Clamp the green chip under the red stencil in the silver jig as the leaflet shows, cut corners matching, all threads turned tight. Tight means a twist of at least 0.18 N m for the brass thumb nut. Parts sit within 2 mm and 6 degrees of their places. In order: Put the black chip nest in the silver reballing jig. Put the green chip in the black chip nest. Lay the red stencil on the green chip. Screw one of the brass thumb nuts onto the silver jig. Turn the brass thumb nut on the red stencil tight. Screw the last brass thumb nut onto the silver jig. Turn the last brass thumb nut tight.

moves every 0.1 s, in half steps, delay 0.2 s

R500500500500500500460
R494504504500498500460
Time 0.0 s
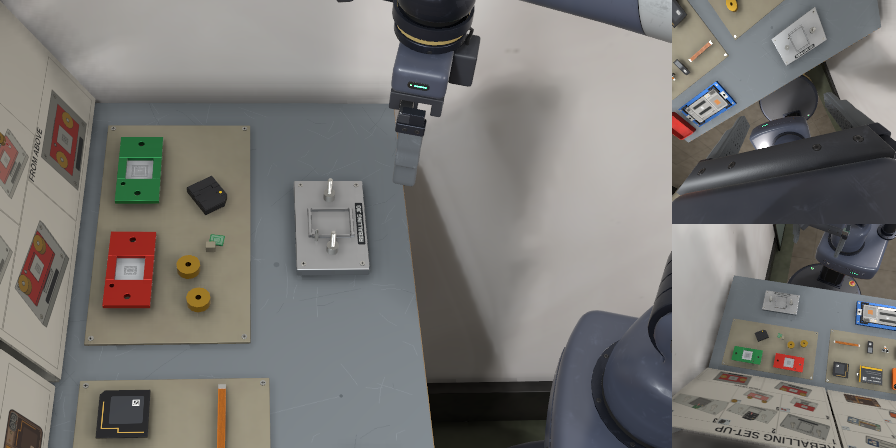C551 R529692431500600500519500598110e607621399

R483512511500496500460
R462528523500490500460
R441548537500484500500
R423562546500474500500
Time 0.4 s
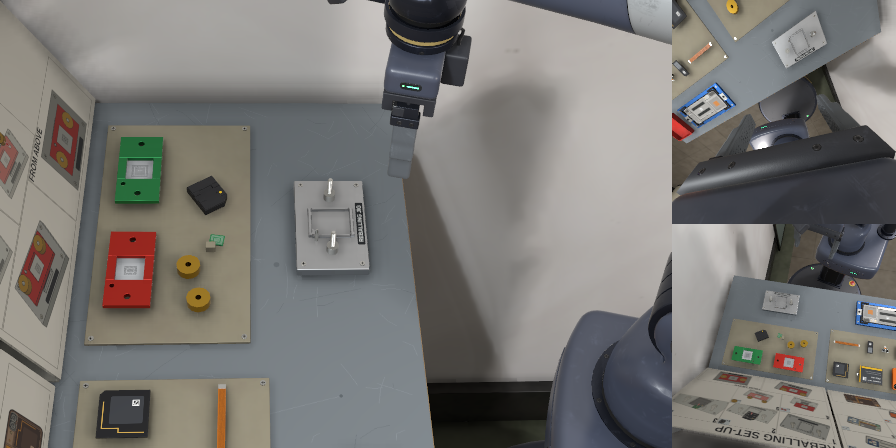C551 R526694433500600500516500599087e605621399

R412568551500466500500
R406572555500460502500
R404574558502458502500
R406574557502458502500
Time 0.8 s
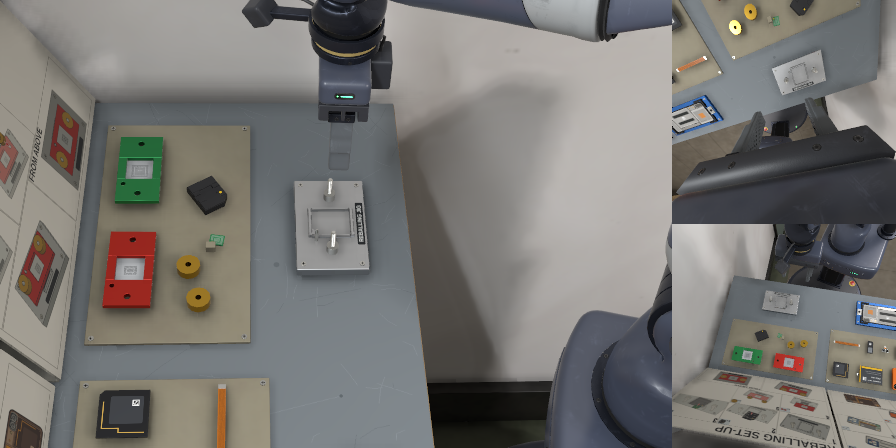C551 R509708442501600499495501600060e586624408

R406576555500462502500
R410580553500464502500
R420580548502464502500
R435578539502466502500
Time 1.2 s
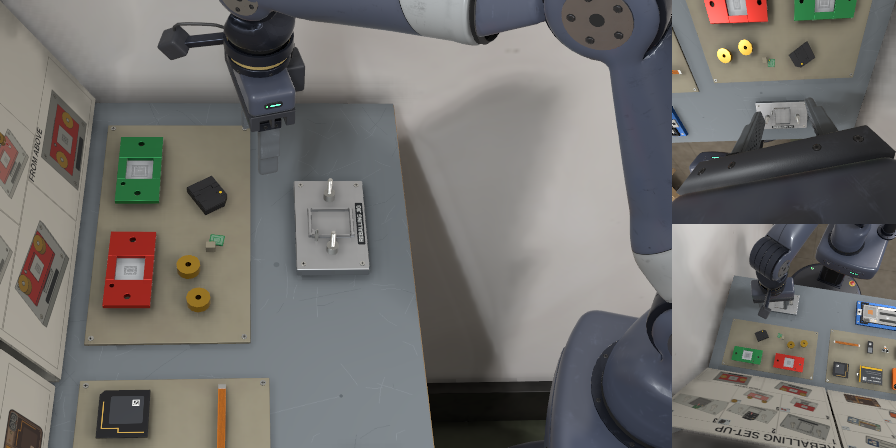C551 R488725454500600500466501594060e563634419

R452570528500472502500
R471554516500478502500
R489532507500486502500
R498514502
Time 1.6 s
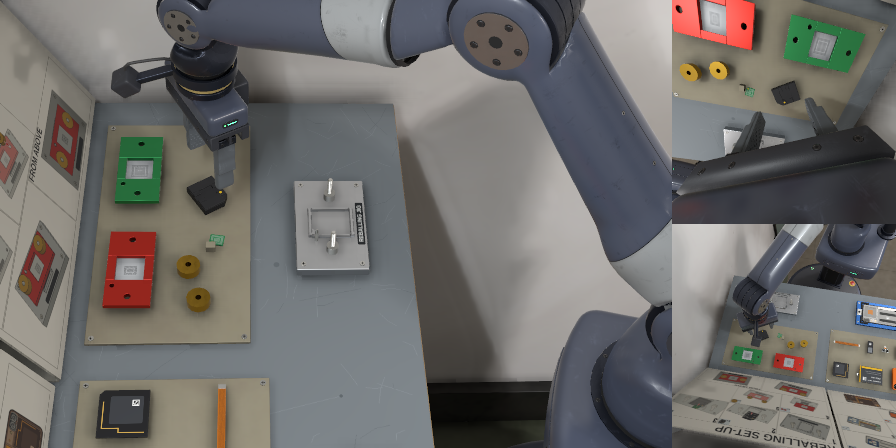C551 R475741462500600500445501584060e547648428

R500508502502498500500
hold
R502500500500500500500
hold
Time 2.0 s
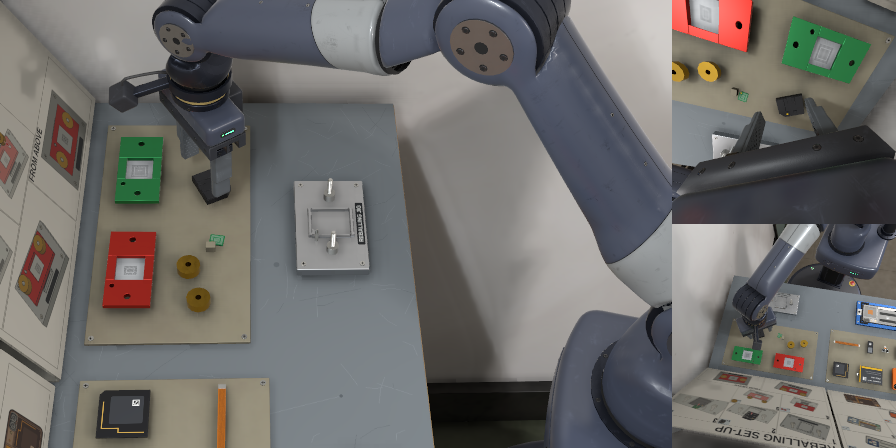C551 R474745462500600500441500581060e544651429

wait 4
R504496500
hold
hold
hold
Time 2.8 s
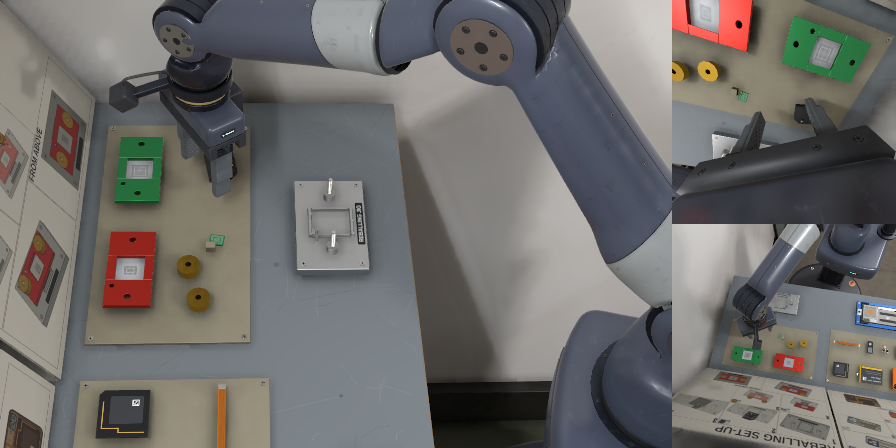C551 R474745462500600500441500581060e545650429

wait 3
R505502510500508500495
R508508521500518500500
R511516537500534502497
R514520547500548502500
R513526543500542500500
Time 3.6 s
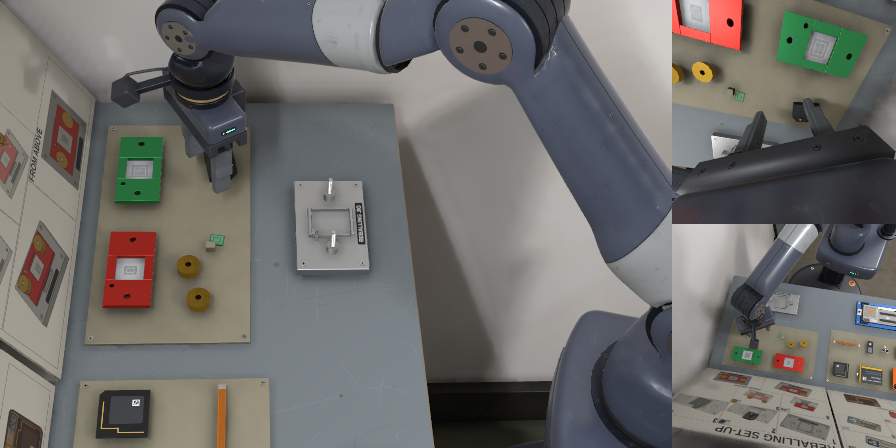C551 R475746465500600500447500585055e544651430

R510528531500528500500
R507522517
R504516506
R502508500
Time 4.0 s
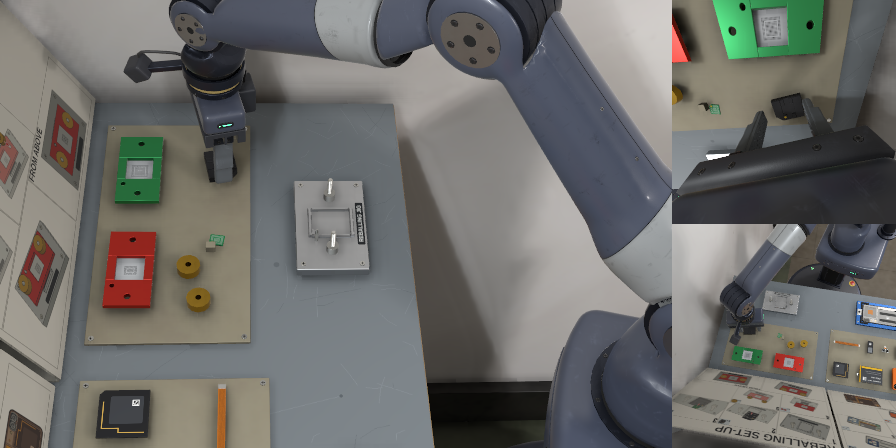C551 R477751473500600500473500596054e544655435

R502502498500500500495
hold
R502498500500500500495
hold
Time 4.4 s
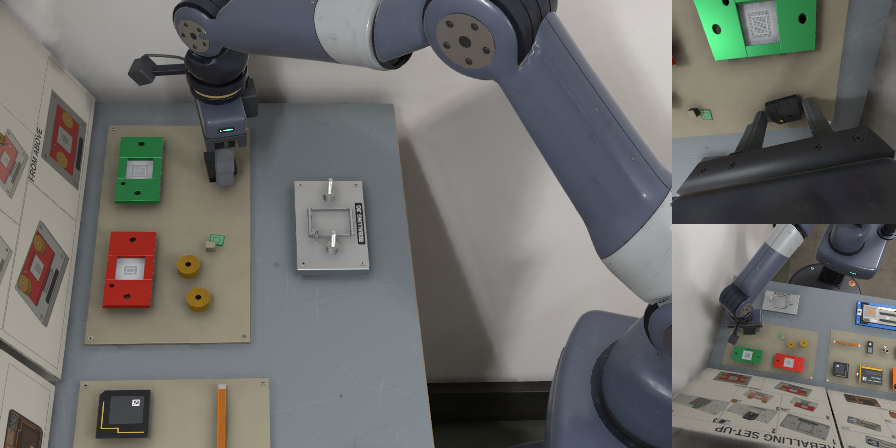C551 R478754474500600500475500597050e543656436

R502500500500500500495
hold
R502500498500500500495
hold
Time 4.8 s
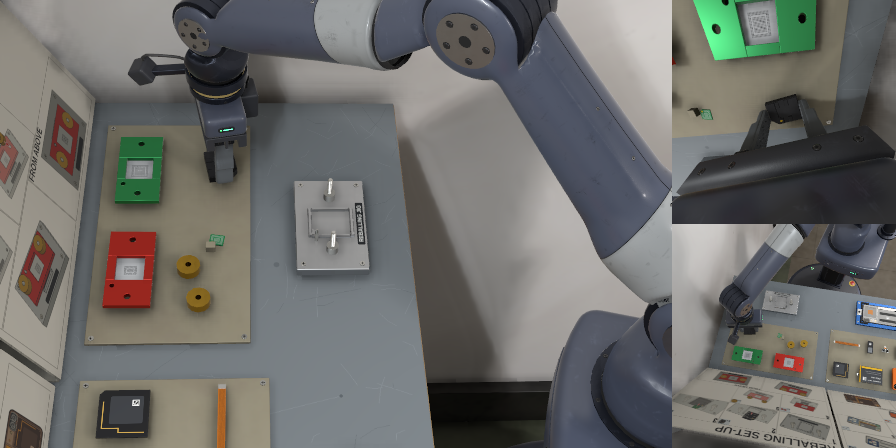C551 R478754474500600500475500597043e543656436

R502500498500500502495
hold
hold
R502484500
R504466498500506500500
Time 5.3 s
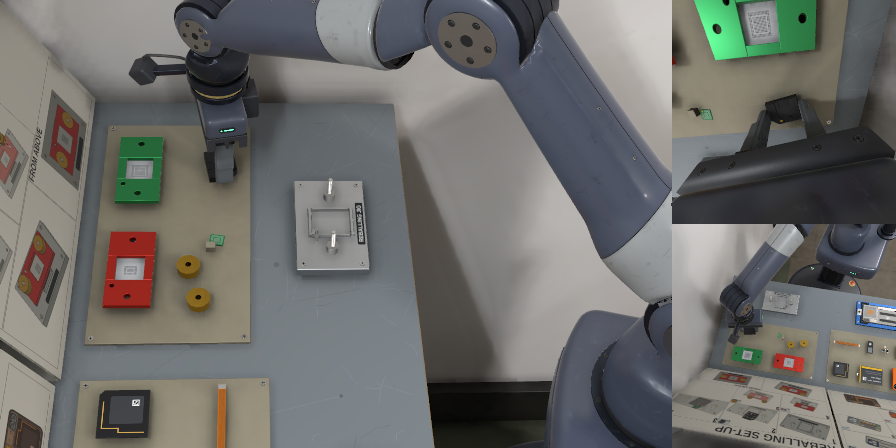C551 R478754474499600500475500597043e544655436

R519446488500530500500
R538440475500556500500
R555452464500580500500
R565472459498596500500
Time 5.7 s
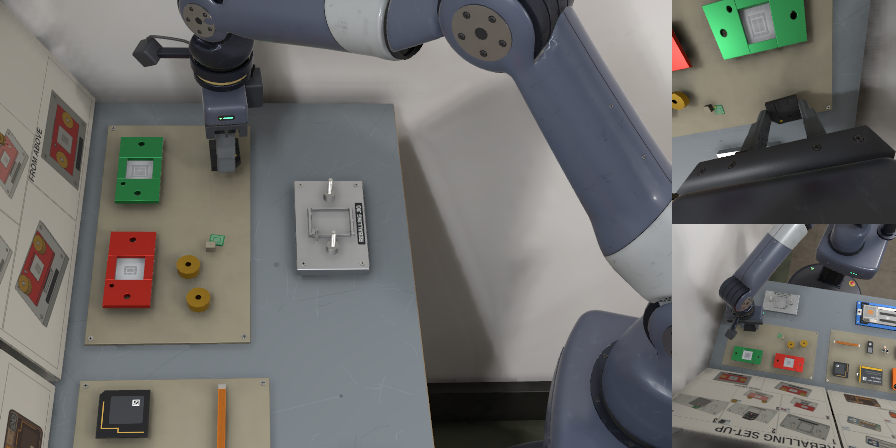C551 R480746473499600500490500600043e546652434

R567482457498602500500
R567486457498604500500
R565490457500604500500
R565492459500604500500
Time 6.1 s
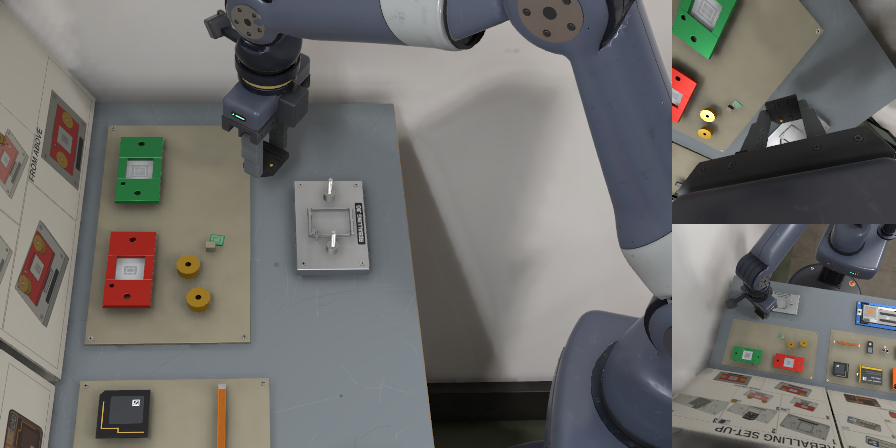C551 R494740464499600500558500582043e557640428

R565496459498592500500
R561502461498574500500
R542508473500550500500
R521512486500524500500
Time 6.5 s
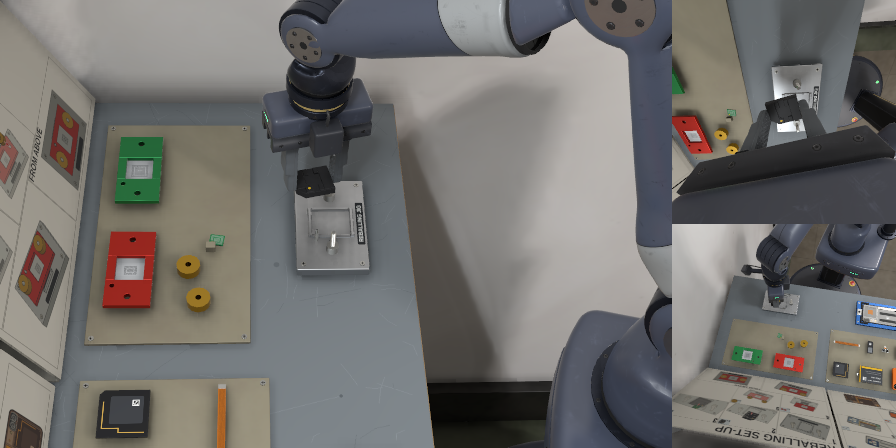C551 R508739455499600500597501523043e568632421

R508510495
R504506500500502500500
R502502500
hold
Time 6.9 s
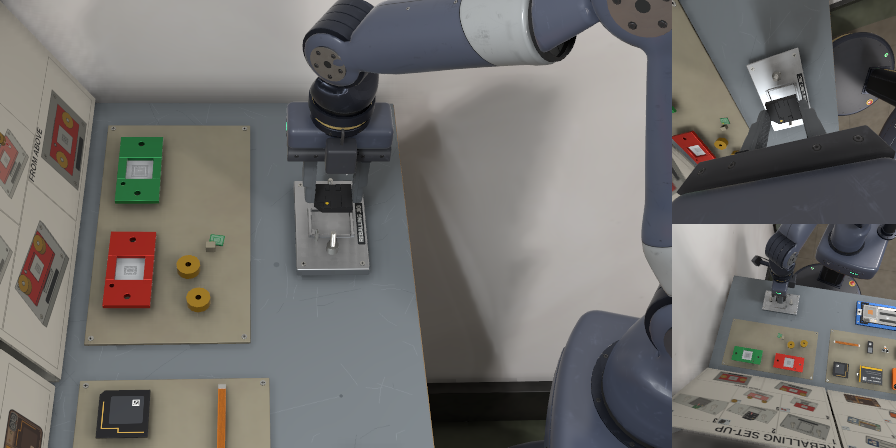C551 R512741452499600500600501506043e571630419

hold
hold
hold
hold
R500500500
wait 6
R500510502498500500500
R500522504498500498500
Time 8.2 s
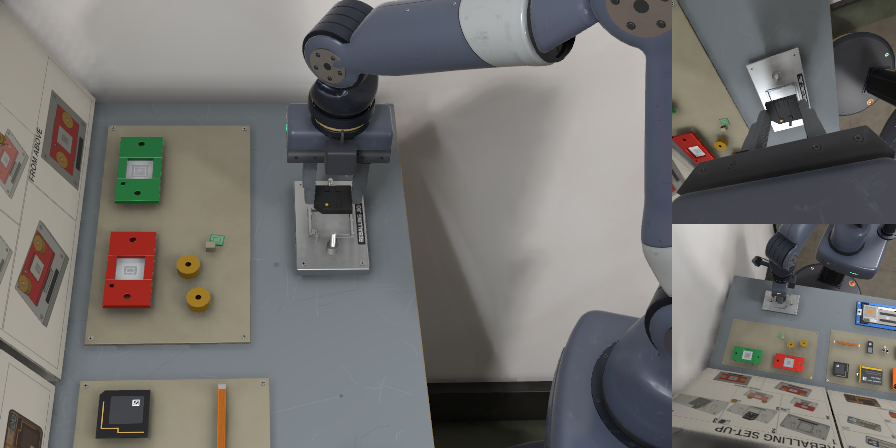C551 R512741452499600501600501506043e571630419

R500528502498500498500
R500528500
R502524500498500500500
R502518500
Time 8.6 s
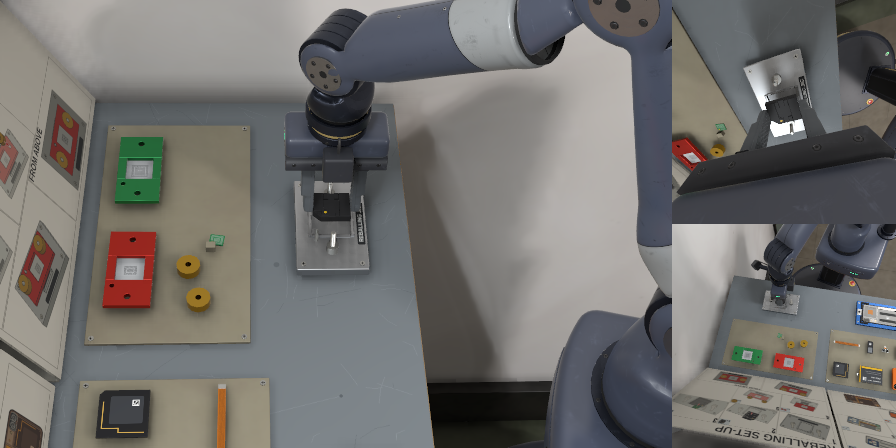C551 R512746453500600499600500506043e568631421

R502514500
R500510500
R500506500
R500506500
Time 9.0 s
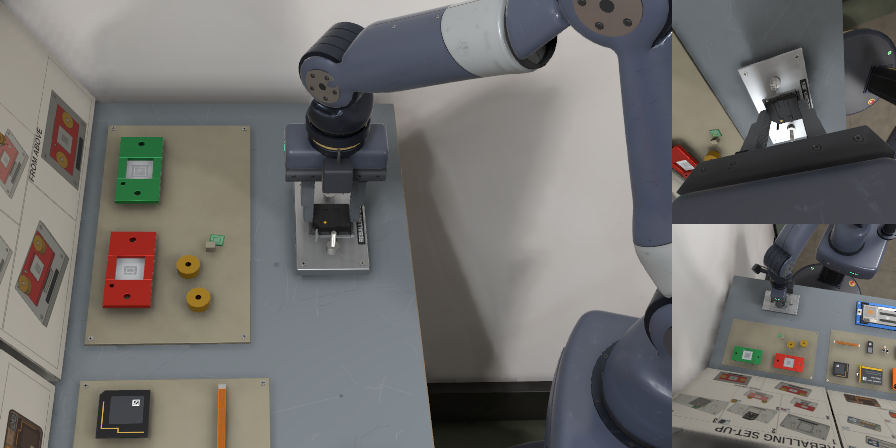C551 R512750452500600498600500506043e566633422

R502504500
R500504500
hold
hold
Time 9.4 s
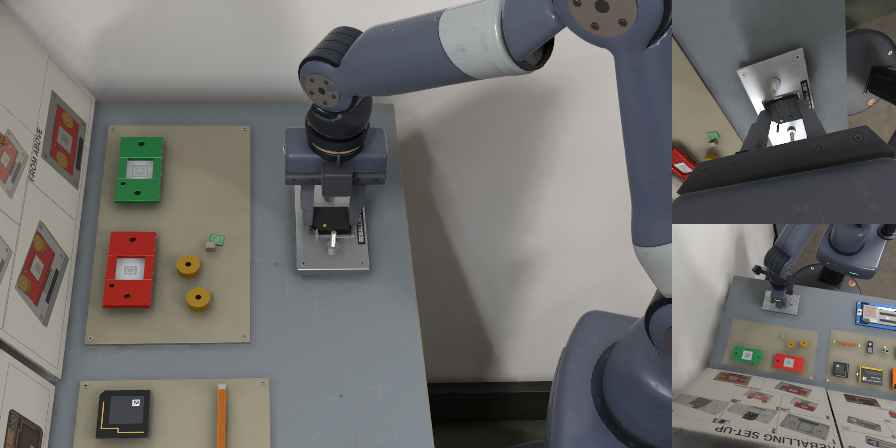C551 R512751453500600498600500506043e565634423

R500500500500500500510
R500500500500500500509
hold
hold
hold
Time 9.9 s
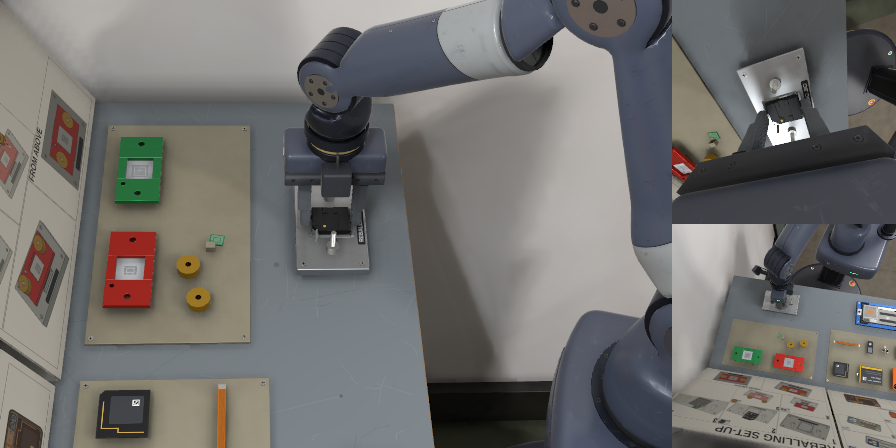C551 R512751453501600498600500506053e565634423

hold
R502484500
R500468500500500500478
R490444499502502502500
R474434496502504502500
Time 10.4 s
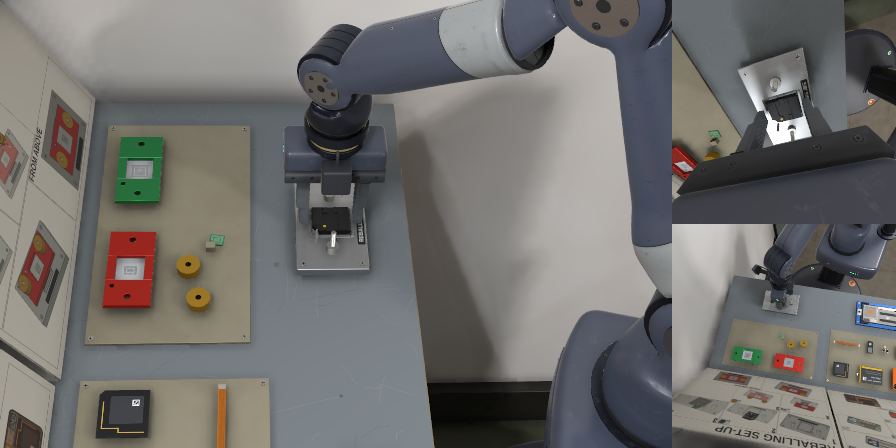C551 R512749453500600498600500506048e566633422

R445456488502508500500
R417492484500512500500
R402514484500514500500
R405524485500514502500
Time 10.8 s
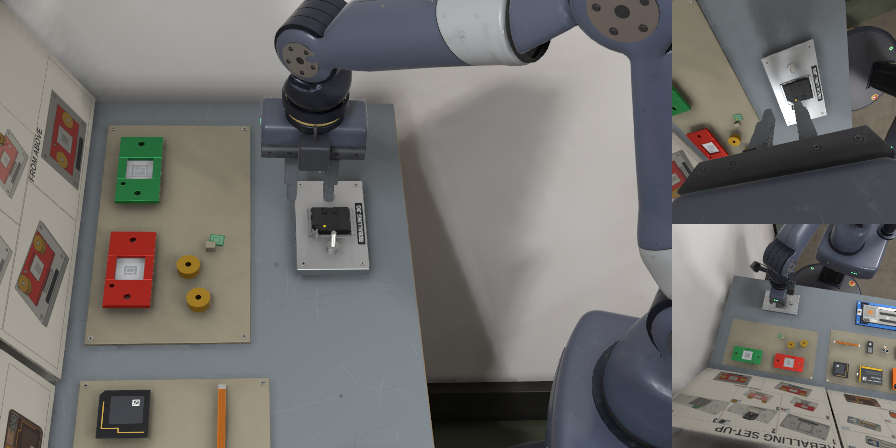C551 R503739451500600500600500502030e567632419

R421532486500510502500
R437534489500508502500
R457526493
R478514496
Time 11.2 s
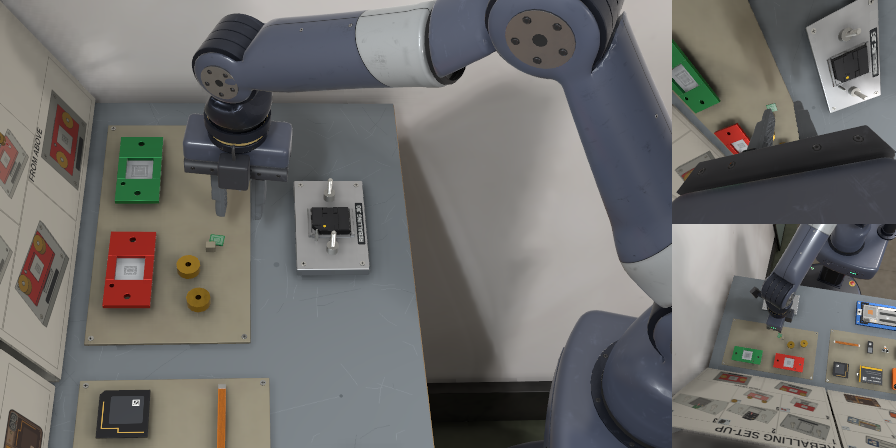C551 R484745447500600500600500493030e553640421

R492504499
R498502500
R500500500
hold
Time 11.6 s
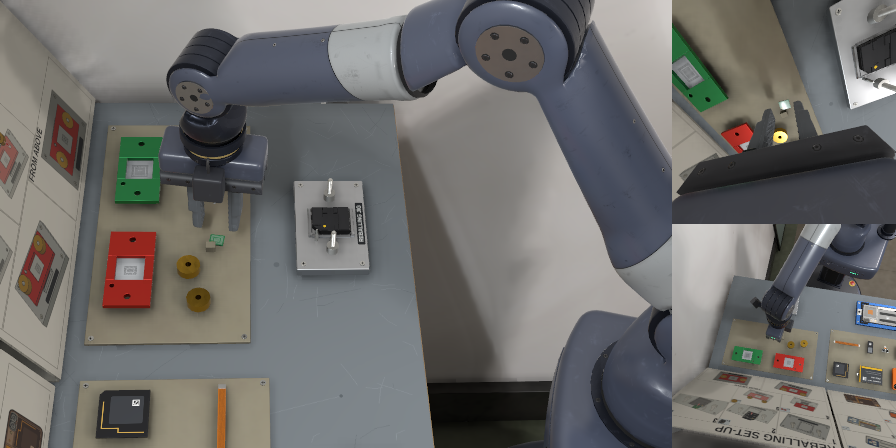C551 R479748447499600500600501491030e548645421

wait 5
R502508500500502500497
R502518500500502500496
R502526500
R504528500500500498497
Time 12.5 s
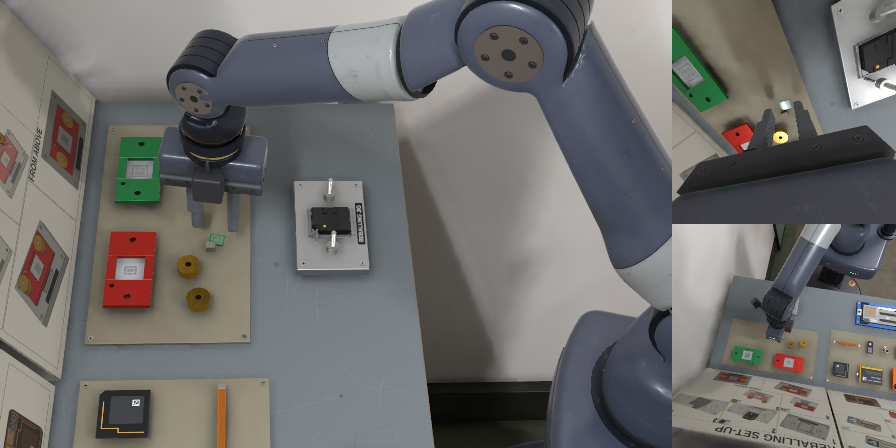C551 R478749447499600500600501491028e547645422

R502520500
R500510500
R502504500
hold
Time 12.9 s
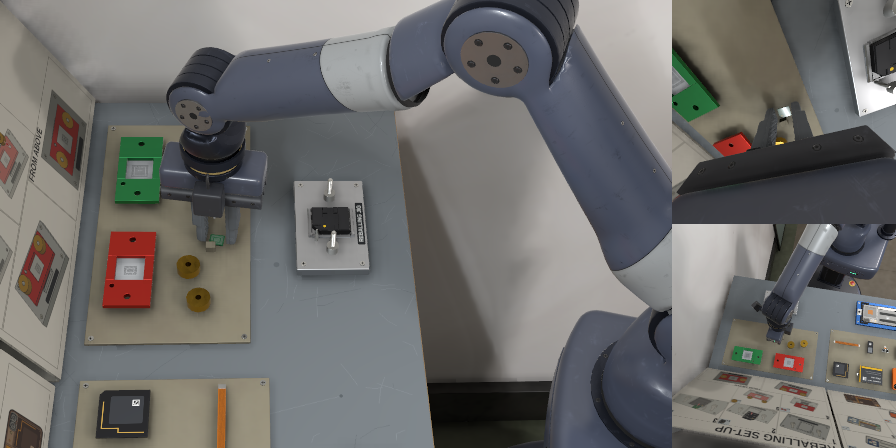C551 R479755446500600500600500491023e545647422

hold
R502500500500500500497
hold
hold
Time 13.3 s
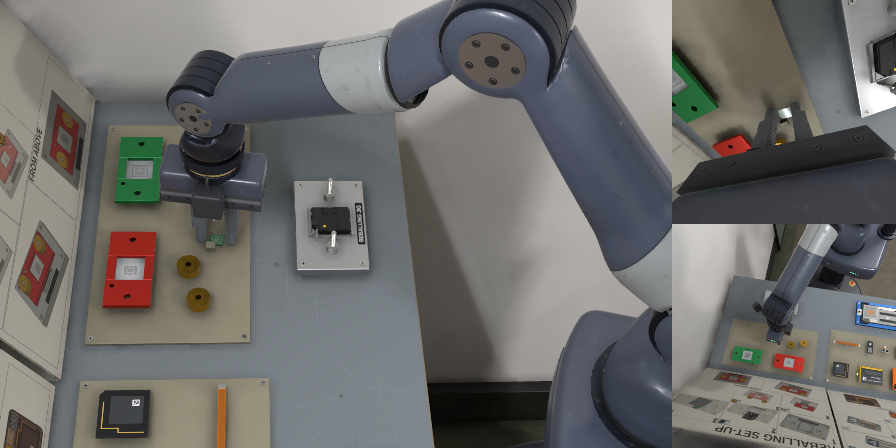C551 R479755446500600500600500491023e545648422

R502500502500500500497
hold
R502500500500500500497
hold
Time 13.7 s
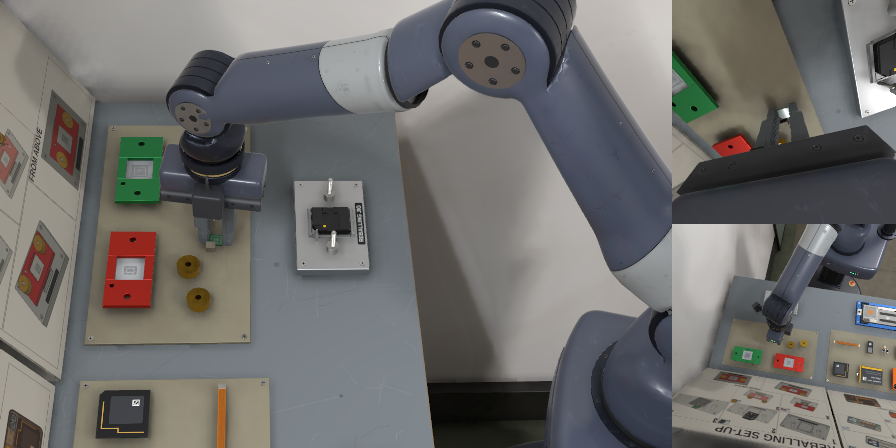C551 R479755447500600500600500491016e545648422

hold
R502500500500500500496
R502500500500500500509
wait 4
R502484500
R506468502
R524446504500498502500
R547436508500494502500
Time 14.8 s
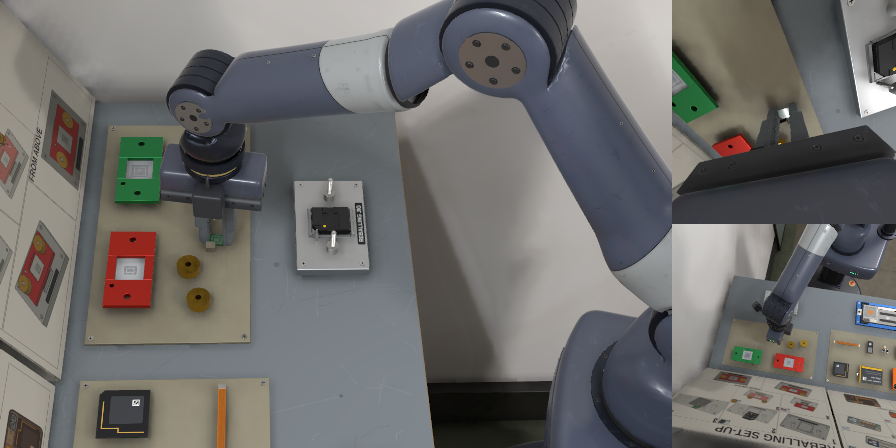C551 R479754446500600500600500491016e545647422

R575446514500490500500
R594468517500486498500
R602484518500486500500
R602494518500488500500
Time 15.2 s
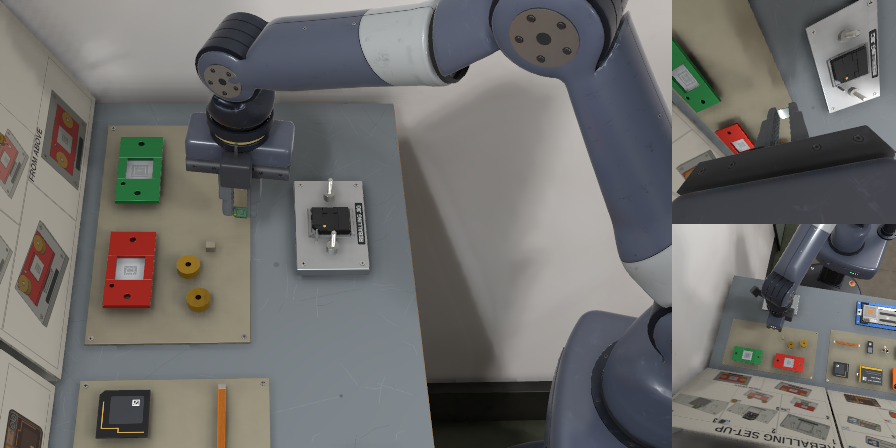C551 R488743448499600500600501495017e555639421

R581514516500490498500
R555532510500492498500
R526534504
R510524501
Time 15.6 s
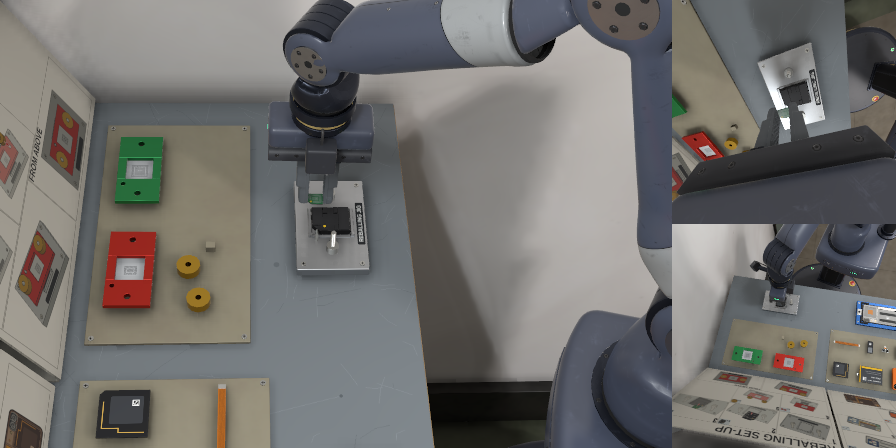C551 R508742453499600500600501504017e568631420

R502512502
R500506500
R500502500
hold
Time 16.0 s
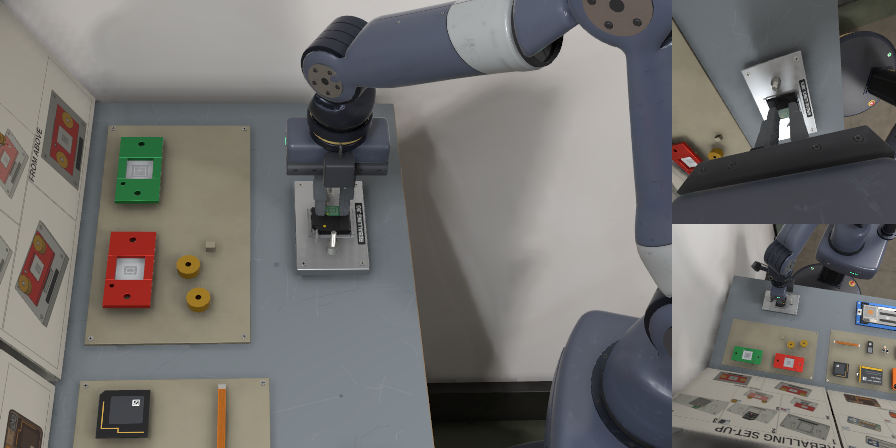C551 R512748453500600500600500506017e568632421

hold
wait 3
R502506500
R500510500
R500510500
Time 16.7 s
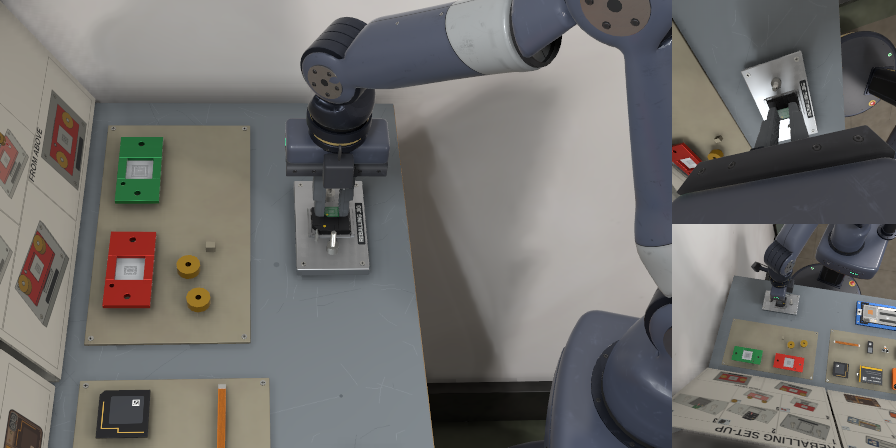C551 R512748453500600500600500506017e567632422

R500508500
hold
R502502500
hold
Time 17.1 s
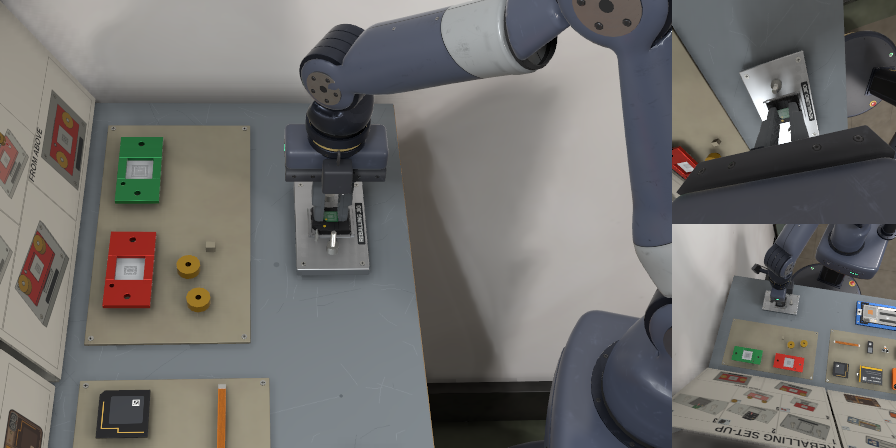C551 R512750453500600500600500506017e566633422

hold
hold
R502498500500500500510
R502498500500500500507
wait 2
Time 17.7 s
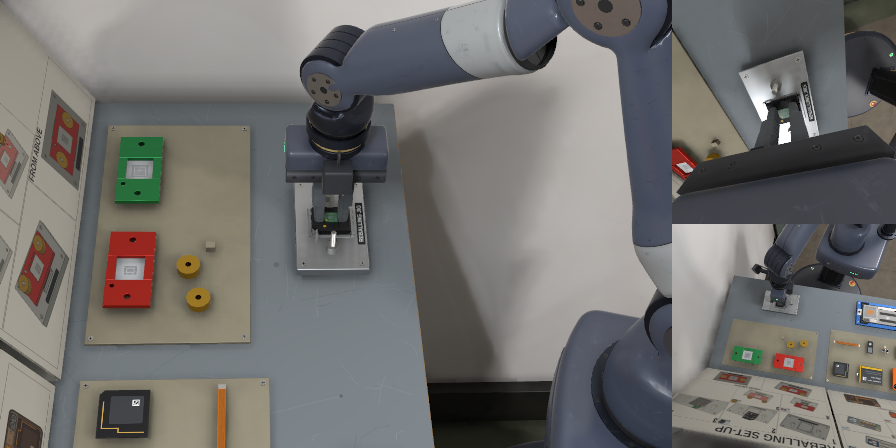C551 R512750453500600500600500506018e566633422

R500500500
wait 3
R502484500
R500466498500500500540
R485448493500500500540
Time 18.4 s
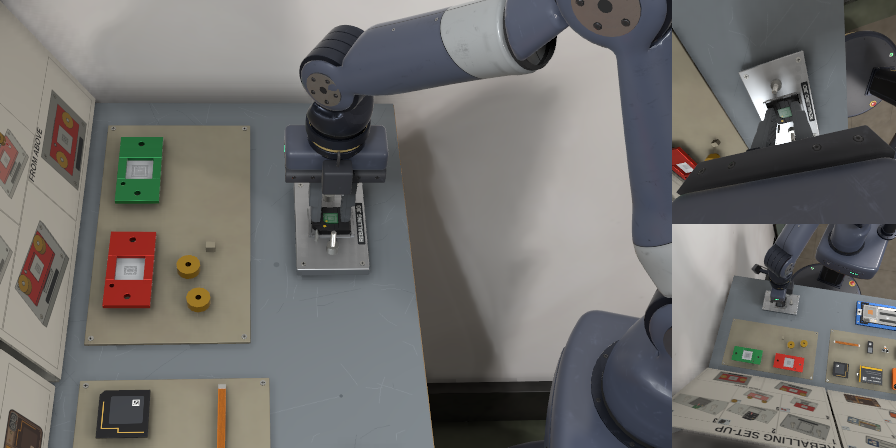C551 R512750453500600500600500506023e566633422

R467440487500500500538
R438462477
R415494468
R403512465
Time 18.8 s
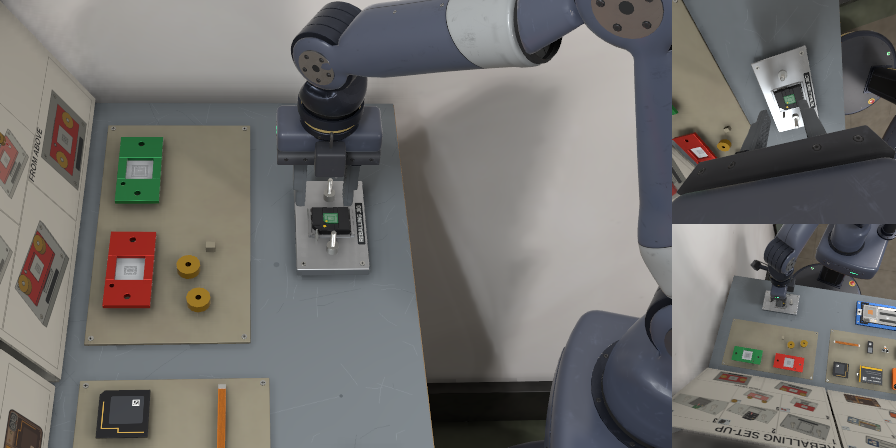C551 R508740452500600500600500506048e569631419

R405514465
R405514465
R403516465
R405516465498502502500
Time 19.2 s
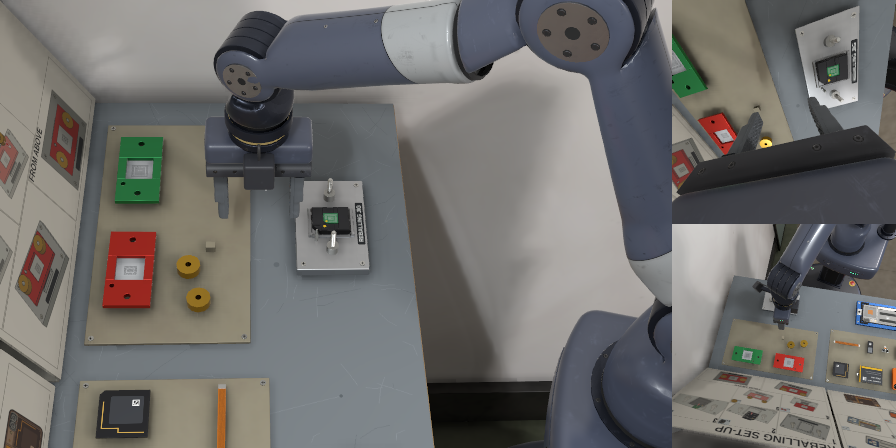C551 R488741444500600500600500506068e556637419

R409516465
R417514470
R430512475
R453508484
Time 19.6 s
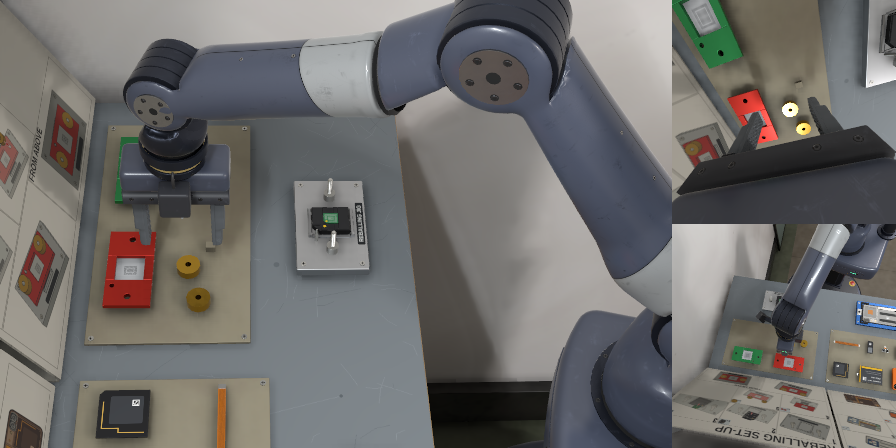C551 R467745436500600499600500505068e542649417

R475504490
R490500495
R496500498500500500500
hold
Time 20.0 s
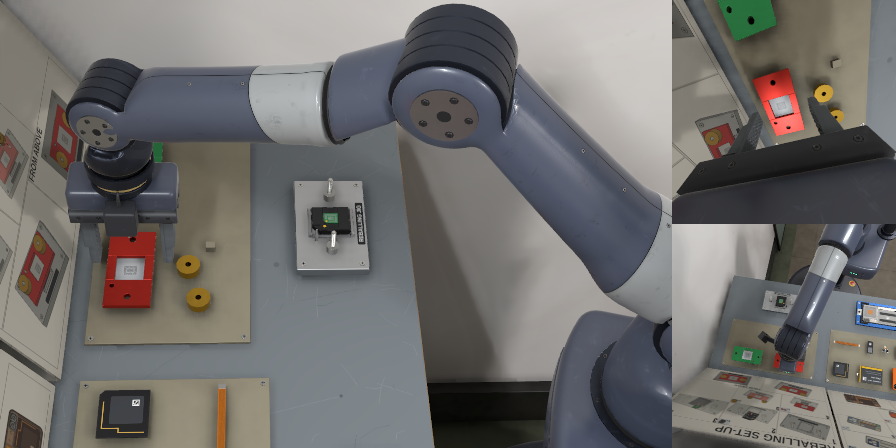C551 R456747432500600499600500505068e534657416

hold
R502498500
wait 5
R502512500500500500494
R502526500
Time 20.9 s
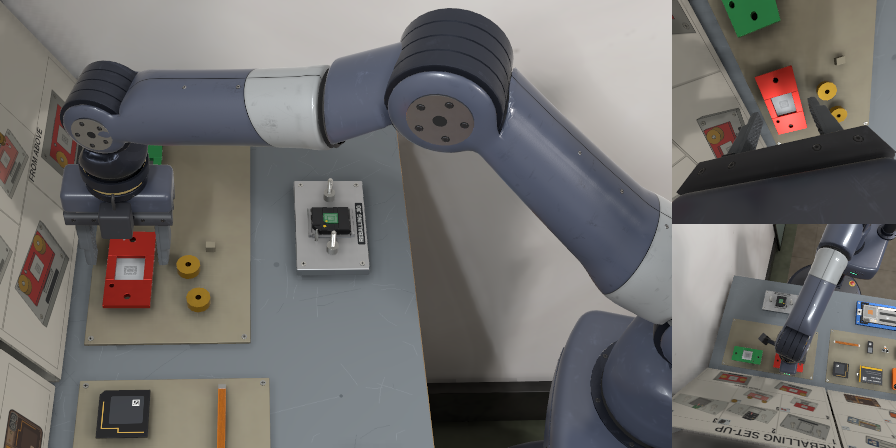C551 R455747432500600499600500505068e533658416

R502530500
R502522502
R502512502
hold
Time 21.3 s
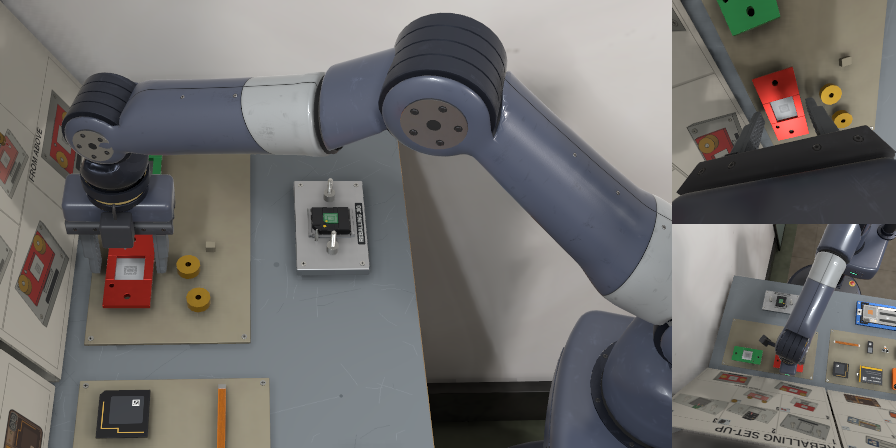C551 R455752432500600499600500505062e532659416

hold
R502498500500500500495
hold
R502498500500500500495
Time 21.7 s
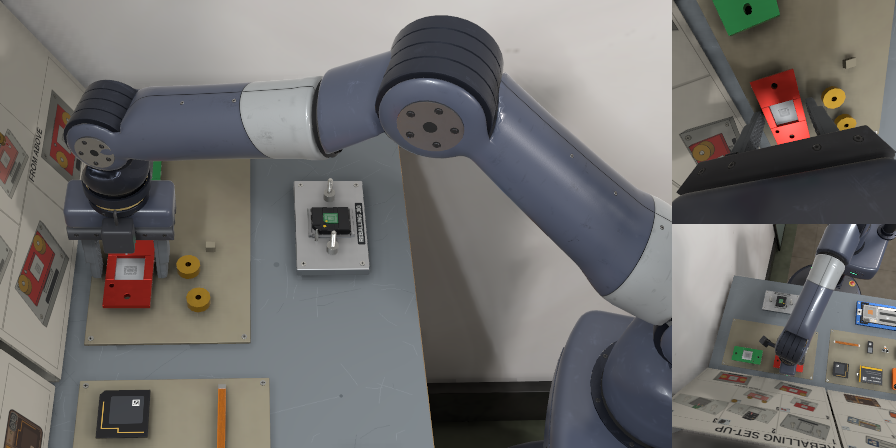C551 R455754432500600499600500505062e532660416

R502498500500500500495
R502498500500500500495
R502498500500500502495
hold
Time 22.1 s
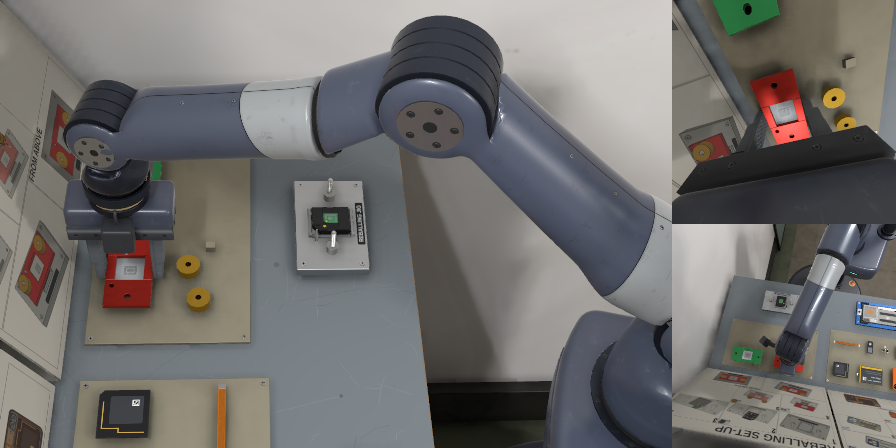C551 R455754432500600499600500505052e532660416

R502498500500500500495
hold
R502498500500500500504
hold
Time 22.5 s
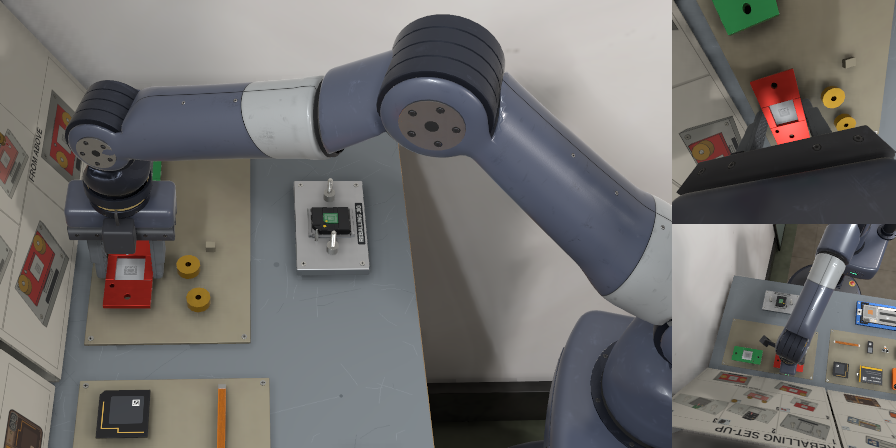C551 R456754432500600499600500505051e532660416

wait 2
R502484502
R504468502
R525450508
R549446516
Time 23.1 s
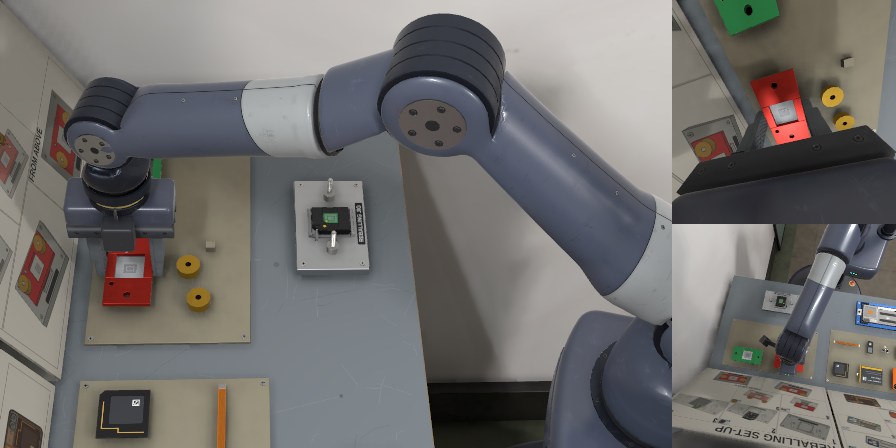C551 R456752432500600499600500505051e532659416

R574458526
R591480531
R599488534
R601488534
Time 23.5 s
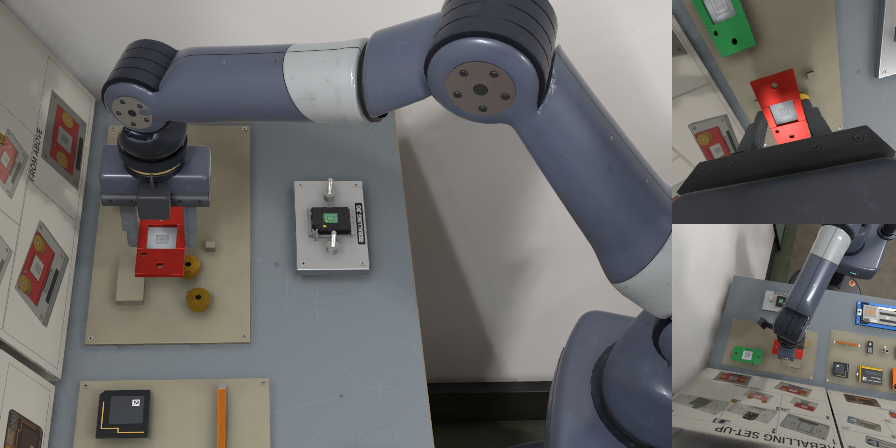C551 R467743436499600499600501505051e541649417

R601490534500498498500
R599492532
R599492534
R597494533
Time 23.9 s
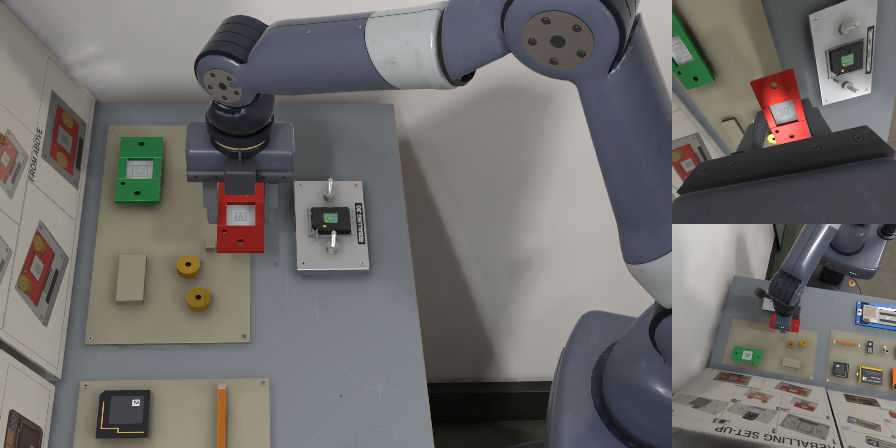C551 R489741444500600499600500506051e555638418

R587502529
R570508525
R541512515
R518514505
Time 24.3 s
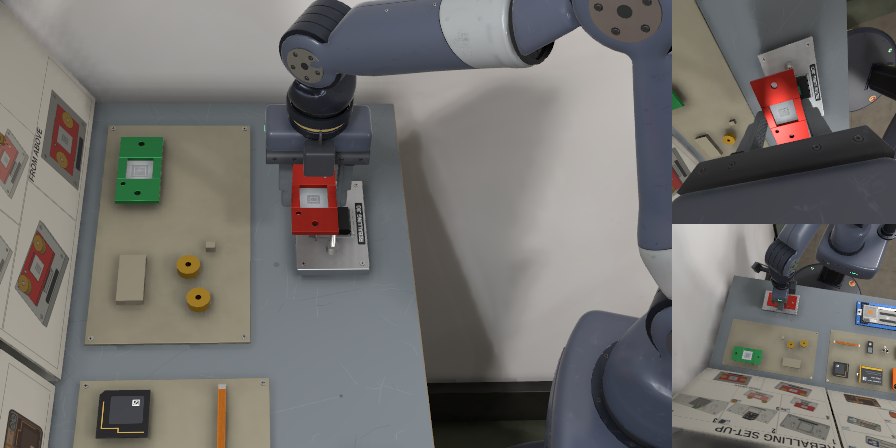C551 R508741451500600499600500506051e568631419

R506510502
R502506502
hold
hold
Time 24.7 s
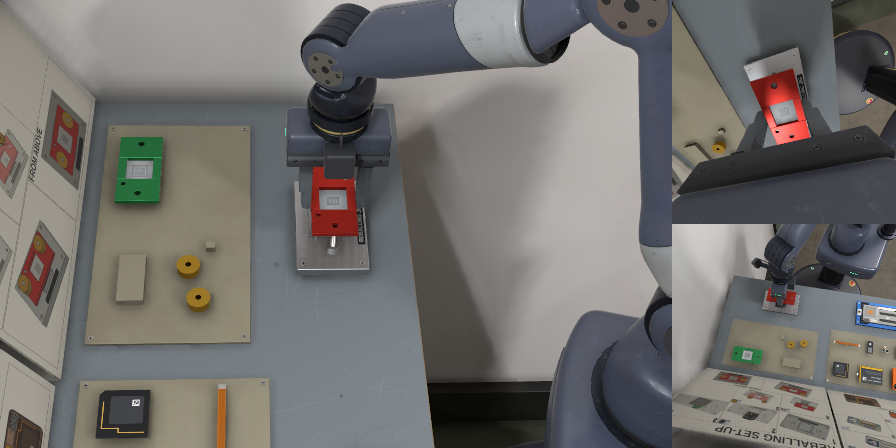C551 R512743452500600499600500506051e570631420

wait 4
R502502500
R500508500500498500500
R500510502
R500512500
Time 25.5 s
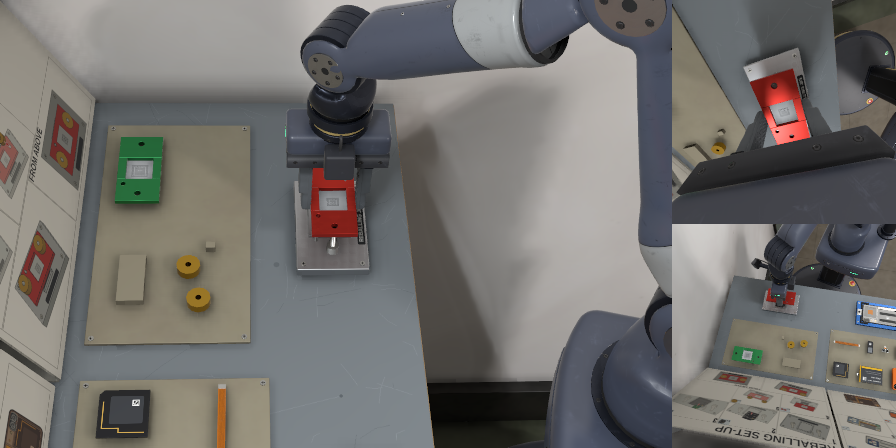C551 R512744452500600499600500506051e569631420

R502514500
R502516500
R502516500
R502516500
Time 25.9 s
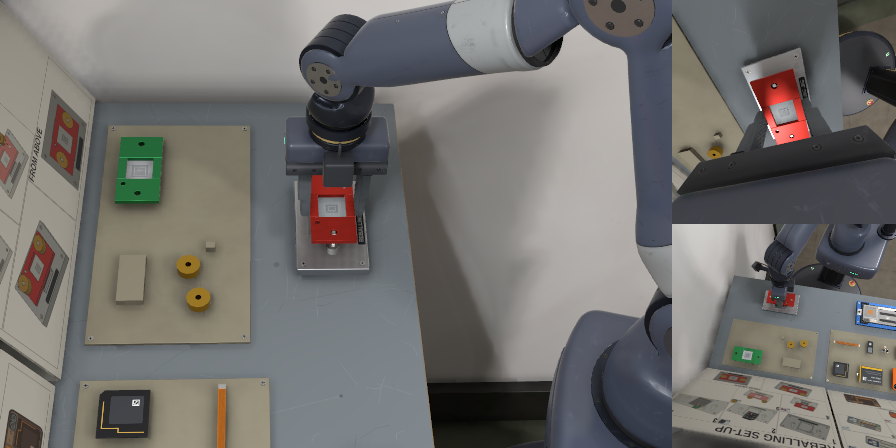C551 R512747452500600499600500507051e568632421

R502512500
R500508500
R500504500
R500502500
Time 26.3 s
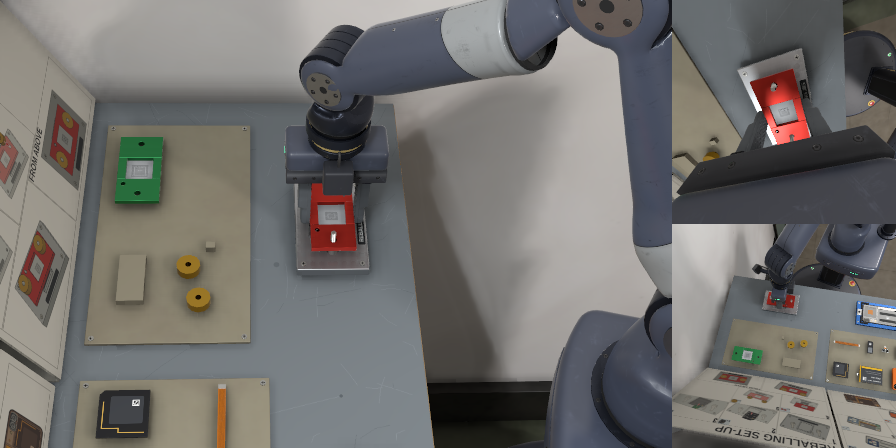C551 R512750452500600499600500507051e566633422

R502500500
R502500500
hold
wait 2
R502498500500500502510
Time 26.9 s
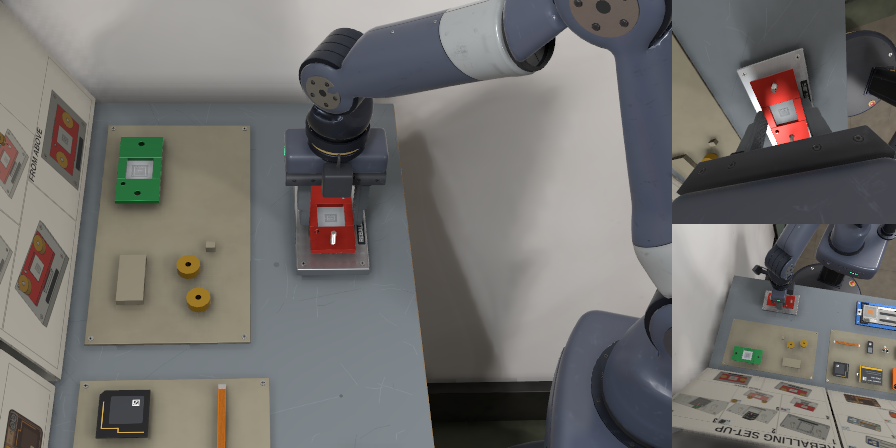C551 R512751452500600499600500507051e565633422

R502498500500500502509
hold
R500500500
hold
hold
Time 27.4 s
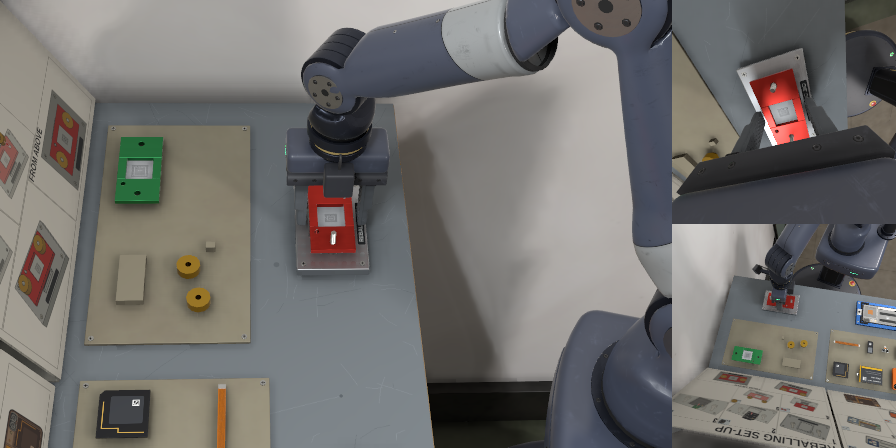C551 R512751452499600499600501507060e566633422

hold
R502484500
R500466498500498500482
R491446491502488500500
R479438482502472500500
R453458462500450500500
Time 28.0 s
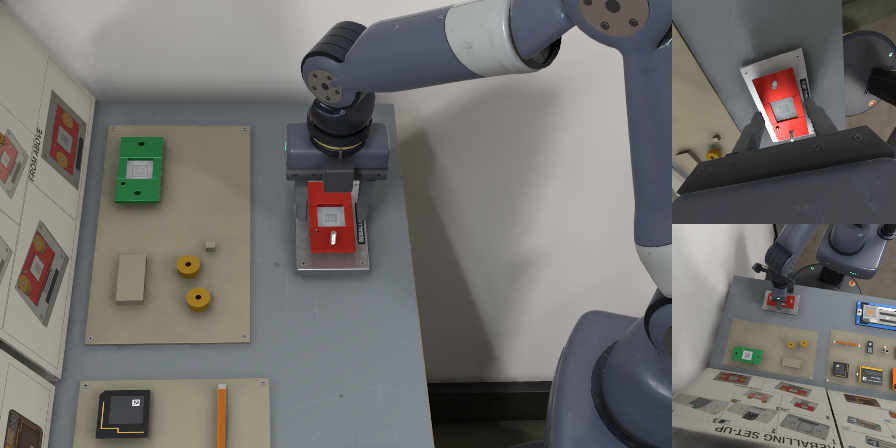C551 R512748452499600499600501507058e568632421

R431490443500432498500
R421510436500420498500
R421516438500414500500
R423520438498416500500
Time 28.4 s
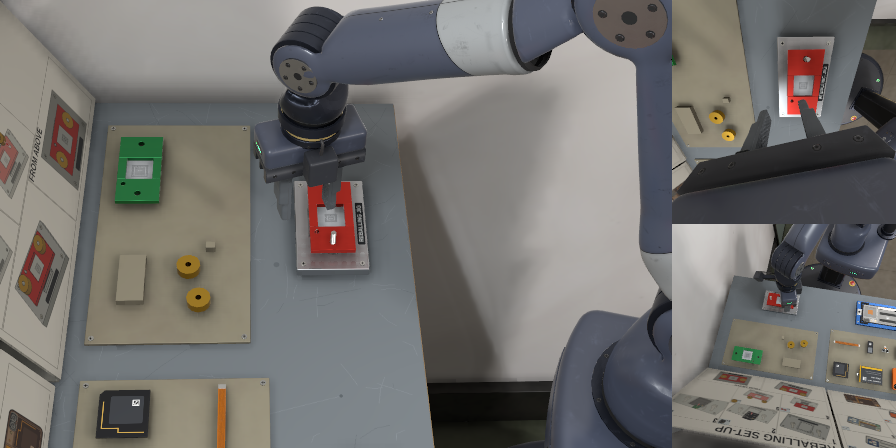C551 R502739444500600500591500541042e566632417

R425522438498422500500
R434520445500436502500
R446516454500452502500
R463512469500472502500
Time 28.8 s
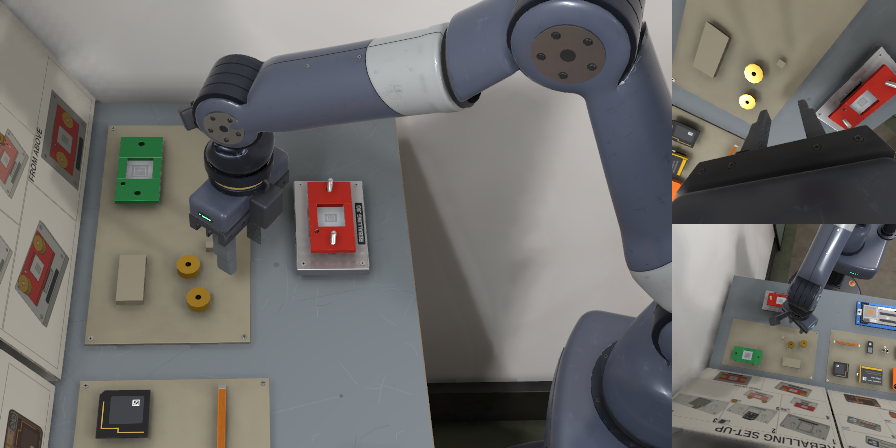C551 R485744430501600500550500587042e554638413

R481506483498486500500
R491502493
R496500498
R500498500500500502500
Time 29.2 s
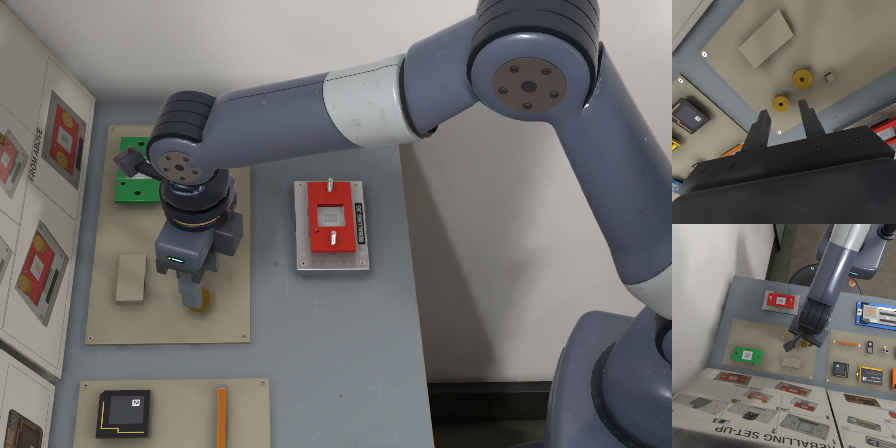C551 R476747423500600500526500596042e547642410

hold
hold
hold
hold
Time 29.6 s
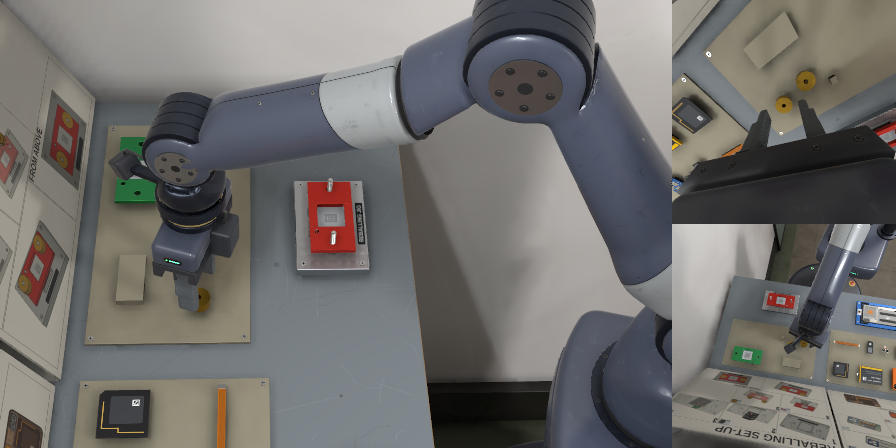C551 R475747422500600500526500597042e547643410

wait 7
R502504500500472500494
R502510500500444500500
R502516500500432500500
R502520502500434500500
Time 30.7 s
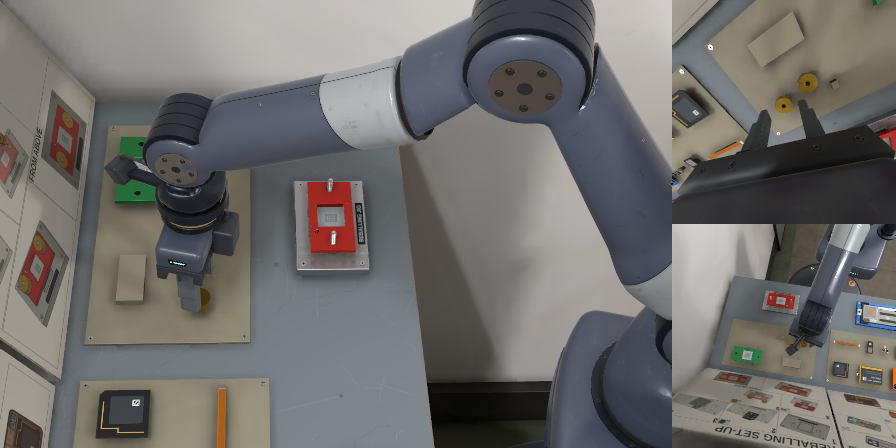C551 R476748422500600500512500599037e547643410

R502522502500458500500
R502520500
R502512500
R502504500500500502495
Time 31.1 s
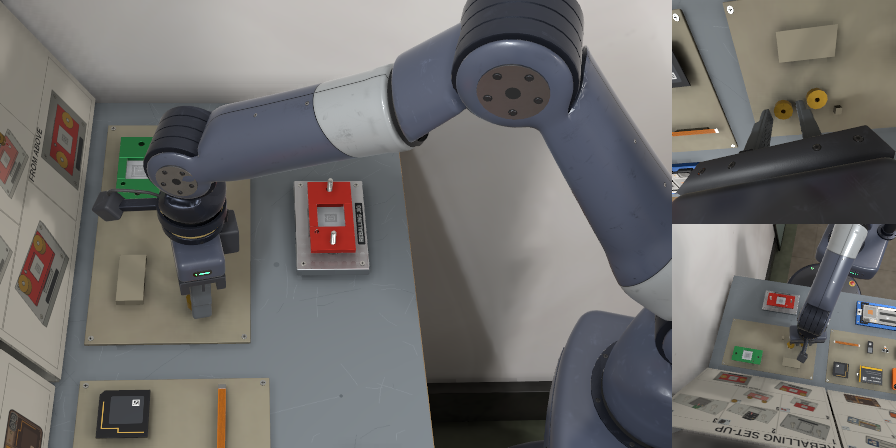C551 R476752422500600500474501597036e545644411

hold
R502498500500500500495
hold
R500498502500500500495
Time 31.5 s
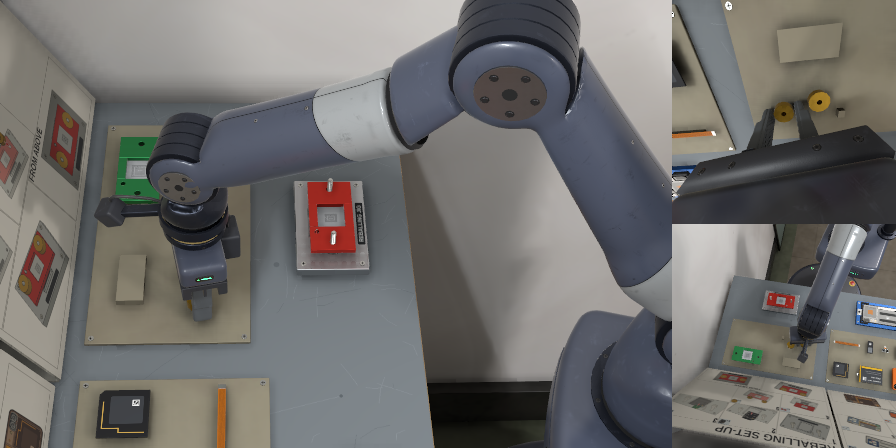C551 R476754422500600500474500597027e544645411

hold
R502498500500500500495
R502498500500500500504
hold
hold
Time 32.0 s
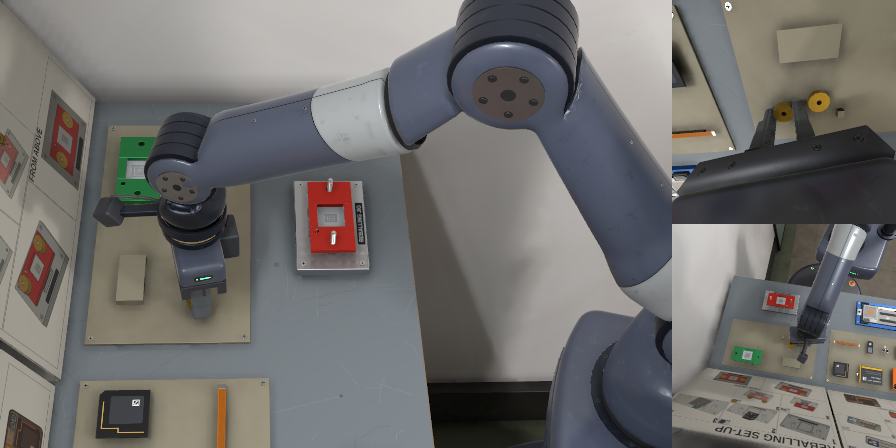C551 R476754422500600500474500597026e544645411

R502482500
R506464502500496500500
R519448509500470500500
R535446517500442500500
R550458526500418500500
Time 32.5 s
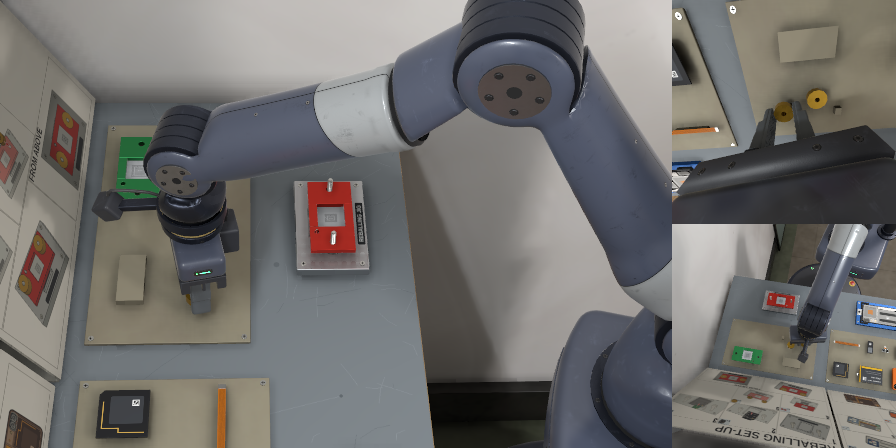C551 R476750422500600500473500596026e546643411

R558474530502402500500
R561484531502396500500
R558488530500396500500
R556490530500396498500
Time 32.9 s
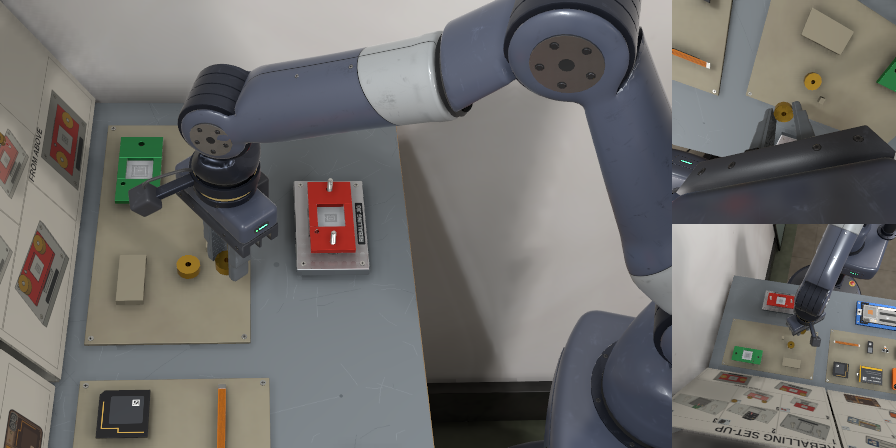C551 R485741428500600500425500566026e556636412

R554492528502396498500
R556494528502396500500
R558496530500396500500
R561498531500404500500
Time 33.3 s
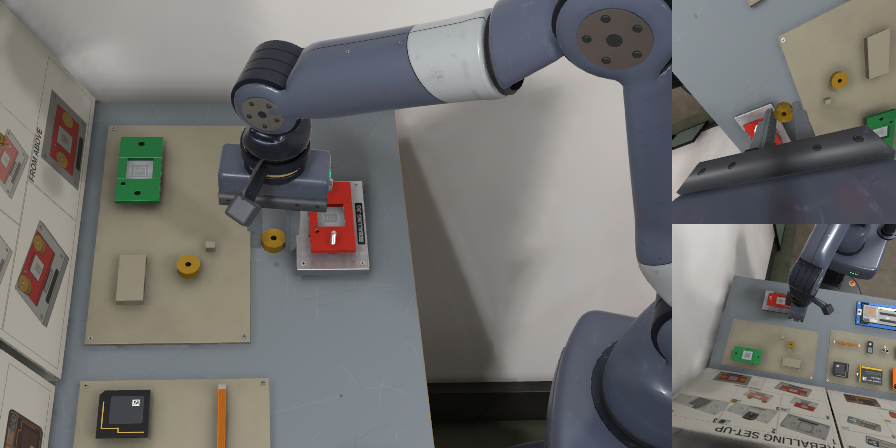C551 R497739434500600500400500494026e564632413

R561502531500416500500
R542508523500444500500
R521512510500472498500
R508510503502488498500
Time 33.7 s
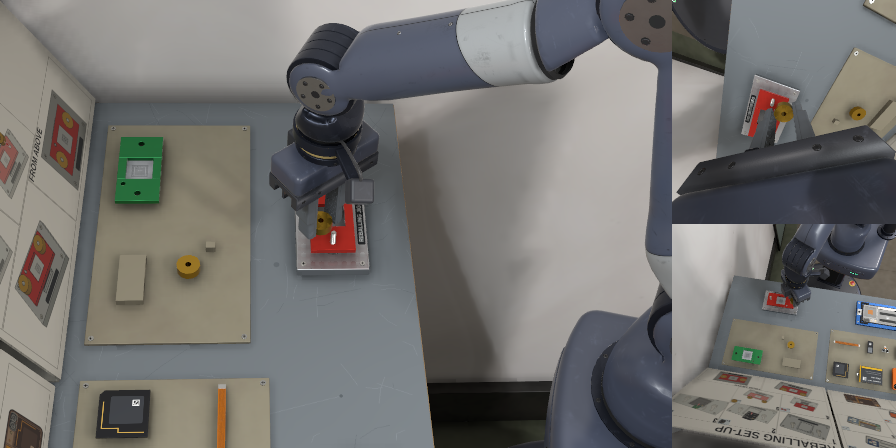C551 R510739441499600500428499430026e572628414

R504504502
hold
hold
hold
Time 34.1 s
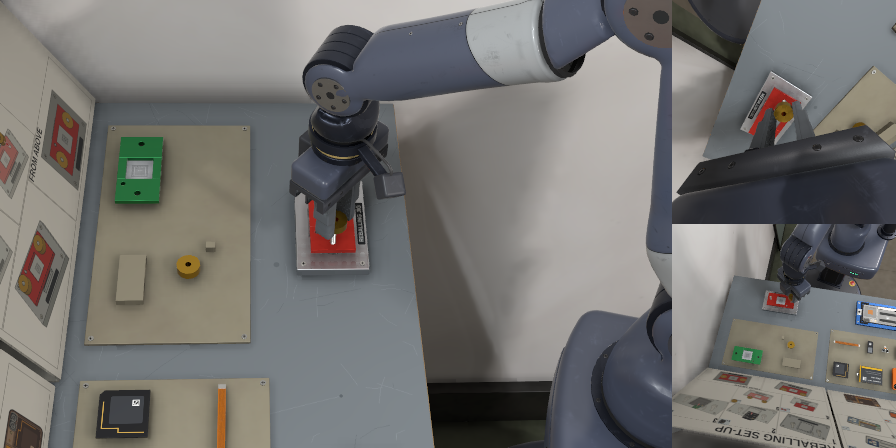C551 R513741442500600500438500421026e573628415

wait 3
R500504500
R500508500
R500510500
R502510500
R502510500
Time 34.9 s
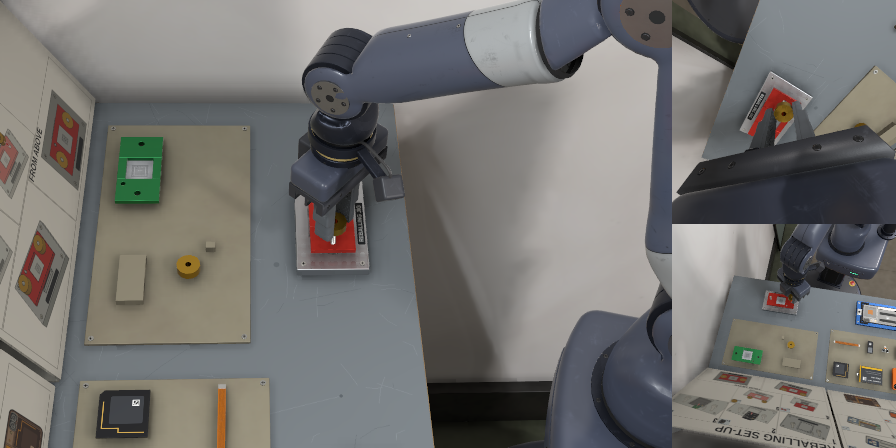C551 R512742443500600500438500421026e572629415

R500512502
R500512502
R502510500
R502508500
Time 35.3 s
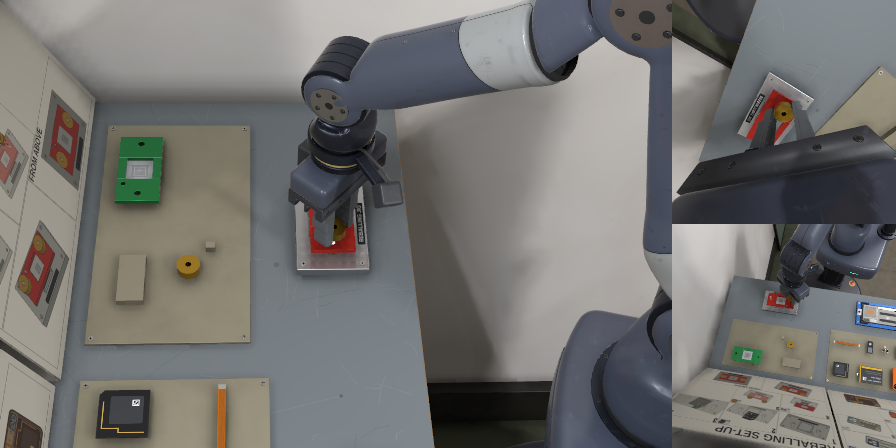C551 R512745443500600500438500421026e571629416

hold
R502502500
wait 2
R502502500500548500500
R502500502500596500500
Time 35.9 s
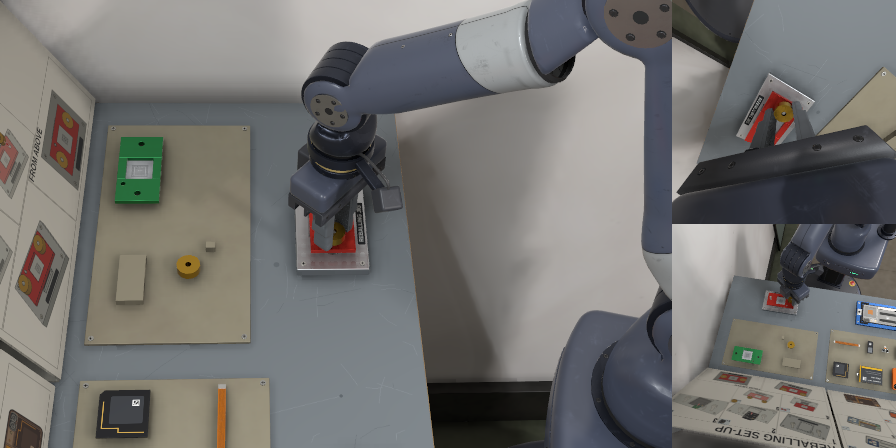C551 R512746443500600500438500421026e570630416

R502500502500616502500
R502500500500618502500
R502500500500618500500
R502500500498616500500
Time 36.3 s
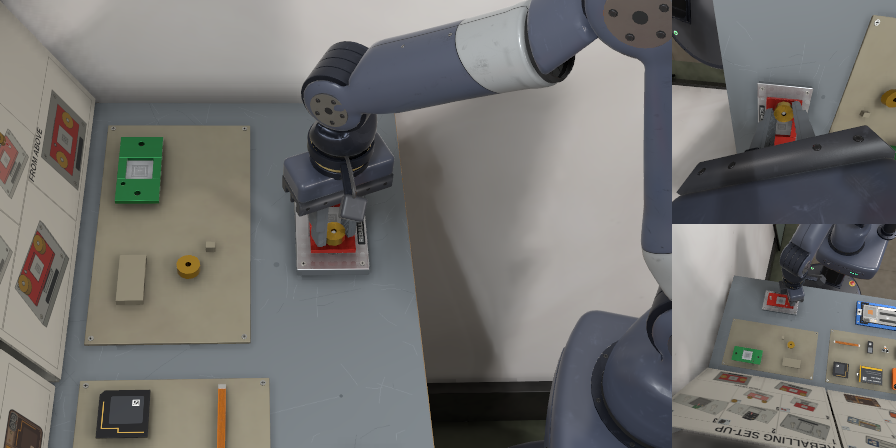C551 R512746443500600500406500467026e570630416

R502500500498616502500
R502500500500618500500
R502500498500618500500
R502500498500616500500
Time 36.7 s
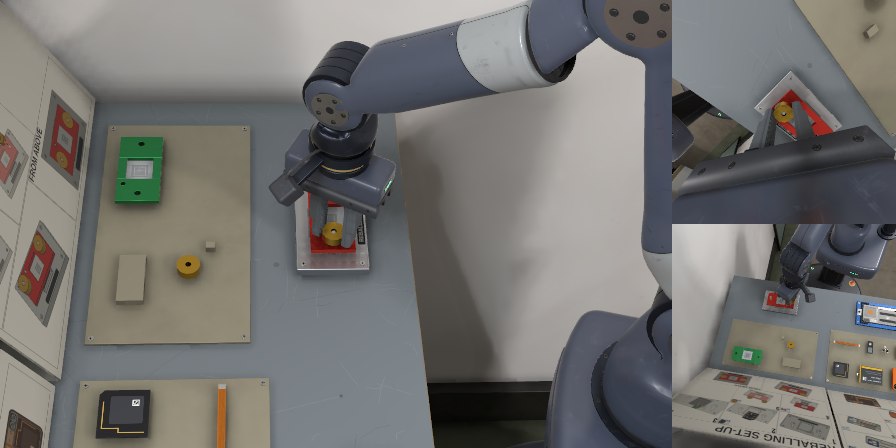C551 R512746443500600500414500552026e570630416

R502500498500618500500
R502500498500616502500
R500500498500618502500
R500500500498616500500
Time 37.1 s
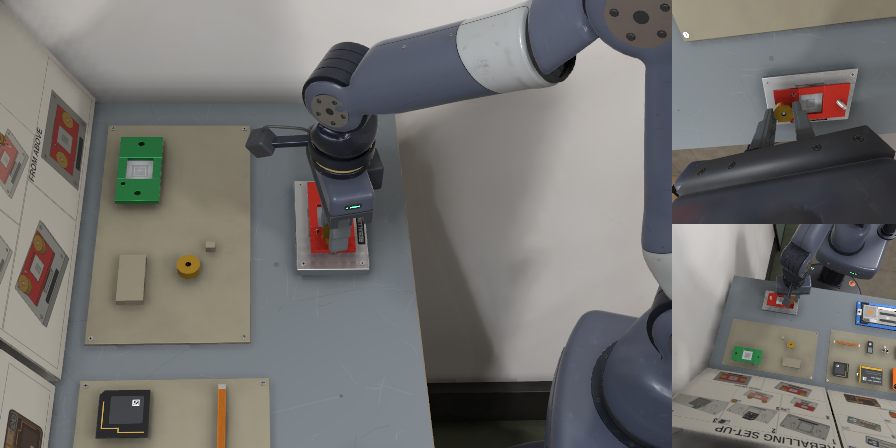C551 R513746442500600500485500599026e570630416

R500500500498616500500
R500500500500618502500
R500498500500616502500
R500498500500616500500
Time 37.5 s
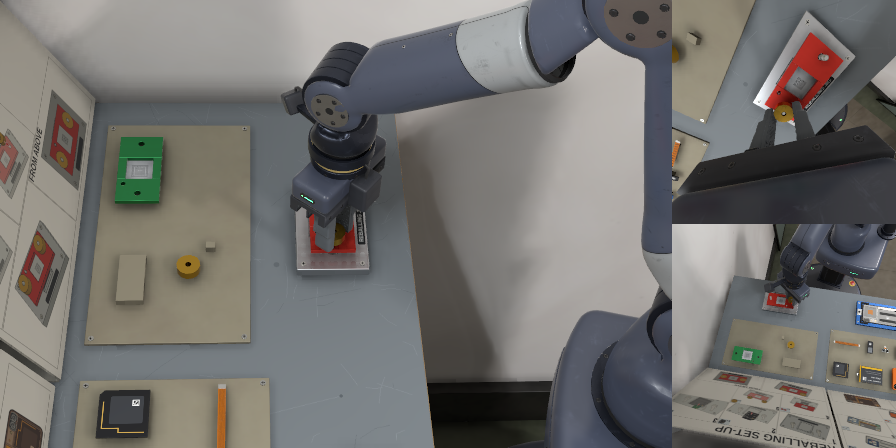C551 R513746442500600500567500574026e570630416

R500498500498616502500
R500498500498616502500
R500500502500618500500
R500500502500618500500
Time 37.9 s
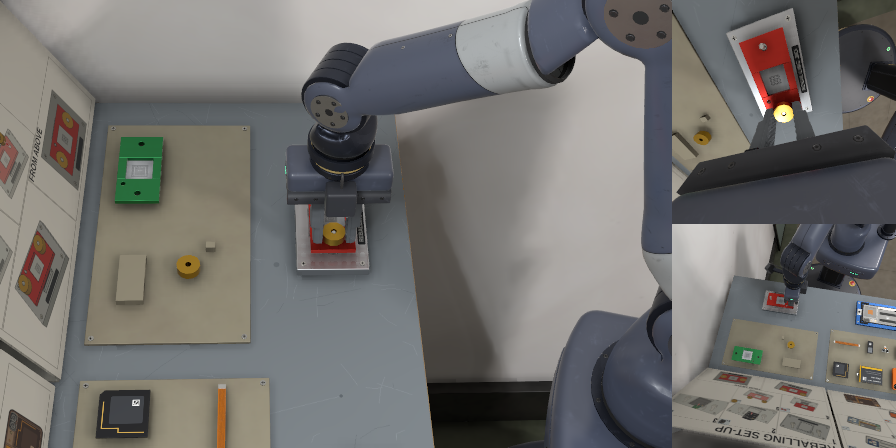C551 R512746442500600500600500496026e570630416

R500500502500618502500
R500500502500618502500
R500500502500616500500
R500500502500612500500
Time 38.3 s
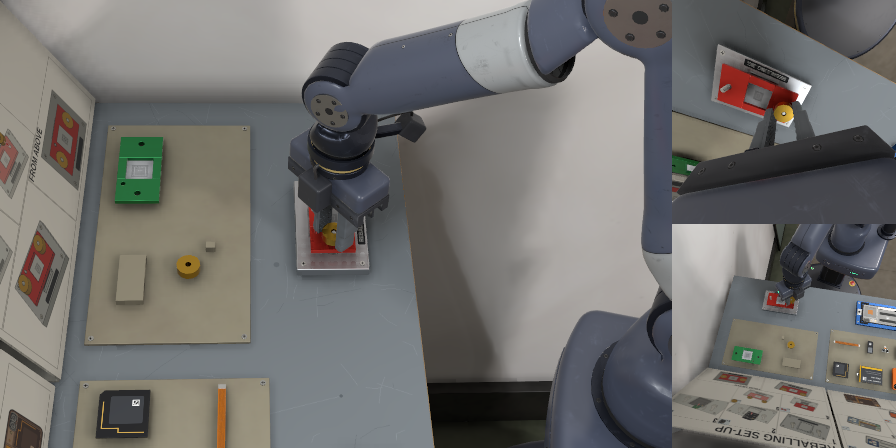C551 R512746442500600500560500420026e570630416

R502498502500582500500
R502500502500548500510
R502500502500522500507
hold
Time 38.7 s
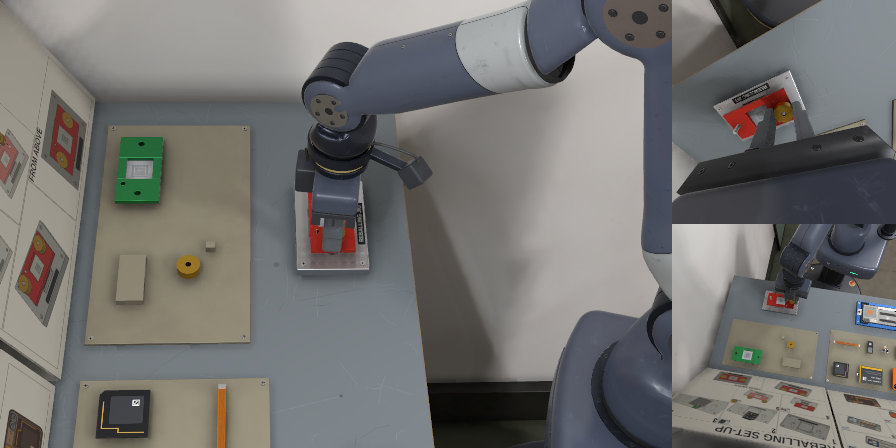C551 R512747442500600500488500401026e569630416

hold
R500498500500490500500
R500498500500452500500
R502500498500412500500
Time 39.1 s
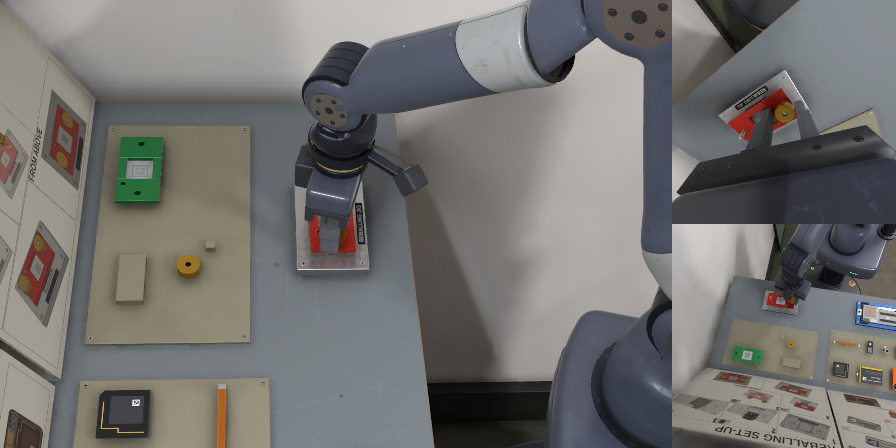C551 R512747443500600500478500402033e569630416

R502500498500392500500
R502498500500390500500
R502498500500390500500
R502498500500388500500
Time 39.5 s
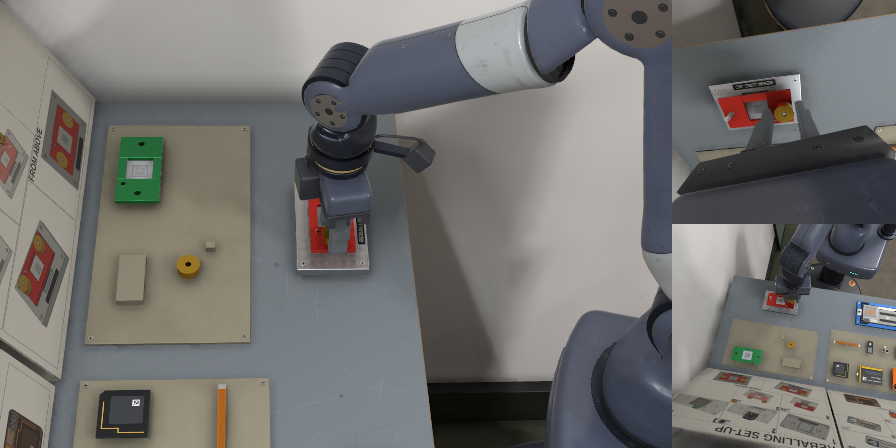C551 R512747442500600500532500405033e569630416

R500500500500388500500
R500500500500390500500
R502500500500390500500
R502498500500388500500
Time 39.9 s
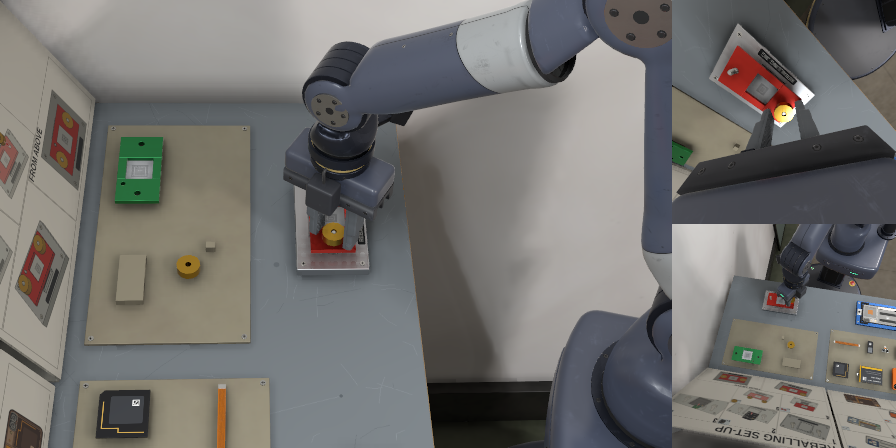C551 R512746442500600500592500461033e570630416

R502498500500388500500
R502500500500390500500
R502500500500390500500
R500500500500390500500
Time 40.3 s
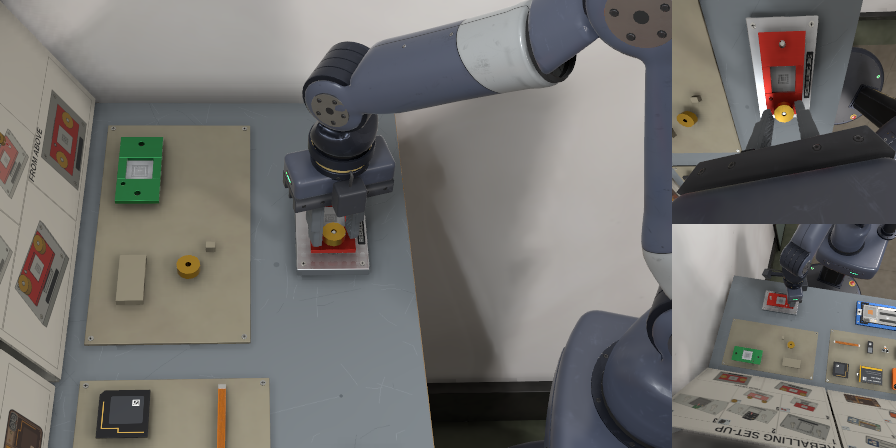C551 R512746442500600500591500542033e570630416

R500498500500390500500
R502498500502390500500
R502498502502390500500
R500500500500388500500
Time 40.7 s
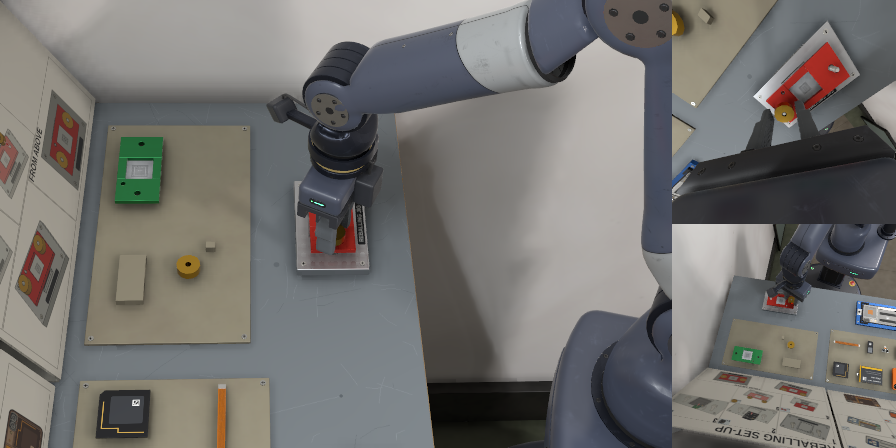C551 R512746442500600499530501595033e570630416

R500500500500388500500
R502500500500388500500
R502500500500388500500
R502500500502388500500
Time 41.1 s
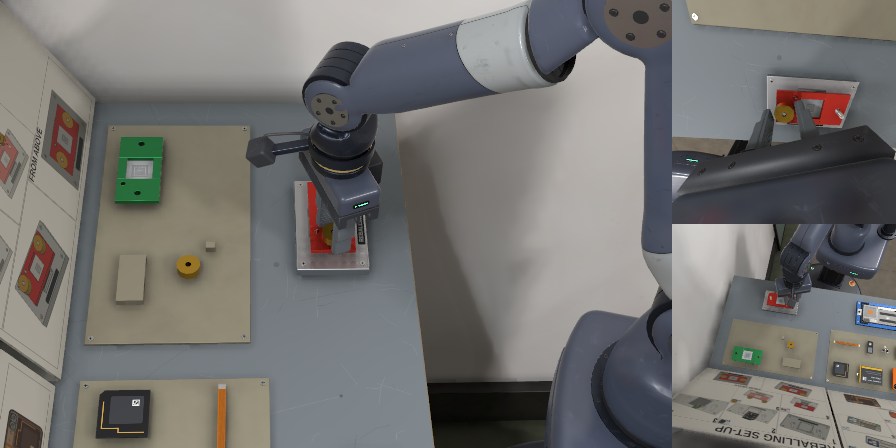C551 R512746442500600500450500586033e570630416

R500498500502390500500
R500498500500394500500
R502500502500422500500
R502500502500454500495
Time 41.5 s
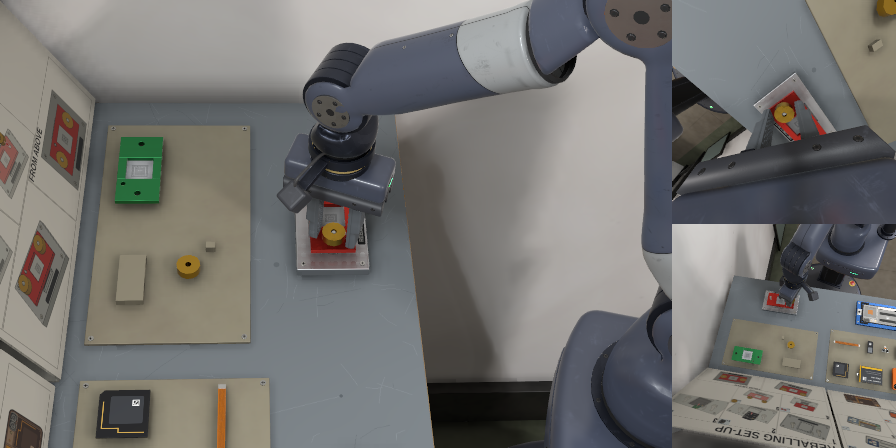C551 R512746442500600500402500520033e570630416

R502498500500480500500
R500498500500494500495
hold
R502500500500500500495
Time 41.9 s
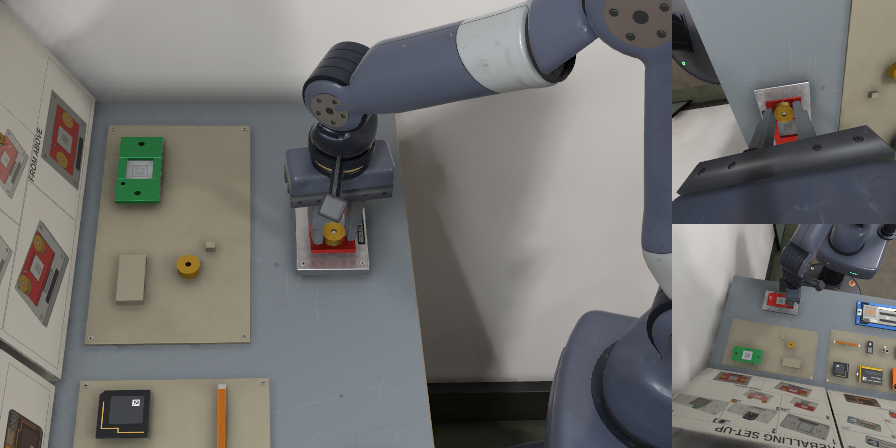C551 R512746442500600500402500480028e570630416

hold
R502500500500502500495
R502500500500502500504
hold
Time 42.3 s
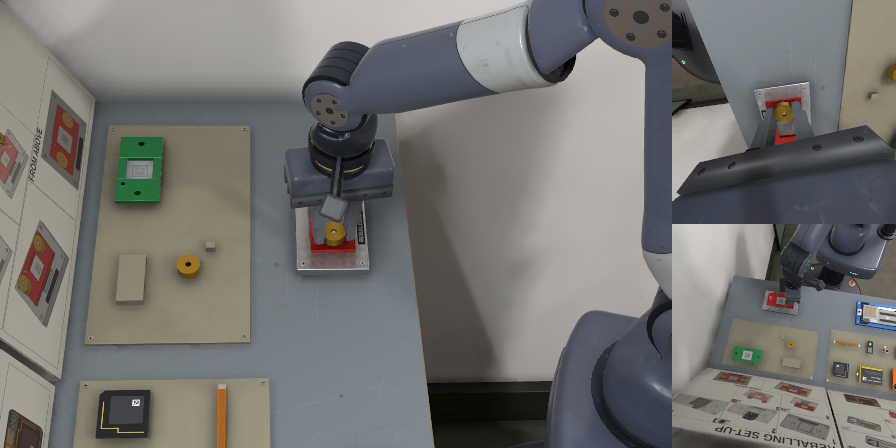C551 R512746442500600500402500479024e570630416

hold
R502500500500546500500
R502500500500592500500
R502500500500610500500
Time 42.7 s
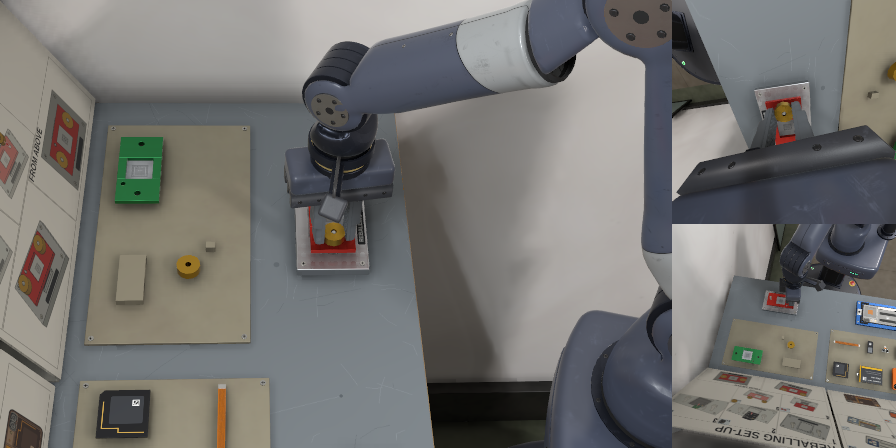C551 R512746442500600500401500484024e570630416

R502500500500610500500
R500500500500610500500
R500500500500612500500
R500500500500612502500
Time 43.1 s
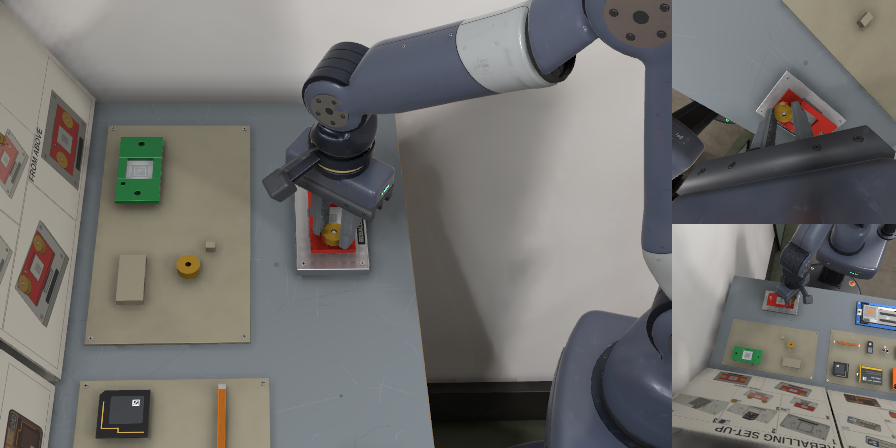C551 R512746442500600500420500561024e570630416

R500500500500612502500
R500500500500610500500
R500500500500610500500
R500500500500612502500
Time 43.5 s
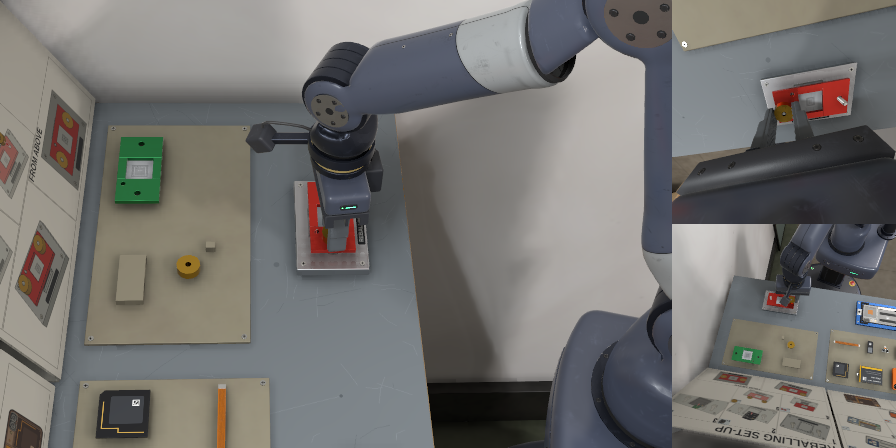C551 R512746442500600500492500600024e570630416

R500500500500612502500
R500500500500610502500
R500500500500612502500
R500500500500612502500
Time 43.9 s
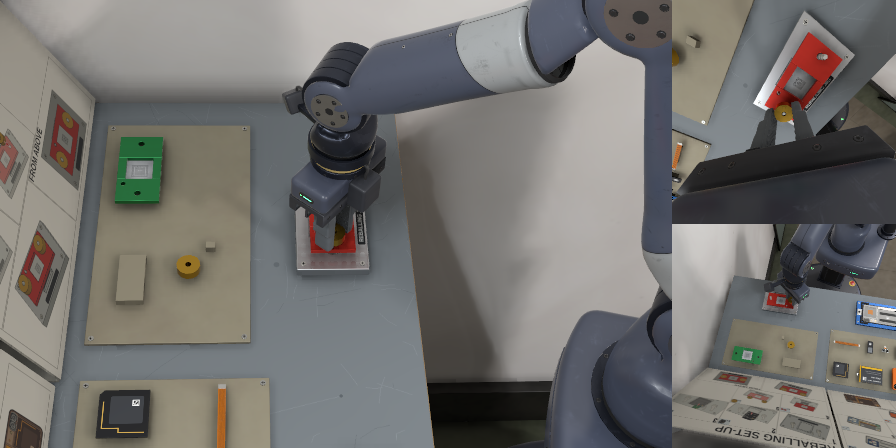C551 R512746442500600500568500573024e570630416

R500500500500610502500
R500500500500610502500
R500500500500610502500
R502500500500612502500
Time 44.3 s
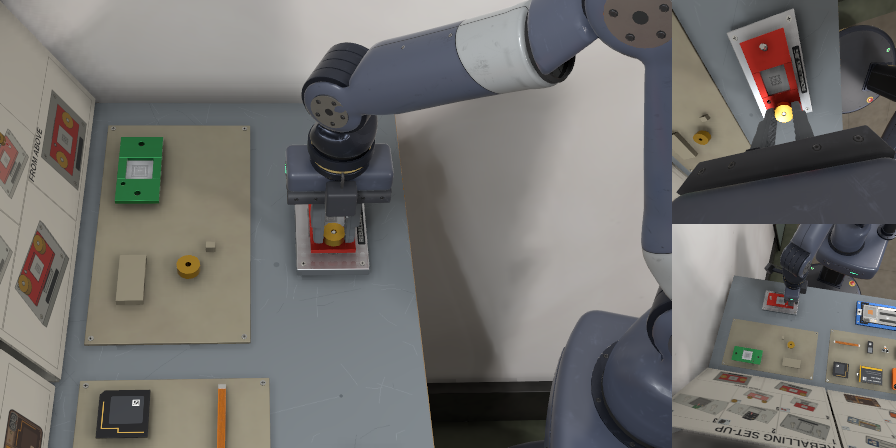C551 R512746442500600500600500498024e570630416

R502500500500610502500
R502500500500610502500
R502500500500612502500
R502500500500612502500
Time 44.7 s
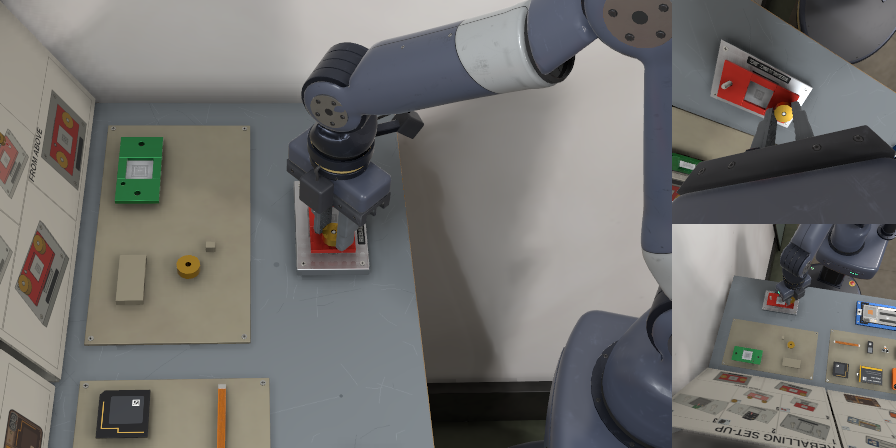C551 R512747442500600500566500425024e569630416

R502500500500604500500
R502500500500578500500
R502500500500546500510
R502500500500522500509
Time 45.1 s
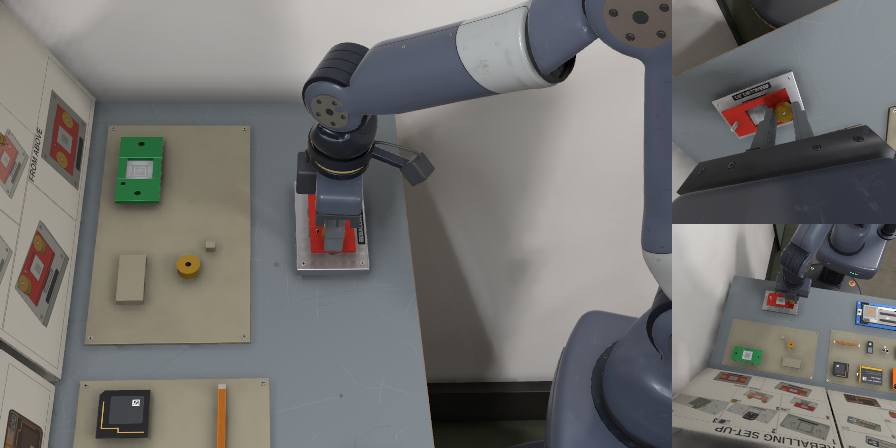C551 R512747442500600500493500400024e570630416

hold
hold
R500498500500492500500
R500498500500454500500
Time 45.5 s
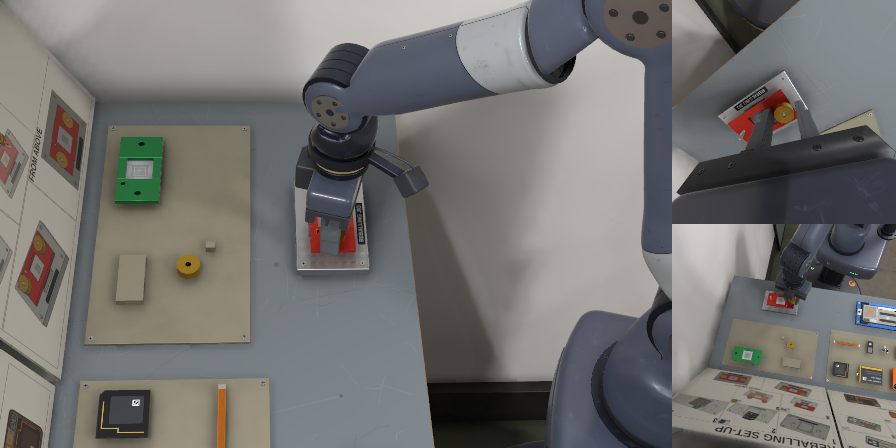C551 R513747442500600500478500402033e570630416

R500500500500412500500
R502500500500392500500
R502500500500388500500
R500498502500388500500
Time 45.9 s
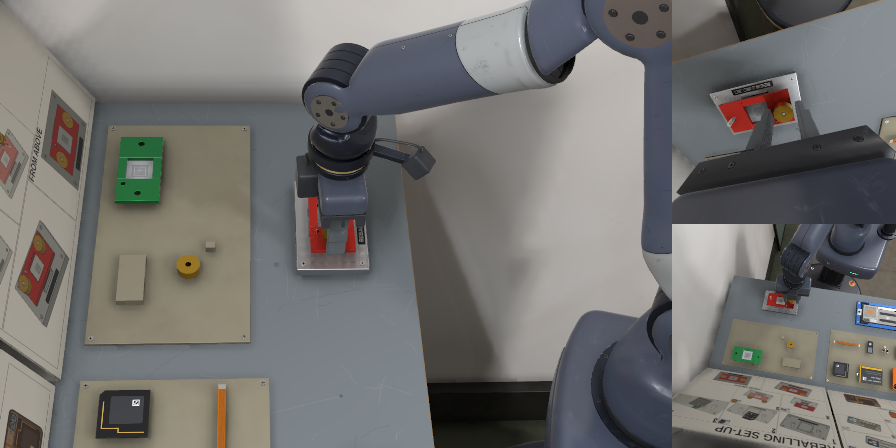C551 R512747442500600500522500402033e569630416

R500498502500390500500
R502500500500390500500
R502500500500390500500
R502498500500390500500
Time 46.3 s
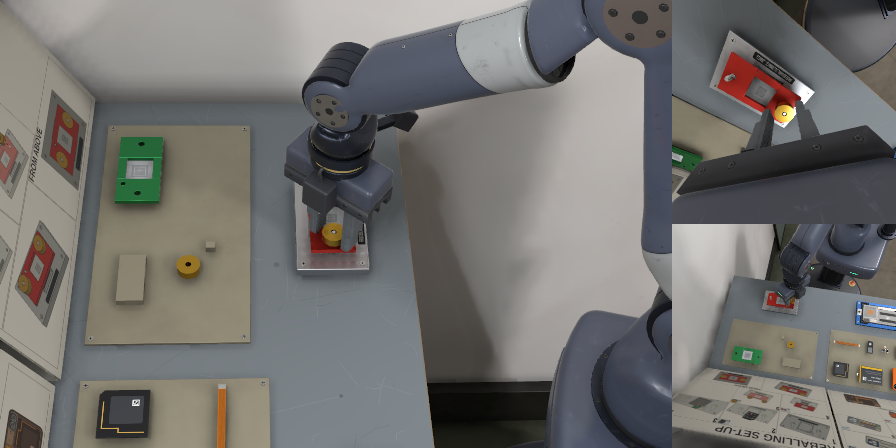C551 R512747443500600500587500451033e570630416

R500498500500390500500
R500500500500388500500
R502500500500388500500
R502500500500390500500
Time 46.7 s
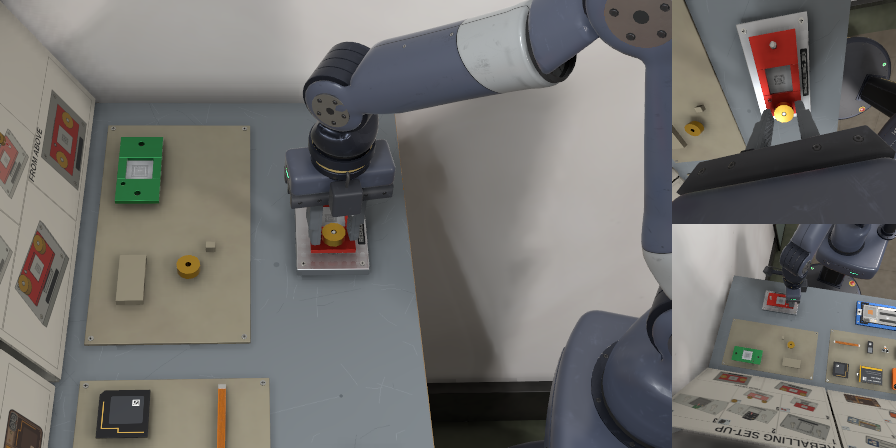C551 R512747442499600500595501532033e570630416

R502498500502388500500
R500498500502388500500
R500500500500390500500
R502500500500390498500
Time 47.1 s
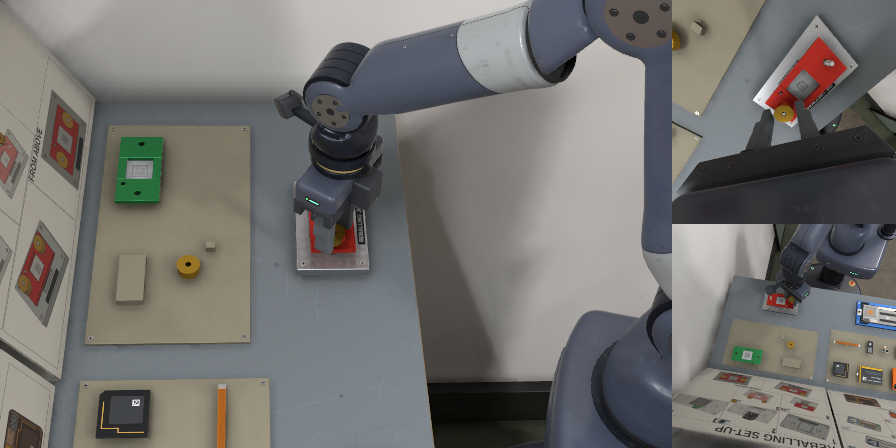C551 R512747442499600500540500591033e570630416

R502500500500390500500
R500498500500388500500
R502498502500388500500
R502500500500390500500
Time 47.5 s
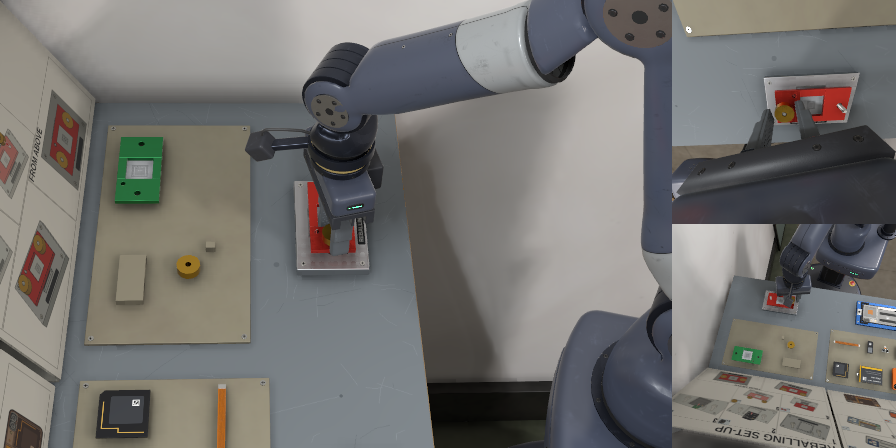C551 R512747442500600500459500591033e570630416

R502500500502390500500
R500500500502388500500
R500498500500390500500
R502498500500392500500
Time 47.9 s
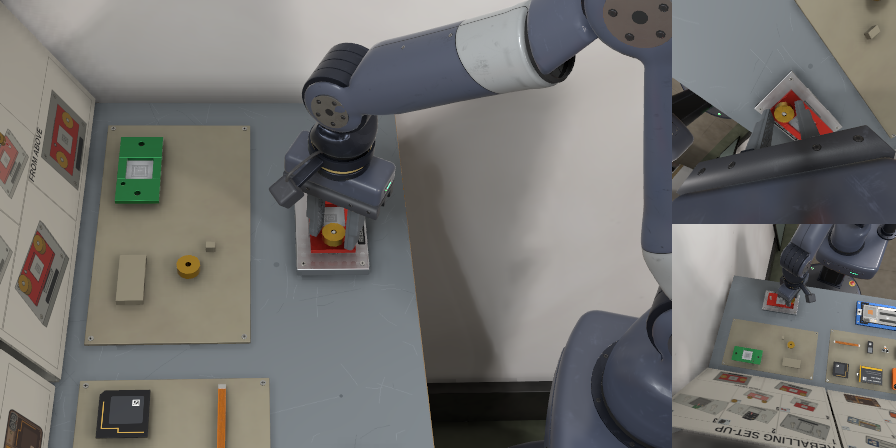C551 R512747442500600500405500531033e569630416

R502500500500394500500
R502500500500420500500
R500500502500454500495
R500498502500480500500
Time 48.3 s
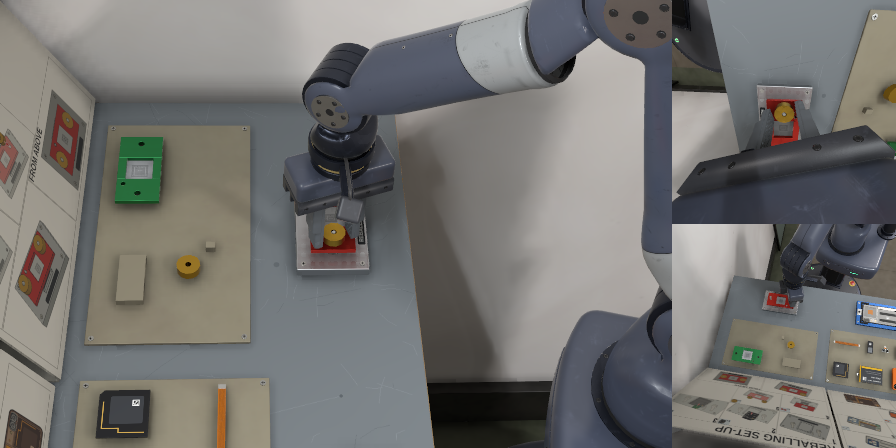C551 R512747442500600500411500455033e570630416

R502498500500494500495
R502500500500500500495
R500500500500502500495
R502500500500502500495
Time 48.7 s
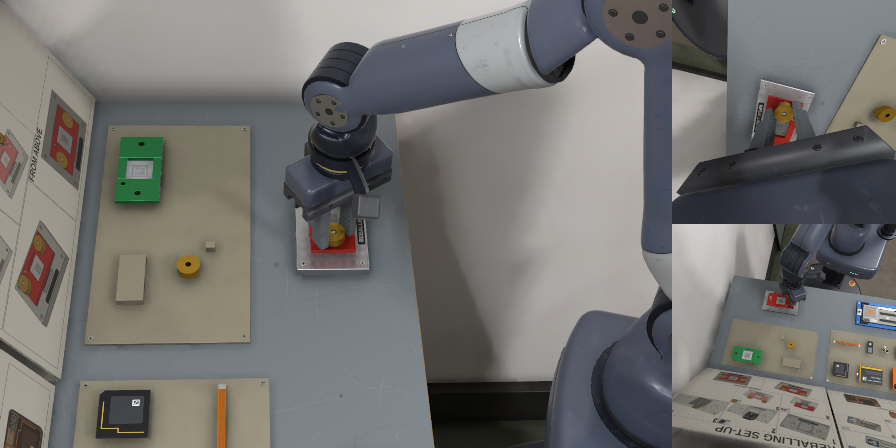C551 R512747442500600500418500442025e570630416

hold
R502500500500500500495
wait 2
R502500500500546500504
R502500500500592500500
R502500500500610500500
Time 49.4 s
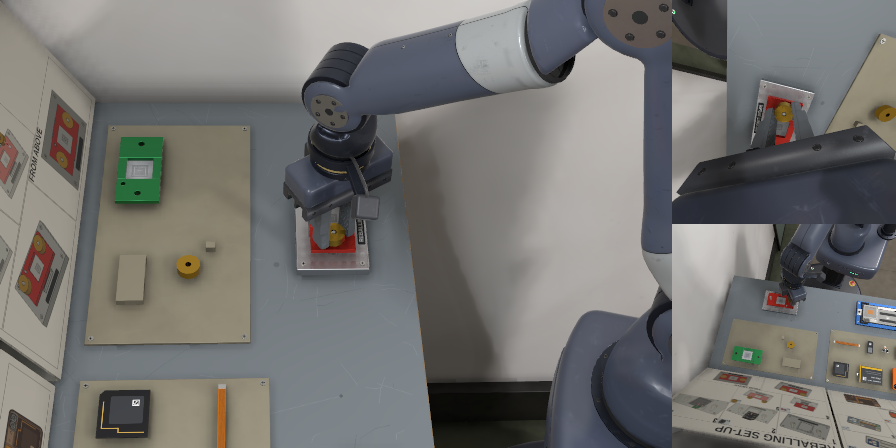C551 R512747442500600500418500443024e570630416

R502500500500610502500
R502500500500610502500
R502500500500610500500
R502500500500610500500
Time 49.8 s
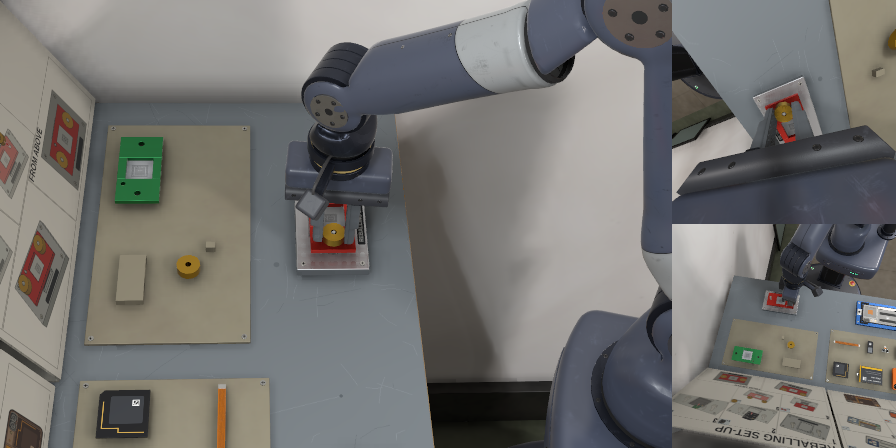C551 R512747442500600500401500515024e570630416

R502500500500610500500
R502500500500610500500
R502500500500612502500
R502500500500612502500
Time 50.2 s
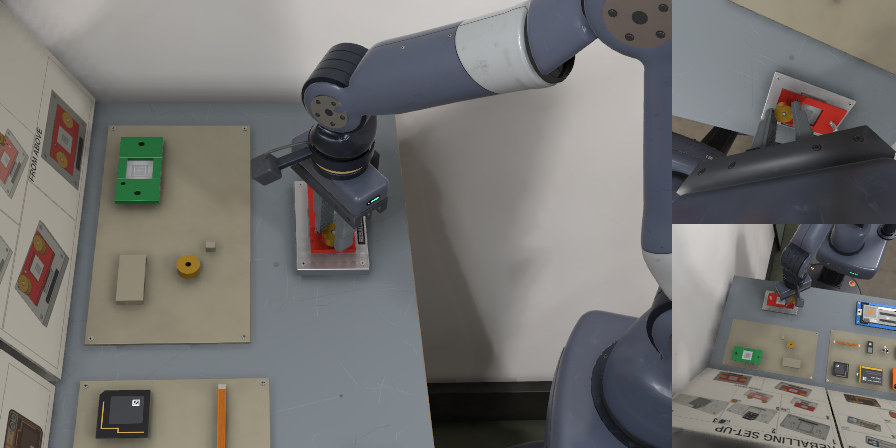C551 R512747442500600500444500583024e569630416

R500500500500610500500
R502500500498610500500
R502500500498612502500
R502500500500610502500
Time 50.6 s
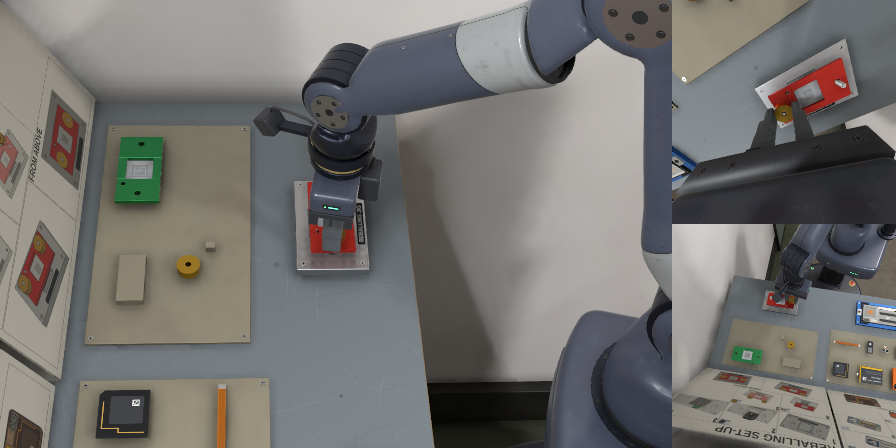C551 R512747442500600500524500597024e569630416

R500500500500610500500
R500500500498612500500
R500500500500612500500
R502500500500612502500
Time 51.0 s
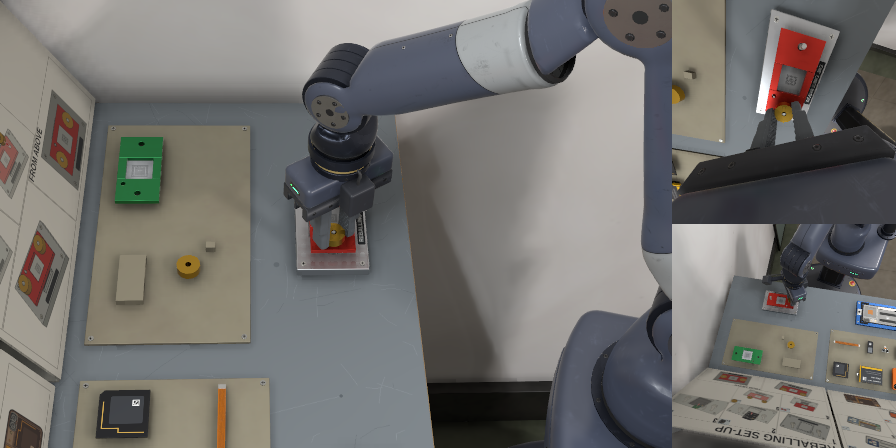C551 R512747442500600500588500548024e569630416

R502500500500610502500
R502500500500612502500
R502500500500610500500
R502500500500610500500
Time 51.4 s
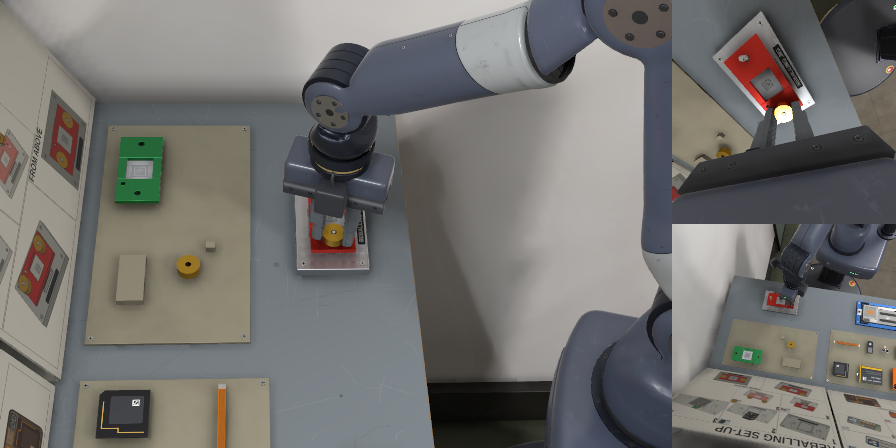C551 R512747442500600500594500467024e569630416

R500500500500610502500
R502500500500612502500
R502500500500606502500
R502500500500578500500
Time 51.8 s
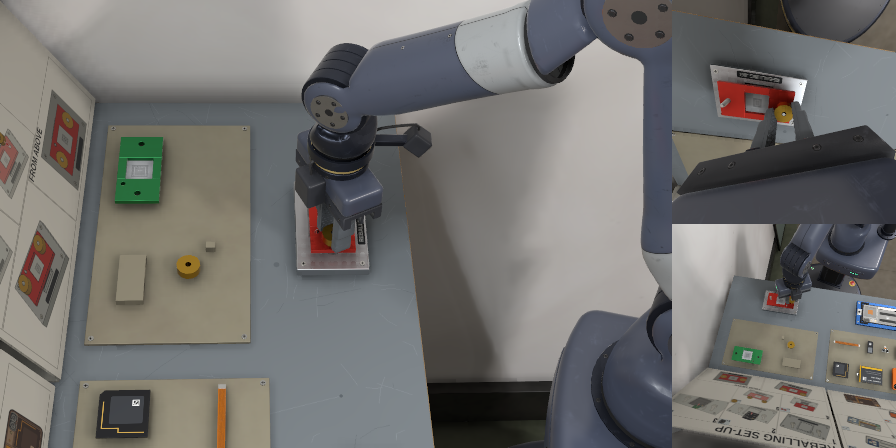C551 R512747442500600500539500408024e569630416

R502500500500546500510
R502500500500520500509
hold
R500498500500502500500
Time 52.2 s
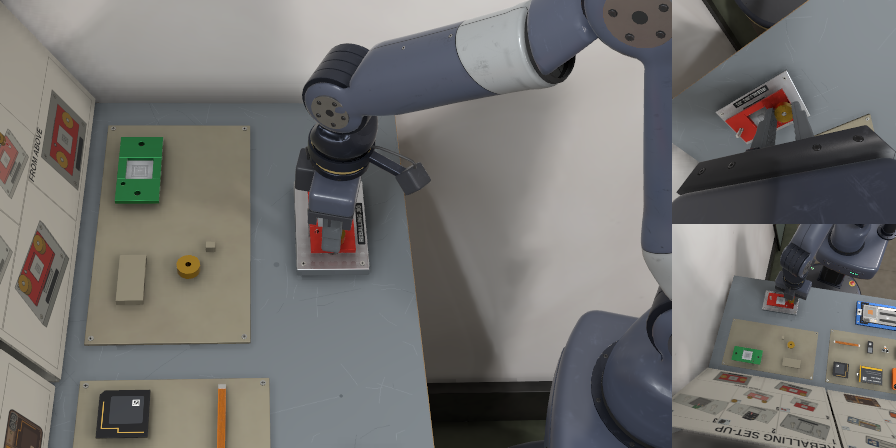C551 R512747442500600500481500402025e570630416

R500498500500492500500
R500500500500454500500
R500500502500412500500
R500498502500392500500
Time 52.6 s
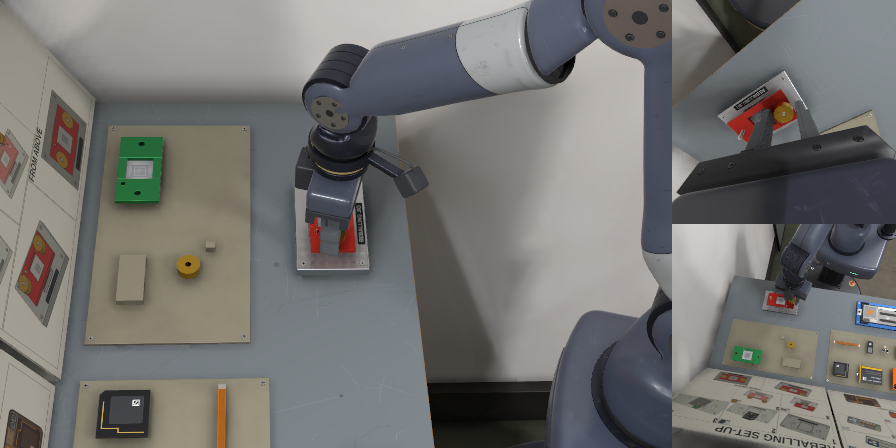C551 R512747442500600500481500402033e569630416

R502498500500390500500
R502500500500392500500
R502500500500390500500
R502500500500388500500
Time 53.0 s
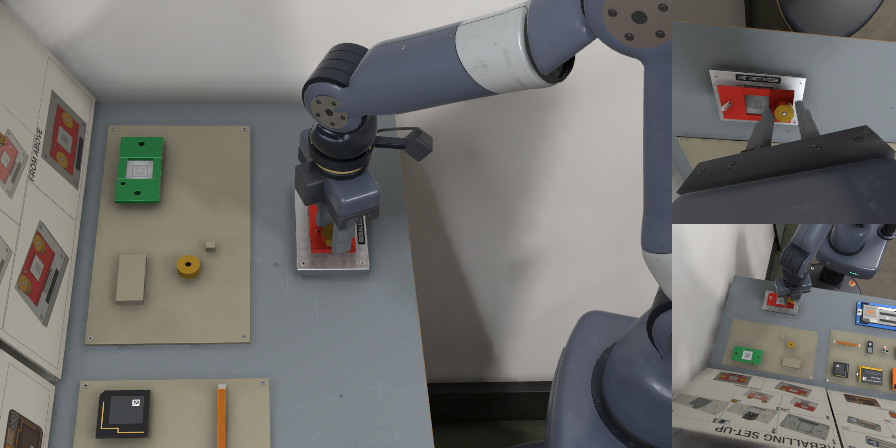C551 R512747442500600500551500414033e569630416

R500498500500390500500
R500498500500390500500
R502500500500390500500
R502500500500388500500
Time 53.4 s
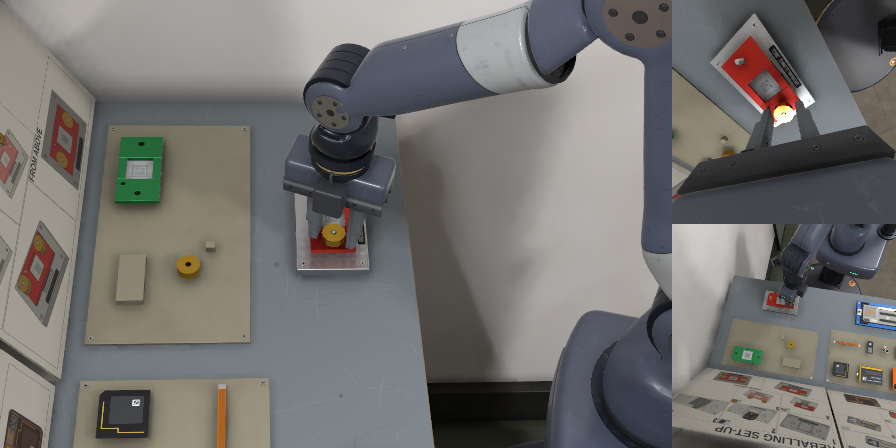C551 R512747442499600500598501480033e570630416

R500500500500390500500
R500498500502390500500
R502498500502388500500
R502500500500388500500
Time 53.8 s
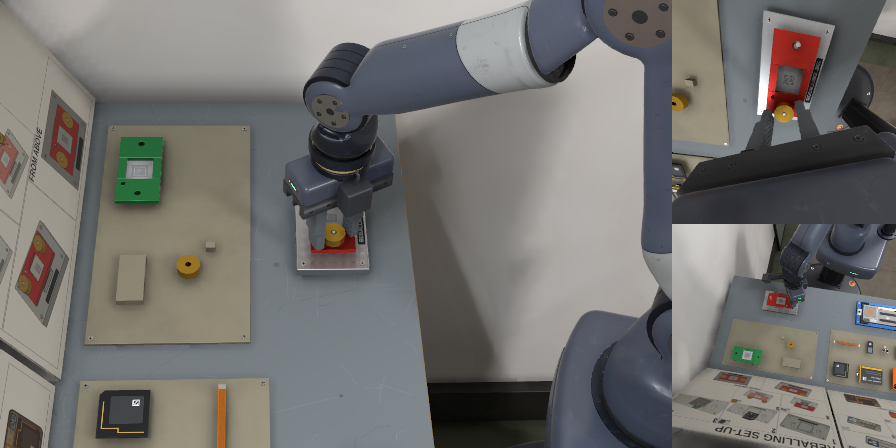C551 R512747442499600500581501558033e569630416

R502500500500390498500
R502500500500390498500
R500498500500388500500
R500498502500390500500
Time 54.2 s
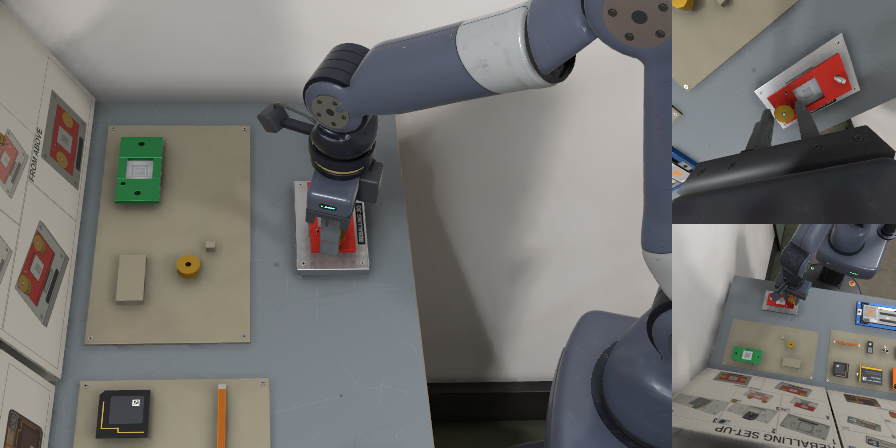C551 R512747442500600500511500599033e569630416

R502498502500390500500
R502500500500388500500
R500500500500390500500
R500500500500388500500
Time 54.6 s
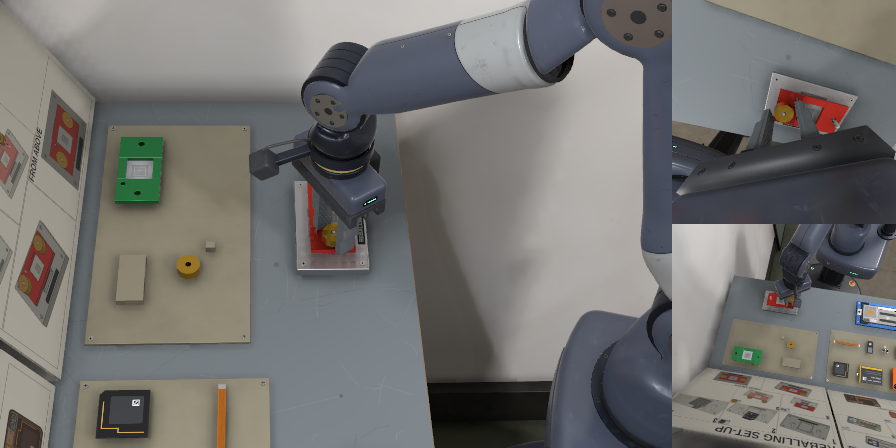C551 R512747443500600500433500574033e569630416

R502500500500390502500
R502498500500390502500
R502498500502396500500
R500500500502424500500
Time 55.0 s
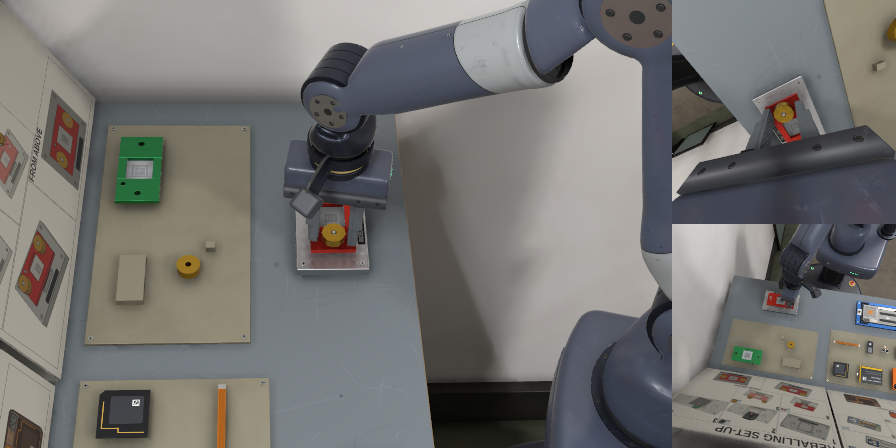C551 R512747442500600500400500501033e569630416

R500500500500454500495
R502500500500478500500
R502498500500494500495
R502498500500500500495
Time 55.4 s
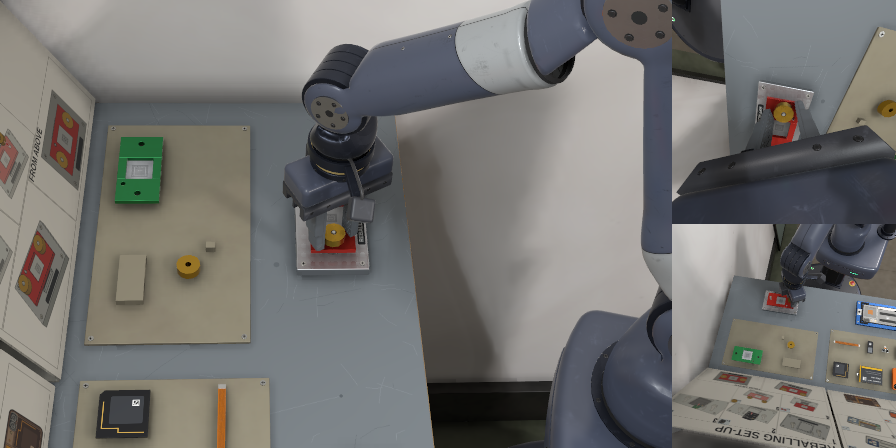C551 R512747442500600500416500445032e569630416

R500500502500502500495
R500500500500502500495
hold
R500500500500500500495
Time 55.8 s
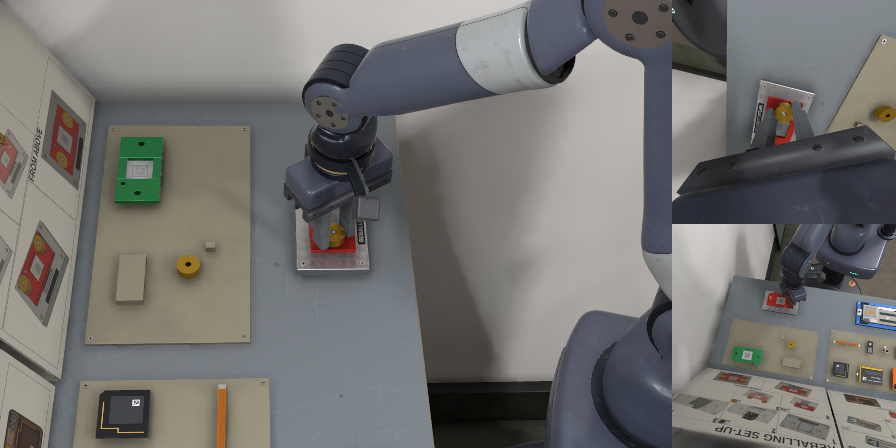C551 R512747442500600500418500443025e569630416

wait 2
R500500500500546500504
R500500500500592500500
R500500500500610500500
R500500500500610502500
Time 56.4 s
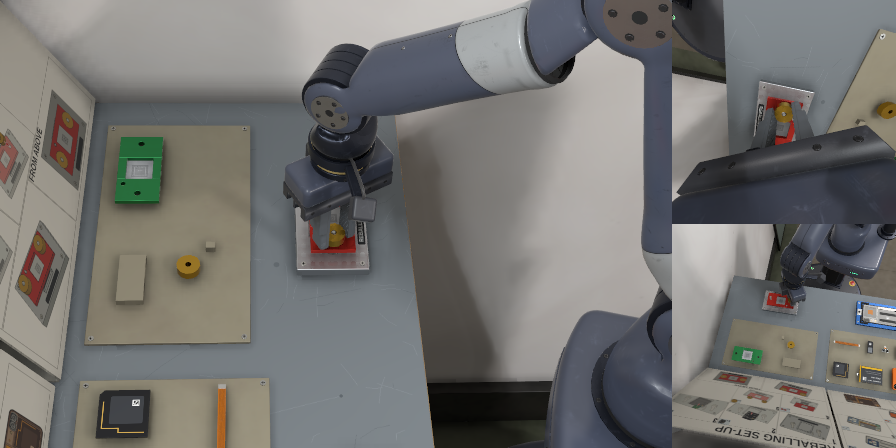C551 R512747442500600500411500455024e569630416

R502500502500612502500
R502500500500610502500
R502500500500610500500
R502500500498610500500
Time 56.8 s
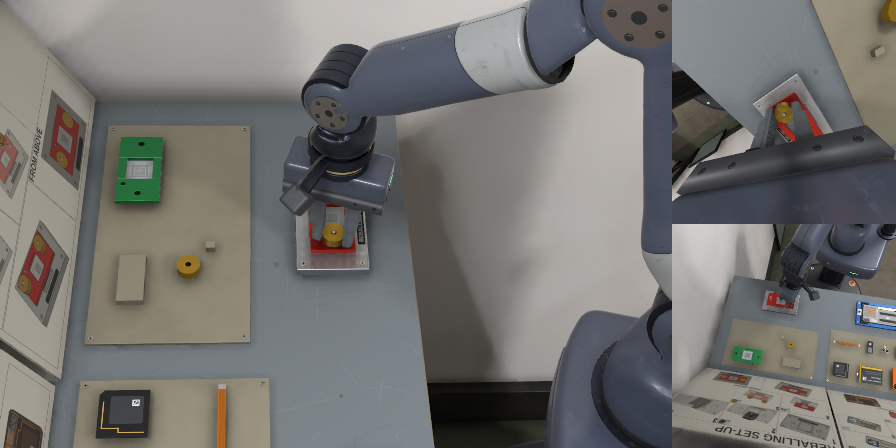C551 R512747442500600500406500535024e569630416

R502500500498612502500
R502500500500612502500
R502500500500610500500
R502500500500610500500
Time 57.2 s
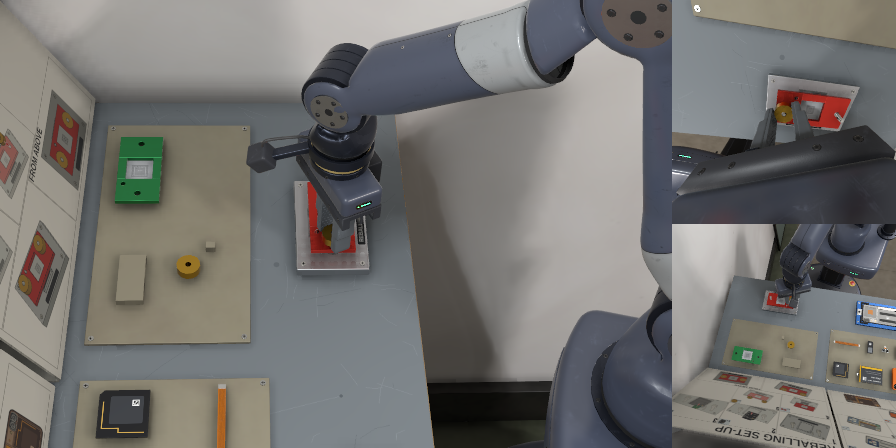C551 R512747442500600500463500593024e569630416

R502500500500612500500
R502500500500610500500
R502500500500612500500
R502500500500612500500
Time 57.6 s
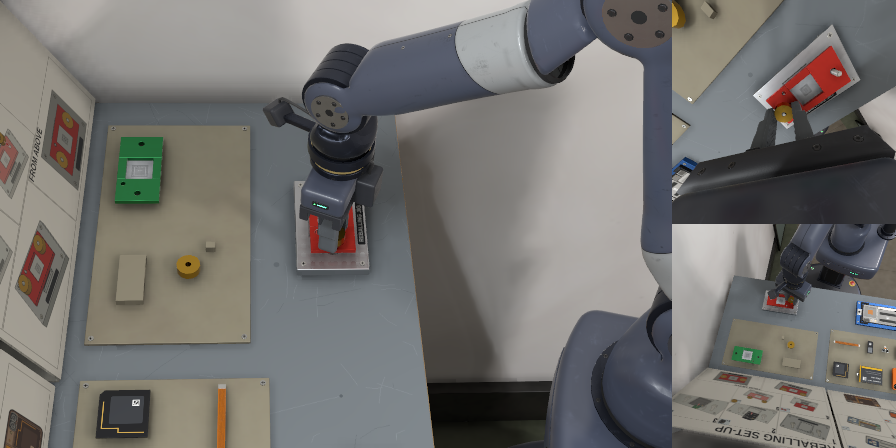C551 R512747442500600500543500590024e569630416

R502500500500610502500
R502500500500610502500
R502500500498610502500
R502500500498610502500
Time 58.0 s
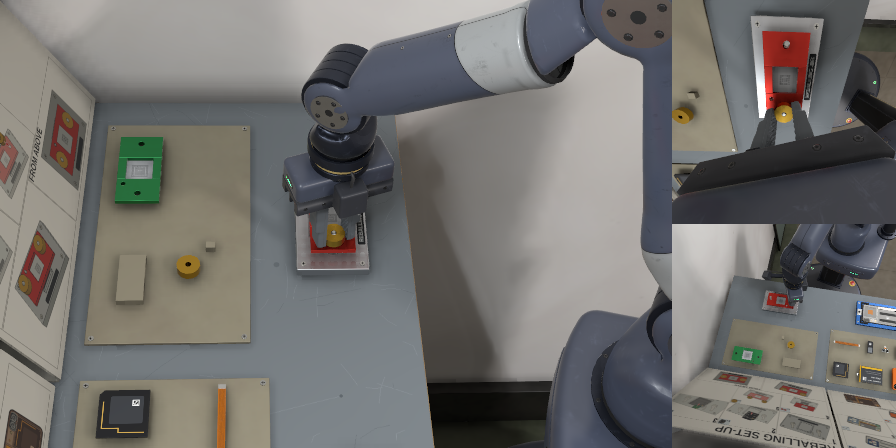C551 R512747442500600500596500528024e569630416

R500500500500612500500
R500500500500612500500
R500500500500610502500
R500500500500610502500
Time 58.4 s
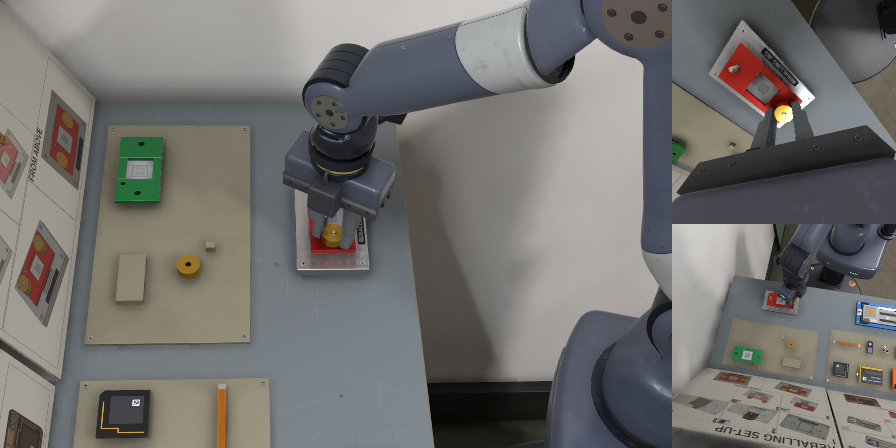C551 R512747442500600500585500448024e569630416

R500500500500610502500
R500500500500604502500
R500500500500578502500
R500500500500546500510
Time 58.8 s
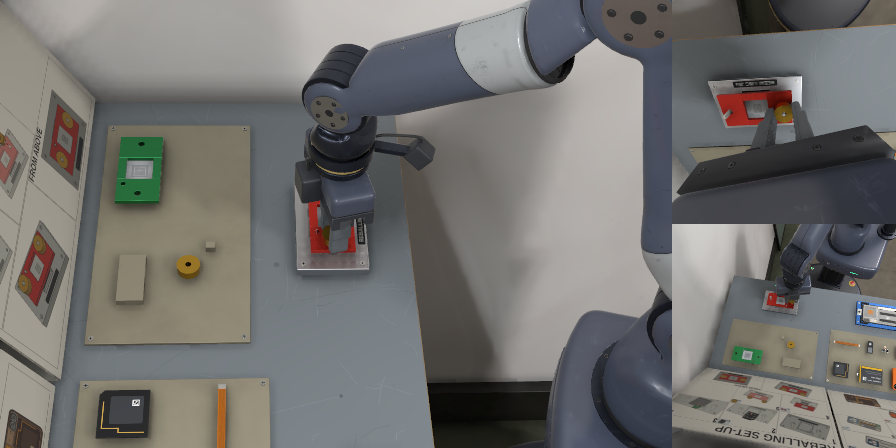C551 R512747442500600500519500402024e569630416

R500500500500522500509
hold
hold
R502498500500492500500
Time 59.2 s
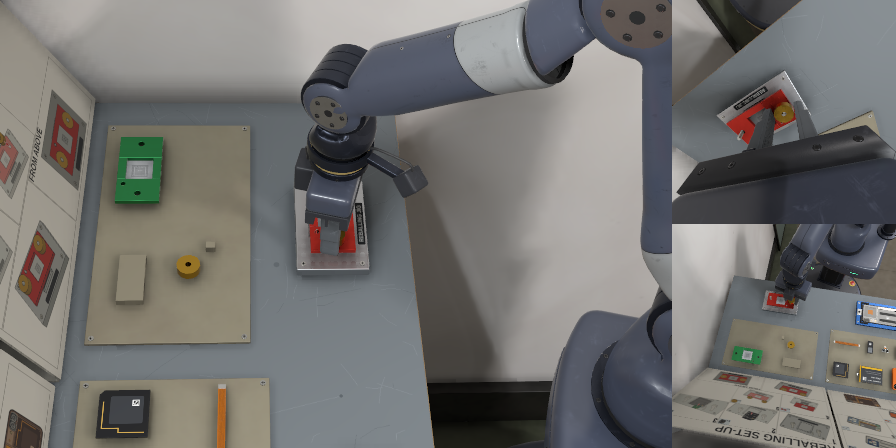C551 R512747442500600500479500402033e569630416

R502498500500452500500
R502498500500410500500
R500500500500392500500
R500500502500390500500
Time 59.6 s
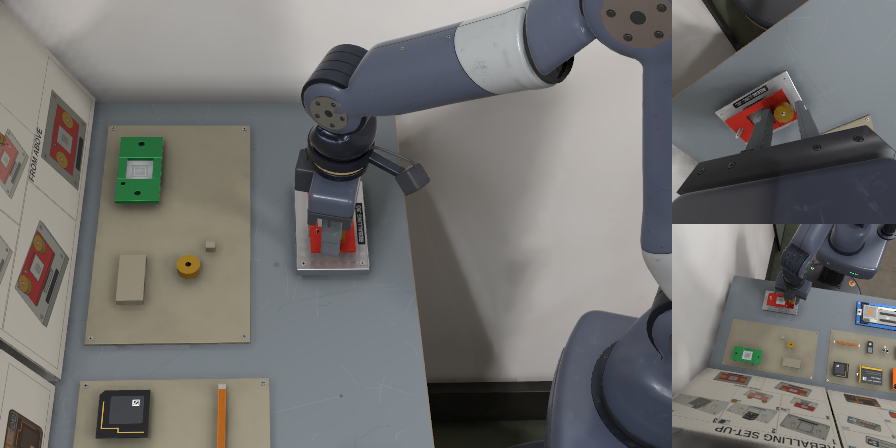C551 R512747442500600500493500400033e569630416

R502500502500388500500
R502498500500388500500
R502498500500390500500
R500500500500390500500
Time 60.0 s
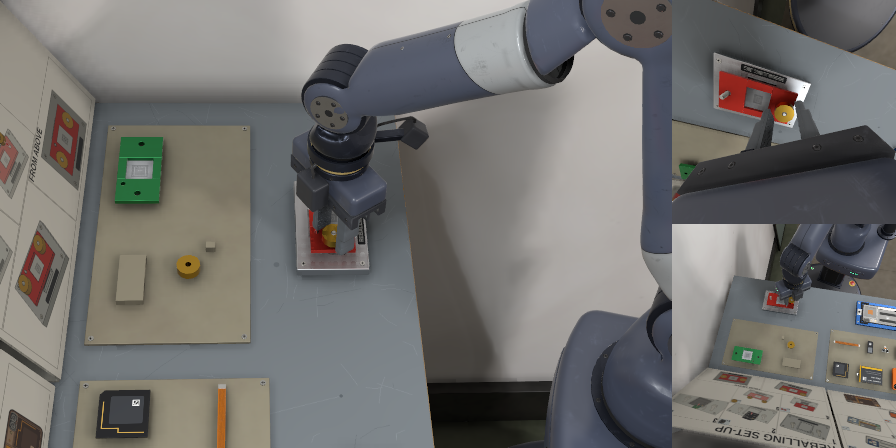C551 R512747443500600500569500428033e569630416

R500500500500390500500
R502500500500388500500
R502498500500388500500
R502498500500388500500
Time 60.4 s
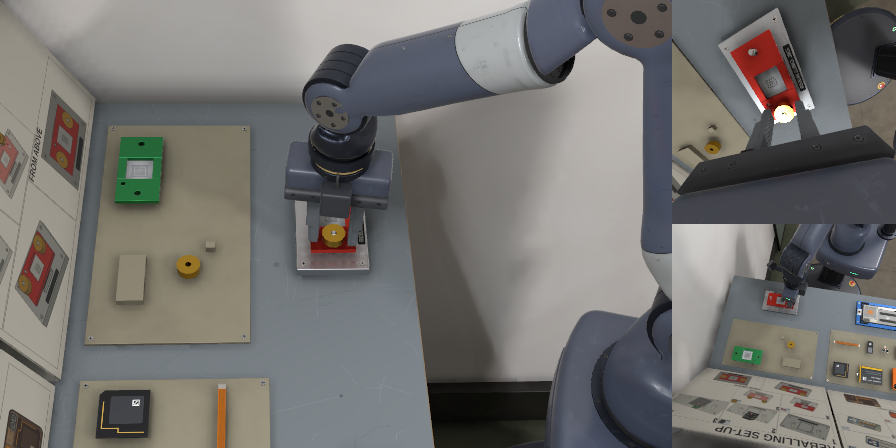C551 R512747442500600500600500503033e569630416

R500500500500388500500
R500500500500388500500
R502500500502388500500
R502500500502390500500
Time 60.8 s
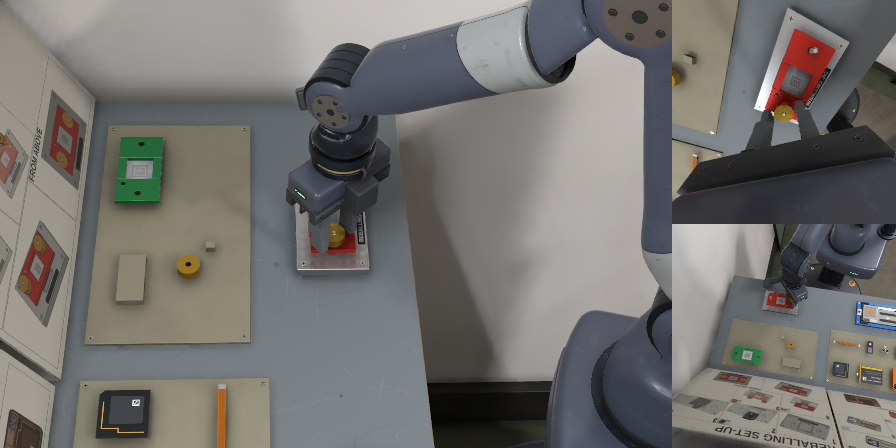C551 R512747442499600500565501576033e569630416

R502498500500388498500
R500498500500386498500
R500500500500388500500
R502500500500388500500
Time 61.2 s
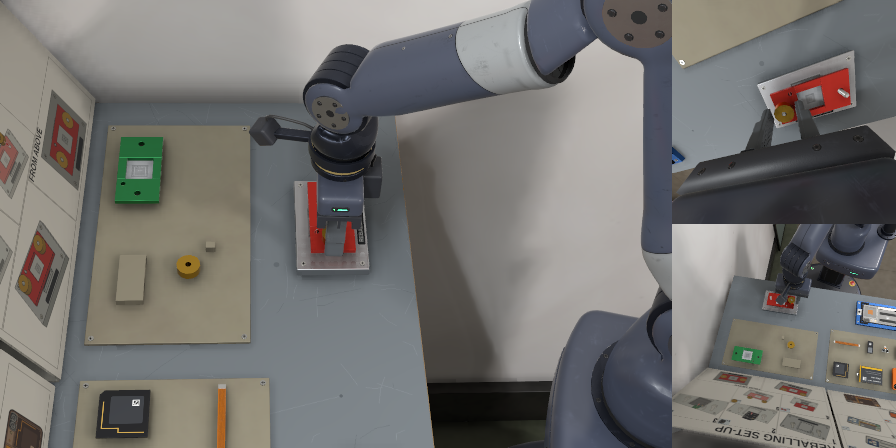C551 R512747442500600500487500599033e569630416

R502500502500390500500
R502498502500394500500
R500498500500422500500
R500498500500452500495
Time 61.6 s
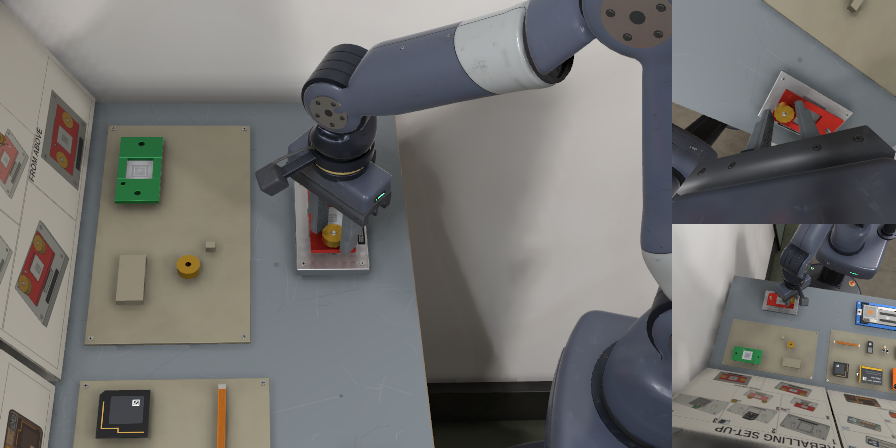C551 R512747442500600500417500556033e569630416

R500500500500478502500
R502500500500494502495
hold
R502498500500500500495
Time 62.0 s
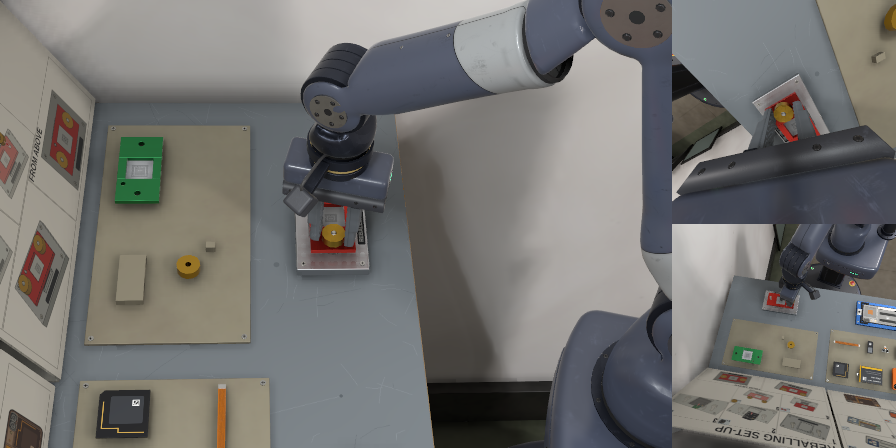C551 R512747442500600500402500519028e569630416

hold
R502498500500502500495
R502498500500502500504
hold
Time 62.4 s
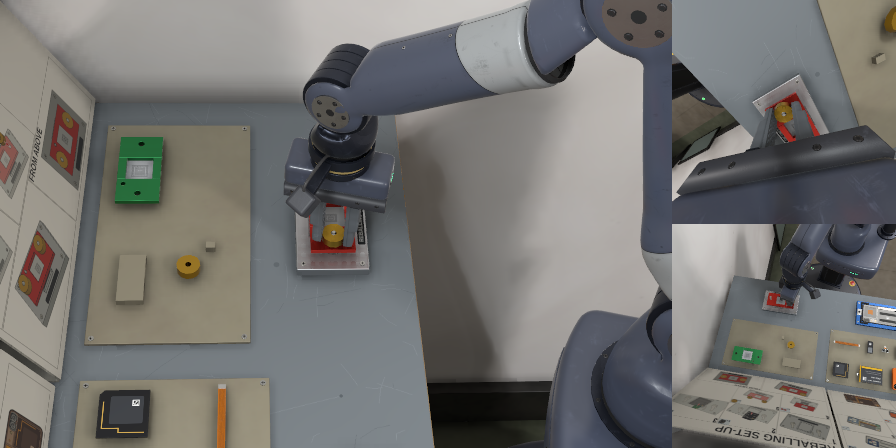C551 R512747442500600500402500518024e569630416

hold
R502498500500546500500
R502500500500592500500
R502500500500608500500
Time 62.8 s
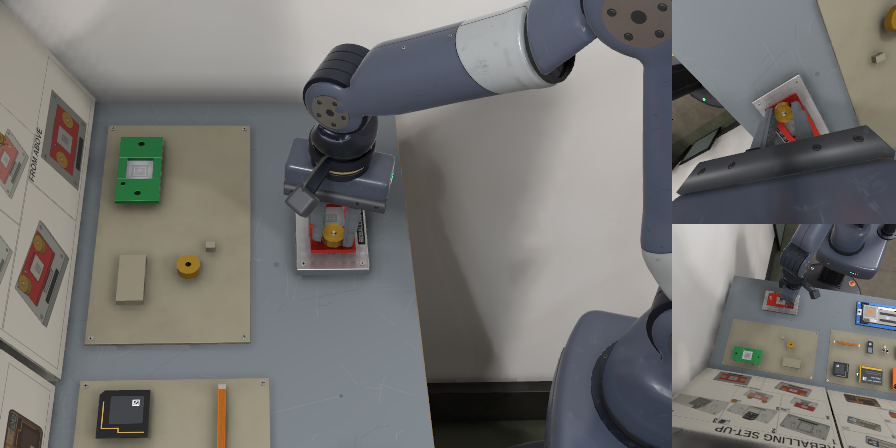C551 R512747442500600500403500523024e569630416

R500500500500610500500
R500500500500610500500
R500500500500612500500
R500500500500610500500
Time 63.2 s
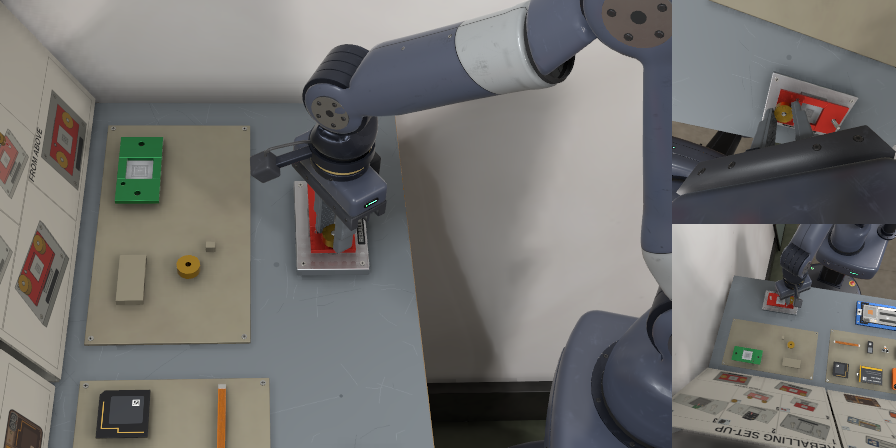C551 R512747442500600500450500587024e569630416

R500500500498612500500
R500500500498612502500
R500498500500612502500
R500498500500610500500
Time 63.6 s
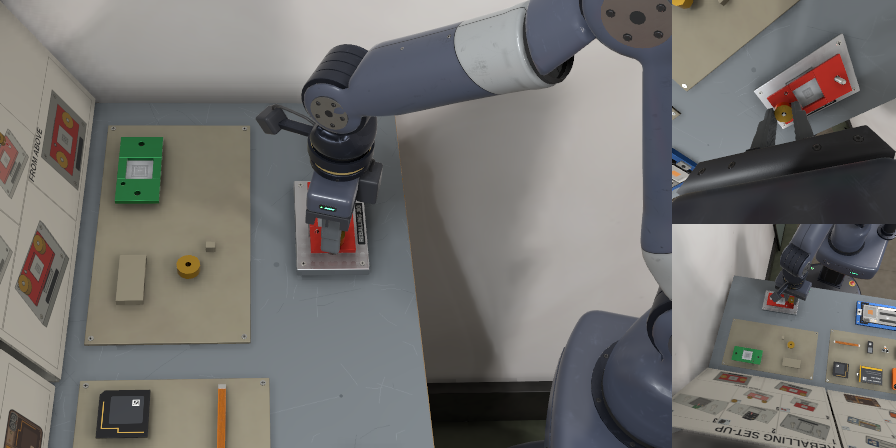C551 R512747442500600500530500595024e569630416

R500500500500610500500
R500500500500612502500
R500500500500612502500
R500500500500610502500
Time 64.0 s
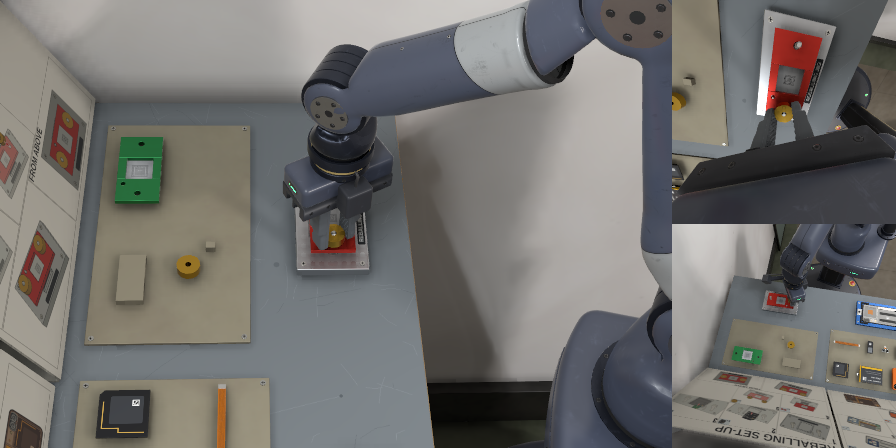C551 R512747442500600500591500542024e569630416

R500498500500606502500
R500498500500592502500
R500498500500574502500
R500498500500554502500
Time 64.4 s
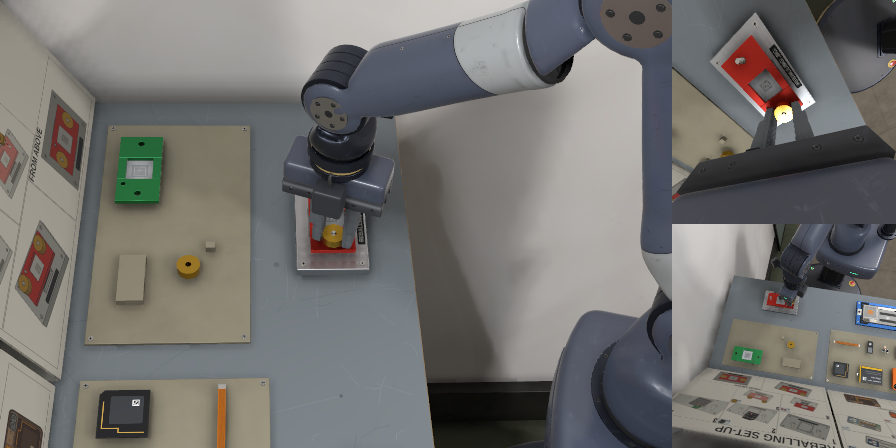C551 R512747442500600500593500464024e569630416

R502498500500538502500
R502498500500522502500
hold
hold
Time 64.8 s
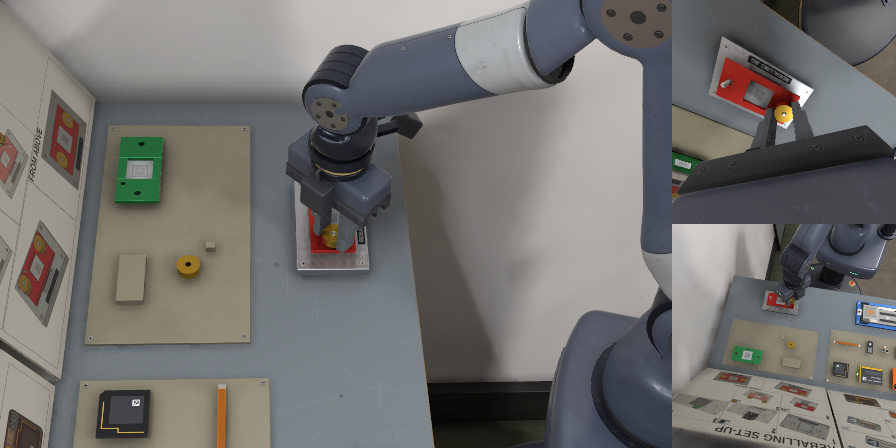C551 R512747442500600500574500433024e569630416

R502498500500502500513
hold
hold
R500500500
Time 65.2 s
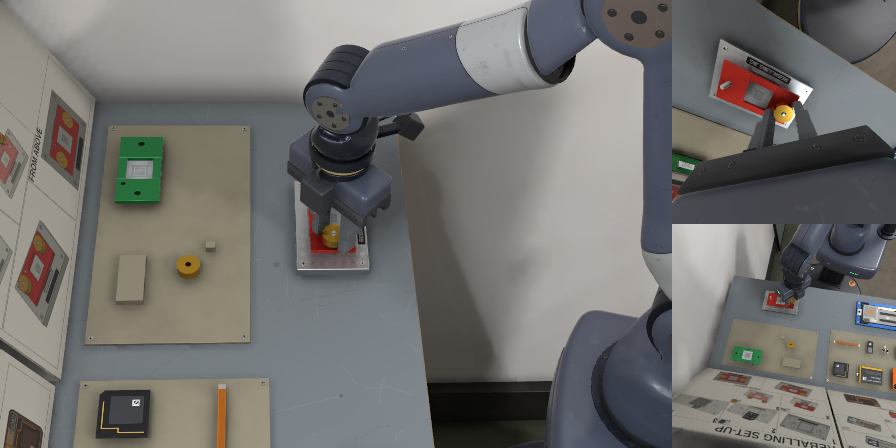C551 R512747442499600500574500432034e569630416

hold
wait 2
R502486500
R500470500500496500505
R486460497500472500500
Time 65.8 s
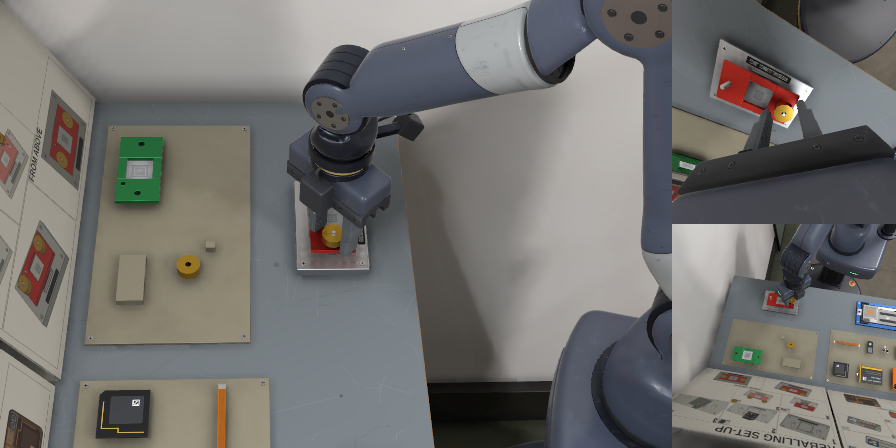C551 R512747442500600500573500432037e569630416

R469460494500444500500
R455476491500422500500
R449494490500408500500
R447504490500404500500
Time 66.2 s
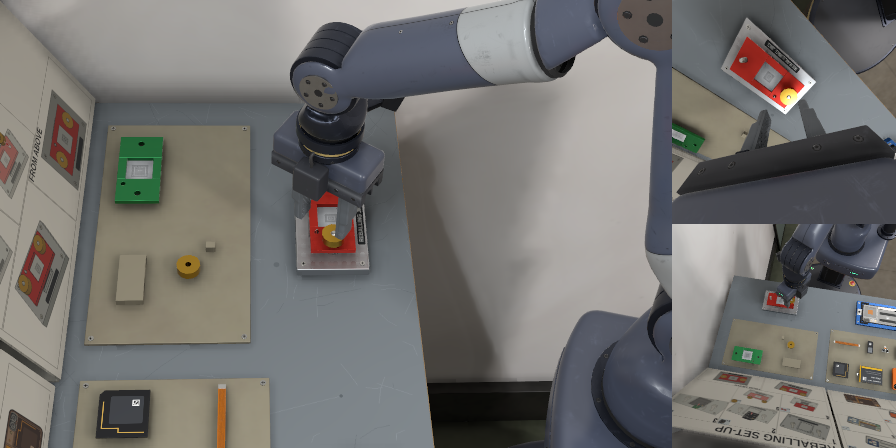C551 R508739441499600500590501456042e571629414

R449506490500402500500
R451506490500400500500
R453508490500402500500
R453510490500402500500
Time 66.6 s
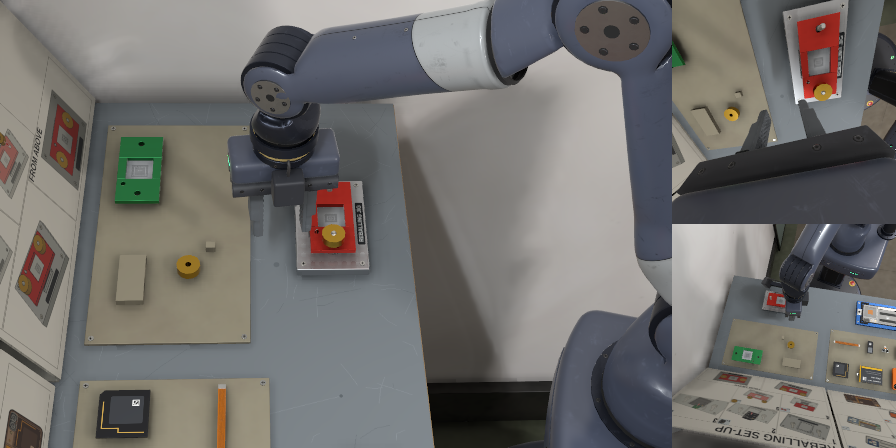C551 R496740439500600500596500527042e564632415

R453510492500402500500
R451512492500400500500
R449514490500402502500
R447516488500406502500
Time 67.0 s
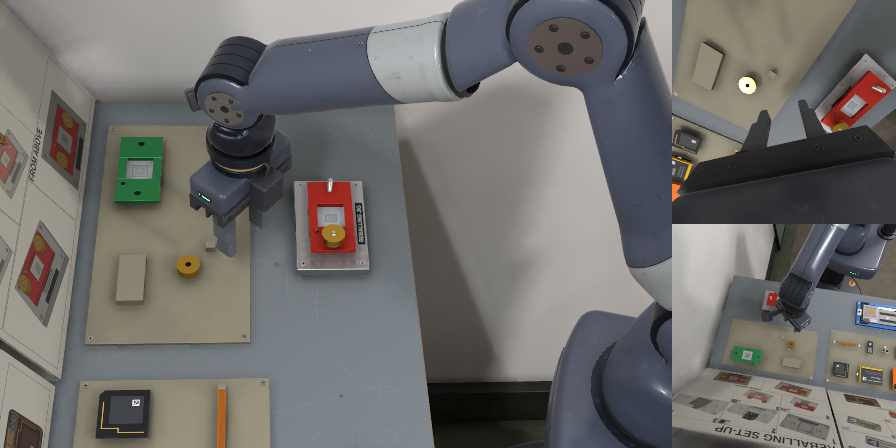C551 R486742437500600500553500585042e556637416

R447516488500418500500
R461512493500444500500
R478508496500468502500
R490502497500486502500
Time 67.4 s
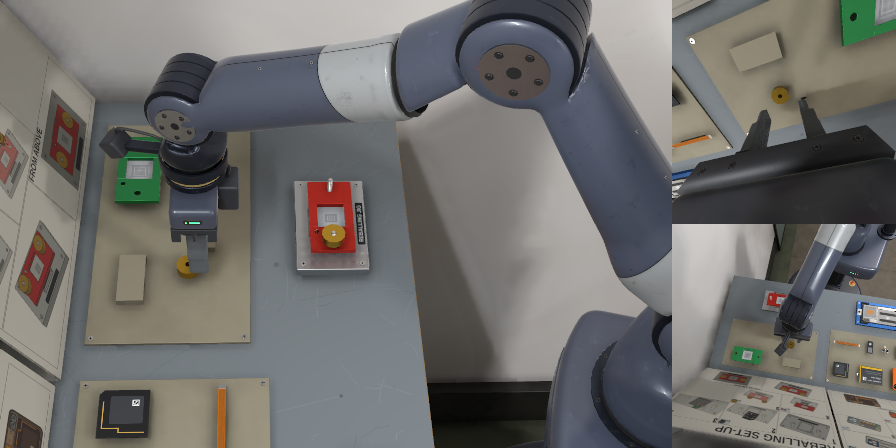C551 R474746434500600500490500600042e547644416

R496500498500496500500
hold
hold
hold
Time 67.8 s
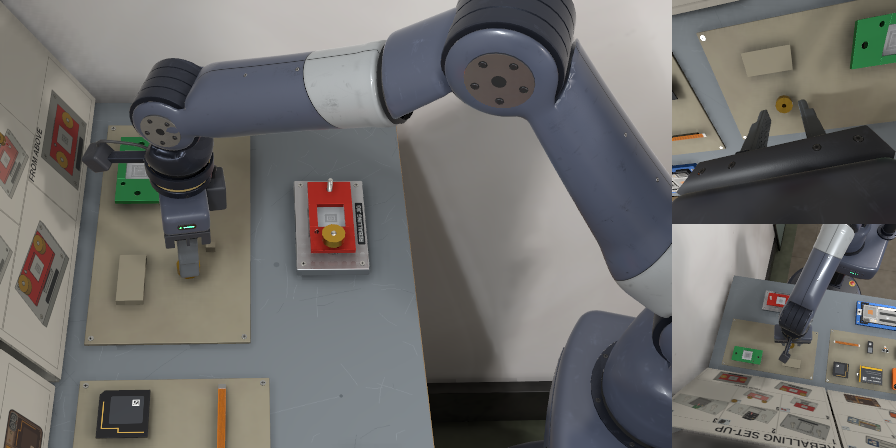C551 R471747433500600500480500598042e544646416

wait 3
R502512502500500500495
R502526502
R502530502500500502497
R502524500
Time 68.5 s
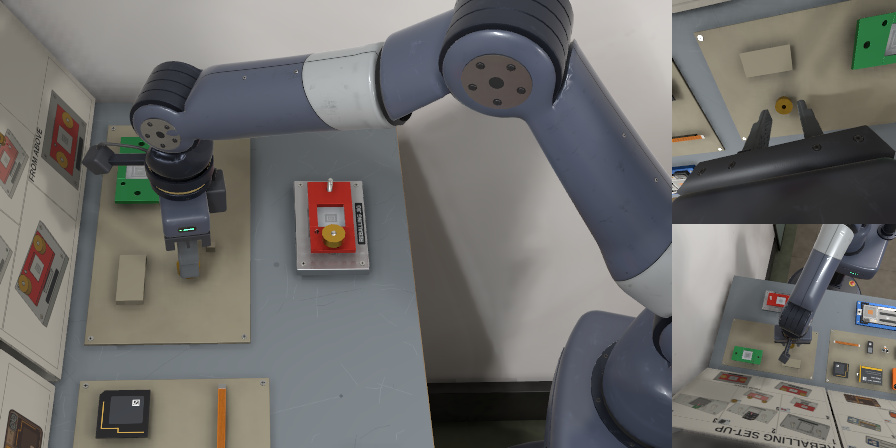C551 R472749434500600500480500598037e543647416

R502512500
R502504500
hold
R502498500500500500495
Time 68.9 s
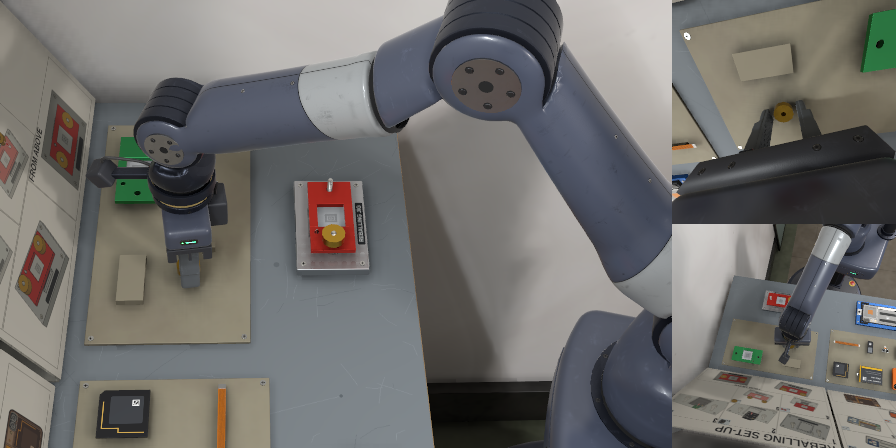C551 R472753434499600500480500598036e542648416

R502498500
R502498500500500500495
hold
R502498500500500500495
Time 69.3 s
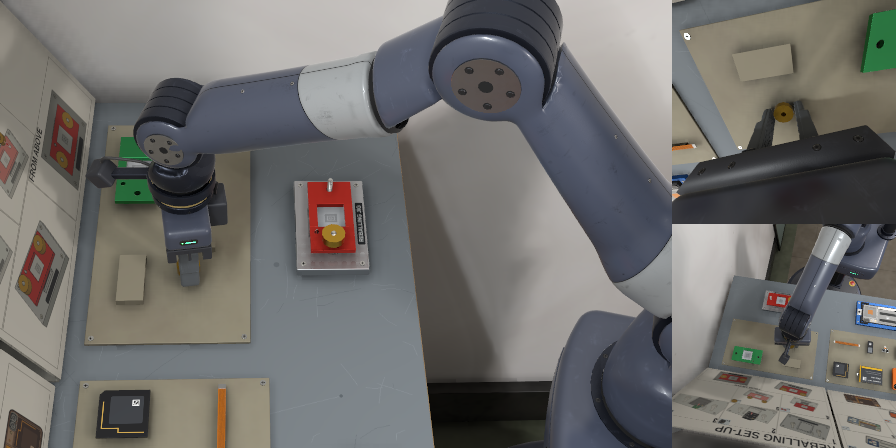C551 R472753434500600500480500598027e542648416

hold
hold
hold
R502498502500500500495
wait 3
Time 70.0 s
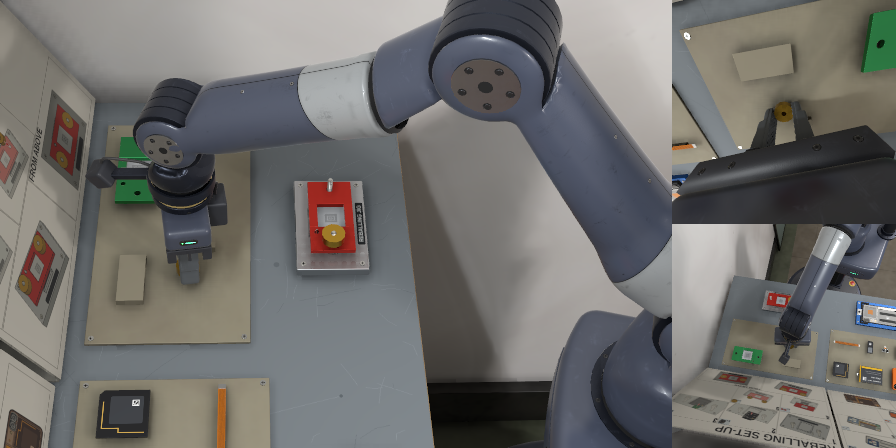C551 R472753434500600500480500598024e542649416

R502484500500500500504
R506466502500496500500
R521450512500472500500
R538444525500442500500
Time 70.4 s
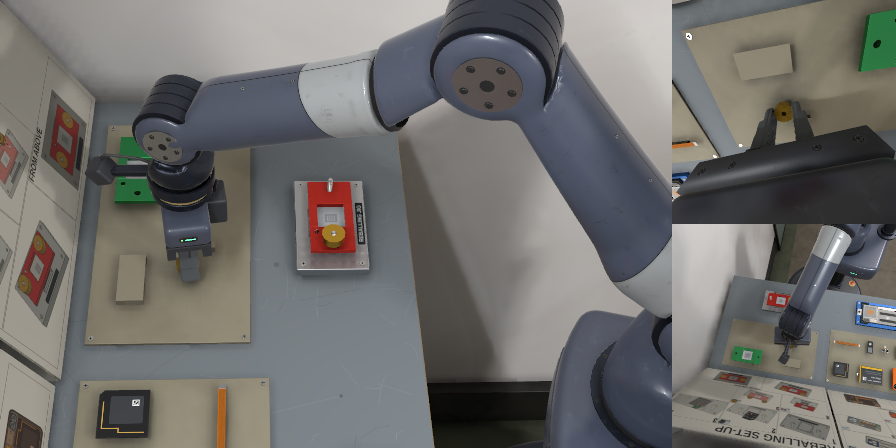C551 R472751434500600500480500598024e542648416

R553456538500420500500
R564476543500406500500
R566486545500398500500
R562488543502396500500
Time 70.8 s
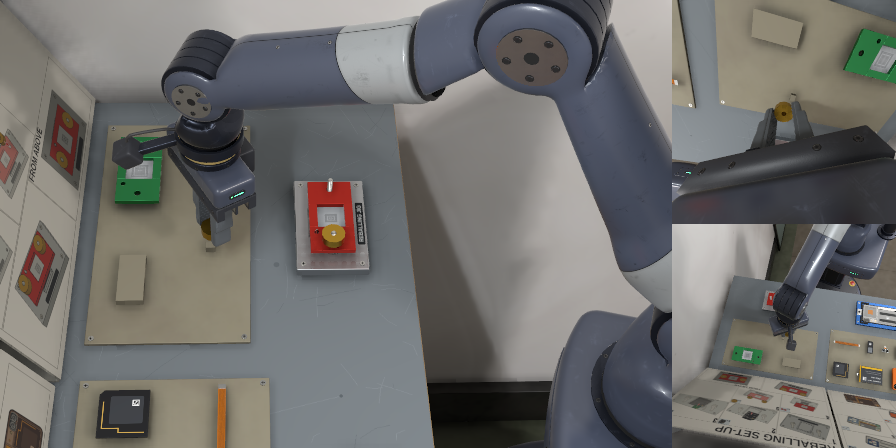C551 R480742440500600500438500578024e550641417

R559490542502398500500
R559490542502398500500
R562492543502398500500
R566494543500400498500
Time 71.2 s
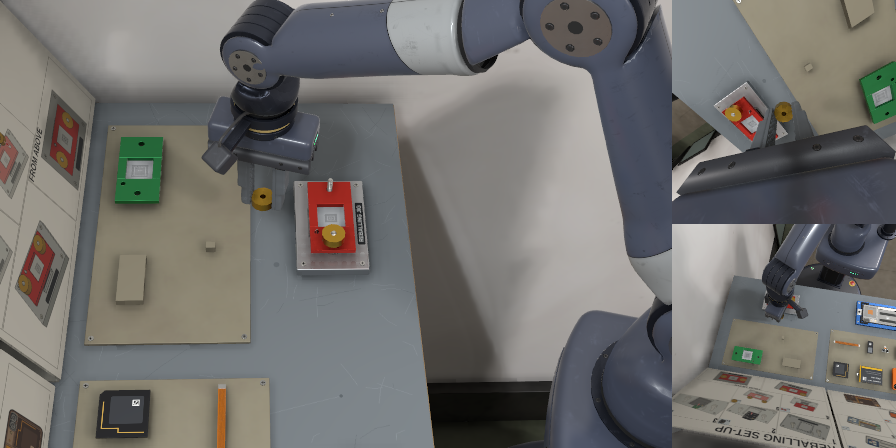C551 R493739450499600500401499512024e559636420

R564498543500410498500
R559502542502424500500
R540506527502452500500
R521512512500478500500
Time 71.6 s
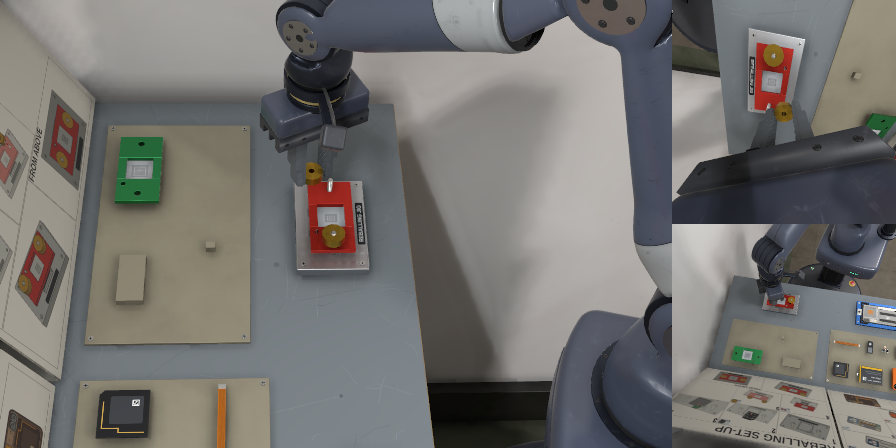C551 R507739460500600500417500445024e567633422

R508510505500492500500
R504504502
R502500500500498500500
hold
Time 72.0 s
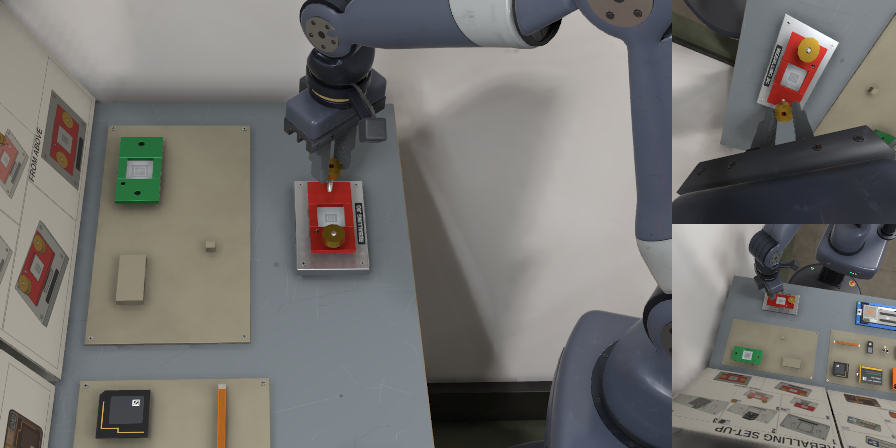C551 R511741462500600500427500432024e569632424

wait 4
R500500498
hold
hold
hold
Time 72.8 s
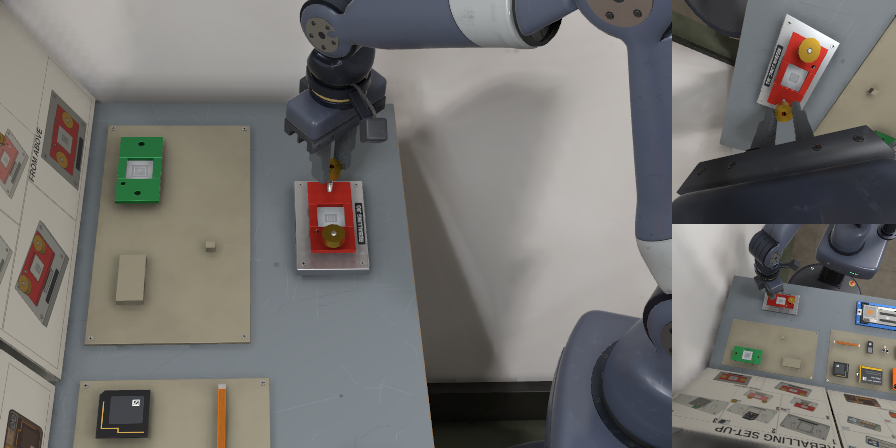C551 R511741462500600500427500431024e569632424

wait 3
R502502502
R502508502
R502510502
R502508500
R500510500
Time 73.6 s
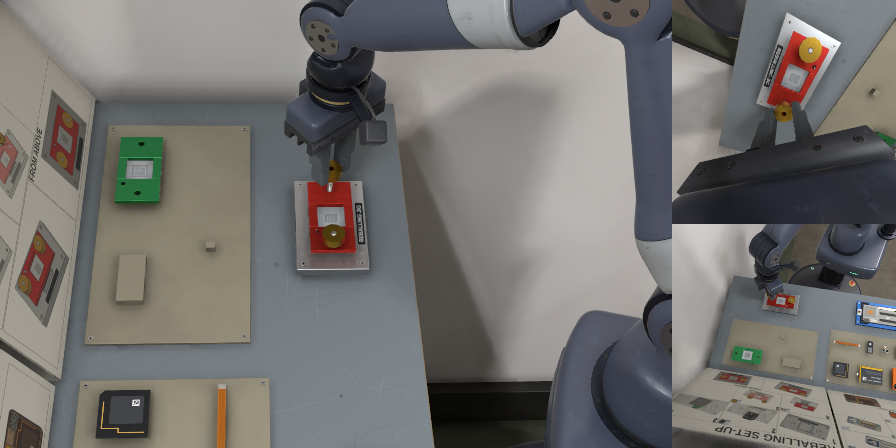C551 R511742462500600500427500431024e569632424

R500512500
R502512500
R502510500
R502508500
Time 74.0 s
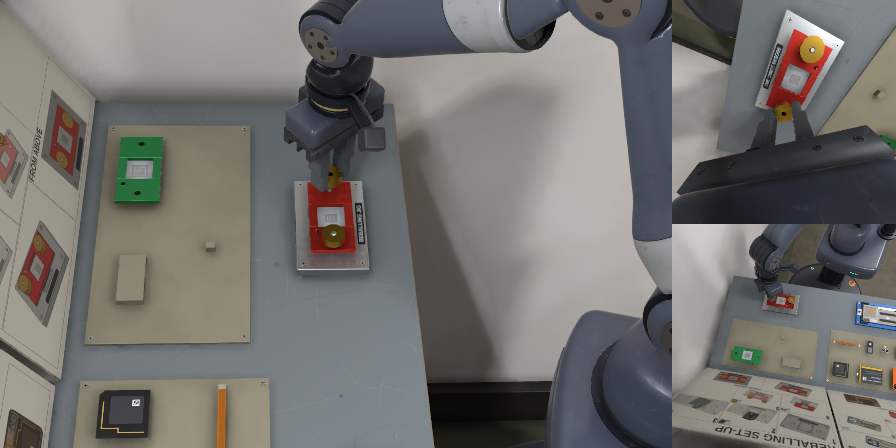C551 R511745463500600500427500431024e567633425

hold
R500502500
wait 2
R500500500500550500500
R502500500500598500500
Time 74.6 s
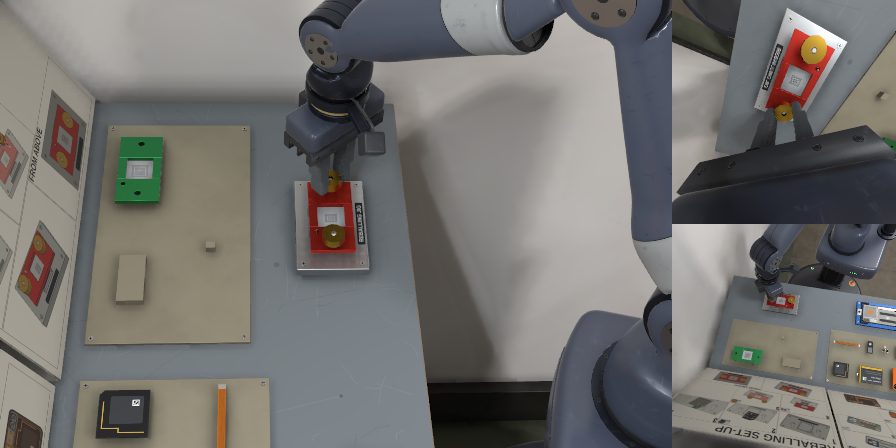C551 R511746462500600500427500431024e567634426

R502500500500614500500
R502500500500616500500
R502500498500616500500
R500500498500618500500
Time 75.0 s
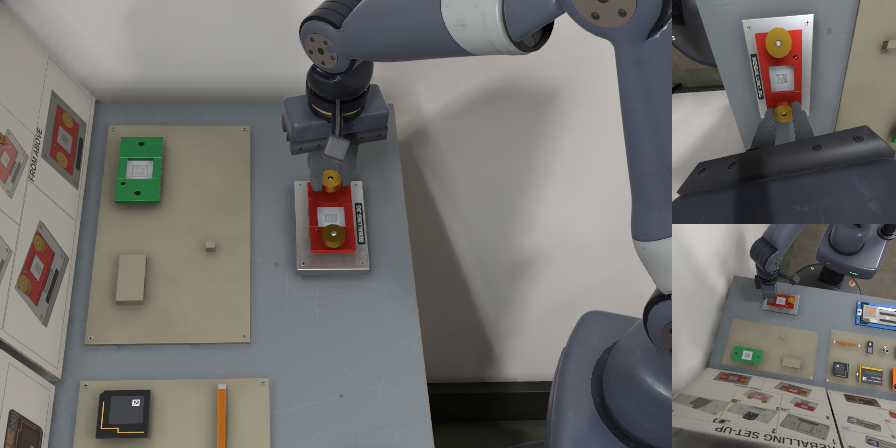C551 R511746463500600500402500482024e567634426

R500500498500618500500
R500500498500616500500
R500500498500618502500
R500500498500616502500
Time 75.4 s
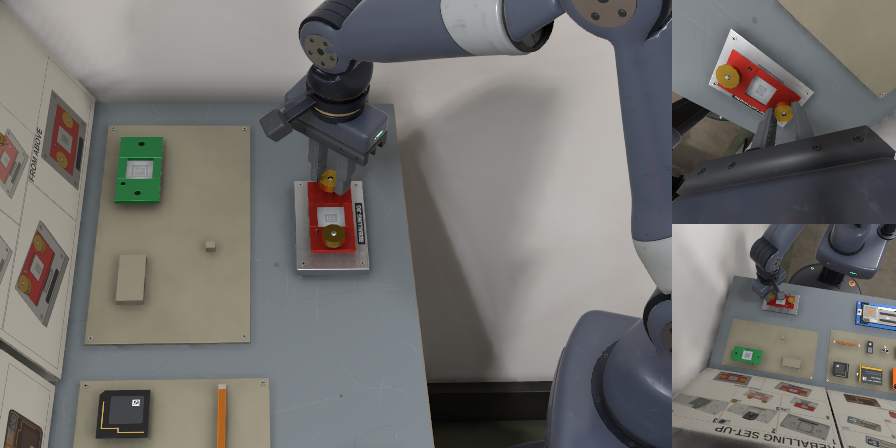C551 R511746462500600500423500564024e567634426

R500500498498618502500
R500498498498616502500
R500498498498618500500
R498500498498618500500
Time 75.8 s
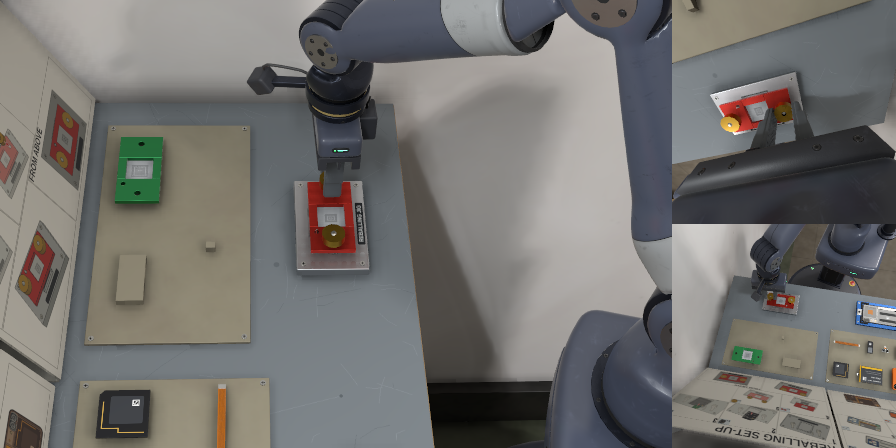C551 R511746462500600500501500600024e567634426

R498500498500618502500
R498500498500618502500
R498498498500618502500
R498498500498618502500
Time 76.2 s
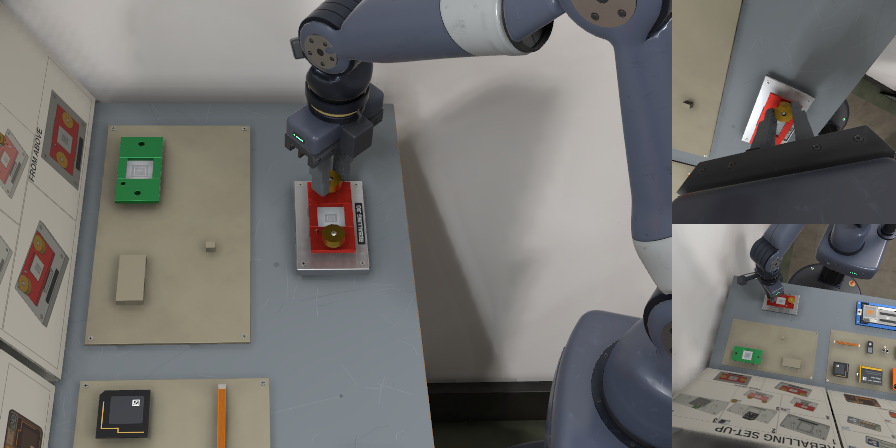C551 R511746462500600500578500563024e566634426

R498498500498616502500
R498498500500618502500
R498500500500618502500
R498500500500618502500
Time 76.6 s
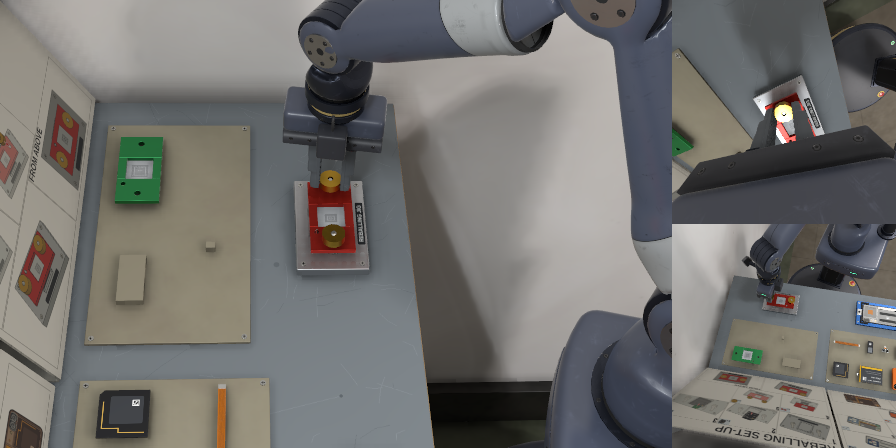C551 R511746462500600500598500480024e566634426

R498498500500616502500
R500498500500618502500
R500498500500618502500
R500498500500610502500
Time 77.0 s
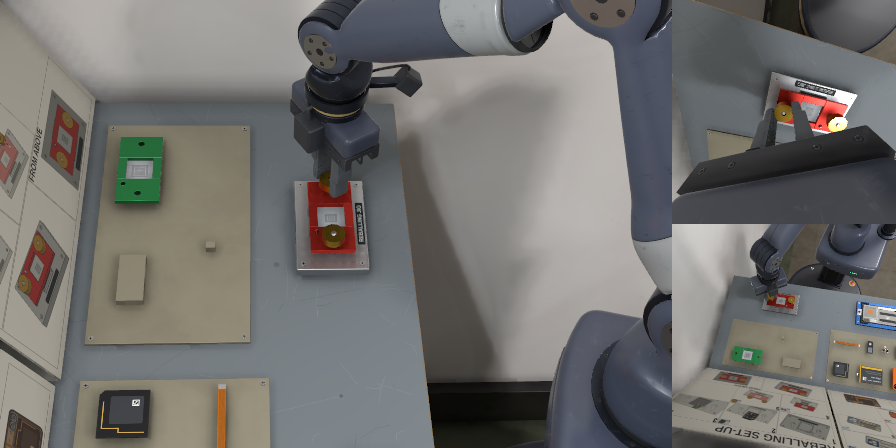C551 R511746462500600500548500412024e566634426

R500498500500582500500
R500500500500548500510
R500500500500520500509
hold
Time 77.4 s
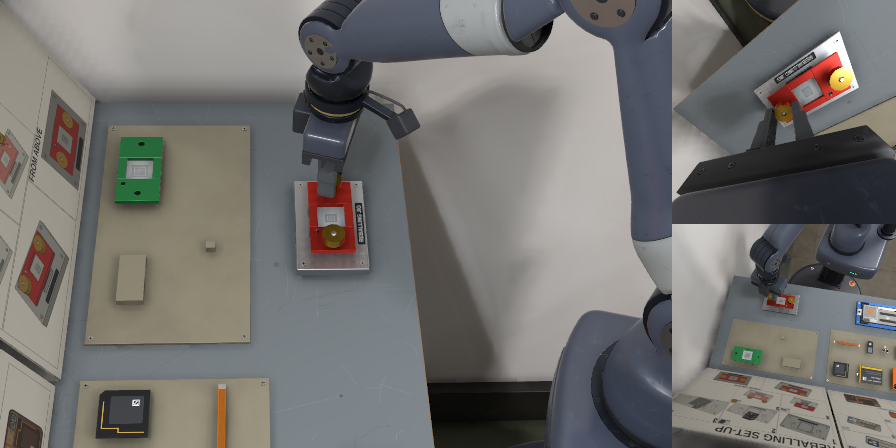C551 R511746462500600500472500404024e566634426

R502498500500500500500
R502498500500492502500
R502500500500454500500
R502500500502412500500
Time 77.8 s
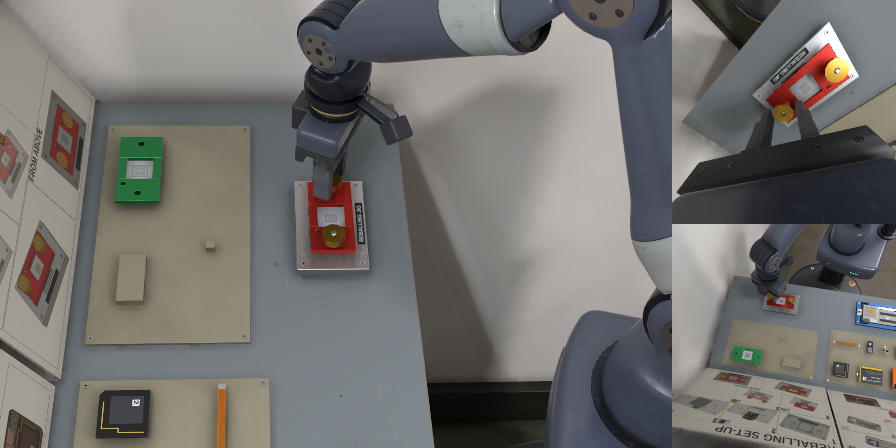C551 R511746462500600500464500407033e566634426

R500500500502392500500
R500498500500392500500
R502498498500390500500
R502500498500390500500
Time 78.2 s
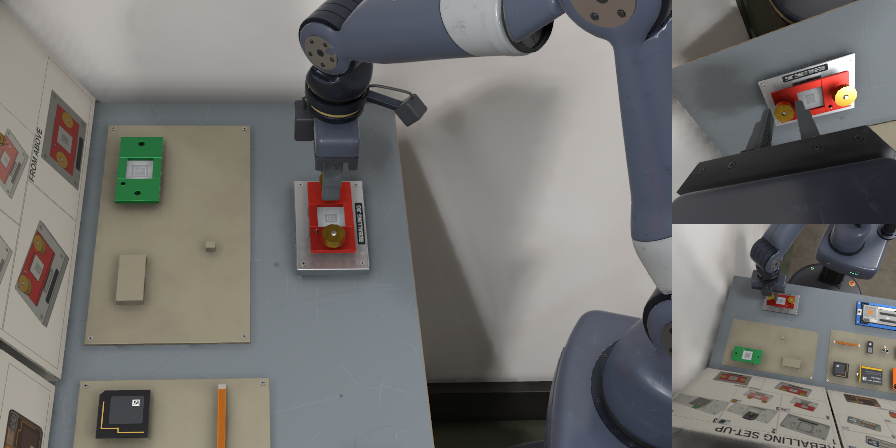C551 R511747462500600501517501401033e566634426

R502500500500388500500
R502500500500390500500
R502498500500390500500
R500498500500390500500
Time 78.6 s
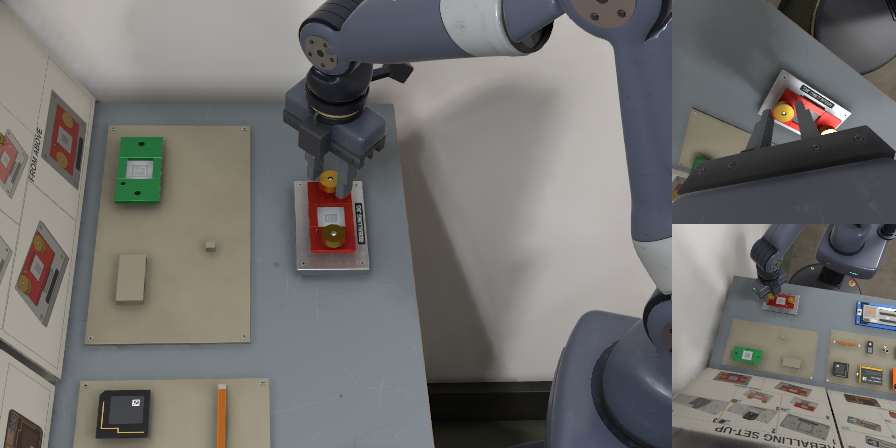C551 R511747462499600500584501446033e566634426

R500498500500388500500
R502500500502390500500
R502500500502390500500
R502500500500390500500
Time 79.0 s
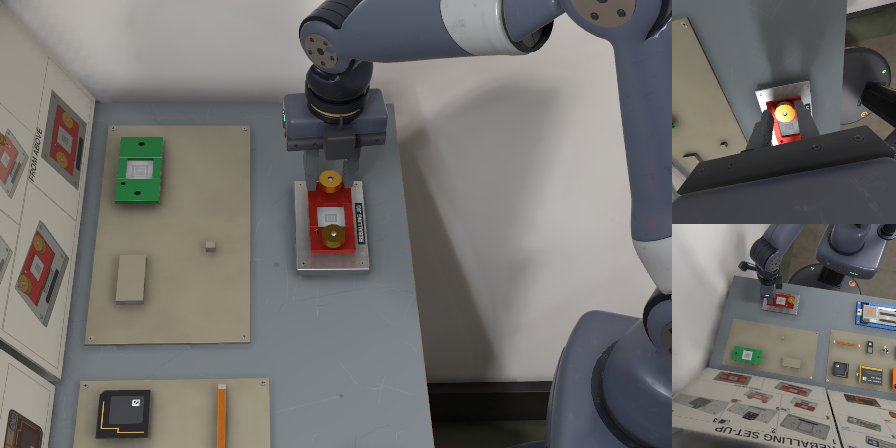C551 R511746462499600500596501526033e567634426

R502498500500390498500
R502498500500390500500
R500500500500390500500
R500500500502390500500
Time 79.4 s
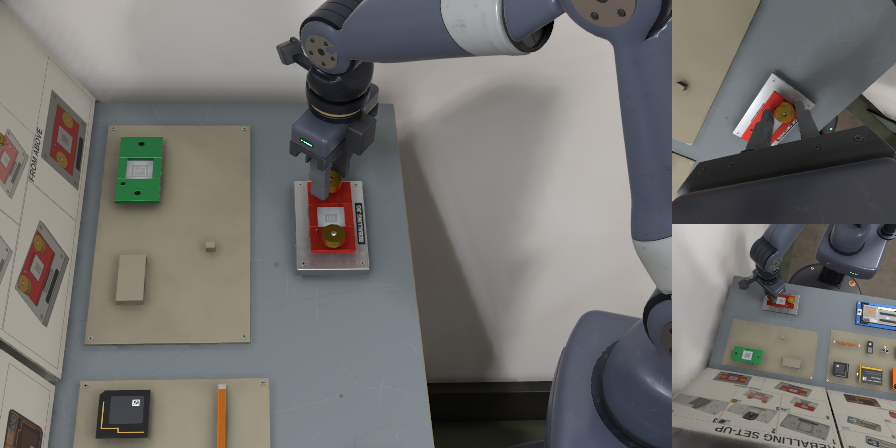C551 R511746462500600500546500589033e566634426

R500500500502388500500
R502498500500390500500
R502498500500392500500
R502498500500390500500
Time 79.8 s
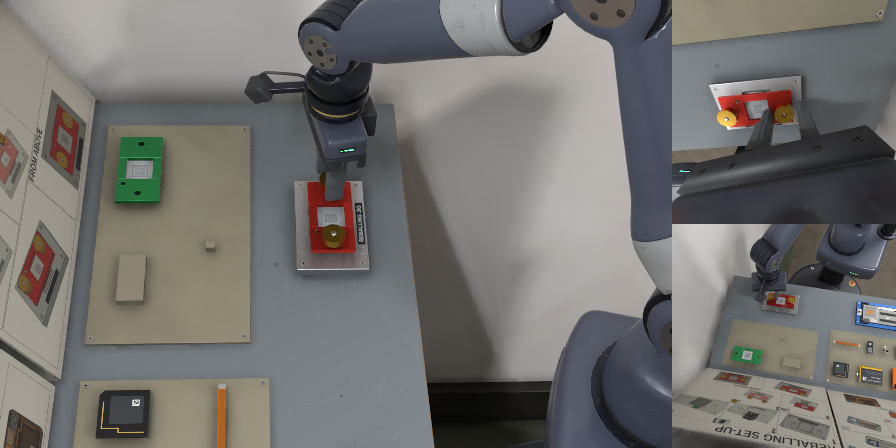C551 R511747462500600500464500593033e566634426

R502500500500388500500
R500500500502390500500
R500500500502392500500
R502498498500396500500
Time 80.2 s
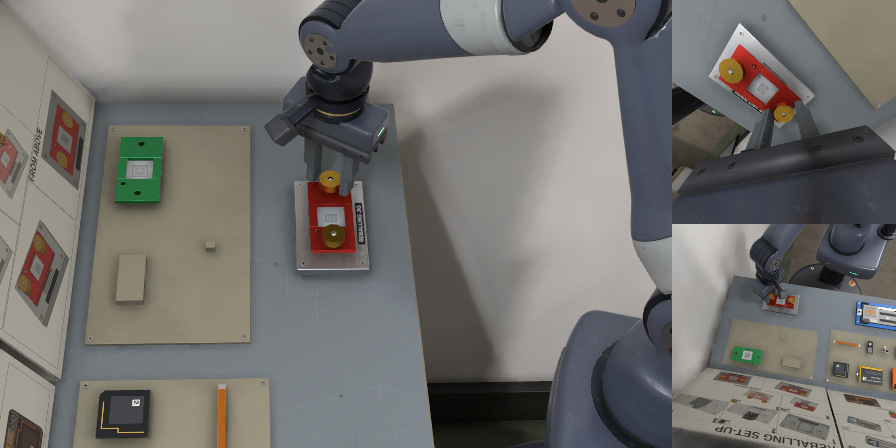C551 R511746462500600499407500537033e566634426

R502498500500422500500
R502498500500454500495
R500500500500480500500
R500500500500494500495
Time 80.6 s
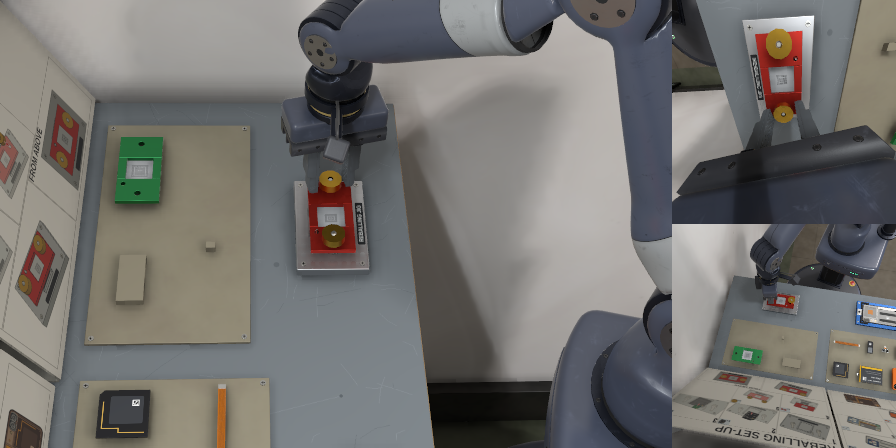C551 R511746462500600500406500466033e566634426

R502500500500500500495
R500498500500502500495
hold
R500498500500500502500
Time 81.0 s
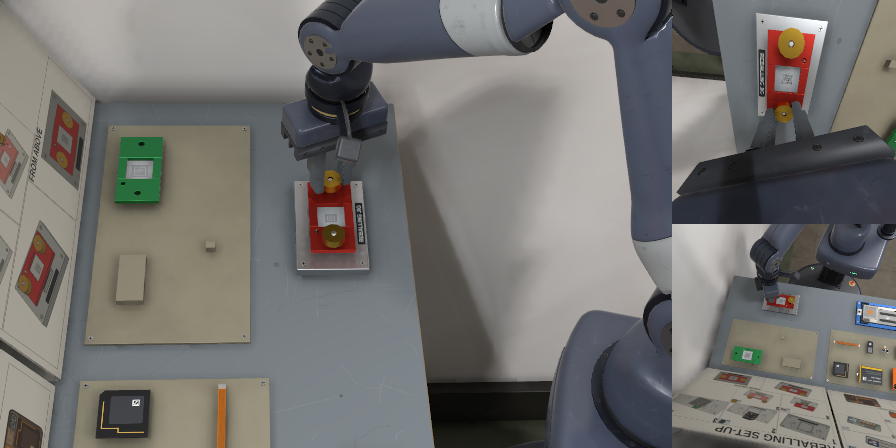C551 R511747462500600500410500457025e566634426

R500498500500500502495
hold
hold
R500498500500546500504
R500500500500592500500
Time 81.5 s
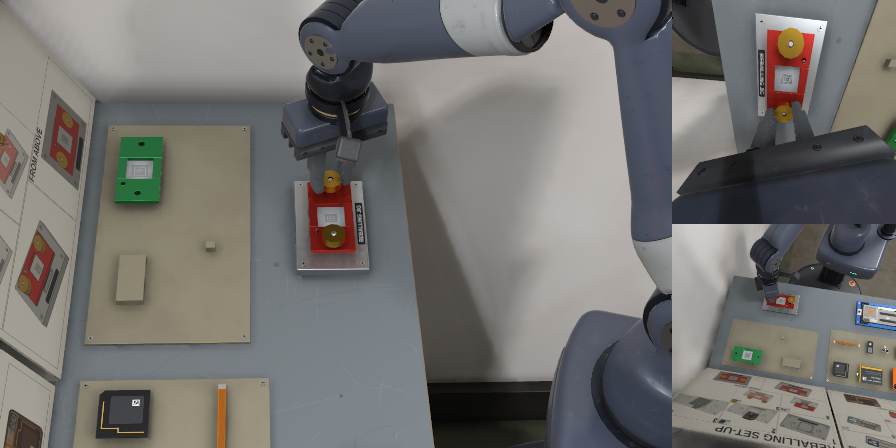C551 R511747462500600500410500457024e566634426

R500498498500610502500
R500498498500612500500
R500498498500612500500
R500500500500610502500
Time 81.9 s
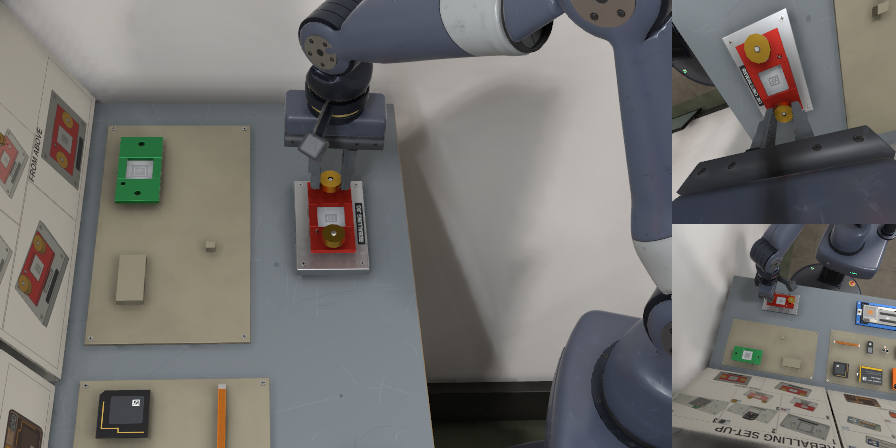C551 R511747462500600500400500510024e566634426

R500500500498610502500
R500500500500610502500
R500500500500610500500
R500498498500610500500
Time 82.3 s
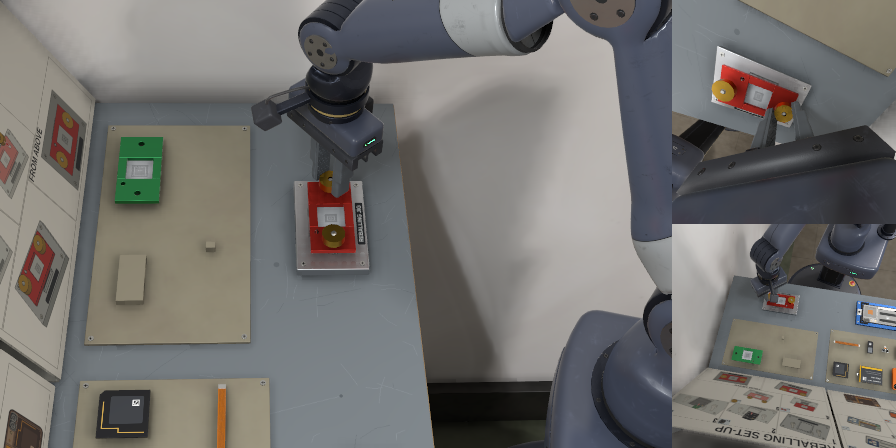C551 R511747462500600500440500580024e566634426

R500498498500610502500
R500500498500610502500
R500500500500612502500
R500500500498612502500
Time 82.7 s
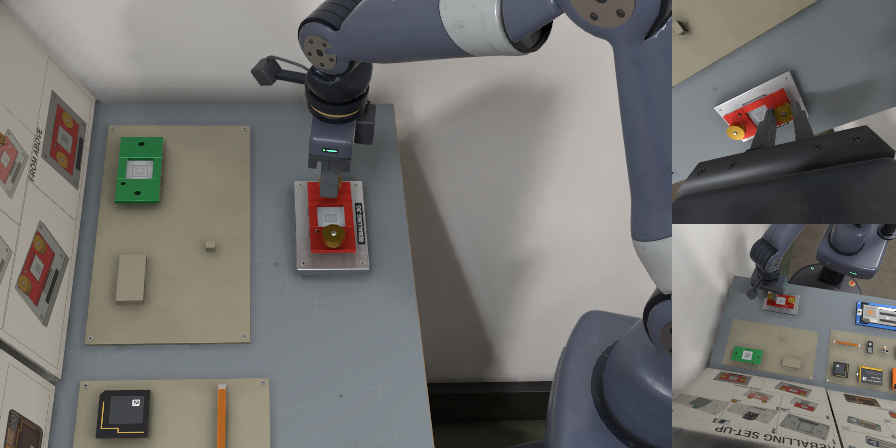C551 R511747462500600500519500598024e566634426

R500500500500612502500
R500498498500612500500
R500498498498610502500
R500498498500612502500
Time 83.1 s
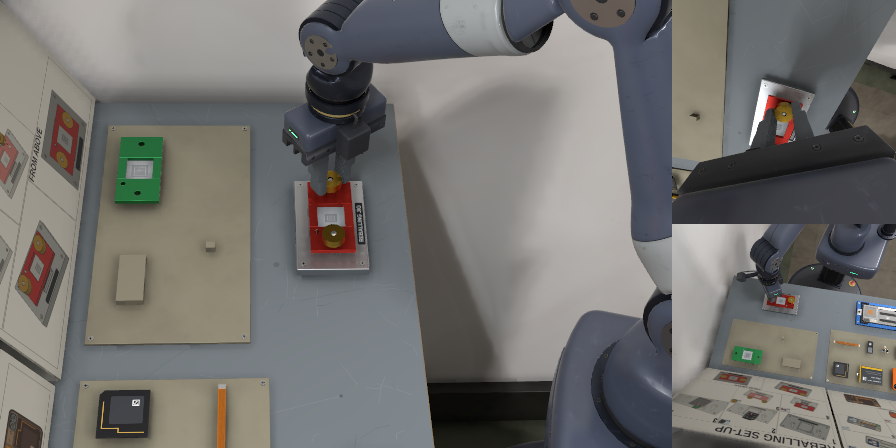C551 R511747462500600500586500551024e566634426

R500500500500610500500
R500500500500610502500
R500500500500610502500
R500498500500610502500
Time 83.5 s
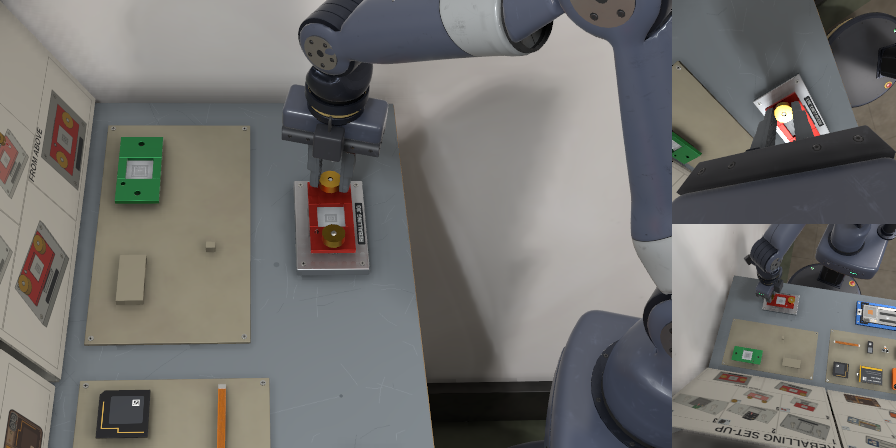C551 R511747462500600500596500471024e566634426

R500498500500612502500
R500500500500610502500
R500500500500610502500
R500500500500606502500
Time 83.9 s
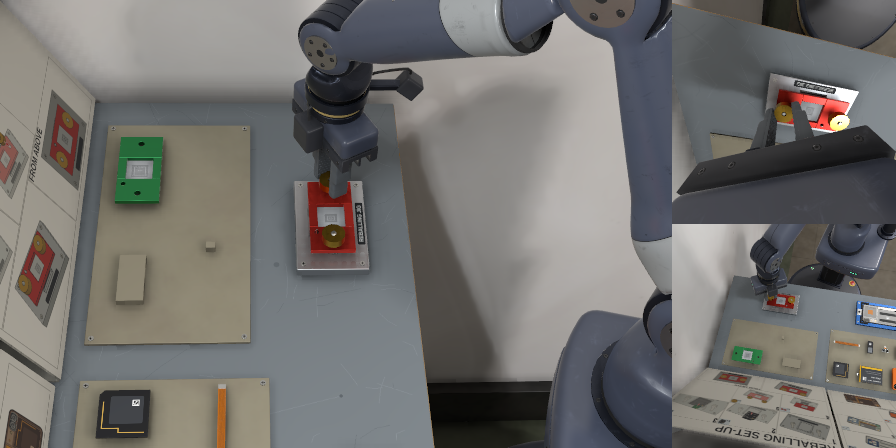C551 R511747462500600500543500410024e566634426

R500500500500578502500
R500498500500546502510
R500498500500520500509
R500500498500508500500
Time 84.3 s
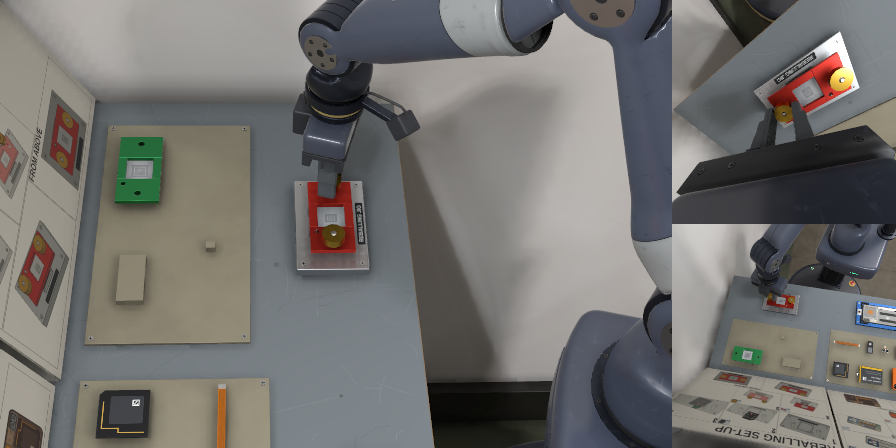C551 R511747462500600500472500404024e566634426

hold
R502500500500492500500
R502498500500452500500
R502498500500412500500
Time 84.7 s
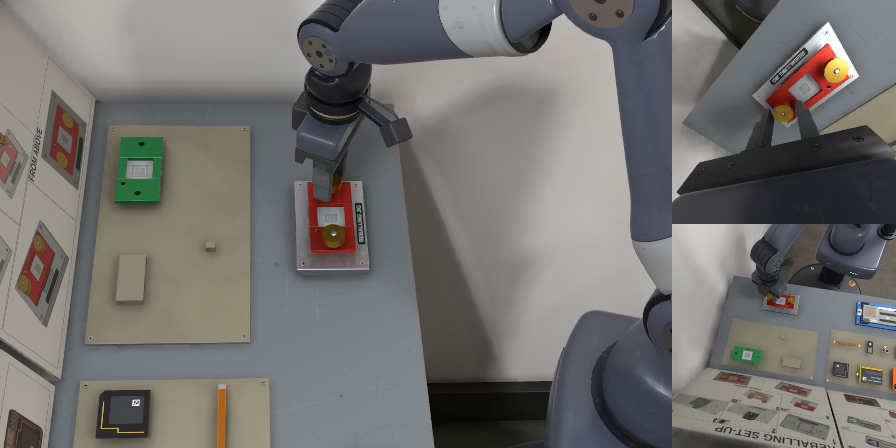C551 R511747462500600500463500407033e566634426

R502498500500394500500
R500500500500390500500
R500500500500388500500
R502500500500390500500
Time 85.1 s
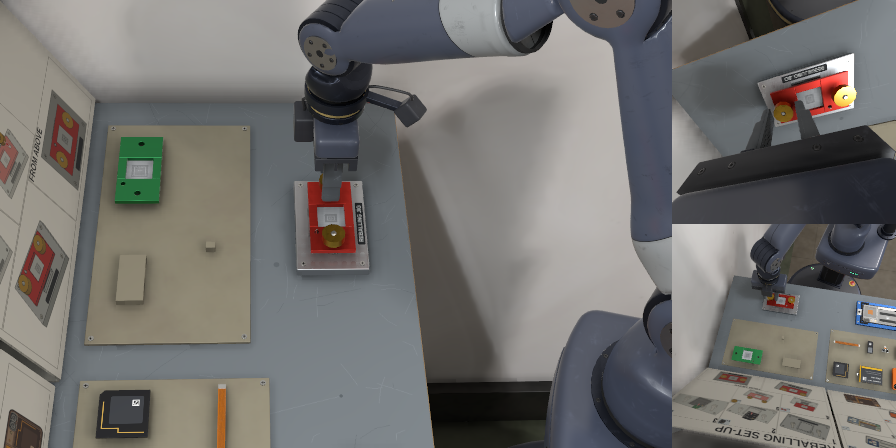C551 R511747462500600500516500401033e566634426

R502498500500390500500
R502498500500388500500
R500498500500390500500
R502500500500390500500
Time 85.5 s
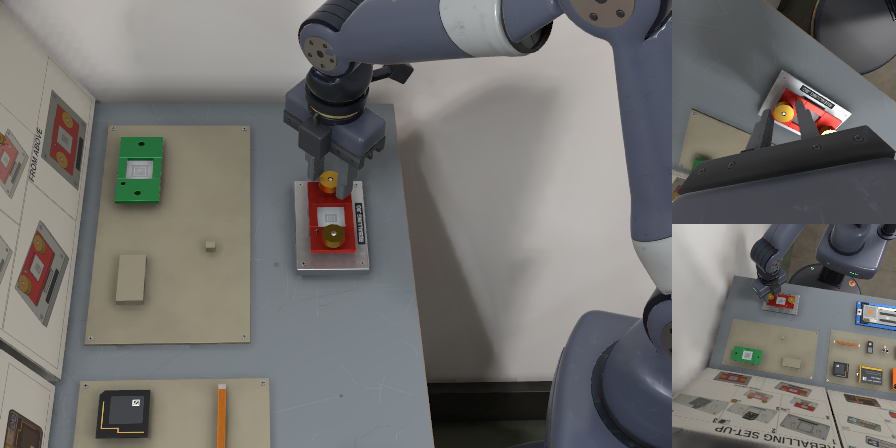C551 R511747462500600500584500446033e566634426

R502500500500388500500
R502500500500390500500
R500498500500388500500
R500498500500388500500
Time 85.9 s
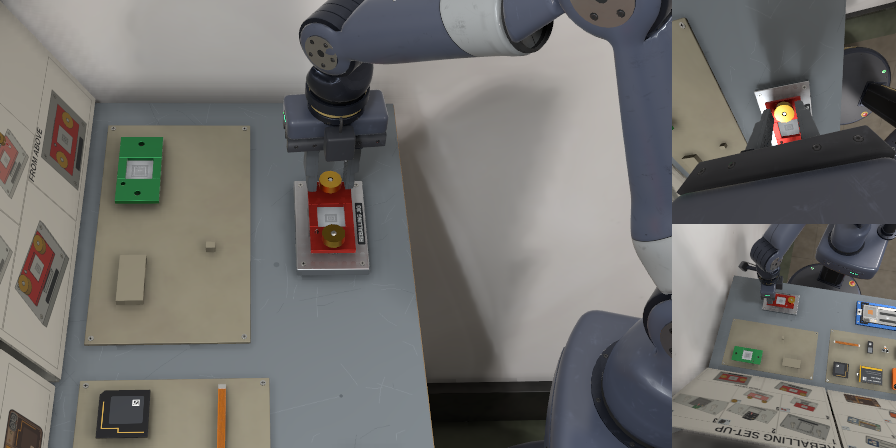C551 R511747462499600500597501526033e566634426

R502500500500390500500
R502500500502390500500
R502498500502388500500
R500498500500390500500
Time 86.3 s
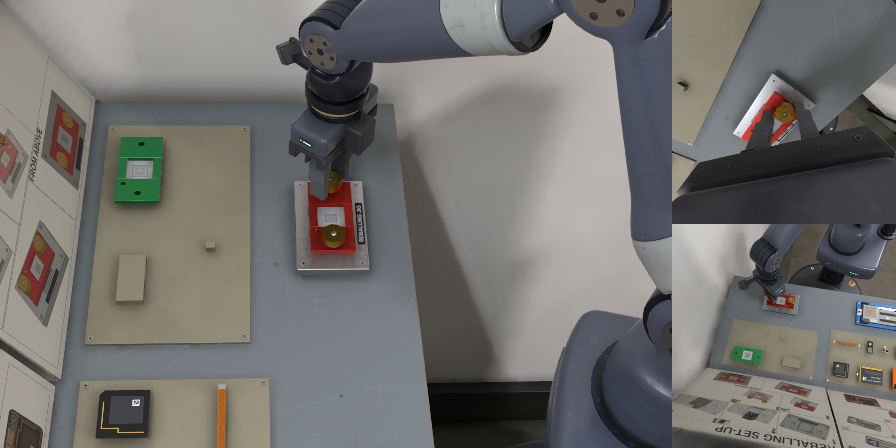C551 R511747462499600499546501589033e566634426

R500500500500390500500
R502500500500390500500
R502498498502390500500
R502498500502390500500
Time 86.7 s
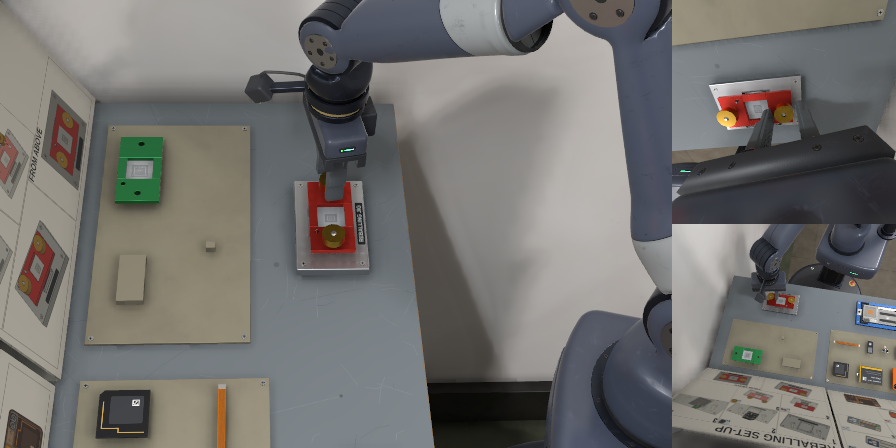C551 R511747462499600500465500594033e566634426

R502500500500390500500
R500500500500390500500
R500498500500390500500
R502498500502396500500
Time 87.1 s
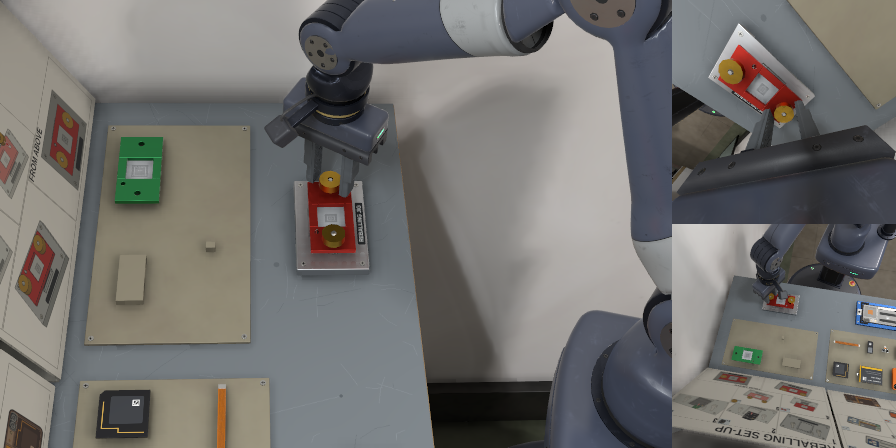C551 R511747462500600500407500537033e566634426

R502500500500424500500
R500500500500454500495
R500500500500478500500
R502498500500494500495
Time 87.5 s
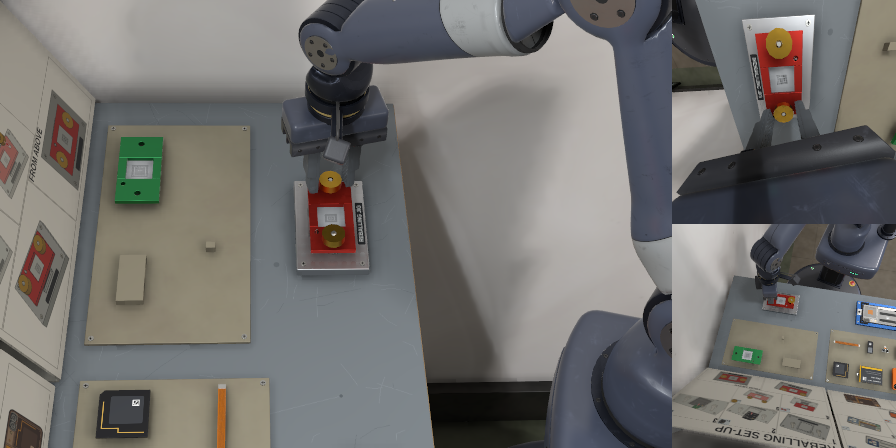C551 R511747462500600500406500466033e566634426

R502498500500500500495
hold
R500498500500500500495
hold
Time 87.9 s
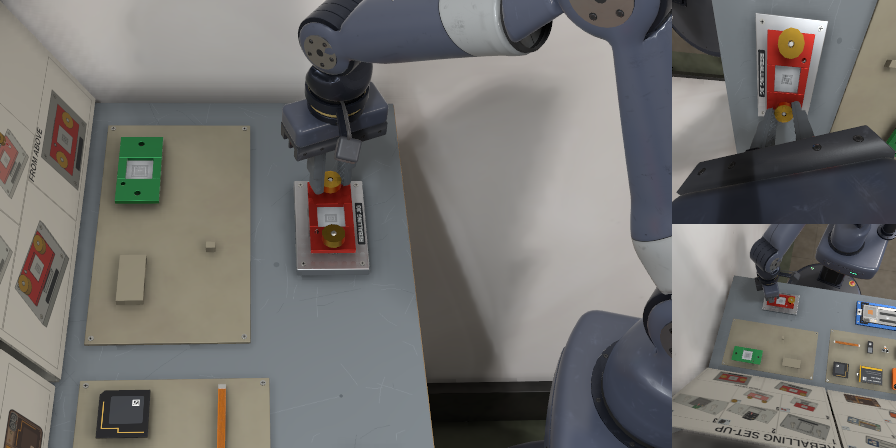C551 R511747462500600500410500457025e566634426

R500498500500502502495
hold
R500498500500500500504
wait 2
R500498500500546500500
R500498500500592500500
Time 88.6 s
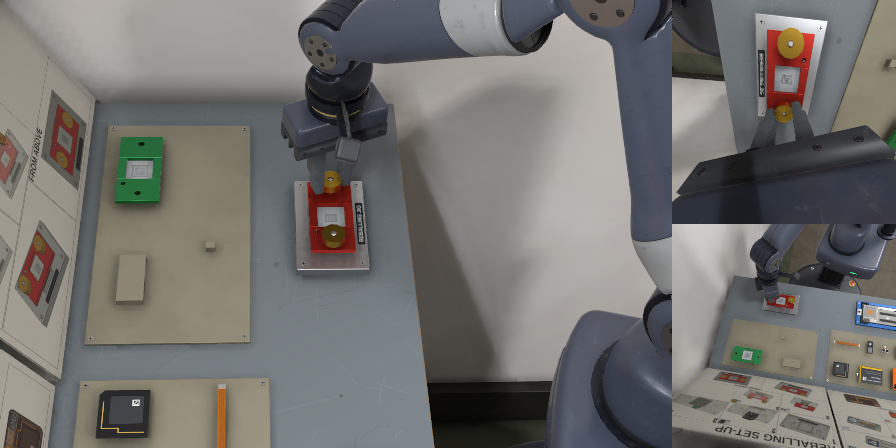C551 R511747462500600500410500457024e566634426

R500498500500608500500
R500498500500610502500
R500498500500612502500
R500498500500612500500
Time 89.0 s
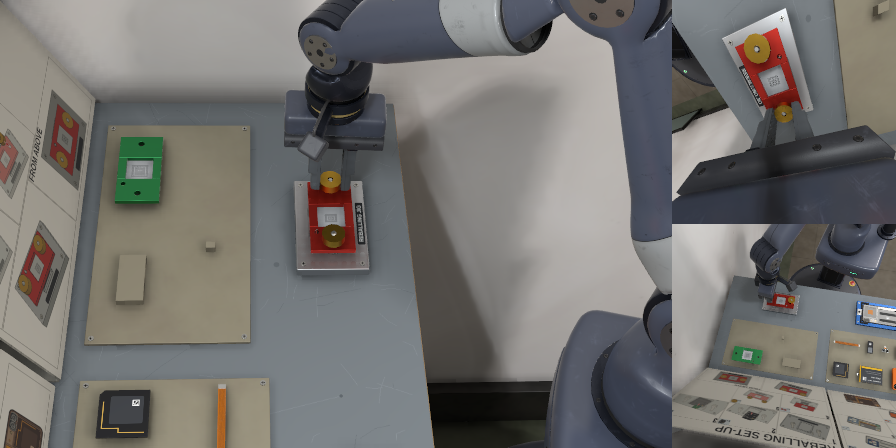C551 R511747462500600500400500510024e566634426

R500500500500610500500
R500500500500610500500
R500500500500610500500
R500498498500610502500
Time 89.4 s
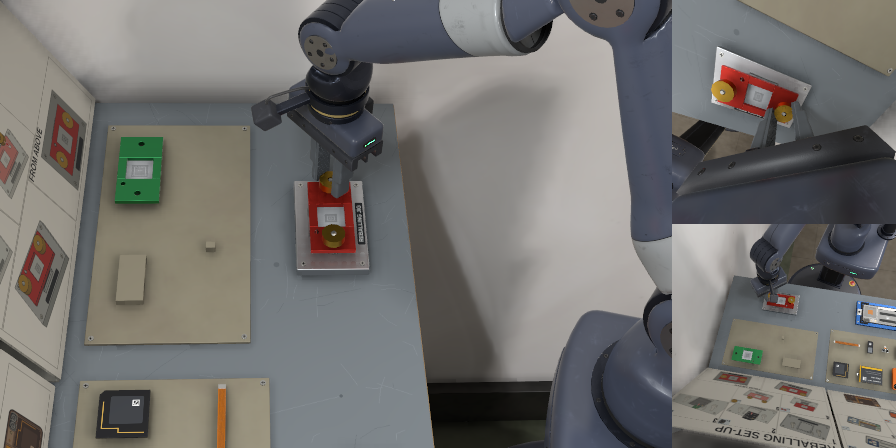C551 R511747462500600500441500581024e566634426

R500498498500610502500
R500500500500610500500
R500500500500612500500
R500500500500610502500
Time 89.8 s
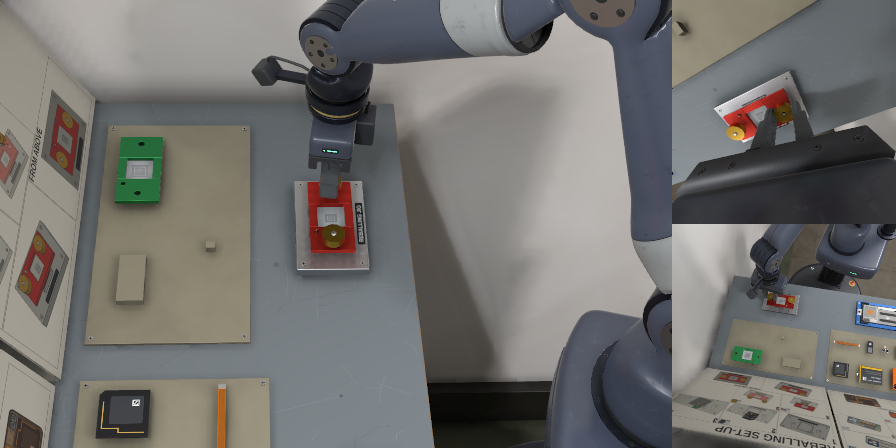C551 R511747462500600500519500598024e566634426

R500500500500612502500
R500498498500610502500
R500498498500610502500
R500500498500610502500
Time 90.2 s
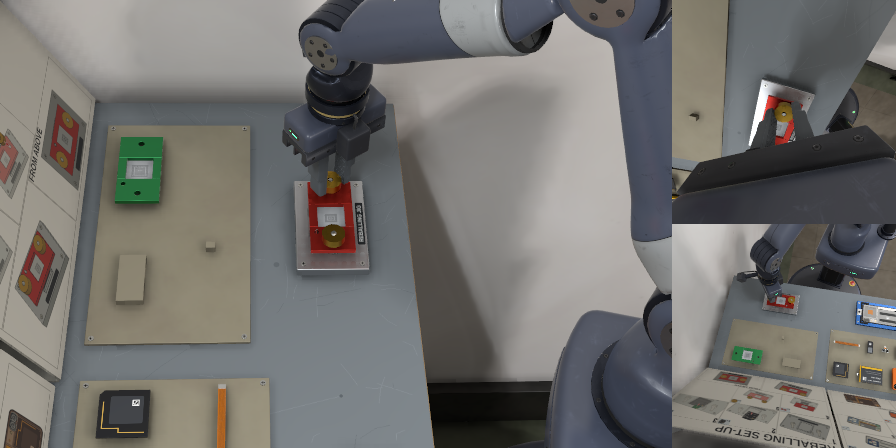C551 R511747462500600500586500552024e566634426

R500500500498612502500
R500500500498612502500
R500500500500612502500
R500498498500612500500
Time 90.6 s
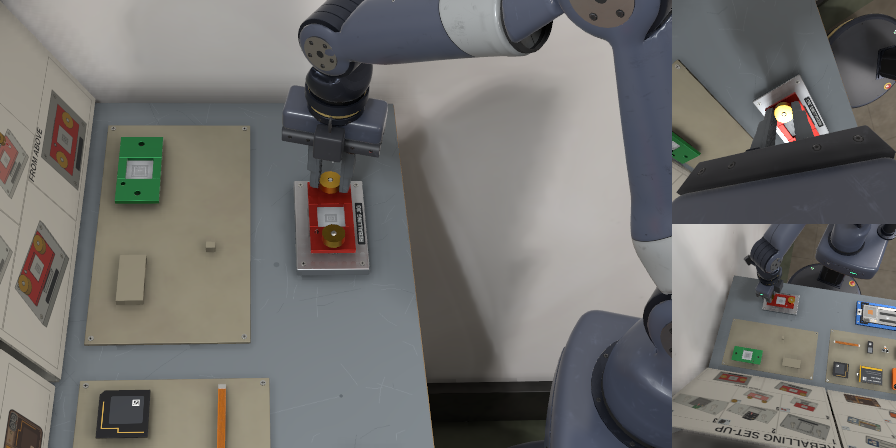C551 R511747462500600500596500472024e566634426

R500498498500610500500
R500500500500610502500
R500500500500612502500
R500500500500606500500
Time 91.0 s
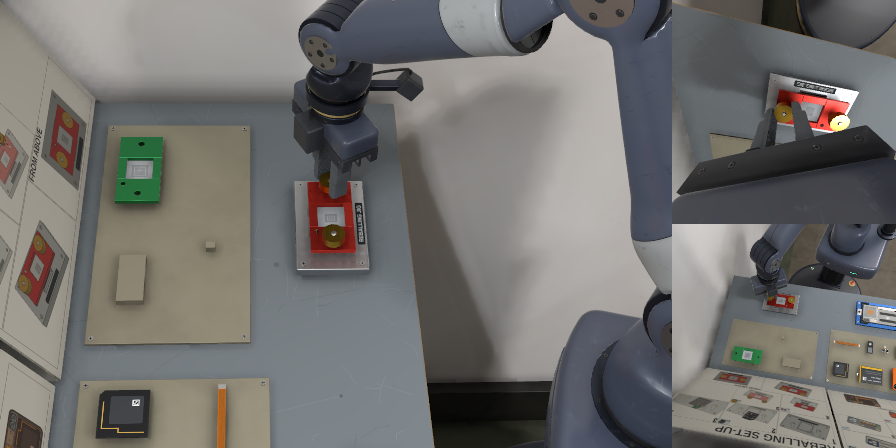C551 R511747462500600500544500410024e566634426

R500500500500578500500
R500498500500546500510
R500498500500522500509
hold
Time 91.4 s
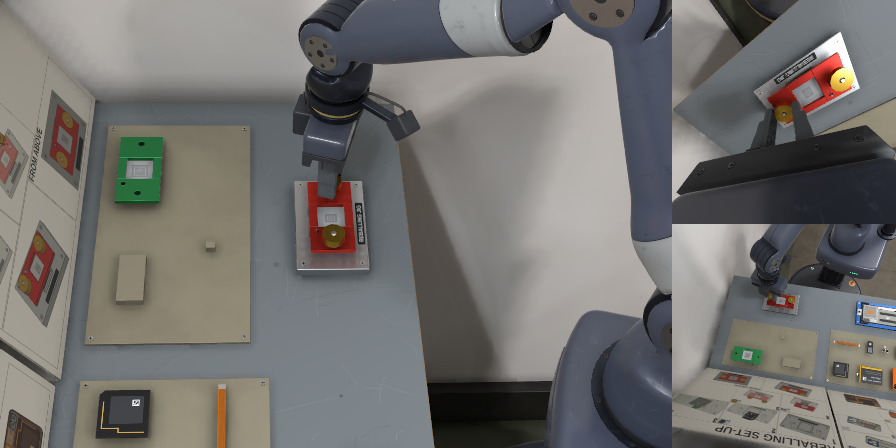C551 R511747462500600500473500404024e566634426

hold
R502500498500492500500
R502500498500454500500
R500500500500412500500
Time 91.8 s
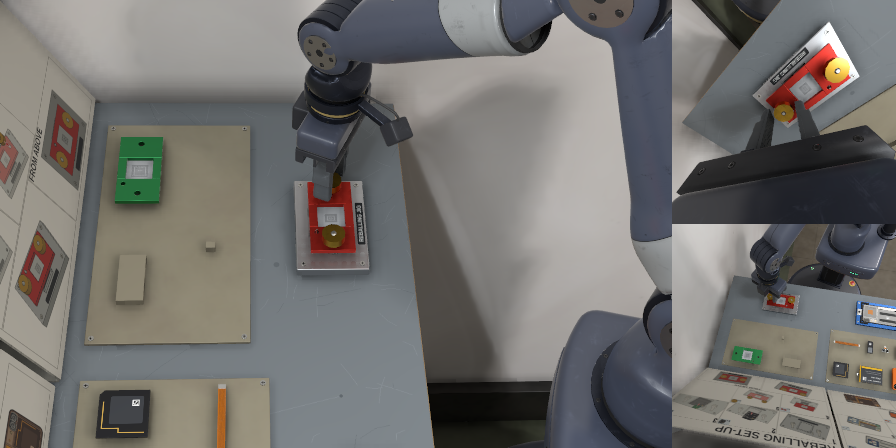C551 R511747462500600500463500407033e566634426

R500500500500394500500
R502498500500390500500
R502498500500388500500
R502498500500388500500
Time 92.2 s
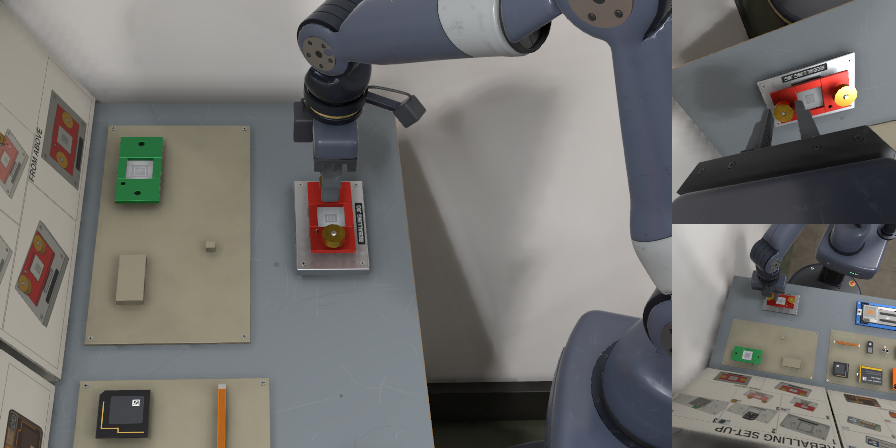C551 R511747462500600500516500401033e566634426

R502500500500390500500
R502500500500390500500
R500500500500390500500
R500498500500390500500
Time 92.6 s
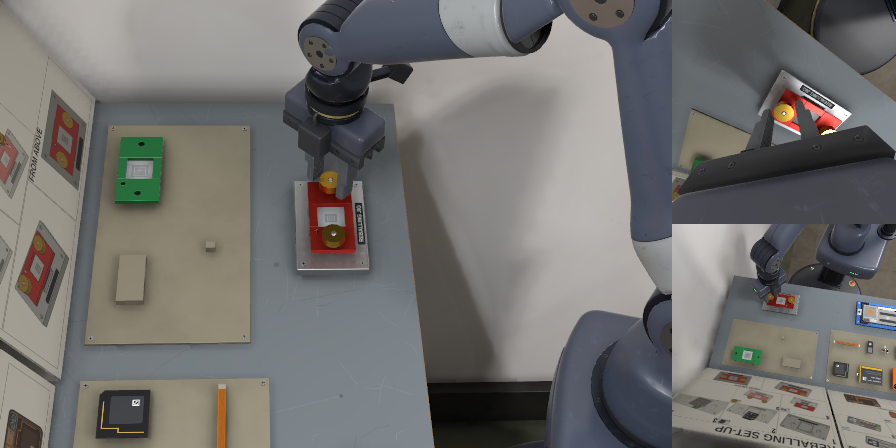C551 R511747462500600500584500446033e566634426

R502498500500388500500
R502500500500390500500
R502500500500390500500
R500498500500390500500
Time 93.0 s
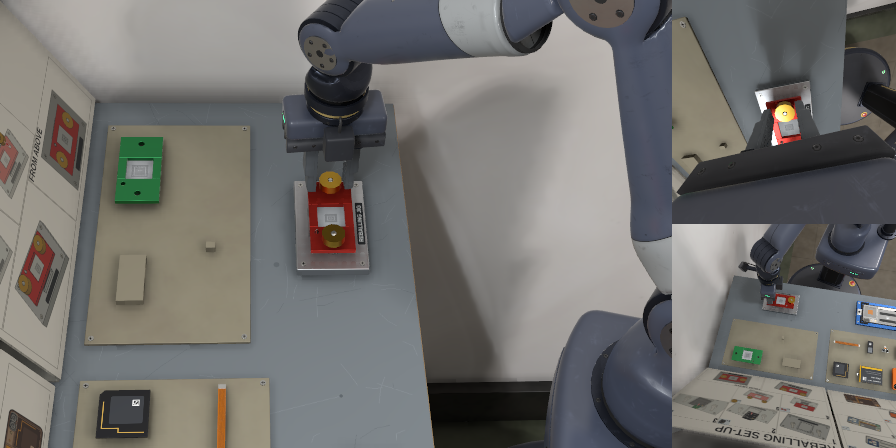C551 R511747462500600500597500526033e566634426

R502498500500390500500
R502500500500388500500
R502500500500390500500
R500500500502392500500
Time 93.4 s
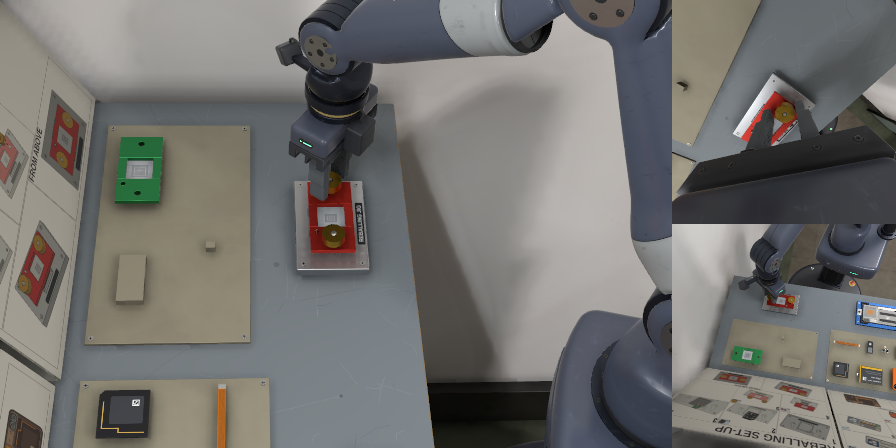C551 R511747462500600500546501589033e566634426

R500498500502388500500
R502498500500388500500
R502498500500390500500
R502500500500390500500
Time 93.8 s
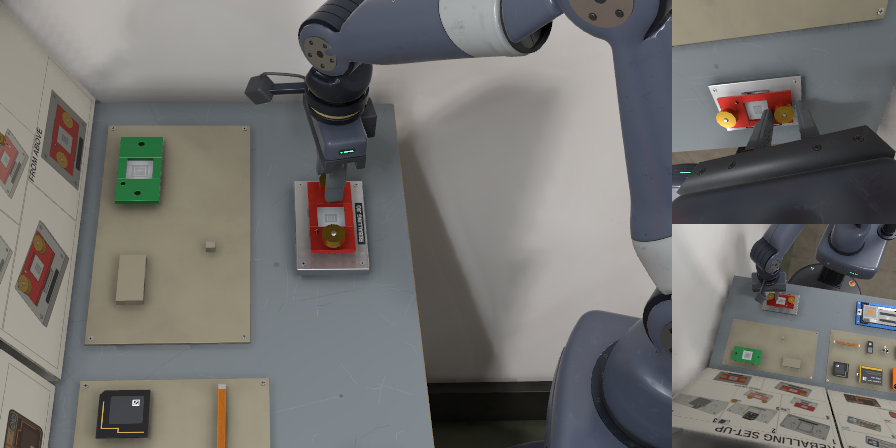C551 R511747462500600500465500594033e566634426

R500500500500388500500
R500500500502390500500
R502498500502390500500
R502498498500396500500
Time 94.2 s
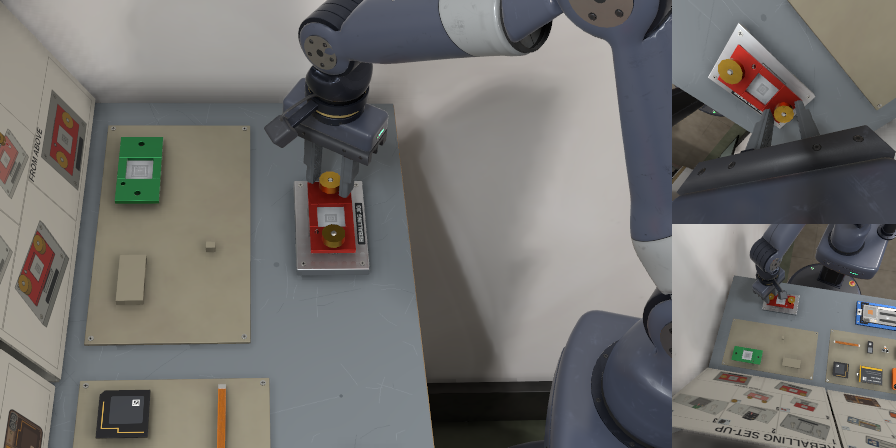C551 R511747462500600499407500537033e566634426

R502500500500424500500
R500500500500454500495
R502498500500478500500
R502498500500494500495
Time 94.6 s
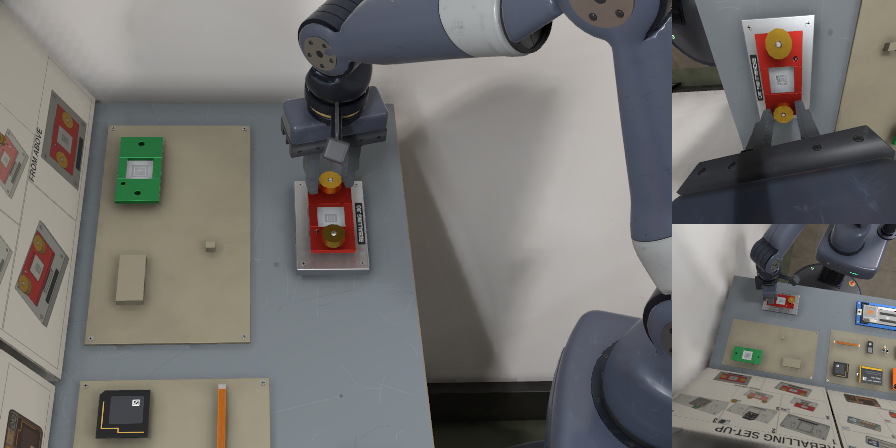C551 R511747462500600500406500466033e566634426

hold
R500500500500502500495
hold
R500500500500500500495
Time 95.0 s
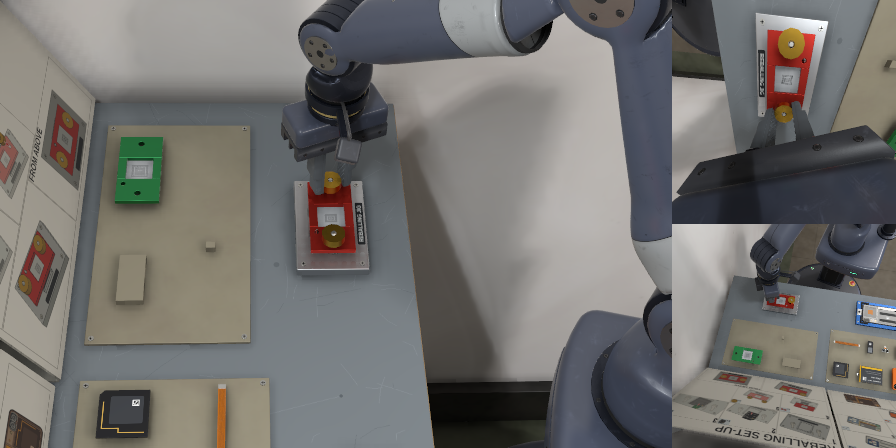C551 R511747462500600500410500457025e566634426

hold
R500500500500500500504
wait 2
R500500500500546502500
R500500500500592502500
R500500500500610500500
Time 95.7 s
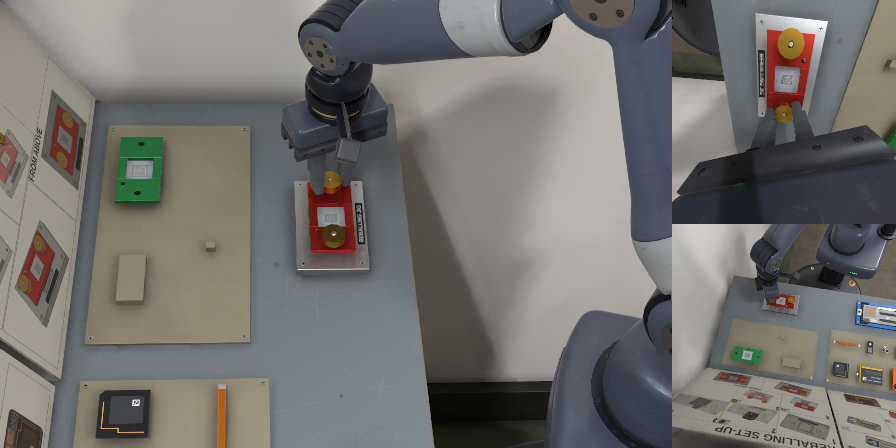C551 R511747462500600500410500457024e566634426

R500500500500610500500
R500500500500610502500
R500500500500610502500
R500500500500612502500
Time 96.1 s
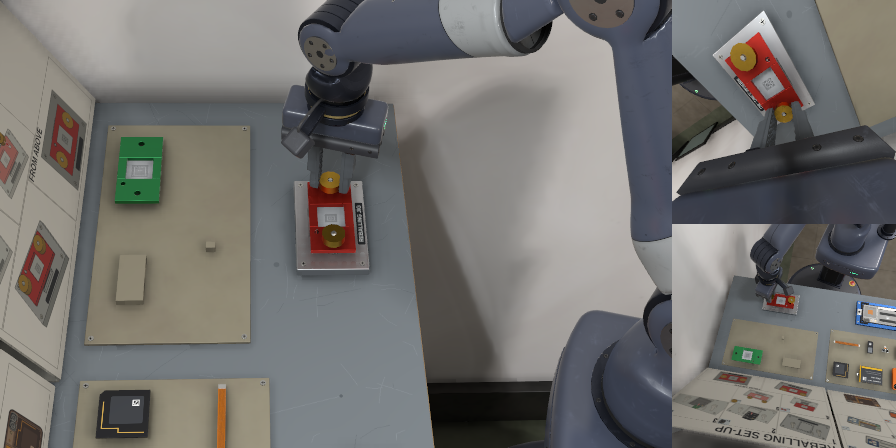C551 R511747462500600500405500530024e566634426

R500500500500612502500
R500500500500612502500
R500500500500610502500
R500500500500610500500
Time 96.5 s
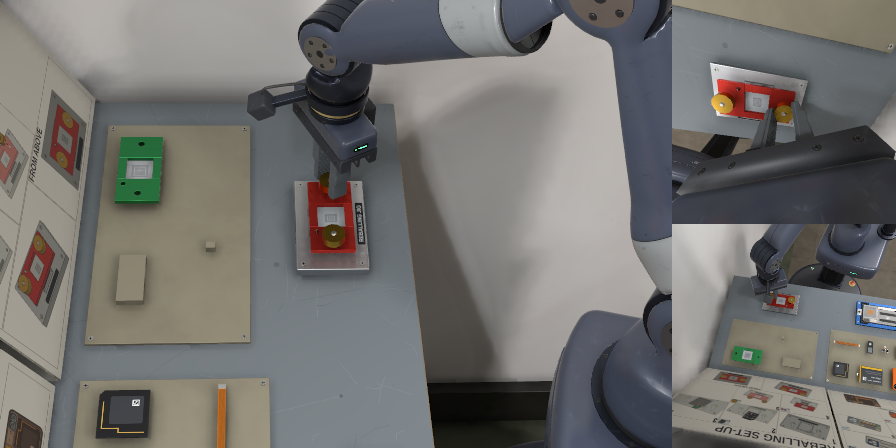C551 R511747462500600500458500591024e566634426

R500500500500612500500
R500500498500610502500
R500500498500612502500
R500500498500610502500
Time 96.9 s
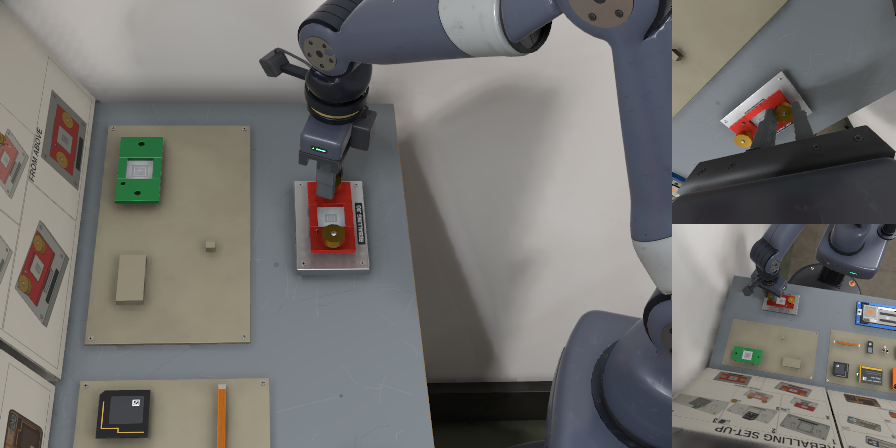C551 R511747462500600500539500592024e566634426

R500500498498610502500
R500500498498610502500
R500500498498612502500
R500500498500610502500
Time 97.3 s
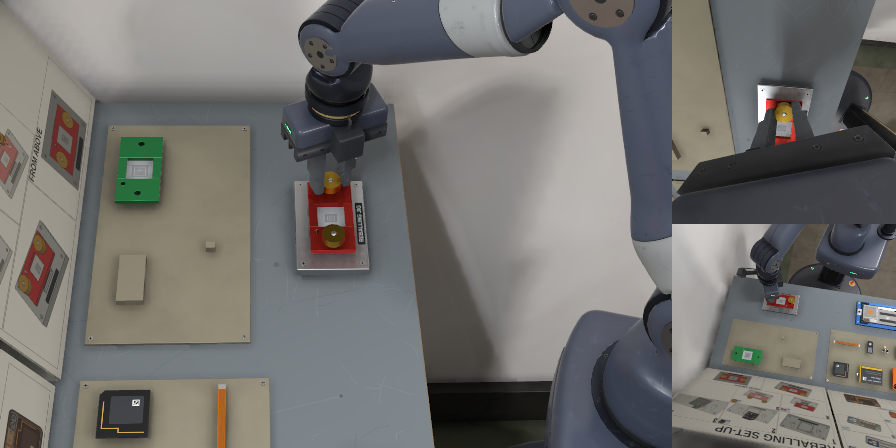C551 R511747462500600500594500533024e566634426

R500500498500610502500
R500500498500610502500
R500500498500612502500
R500500498500612502500
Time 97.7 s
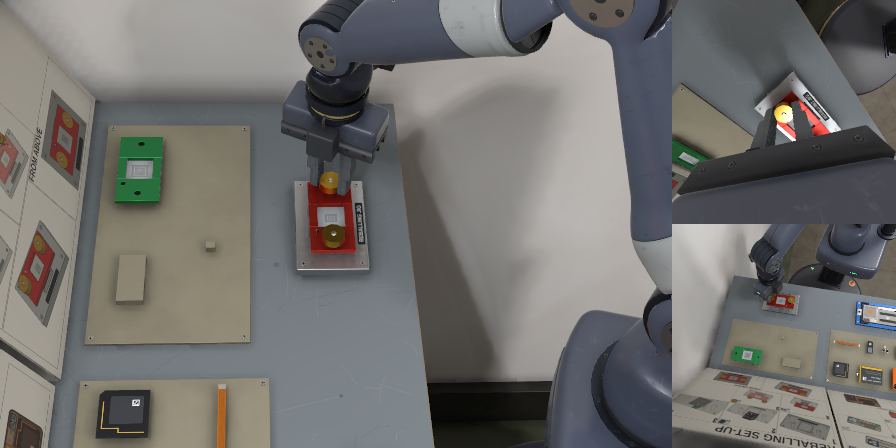C551 R511747462500600500588500453024e566634426

R500500498500610502500
R500500498500610502500
R498500498500604502500
R498500500500580502500
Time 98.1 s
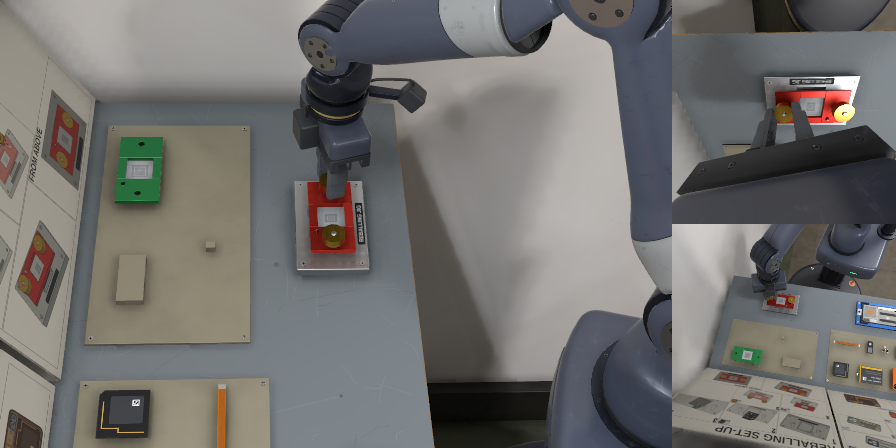C551 R511747462500600500524500403024e566634426

R498500500500548502510
R500500500500520502509
hold
R502498500500500500500
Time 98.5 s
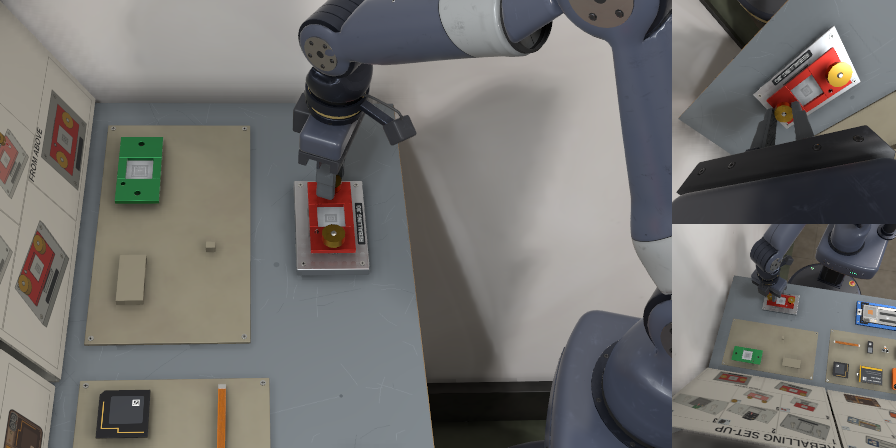C551 R511747462500600500466500406029e566634426

R500498500500492500500
R500498498500452500500
R502500498500410500500
R502500500500390500500
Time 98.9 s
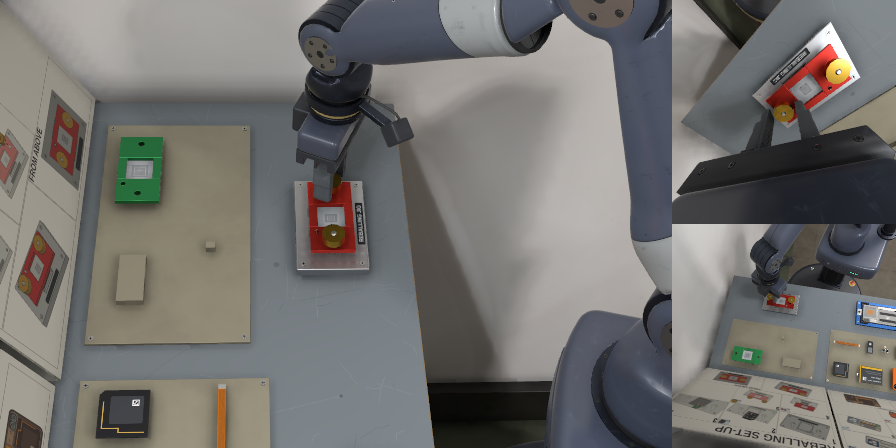C551 R511747462500600500466500406033e566634426

R502500502500386500500
R502498500500388500500
R500498500500388500500
R500498500500386500500
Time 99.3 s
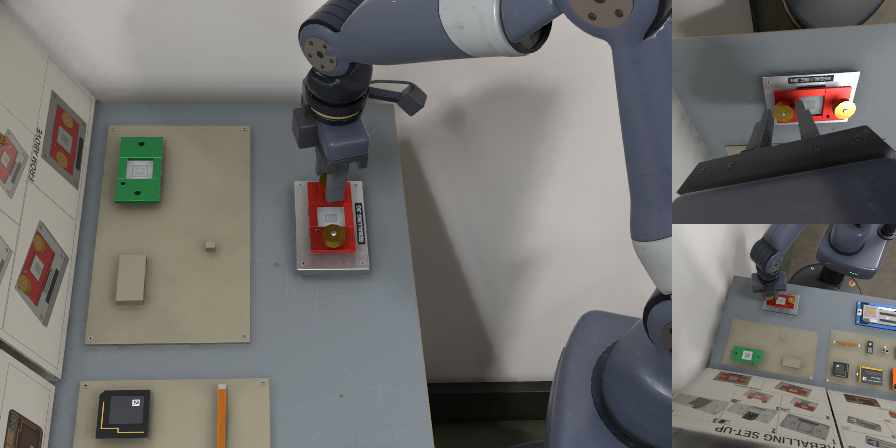C551 R511747462500600500539500408033e566634426

R502500500500386500500
R502500500500386500500
R502500500500386500500
R500498500500386500500
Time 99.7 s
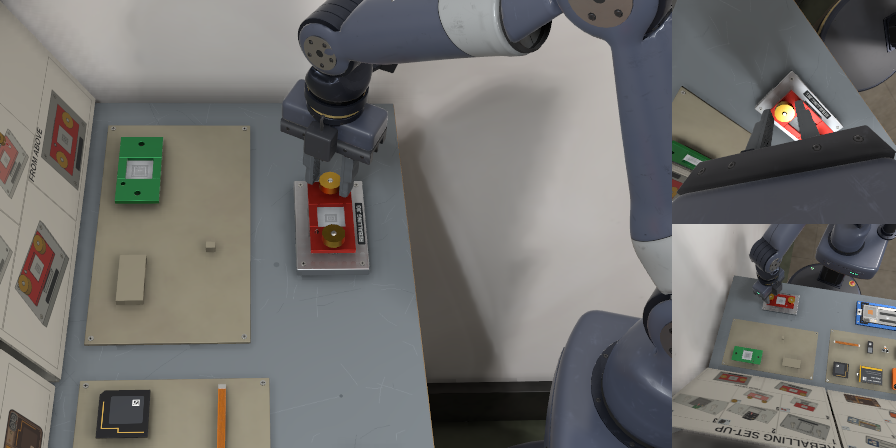C551 R511747462500600500595500469033e566634426

R500498500500386500500
R502500500502386500500
R502500500502388500500
R502498498500386500500
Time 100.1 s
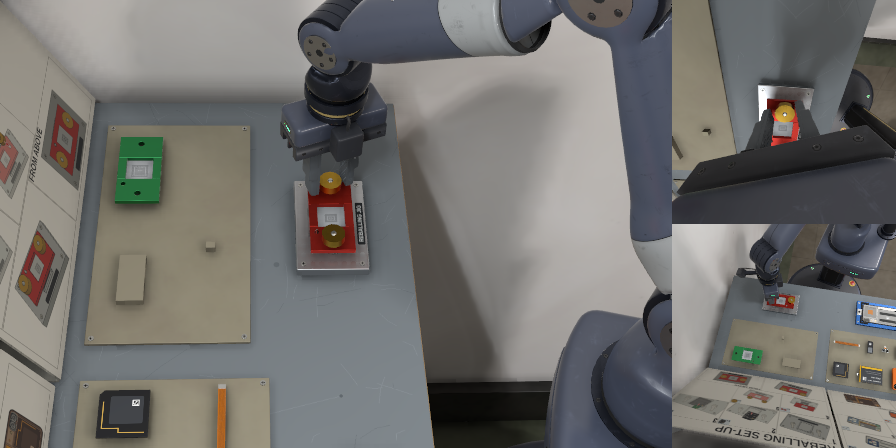C551 R511747462500600500586500552033e566634426

R500498500500386500500
R502500500500388500500
R502500500500392500500
R502500500500420500500
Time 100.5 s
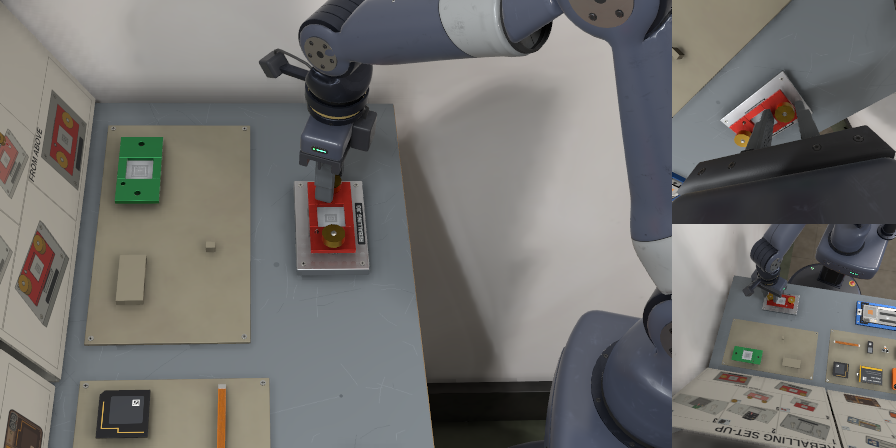C551 R511747462500600500518500598033e566634426

R500498500500454500495
R500498500500478500500
R502498500500494500495
R502500500
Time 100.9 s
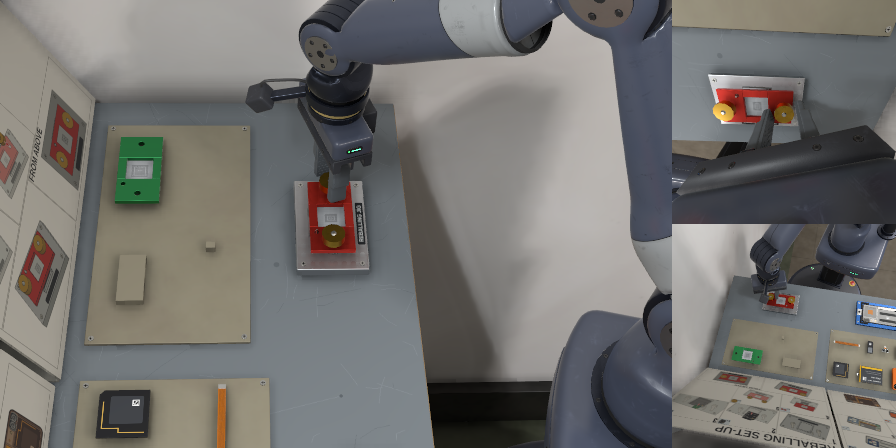C551 R511747462500600500459500591029e566634426

R502500500500500500495
hold
R502500500500500500495
hold
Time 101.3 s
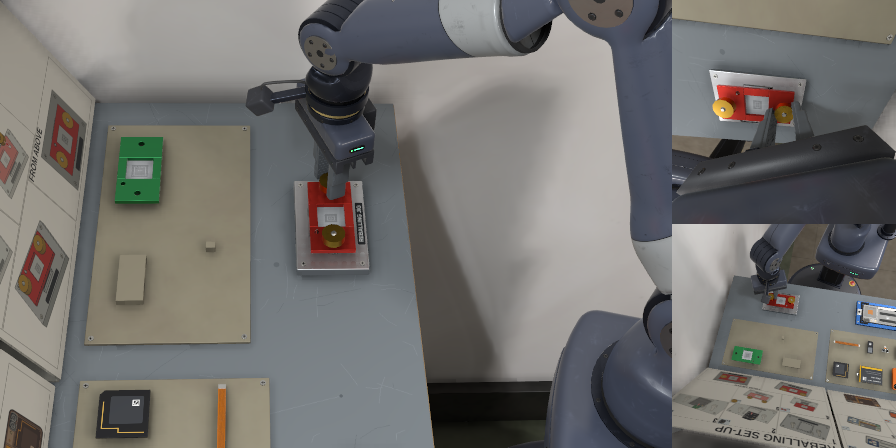C551 R511747462500600500456500590024e566634426

R502500500500500500504
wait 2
R502500500500548500500
R502500500500594500500
R502500500500612500500
R502500500500612500500
R502500500500612500500
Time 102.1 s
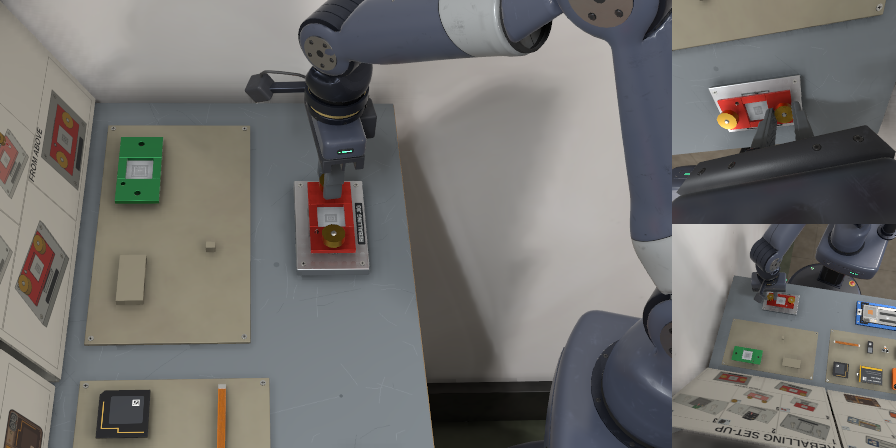C551 R511747462500600500489500599024e566634426

R502500498500612500500
R502500498500614500500
R502500498498612500500
R502500498498610500500
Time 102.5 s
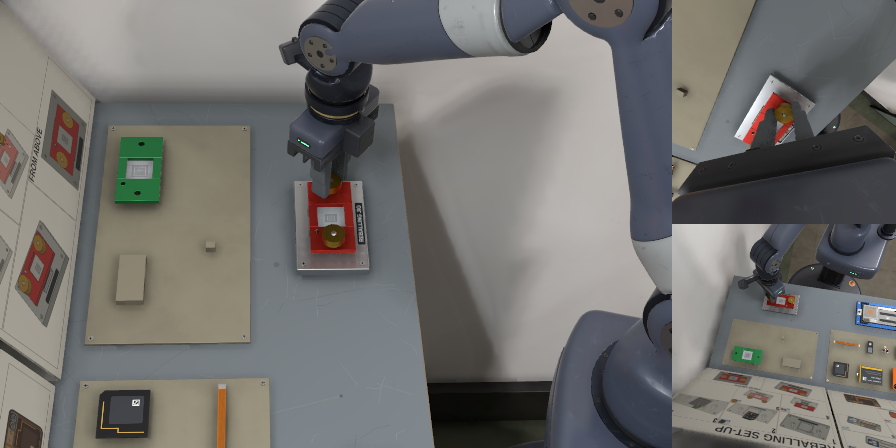C551 R511747463500600500567500574024e566634426

R500500498500612500500
R500500498500614502500
R500500498500614502500
R500500498500612502500
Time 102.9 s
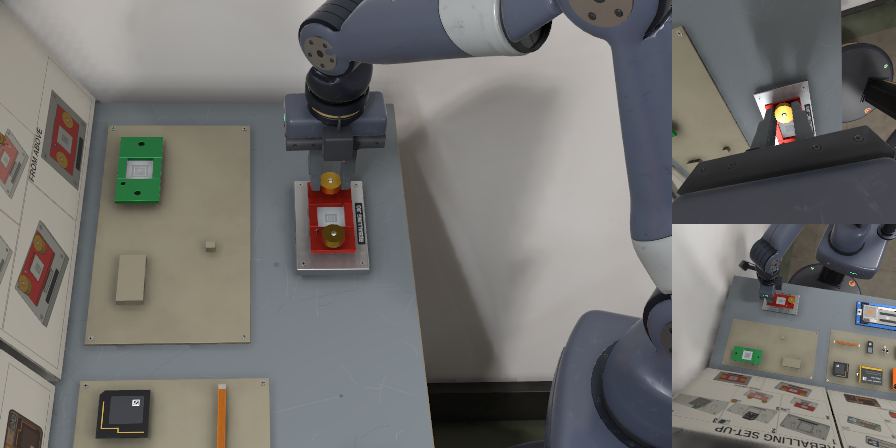C551 R511747463500600500600500500024e566634426

R498500498500610502500
R498500498500592502500
R498500498500572502500
R498500498500554502500
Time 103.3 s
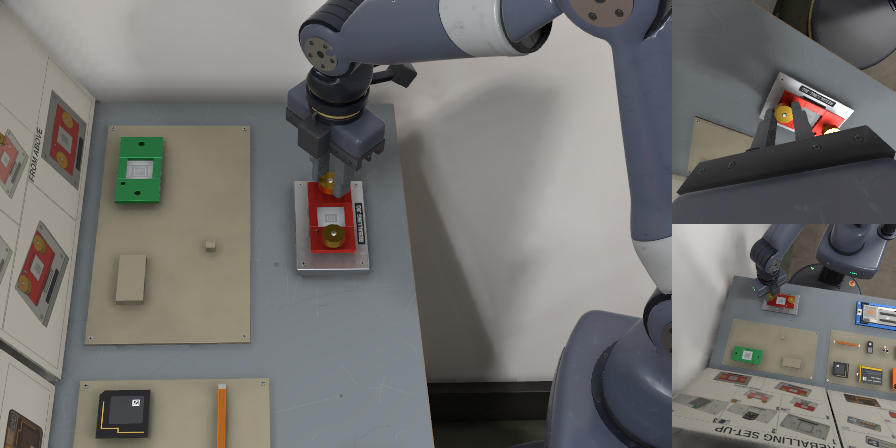C551 R511747463500600500566500425024e566634426

R498500498500538502500
R498500498500520502500
hold
hold
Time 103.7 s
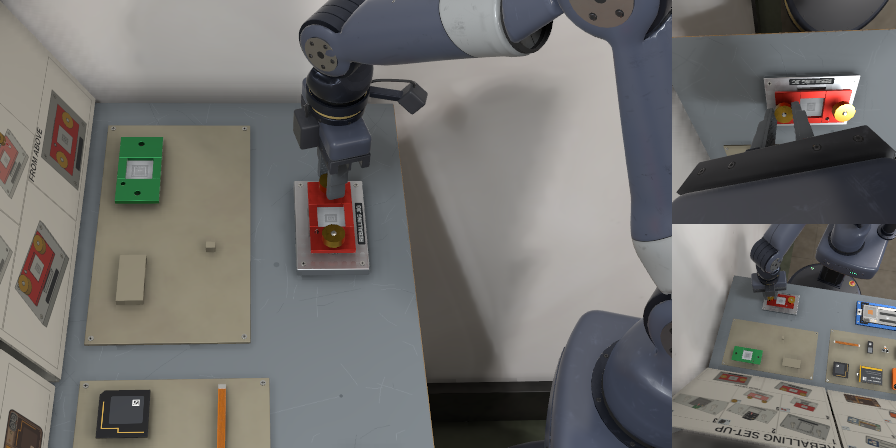C551 R511747462500600500530500404024e566634426

R498500498500502500513
hold
hold
hold
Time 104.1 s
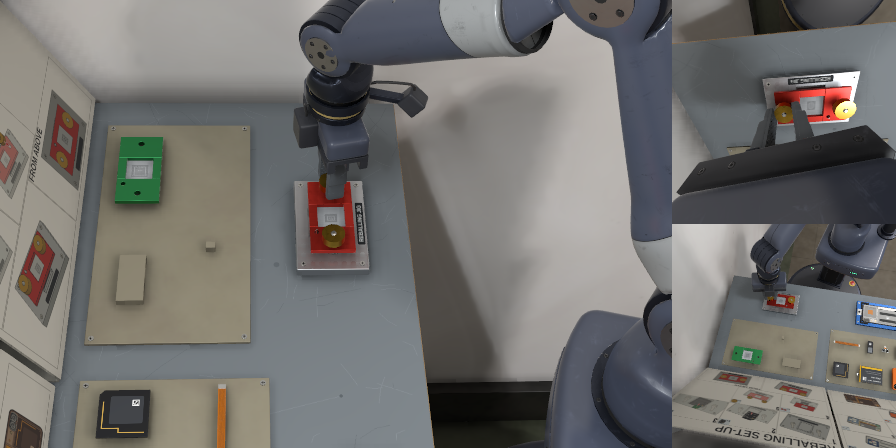C551 R511747462500600500527500404028e566634426

hold
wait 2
R502484500
R502466500500500502540
R508442497500500502540
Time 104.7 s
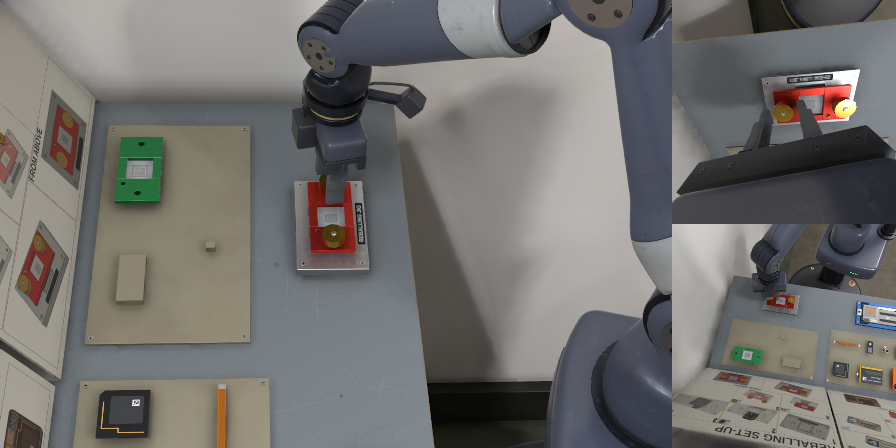C551 R511747462500600500526500404037e566634426

R515422491500500500540
R532416477
R548426466
R553440464
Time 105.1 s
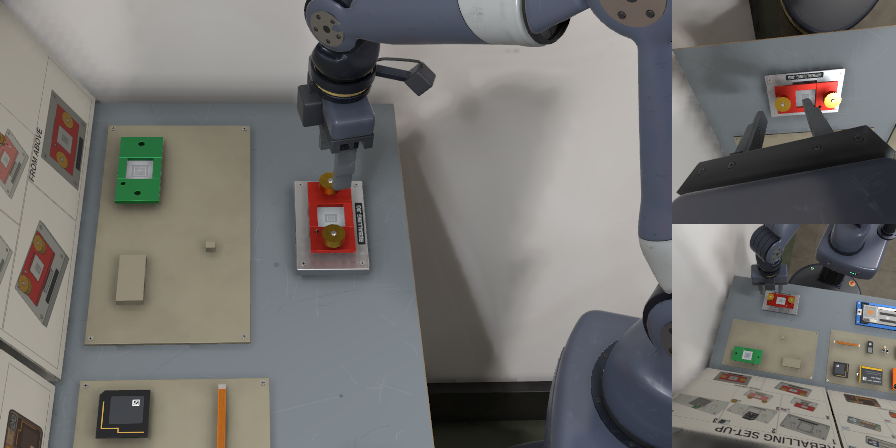C551 R512736462499600500526501404058e572630422

R550454466
R536470475
R521482486
R510492495
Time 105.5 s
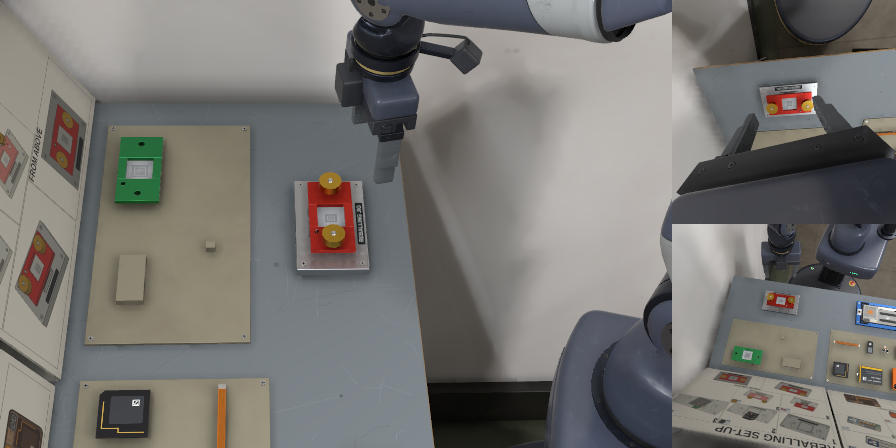C551 R523722454499600501526501404080e586624412

hold
R500500500
hold
hold
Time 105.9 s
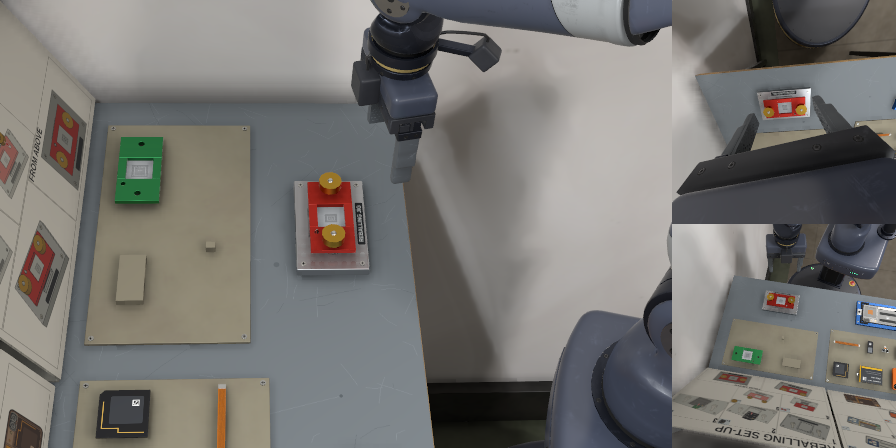C551 R526720453499600500526501404080e590623410

hold
hold
hold
hold
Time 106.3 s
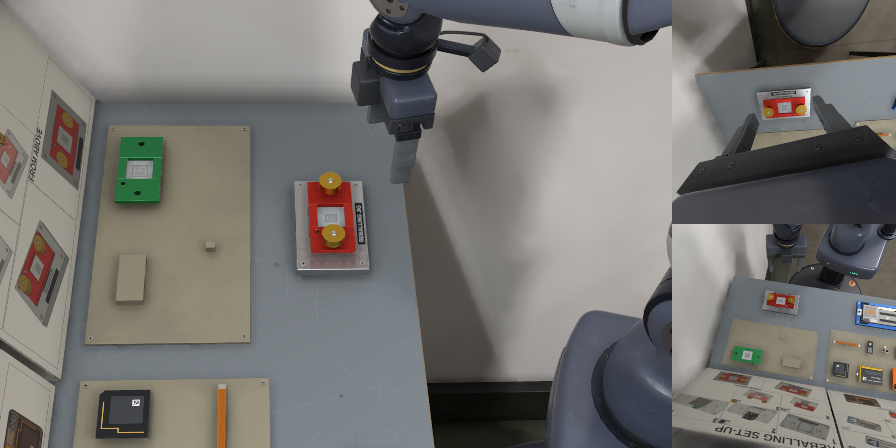C551 R526720452500600500526500404080e589623410

hold
hold
hold
hold
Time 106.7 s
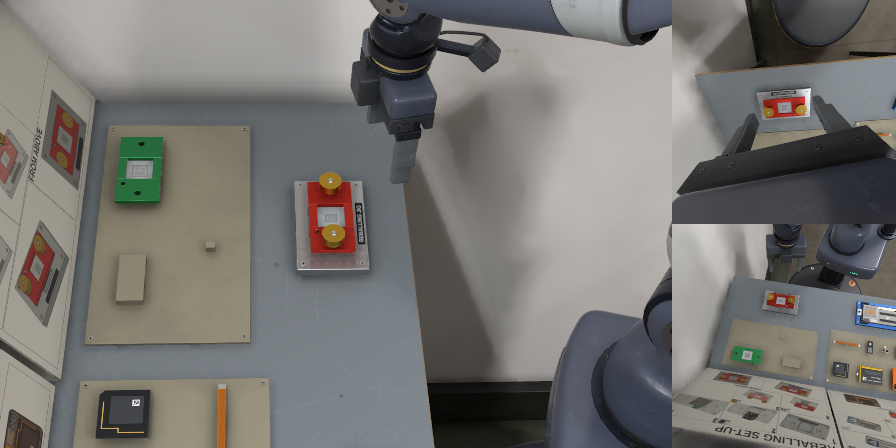C551 R526720452500600500526500404080e589623410

done
